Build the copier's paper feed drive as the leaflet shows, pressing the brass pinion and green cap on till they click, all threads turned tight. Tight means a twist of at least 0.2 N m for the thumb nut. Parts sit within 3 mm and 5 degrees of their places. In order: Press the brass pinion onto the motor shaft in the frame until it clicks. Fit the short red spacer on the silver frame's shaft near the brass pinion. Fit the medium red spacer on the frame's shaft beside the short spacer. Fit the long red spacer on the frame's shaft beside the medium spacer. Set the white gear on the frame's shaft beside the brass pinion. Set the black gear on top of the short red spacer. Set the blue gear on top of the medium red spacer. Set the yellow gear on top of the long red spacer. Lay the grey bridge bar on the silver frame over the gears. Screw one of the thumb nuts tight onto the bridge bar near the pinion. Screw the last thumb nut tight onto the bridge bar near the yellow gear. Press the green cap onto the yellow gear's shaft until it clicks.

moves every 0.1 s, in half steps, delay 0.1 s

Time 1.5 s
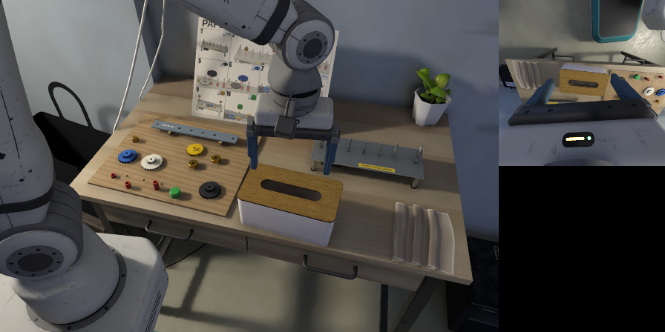C545 R515612360500600500401500514110e439507334

hold
B498500495
B491500483
B483501465
R500498493 B476501446
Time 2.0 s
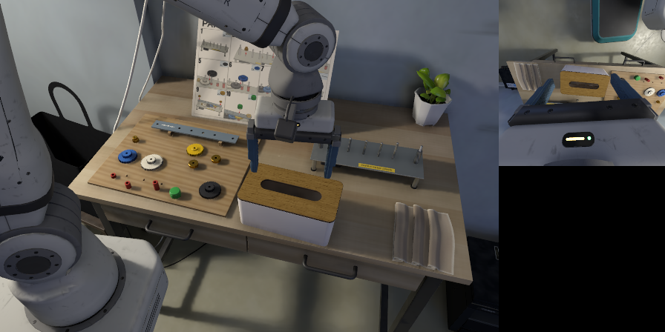C545 R516612354500600500401500517110e439507330

B470501429
B465502415
R498500497 B463503403
B465502401
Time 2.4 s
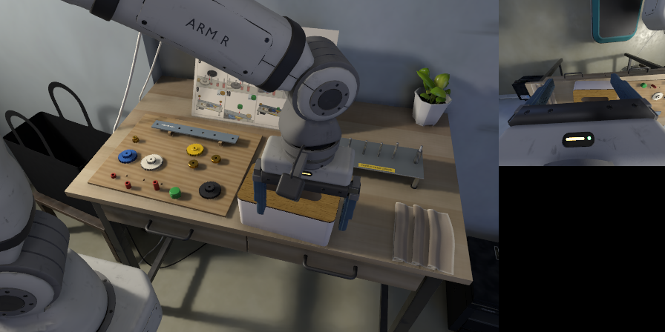C545 R517611325500600500405500531110e438507313

B469503403
R504502502 B472505416
B480506433
B490504454
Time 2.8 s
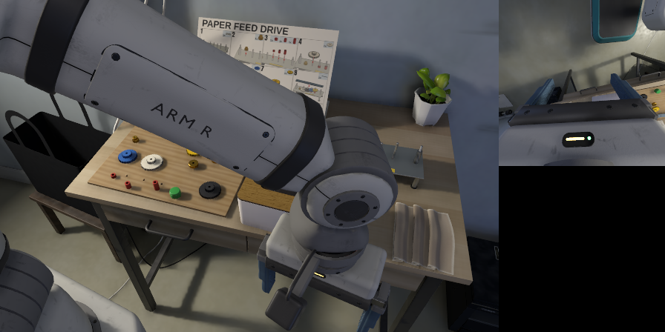C545 R517611294501600500413501549110e437507298

R507504507 B499507474
B508509479
B519508464
B529507441
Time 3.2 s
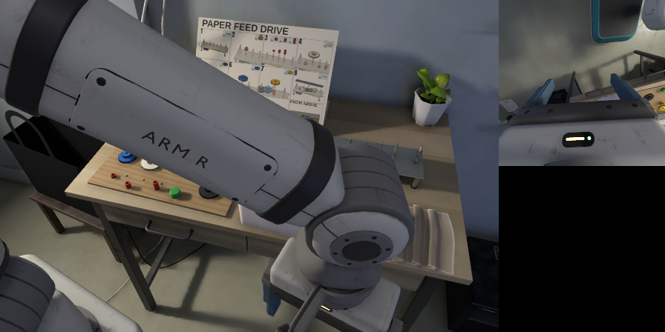C545 R520611293501600500414501552110e440507300

R504502502 B537505416
R499500498 B543503397
B547500382
B548499376
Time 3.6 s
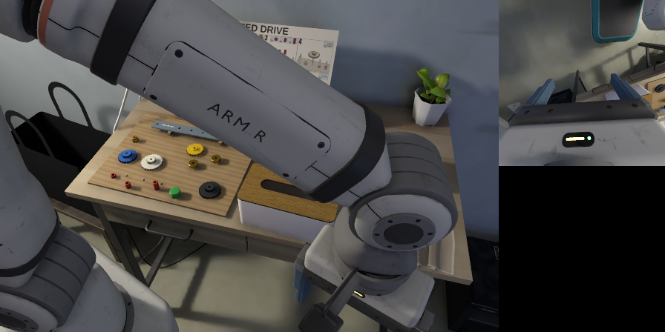C545 R530612293500600500422501563110e451507310

R502500499500502500500 B544499378
B540496386
B534493405
R507504500 B521495427
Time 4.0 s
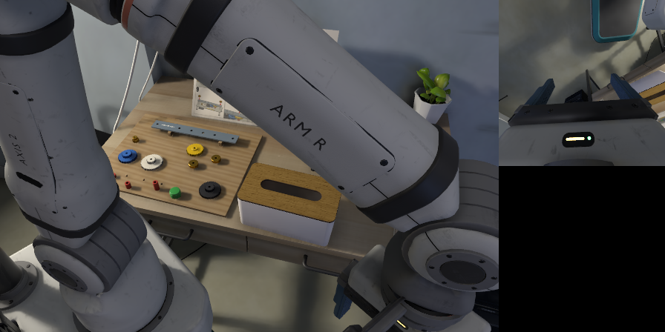C545 R539612285500600500438500578110e464507318

B509494452
R493496500
R507504500500498500500
R503500505
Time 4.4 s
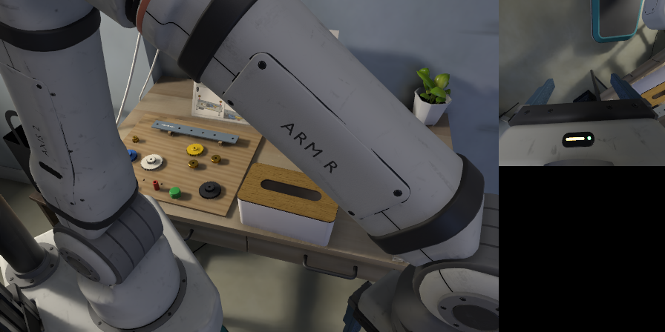C545 R537612280500600500443500582110e465507318

hold
hold
hold
hold
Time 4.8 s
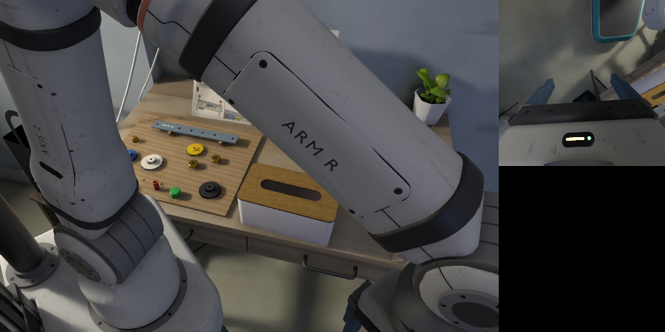C545 R536612280500600499443501582110e464507318

R500500500
hold
hold
R500496522500500500460 B500500500
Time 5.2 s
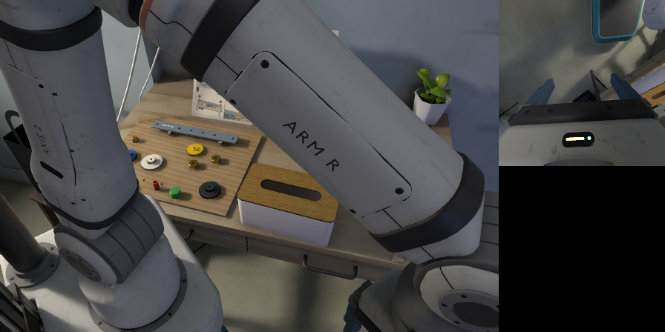C545 R536612280500600499443501582110e465507318

R498494544500500500460
R496496570500496500460
R492504587500490500460
R489512599500486500460
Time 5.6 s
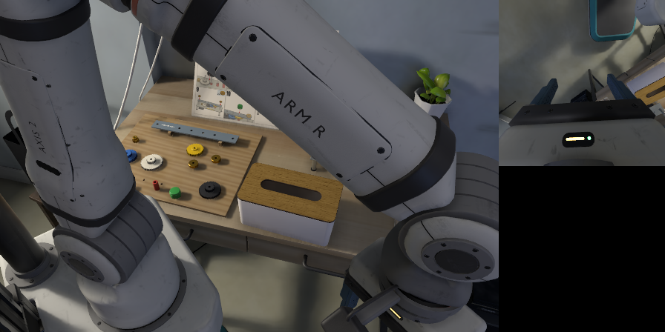C545 R535611293501600499441501580088e460506322

R482516608500484500460
R480518611503482501460
R477518611503482501462
R473518609501482502500
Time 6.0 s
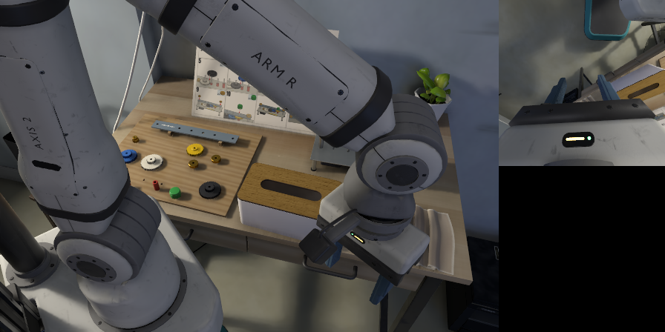C545 R531615316500600499431501573052e453506326

R469520609500484500500
R466520609502484499500
R464520605503482501500
R461520605503482501500
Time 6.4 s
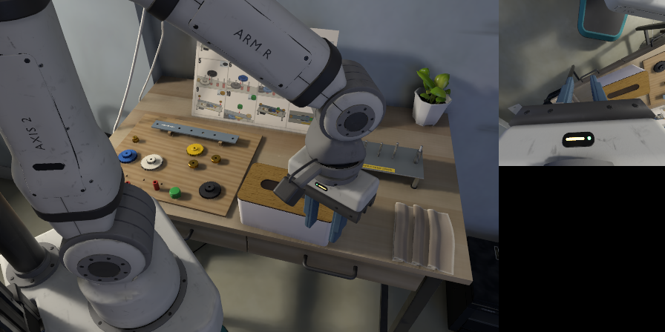C545 R524619338501600499423501564032e450506326

R459522604503484501500
R456520604503484501500
R453520603501482502500
R450520602501482502500
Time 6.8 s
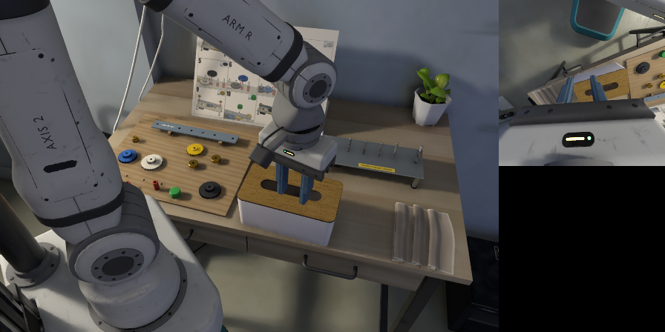C545 R514624360501600499416501554032e451506327

R447522602503484501500
R445522599503484501500
R441520596501482502500
R440520595501482502500
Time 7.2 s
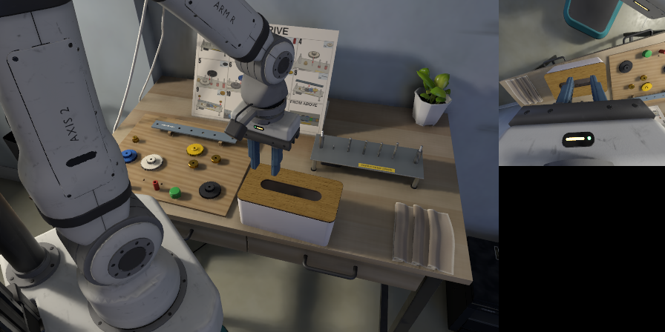C545 R503628380501600499410501543032e455506332

R439520596503482501500
R435520593503484501500
R433520590501484502500
R430520590501482502500
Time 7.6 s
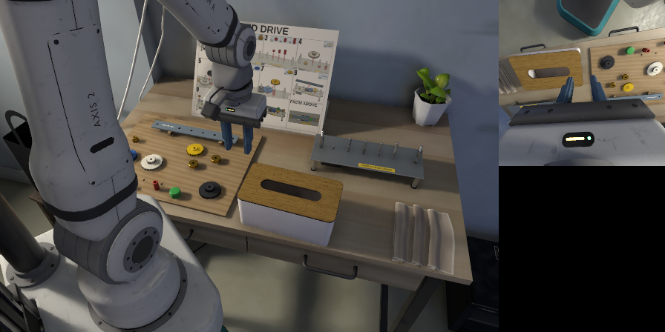C545 R489632399501600499405501532032e458508342

R429520588501482502500
R425520586501484502500
R424520584501484502500
R423520582501482502500
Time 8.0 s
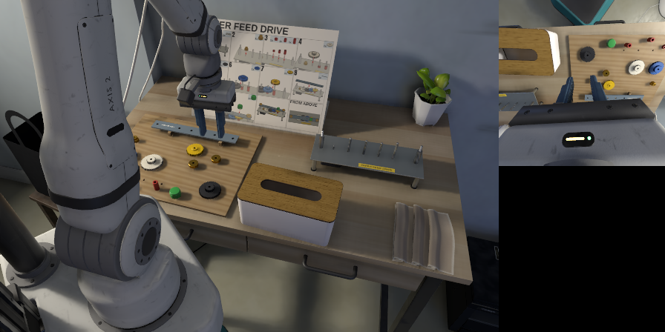C545 R473636417501600499402501520032e457511355

R421520581501482502500
R418520578501482502500
R414518576501482502500
R412518573501484502500
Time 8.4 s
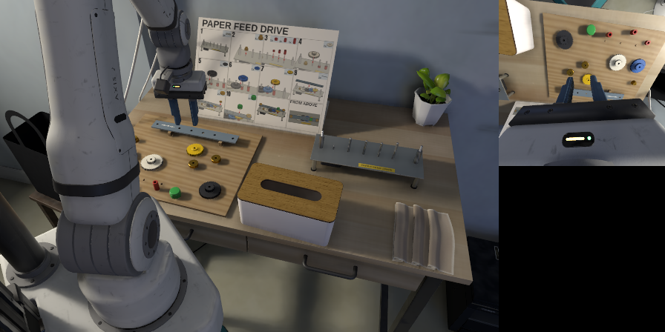C545 R456640433501600499400501507032e452515368

R412520570501484502500
R411522568501484502500
R407520566501482502500
R405520563501482502500
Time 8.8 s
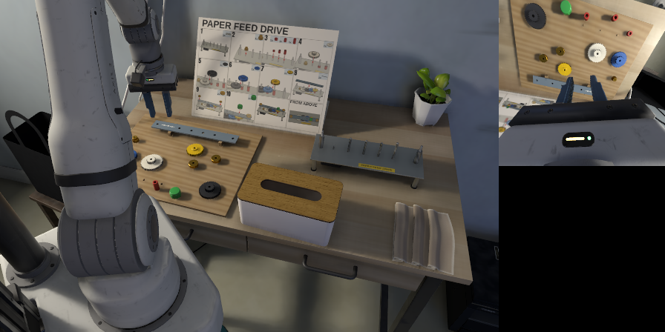C545 R437644447501600499400500495032e444522380

R405522560501484502500
R413524553501486502500
R421524543501490502500
R441528530501494502500
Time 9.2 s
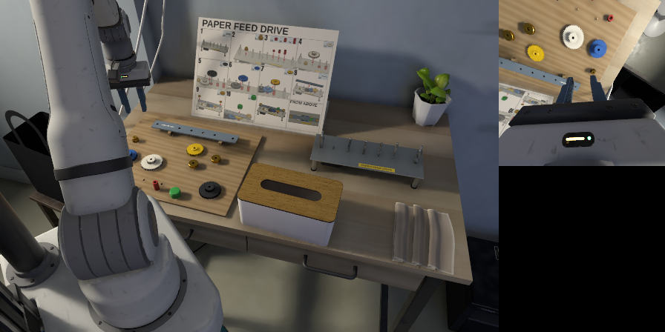C545 R418649457500600499401500485032e434530389

R463532520
R482530509
R495522503
R500510500
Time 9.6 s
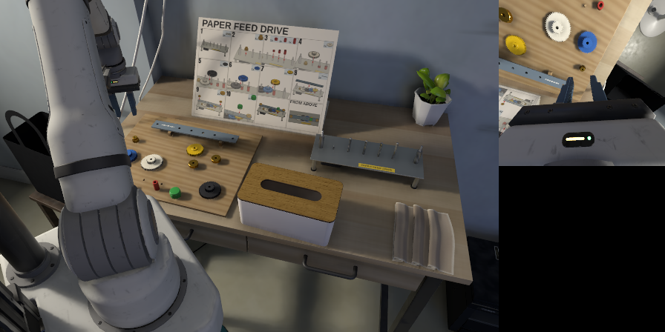C545 R413655460500600500401500484032e431534394

R502504499
hold
hold
hold
R501514502
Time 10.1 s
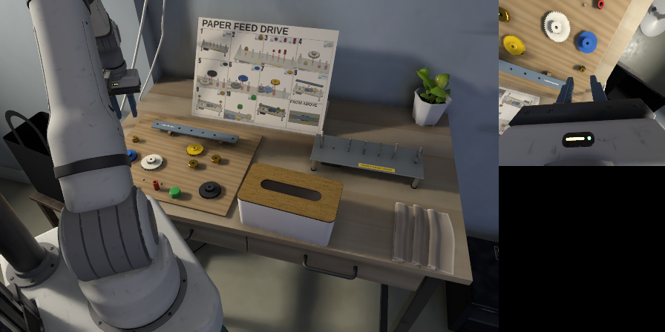C545 R413656460500600500401500484032e431535394

R501532504
R500550507
R498558508
R498562508
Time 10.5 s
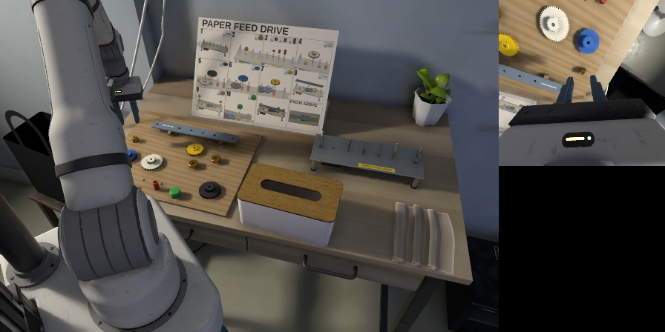C545 R413665461500600500401500484032e430540399

R497562507
R499552506
R499540503
R500526500
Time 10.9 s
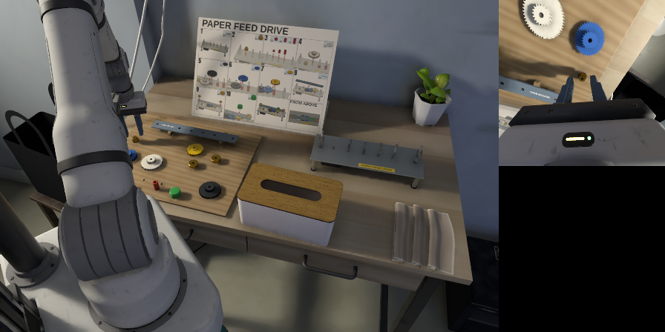C545 R412676462500600499401500484032e428547404

R500518500
hold
R500502500
R500500500502500499468
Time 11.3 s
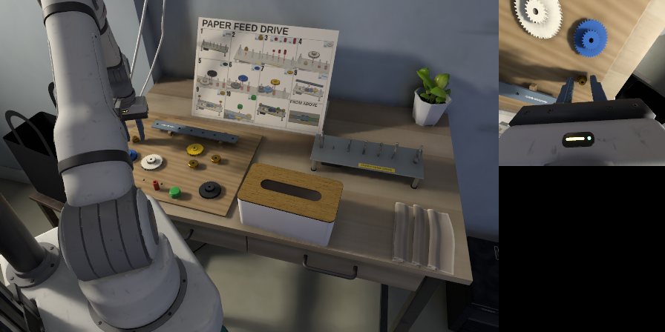C545 R412678462500600500401499484032e428548405

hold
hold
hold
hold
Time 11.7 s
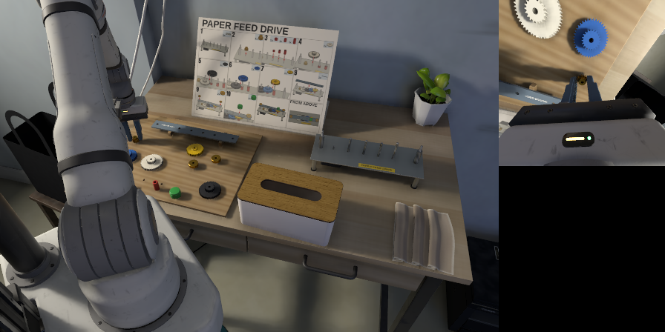C545 R412678463500600500401500484014e428548405

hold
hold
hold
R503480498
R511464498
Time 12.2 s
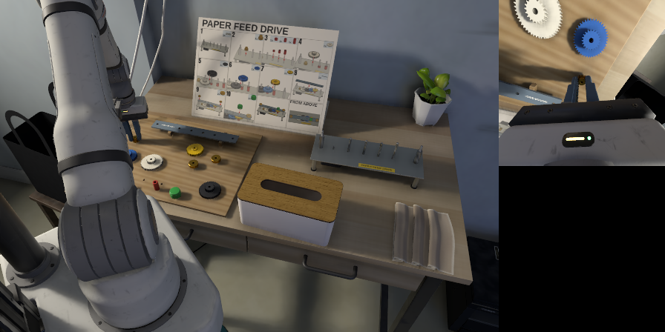C545 R413677462500600500401500484013e428548404

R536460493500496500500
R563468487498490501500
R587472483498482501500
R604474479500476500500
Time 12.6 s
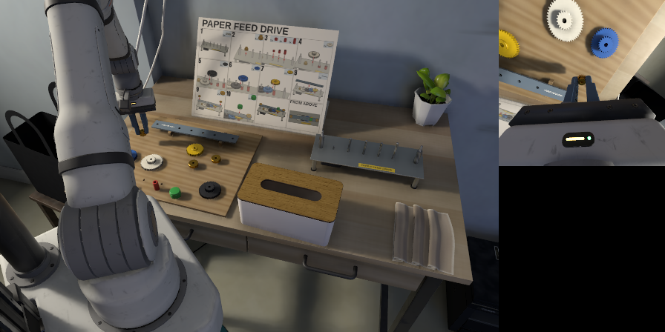C545 R425670460499600500403499477014e436541401

R610476478501474497500
R611478479499474498500
R610478478499474498500
R610478478500474500500
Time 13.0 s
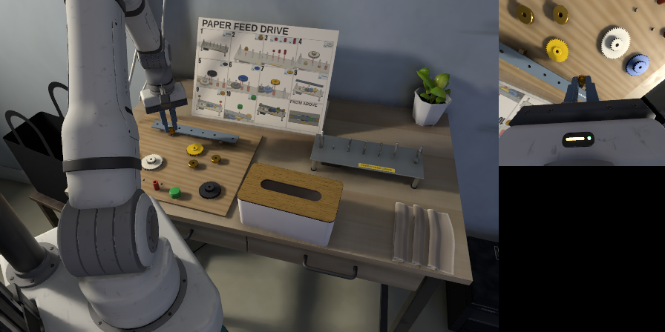C545 R448665456500600500409500459013e448535397

R610478478500472500500
R610478478499472498500
R610478478499474498500
R610478478502474499500
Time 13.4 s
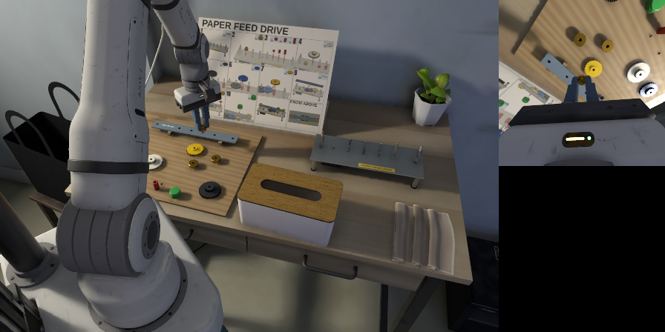C545 R471661452500600500419500442013e461532392

R611480479502474499500
R611478479499474498500
R611478479499474498500
R610478478500474500500
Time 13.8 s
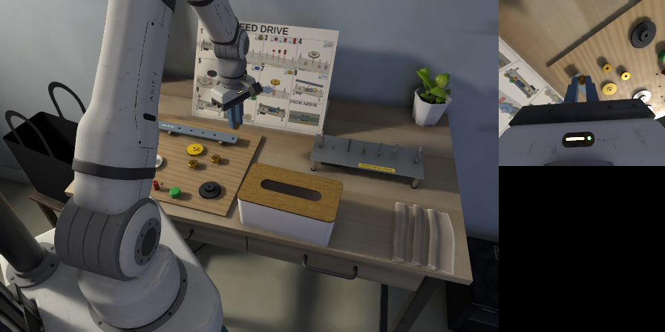C545 R495656448500600500431500427013e472530388

R610480478500474500500
R611482479499474498500
R611482479501474497500
R609482480502474499500
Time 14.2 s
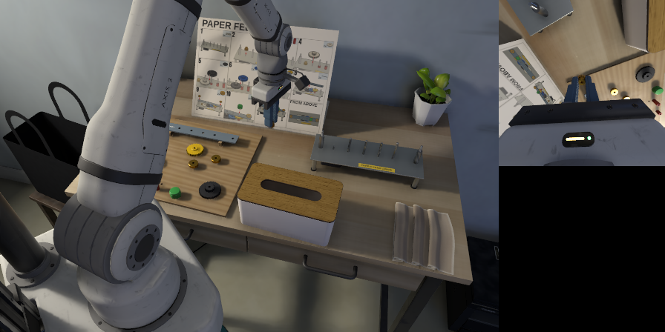C545 R518652443500600500447500415013e483531384

R611484479502474499500
R611488479500472500500
R612492481499472498500
R608500482499476498500
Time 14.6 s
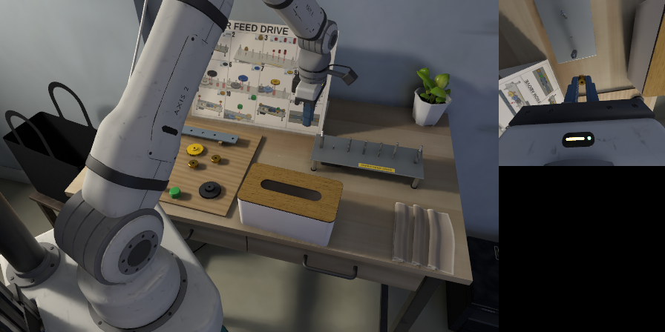C545 R542649439500600500465500406013e495536382

R585522484500484500500
R558544490502492499500
R528552496
R507546500
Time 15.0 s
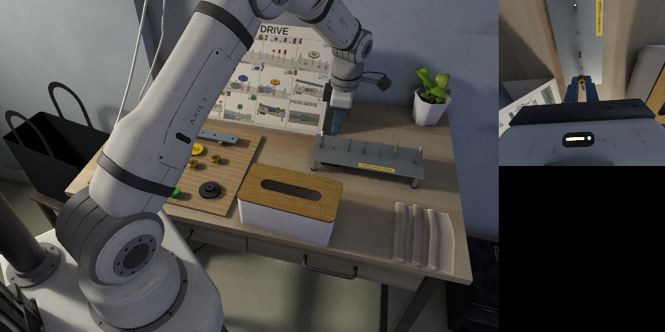C545 R555657437500600500472500404013e503543383

R497532499
R497518499
R500506500
hold
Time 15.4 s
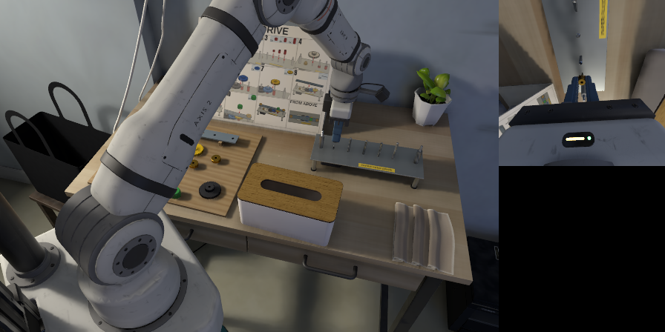C545 R555662437500600500472501404013e505546384

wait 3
R497502499
R496506498
R496510498
R499510498
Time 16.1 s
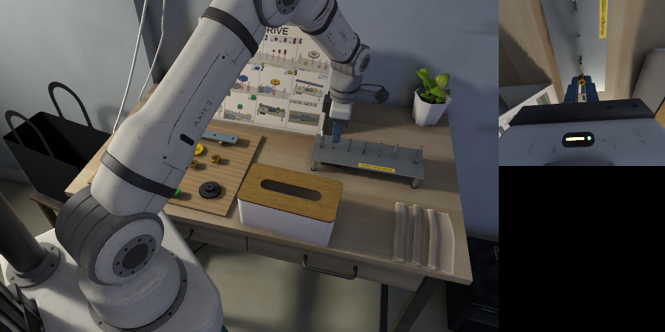C545 R555663437500600500472501404013e505546385

R500510500
R500512500
R500512500
R500510500
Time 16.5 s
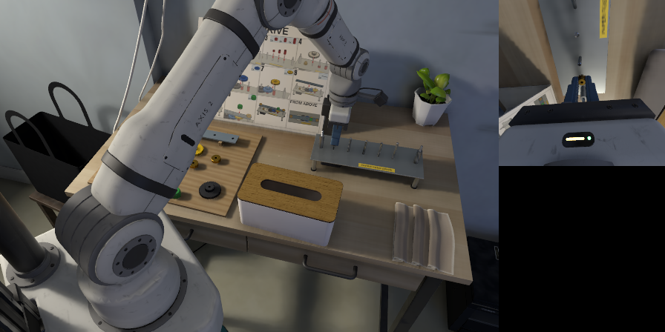C545 R555665437500600500472500404013e505547385

R500510500
R500510500
R500512500
R500512500
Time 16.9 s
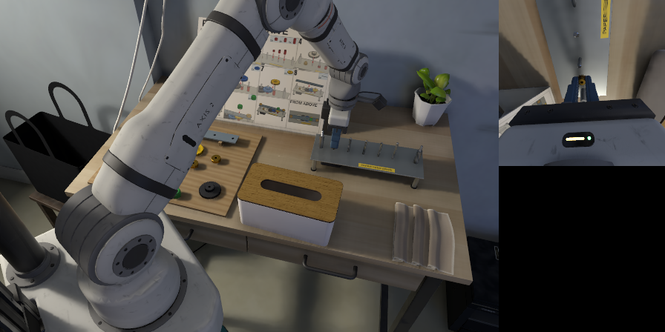C545 R555667437500600500472501404013e506549386

R500512500
hold
hold
R500508500
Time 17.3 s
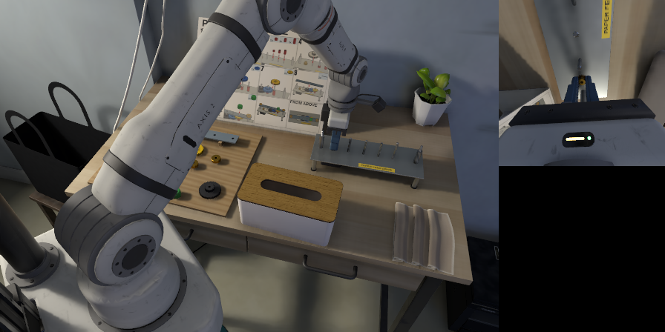C545 R555669437500600500472501404013e506549386

R500512500
R500514500
R500516500
R500518500
R500520500
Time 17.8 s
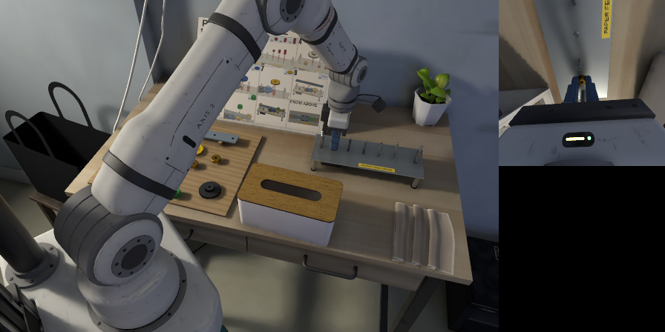C545 R555669437500600501472501404013e506549387

hold
hold
R500514500
R500508500
R500502500
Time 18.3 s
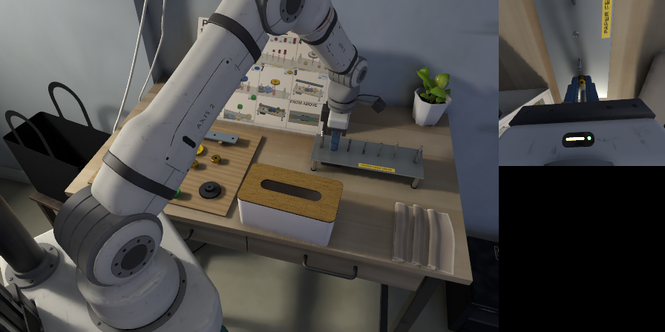C545 R555669437500600501472501404013e506549386

R500498500
R500496500
hold
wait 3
R500498500
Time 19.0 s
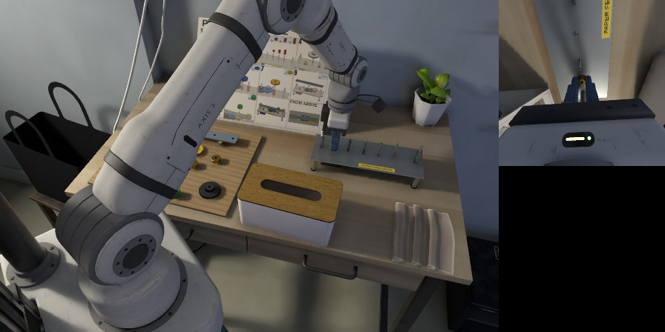C545 R555669437500600500472501404013e506549386

hold
hold
hold
R500500500
hold
hold
hold
R500500500500500500516
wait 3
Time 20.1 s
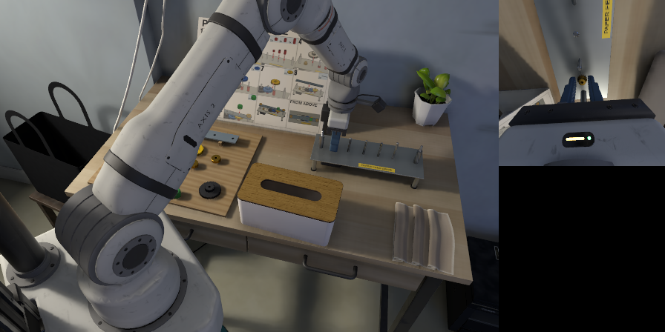C545 R555669437500600501472501404029e506549386

hold
hold
R499476498
R499450498
R494428499
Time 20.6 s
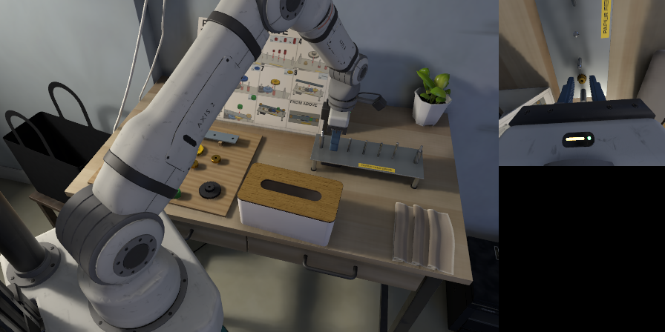C545 R555664437500600501472501404029e505546385

R483424499
R448440498
R413462495498500501497
R395482493
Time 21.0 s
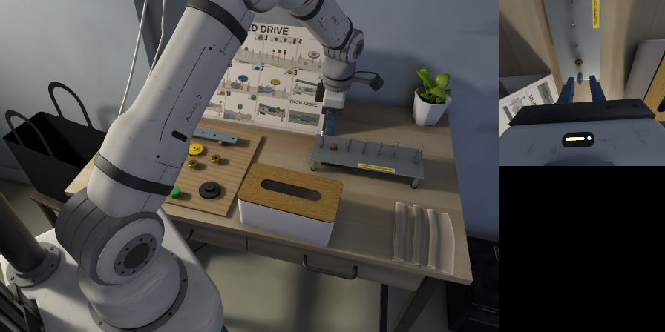C545 R545652436501600500472501404029e496536381

R392492492
R389498492
R389500492
R390502493
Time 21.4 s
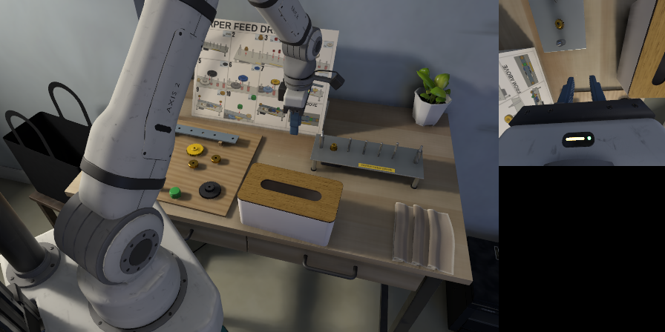C545 R521651434501600500472500404029e484528379

R390504493
R390504493
R392506492
R392506492
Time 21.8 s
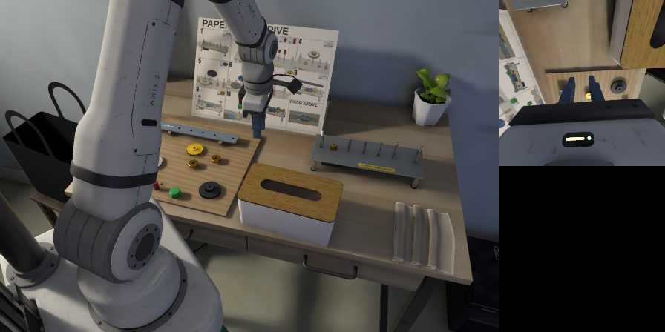C545 R498652433501600500472500404026e473523377

R390508493
R389508492
R392508492
R392510492
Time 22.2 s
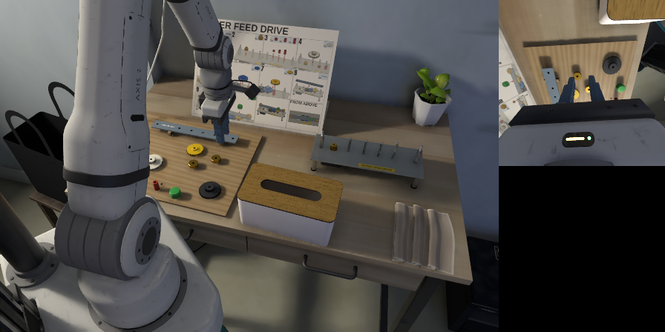C545 R475654431501600500472500404026e462521377

R390512493
R390512493
R392510492
R392512492
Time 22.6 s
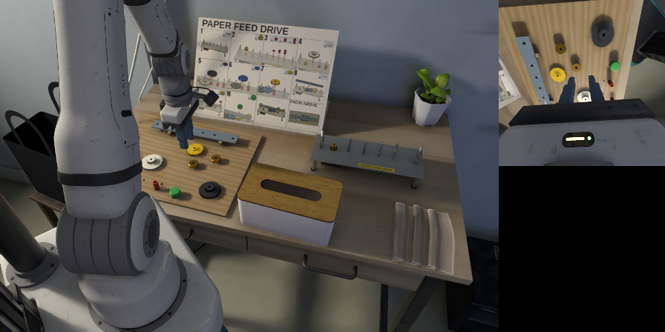C545 R452656429501600500472500404026e451520378

R391514495
R391516495
R391518495
R393520494
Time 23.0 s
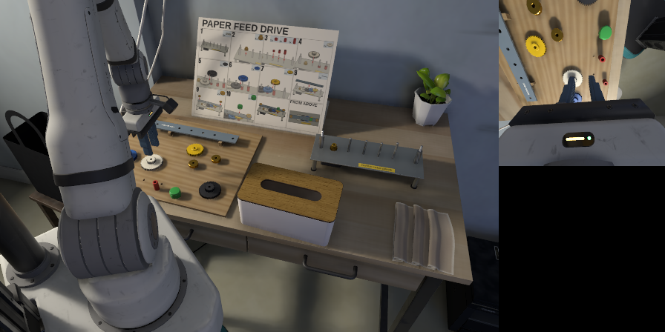C545 R430660427500600500472500404026e439522379

R393524494
R403528495
R416534496
R443540497
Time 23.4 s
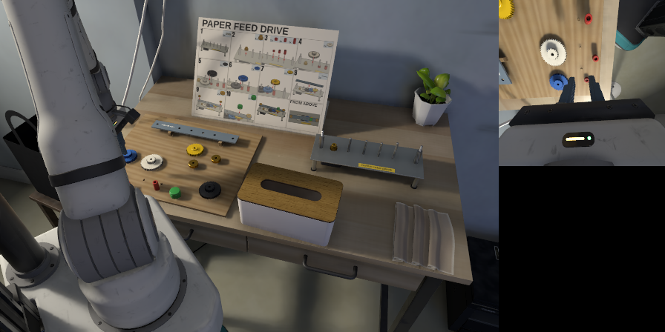C545 R409665425500600500472500404026e427526382

R468542499
R487534502
R497522502
R500510500
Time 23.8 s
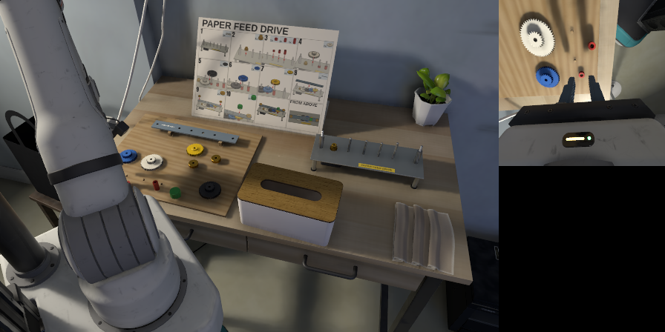C545 R405673425500600500472500404026e422531387

hold
R502500499
hold
hold
R500500500
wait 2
R500510500
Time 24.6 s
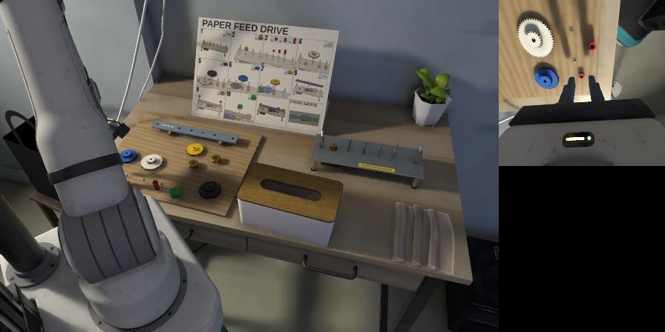C545 R405673425500600500472500404026e422531387

R500522500
R498528501
R498526501
R500520500
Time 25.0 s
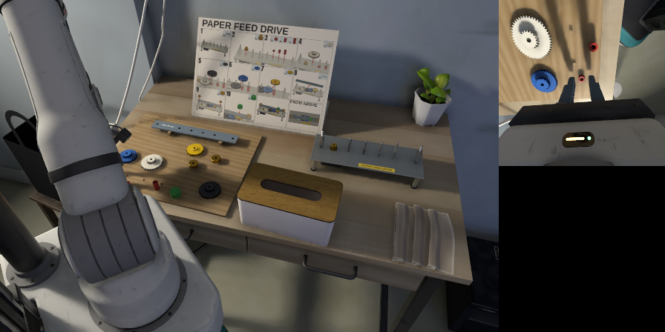C545 R405678425500600500472500404026e420535390

R501512502
R499504503
hold
hold
R500500500500500500474
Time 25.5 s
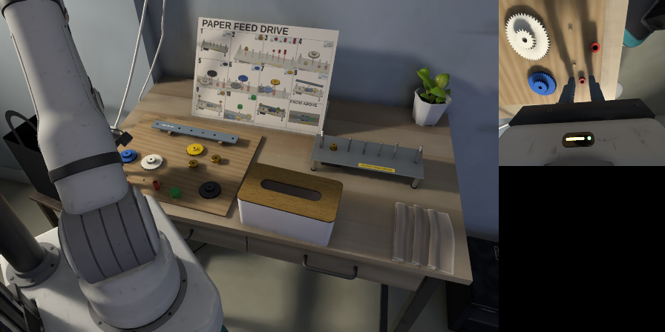C545 R405680426500600500472500404026e420536391

hold
hold
hold
hold
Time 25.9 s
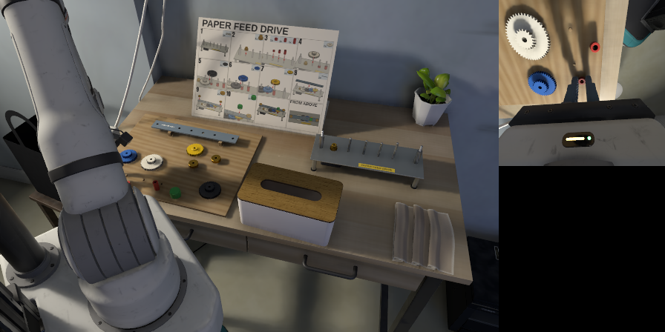C545 R405680426500600500472500404013e420536391

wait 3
R502482499
R506464498
R529454500
R556456501
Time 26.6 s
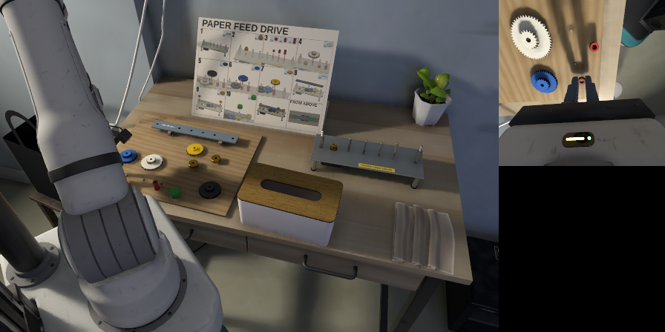C545 R406675426500600500472500404013e423532388

R583462503
R599468502
R606472502
R609474502
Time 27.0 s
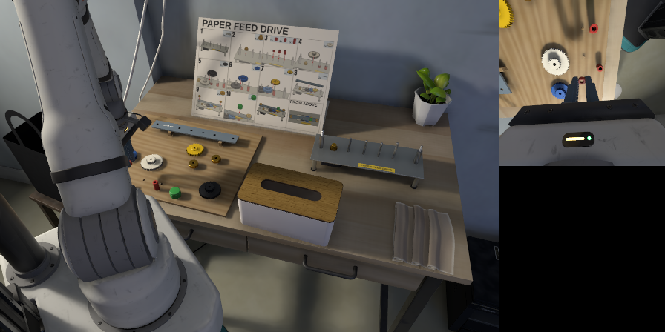C545 R424667426499600500472500404013e436526384

R609478502
R609480502
R609482502
R609482502
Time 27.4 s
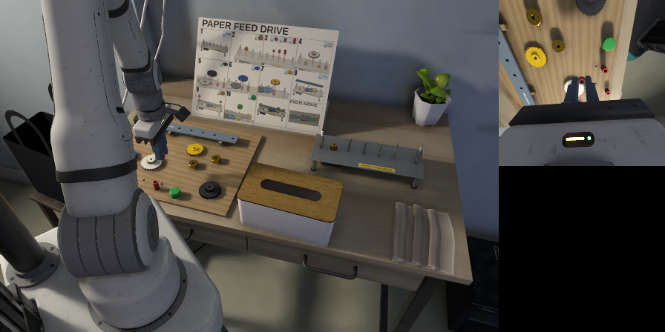C545 R447663427499600500472500404013e450523381

R609482502
R610484504
R610484504
R610484504
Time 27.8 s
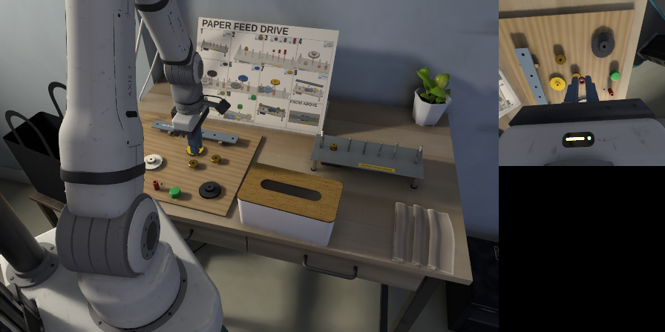C545 R470659428499600500472500404013e462522379

R610486504
R610486504
R610488504
R611488501
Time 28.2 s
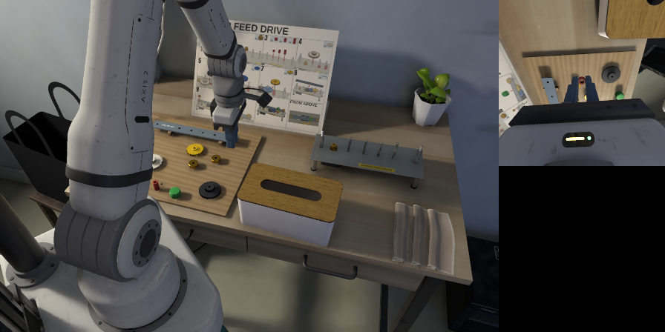C545 R493656429499600500472500404013e473523377

R612488503
R610486504
R610488504
R609488502
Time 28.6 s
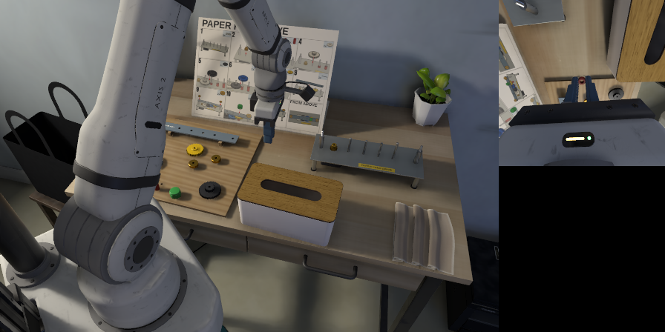C545 R516653430499600500472500404013e484527377

R609490502
R609492502
R610492504
R610494504
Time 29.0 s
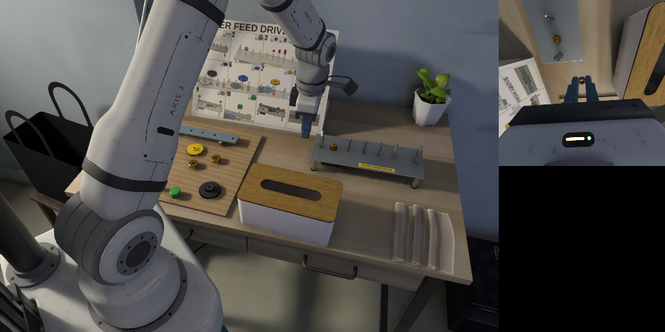C545 R539651430500600500472500404013e495533378

R609496502
R608500500
R599504502
R585510501
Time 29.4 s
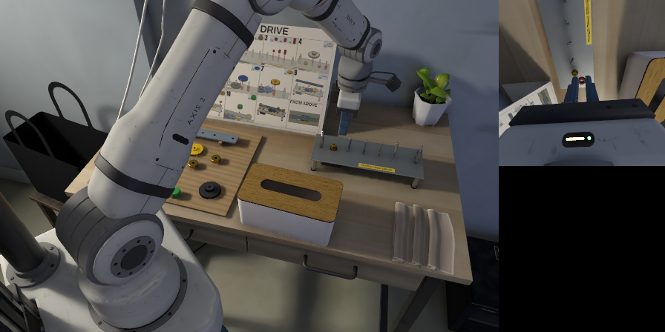C545 R562651431500600500472500404013e507543379

R556522501
R532530501
R513526501
R504514499
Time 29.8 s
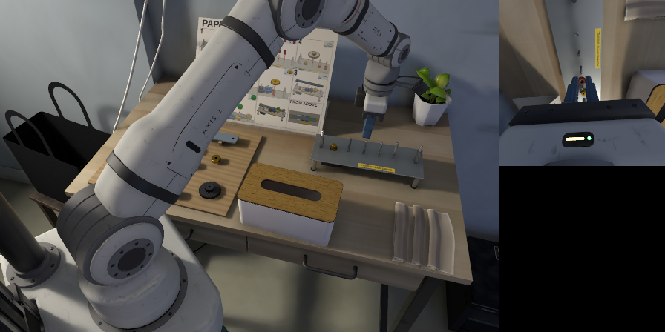C545 R573655432500600500472500404013e513550380

R500504500
hold
hold
R500500500
hold
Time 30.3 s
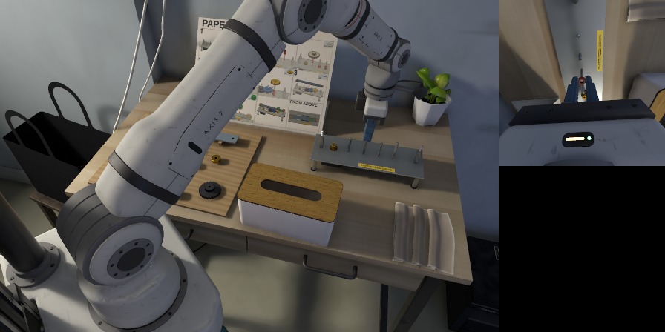C545 R573657432500600500472500404013e513550381

hold
R499500498
R499502498
R502504499
R502506499
R500506500
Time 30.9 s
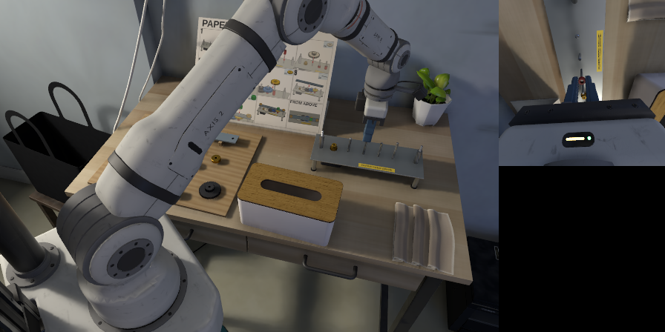C545 R574657431500600500472500404013e513550381

R497508499
R500512500
R500512500
R500512500
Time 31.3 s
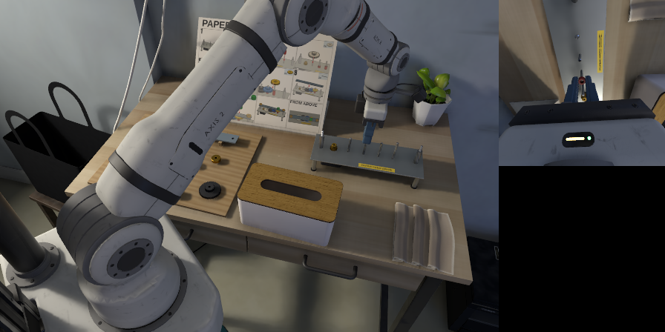C545 R574659432500600500472500404013e514551381

R499512498
R499512498
R500512500
R500510500
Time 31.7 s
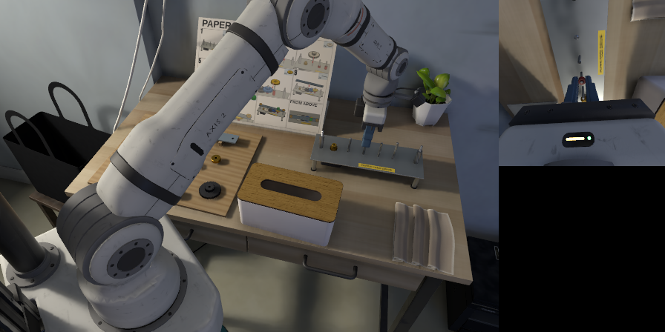C545 R574662431500600500472500404013e514553382

R500510500
R500510500
R500512500
R500512500
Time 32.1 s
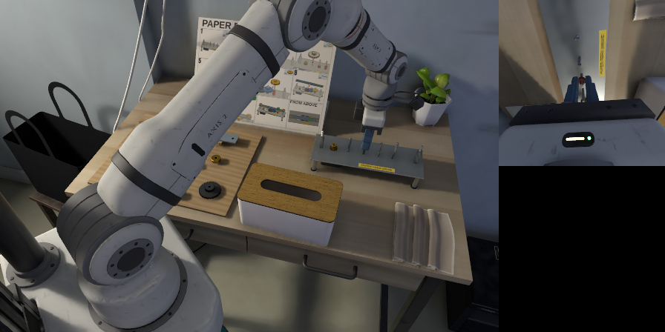C545 R574664432500600500472500404013e515554382

R499512498
R499510498
R500510500
R500512500
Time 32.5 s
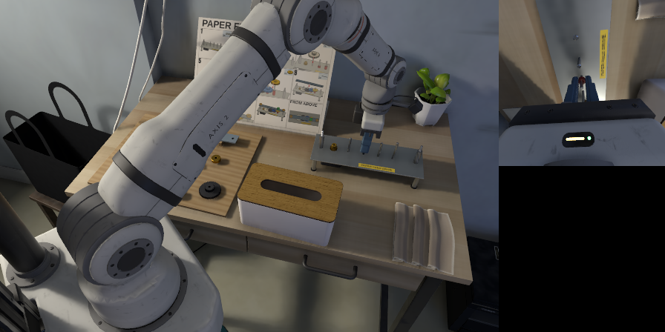C545 R574667431500600500472500404013e515555383

R500512500
R500510500
R500510500
R500510500500500500510
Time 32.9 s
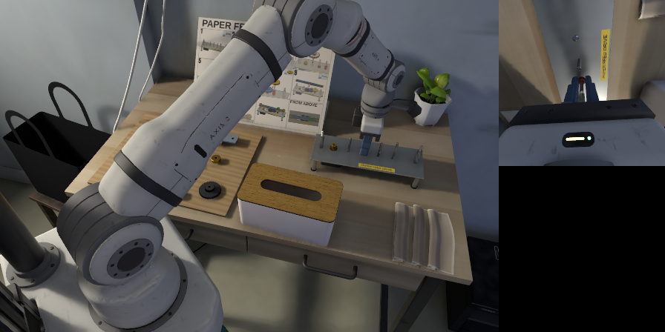C545 R574669431500600500472500404013e516557383

hold
R499504498
hold
hold
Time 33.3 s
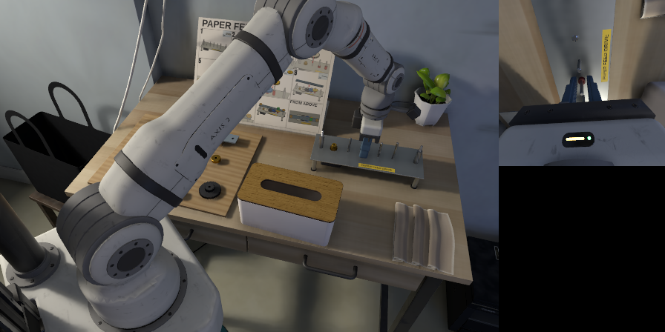C545 R574671431500600500472500404023e516557383

R500498500
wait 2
R500496500
R500476500
R500452500500500500503
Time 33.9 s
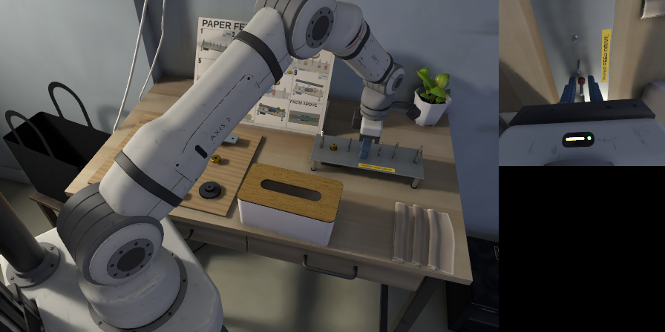C545 R574670431500600500472500404023e516556383

R497428499
R487416499
R452430496
R413454492
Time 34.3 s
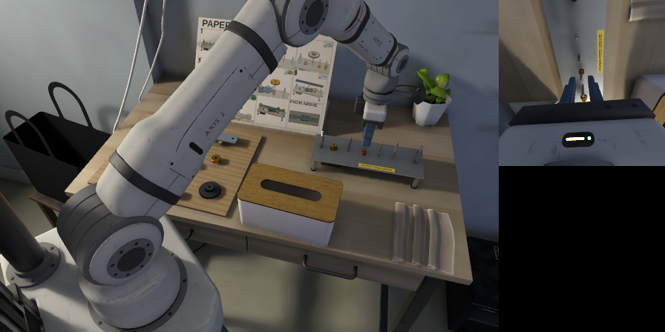C545 R572655431500600500472500404023e510546379

R391474491
R386486491
R385494490
R385498490
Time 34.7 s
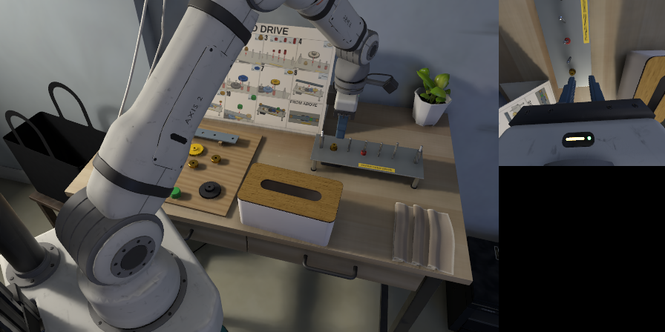C545 R549650429500600500472500404026e497533376

R385500490
R385502490
R385502490
R385502490
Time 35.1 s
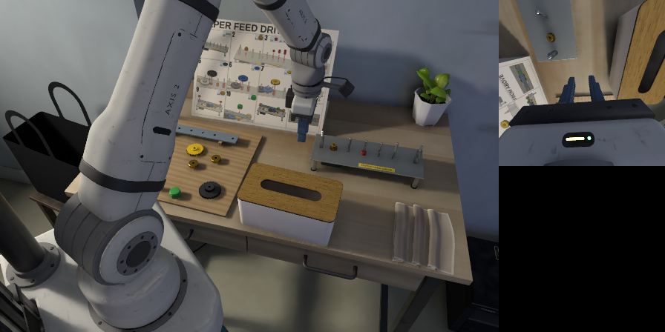C545 R525651427501600500472500404026e484525374

R385504490
R385506490
R385506490
R385506490
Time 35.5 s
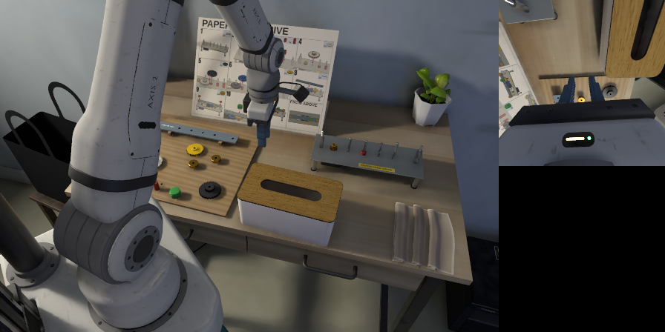C545 R501652424501600500472500404026e472520372

R385508490
R385508490
R385510490
R384510491
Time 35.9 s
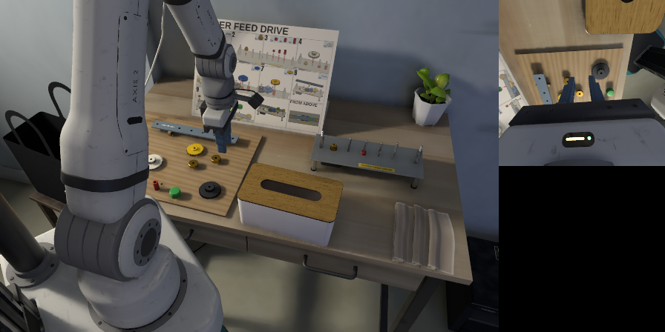C545 R477653421501600500472500404026e461517371

R385512492
R386512491
R386514491
R385516490
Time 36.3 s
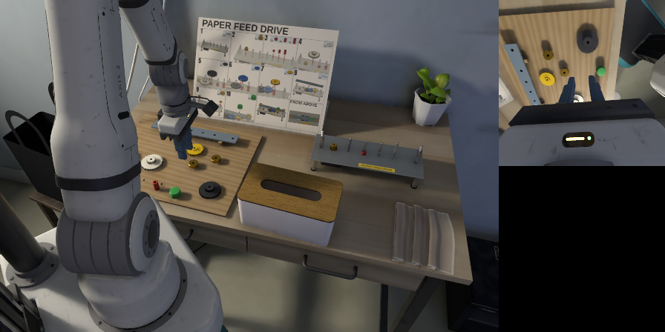C545 R453656419501600500472500404026e449517372

R386518491
R387522493
R396526492
R410532495
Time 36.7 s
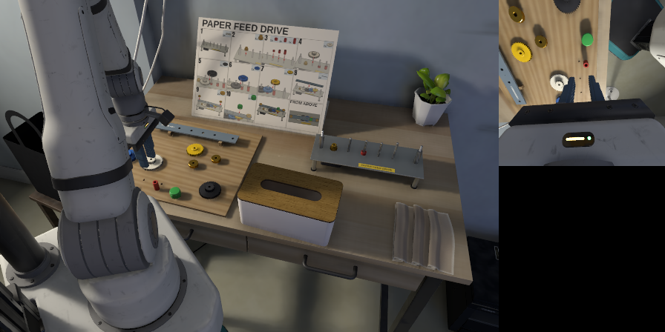C545 R429660416500600500472500404026e437520375

R437540496
R463544498
R484536501
R497522502
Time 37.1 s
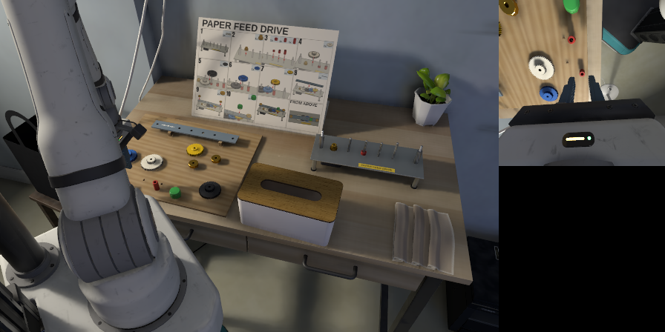C545 R417668415500600500472500404026e429525381

R501510502
R500504500500500500500
hold
hold
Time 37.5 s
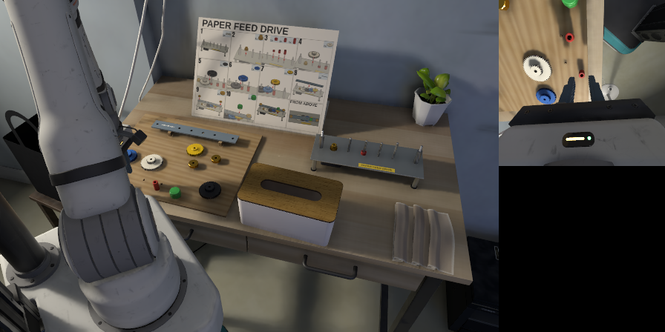C545 R417671415500600500472500404026e429526382

hold
R501512502
R501528502
R500536500
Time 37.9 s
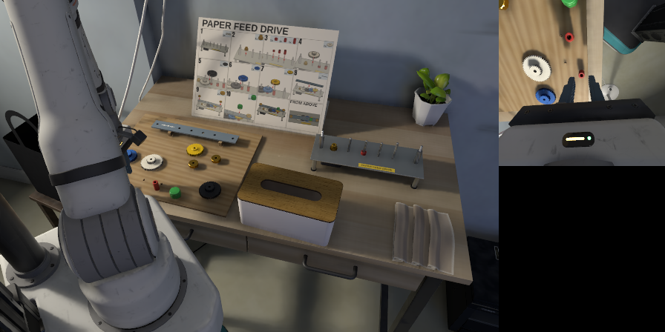C545 R417672415500600500472500404026e428528385

R500532500
R502522499
R502514499
R500508500
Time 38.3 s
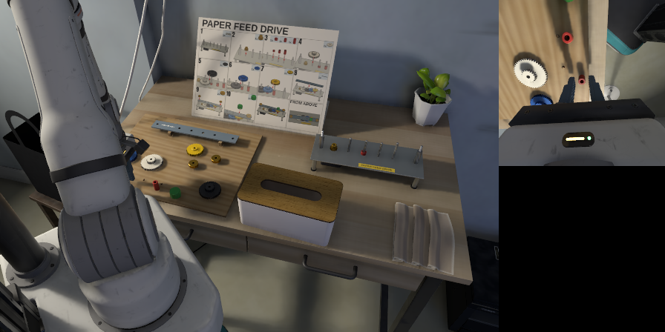C545 R417678415500600500472500404026e427531389

hold
R500500500
R502498499500500500474
hold
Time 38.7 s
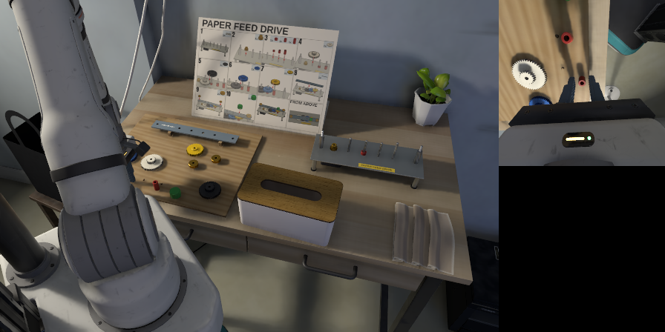C545 R417679415500600500472500404026e427532389

R500500500
hold
hold
hold
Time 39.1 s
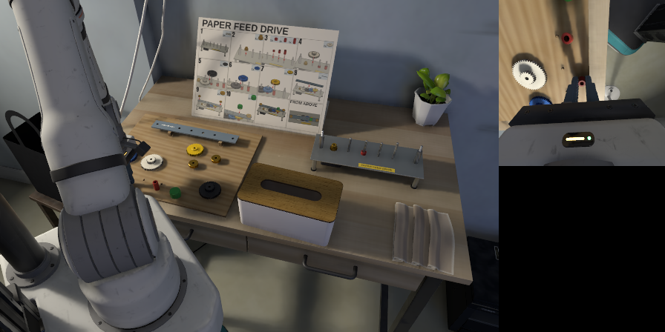C545 R417679415500600500472500404013e427532389

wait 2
R500482500
R506464501
R528454503
R555458504
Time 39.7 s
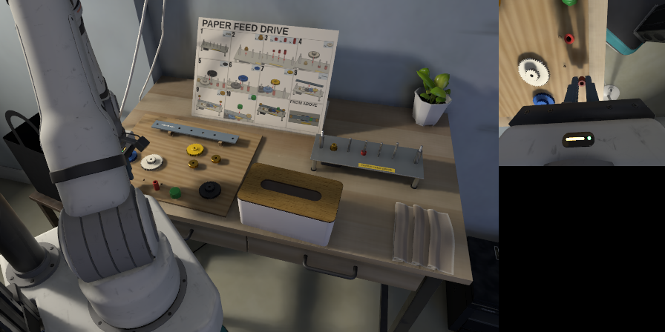C545 R420673416500600500472500404013e430527385

R580462509
R596466511
R605470510
R608474510
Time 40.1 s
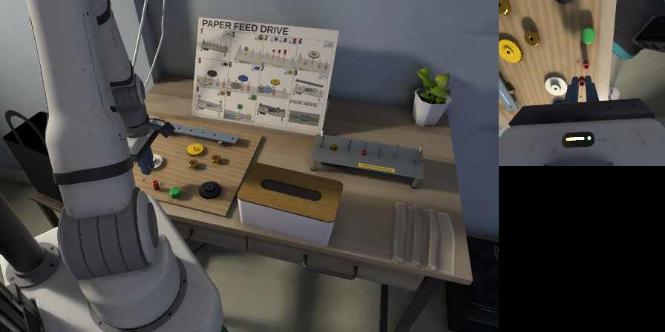C545 R439666418499600500472500404013e443522380

R608478510
R606478512
R608480510
R609482509
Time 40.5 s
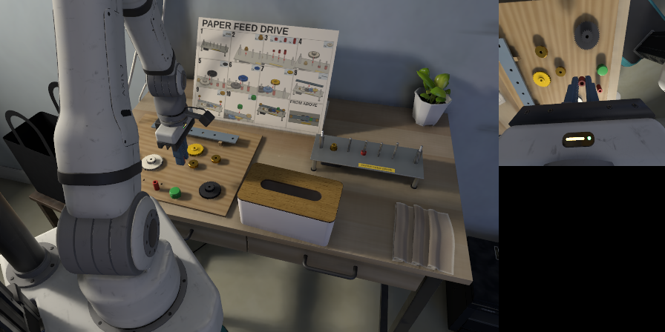C545 R461661420499600500472500404013e456520377

R609482509
R606482509
R608484510
R609486509
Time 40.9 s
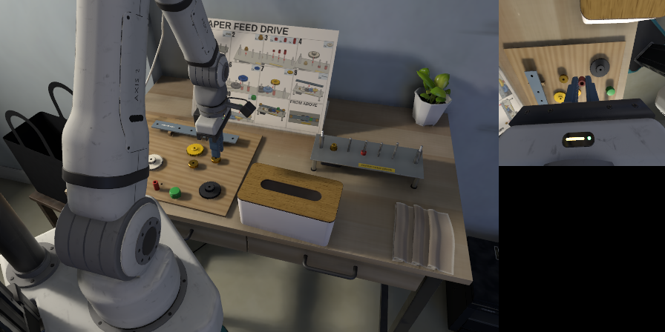C545 R483657422500600500472500404013e467520375

R608486508
R608486508
R608486508
R608488508
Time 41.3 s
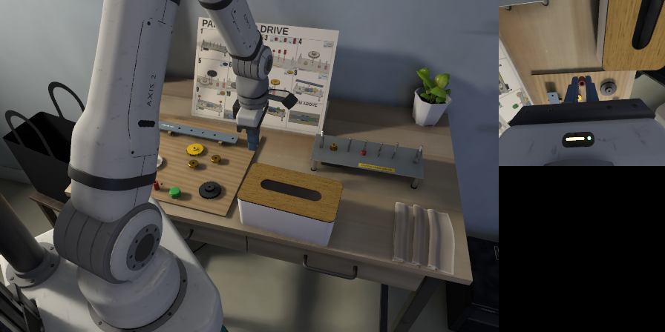C545 R506654424500600500472500404013e477523375

R608488508
R610488507
R609488505
R607490506
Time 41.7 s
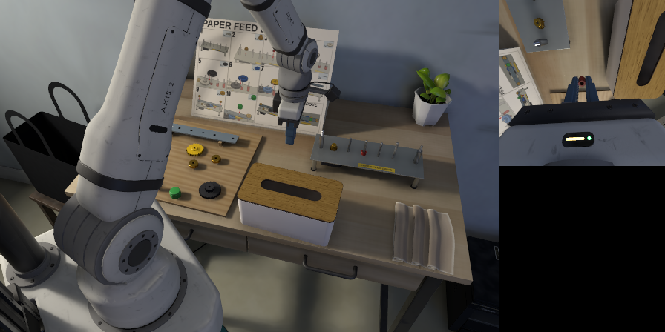C545 R529652426500600500472500404013e488528375

R607490506
R609492505
R609494505
R608496503
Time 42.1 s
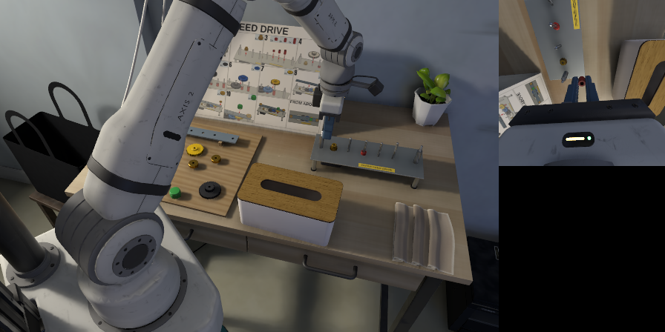C545 R552650427500600500472500404013e500535376

R608498503
R608500503
R598504503
R582510501
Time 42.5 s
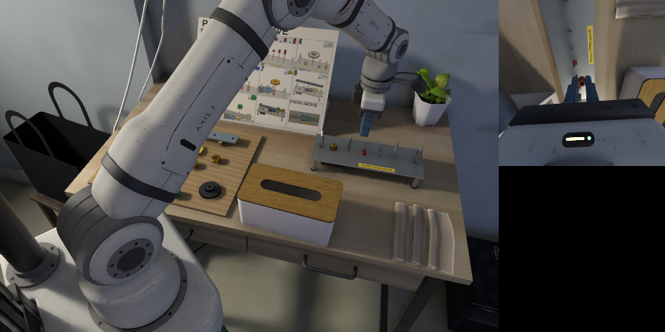C545 R574650428500600499472499404013e512546378

R556520501502500499500
R532528501
R513524501
R504514499
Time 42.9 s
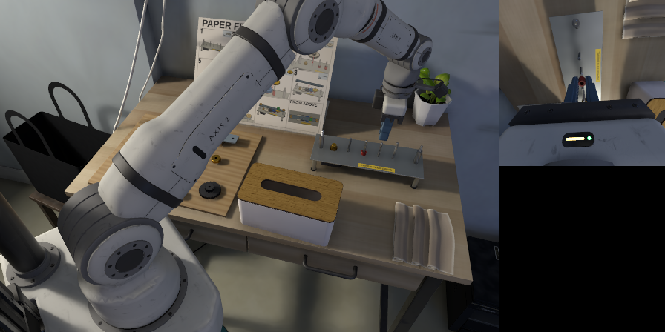C545 R583655429500600500472500404013e517553379

R500506500
hold
hold
hold
hold
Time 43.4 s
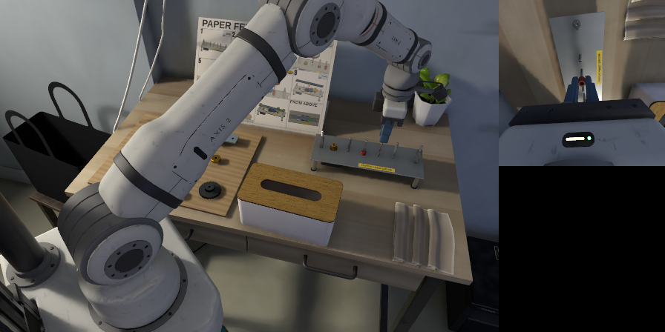C545 R583656429500600500472500404013e517554379

R500502500
R498506501
R498508501
R498510501
R499510498
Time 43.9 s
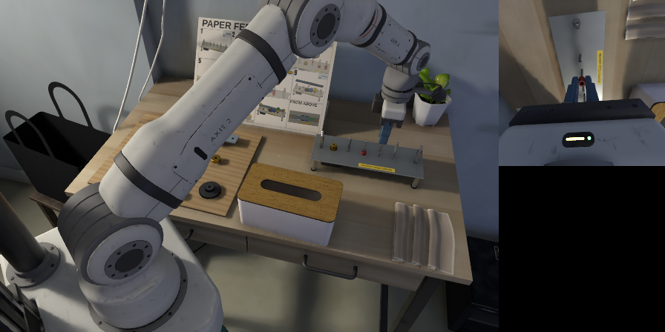C545 R583657429500600500472500404013e518555379

R499512498
R499514498
R498514501
R498510501
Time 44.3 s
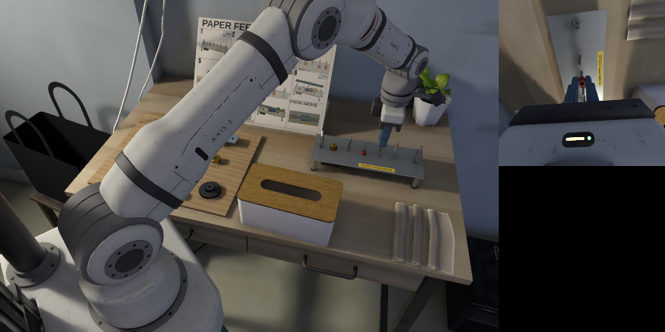C545 R583660429500600500472500404013e518556380

R498510501
R500512500
R500512500
R500512500
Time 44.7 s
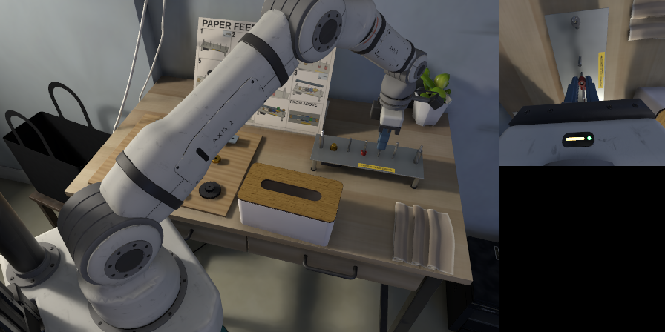C545 R583662429500600500472500404013e519557380

R499512498
R499510498
R500510500
R498510501
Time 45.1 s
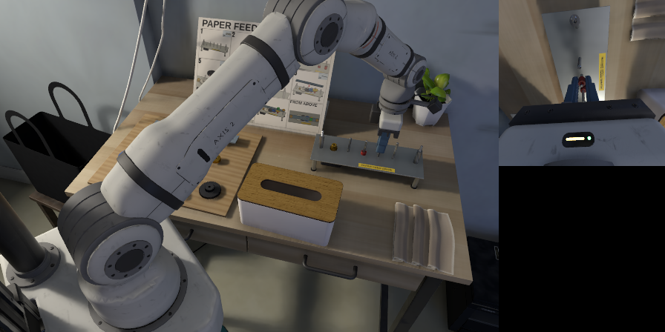C545 R583665429500600500472500404013e519558380

R498512501
R500512500
R500512500
R500512500
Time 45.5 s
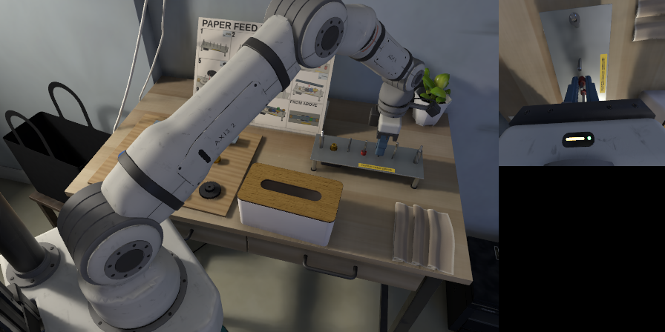C545 R583667429500600500472500404013e520560381

R499512498
R499510498500500500510
R500506500
hold
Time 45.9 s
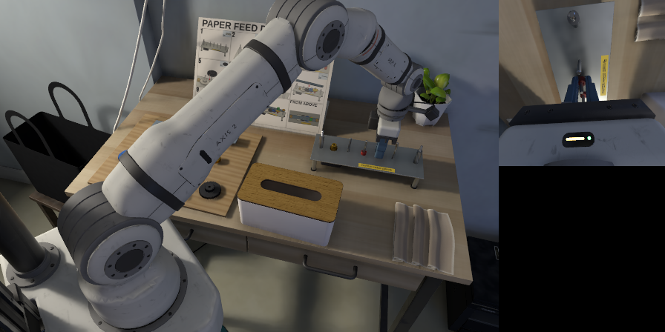C545 R583669429500600500472500404014e520561381

hold
hold
hold
hold
R500478500
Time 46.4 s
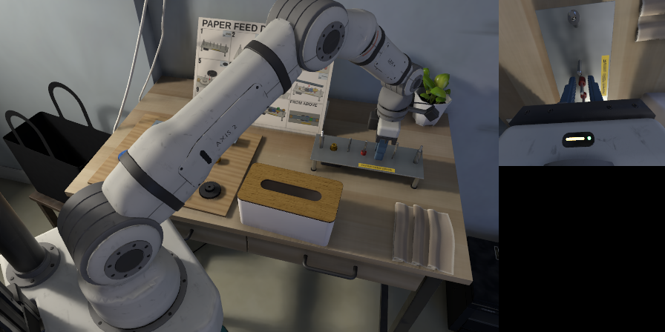C545 R583670429500600500472500404023e521561381

R499454498500500500503
R497430499
R490422499
R457428497500496500500
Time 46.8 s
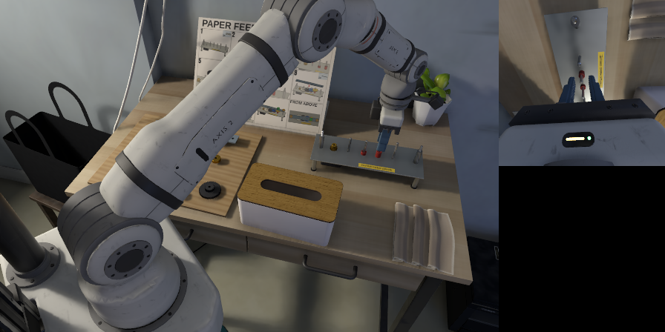C545 R582657429500600500472500404026e517554379

R421446492500494500500
R400464490500494500500
R395480490498494501500
R392490490498492501500
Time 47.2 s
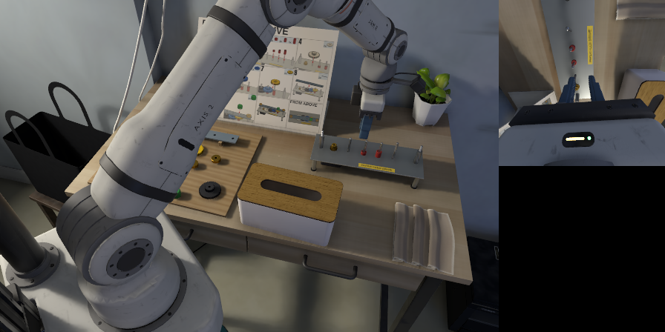C545 R563649427501600500476500403026e505539376

R390494489499492503500
R390494489501492502500
R392498490500494500500
R391500491498492501500
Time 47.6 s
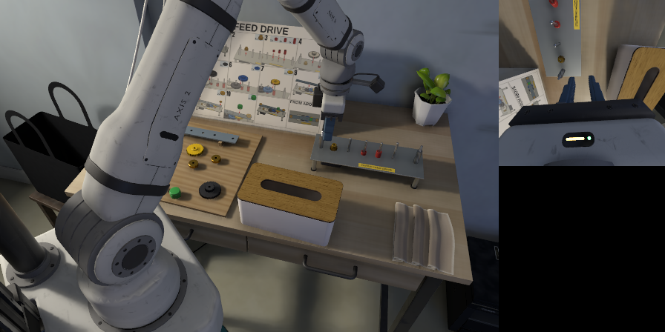C545 R540648424501600500481500402026e492528373

R390500489498492501500
R391502491501492502500
R391502491501492502500
R392504490500492500500
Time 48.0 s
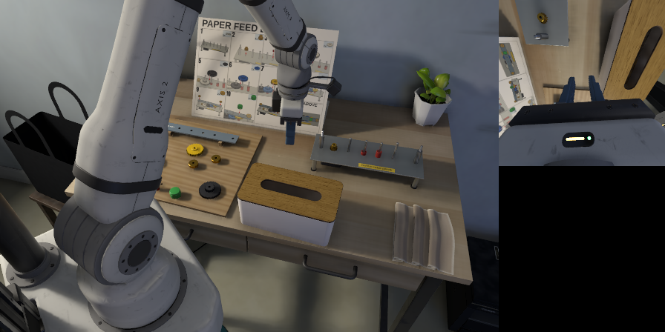C545 R517649422500600500488500401026e481522370

R391506488498494501500
R391506488499494503500
R391506491501492502500
R391508491500492500500
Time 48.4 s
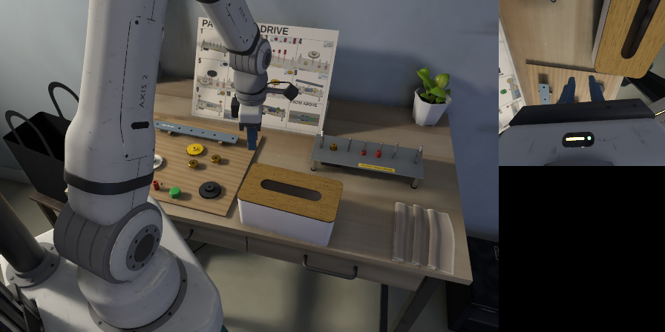C545 R494650419500600500493500400026e470517368

R391510491498492501500
R392510490499492503500
R392512490501492502500
R392514490500492500500
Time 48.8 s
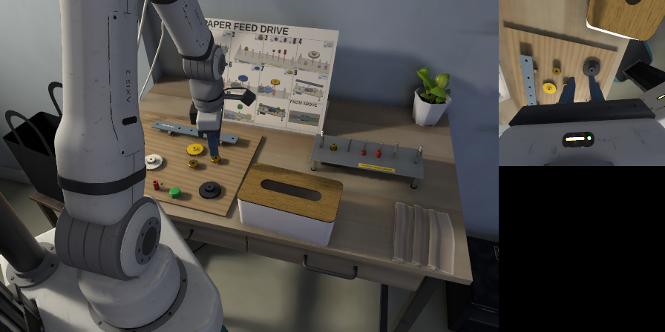C545 R471652417500600500498500400026e459516368

R392516492500492500500
R394520491501492502500
R395524490499494503500
R404532492499494503500
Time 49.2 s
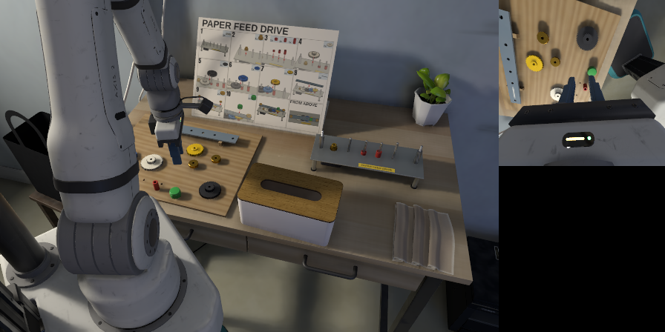C545 R449656414501600500504500400026e449516370

R419538494498494501500
R446544495
R472544497501498502500
R490536499
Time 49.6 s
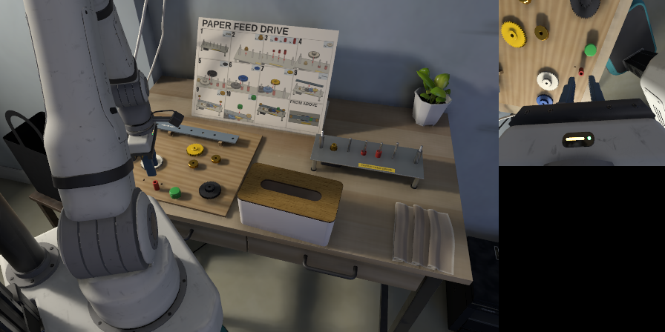C545 R437665413500600500507500400026e442521378

R497524502
hold
R500502500
hold
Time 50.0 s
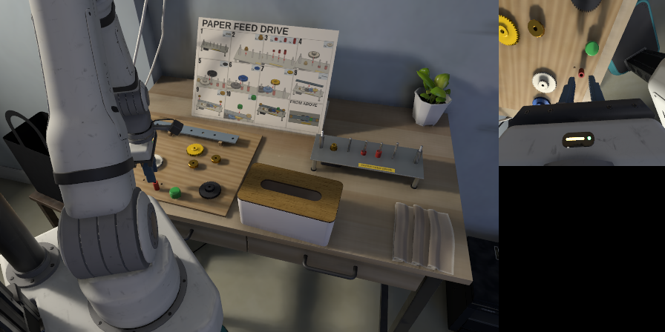C545 R436668413500600500507500400026e441523381

hold
hold
R500516500
R501532502
R501538502
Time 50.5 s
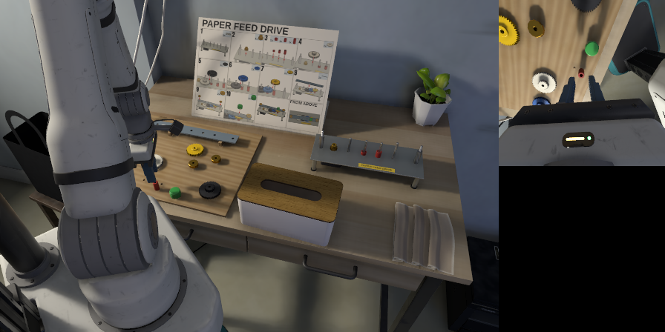C545 R436670413500600500507500400026e441525384

R503536501
R502526499
R501516502
R500508500
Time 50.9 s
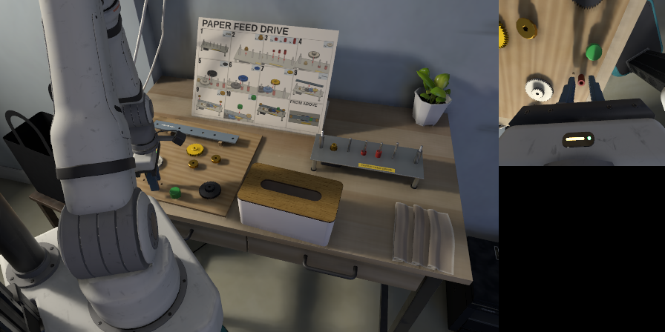C545 R437677413500600500507500400026e440529389

R500502500
hold
R500498500500500500474
hold
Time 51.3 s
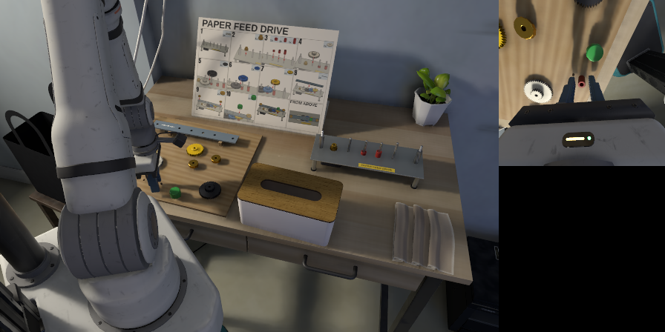C545 R437678413500600500507500400026e440529389

R500500500
hold
hold
hold
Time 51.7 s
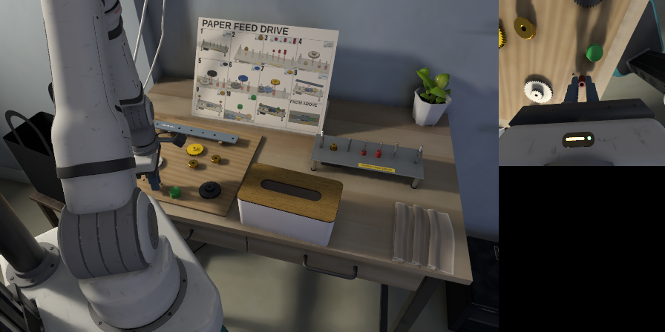C545 R437677413500600500507500400013e440529389

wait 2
R500482500
R506462501
R523446502500502500500
R544442502500504500500
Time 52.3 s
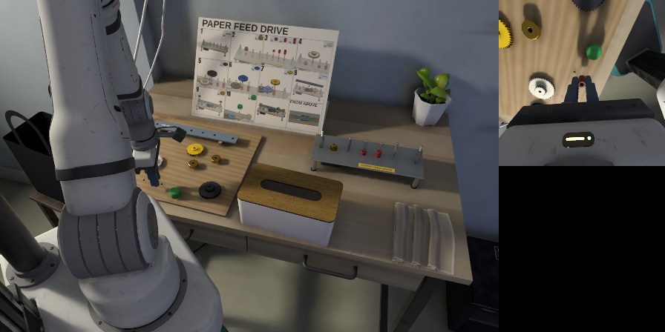C545 R438671414500600500507500400013e442524383

R573444505500506500500
R593450506500506500500
R603458507499506498500
R605462507499508498500
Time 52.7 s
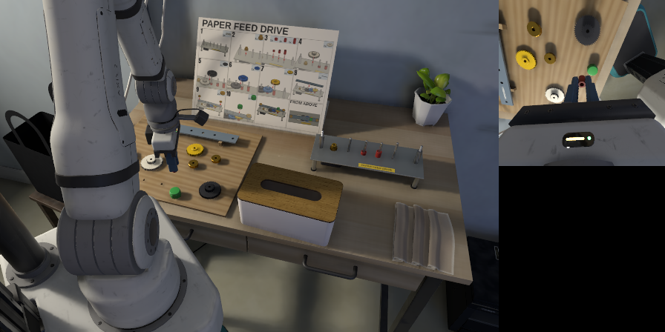C545 R456660415499600500502500400013e453518374

R608466508499508498500
R611470508499508498500
R611474508499506498500
R611476508502506499500
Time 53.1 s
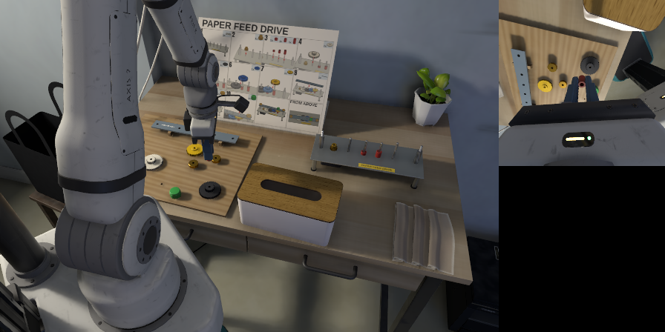C545 R479653417499600500497500400013e464517369

R611478508502508499500
R611480508499508498500
R612482510499508498500
R612482510499506498500
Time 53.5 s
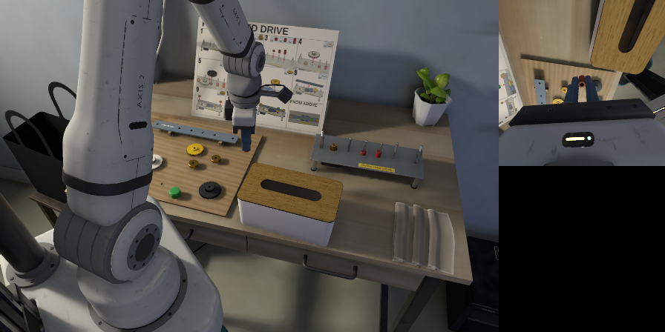C545 R502649419499600500491500400013e473518368

R613482507499506498500
R613484507501508497500
R611486508502508499500
R612486510500508500500
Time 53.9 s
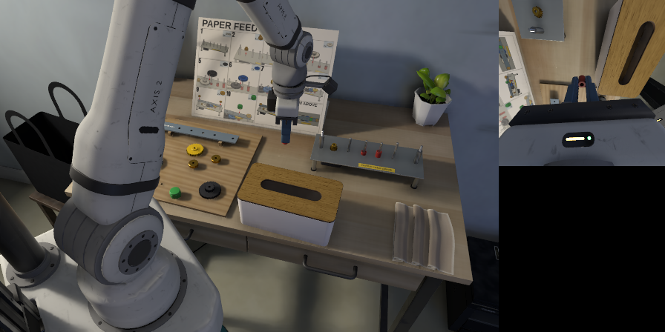C545 R526645421499600500486500401013e484522369

R612488510500508500500
R613490507499506498500
R613492507501506497500
R611492508501508497500
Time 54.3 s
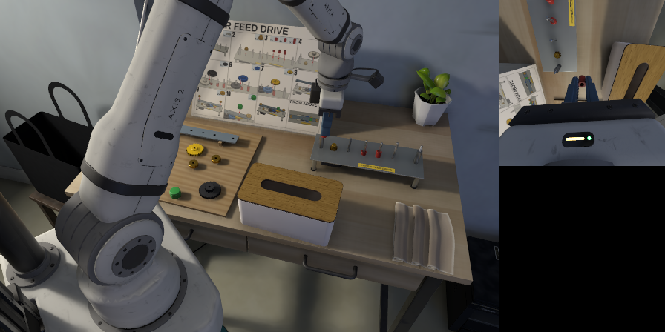C545 R549643423500600500481500402013e496529371

R611496508500508500500
R613498507500506500500
R613504507502506499500
R608510508501508497500
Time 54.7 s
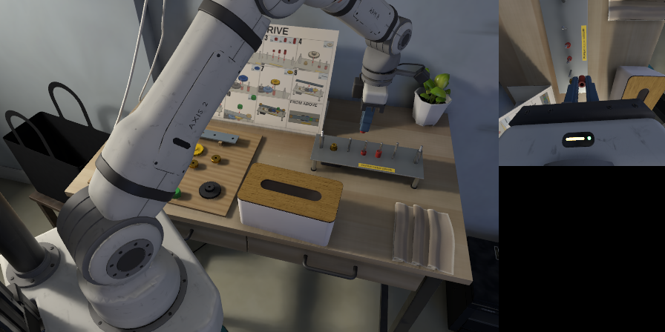C545 R573643425499600500476500403013e509541374

R596520508501508497500
R581528506
R554534502500502500500
R530536502
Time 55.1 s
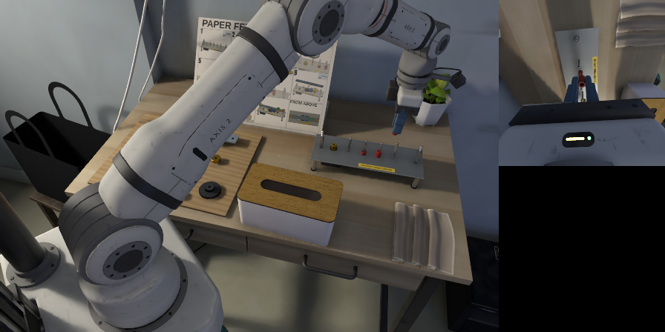C545 R590648426499600500472500404013e520555377

R510530501
R502518499
hold
R498500501
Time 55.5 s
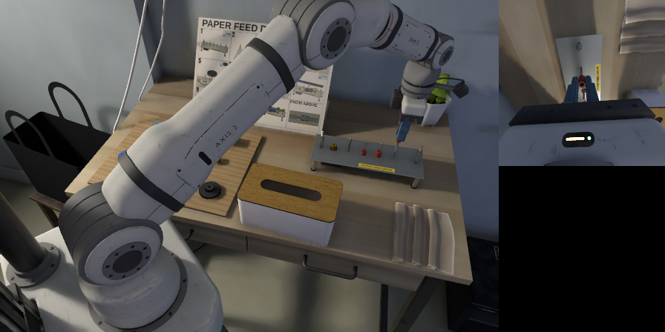C545 R592653426500600500472500404013e522558377

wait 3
R500500500
R500502500
R500504500
R500506500
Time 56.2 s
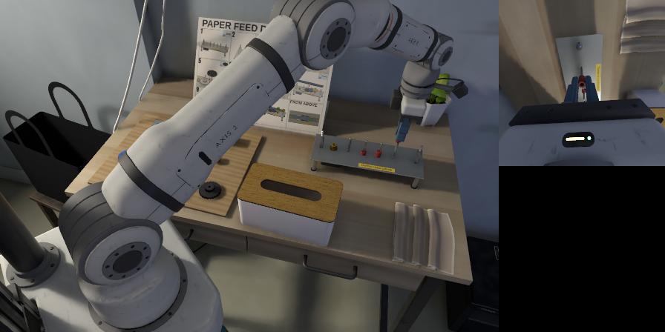C545 R592653426500600500472500404013e522558377

R500506500
R500508500
R500510500
R500512500
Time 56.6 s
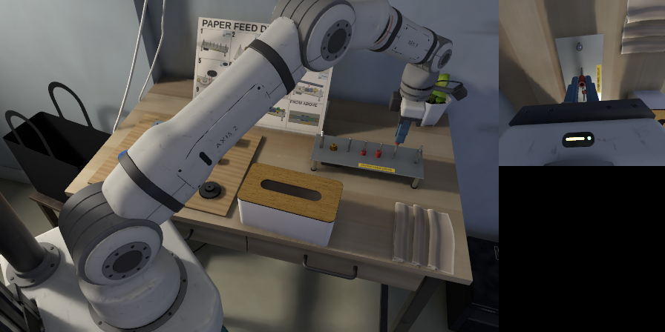C545 R592655426500600500472500404013e522559378

R500514500
R500512500
R500512500
R500510500
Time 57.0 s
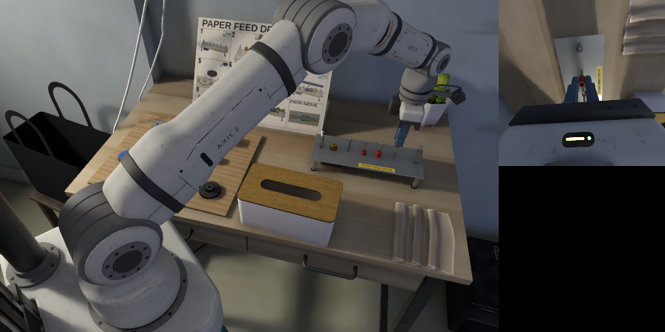C545 R592657426500600500472500404013e523561378

R500510500
R498510501
R498512501
R500512500
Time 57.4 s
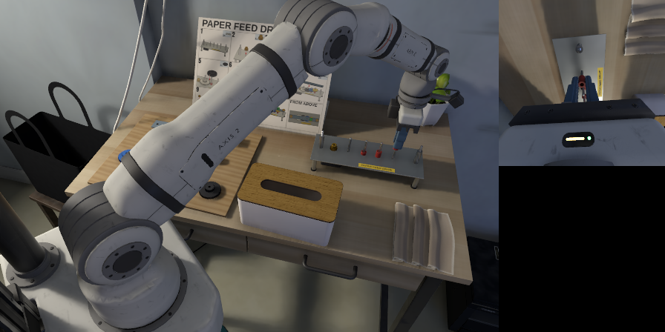C545 R592660426500600500472500404013e523562378

R500512500
R500512500
R498512501
R498512501
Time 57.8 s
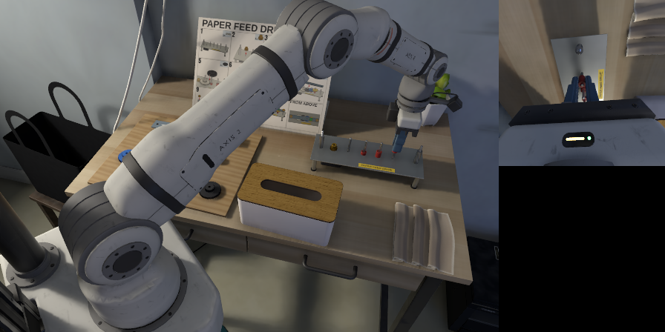C545 R592662426500600500472500404013e524563379

R500512500
R500512500
R500512500
R500510500
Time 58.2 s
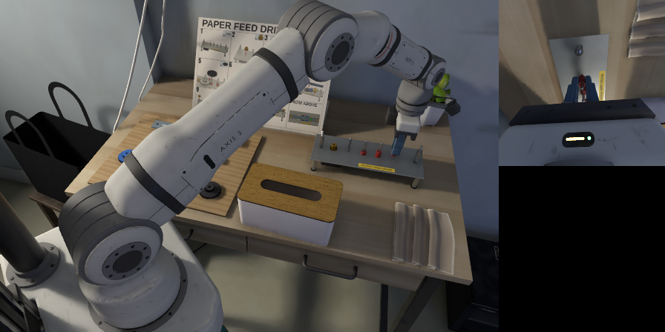C545 R592665426500600500472500404013e524564379

R500510500
R500510500
R498512501
R500512500500500500510
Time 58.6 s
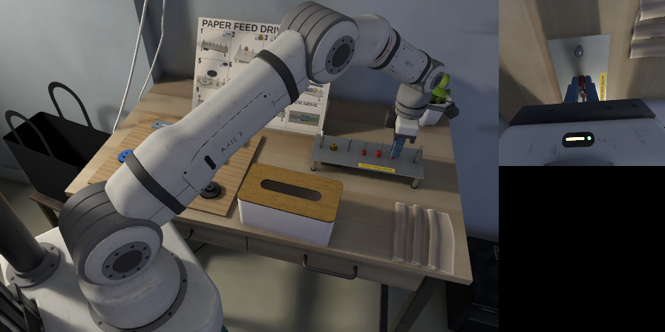C545 R592667426500600500472500404013e525565380

R500508500
hold
hold
hold
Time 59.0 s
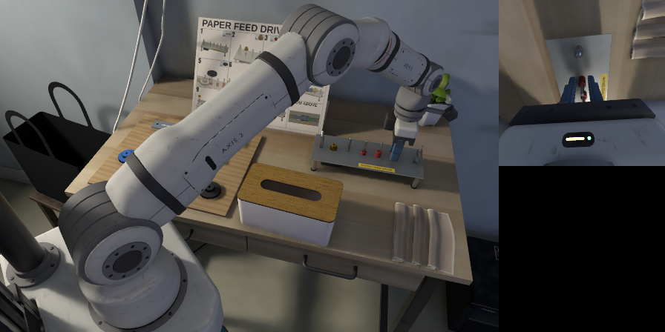C545 R592669426500600500472500404023e525566380

hold
hold
R500478500
R497454499500500500540
R491434504502500499540
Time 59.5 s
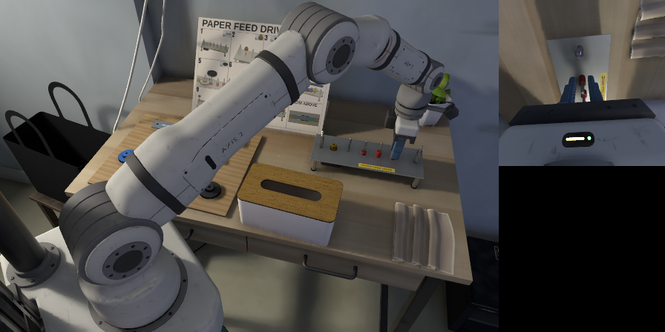C545 R592664426500600500472500404023e524564379

R478430510500500500540
R447448521500500500540
R414472530500500500538
R397488532
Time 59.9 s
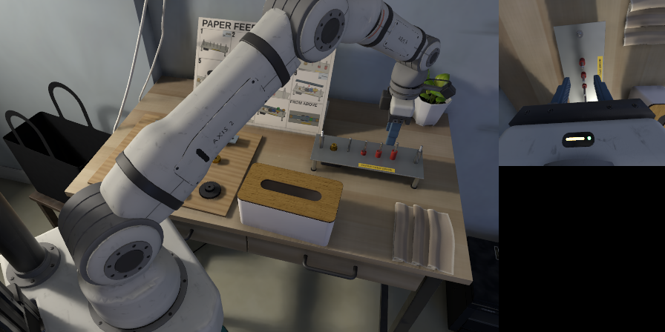C545 R581653430500600500472500404054e516552379

R393494530
R392498526
R393500523
R392500521
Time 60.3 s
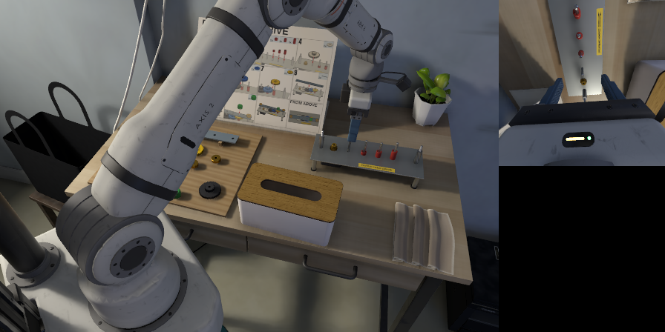C545 R559653436501600500472501404074e504542381

R391502517
R390502515
R392504514
R391504512
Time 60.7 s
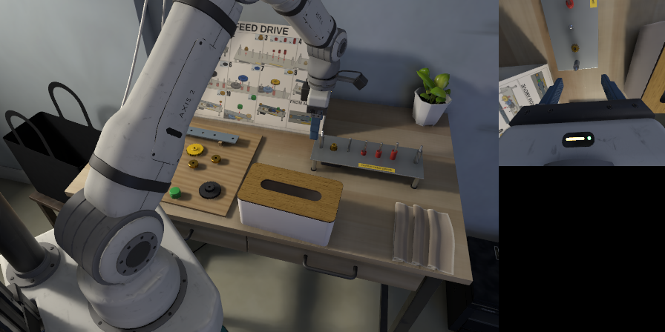C545 R536654439500600500472500404074e492535382

R391506510
R390506508
R391506505
R391506505
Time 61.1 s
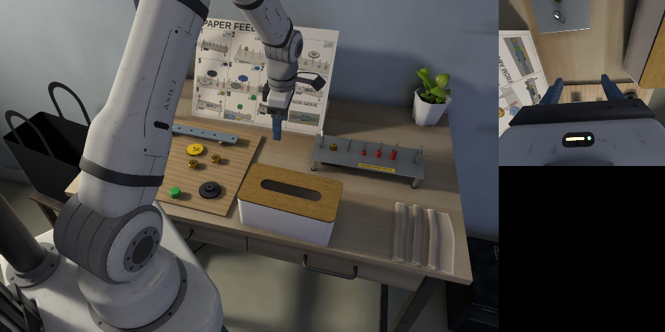C545 R513655440500600500472501404074e481530383

R390506503498500501500
R391506502
R391508502
R392510500
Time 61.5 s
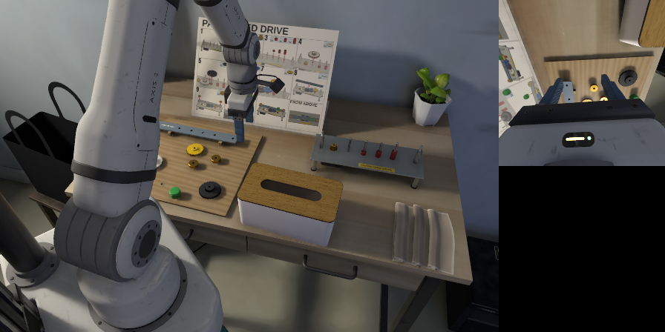C545 R489657441500600500472500404074e469527384

R391508498
R391510498
R391510498
R391512495
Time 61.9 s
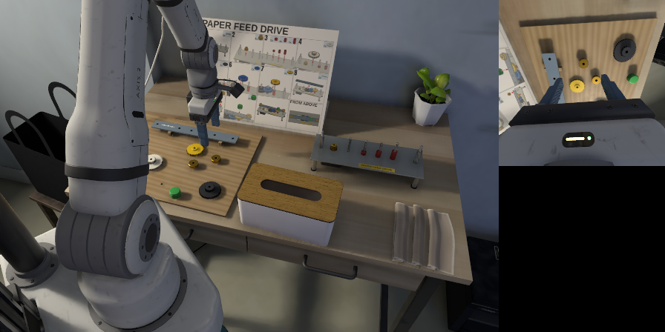C545 R466659440500600500472500404074e458526385

R391512495
R391516495
R394518496
R401520496
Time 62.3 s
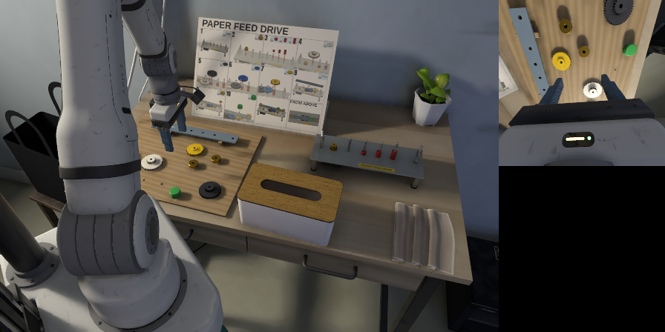C545 R444662439500600500472500404074e446526387

R413522495
R438528498
R463534498
R483530499
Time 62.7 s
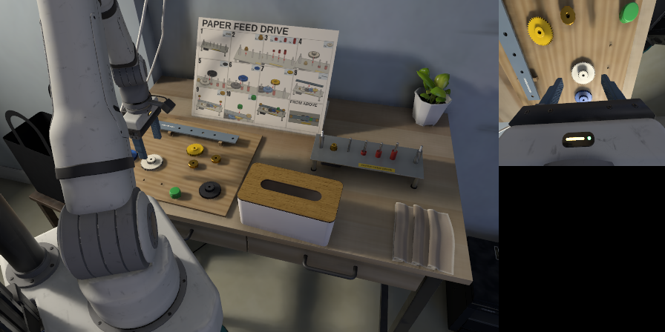C545 R430668438500600500472500404074e438530390

R494522499
R500510500
hold
hold
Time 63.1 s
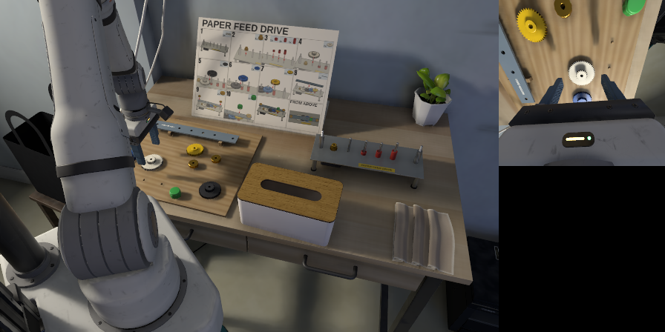C545 R429671438500600500472500404074e437532392

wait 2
R500514500
R500530500
R500538500
R500536500
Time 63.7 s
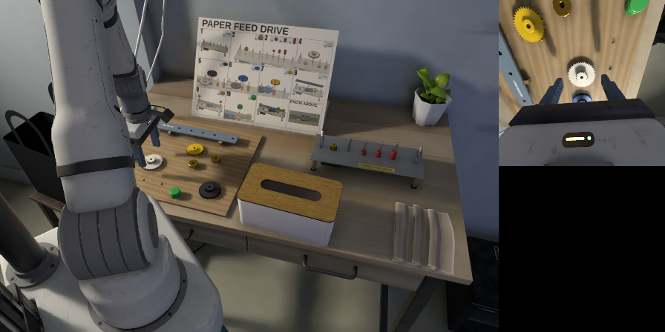C545 R429675438500600500472500404074e437535395

R500526500
R498516501
hold
R500502500
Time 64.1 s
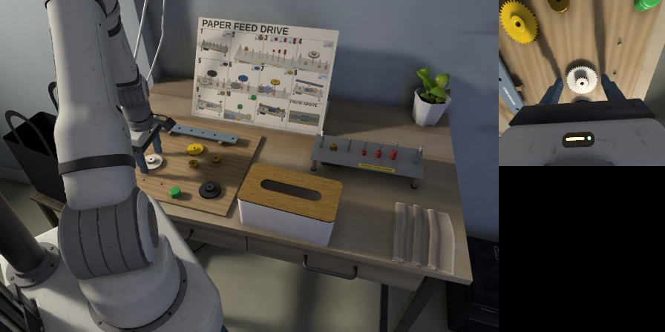C545 R429680438500600500472500404074e436538398

R500500500500500500460
R500500500500500500460
R500498500500500500460
R500498500500500500460
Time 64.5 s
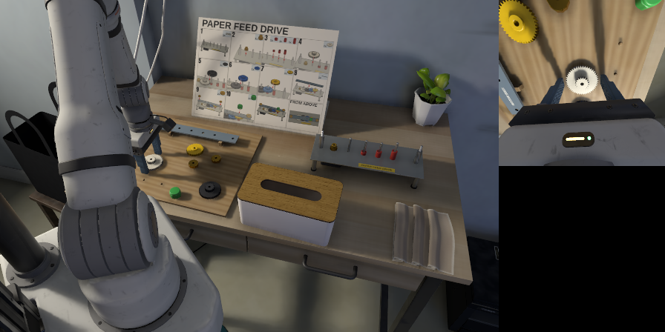C545 R429680438500600500472500404062e436538398

R500500500500500500460
R500500500500500500490
R500500500500500500490
R500500500500500500490
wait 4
R502482499
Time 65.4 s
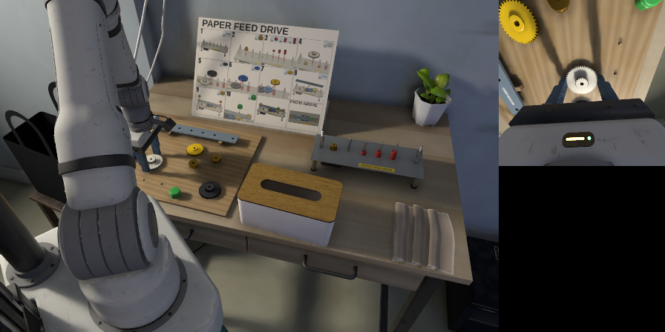C545 R429680438500600500472500404058e436538398

R506462498
R527450497
R551450497
R580454498
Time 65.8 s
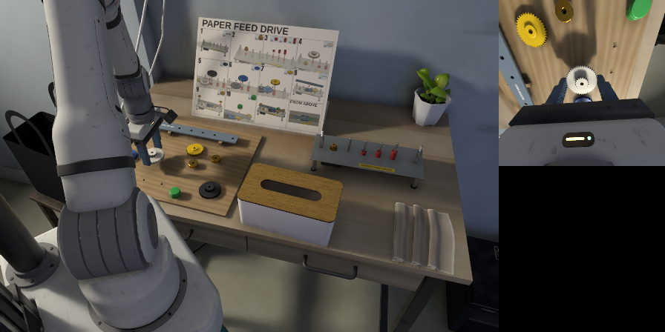C545 R434671437500600500472500404058e440531392

R599458497
R608464496
R609468495
R609474495
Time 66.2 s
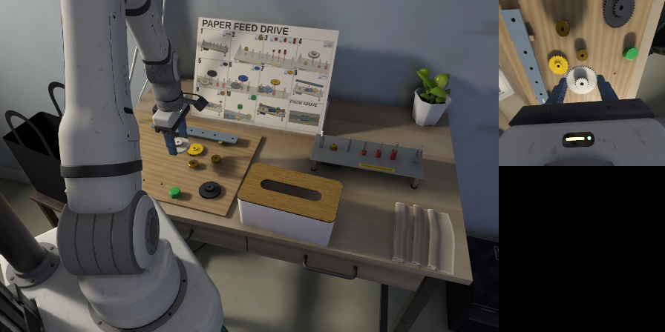C545 R456663437499600500472500404058e453526387

R609476495
R612478495
R612478495
R612478495
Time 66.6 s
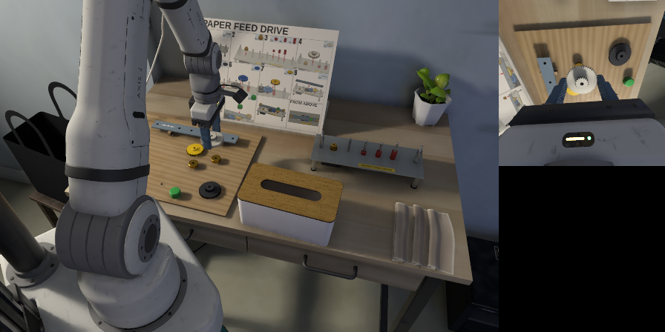C545 R479658436499600500472499404058e465525383

R610480497
R612482495
R612482495
R612484495
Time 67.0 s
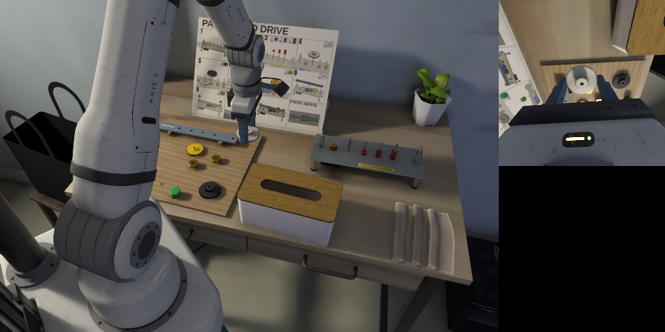C545 R503654436499600500472500404058e476526380

R610484497
R612486495
R612486495
R612490495
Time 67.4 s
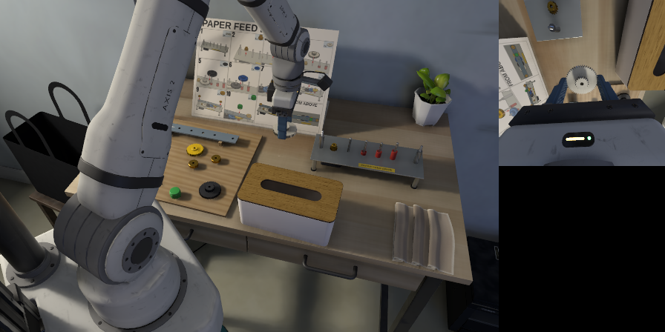C545 R527651435500600499472499404058e487530379

R613490497
R613494497502500499500
R610498497
R599506494
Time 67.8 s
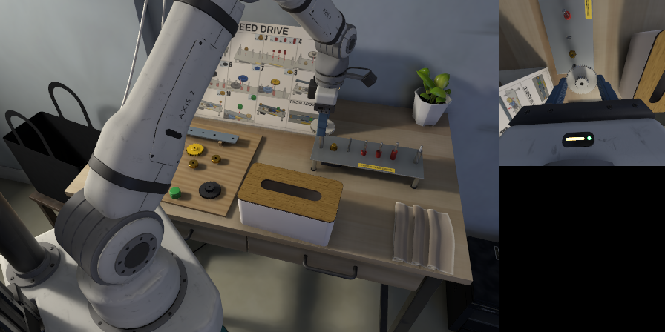C545 R550650435499600500472500404058e499537380

R585514494
R558524497
R532532501
R512528499
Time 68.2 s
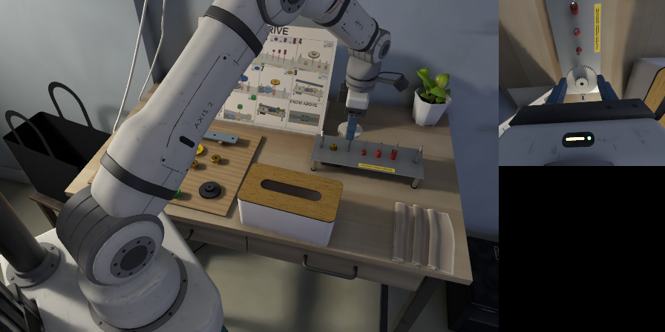C545 R564655434500600500472500404058e507545381

R502516499
hold
R498502501
hold
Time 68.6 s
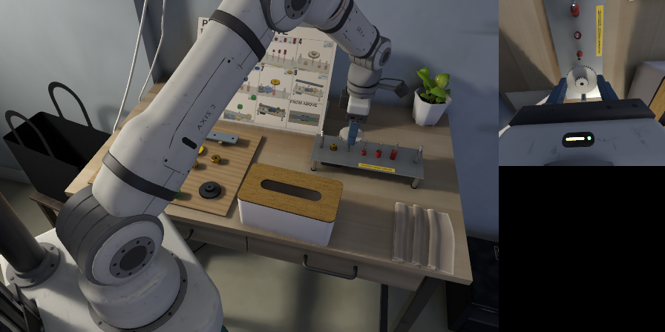C545 R564657434500600500472500404058e508546382

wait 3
R500500500
R500502500
R500504500
R500504500
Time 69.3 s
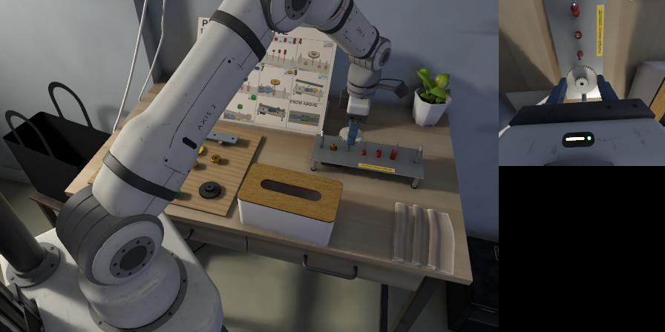C545 R564657434500600500472500404058e508546382

R500508500
R500510500
R500510500
R500510500
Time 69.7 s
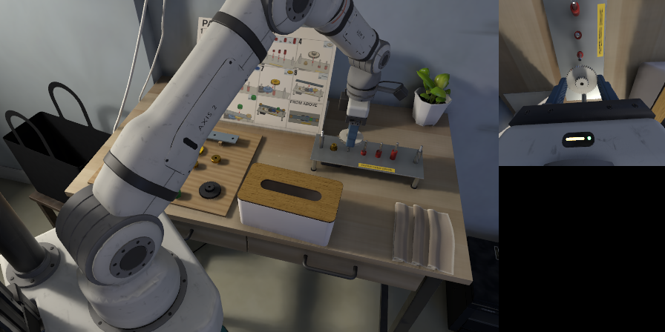C545 R564659434500600500472500404058e509547382

R500510500
R500512500
R500512500
R499512498
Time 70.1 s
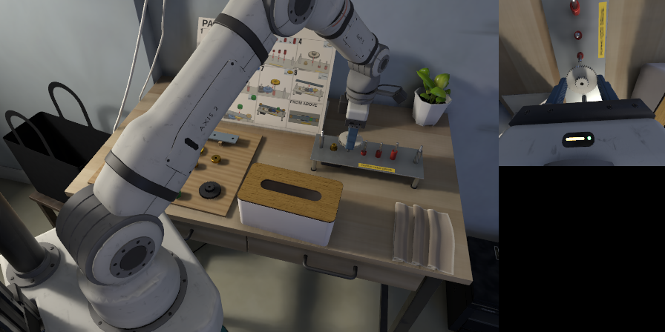C545 R564662434500600500472500404058e509549383

R499510498
R500510500
R500510500
R500512500
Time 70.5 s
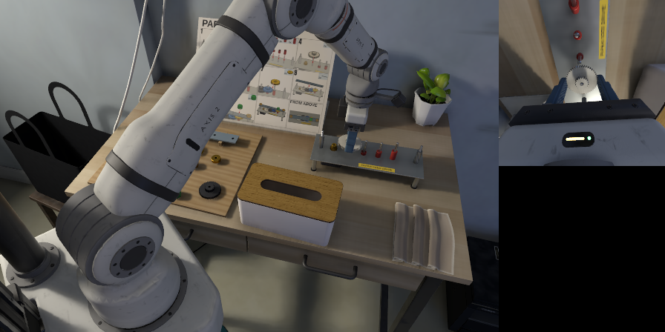C545 R564664434500600500472500404058e510550384

R500510500
R500510500
R500510500
R499512498
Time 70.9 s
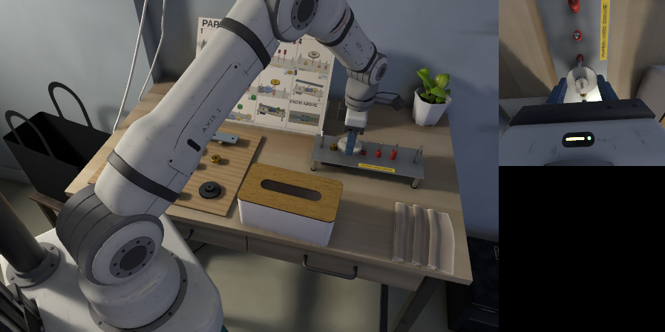C545 R564666434500600500472500404058e511551384

R499512498
R500512500
R500512500
R500510500500500500513
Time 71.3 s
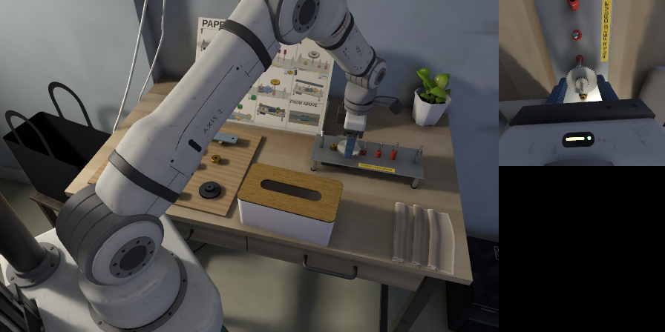C545 R564669434500600500472500404058e511553385

R500506500
R500502500
R500502500
hold
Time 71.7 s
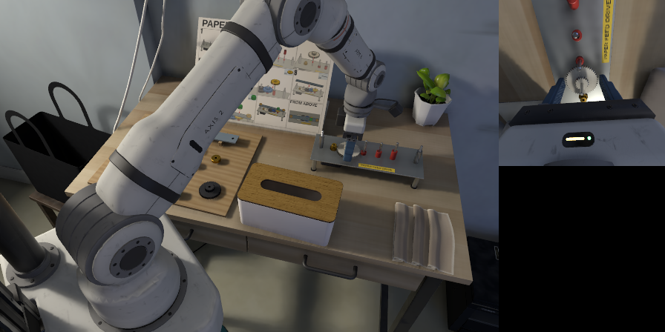C545 R564670434500600500472500404071e512553385

hold
R500496500
R500476500
R500454500
R499430498
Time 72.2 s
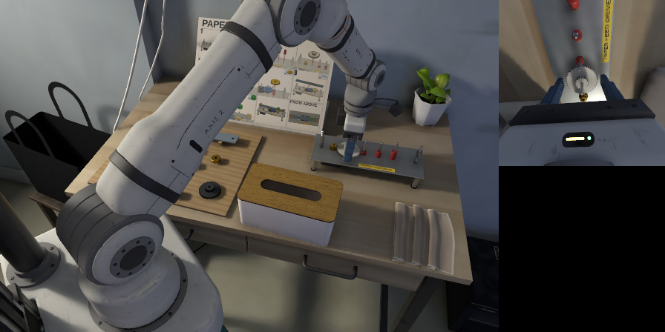C545 R564668434500600500472500404071e510551384

R493418497
R470416494
R441426486
R414446478
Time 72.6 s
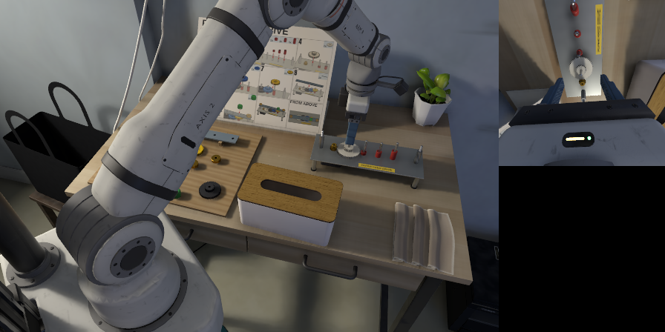C545 R560651433500600500472500404071e503539379

R401468474
R394484474
R393492472
R393500472
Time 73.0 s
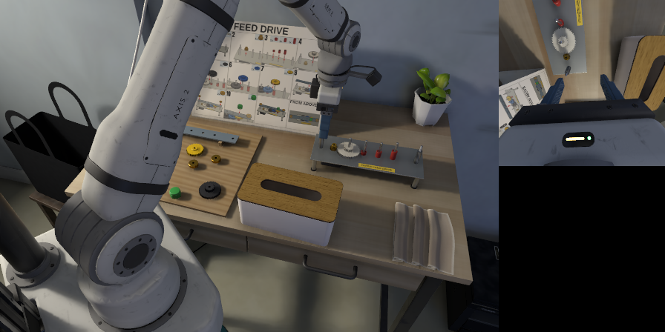C545 R539645428500600500472500404071e490527373

R393504472
R391508473
R391510473
R393514472
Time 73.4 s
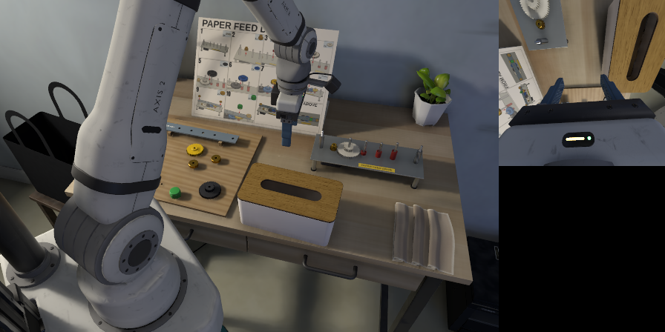C545 R517646422500600500472500404071e478520369

R396518473
R396522473
R397526475
R399534474
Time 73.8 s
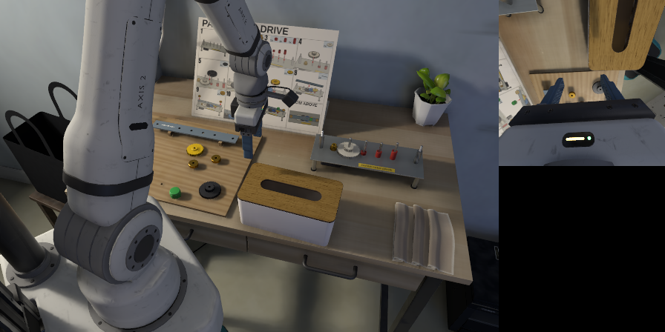C545 R495650416500600500472500404071e469517367

R402542476
R416552479
R434558484
R460558490
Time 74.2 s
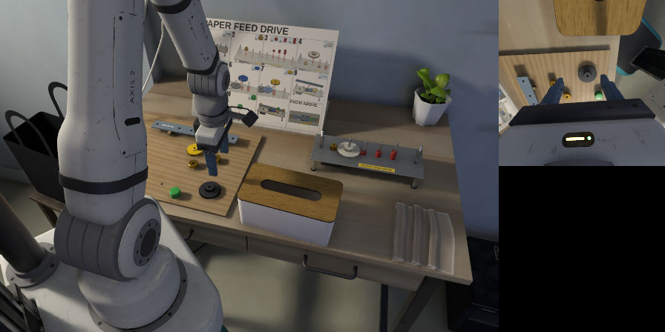C545 R476660411500600500472500404071e463519373

R482552495
R494538499
R500524500
R500510500
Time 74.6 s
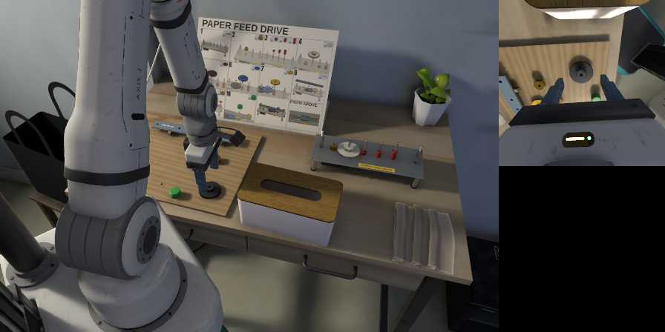C545 R472670410500600500472500404071e464523381

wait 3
R500500500
hold
hold
R498516501
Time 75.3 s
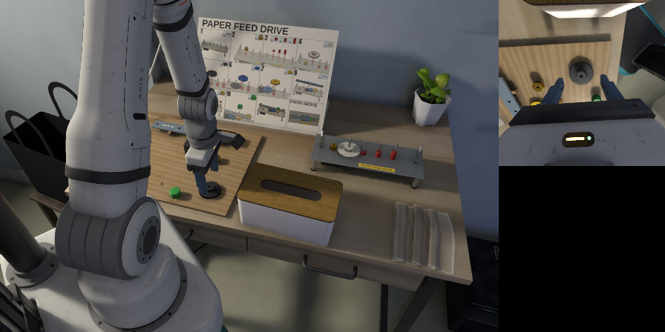C545 R472671410500600500472500404071e464524381

R497532502
R498540504
R499536503
R500526500
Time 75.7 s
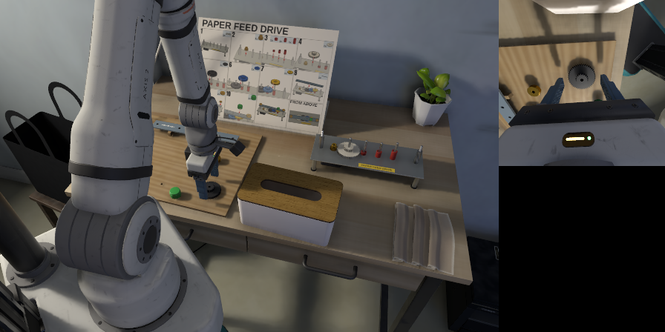C545 R472678410500600500472500404071e466529388

R499516498
R499508498
hold
hold
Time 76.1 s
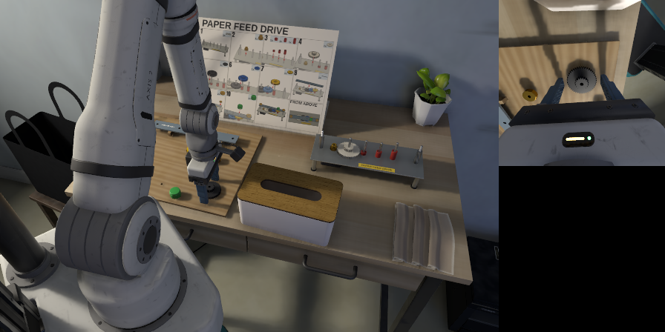C545 R471680410500600500472500404071e466531390

R500498500500500500460
R500498500500500500460
R500500500500500500460
R500500500500502500460
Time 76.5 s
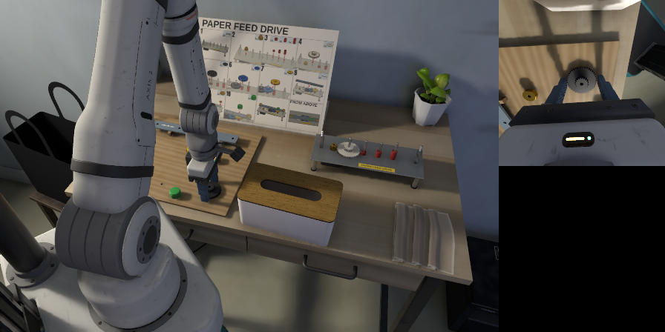C545 R471680410500600500472500404055e466531390

R500500500500502500490
R500500500500500500490
R500500500500498500490
hold
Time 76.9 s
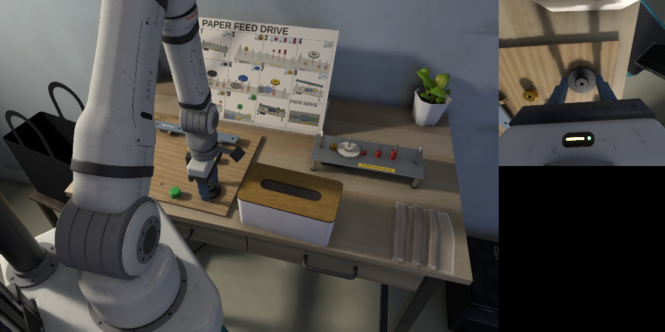C545 R471680410500600500472500404054e466531390

hold
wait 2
R500482500
R501462502
R505442504
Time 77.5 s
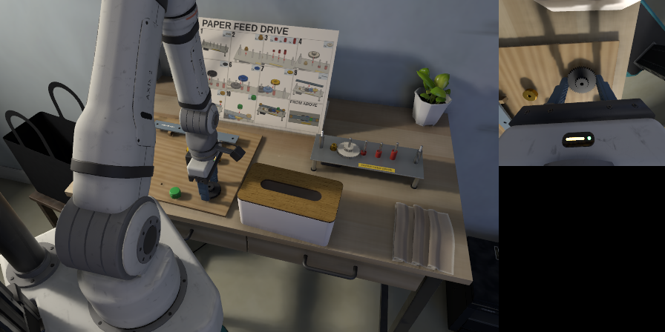C545 R471678410500600500472500404054e465528387

R514432510
R532424522
R548422533
R567432540
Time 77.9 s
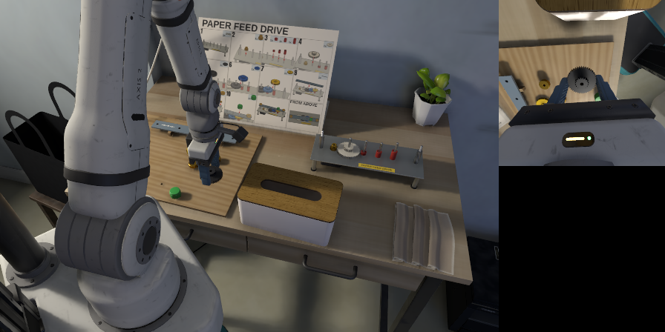C545 R476663414500600500472500404054e465520374

R580444541
R589458540
R594466536
R597474531
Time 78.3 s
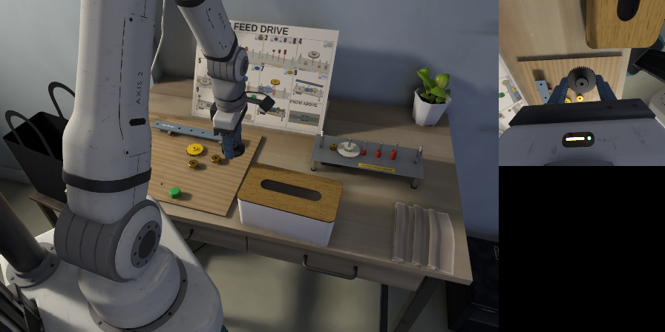C545 R493652422499600500472500404054e471519371

R601480526
R604486523
R603490518
R604492515
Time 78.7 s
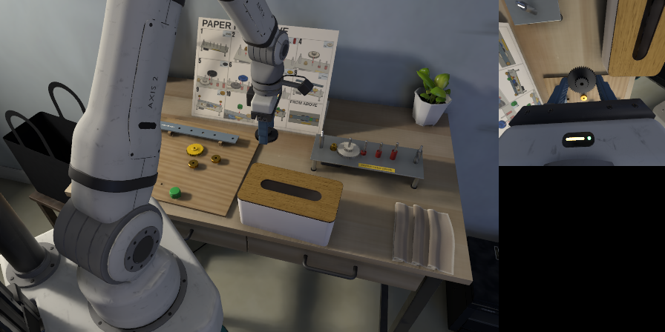C545 R514648428499600500472500404054e481523374

R604494513
R605498510
R605502507
R606504504
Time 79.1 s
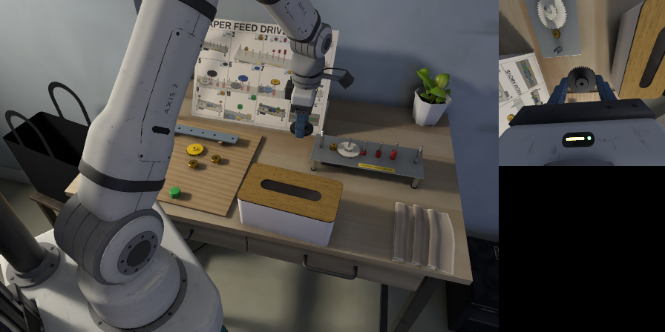C545 R536647431499600500472500404054e492530376

R605506503
R604508501
R603512499
R593518499
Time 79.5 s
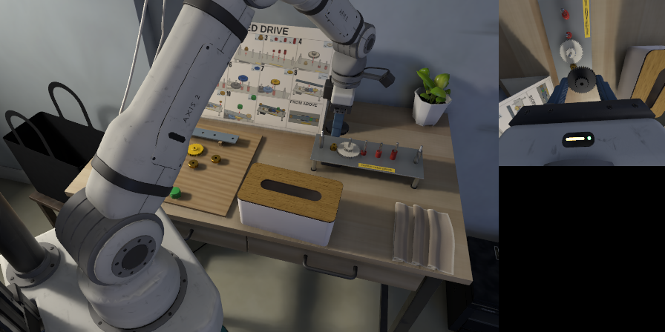C545 R558648431499600500472500404054e504540378

R578522499
R552528499
R529532500
R512526499
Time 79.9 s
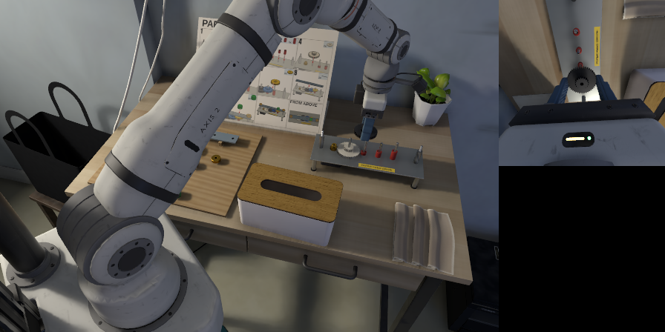C545 R573654431499600500472500404054e512549380

R504514499
R500504500
hold
hold
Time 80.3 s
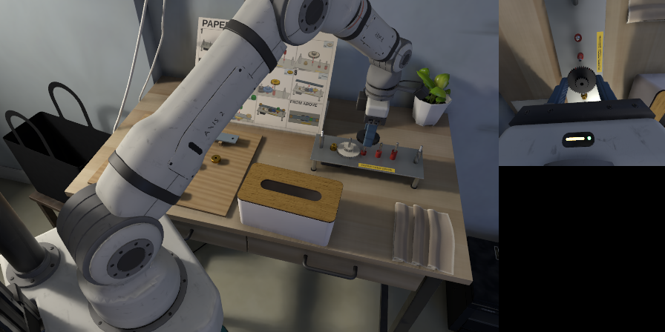C545 R574657432500600500472500404054e513550380

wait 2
R499500498
R497502499
R497502499
R498504501
R500506500
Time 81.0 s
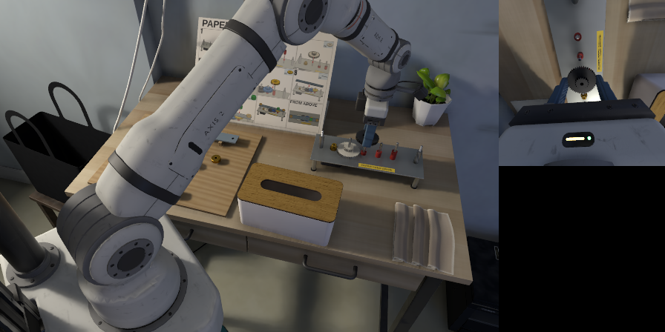C545 R573657431500600500472500404054e513550381

R500510500
R499510498
R499512498
R499512498
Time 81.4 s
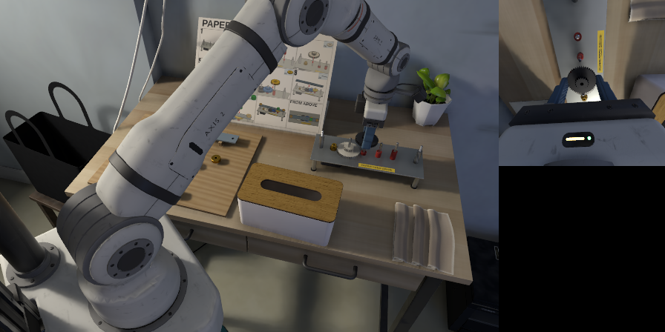C545 R574659431500600500472500404054e513551381

R500512500
R500510500
R500510500
R500510500
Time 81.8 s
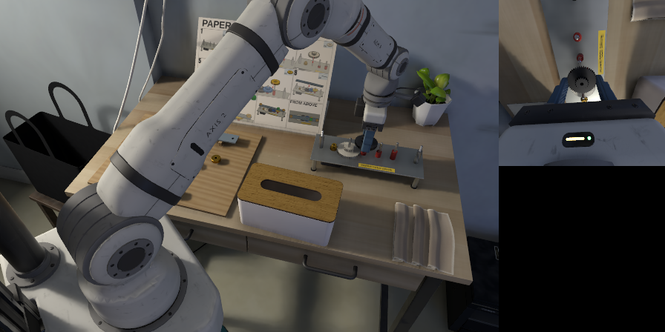C545 R574662431500600500472500404054e514553382

R500512500
R500512500
R499510498
R499510498
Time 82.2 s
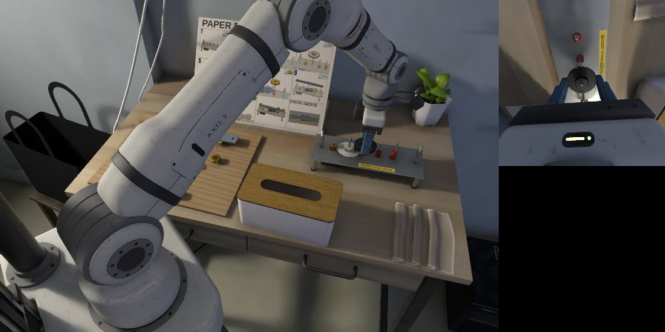C545 R574664432500600500472500404054e515554382

R500512500
R500512500
R500510500
R500510500500500500513
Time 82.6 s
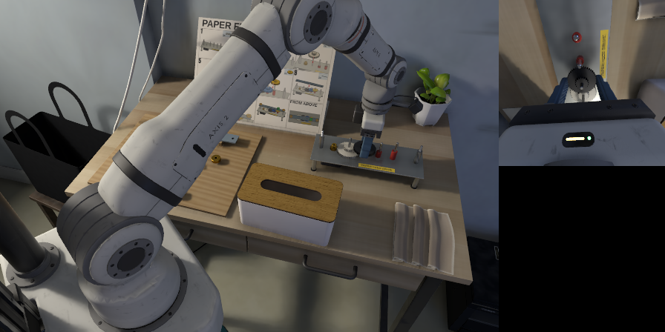C545 R574667431500600500472500404054e515555383

R500508500
hold
hold
hold
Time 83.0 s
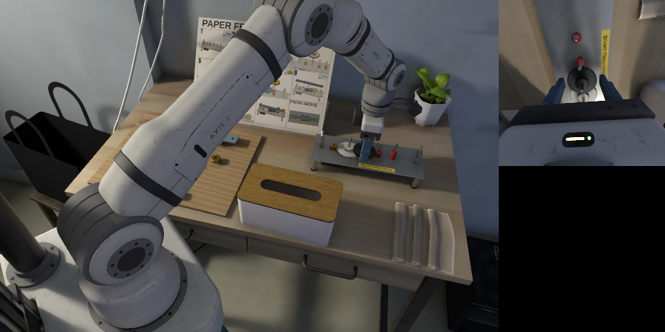C545 R574668432500600500472500404067e516556383

hold
R499476498
R497452499
R493430500
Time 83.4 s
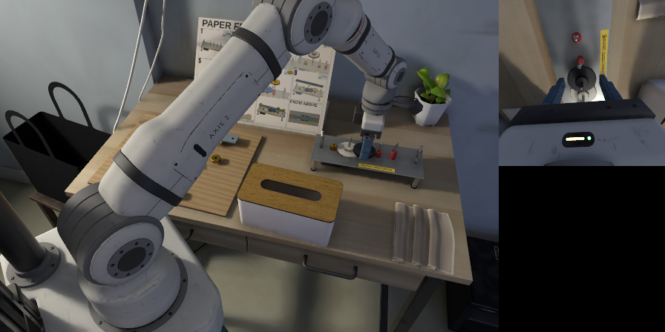C545 R574664431500600500472500404067e514553382

R479428502
R447442506
R412462508
R392480511
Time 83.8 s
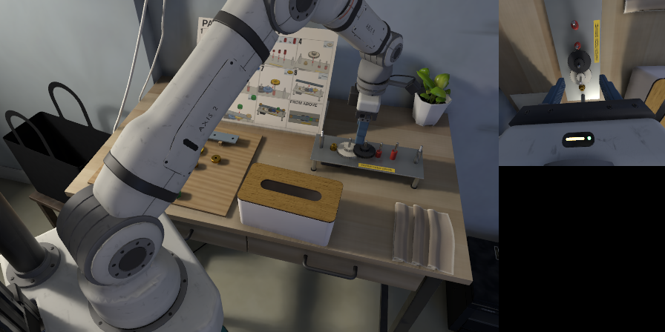C545 R563652432500600500472500404067e506542379

R390490511
R390496508
R390496508
R390498511
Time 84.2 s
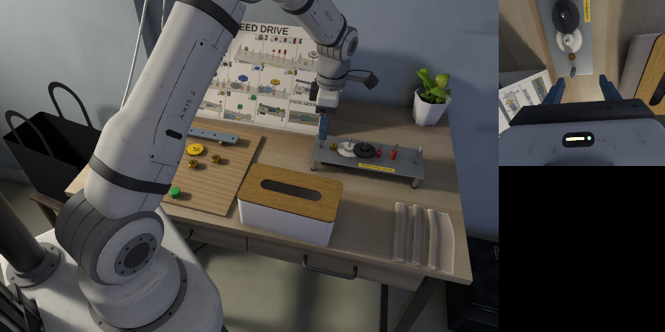C545 R540650434500600500472500404067e493533379

R390500511
R390504511
R390504511
R390504511
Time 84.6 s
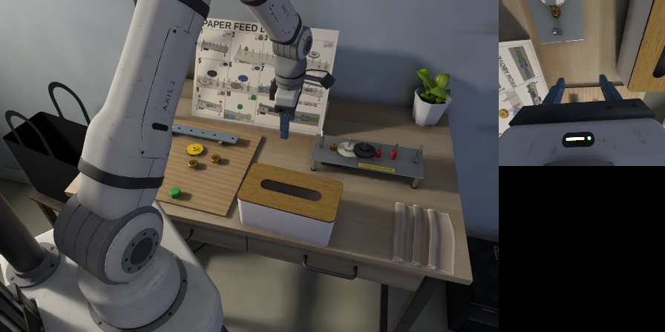C545 R516651436500600500472500404067e482527379

R391504510
R391504510
R391506510
R390506511
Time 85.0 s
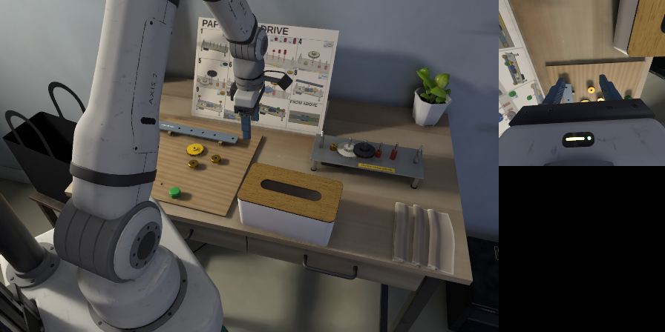C545 R493652438500600500472500404067e471524380

R388508509
R390508508
R391508510
R391508510
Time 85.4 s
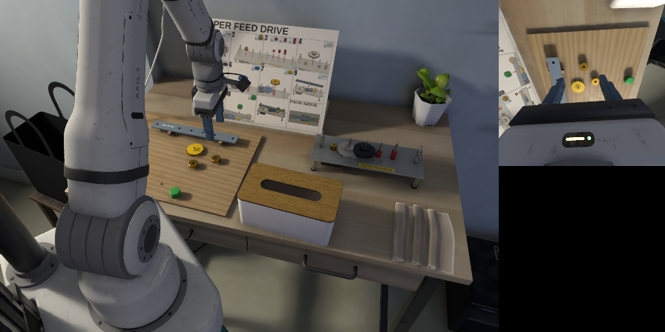C545 R470654439500600500472500404067e459523382

R390510511
R391512512
R391512512
R392514511
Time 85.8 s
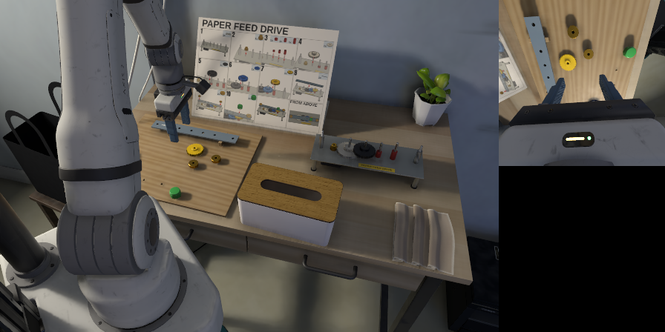C545 R447656442500600500472500404067e448524384

R391516510
R391518510
R394522510
R403526509500500500500
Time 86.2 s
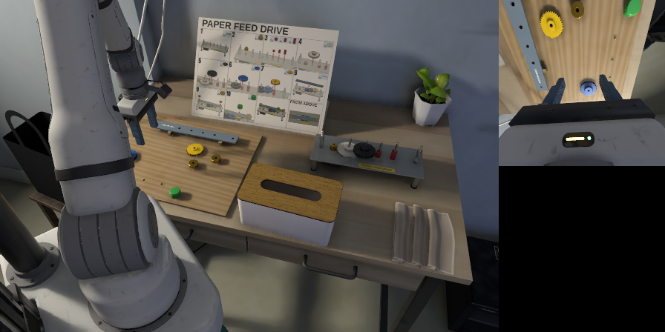C545 R424660443500600500472500404067e436528387

R416530507
R441536505
R469542504
R488536501
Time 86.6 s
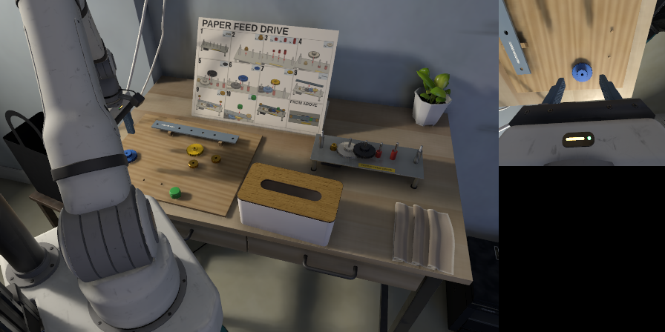C545 R411668444501600500472500404067e428534392

R496522501
R500508500
R501502502
hold
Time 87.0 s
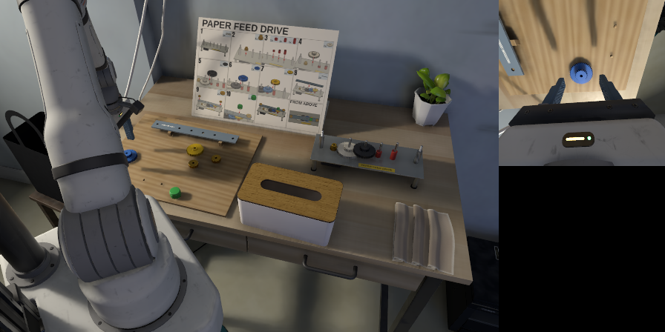C545 R410671444500600500472500404067e427536394

hold
hold
R500514500
R500530500
R500540500
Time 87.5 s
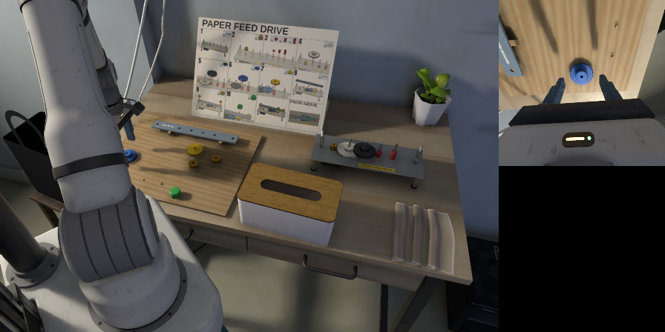C545 R410674444500600500472500404067e426538396

R499536503
R500526500
R500516500
R500508500
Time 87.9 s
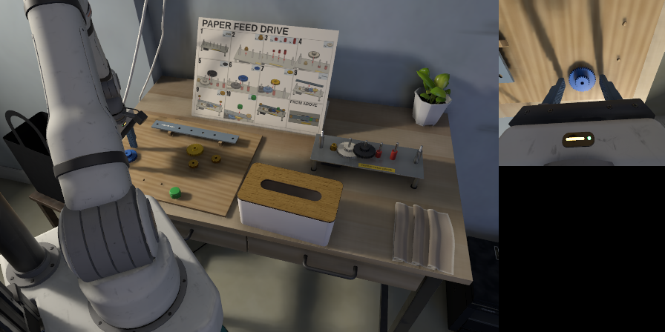C545 R410680445500600500472500404067e425542399

hold
hold
R500500500500500500460
R500500500500500500460
R500500500500500500460
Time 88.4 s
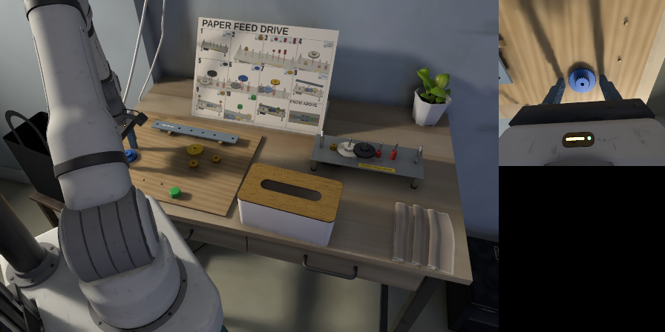C545 R410680445500600500472500404062e425542399

R500498500500500500460
R500498500500500500460
R500500500500500500490
R500500500500500500490
R500500500500500500490
hold
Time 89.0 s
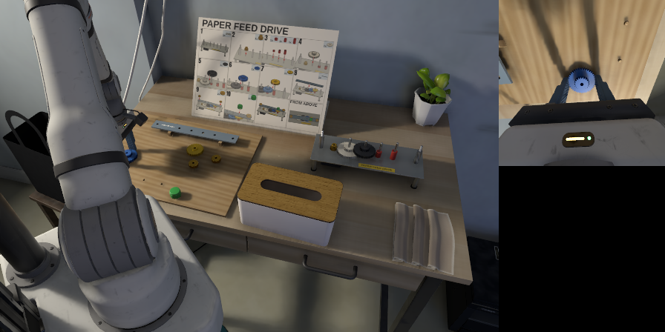C545 R410680445500600500472500404050e425542399

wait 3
R502480499
R506460498
R528450496
R555452492
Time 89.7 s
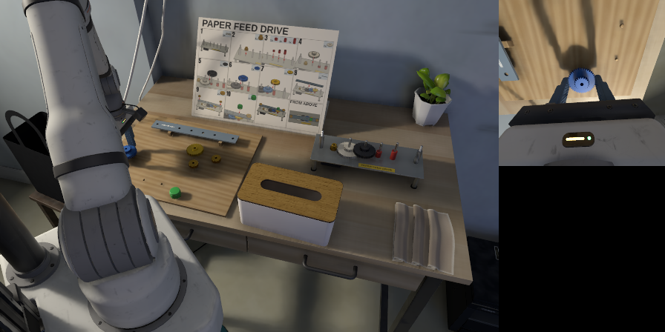C545 R413674444500600500472500404050e428537396

R583456491
R600460489
R608468489
R610472489
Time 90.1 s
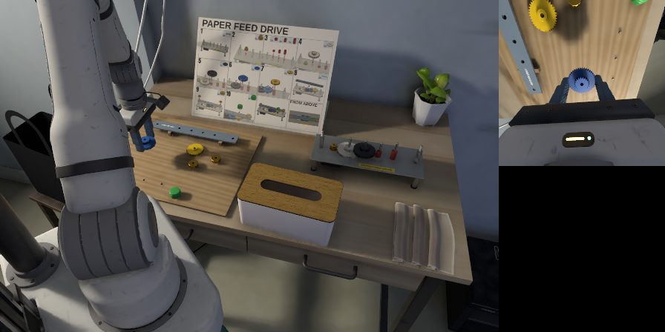C545 R432665443499600500472500404050e440530391

R612476488
R611476487
R611478487
R612480488
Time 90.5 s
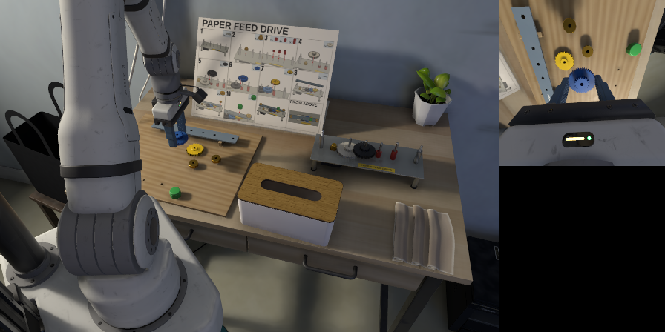C545 R456660440500600500472500404050e453526386

R612482488
R612482488
R612482488
R613484490
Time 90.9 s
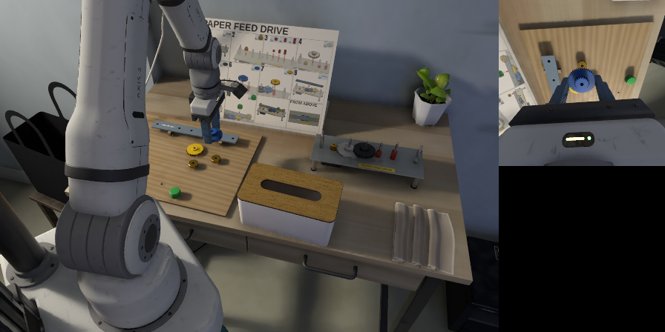C545 R479656438500600500472500404050e465525383

R612484488
R612486488
R614486487
R615486489
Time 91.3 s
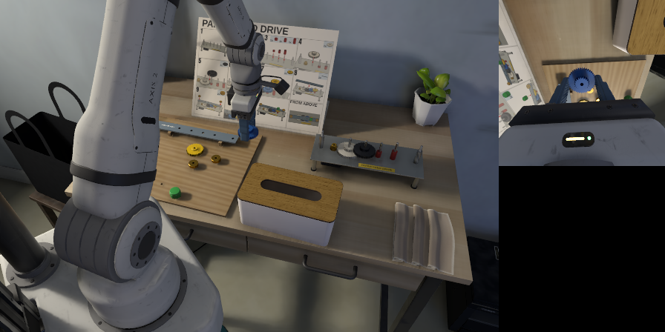C545 R503653436500600500472500404050e476526380

R612488488
R612488488
R612488488
R612490488
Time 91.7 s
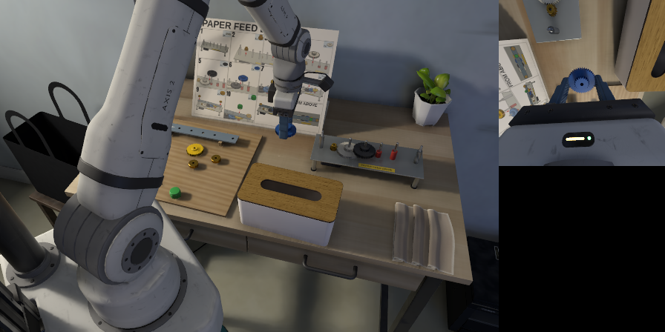C545 R527651434500600500472500404050e487529379

R614490487
R614492487500500500500
R614494487
R612496488
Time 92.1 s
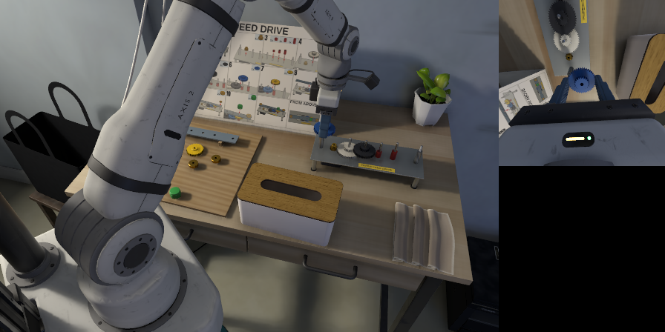C545 R551649431499600500472500404050e499536378

R612498488
R610502489
R600510489
R584518490
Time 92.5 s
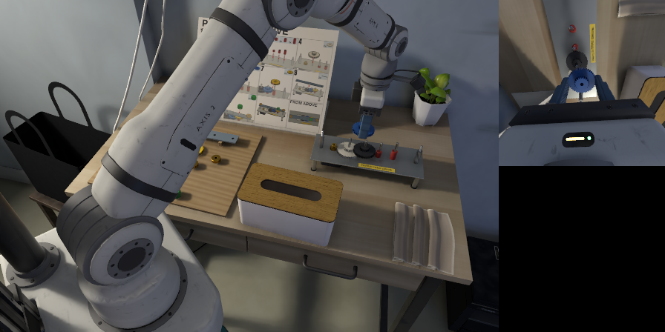C545 R574650429499600500472499404050e512546378

R558528493
R531534496
R512528499
R503514501
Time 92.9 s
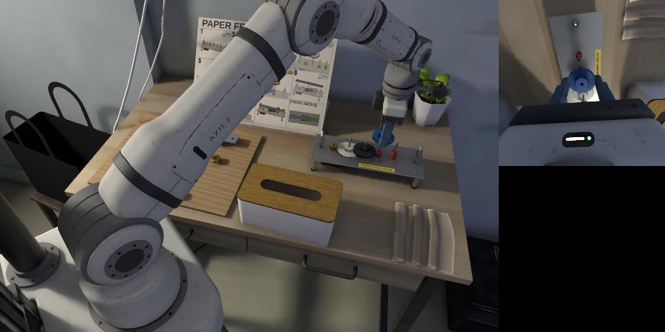C545 R583656428500600500472500404050e518554379

R500506500
hold
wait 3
R498500501
R498502501
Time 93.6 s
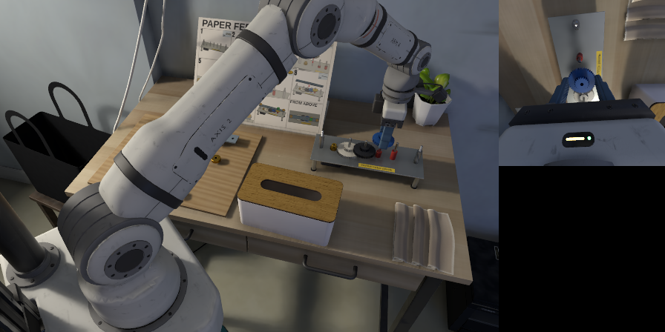C545 R583657429500600500472500404050e518554379

R498504501
R498506501
R500508500
R500508500
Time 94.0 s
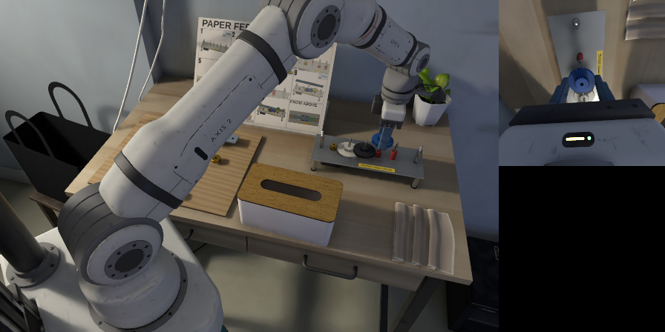C545 R583658429500600500472500404050e518555379

R500510500
R500510500
R499512498
R499512498
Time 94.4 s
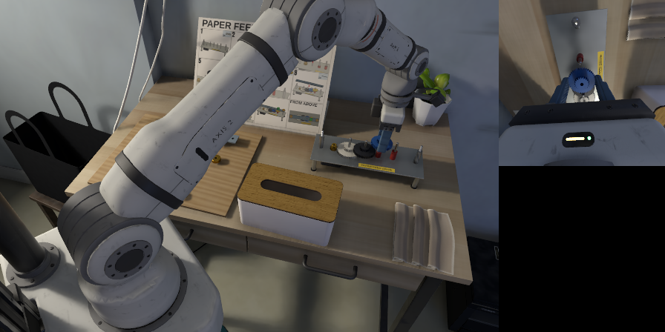C545 R583661429500600500472500404050e518556380

R500512500
R500512500
R500510500
R500510500
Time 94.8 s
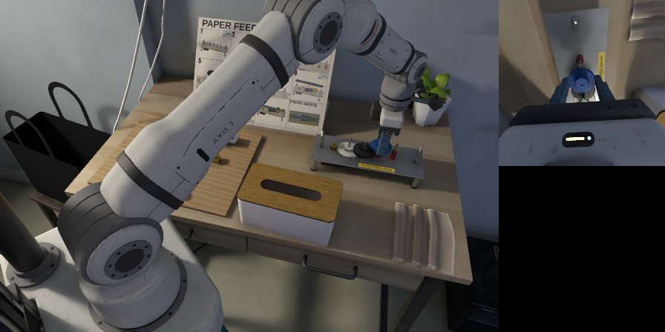C545 R583663429500600500472500404050e519558380

R500510500
R500510500
R499510498
R499510498500500500514
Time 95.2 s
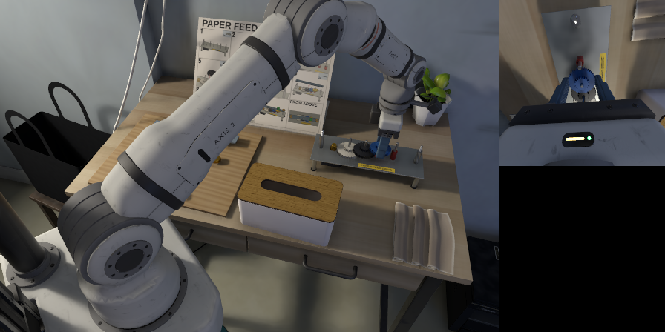C545 R583665429500600500472500404050e520559381

hold
hold
hold
hold
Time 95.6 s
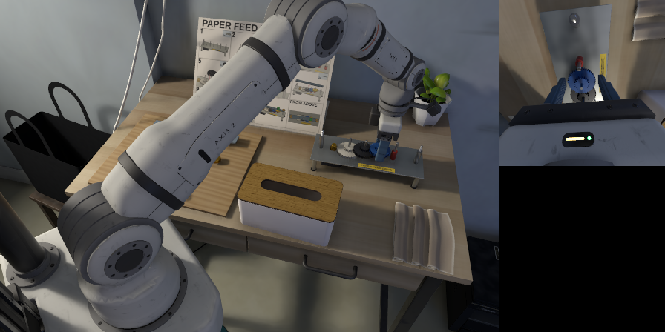C545 R583666429500600500472500404064e520559381

hold
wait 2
R500478500
R498454501
R488434503
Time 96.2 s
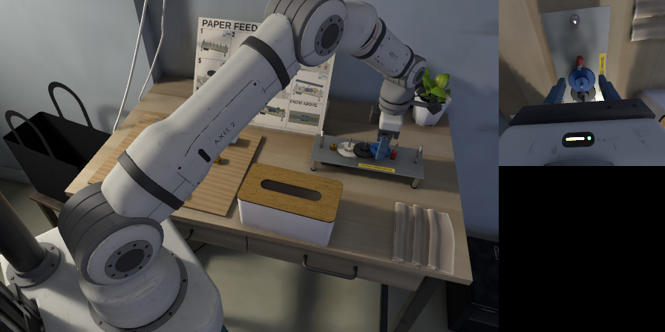C545 R583662429500600500472500404064e519557380

R472432504500498500500
R440446511500494500500
R412466515500490500500
R395482519500488500500
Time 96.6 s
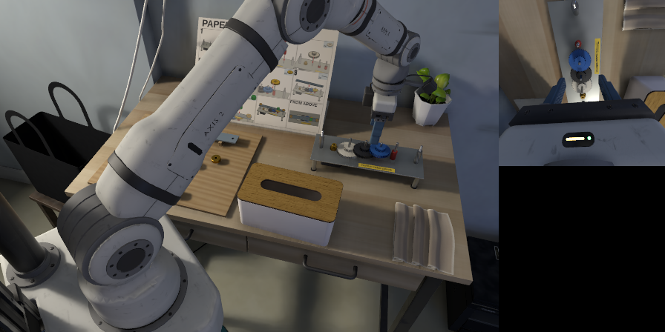C545 R571651431500600500476500403064e510545379

R392492518500488500500
R392498518501486502500
R393502520499486503500
R395504519498486501500
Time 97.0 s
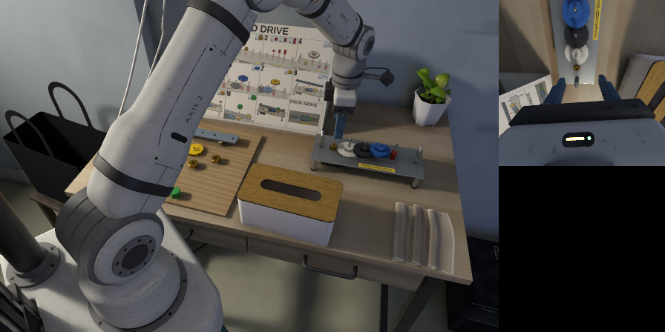C545 R548650435500600500486500401064e498536380

R395506519500488500500
R392506518500488500500
R392506518500488500500
R392508518501486502500
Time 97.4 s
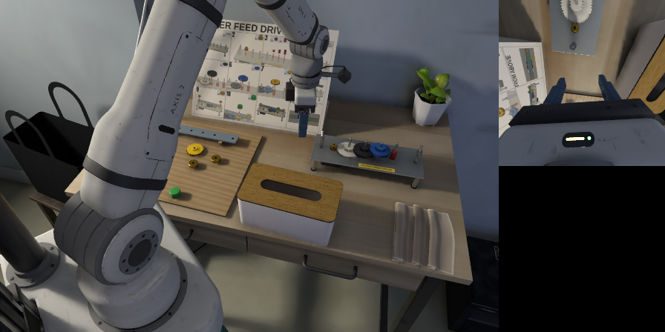C545 R526652438501600500495500400064e487531381

R394510517501486502500
R395512519498486501500
R395512519498488501500
R395512519501488502500
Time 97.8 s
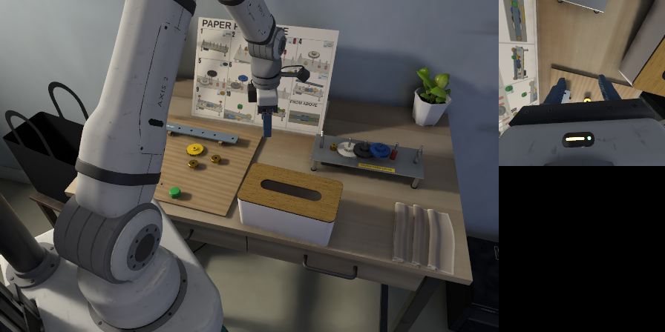C545 R504654442500600499505499400064e476529384

R395514519501486502500
R395516519500486500500
R395520519500488500500
R395524519501488502500
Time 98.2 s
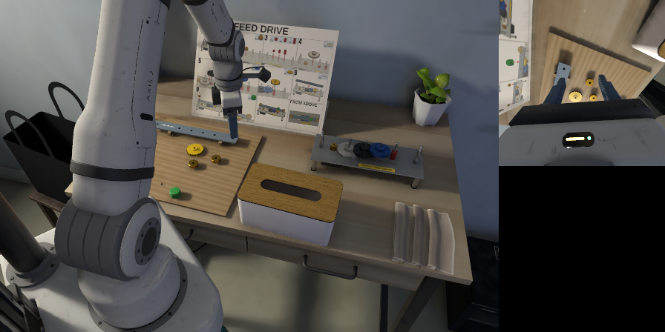C545 R481658446501600500514500401064e465528387

R398528517499486503500
R407532516498488501500
R421538514500490500500
R448544508
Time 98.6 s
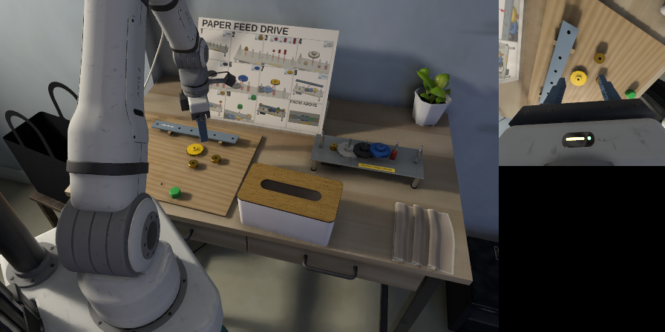C545 R462665449501600500523499403064e456532393

R474544505
R492534503501500502500
R497522499
R499510498
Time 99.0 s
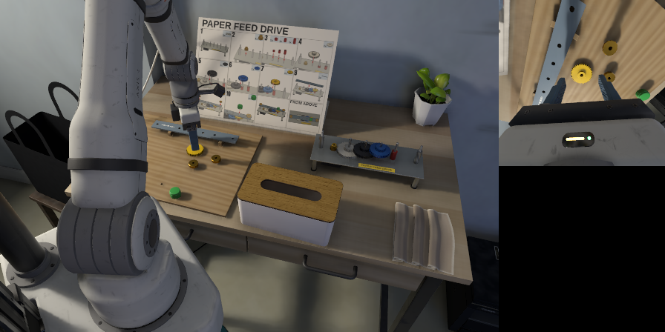C545 R458672449500600500524500403064e454536398

hold
hold
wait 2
R500512500
R498524501
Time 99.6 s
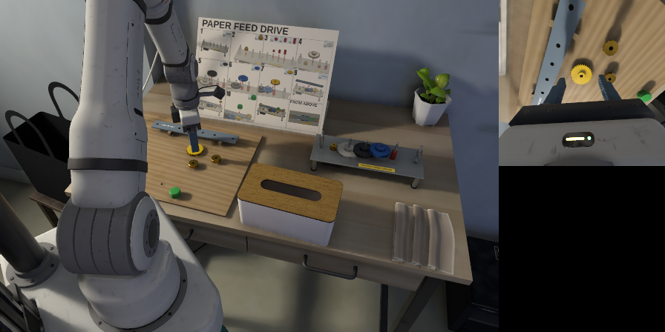C545 R458673449500600500524500403064e454537399

R499532503
R499530503
R500522500
R500512500
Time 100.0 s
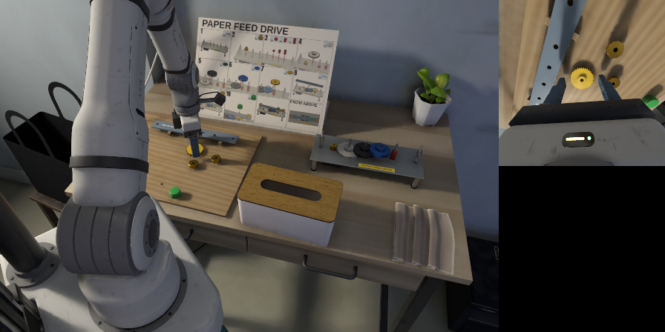C545 R458679450500600500524500403064e455541402

R500506500
hold
hold
R500498500500500500460
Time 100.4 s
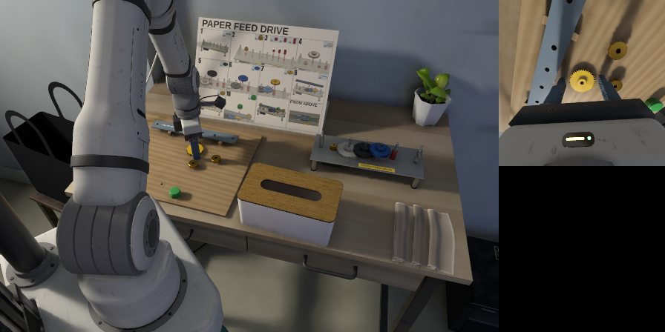C545 R458680450500600500524500403064e455542403

R500498500500500500460
R500500500500500500460
hold
R500500500500500500460
R500500500500500500460
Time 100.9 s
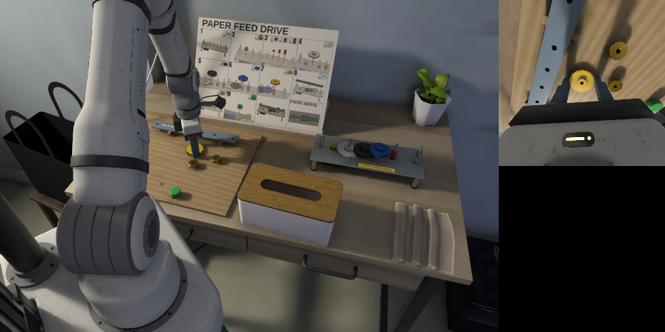C545 R458680450500600500524500403046e455542403

R500500500500500500490
R499500498500500500490
R499500498500500500490
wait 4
R502480499
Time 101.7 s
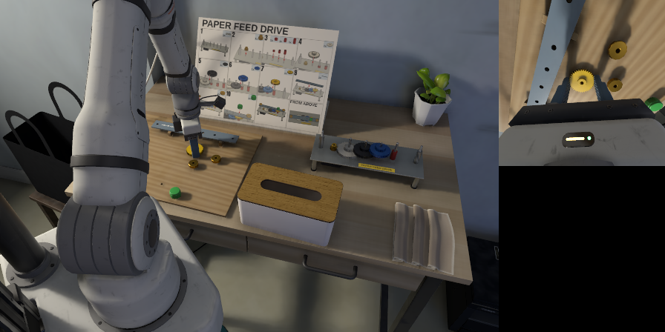C545 R458680450500600500524500403046e454541403

R506460498
R524446496500502500500
R547442491500506500500
R575444486500508500500
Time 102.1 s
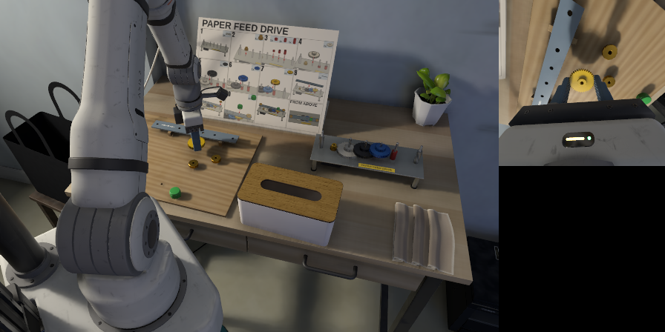C545 R463670449500600500522500402046e457535396

R593450482500510500500
R605458481500512500500
R608464479499514498500
R608468479499514498500
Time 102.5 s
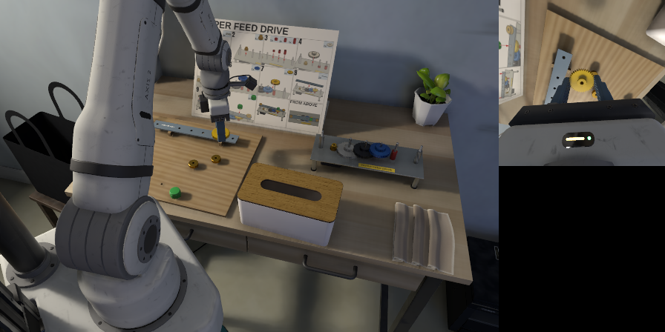C545 R484661445499600500513500401046e468530389

R608472479499512498500
R611474479500512500500
R611474479500512500500
R611476479500512500500
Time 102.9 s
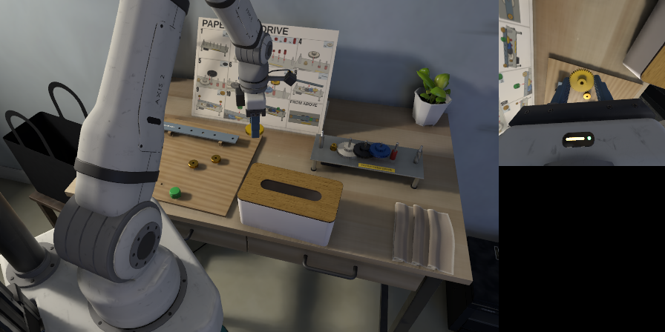C545 R507655441499600500504500400046e479529384

R610478478499514498500
R610480478499514498500
R611482479499512498500
R611482479500512500500
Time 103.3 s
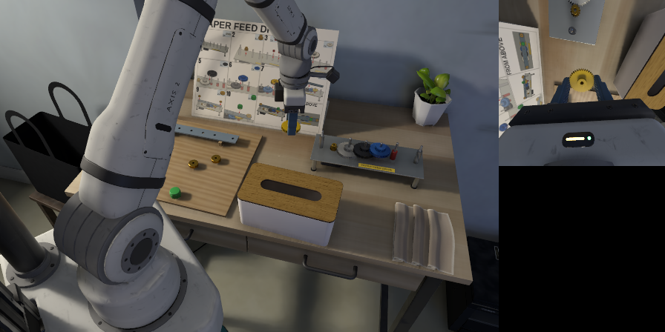C545 R531651437499600500495500400046e489532380

R611484479500512500500
R613486478501512497500
R613486478501512497500
R613488478500514500500
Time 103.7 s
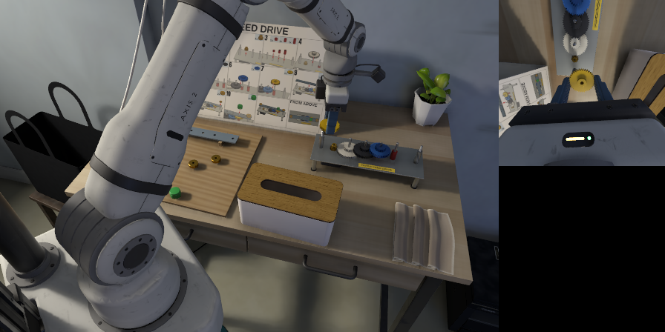C545 R555648433500600500486500401046e500537378

R612492477500514500500
R613498478499512498500
R608502479499512498500
R598510481500512500500
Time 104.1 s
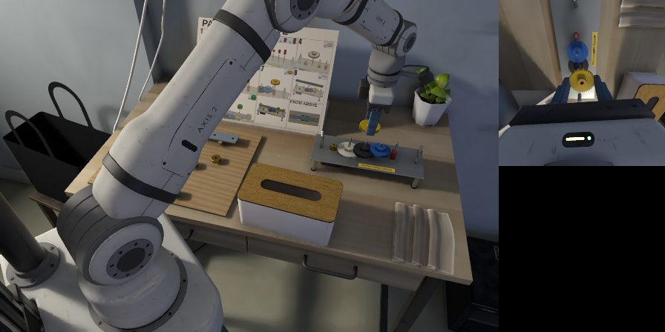C545 R578647428499600499477499403046e513547377

R584520483502510499500
R557530489
R533534495
R512528499
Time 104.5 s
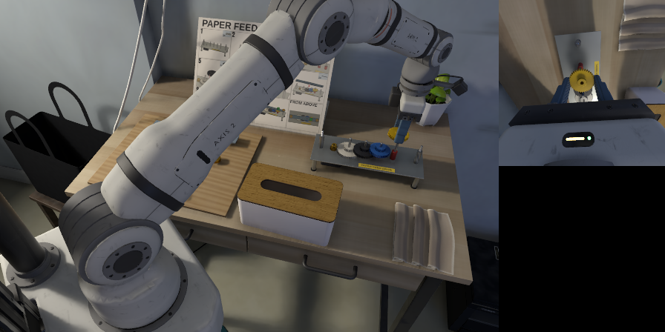C545 R591652426499600500472500404046e521558377

R503518501
R499506498
hold
hold
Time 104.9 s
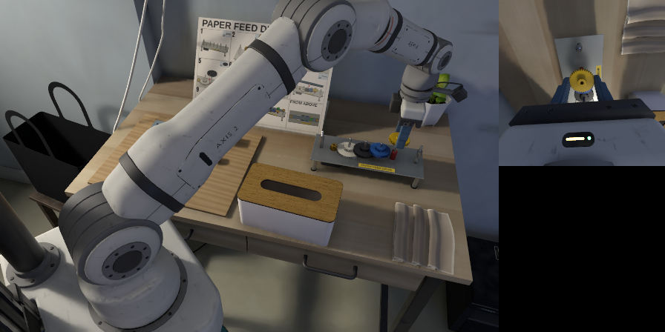C545 R592655426500600500472500404046e522559377

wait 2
R498500501
R498502501
R498504501
R500506500
R500506500
R500508500
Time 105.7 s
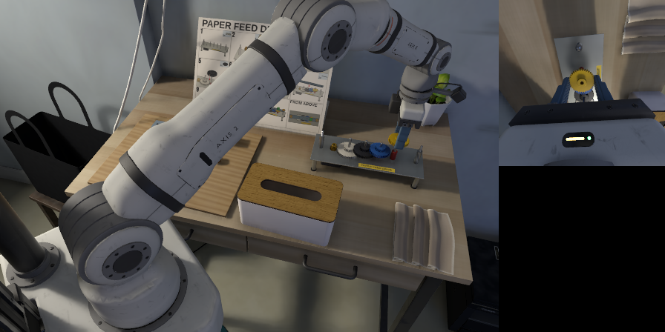C545 R592656426500600500472500404046e522559378

R500510500
R500512500
R500512500
R500512500
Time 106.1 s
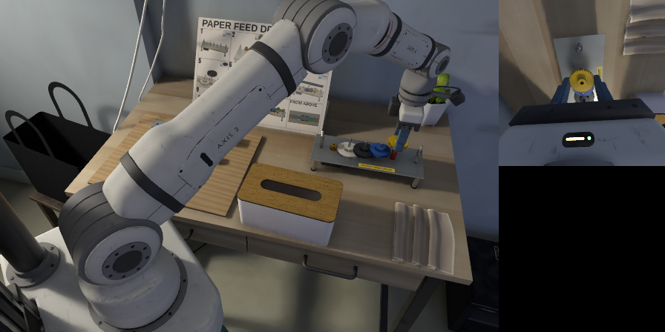C545 R592658426500600500472500404046e523561378

R500510500
R500510500
R499510498
R499512498
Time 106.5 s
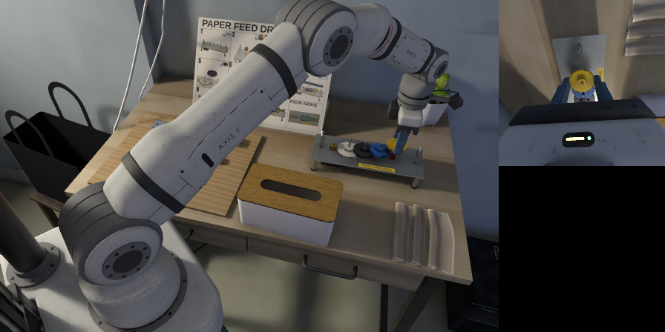C545 R592661426500600500472500404046e523562378

R500512500
R500512500
R500510500500500500514
R499506498
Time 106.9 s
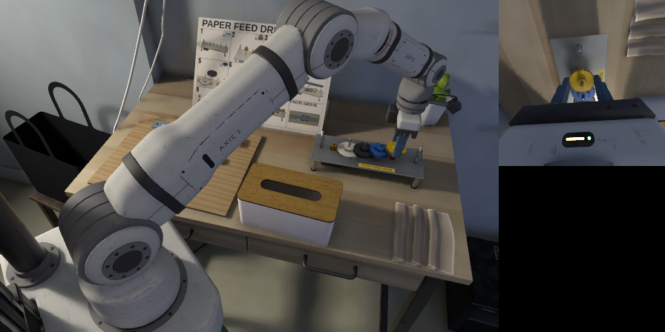C545 R592663426500600500472500404046e524563379

R500502500
hold
hold
hold
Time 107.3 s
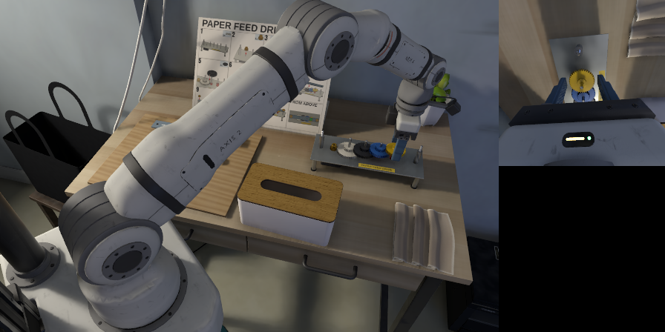C545 R592664426500600500472500404060e524563379

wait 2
R499478498
R496456501
R480440506
R458442513
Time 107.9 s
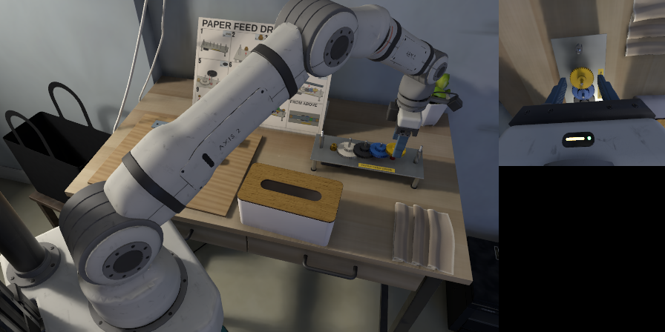C545 R591658426500600500472500404060e521558378

R429458523
R407474530500502500489
R397488532
R397494532
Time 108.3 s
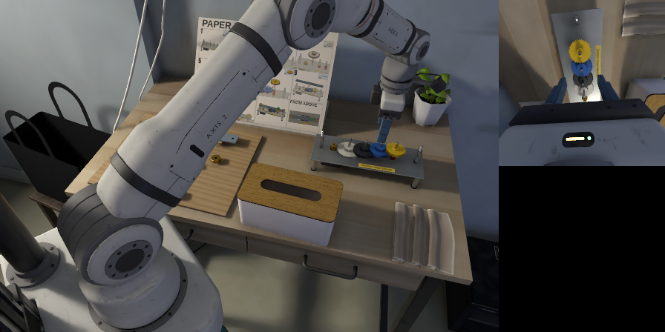C545 R575650431500600500471501404060e511546379

R397498532
R395498533
R394500532498502501500
R396502531
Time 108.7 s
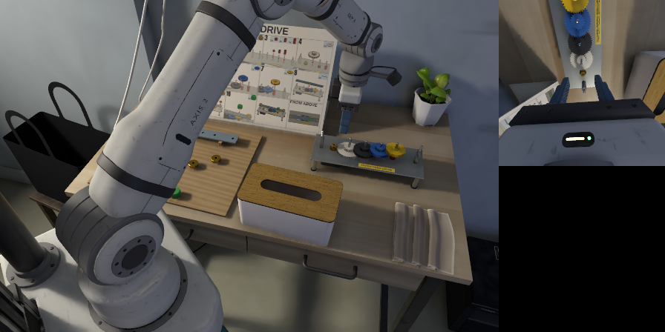C545 R553650438500600500471500404049e499539382

R397506532
R397506532
R397506532
R397506532
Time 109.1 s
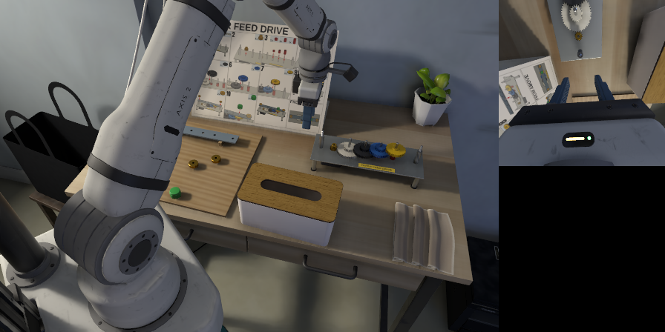C545 R531651444500600500471500404049e488535385

R395508533
R395508533501502502500
R397510532
R398510531
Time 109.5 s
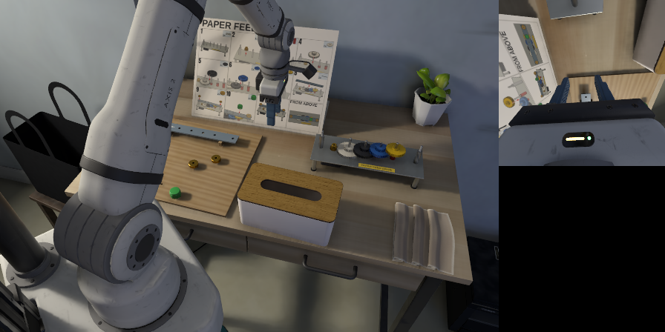C545 R509653451500600500470500405049e478533389

R397512532
R397512532500502500500
R397516532
R397518532
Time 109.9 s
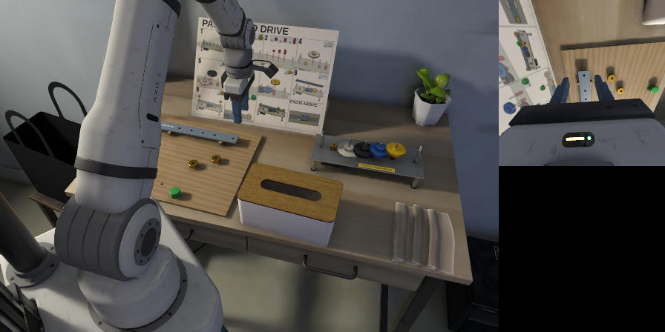C545 R487656457500600500469500405049e467534393

R398520531
R400524530
R409530529
R423534525
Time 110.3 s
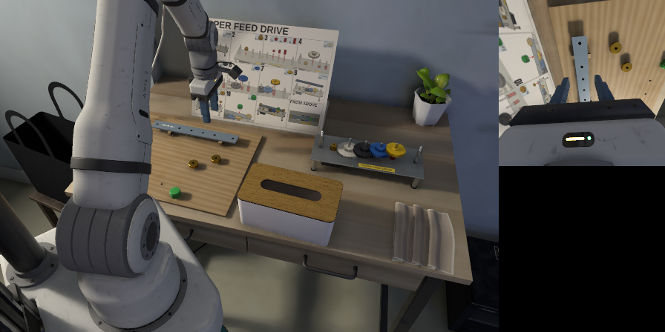C545 R466660464500600500469500405049e457537399

R448540515
R472542509
R491534504
R498524501
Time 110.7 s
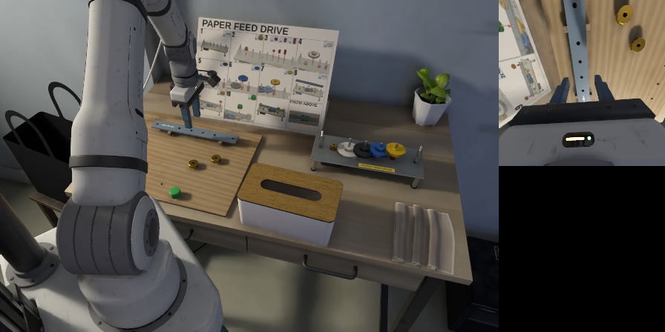C545 R456669467500600500469500405049e453543404

hold
hold
R500500500
hold
hold
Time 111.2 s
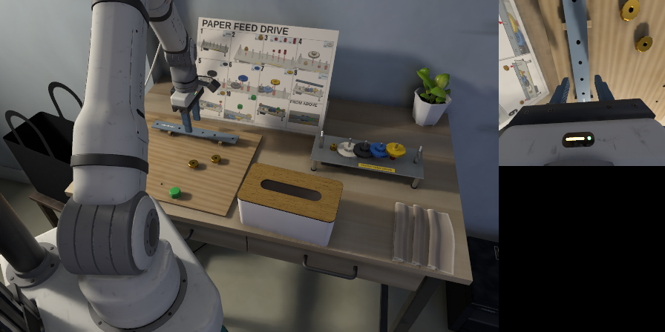C545 R456671467500600500469500405049e453544404

R500512500
R502524499
R502530499
R500526500500502500500
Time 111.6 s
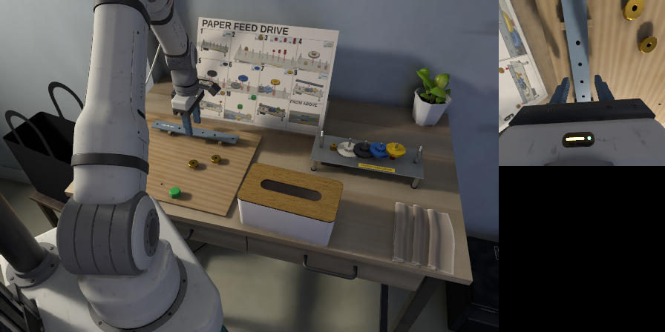C545 R456675467500600500469500405049e453546406

R500520500
R500514500
hold
hold
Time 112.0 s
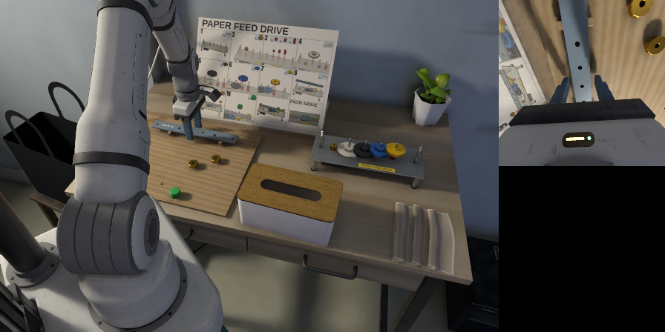C545 R456678467500600500468500405049e453548408

R500498500500500500460
R500500500500500500460
R500500500500500500460
R500500500500500500460
R500498500500500500463
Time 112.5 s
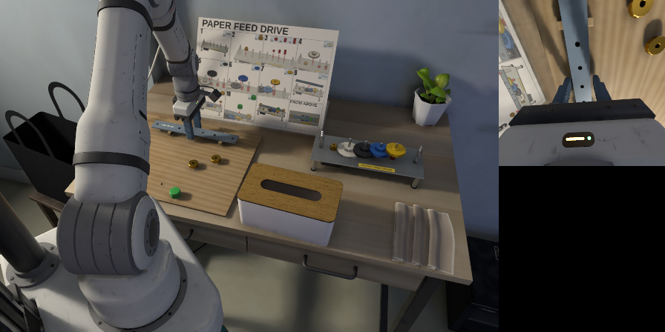C545 R456678467500600500468500405034e453548408

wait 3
R500500500
hold
hold
R500482500
R503462498
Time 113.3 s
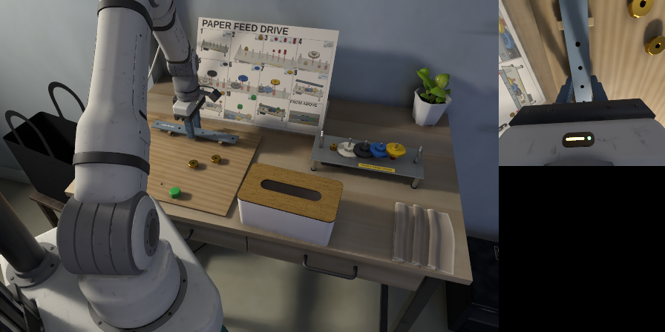C545 R456678467500600500468500405034e453547407

R519446492
R541444485
R566446480
R583450474500498500500
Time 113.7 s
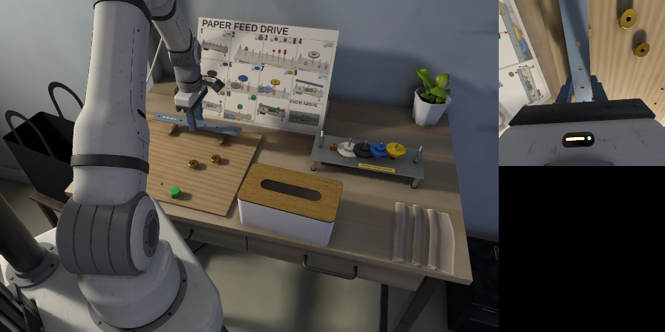C545 R462667465500600500468500405034e457540401

R593458470
R597464469
R599470468
R599472468
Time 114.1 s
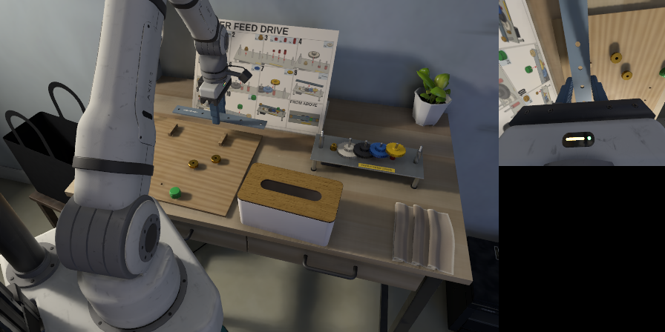C545 R482659459500600500469500405034e467535394

R599474468499498498500
R599476468
R599478468
R601478467500500500500
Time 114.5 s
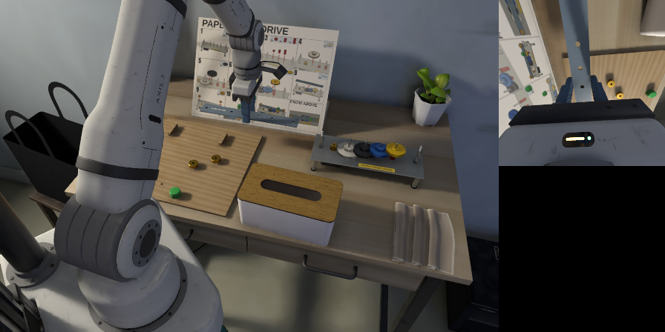C545 R503654453500600500470500405034e477533389

R601480467
R601482467
R602484469
R601484467500498500500
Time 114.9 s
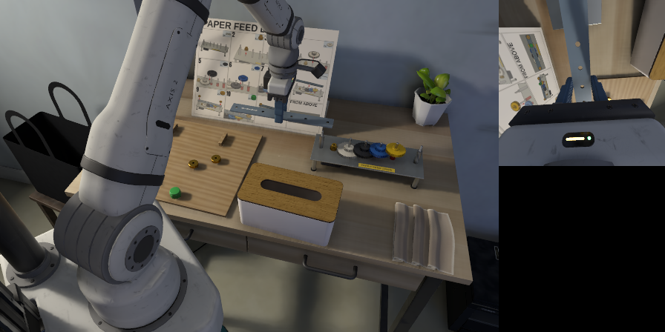C545 R524650446499600500470500405034e487534384

R601486467
R601488467
R602492469
R603494468
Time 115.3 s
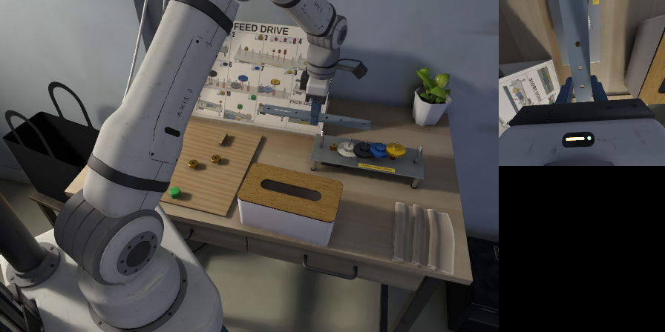C545 R546647440499600500471500404034e498537381

R602498466
R598502467499498498500
R588514470
R574526478
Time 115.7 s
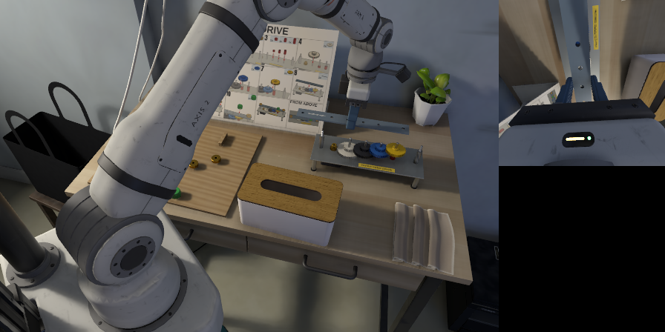C545 R567647433499600499472499404034e509544379

R546534486502500499500
R520536494
R505528497
R500516500
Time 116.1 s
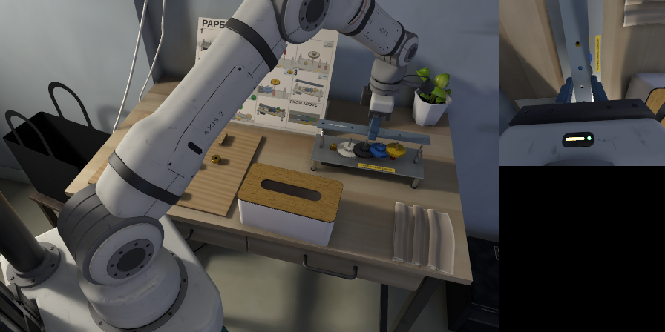C545 R576655430500600500472500404034e514550379

R500504500
hold
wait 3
R498502501
R499506503
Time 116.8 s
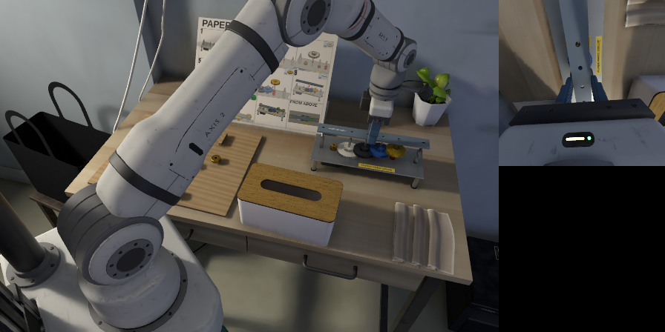C545 R576656430500600500472500404034e514550380

R499508503
R500508500
R499510498
R499512498
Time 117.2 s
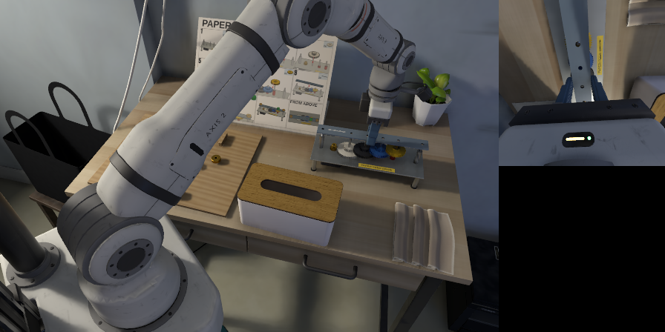C545 R576658431500600500472500404034e514551380

R500512500
R500510500
R500510500
R500510500
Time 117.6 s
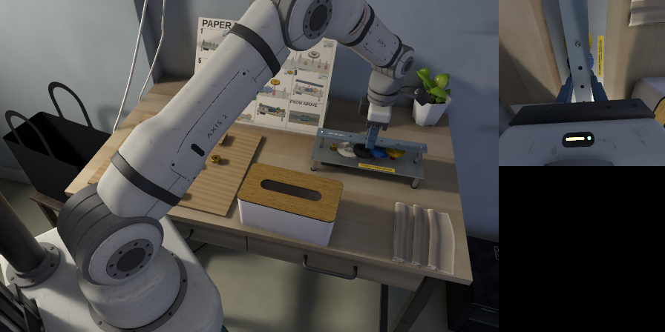C545 R576660431500600500472500404034e515553381

R500510500500500500513
R500508500
hold
hold
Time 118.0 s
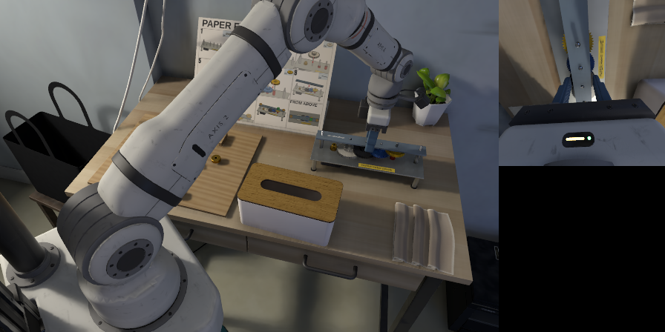C545 R576662431500600500472500404047e515554381

hold
hold
R499476498
R494452499
R472440502
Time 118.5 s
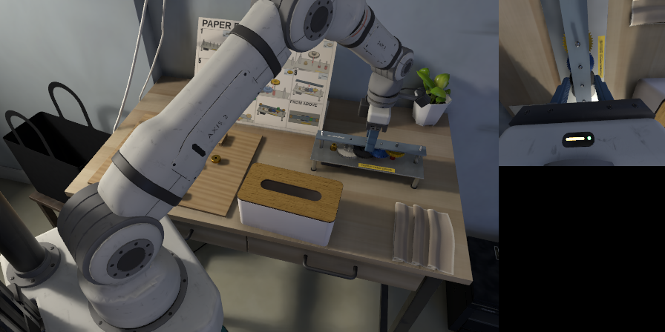C545 R575658431500600500472500404047e514551380

R444446506500500500493
R415462509
R396480509
R386494508
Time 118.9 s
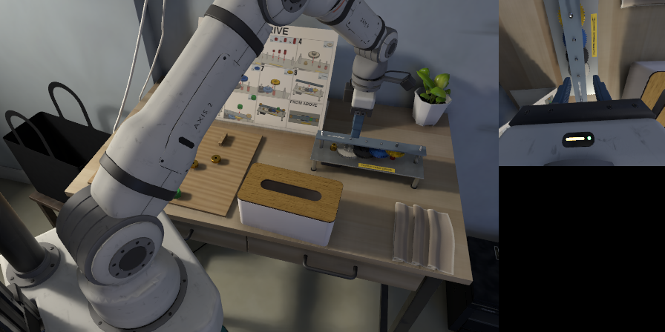C545 R559650432500600500472500404040e503539379

R384500510
R384504510
R384506510
R384510510
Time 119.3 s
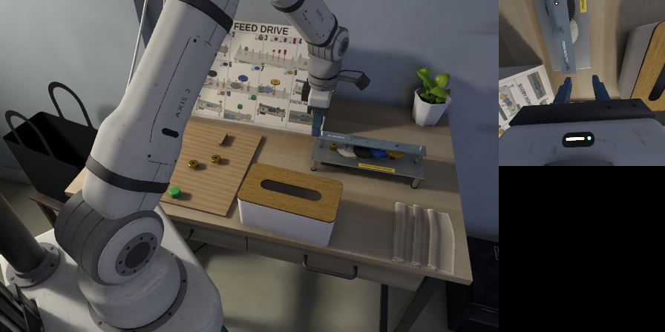C545 R535651434500600500472500404040e491531379

R385512511
R385514511
R387514510
R386518508
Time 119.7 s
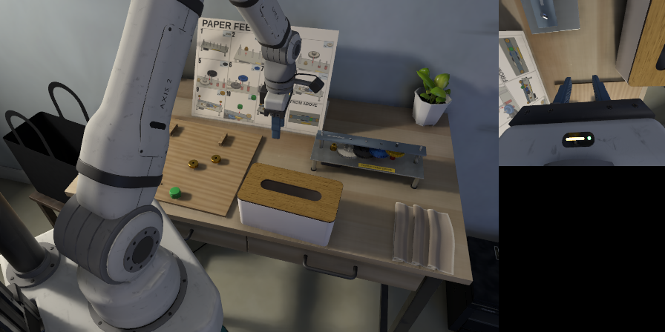C545 R510654436500600500472500404040e479527380

R386520508
R387524510
R391530510
R402538507
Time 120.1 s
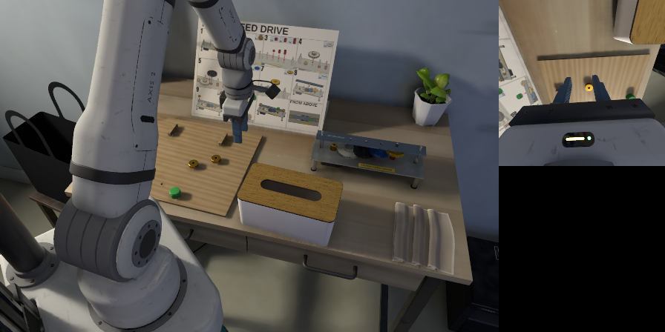C545 R487659437500600500472500404040e469526384

R418542506
R445546503
R471548503
R488538501
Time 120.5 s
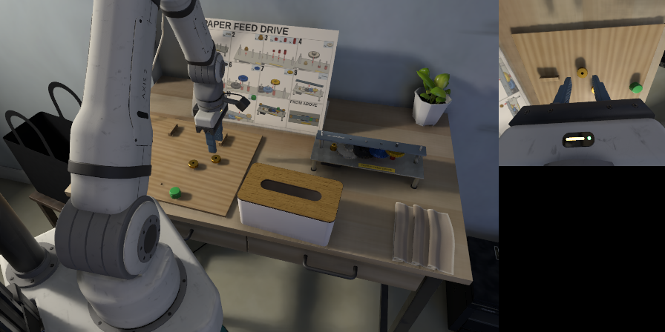C545 R474668438500600500472500404040e463531391

R497524499
R500510500
hold
hold
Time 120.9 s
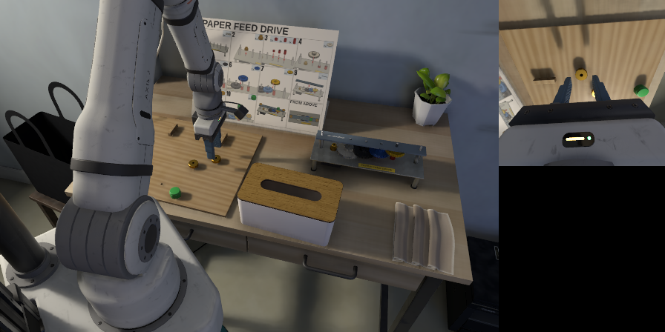C545 R474672438500600500472500404040e464533393

hold
hold
R500514500
R502528499
R503534501
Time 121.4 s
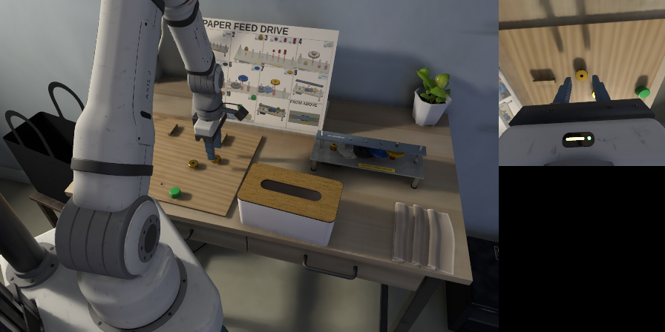C545 R474675438500600500472500404040e464534395

R501532502
R500524500
R500516500
hold
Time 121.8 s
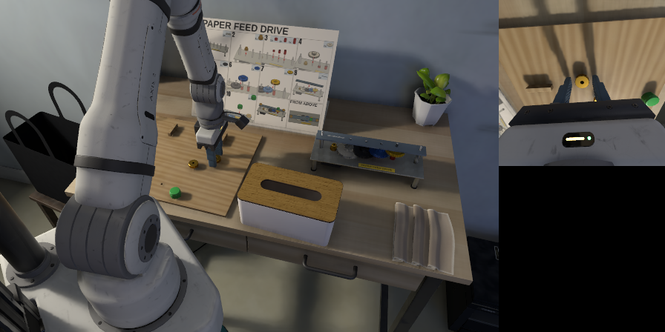C545 R474680438500600500472500404040e465538398

hold
R499500498499500498461
R499500498
hold
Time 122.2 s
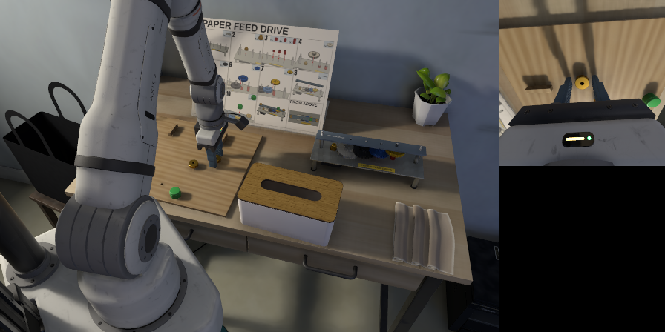C545 R474680438500600500472500404029e465538398

hold
hold
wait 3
R500480500
R506462501
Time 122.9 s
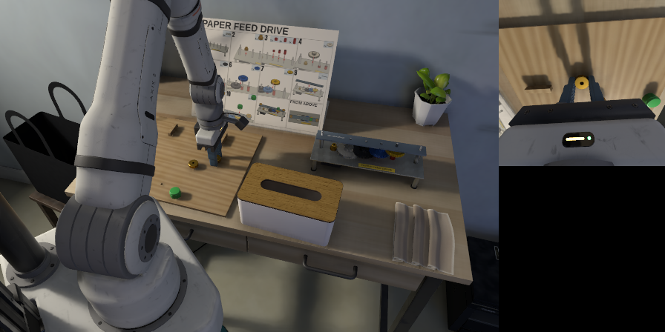C545 R474680438500600500472500404025e465537398

R526450500
R550450500
R575450501
R590452498
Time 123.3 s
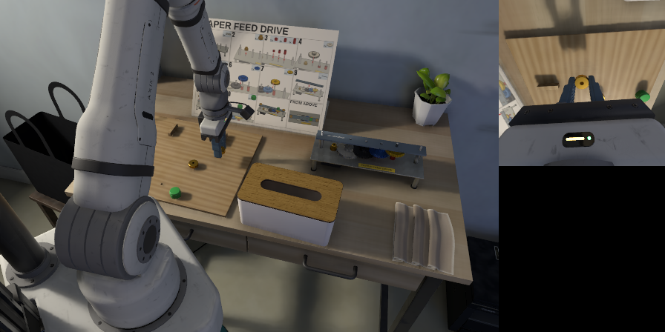C545 R481670438500600500472500404025e469532391

R597456498
R601458500500500500500
R601462500
R603464499
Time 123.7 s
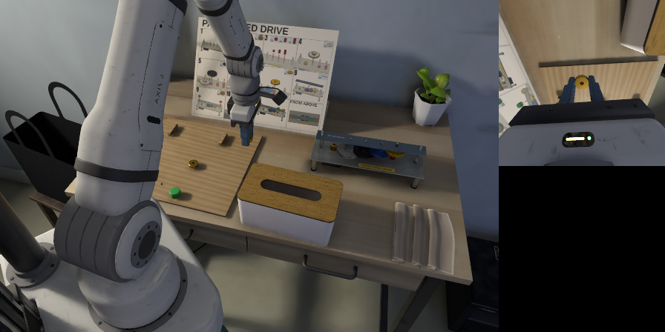C545 R502661439500600500472500404025e478530385

R603466499
R604468501
R605472500
R604474501
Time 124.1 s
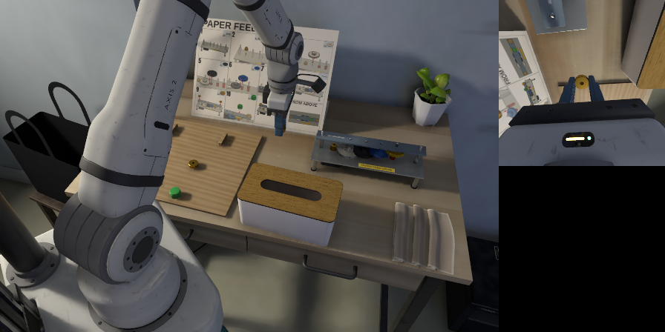C545 R524654439500600500472500404025e488532382

R595482499
R583492498
R559506499
R539518501
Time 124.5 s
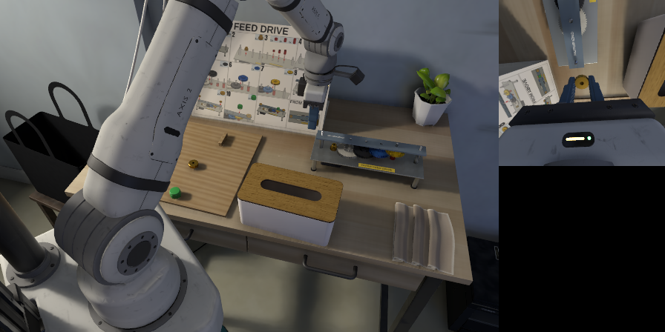C545 R543651439500600500472500404025e496537382

R517520501
R506514501
hold
hold
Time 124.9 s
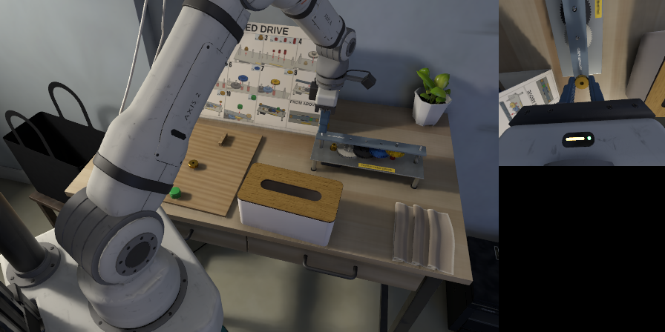C545 R546654439500600500472500404025e498539383

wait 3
R500500500
R498504501
R499506503
R498506501
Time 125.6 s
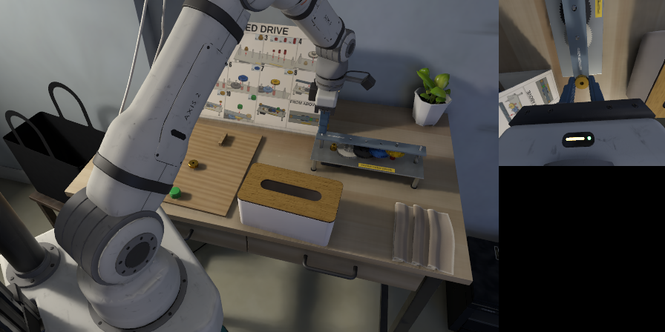C545 R546655439500600500472500404025e498540384

R500506500
R500508500
R500510500
R500512500
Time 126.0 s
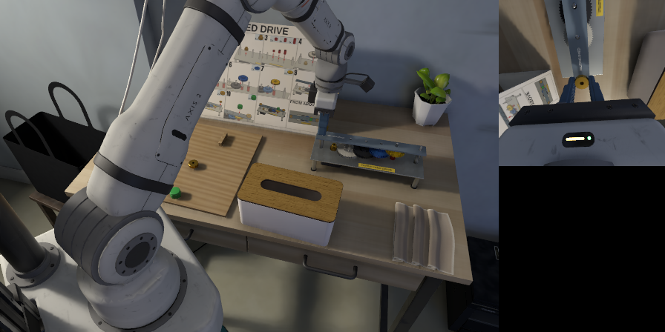C545 R546657440500600500472500404025e499541384

R499512498
R500510500
hold
hold
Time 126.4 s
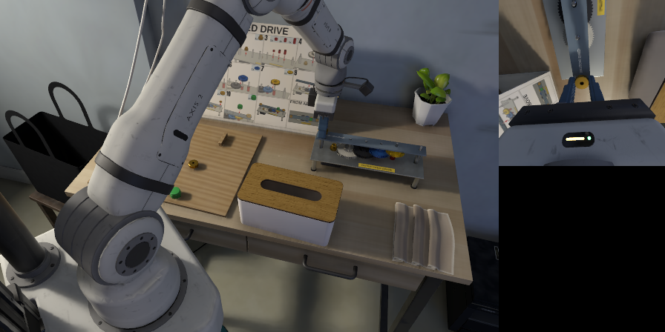C545 R546659440500600500472500404025e499542385

R500502500500514500500
R500502500500534500500
R500502500500556500500
R500502500500574500500
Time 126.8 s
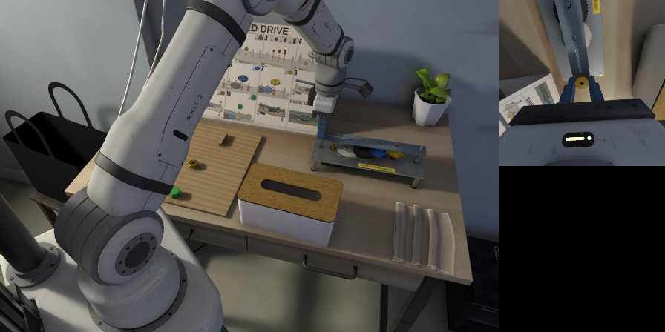C545 R546659440500600500457500410025e499542385

R500502500500592500500
R500502500500604500500
R499502498500610500500
R499502498500610500500
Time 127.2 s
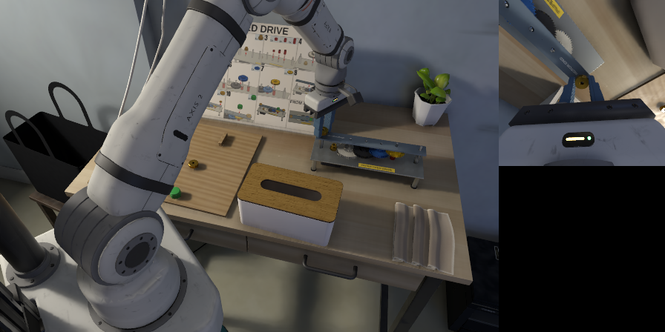C545 R546659440500600500410500457025e499541385

R499502498498610501500
R499502498498610501500
R499502498500612500500
R499502498500612500500
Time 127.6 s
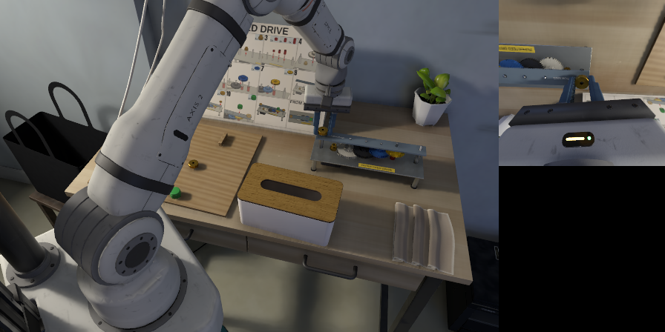C545 R546659440500600500406500534025e499542385

R497502499498610501500
R497502499498610501500
R497502499500610500500
R497502499500610500500
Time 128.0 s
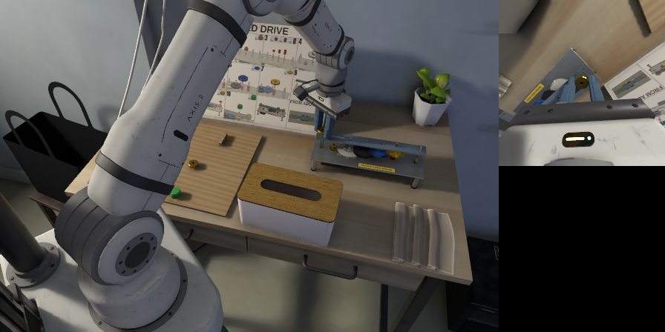C545 R546659440500600500459500591025e499542385

R497502499498610501500
R497502499498610501500
R497502499500610500500
R497502499500610500500
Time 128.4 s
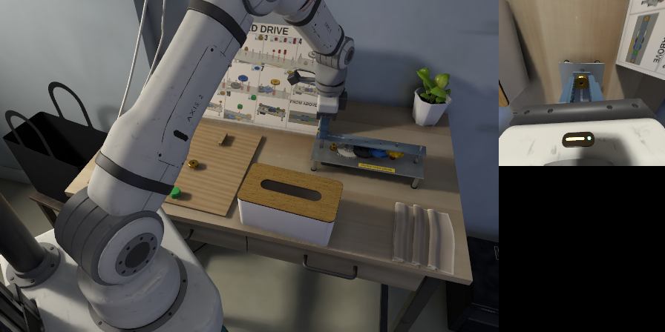C545 R546659439500600500537500593025e499541385

R497502499498610501500
R498502501498610501500
R498502501500610500500
R498502501500608500500
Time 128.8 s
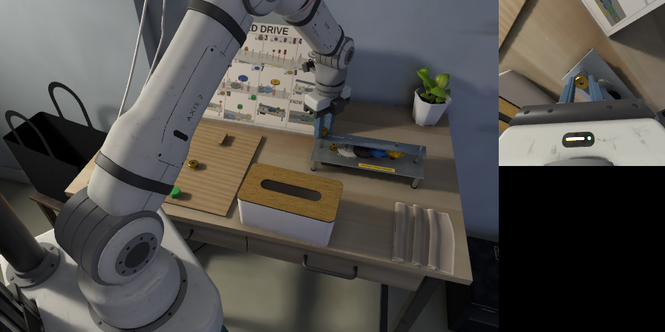C545 R546659439500600500592500539025e499542385

R498502501500598500500
R498502501500586500500
R498500501500566500500
R498502501500544500510
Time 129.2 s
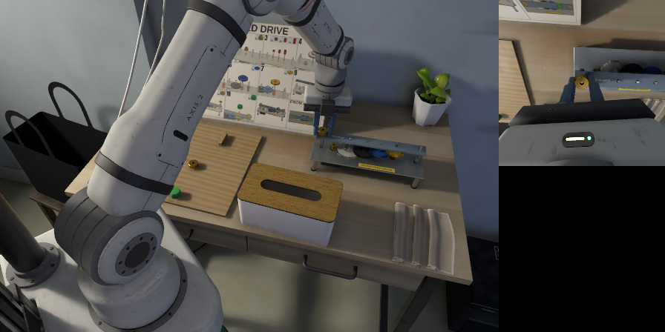C545 R546659439500600500596500473025e499542385

R498502501500510500509
R498502501500476500500
R500500500500446500500
R500498500501426502500
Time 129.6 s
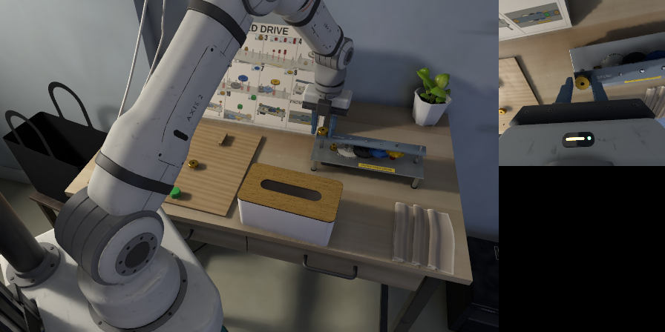C545 R546659440500600500596500473034e499542385

R500498500501408502500
R502498499500396500500
R502500499500390500500
R500500500500388500500
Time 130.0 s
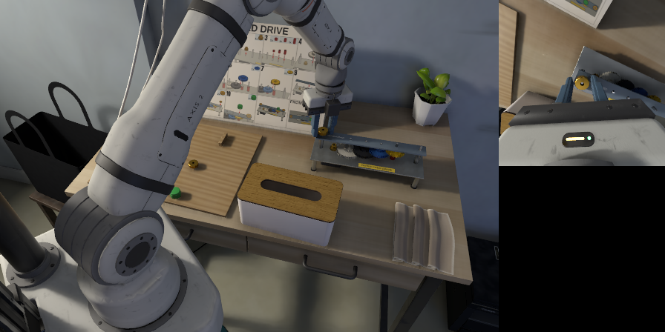C545 R546659439500600500591500541034e499542385

R500500500500388500500
R500498500502388499500
R499498498501388502500
R499500498501388502500
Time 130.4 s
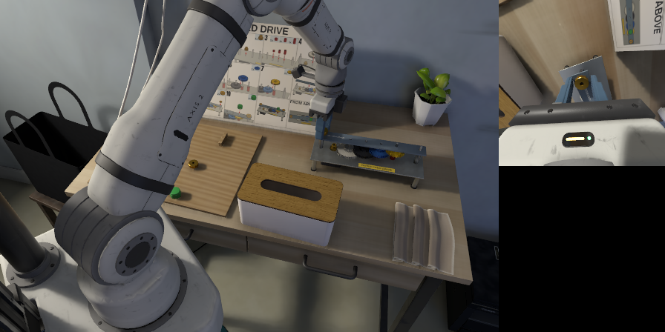C545 R546659440500600500533500594034e499542385

R500500500500388500500
R500500500500388500500
R498500501500388500500
R500500500500390500500
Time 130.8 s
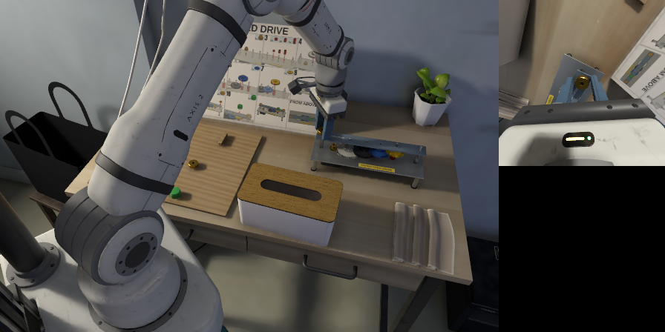C545 R546659440500600500454500589034e499542385

R500500500500390500500
R500498500500388500500
R500500500501388502500
R500500500501388502500
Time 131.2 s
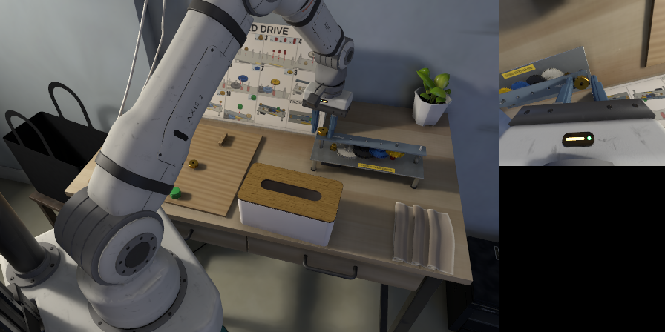C545 R546659440500600500404500528034e499542385

R499500498502388499500
R499498498502388499500
R500498500500388500500
R500500500500388500500
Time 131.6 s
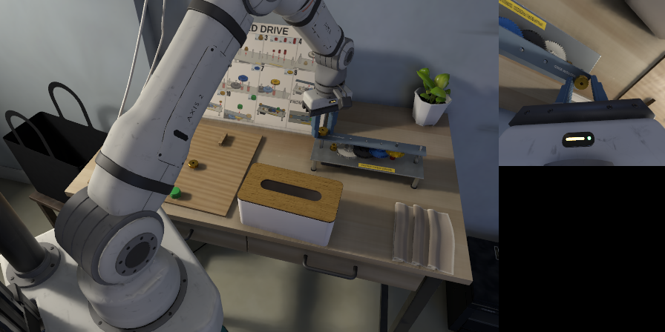C545 R546659439500600500414500449034e499542385

R500500500500390500500
R500498500502390499500
R500500500502388499500
R500500500500390500500
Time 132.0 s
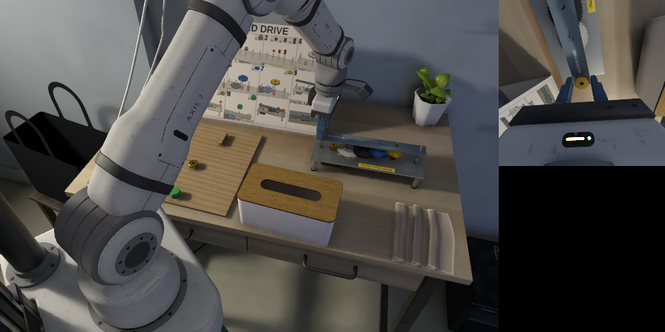C545 R546659440500600500478500403034e499542385

R500500500500400500500
R500500500500414500500
R499500498500434500500
R500498500500454500500
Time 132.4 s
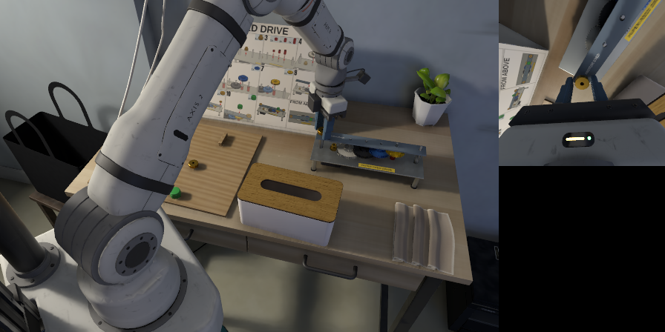C545 R546659440500600500544500410034e499542385

R500498500500476500500
hold
hold
R500500500500500500488
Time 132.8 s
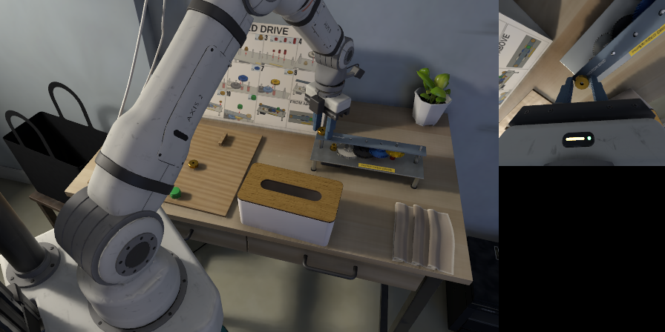C545 R546659440500600500558500418034e499542385

hold
hold
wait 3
R498500501501500502496
hold
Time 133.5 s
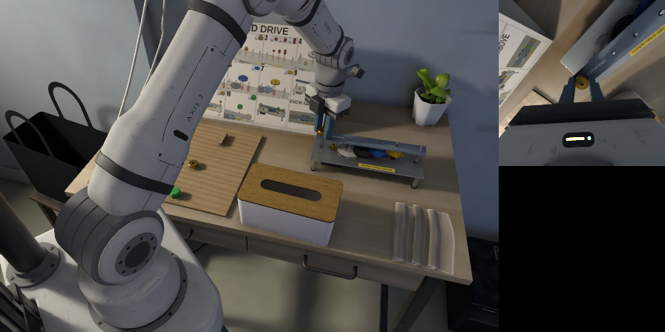C545 R546659440500600500558500419026e499542385

hold
R498500501500516500500
R498500501500536500500
R498500501500556500500
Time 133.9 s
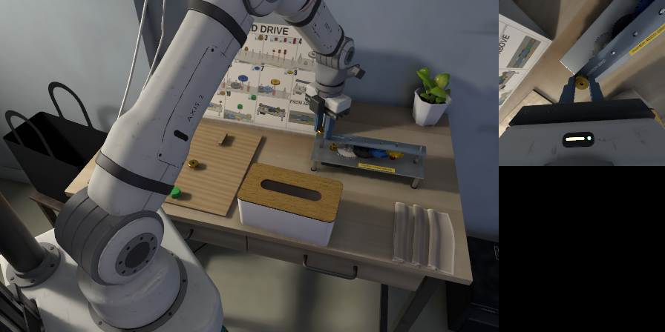C545 R546659440500600500552500414025e499542385

R498500501500574500500
R498500501500594500500
R498500501500606500500
R498500501500612500500
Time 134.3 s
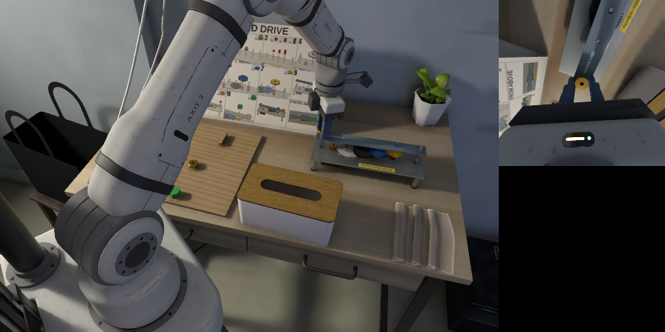C545 R546659440500600500497500400025e499542385

R498500501500614500500
R498500501498614501500
R498500501498612501500
R498500501500612500500
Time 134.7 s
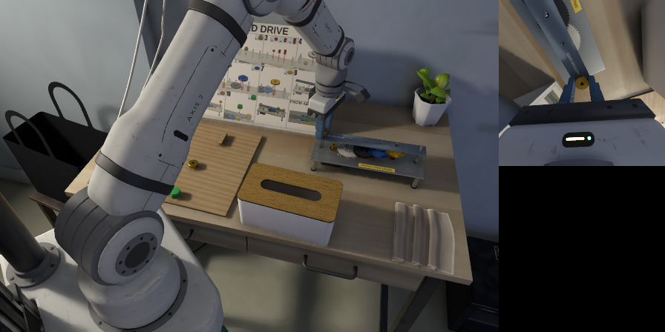C545 R546659440500600500425500434025e499542385

R498500501500614500500
R498500501498614501500
R498500501498614501500
R498498501500614500500
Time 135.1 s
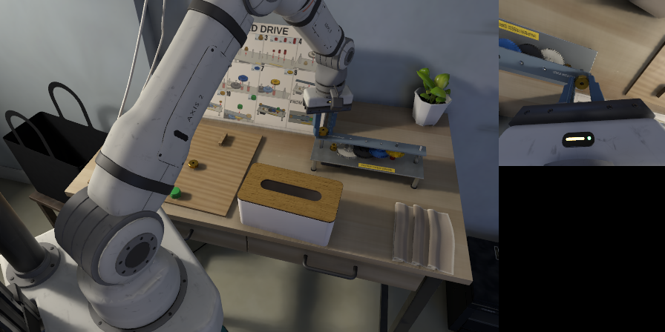C545 R546659440500600500400500509025e499542385

R498498501500614500500
R498498501500614500500
R498498501500612500500
R500498500500612500500
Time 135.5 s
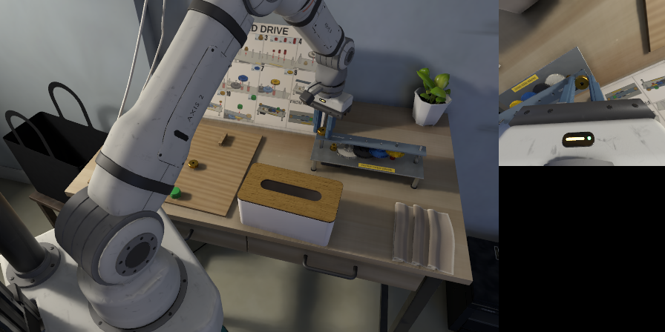C545 R546659440500600500439500579025e499542385

R498498501500614500500
R498498501498614501500
R498498501498612501500
R498498501500612500500
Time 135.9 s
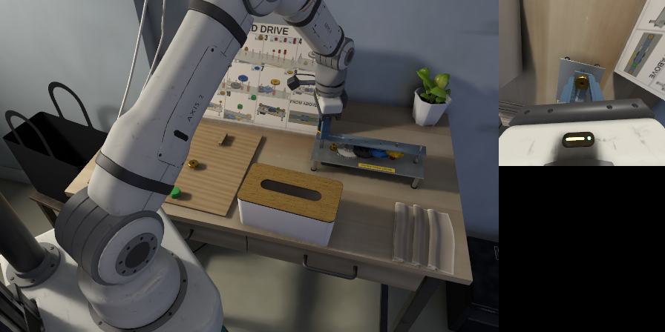C545 R546659440500600500516500599025e499542385

R500498500500612500500
R500498500500612500500
R500498500500612500500
R500498500500612500500
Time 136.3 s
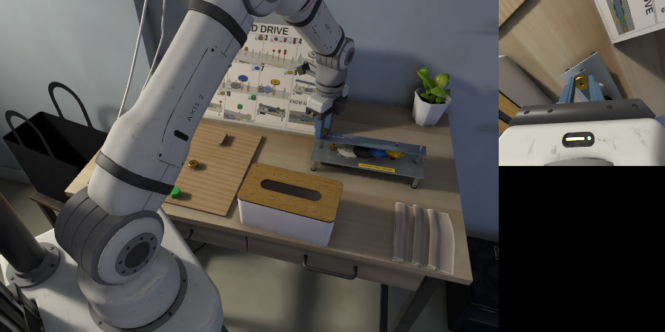C545 R546659440500600500583500556025e499542385

R500498500497610499500
R498498501498600501500
R498498501500586500500
R498498501502566499500
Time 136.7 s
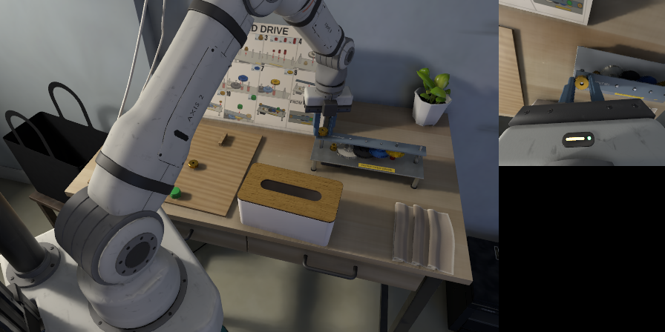C545 R546659440500600500599500484025e499542385

R498498501500544500510
R498498501500510500509
R498498501500476500500
R499498498500446500500
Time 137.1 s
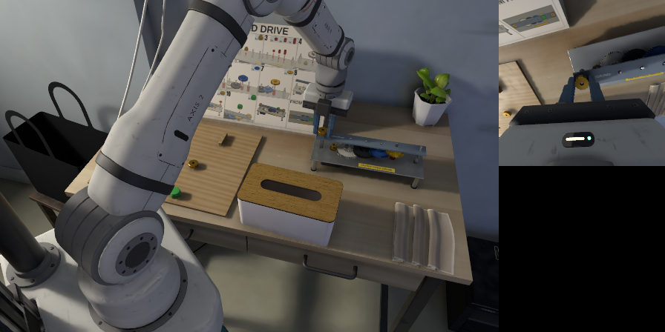C545 R546659440500600500593500463034e499542385

R501500497500424500500
R500500500500406500500
R500500500500396500500
R500500500501390502500
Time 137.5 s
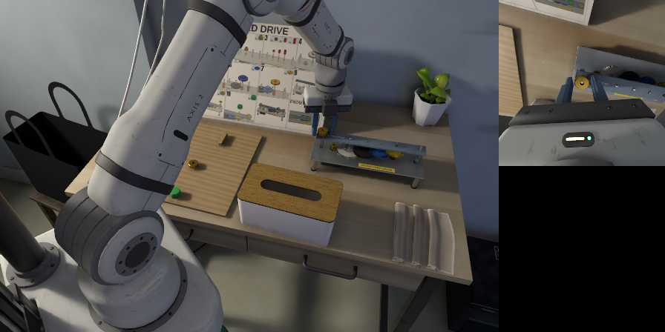C545 R546659440500600500598500521034e499542385

R499500498501388502500
R500500500500388500500
R500500500502388499500
R500500500501390502500
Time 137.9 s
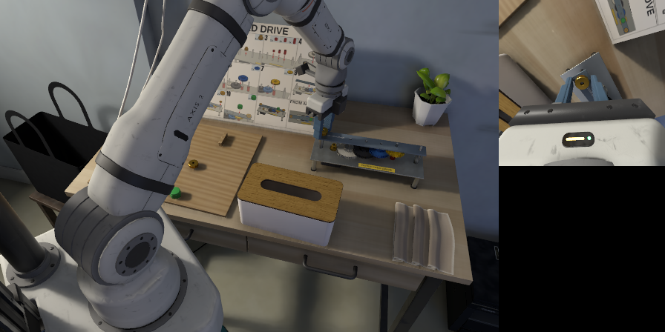C545 R546659440500600500552500585034e499542385

R499498498500390500500
R500498500500388500500
R500498500500388500500
R500500500500388500500
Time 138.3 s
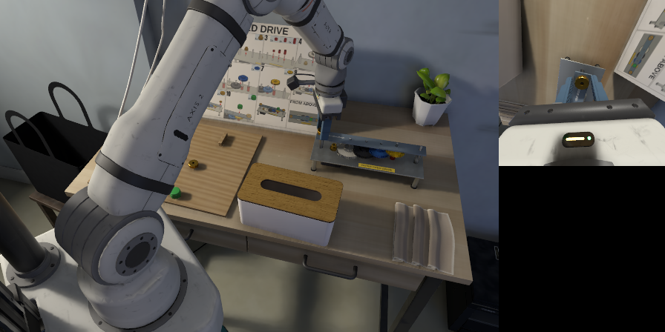C545 R546659440500600500474500597034e499542385

R500500500500388500500
R500500500500388500500
R500500500501388502500
R499500498501390502500
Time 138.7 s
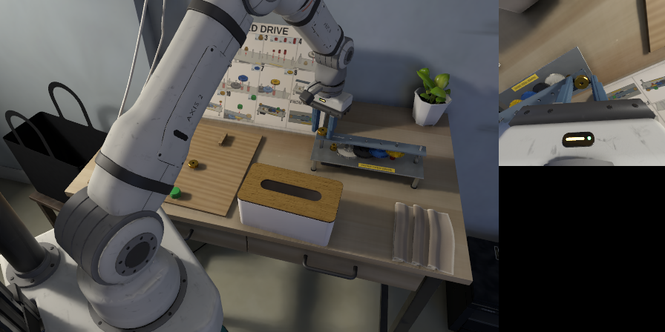C545 R546659440500600500412500548034e499542385

R499500498500390500500
R500498500502388499500
R500500500502388499500
R500500500500388500500
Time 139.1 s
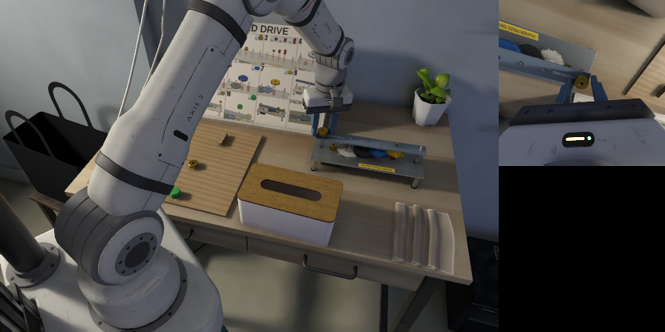C545 R546659440500600500405500469034e499542385

R500500500500388500500
R500498500500388500500
R499498498500388500500
R500498500500388500500
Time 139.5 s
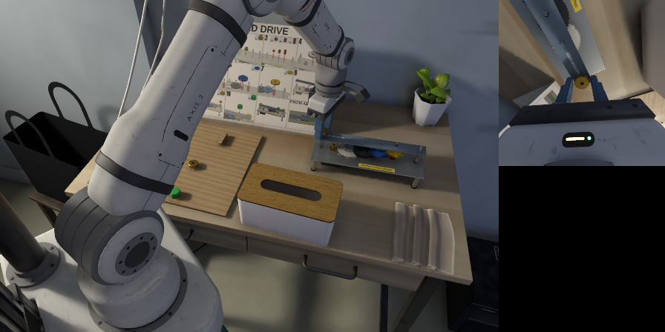C545 R546659439500600500457500410034e499542385

R500500500502392499500
R500500500503402501500
R500500500501414502500
R500500500500434500500
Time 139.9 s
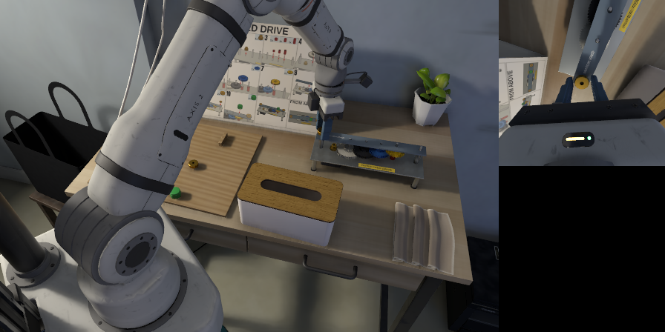C545 R546659440500600500531500405034e499542385

R500500500500454500500
R499498498500476500500
hold
R500500500
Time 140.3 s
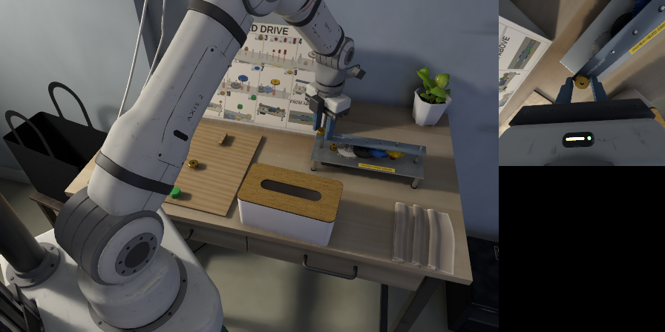C545 R546659439500600500556500417034e499542385

R500500500500500500488
hold
hold
hold
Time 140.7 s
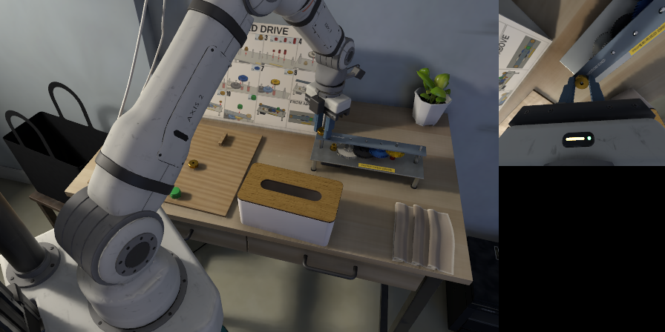C545 R546659439500600500557500418026e499542385

hold
R500500500500500500496
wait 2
R500500500500516500500
R500500500500534500500
R500500500500556500500
R500500500500574500500
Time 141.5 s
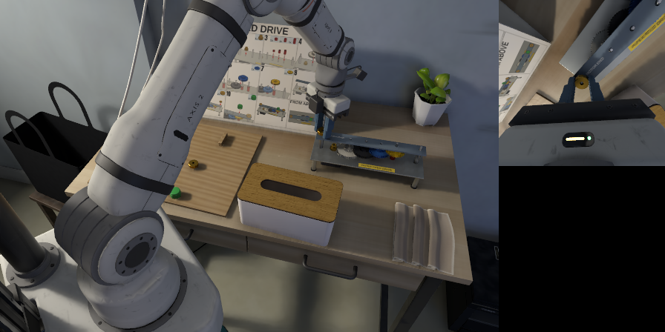C545 R546659439500600500542500409025e499542385

R500500500500592500500
R500500500499604498500
R500500500499610498500
R500500500500612500500
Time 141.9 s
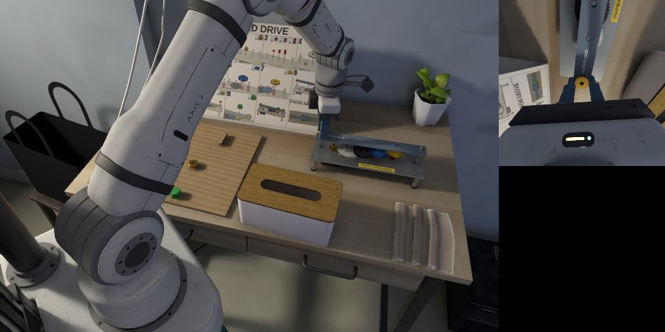C545 R546659440500600500475500403026e499542385

R500500500498612501500
R500500500498612501500
R499498498500612500500
R499498498500612500500
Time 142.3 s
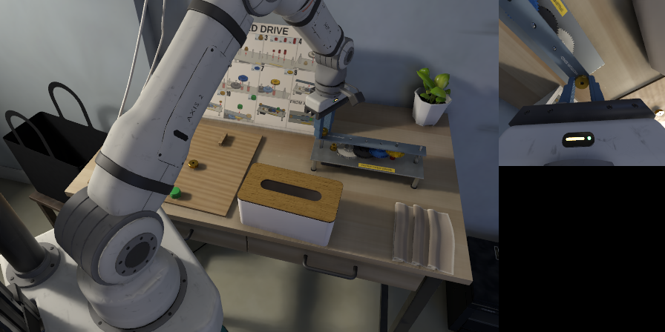C545 R546659440500600500412500452025e499542385

R499498498500612500500
R499498498498612501500
R499498498498612501500
R499498498500612500500
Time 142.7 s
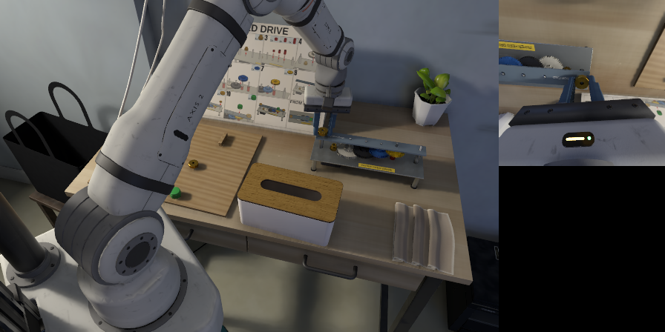C545 R546659440500600500405500531025e499542385

R499498498500612500500
R497498499500612500500
R497498499498610501500
R497498499498610501500
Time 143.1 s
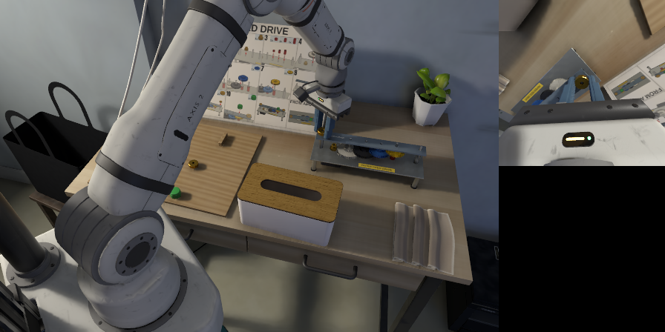C545 R546659440500600500457500590025e499542385

R497498499500612500500
R497498499500612500500
R497498499500612500500
R497498499500612500500
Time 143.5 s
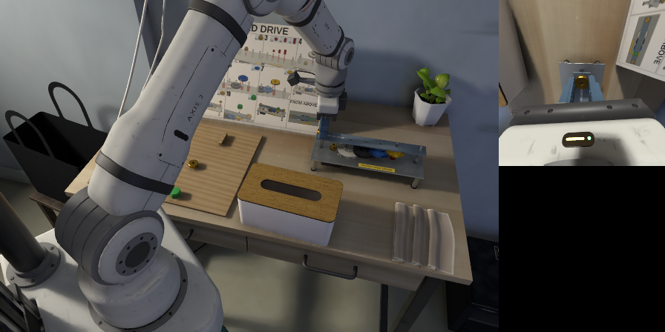C545 R546659440500600500536500593025e499542385

R498498501500612500500
R498498501500612500500
R498498501500612500500
R498498501500610500500
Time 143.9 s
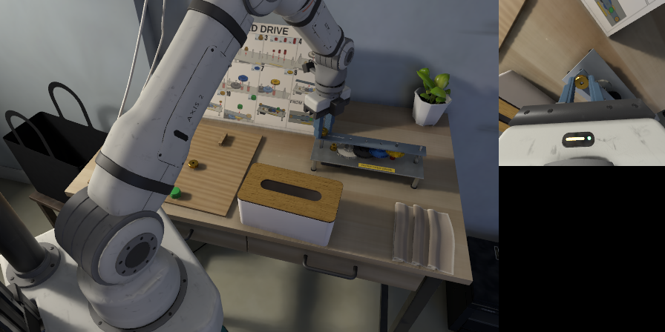C545 R546659439500600500592500538025e499542385

R498498501500600500500
R498498501500586500500
R498498501500566500500
R498498501500542500510
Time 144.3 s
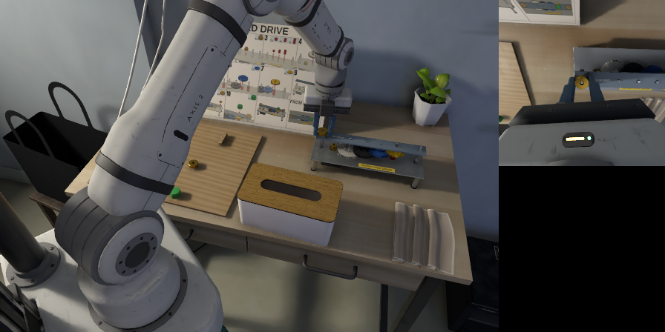C545 R546659439500600500596500471025e499542385

R498498501500508500508
R500498500500476500500
R500500500500446500500
R500500500500426500500
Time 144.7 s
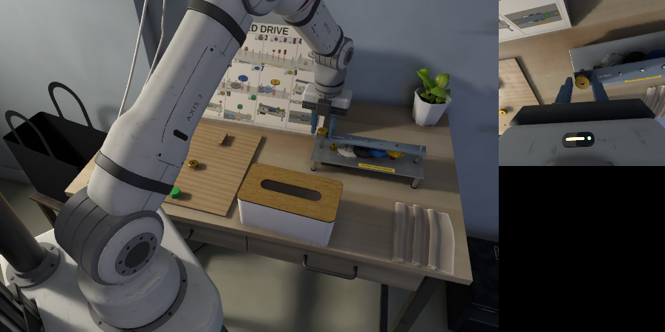C545 R546659440500600500596500472033e499542385

R500500500500408500500
R500498500500394500500
R499500498500390500500
R499500498501388502500
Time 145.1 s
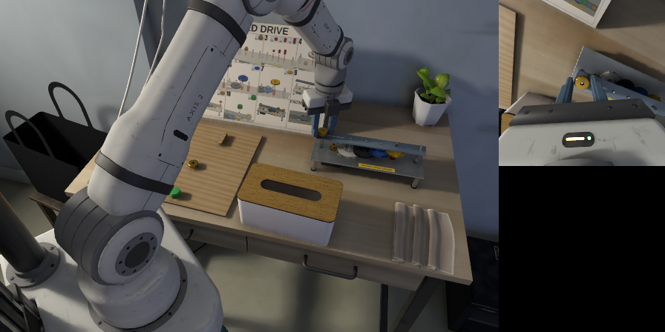C545 R546659440500600500592500540033e499542385

R500500500501388502500
R500498500500388500500
R500498500500388500500
R500500500500388500500
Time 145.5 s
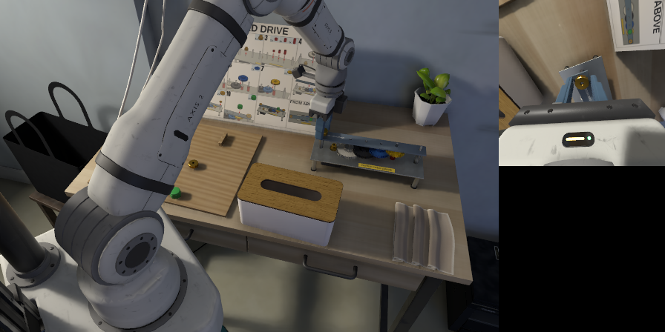C545 R546659440500600500534500594033e499542385

R502500499500390500500
R500500500500390500500
R500498500500388500500
R500500500500388500500
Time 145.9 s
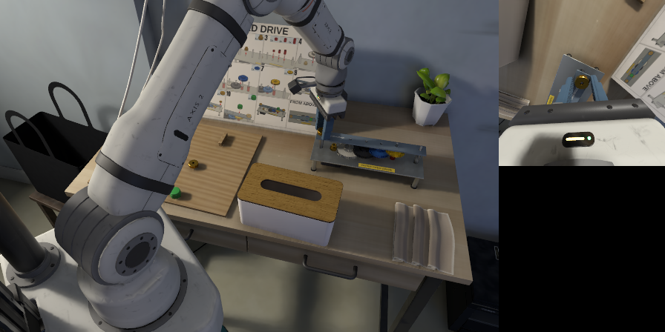C545 R546659440500600500455500590033e499542385

R500500500500388500500
R499500498501388502500
R499500498501388502500
R500500500500390500500
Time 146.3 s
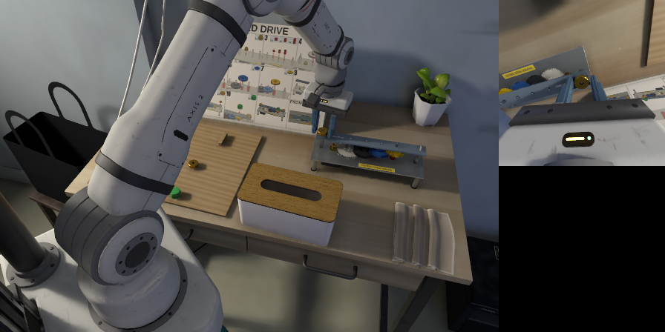C545 R546659439499600500404500529033e500542385

R500498500502388499500
R500498500502388499500
R500498500500388500500
R500500500500388500500
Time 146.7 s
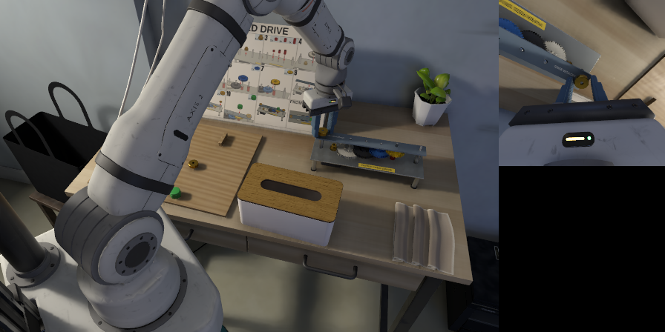C545 R546659439500600500413500450033e499542385

R500500500500388500500
R499500498500390500500
R500500500500390500500
R500500500501390502500
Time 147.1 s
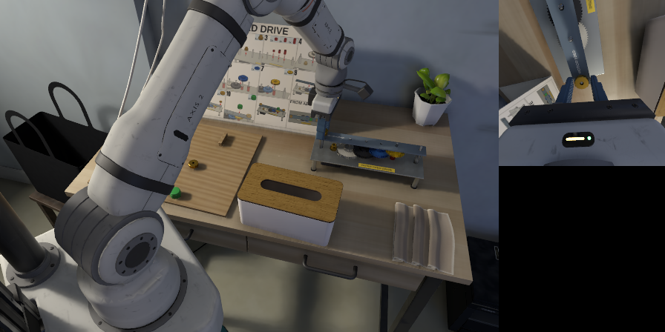C545 R546659439500600500476500403033e499542385

R500500500501400502500
R500498500502414499500
R500498500502434499500
R499498498500454500500
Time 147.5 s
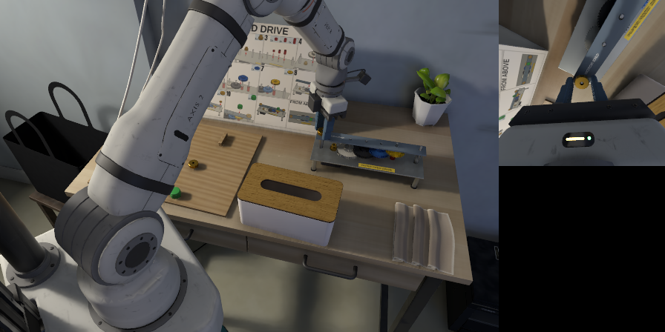C545 R546659440500600500543500410033e499542385

R499500498500476500500
hold
hold
R500500500500500500489
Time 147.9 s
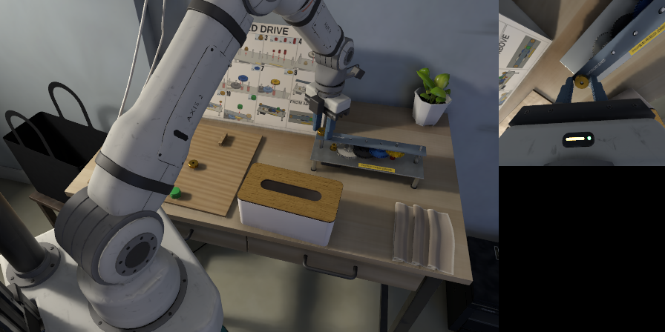C545 R546659439500600500557500418033e499542385

hold
hold
hold
hold
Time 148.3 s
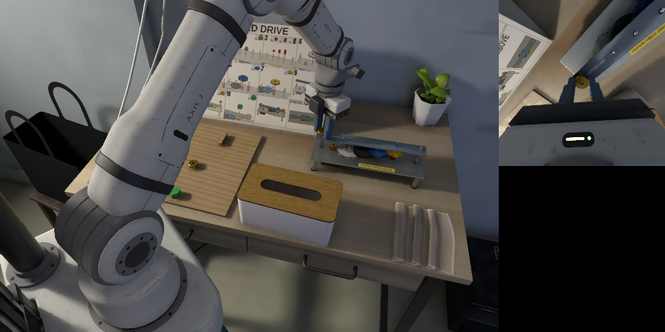C545 R546659439500600500557500418026e499542385

hold
R500498500500516500496
R500498500500536500500
R500498500500556500500
R500498500500574500500
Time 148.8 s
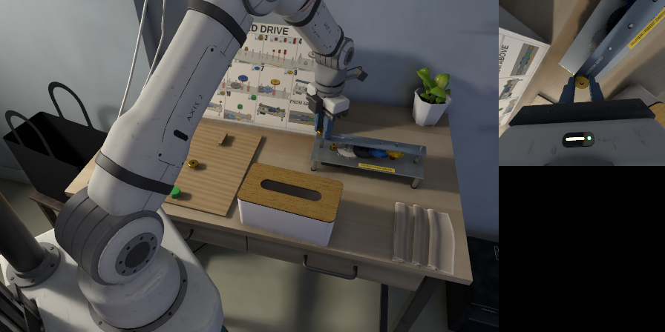C545 R546659439500600500536500407026e499542385

R500498500500592500500
R500498500500604500500
R500498500500610500500
R500498500498612501500
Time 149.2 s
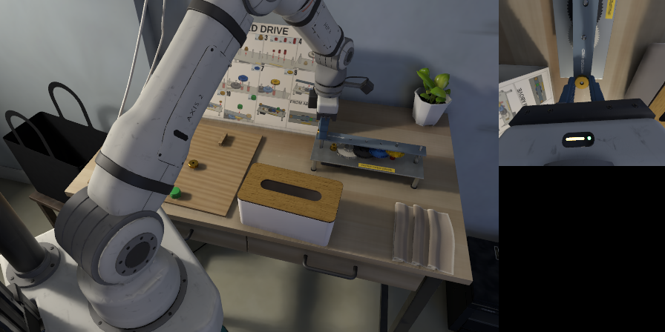C545 R546659440500600500465500406026e499542385

R500498500498612501500
R500498500500612500500
R499498498500612500500
R499498498500612500500
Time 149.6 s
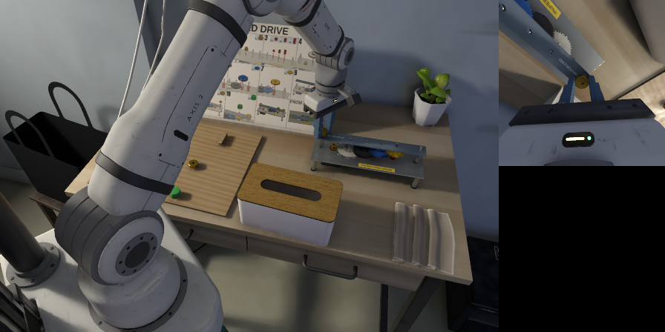C545 R546659440500600500408500461026e499542385

R499498498498612501500
R499498498498612501500
R499498498498610501500
R499498498500610500500
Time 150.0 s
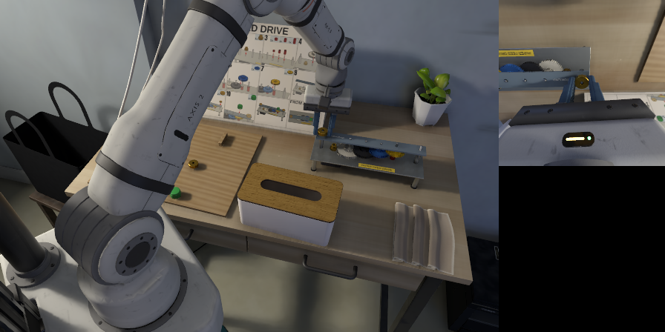C545 R546659440500600500408500540026e499542385

R499498498500612500500
R497498499498612501500
R497498499498612501500
R497498499498612501500
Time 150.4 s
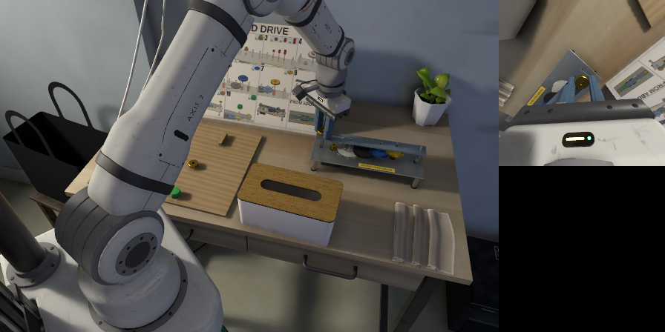C545 R546659440500600500466500594026e499542385

R497498499500612500500
R497498499500612500500
R497498499500612500500
R497498499498612501500
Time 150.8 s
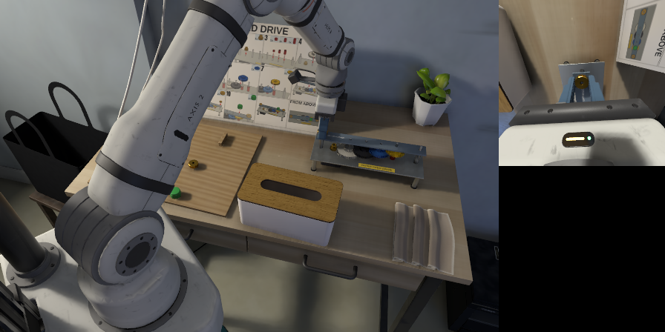C545 R546659439500600500545500589026e499542385

R498498501498612501500
R498498501500610500500
R498498501500610500500
R498498501500610500500
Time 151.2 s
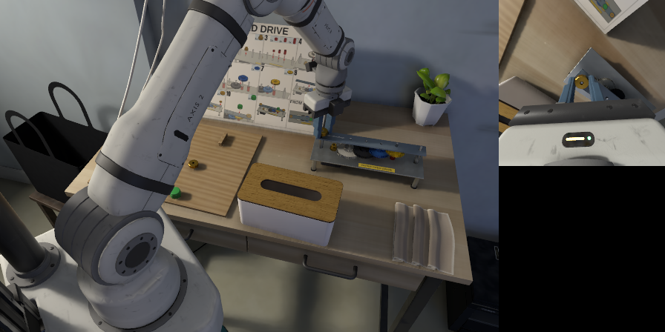C545 R546659439500600500596500529026e499542385

R498498501500600500500
R498498501500586500500
R498498501500566500500
R498498501500544500510
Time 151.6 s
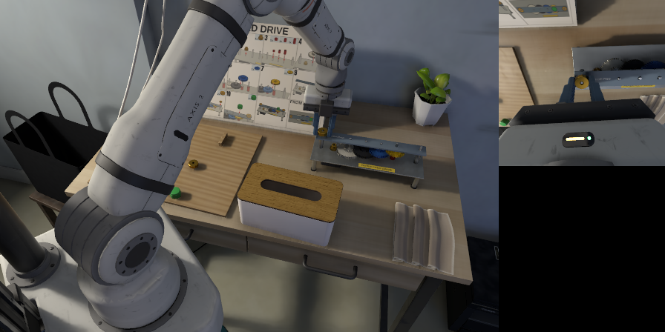C545 R546659439500600500594500467026e499542385

R498498501500510500508
R498498501500476500500
R500498500500446500500
R502500499500424500500
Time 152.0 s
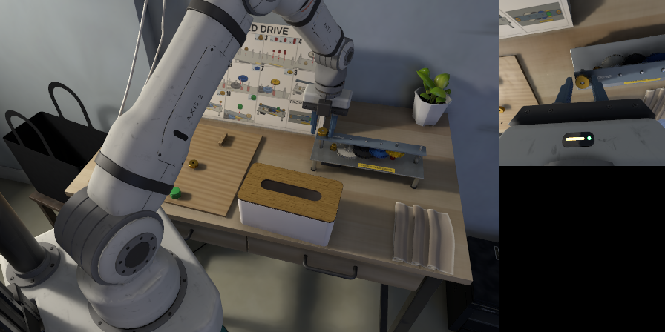C545 R546659440500600500598500478034e499542385

R500500500500406500500
R500500500500396500500
R500500500500390500500
R499500498500388500500
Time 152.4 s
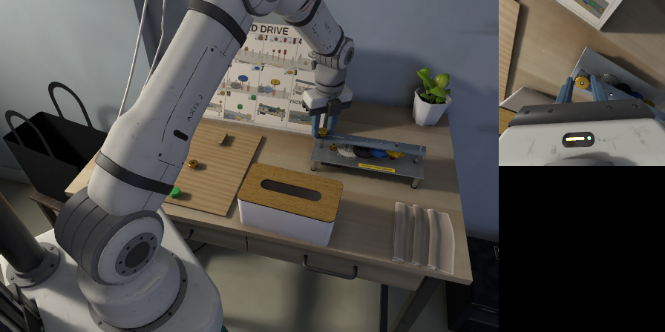C545 R546659440500600500587500549034e499542385

R499498498500388500500
R500498500500388500500
R500500500500388500500
R500500500501390502500
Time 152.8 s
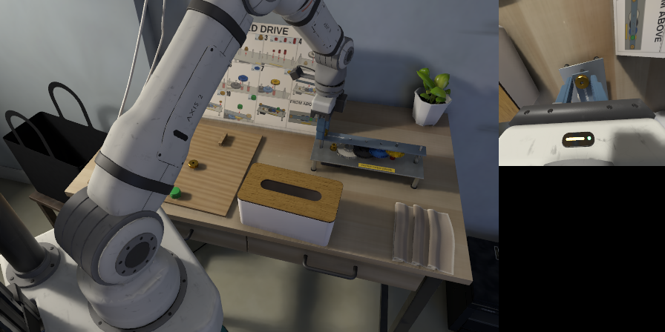C545 R546659440500600500524500597034e499542385

R500500500501390502500
R500500500500388500500
R500500500500388500500
R499498498500388500500
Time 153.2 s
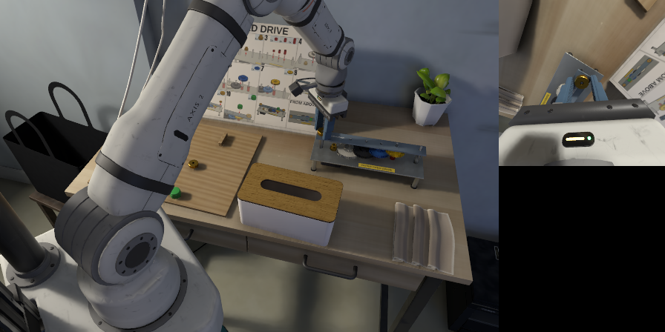C545 R546659440500600500446500584034e499542385

R499498498500388500500
R500500500500388500500
R500500500500388500500
R500500500501390502500
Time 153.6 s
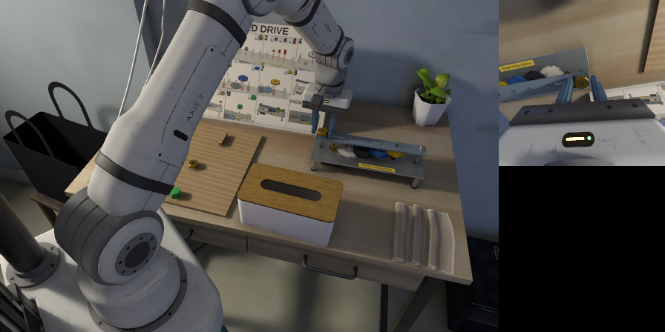C545 R546659440500600500402500518034e499542385

R500498500501390502500
R500500500502388499500
R500500500502388499500
R500500500500388500500
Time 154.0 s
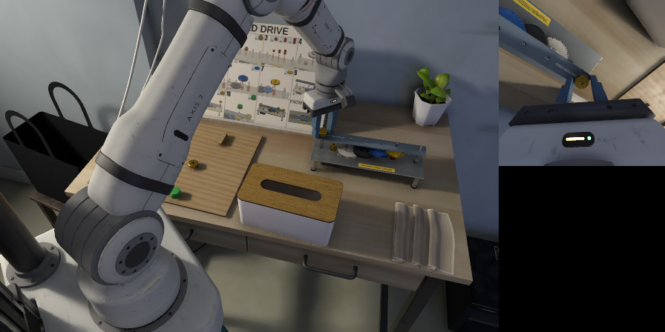C545 R546659440500600500419500442034e499542385

R500498500500388500500
R500500500500388500500
R499498498500388500500
R500500500500390500500
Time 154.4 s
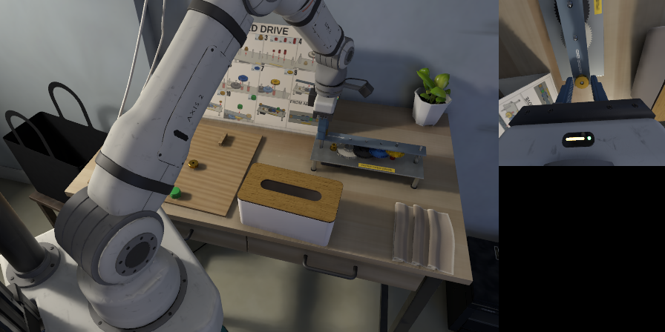C545 R546659439500600499487499401034e499542385

R500500500501402502500
R500500500501414502500
R500500500502434499500
R500498500502454499500
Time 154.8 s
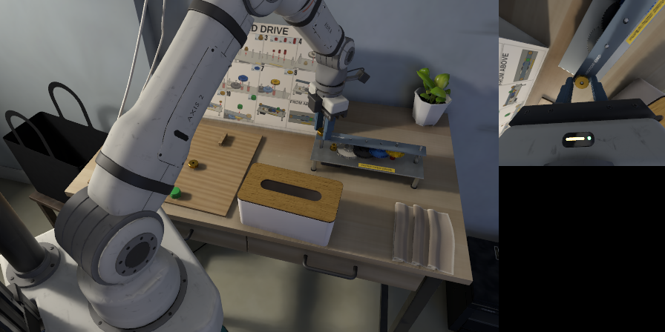C545 R546659440500600500548500412034e499542385

R499498498500476500500
hold
R500500500
R498500501500500500467
hold
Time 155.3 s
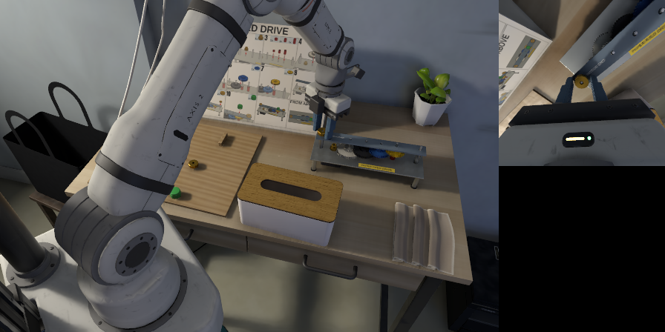C545 R546659440500600500557500418034e499542385

R500500500
hold
hold
hold
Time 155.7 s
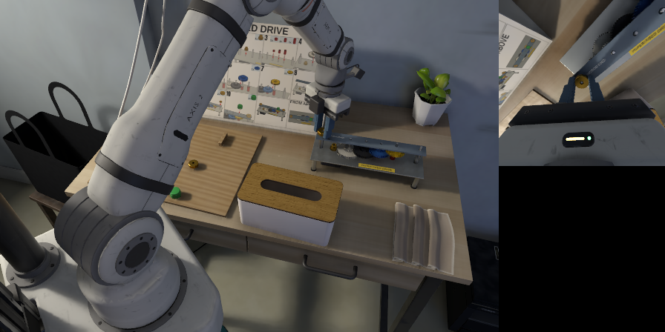C545 R546659439500600500557500418025e499542385

R500500500500542500500
R500500500500584500500
R500500500500604500500
R500500500500604500500
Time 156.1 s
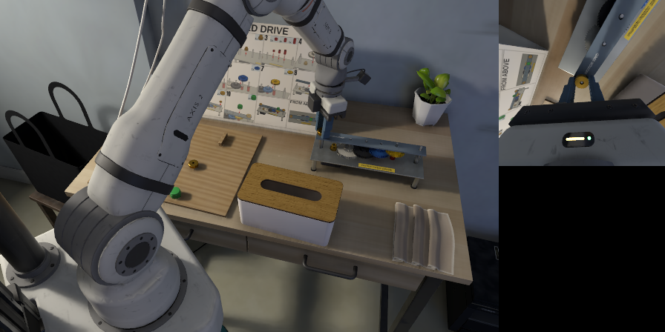C545 R546659440500600500512500401025e499542385

R500500500500604500500
R500500500500604500500
R500500500500604500500
R500500500500604500500
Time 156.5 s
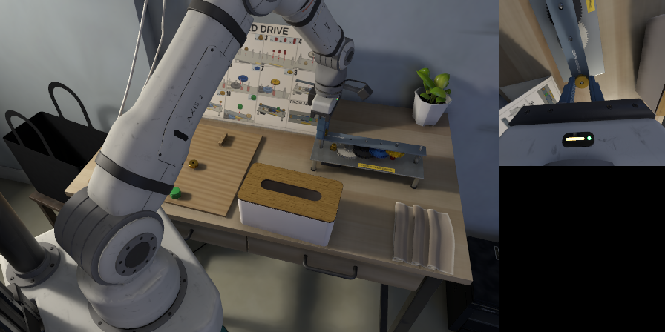C545 R546659440500600500441500419025e499542385

R500500500498602501500
R499500498498602501500
R499498498498604501500
R499498498498604501500
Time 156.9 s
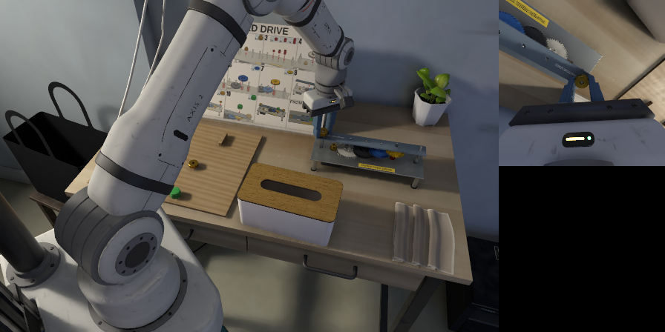C545 R546659440500600500402500482025e499542385

R499498498498604501500
R499498498498604501500
R499498498498604501500
R499498498498604501500
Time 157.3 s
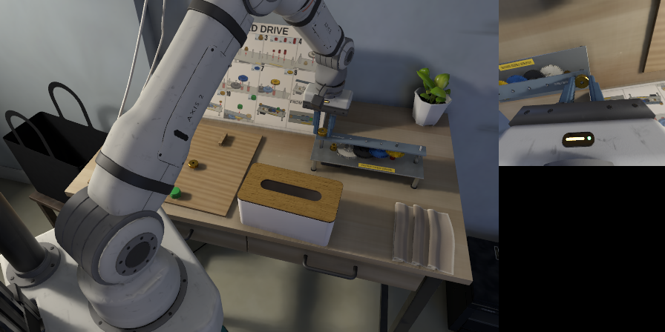C545 R546659440500600500416500554025e499542385

R497498499500604500500
R497498499500600500500
R497498499500584500500
R497498499498566501500
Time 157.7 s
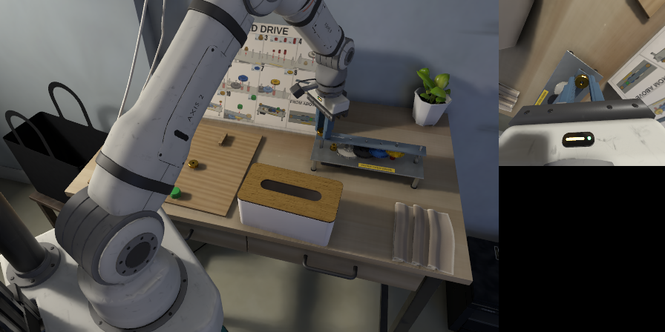C545 R546659440500600500470500595025e499542385

R497498499498558501500
R498498501500556500500
R500498500502542499500
R500498500500528500500
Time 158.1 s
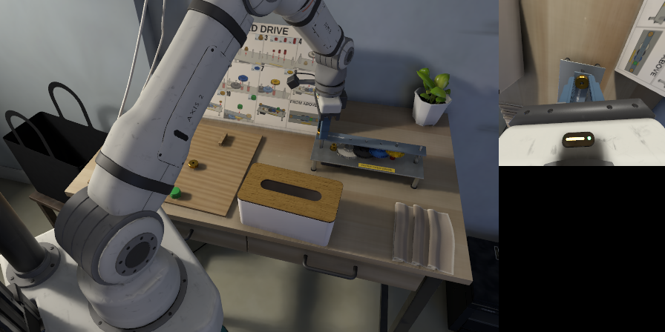C545 R546659440500600500506500600025e499542385

R500498500500520500500
R500498500500520500500
R500500500500520500500
R500500500500520500500
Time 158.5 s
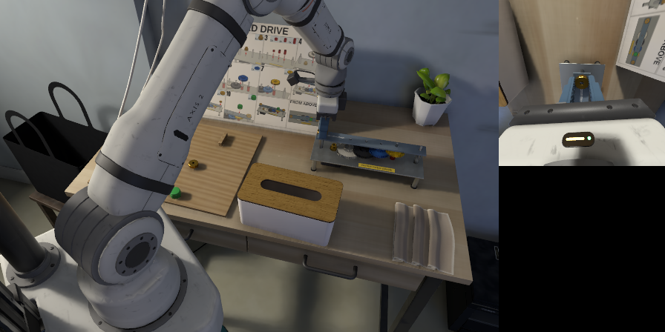C545 R546659440500600500519500598025e499542385

hold
hold
R500500500500504500500
hold
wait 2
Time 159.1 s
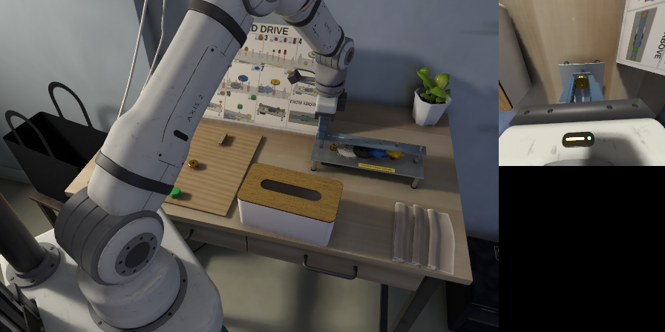C545 R546659440500600500524500597025e499542385

hold
R500500500500502500511
hold
hold
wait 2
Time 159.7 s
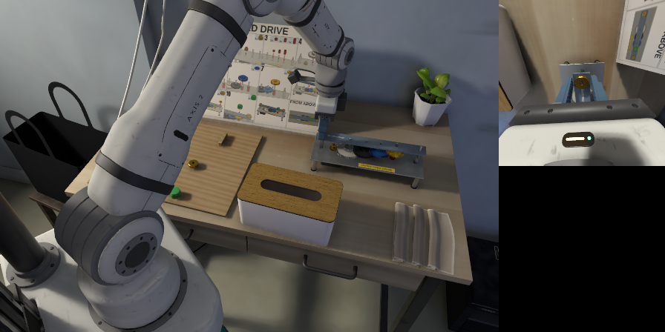C545 R546659440500600500525500597036e499542385

hold
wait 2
R497476499500500500504
R490456499500498500500
R467458498500488500500
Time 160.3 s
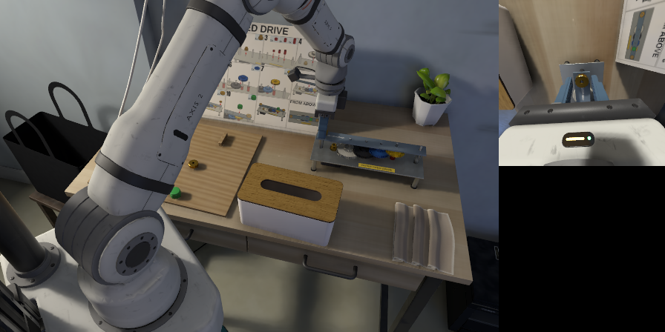C545 R545655440500600500524500597040e498539384

R445478496500476500500
R431492498500468500500
R427496495500464500500
R425500495500460500500
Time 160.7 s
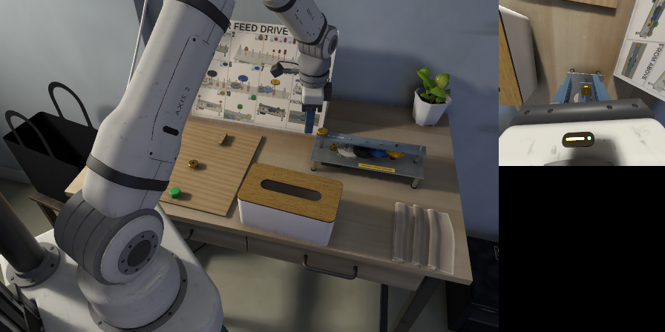C545 R532652439500600500504500600040e490533382

R423504496500460500500
R423506496500460500500
R423506496500460500500
R423508496499460503500
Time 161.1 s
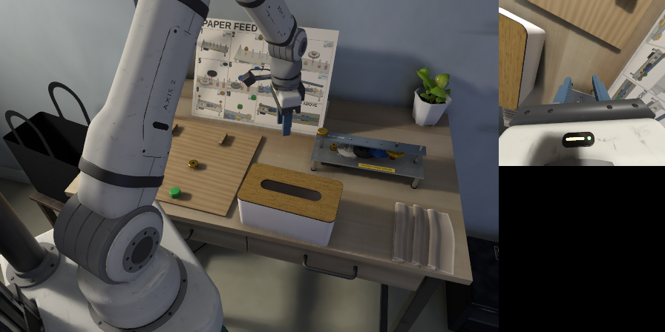C545 R516653437501600500474500597040e482529381

R423508496499462503500
R426510496500462500500
R425510495500460500500
R423512496500460500500
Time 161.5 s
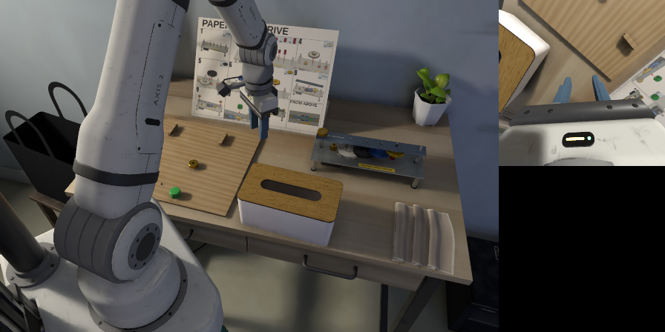C545 R498655436500600500444500583040e475526381

R425512495500460500500
R426514496501460502500
R426514496501462502500
R426514496498462501500
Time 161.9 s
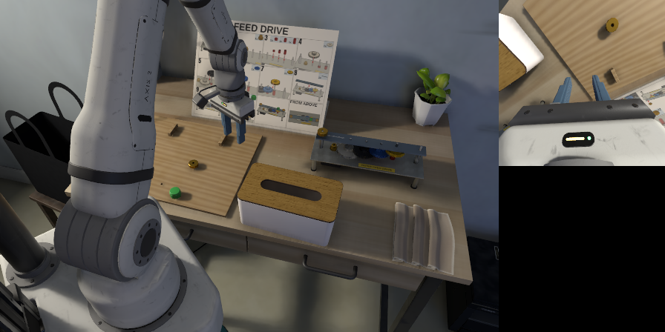C545 R484658435500600500425500566040e467525382

R424516497500460500500
R425518495500460500500
R427520495501462502500
R433522496499464503500
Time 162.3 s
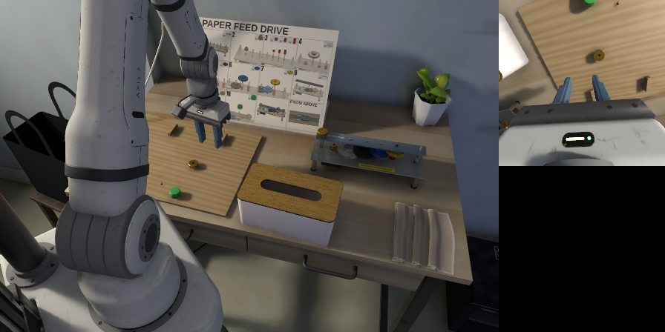C545 R468662434500600500409500542040e460525385

R443526497500468500500
R457534497500480500500
R472538497500490500500
R488532501
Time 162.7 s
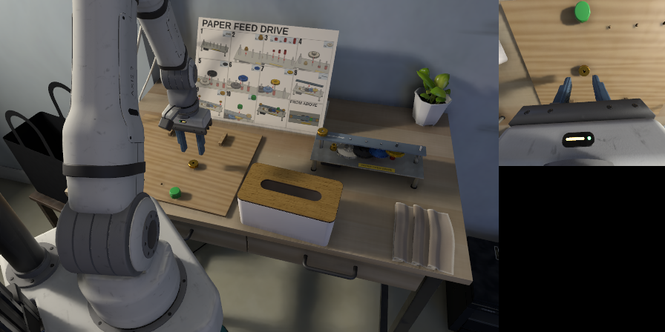C545 R459669434500600500404500527040e455529389

R497522499
R500510500
hold
hold
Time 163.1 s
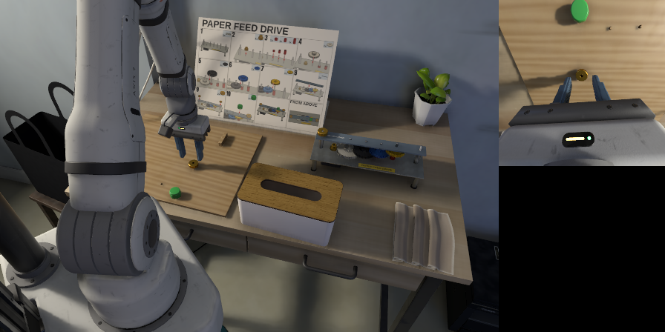C545 R458672434500600500404500527040e455530392

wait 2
R500514500
R500526500
R501534502
R501532502
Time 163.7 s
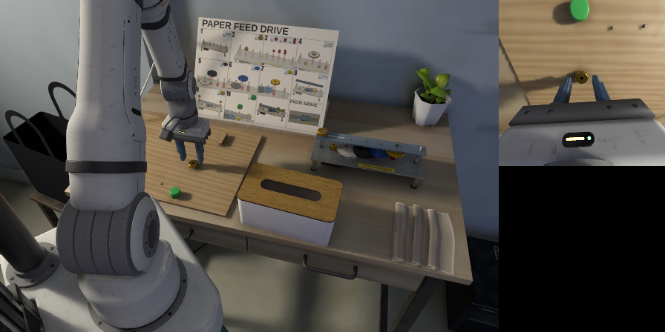C545 R458676434500600500404500527040e455533395

R502524499
R500514500
R500506500
hold
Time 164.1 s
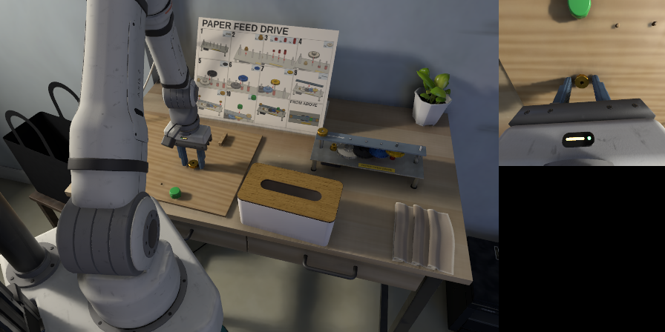C545 R459680434500600500404500527040e455536397

hold
R499498498500500500460
hold
R500500500
hold
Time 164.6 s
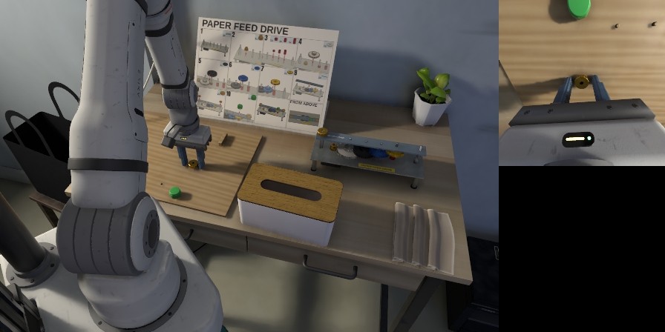C545 R458680434500600500404500527030e455536397

hold
hold
hold
hold
R502482499
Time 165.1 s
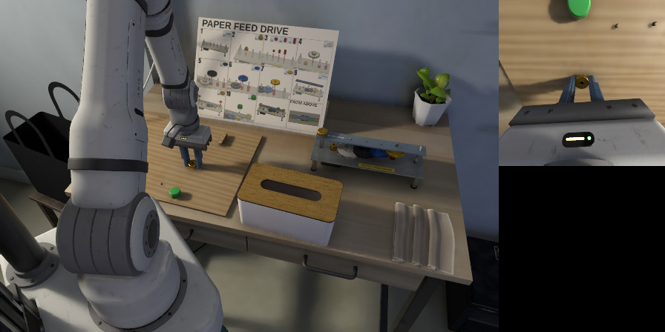C545 R459680434500600500404500527025e455536397

R506462498500498500500
R525446498500494500500
R547444495500486500500
R575446494500478500500
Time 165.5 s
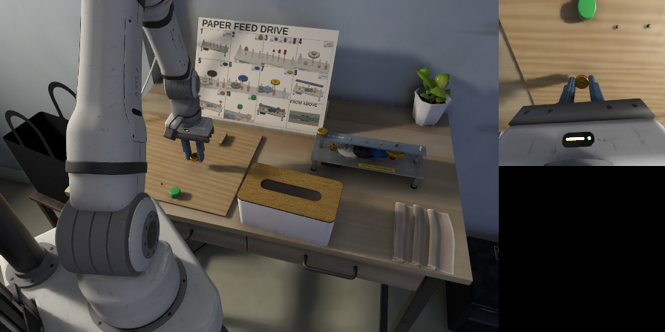C545 R464670433500600500402500522025e458530390

R594452490500470500500
R606458490500466500500
R609464490500464500500
R609470490499464498500
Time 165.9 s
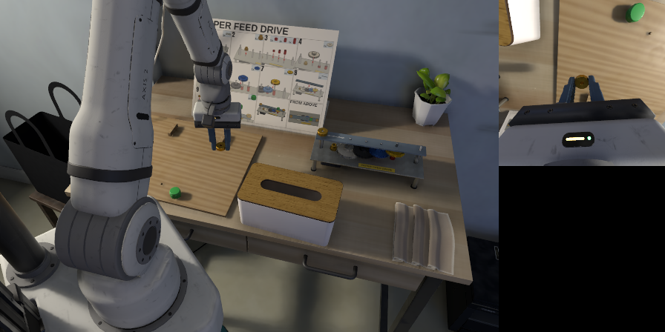C545 R485661432499600500400499498025e469525382

R612472491499466498500
R612474491500466500500
R612476488500466500500
R612478488501464497500
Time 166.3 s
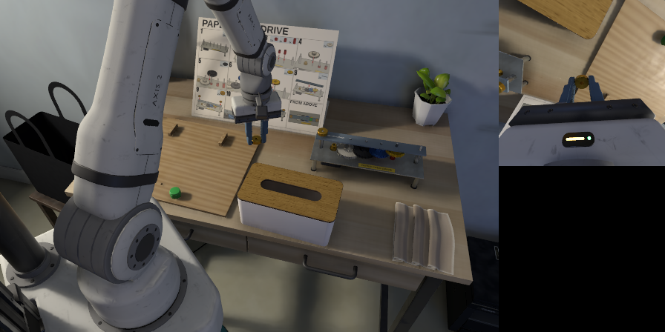C545 R508656430499600500404499474025e479526378

R610480489501464497500
R610480489499466498500
R613480490500466500500
R613482490500466500500
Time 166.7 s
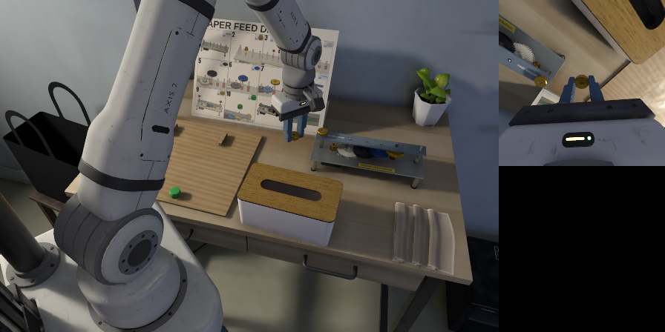C545 R532651428499600500413499450025e490529376

R613484490500464500500
R612484491501464497500
R613486490501466497500
R612488488502466499500
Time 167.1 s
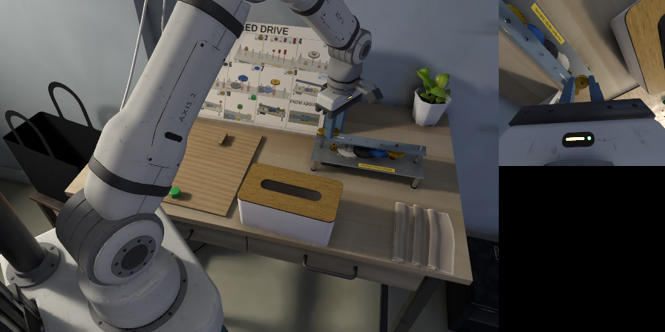C545 R556648426500600500429500429025e501535375

R612490488500466500500
R612490488500466500500
R613492490501466497500
R613498490502466499500
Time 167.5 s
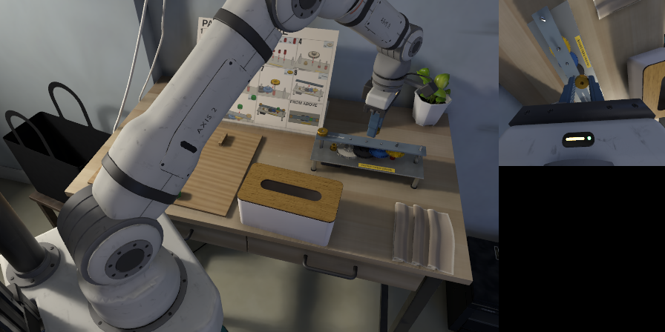C545 R580646424499600500449500414025e514546375

R610504489500466500500
R600512492500468500500
R585520491501474497500
R556528494501486497500
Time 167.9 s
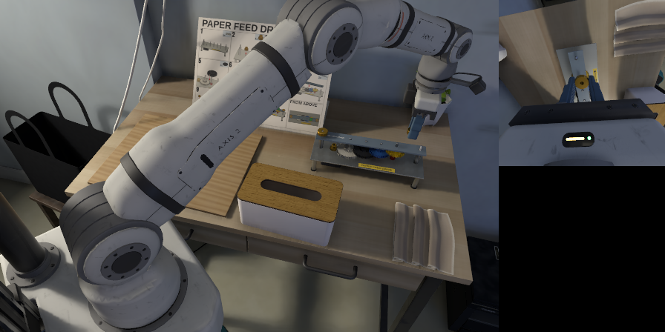C545 R601648422499600500470499405025e526563375

R531534496
R513528501
R504516499502500499500
hold
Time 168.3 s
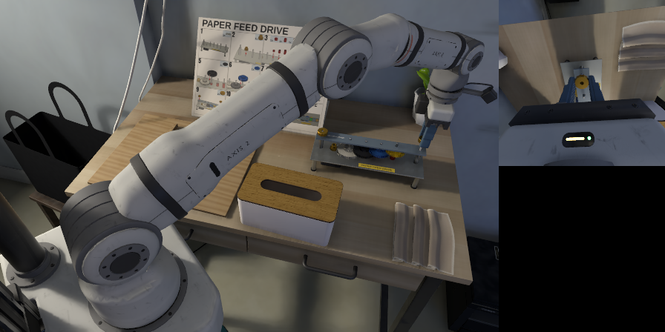C545 R605654422500600500472500404025e529570376

hold
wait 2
R500500500
hold
hold
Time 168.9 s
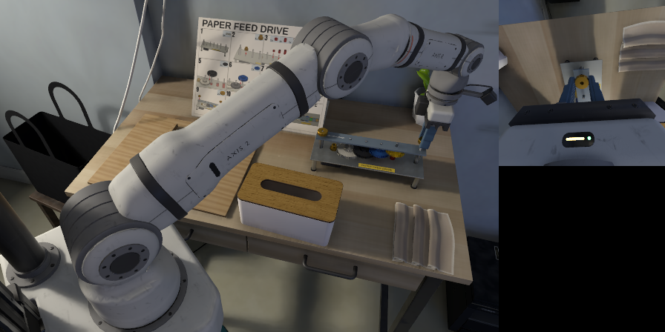C545 R605654422500600500472500404025e529569376

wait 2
R498500501
R498502501
R498504501
R500506500
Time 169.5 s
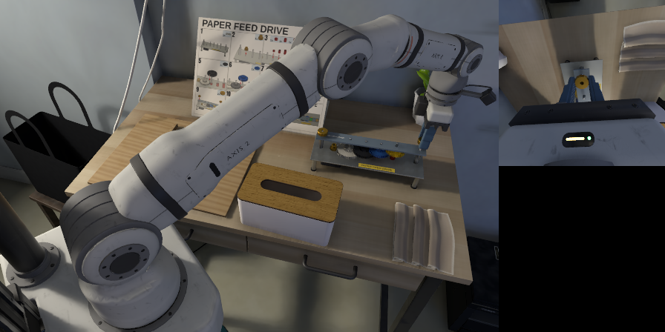C545 R605655422500600500472500404025e529570376

R500508500
R500508500
R500510500
R500512500
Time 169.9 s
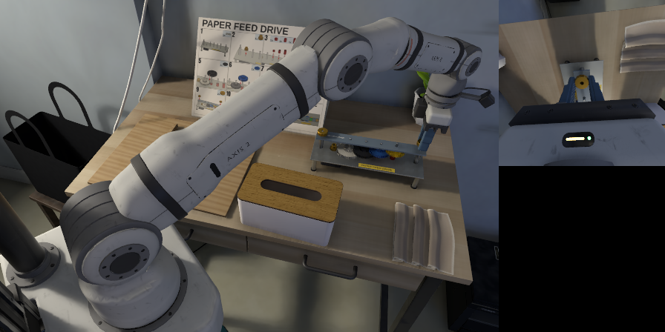C545 R605657422500600500472500404025e530571376

R500512500
R499508498
hold
hold
R500502500500514500500
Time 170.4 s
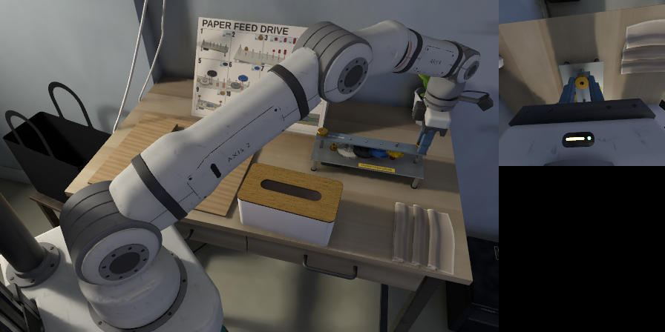C545 R605658422500600500472500404025e530571376

R500502500500534500500
R500502500500556500500
R500502500500574500500
R500502500500592500500
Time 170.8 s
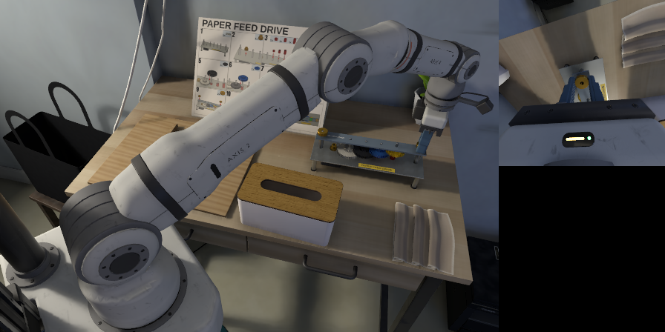C545 R605658422500600500445500416025e530571376

R500502500498602501500
R500502500498606501500
R500502500500608500500
R500502500500608500500
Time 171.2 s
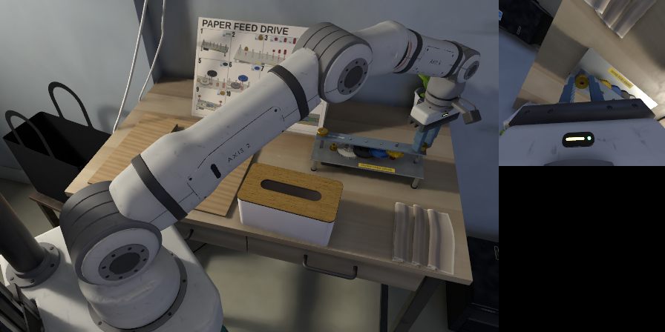C545 R605658422500600500403500474025e530571376

R500502500498608501500
R500502500498608501500
R500502500500608500500
R500502500500608500500
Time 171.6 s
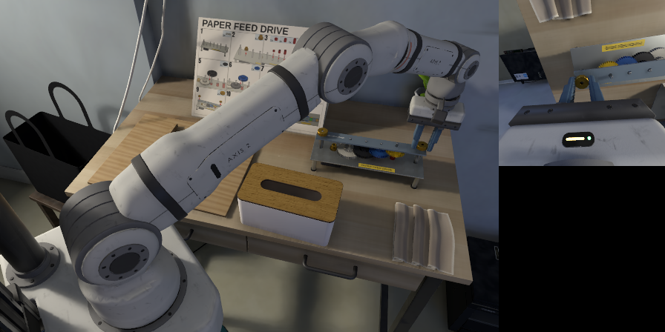C545 R605658422500600500414500550025e530572376

R500502500500608500500
R500502500500606500500
R500502500500606500500
R500502500500608500500
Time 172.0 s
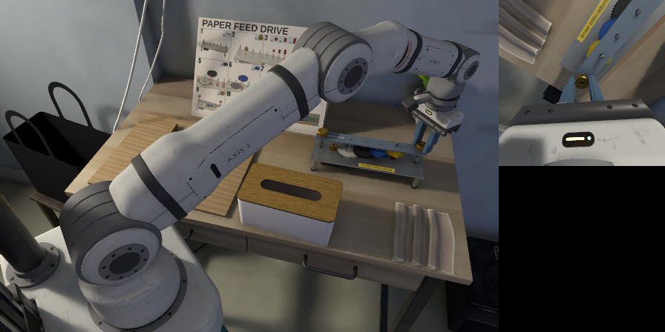C545 R605658422500600500474500597025e530571376

R500502500500608500500
R500502500498608501500
R500502500498608501500
R500502500500608500500
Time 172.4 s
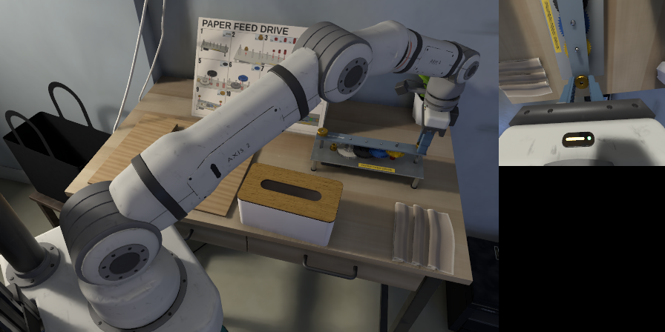C545 R605658422500600500550500587025e530572376

R500502500500606500500
R500502500500606500500
R500502500500608500500
R500502500498608501500
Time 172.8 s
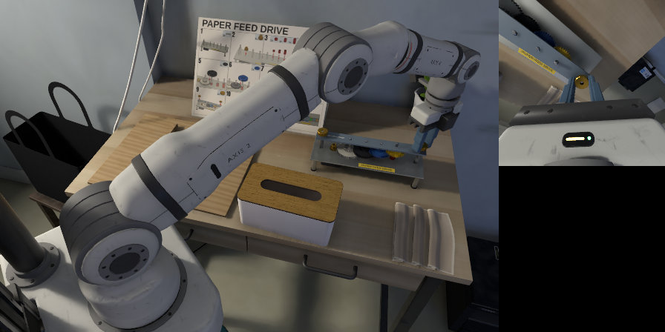C545 R605658422500600500596500527025e530572376

R500500500498606501500
R500500500498598501500
R500500500500586500500
R500500500500564500500
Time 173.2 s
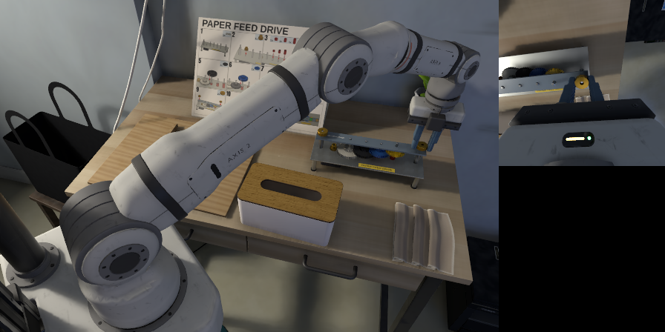C545 R605658422500600500589500455025e530572376

R500500500500542500510
R500500500500510500509
R500500500500476500500
R500500500500446500500
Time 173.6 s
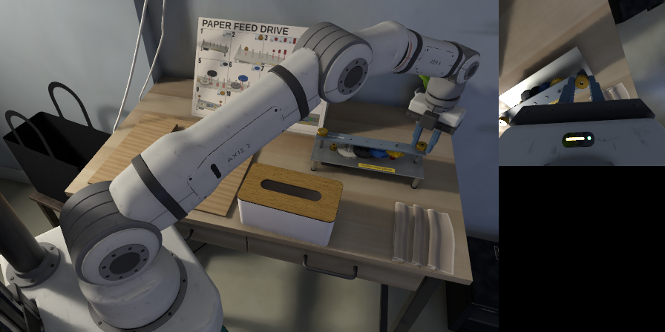C545 R605659422500600500578500437035e530572376

R500500500500426500500
R500500500500408500500
R500500500500394500500
R497498499502390499500
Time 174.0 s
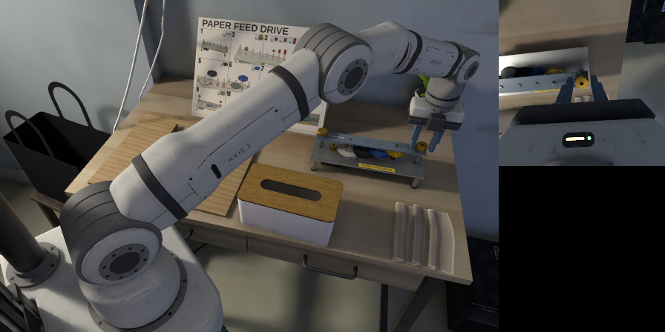C545 R605659422500600500599500490034e530572376

R497498499503388501500
R500498500500388500500
R502502499500388500500
R500500500500388500500
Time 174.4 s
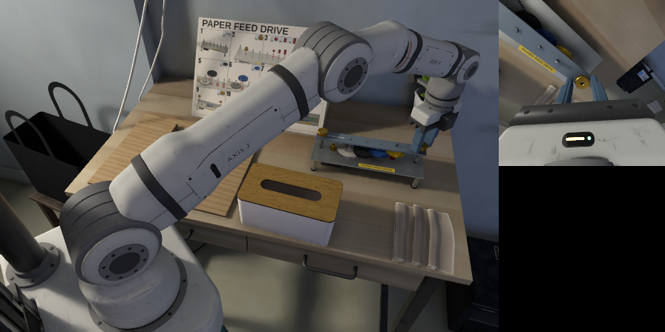C545 R605659422500600500576500565034e530572376

R499498498500388500500
R500498500500390500500
R500500500500390500500
R500500500500388500500
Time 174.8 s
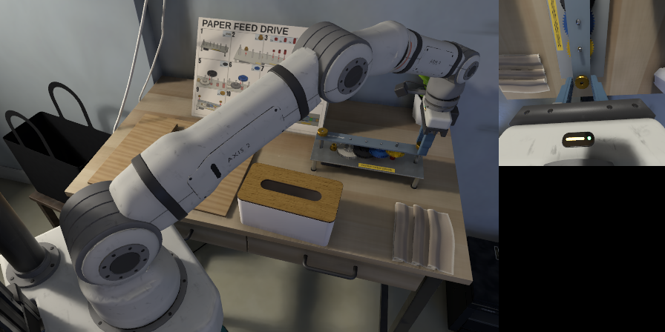C545 R605659422500600500505500600034e530572376

R499500498500388500500
R500500500500388500500
R500500500500388500500
R500498500501388502500
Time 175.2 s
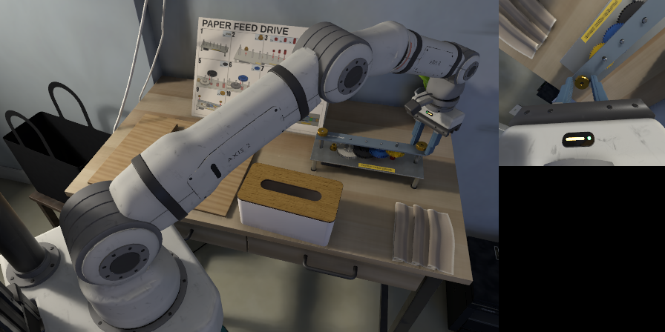C545 R605659422500600500430500572034e530572376

R498498501501388502500
R500500500502390499500
R500500500502390499500
R499498498500388500500
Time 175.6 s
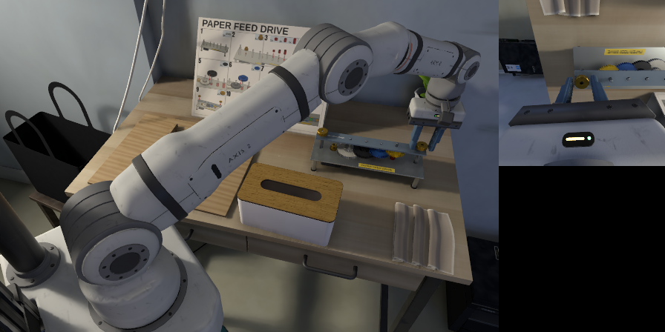C545 R605659422500600500400500499034e530572376

R499500498500388500500
R500500500502388499500
R500498500502388499500
R500498500500388500500
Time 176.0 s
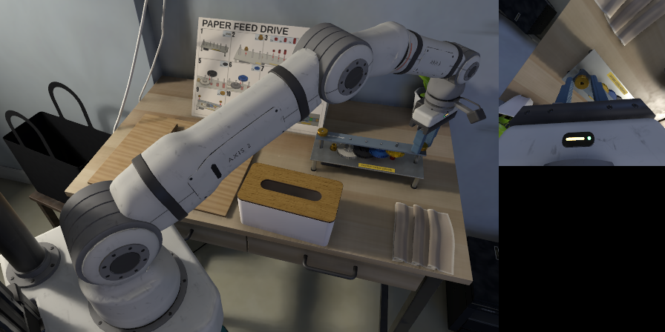C545 R605659422500600500432500427034e530572376

R500500500500390500500
R500500500500400500500
R499498498502414499500
R500498500502436499500
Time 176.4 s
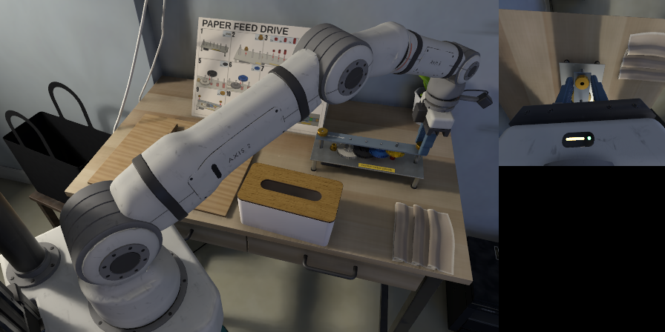C545 R605659422500600500501500400034e530572376

R500500500500456500500
R500500500500476500500
hold
hold
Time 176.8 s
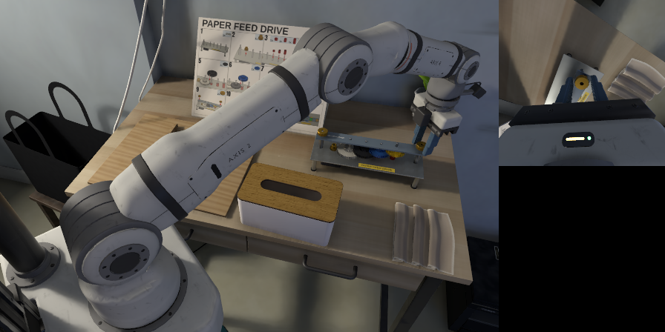C545 R605659422500600500529500404034e530572376

R499500498500500500488
hold
R500500500
hold
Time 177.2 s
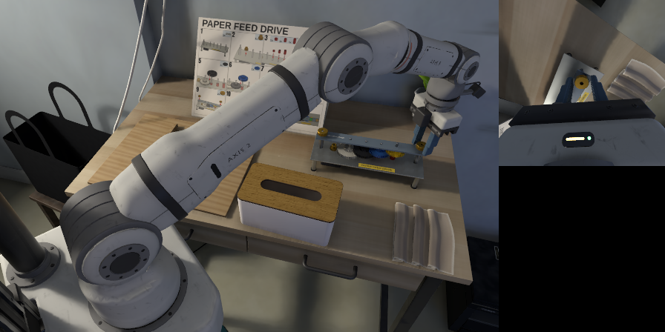C545 R605659422500600500529500404026e530572376

hold
hold
R500500500500516500500
R500500500500534500500
R500500500500556500500
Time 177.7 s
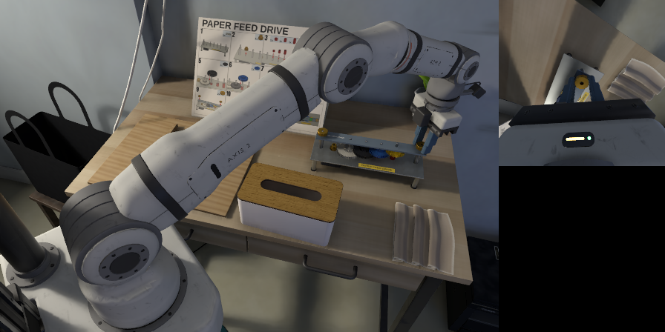C545 R605659422500600500522500402025e530572376

R500500500500574500500
R500500500500592500500
R500500500498604501500
R500500500498610501500
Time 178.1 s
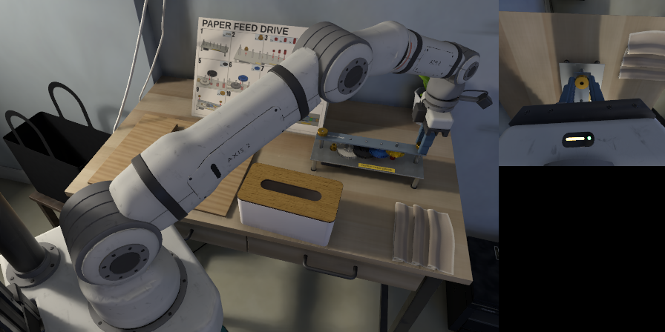C545 R605659422500600500465500406025e530572376

R500500500500612500500
R500498500500612500500
R500498500498612501500
R500498500498612501500
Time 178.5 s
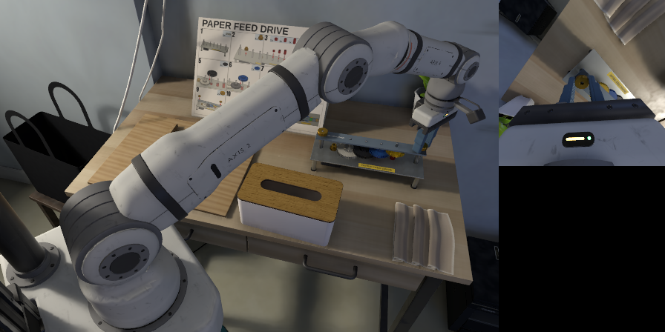C545 R605659422500600500408500461025e530572376

R500498500498612501500
R500498500500612500500
R500498500500612500500
R500498500500612500500
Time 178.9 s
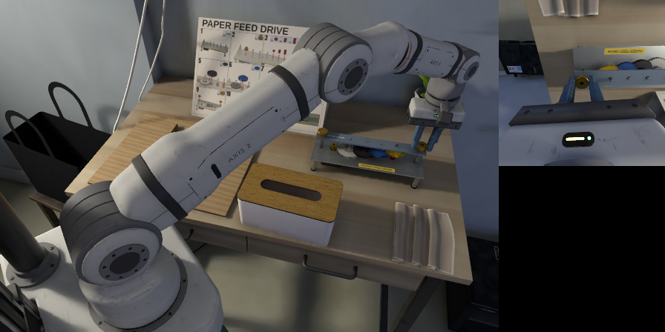C545 R605659422500600500408500540025e530572376

R500498500498612501500
R500498500498612501500
R500498500500612500500
R500498500500612500500
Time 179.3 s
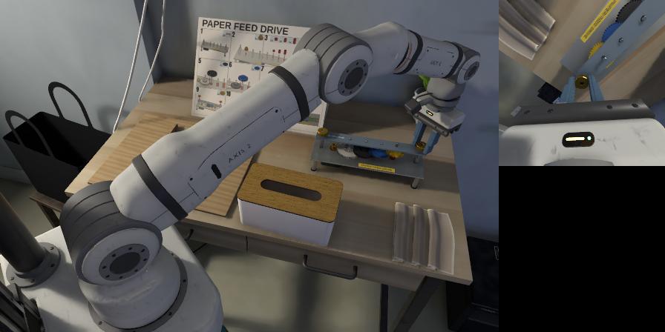C545 R605659422499600500466500594025e530572376

R500498500500610500500
R500498500499610498500
R500498500499612498500
R500498500500612500500
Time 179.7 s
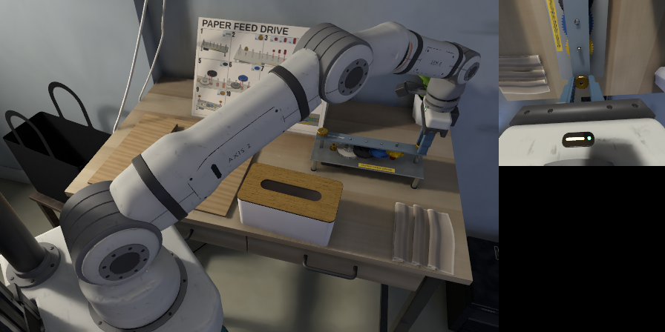C545 R605659422500600500545500589025e530572376

R500498500500612500500
R500498500498612501500
R500498500498612501500
R500498500500612500500
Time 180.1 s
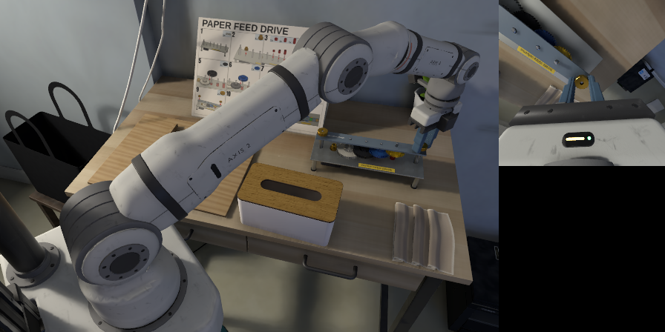C545 R605659422500600500596500529025e530572376

R500498500500610500500
R500498500500600500500
R500498500500586500500
R500498500500566500500
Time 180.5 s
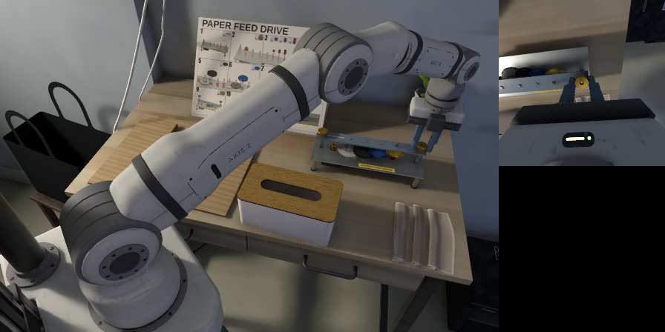C545 R605659422500600500589500455025e530572376

R500498500500544500510
R500498500500508500509
R500498500500476500500
R500500500500446500500
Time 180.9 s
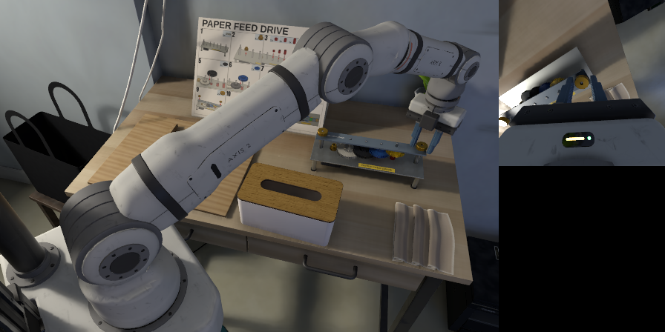C545 R605659422500600500578500437035e530572376

R500500500500426500500
R497500499500408500500
R497500499500394500500
R500500500500388500500
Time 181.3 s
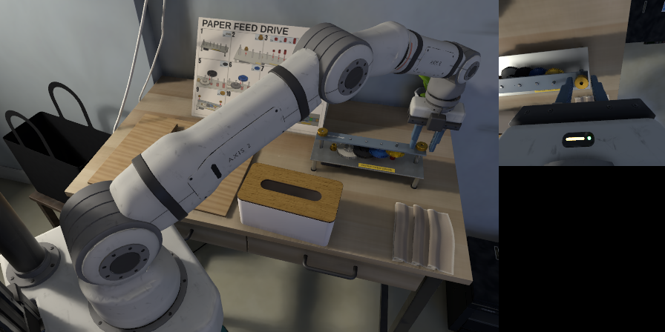C545 R605659422500600500599500490034e530572376

R500500500500388500500
R500500500500390500500
R500498500502390499500
R500498500503388501500
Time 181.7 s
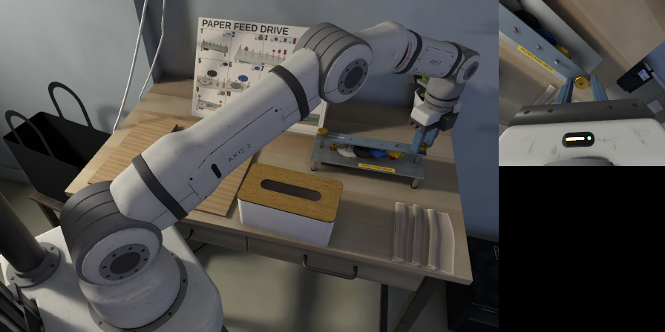C545 R605659422500600500576500565034e530572376

R499498498501388502500
R499500498500388500500
R500500500500388500500
R500500500500388500500
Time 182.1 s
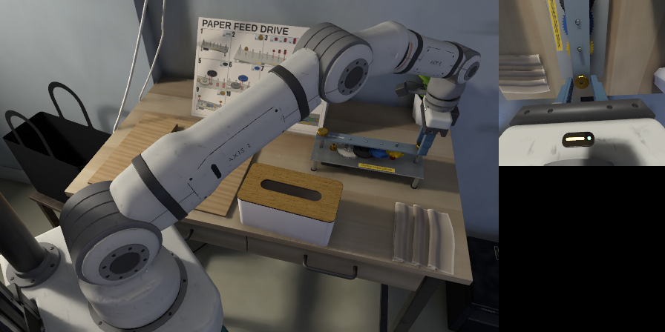C545 R605659422500600500505500600034e530572376

R500500500500388500500
R499500498502390499500
R500498500502390499500
R500498500500388500500
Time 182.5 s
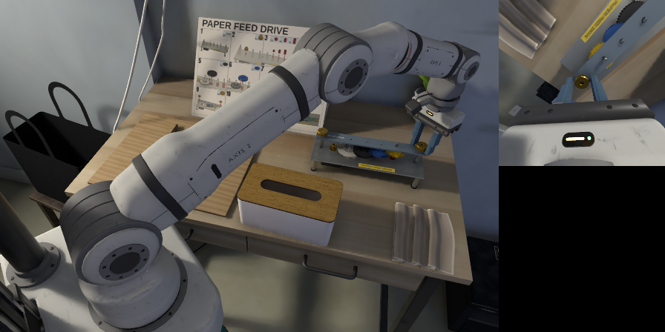C545 R605659422500600500431500572034e530571376

R500500500500388500500
R499500498500388500500
R499498498500388500500
R500498500500388500500
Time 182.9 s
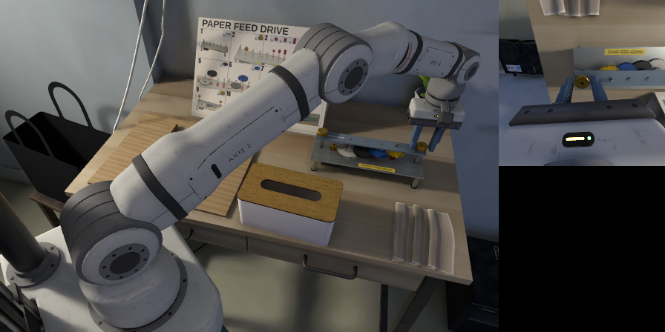C545 R605659422500600500400500499034e530572376

R498500501502388499500
R500500500502390499500
R500498500500390500500
R500500500500388500500
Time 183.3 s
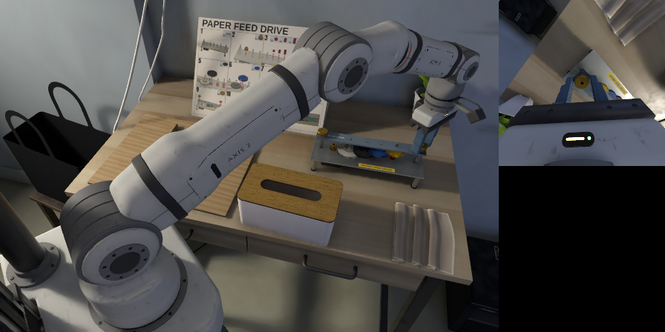C545 R605659422500600500432500427034e530572376

R500500500500390500500
R499498498502400499500
R500500500502414499500
R500500500500434500500
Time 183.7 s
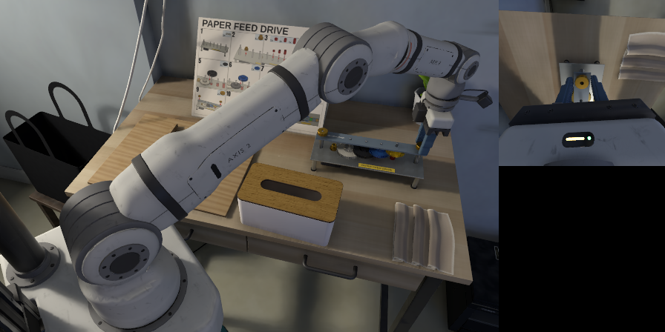C545 R605659422500600500501500400034e530571376

R500500500500454500500
R500498500500476500500
hold
hold
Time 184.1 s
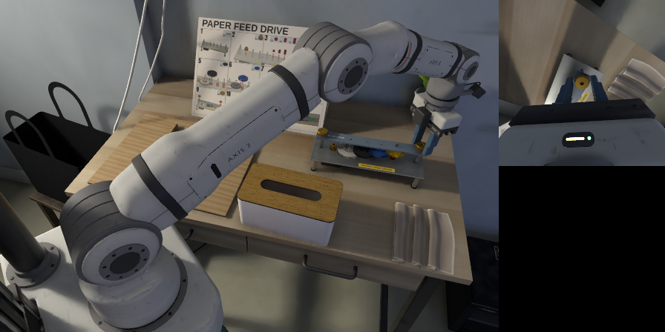C545 R605659422500600500529500404034e530572376

R498500501500500500488
hold
hold
hold
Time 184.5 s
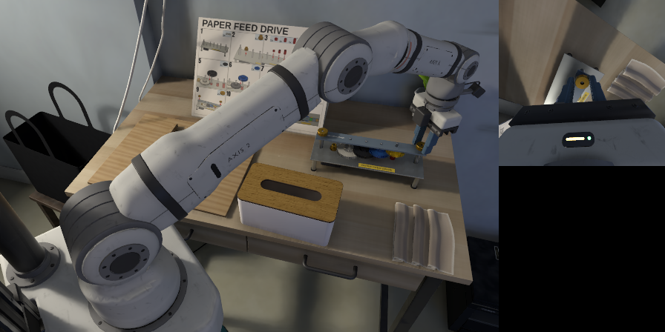C545 R605659422500600500529500404025e530572376

R500500500
hold
R500500500500500500496
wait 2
R500500500500516500500
R500500500500534500500
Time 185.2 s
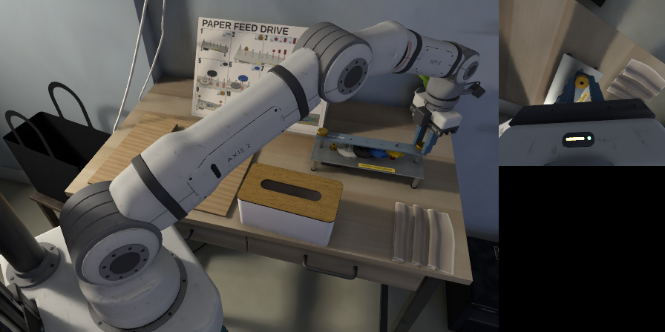C545 R605659422500600500525500403025e530572376

R500500500500556500500
R500500500500574500500
R500500500500592500500
R500500500500604500500
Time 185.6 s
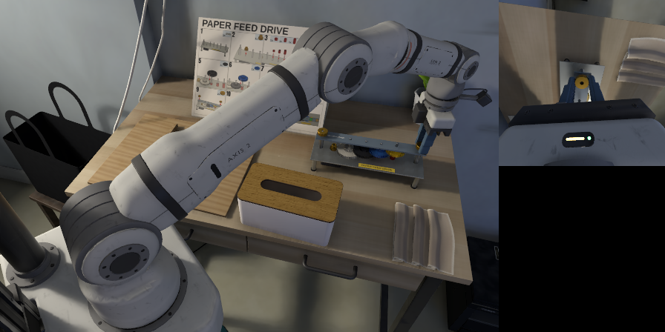C545 R605659422500600500474500403025e530572376

R500500500500610500500
R500500500500612500500
R500500500500612500500
R500500500500612500500
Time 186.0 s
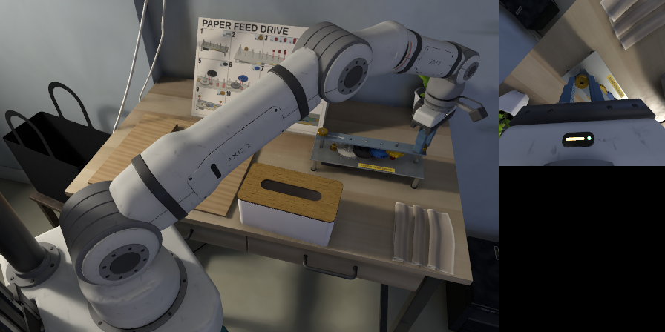C545 R605659422500600500412500452025e530571376

R500500500500612500500
R500500500498612501500
R500500500498612501500
R500500500500612500500
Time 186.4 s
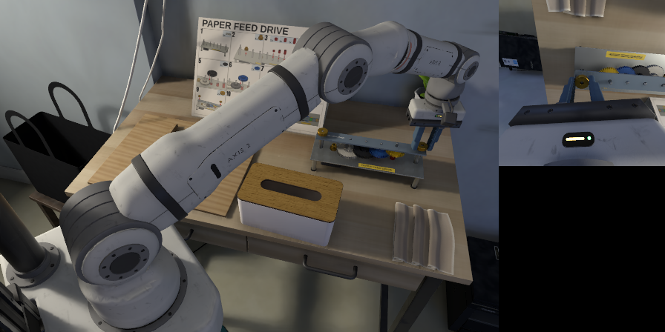C545 R605659422500600500405500531025e530572376

R500500500500612500500
R500500500500612500500
R500498500500612500500
R500498500500612500500
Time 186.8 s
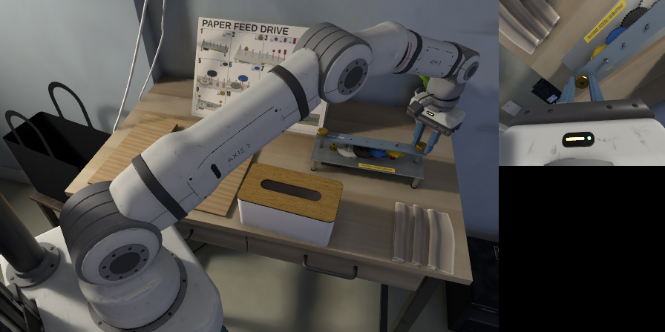C545 R605659422500600500457500590025e530572376

R500498500500612500500
R500498500500612500500
R500498500498612501500
R500498500498610501500
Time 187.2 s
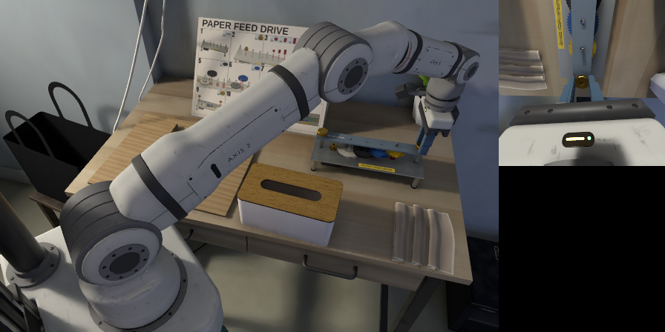C545 R605659422500600500536500593025e530572376

R500498500500610500500
R500498500500612500500
R500498500500612500500
R500498500498612501500
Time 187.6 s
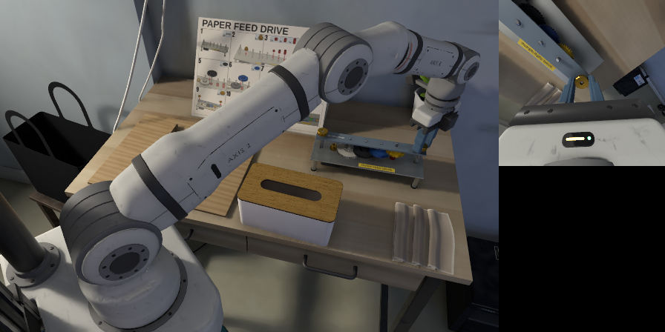C545 R605659422500600500592500538025e530572376

R500498500498612501500
R500498500500610500500
R500498500500600500500
R500498500500586500500
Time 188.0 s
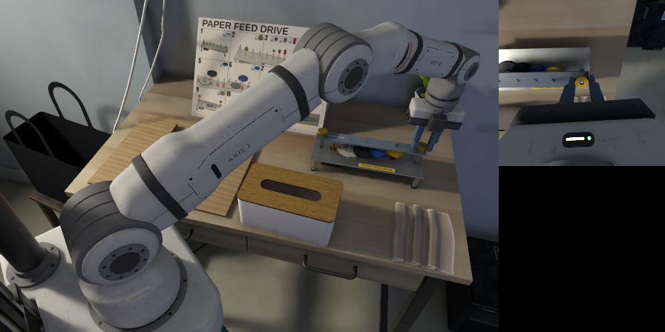C545 R605659422500600500592500462025e530572376

R500498500500566500500
R500498500500544500510
R500498500500508500509
R500498500500476500500
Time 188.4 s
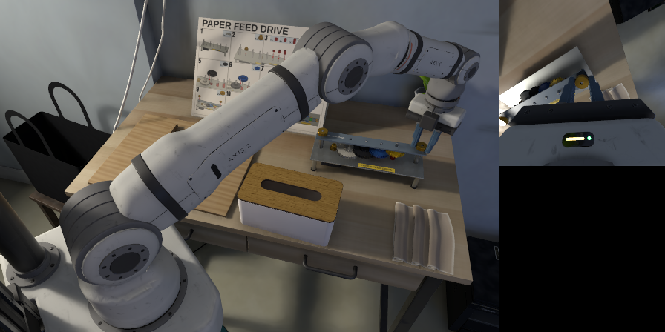C545 R605659422500600501576501435026e530572376

R500498500500446500500
R499500498500426500500
R499500498500408500500
R500500500500394500500
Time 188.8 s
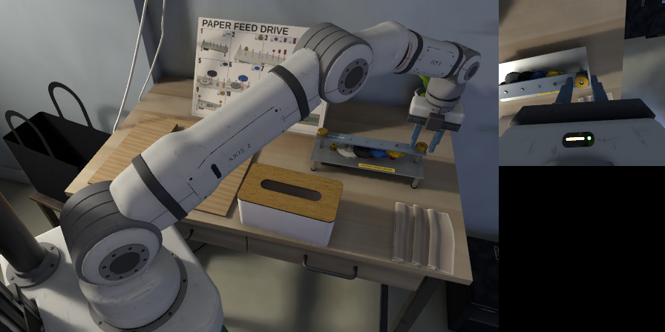C545 R605659422500600500598500480034e530572376

R498500501500388500500
R498500501500388500500
R499498498502390499500
R500500500502390499500
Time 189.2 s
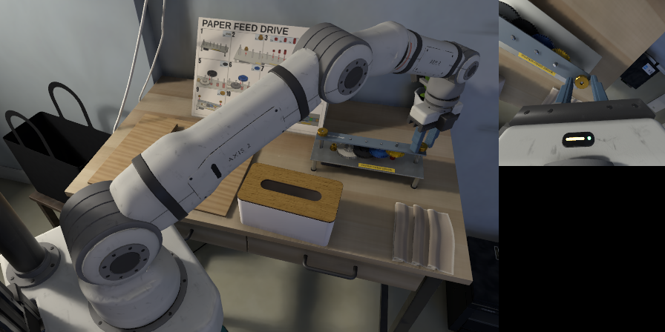C545 R605659422500600500582500557034e530572376

R500500500500388500500
R500500500500388500500
R500498500500388500500
R499498498500388500500
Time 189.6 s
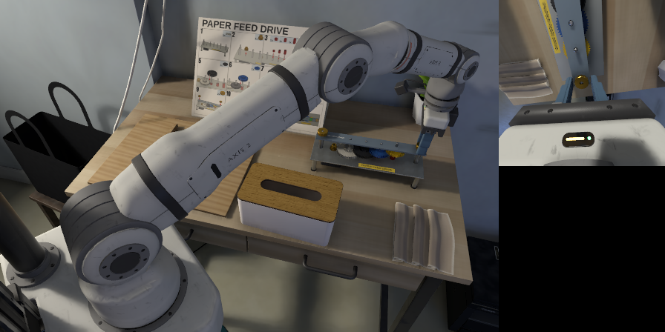C545 R605659422500600500515500599034e530571376

R500500500500388500500
R500500500500388500500
R499500498500390500500
R499498498500390500500
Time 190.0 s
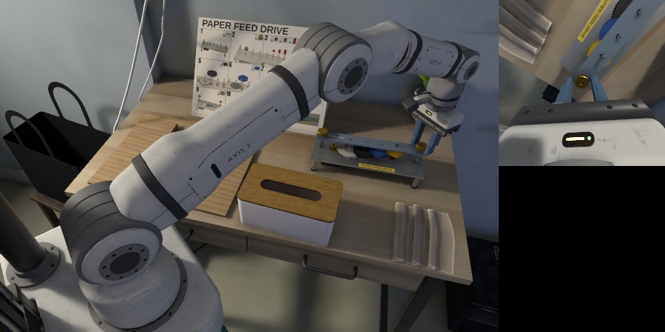C545 R605659422500600500438500579034e530571376

R500498500500388500500
R500500500500388500500
R500500500500388500500
R500500500500388500500
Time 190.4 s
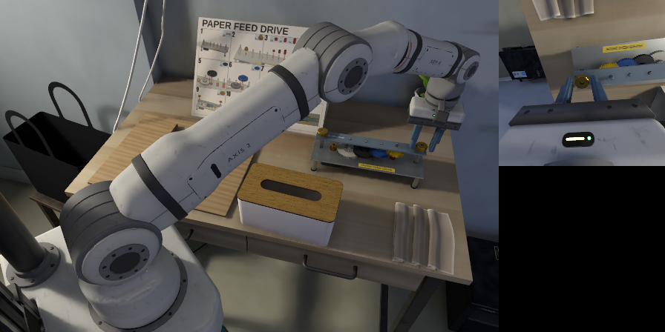C545 R605659422500600500400500509034e530572376

R500500500500388500500
R498500501501388502500
R498498501501388502500
R499498498502390499500
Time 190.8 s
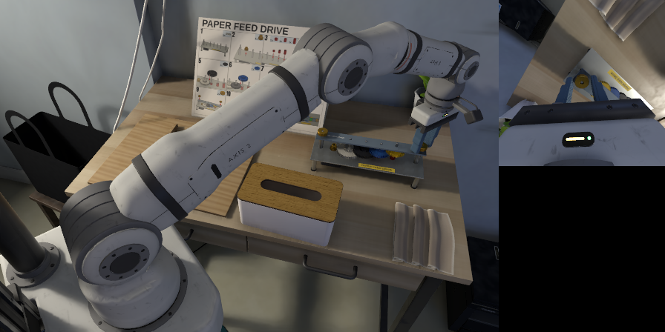C545 R605659422499600500425499434034e530572376

R501500497502390499500
R500498500502390499500
R500500500500400500500
R500500500500414500500
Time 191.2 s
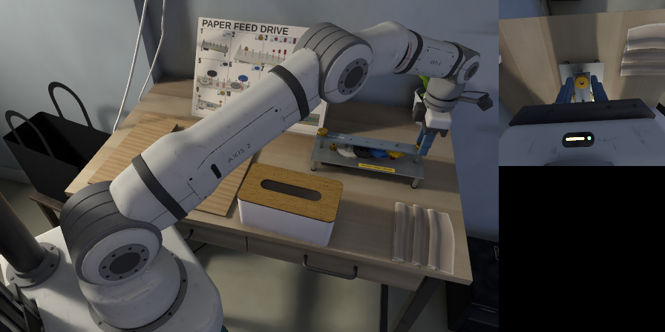C545 R605659422500600500493500400034e530572376

R500500500500434500500
R500500500500454500500
R500498500500476500500
hold
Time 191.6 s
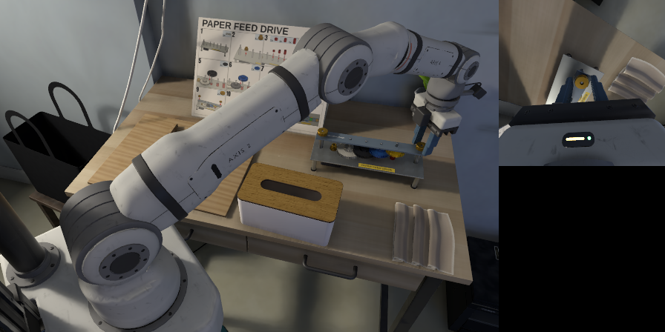C545 R605659422500600500529500404034e530572376

hold
R499500498500500500488
hold
hold
hold
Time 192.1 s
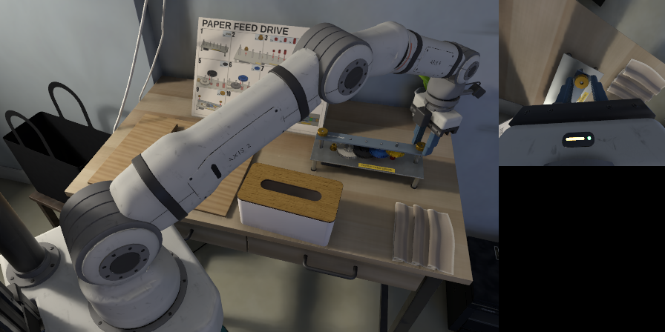C545 R605659422500600500529500404026e530572376

hold
hold
R500500500500500500496
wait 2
R500500500500516500500
R500500500500534500500
R500500500500556500500
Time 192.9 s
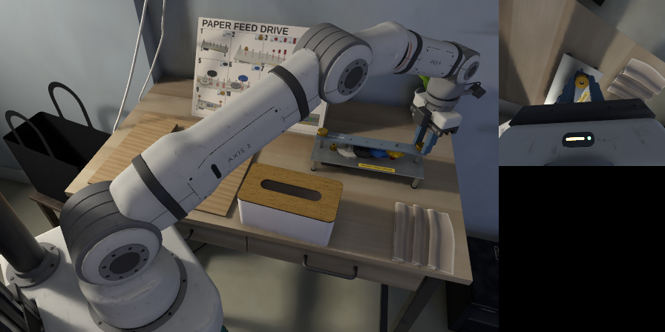C545 R605659422500600500522500402025e530572376

R500500500500574500500
R500500500500592500500
R500500500500606500500
R500500500500612500500
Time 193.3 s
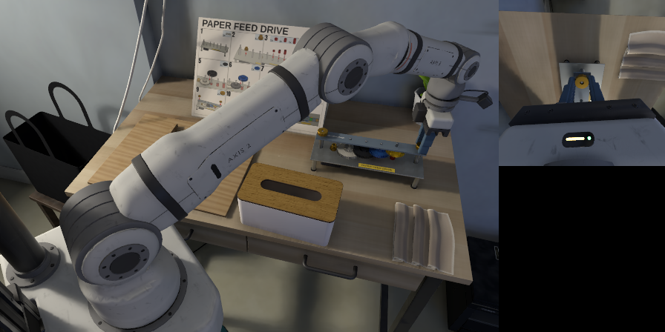C545 R605659422500600500465500406025e530572376

R500500500498612501500
R500498500498610501500
R500498500498610501500
R500498500499612498500
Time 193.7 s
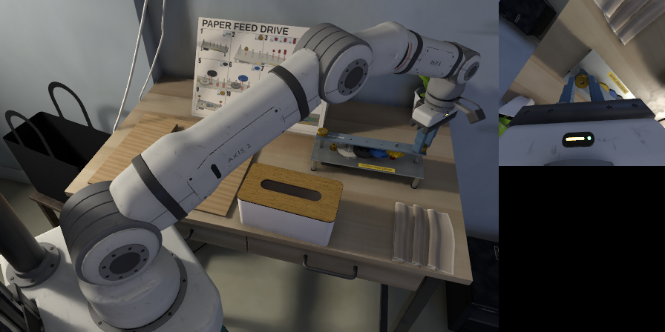C545 R605659422500600500408500461025e530572376

R500498500500612500500
R500498500500612500500
R500498500498612501500
R499498498498612501500
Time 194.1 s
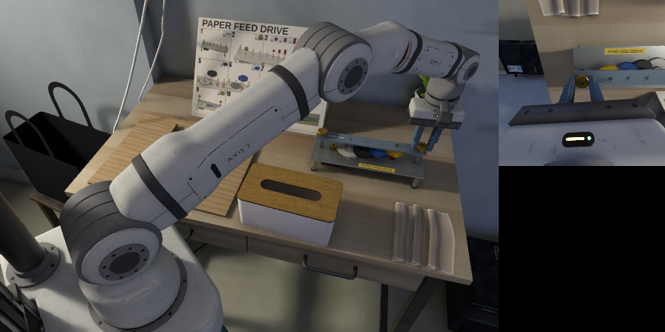C545 R605659422500600500408500540025e530572376

R499498498500612500500
R500498500500612500500
R500498500500612500500
R500498500500612500500
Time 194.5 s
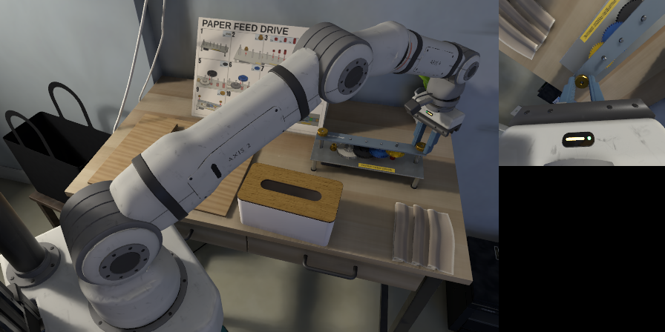C545 R605659422500600500466500594025e530572376

R500498500500612500500
R500498500498612501500
R500498500498612501500
R500498500500612500500
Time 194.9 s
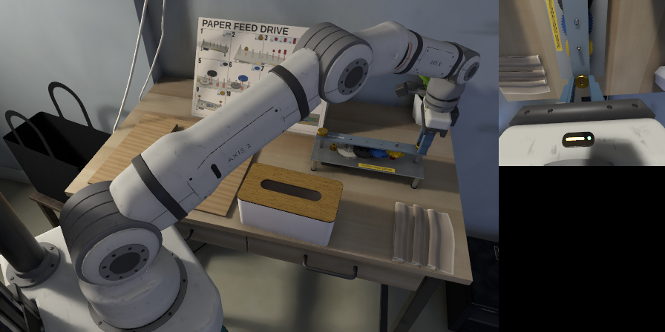C545 R605659422500600500546500589025e530572376

R500498500499612498500
R500498500499612498500
R500498500500610500500
R500498500500610500500
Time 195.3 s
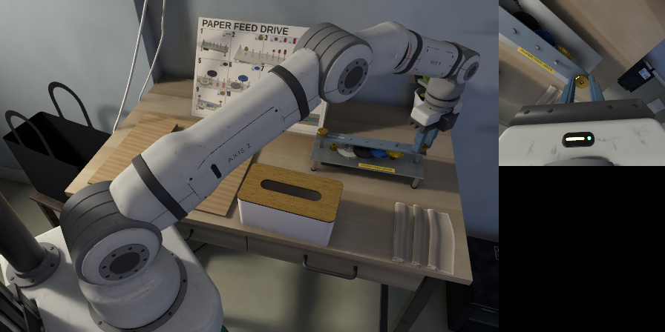C545 R605659422500600500596500528025e530572376

R500498500500610500500
R500498500500600500500
R500498500500586500500
R500498500500566500500
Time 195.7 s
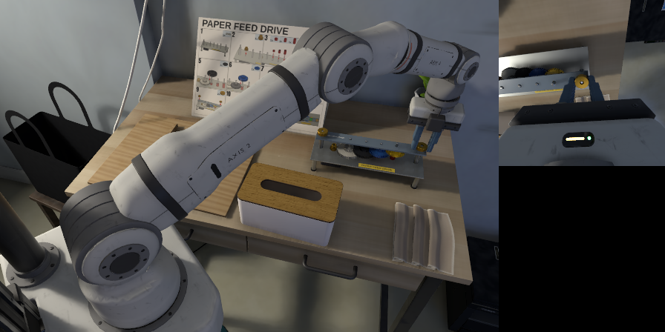C545 R605659422500600500589500455025e530572376

R500498500500544500510
R500498500500510500509
R500498500500476500500
R500498500500446500500
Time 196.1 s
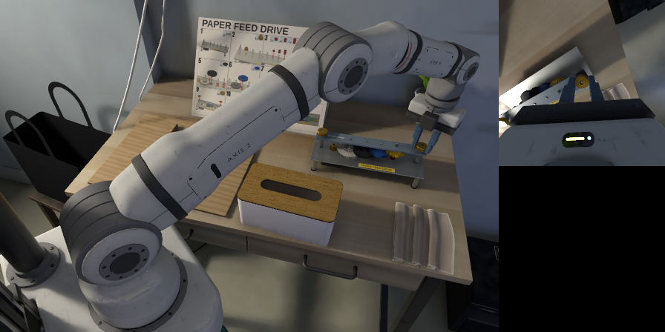C545 R605659422500600500578500437030e530571376

R499500498500426500500
R500500500500408500500
R500500500500394500500
R498500501500388500500
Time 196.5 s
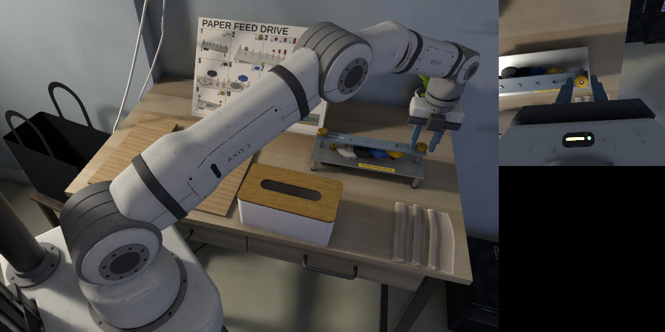C545 R606659422500600500599500489034e530572376

R497500499500388500500
R499498498500390500500
R500498500500390500500
R500500500501388502500
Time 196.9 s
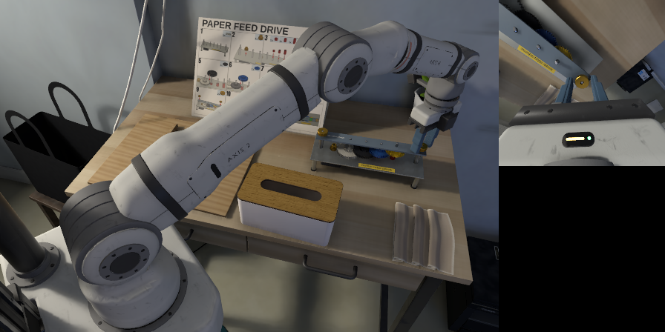C545 R605659422500600500576500565034e530571376

R500500500501388502500
R500500500500388500500
R500500500502388499500
R499500498502388499500
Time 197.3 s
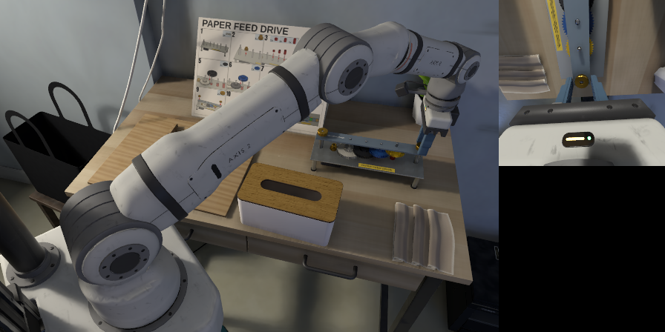C545 R605659422500600500505500600034e530572376

R499498498500388500500
R500498500500388500500
R500500500500390500500
R500500500500390500500
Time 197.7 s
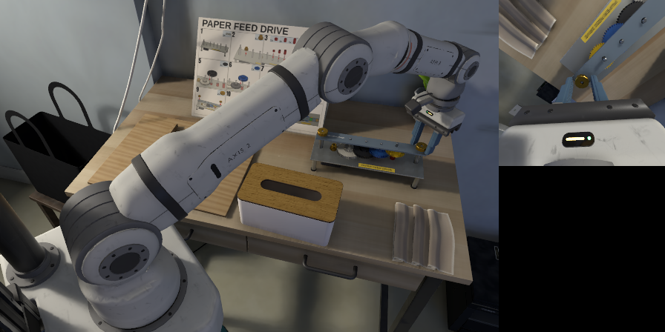C545 R605659422500600500431500572034e530572376

R500498500500388500500
R498500501500388500500
R499500498500388500500
R499498498502388499500
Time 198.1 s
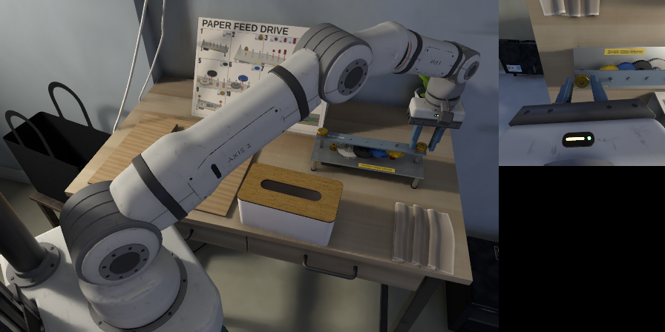C545 R605659422500600500400500499034e530572376

R500498500502388499500
R500500500500388500500
R500500500500388500500
R500500500500390500500
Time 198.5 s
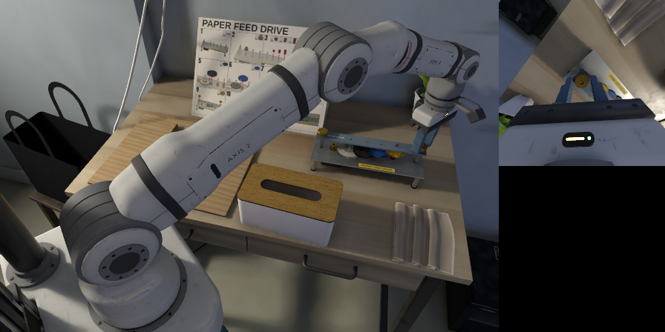C545 R605659422500600500432500427034e530572376

R500498500500392500500
R500500500500400500500
R500500500503414501500
R499498498503434501500
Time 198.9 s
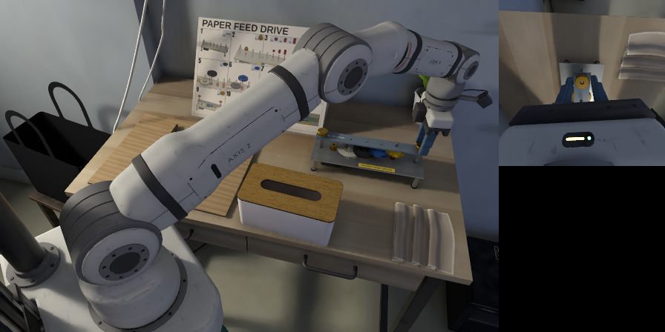C545 R605659422500600500501500400034e530572376

R499498498500454500500
R500500500499476498500
R500500500500492500500
hold
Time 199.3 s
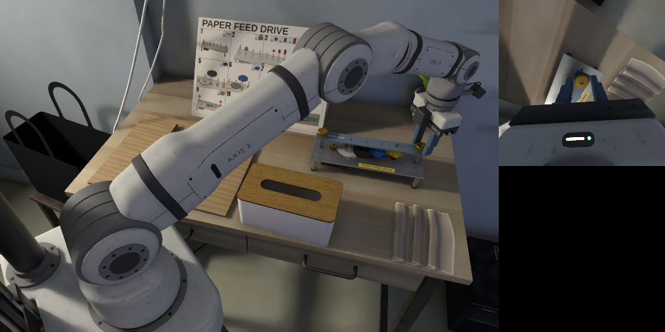C545 R605659422500600500529500404034e530572376

R500498500500500500466
hold
hold
hold
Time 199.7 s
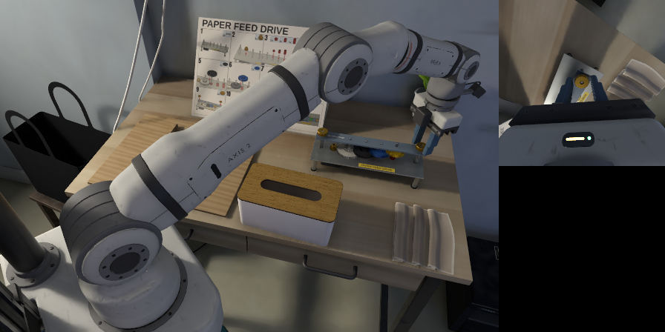C545 R605659422500600500529500404034e530572376

hold
hold
hold
hold
hold
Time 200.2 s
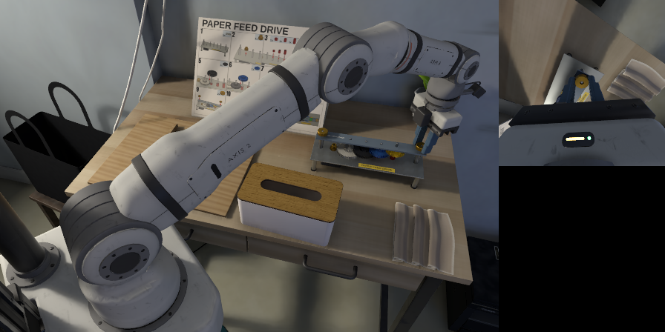C545 R605659422500600500529500404025e530572376

hold
R500500500500544500500
R500500500500586500500
R500500500500604500500
R500500500500606500500
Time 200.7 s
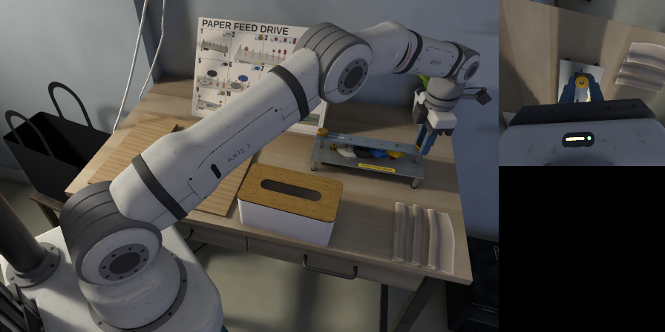C545 R605659422500600500481500402025e530572376

R500500500500606500500
R500500500498606501500
R500500500498606501500
R500500500498606501500
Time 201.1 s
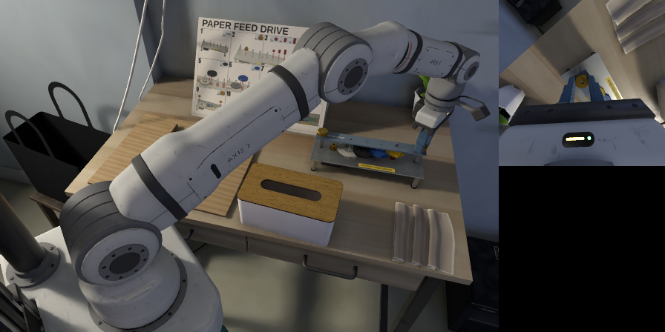C545 R605659422500600500417500444025e530572376

R500500500500606500500
R500500500500606500500
R500500500500606500500
R500500500498606501500
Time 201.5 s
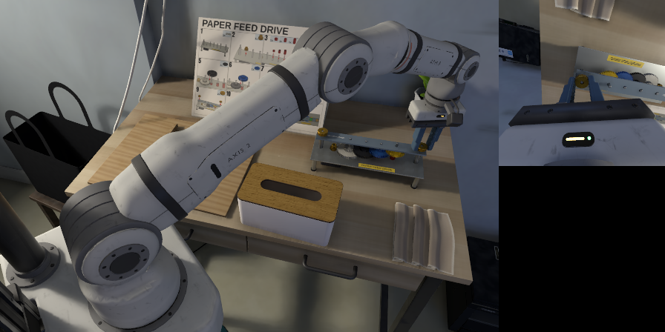C545 R605659422500600500401500517025e530571376

R500500500498606501500
R500500500500606500500
R500500500500606500500
R500500500500602500500
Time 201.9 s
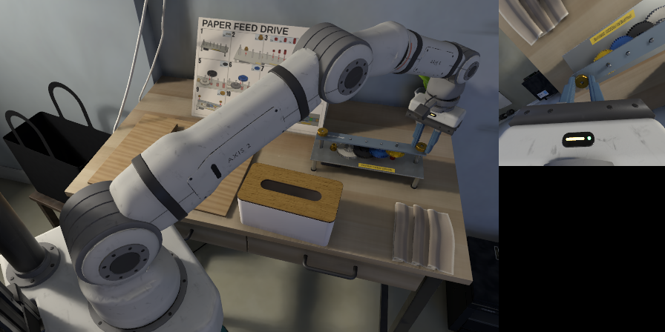C545 R605659422500600500441500581025e530572376

R500500500500584500500
R500500500500566500500
R500500500500558500500
R500500500500556500500
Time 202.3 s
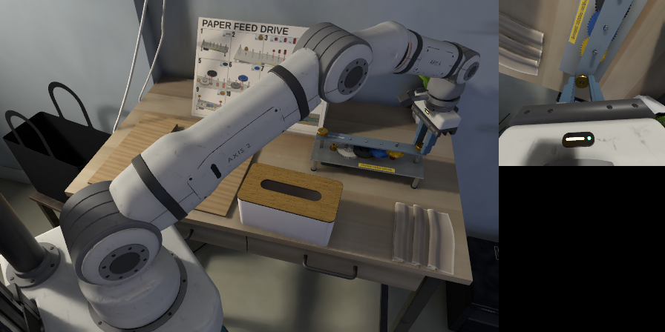C545 R605659422500600500489500599025e530572376

R500498500500542500500
R500498500500528500500
R500498500500522500500
R500498500500522500500
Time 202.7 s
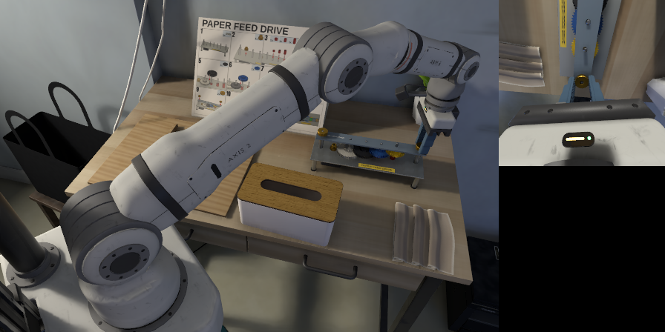C545 R605659422500600500513500599026e530572376

R500500500500520500500
R498500501500518500500
R497500499500512500500
hold
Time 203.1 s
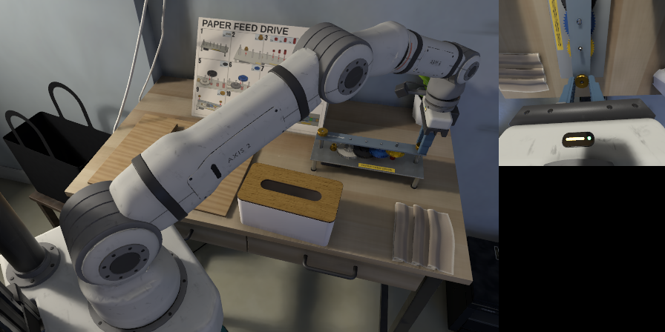C545 R605659422500600500524500597025e530571376

hold
hold
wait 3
R500500500500522500500
R500500500500544500500
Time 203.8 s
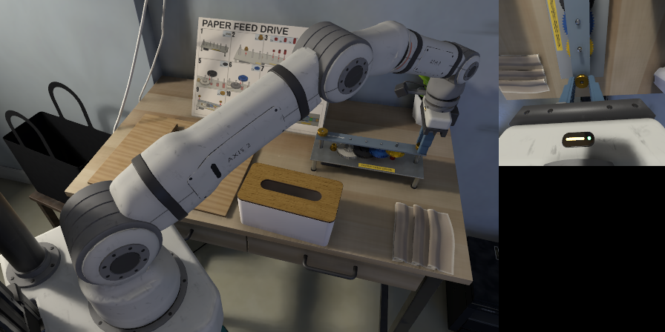C545 R605659422500600500530500595025e530571376

R500500500500556500500
R500498500500554500500
R500498500500536500500
hold
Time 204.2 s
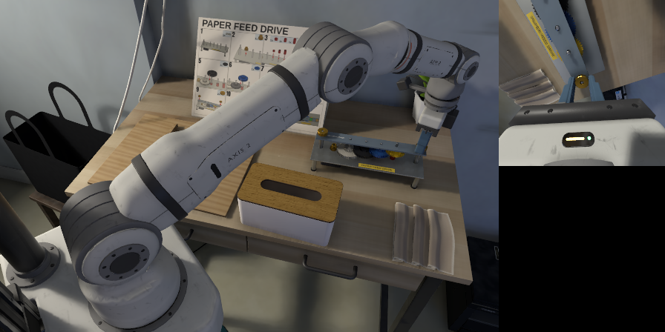C545 R605659422500600500559500581026e530571376

hold
hold
R500498500500502500500
R500498500500510500500
R500498500500522500500
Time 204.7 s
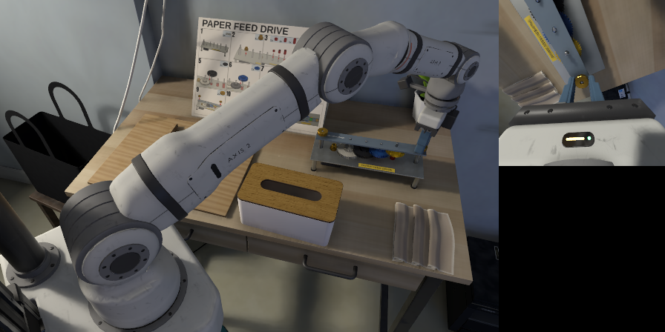C545 R605659422500600500562500579026e530572376

R500498500500532500500
R500500500500536500500
R500500500500530500500
hold
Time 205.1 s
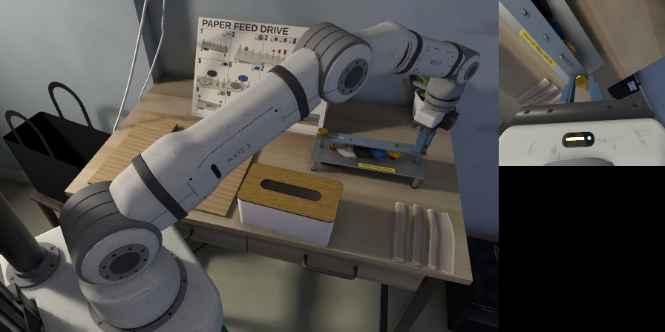C545 R605659422500600500577500563025e530572376

hold
hold
R498500501500518500500
R498500501500532500500
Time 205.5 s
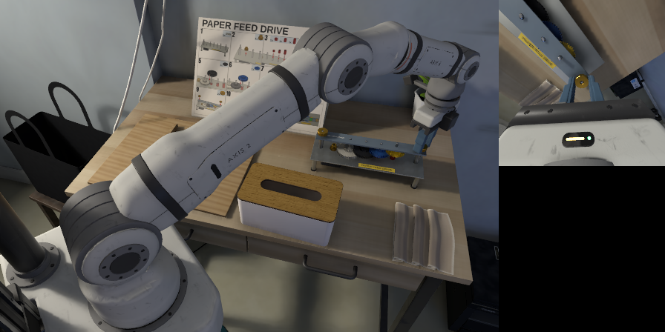C545 R605659422500600500581500559025e530572376

R500500500500540500500
R500500500500538500500
R499500498500526500500
hold
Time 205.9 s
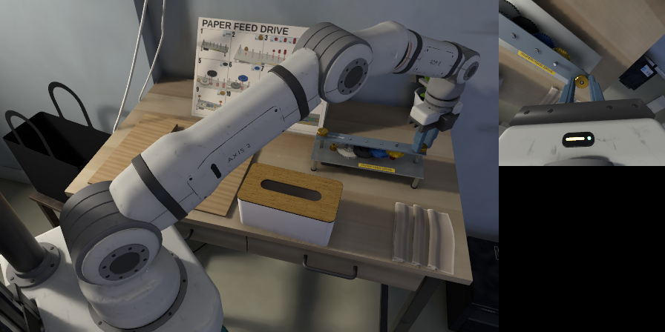C545 R605659422500600500592500539026e530571376

hold
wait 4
R499498498500502500511
hold
hold
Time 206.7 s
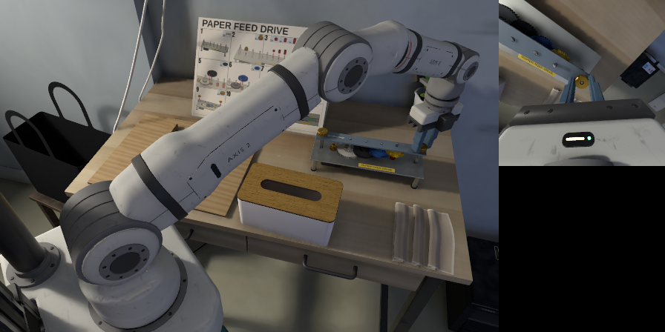C545 R605659422500600500593500538029e530571376

R500500500
hold
hold
R500498500
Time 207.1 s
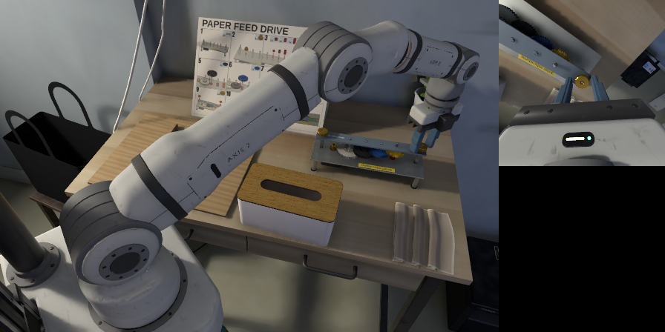C545 R605659422500600500593500537036e530571376

hold
hold
R497478499500500500504
R492456498500498500500
R469444497500490500500
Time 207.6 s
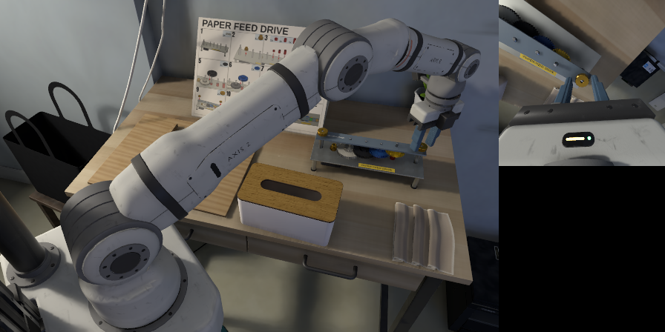C545 R605654422500600500593500538040e529568376

R442450495500482500500
R417460495500472500500
R405472494500464500500
R401482491498462501500
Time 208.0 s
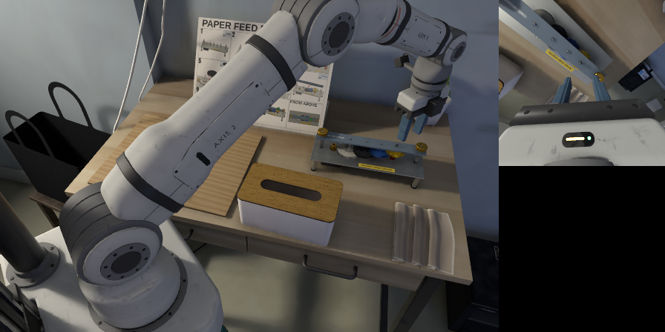C545 R589646421501600500584499555040e518550373

R398486491498462501500
R396490492500462500500
R396494492501462502500
R396498492499462503500
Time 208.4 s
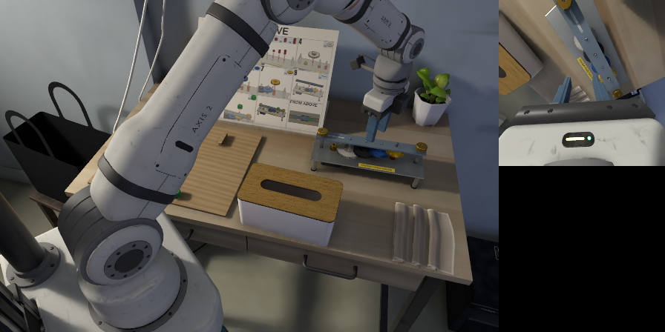C545 R568644419501600500565499576040e506535370

R396500492498462501500
R396500492498462501500
R398502491501462502500
R398504491501462502500
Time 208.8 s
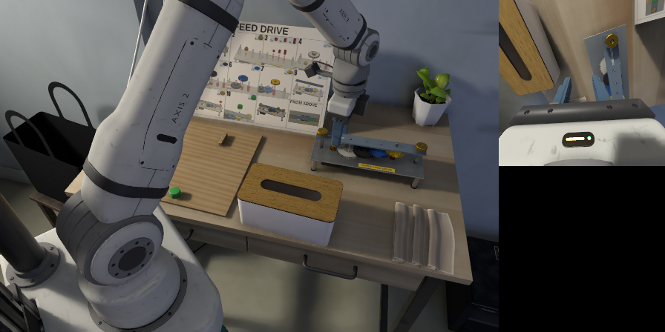C545 R546645417500600500542500591040e494526368

R396504492500462500500
R396504492498462501500
R398506491498462501500
R398508491499462503500
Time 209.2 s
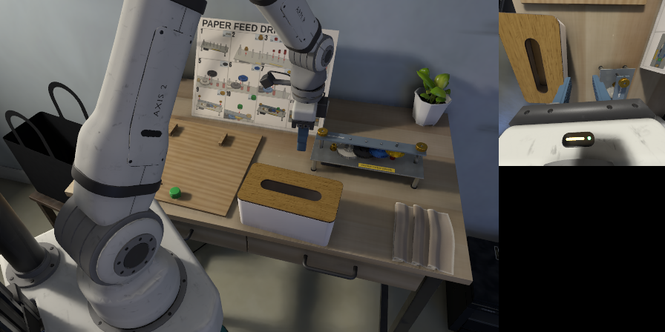C545 R524646415501600500515500599040e483520366

R398510491501462502500
R398510491500462500500
R398510491500462500500
R396512492499462503500
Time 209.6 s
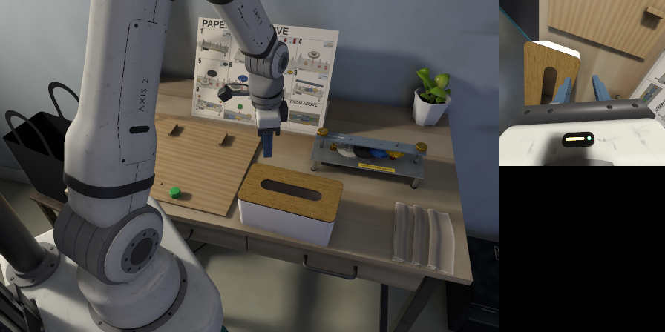C545 R503648412501600500487500599040e472516364

R397514493499462503500
R399516492501462502500
R399518492500462500500
R399520492500462500500
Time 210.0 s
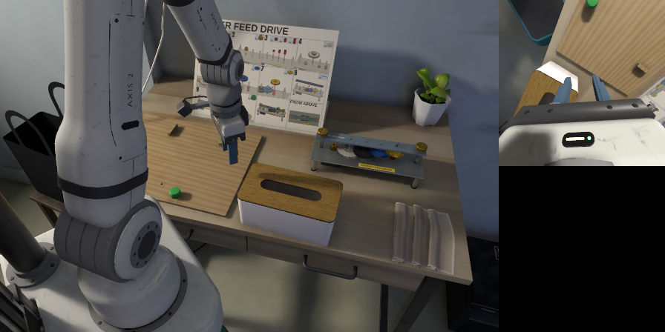C545 R481652410501600500460500591040e464514364

R399524492501462502500
R402528493501462502500
R405532494499462503500
R415540494498464501500
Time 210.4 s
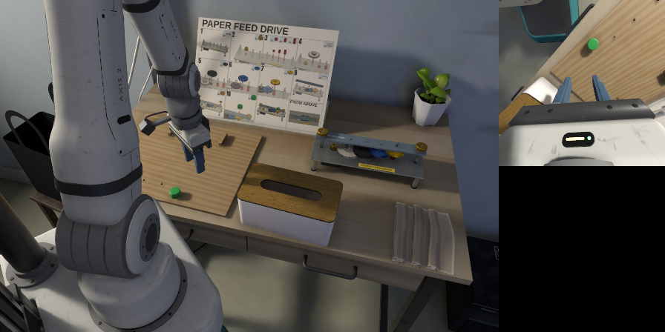C545 R460657408500600500436500577040e455515368

R429546494500472500500
R452550496501484502500
R476548499
R491538501
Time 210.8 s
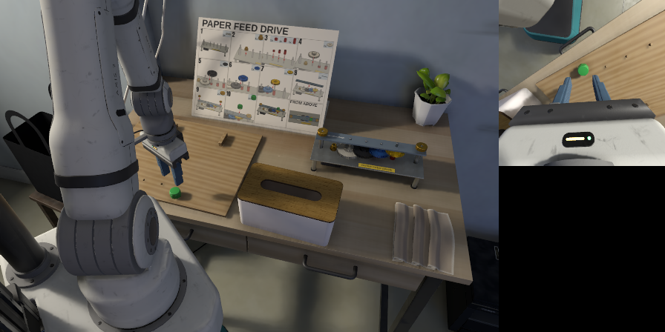C545 R449667407500600500426500567040e449520378

R498524501
R500510500500500500500
hold
hold
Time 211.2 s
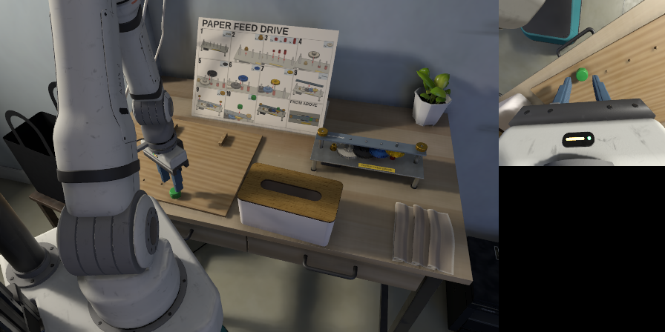C545 R449671407500600500426500567040e449523382

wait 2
R500514500
R500528500
R501536502
R501534502
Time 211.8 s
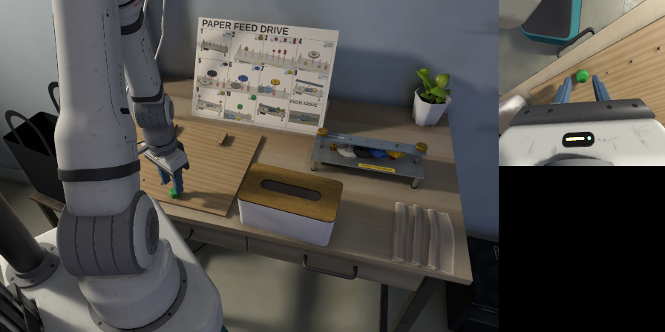C545 R449674407500600500426500567040e449526387

R500524500
R500514500
R500506500
hold
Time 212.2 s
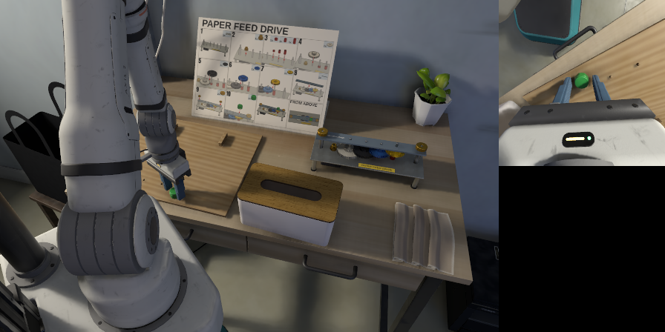C545 R449679408500600500426500567040e449529390

hold
R499500498500500500460
hold
hold
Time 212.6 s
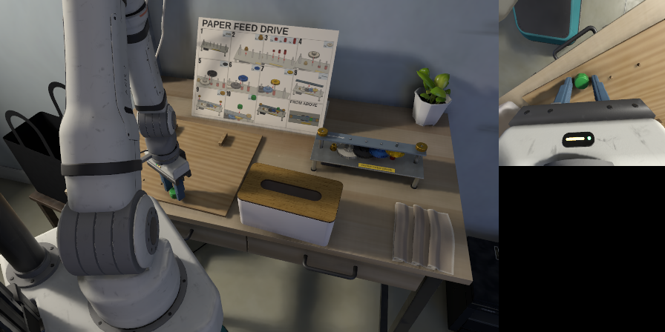C545 R449679408500600500426500567029e449529390

hold
hold
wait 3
R503480501
R507462503500498500500
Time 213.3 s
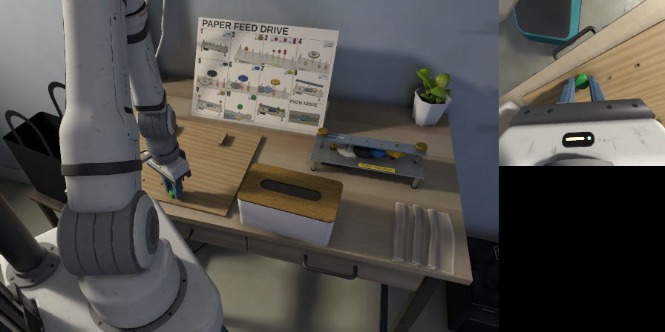C545 R449679407500600500426500567026e449528389

R523452509500492500500
R541452518500486500500
R564458527500476500500
R578462530500466500500
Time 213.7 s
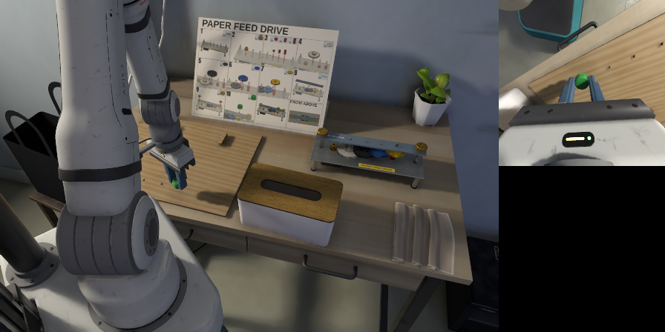C545 R455669410500600500421500561026e454522380

R585468528500462500500
R587472526500460500500
R589476523499460498500
R589478523499462498500
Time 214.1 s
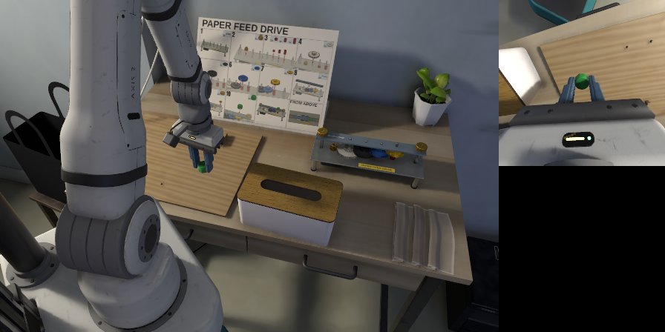C545 R473663416499600500407499537026e464521376

R590480520502462499500
R592480516502460499500
R594482515500460500500
R594482515499462498500
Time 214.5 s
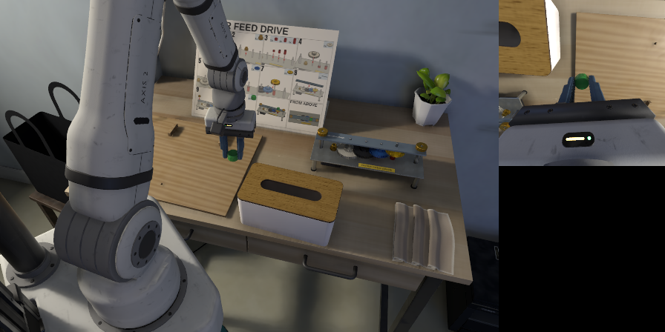C545 R492658420499600500400499509026e473522375

R593482513501462497500
R591482511502460499500
R592484509500460500500
R594486508500462500500
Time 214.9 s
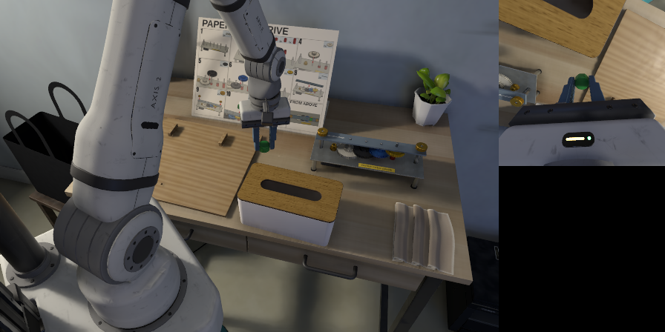C545 R512654423499600500402499481026e482524374

R594486508499462498500
R593486506501462497500
R594488505502462499500
R594488505502462499500
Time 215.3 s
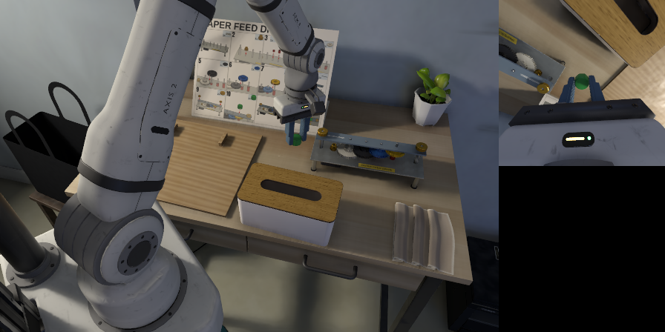C545 R532652425500600500411500454026e491528374

R595488502500460500500
R595488502500460500500
R595490502502462499500
R594492500501462497500
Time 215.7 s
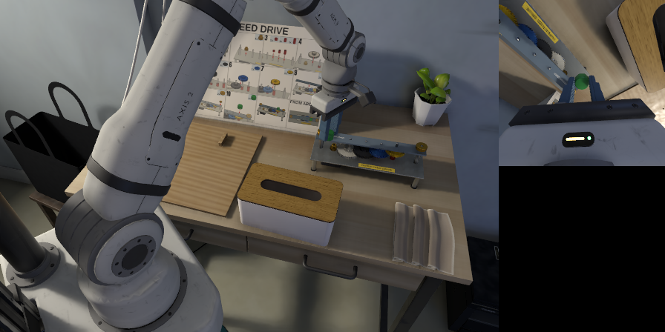C545 R552649426499600500428499431026e501535375

R594492500501462497500
R595494499500462500500
R595496499500462500500
R594500498502462499500
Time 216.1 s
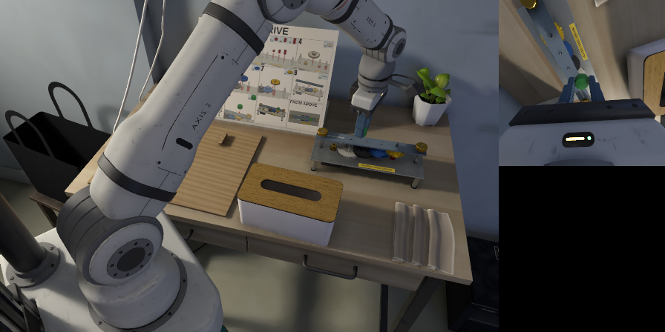C545 R572648426499600500450499414026e511544376

R583506498502464499500
R573512498502470499500
R552522499499484498500
R533530500
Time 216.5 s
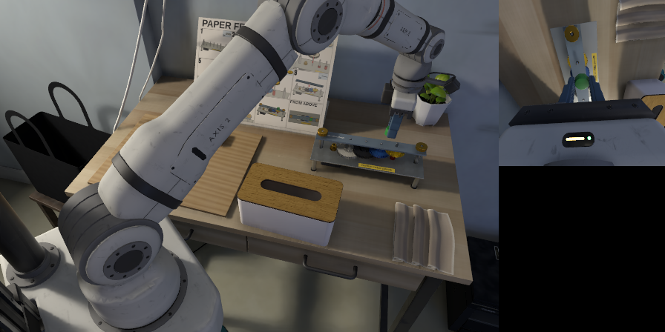C545 R589649426499600500471500404026e520555377

R514526500
R504516499502500499500
hold
hold
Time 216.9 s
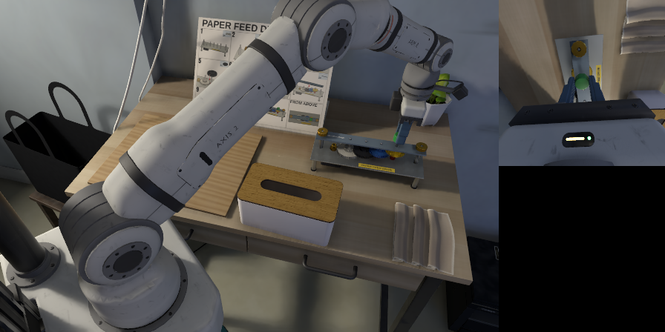C545 R592654426500600500472500404026e522559377

R500500500
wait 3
R498500501
R498504501
R497508499
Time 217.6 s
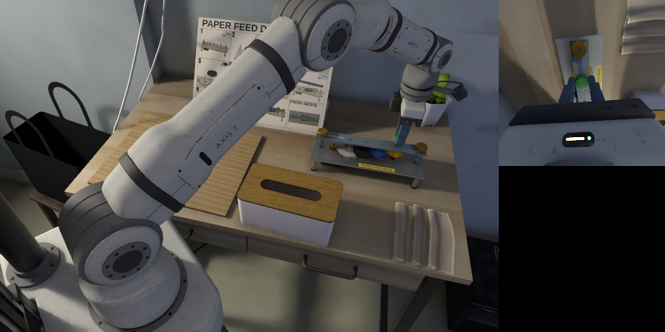C545 R592655426500600500472500404026e522559378

R499510498
R500510500
R500510500
R500514500
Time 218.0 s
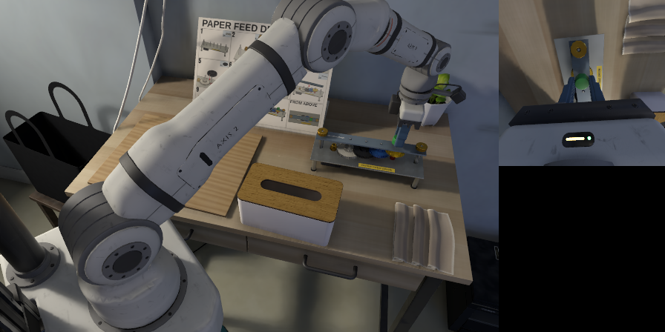C545 R592657426500600500472500404026e522560378

R500514500
R500510500
R500506500
hold
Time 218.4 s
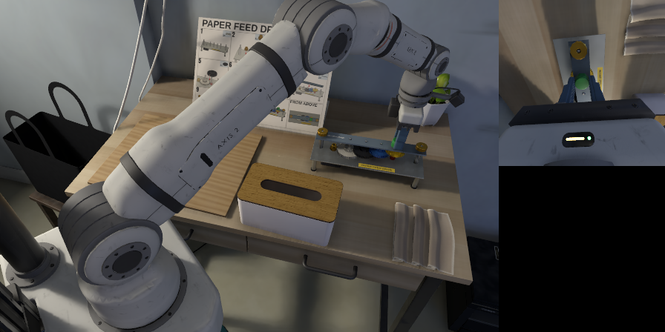C545 R592658426500600500472500404026e523561378

hold
R499508498
R499510498
R499512498
R499514498
R498514501
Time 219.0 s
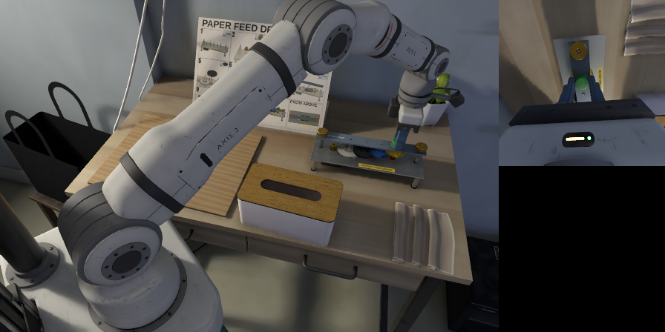C545 R592658426501600500472500404026e523561378

R498516501
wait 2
R498512501
R498508501
R498504501
R498498501
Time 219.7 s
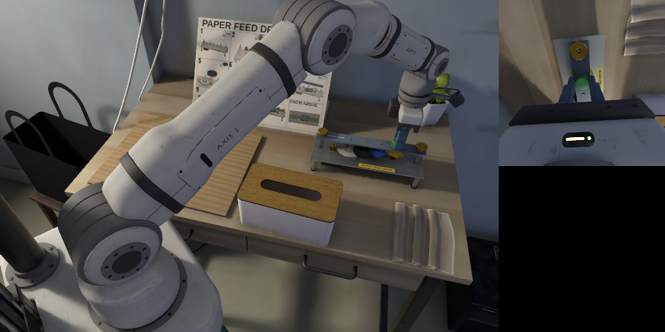C545 R592658426500600500472500404026e523561378

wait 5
R498496501
hold
R498494501
hold
hold
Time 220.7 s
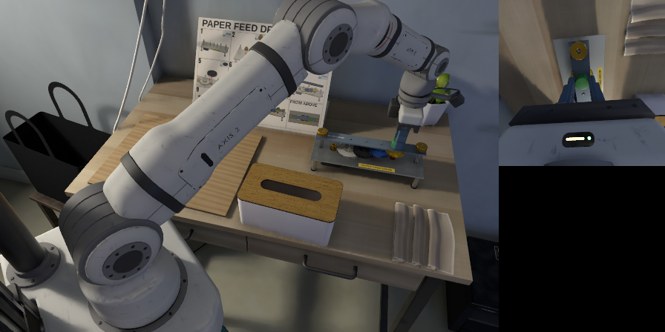C545 R592658426501600501472501404026e523560378

hold
hold
R500498500500500500500
hold
hold
hold
R500498500500500500511
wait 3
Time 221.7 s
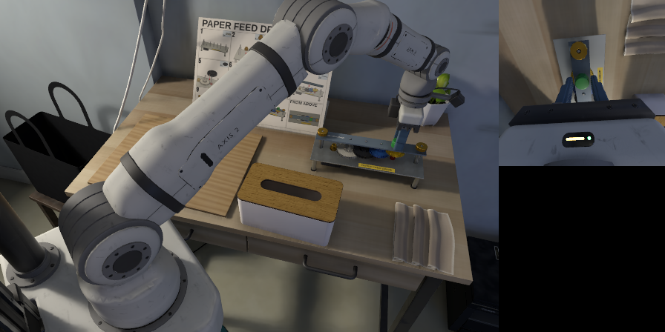C545 R592658426500600501472501404037e523560378

R499500498
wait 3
R498480501498500501500
R497458499
R495438496
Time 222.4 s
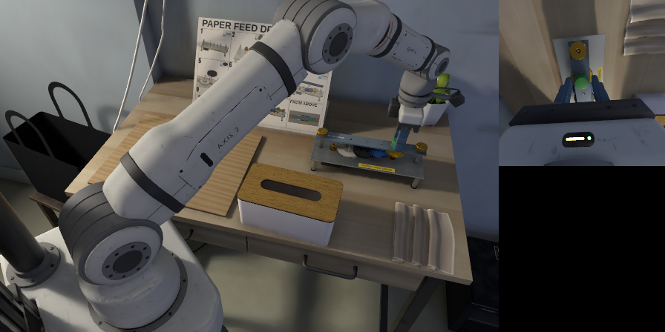C545 R592656426500600500472500404037e522558378

R489432491
R478426485
R467428479
R463438477
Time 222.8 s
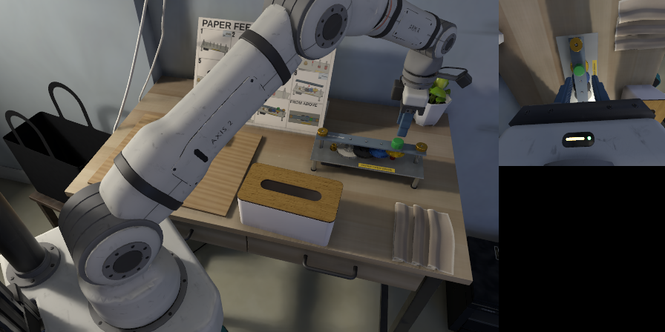C545 R589641424500600500472500404037e516548374

R466454477
R475468483
R482478488
R490488492
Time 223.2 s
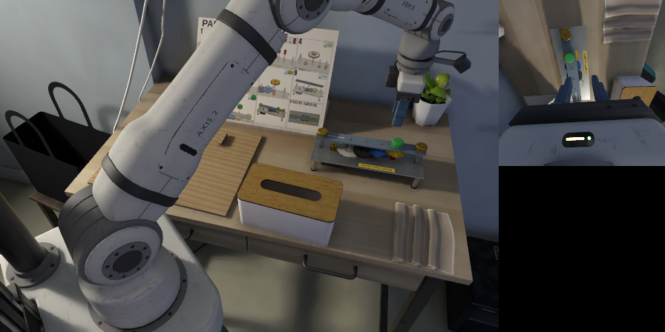C545 R582632420500600500472500404037e511540370

hold
hold
hold
hold
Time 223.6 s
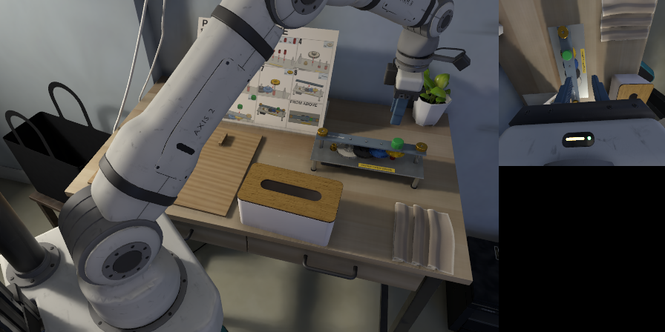C545 R581631419500600500472500404037e511539369

hold
hold
hold
hold
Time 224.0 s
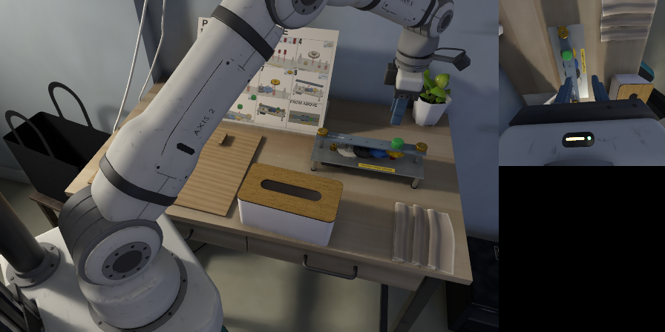C545 R581631419500600500472500404037e511539369

hold
hold
hold
hold
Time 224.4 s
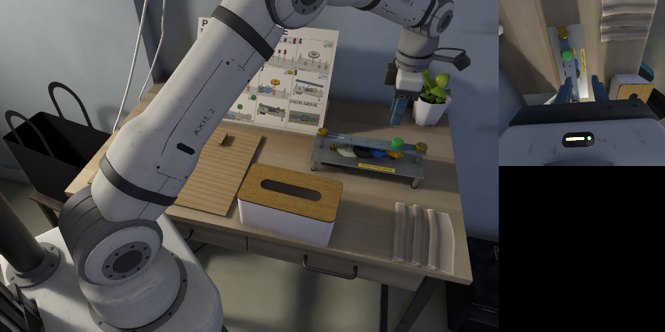C545 R581631419500600500472500404037e511539369

done
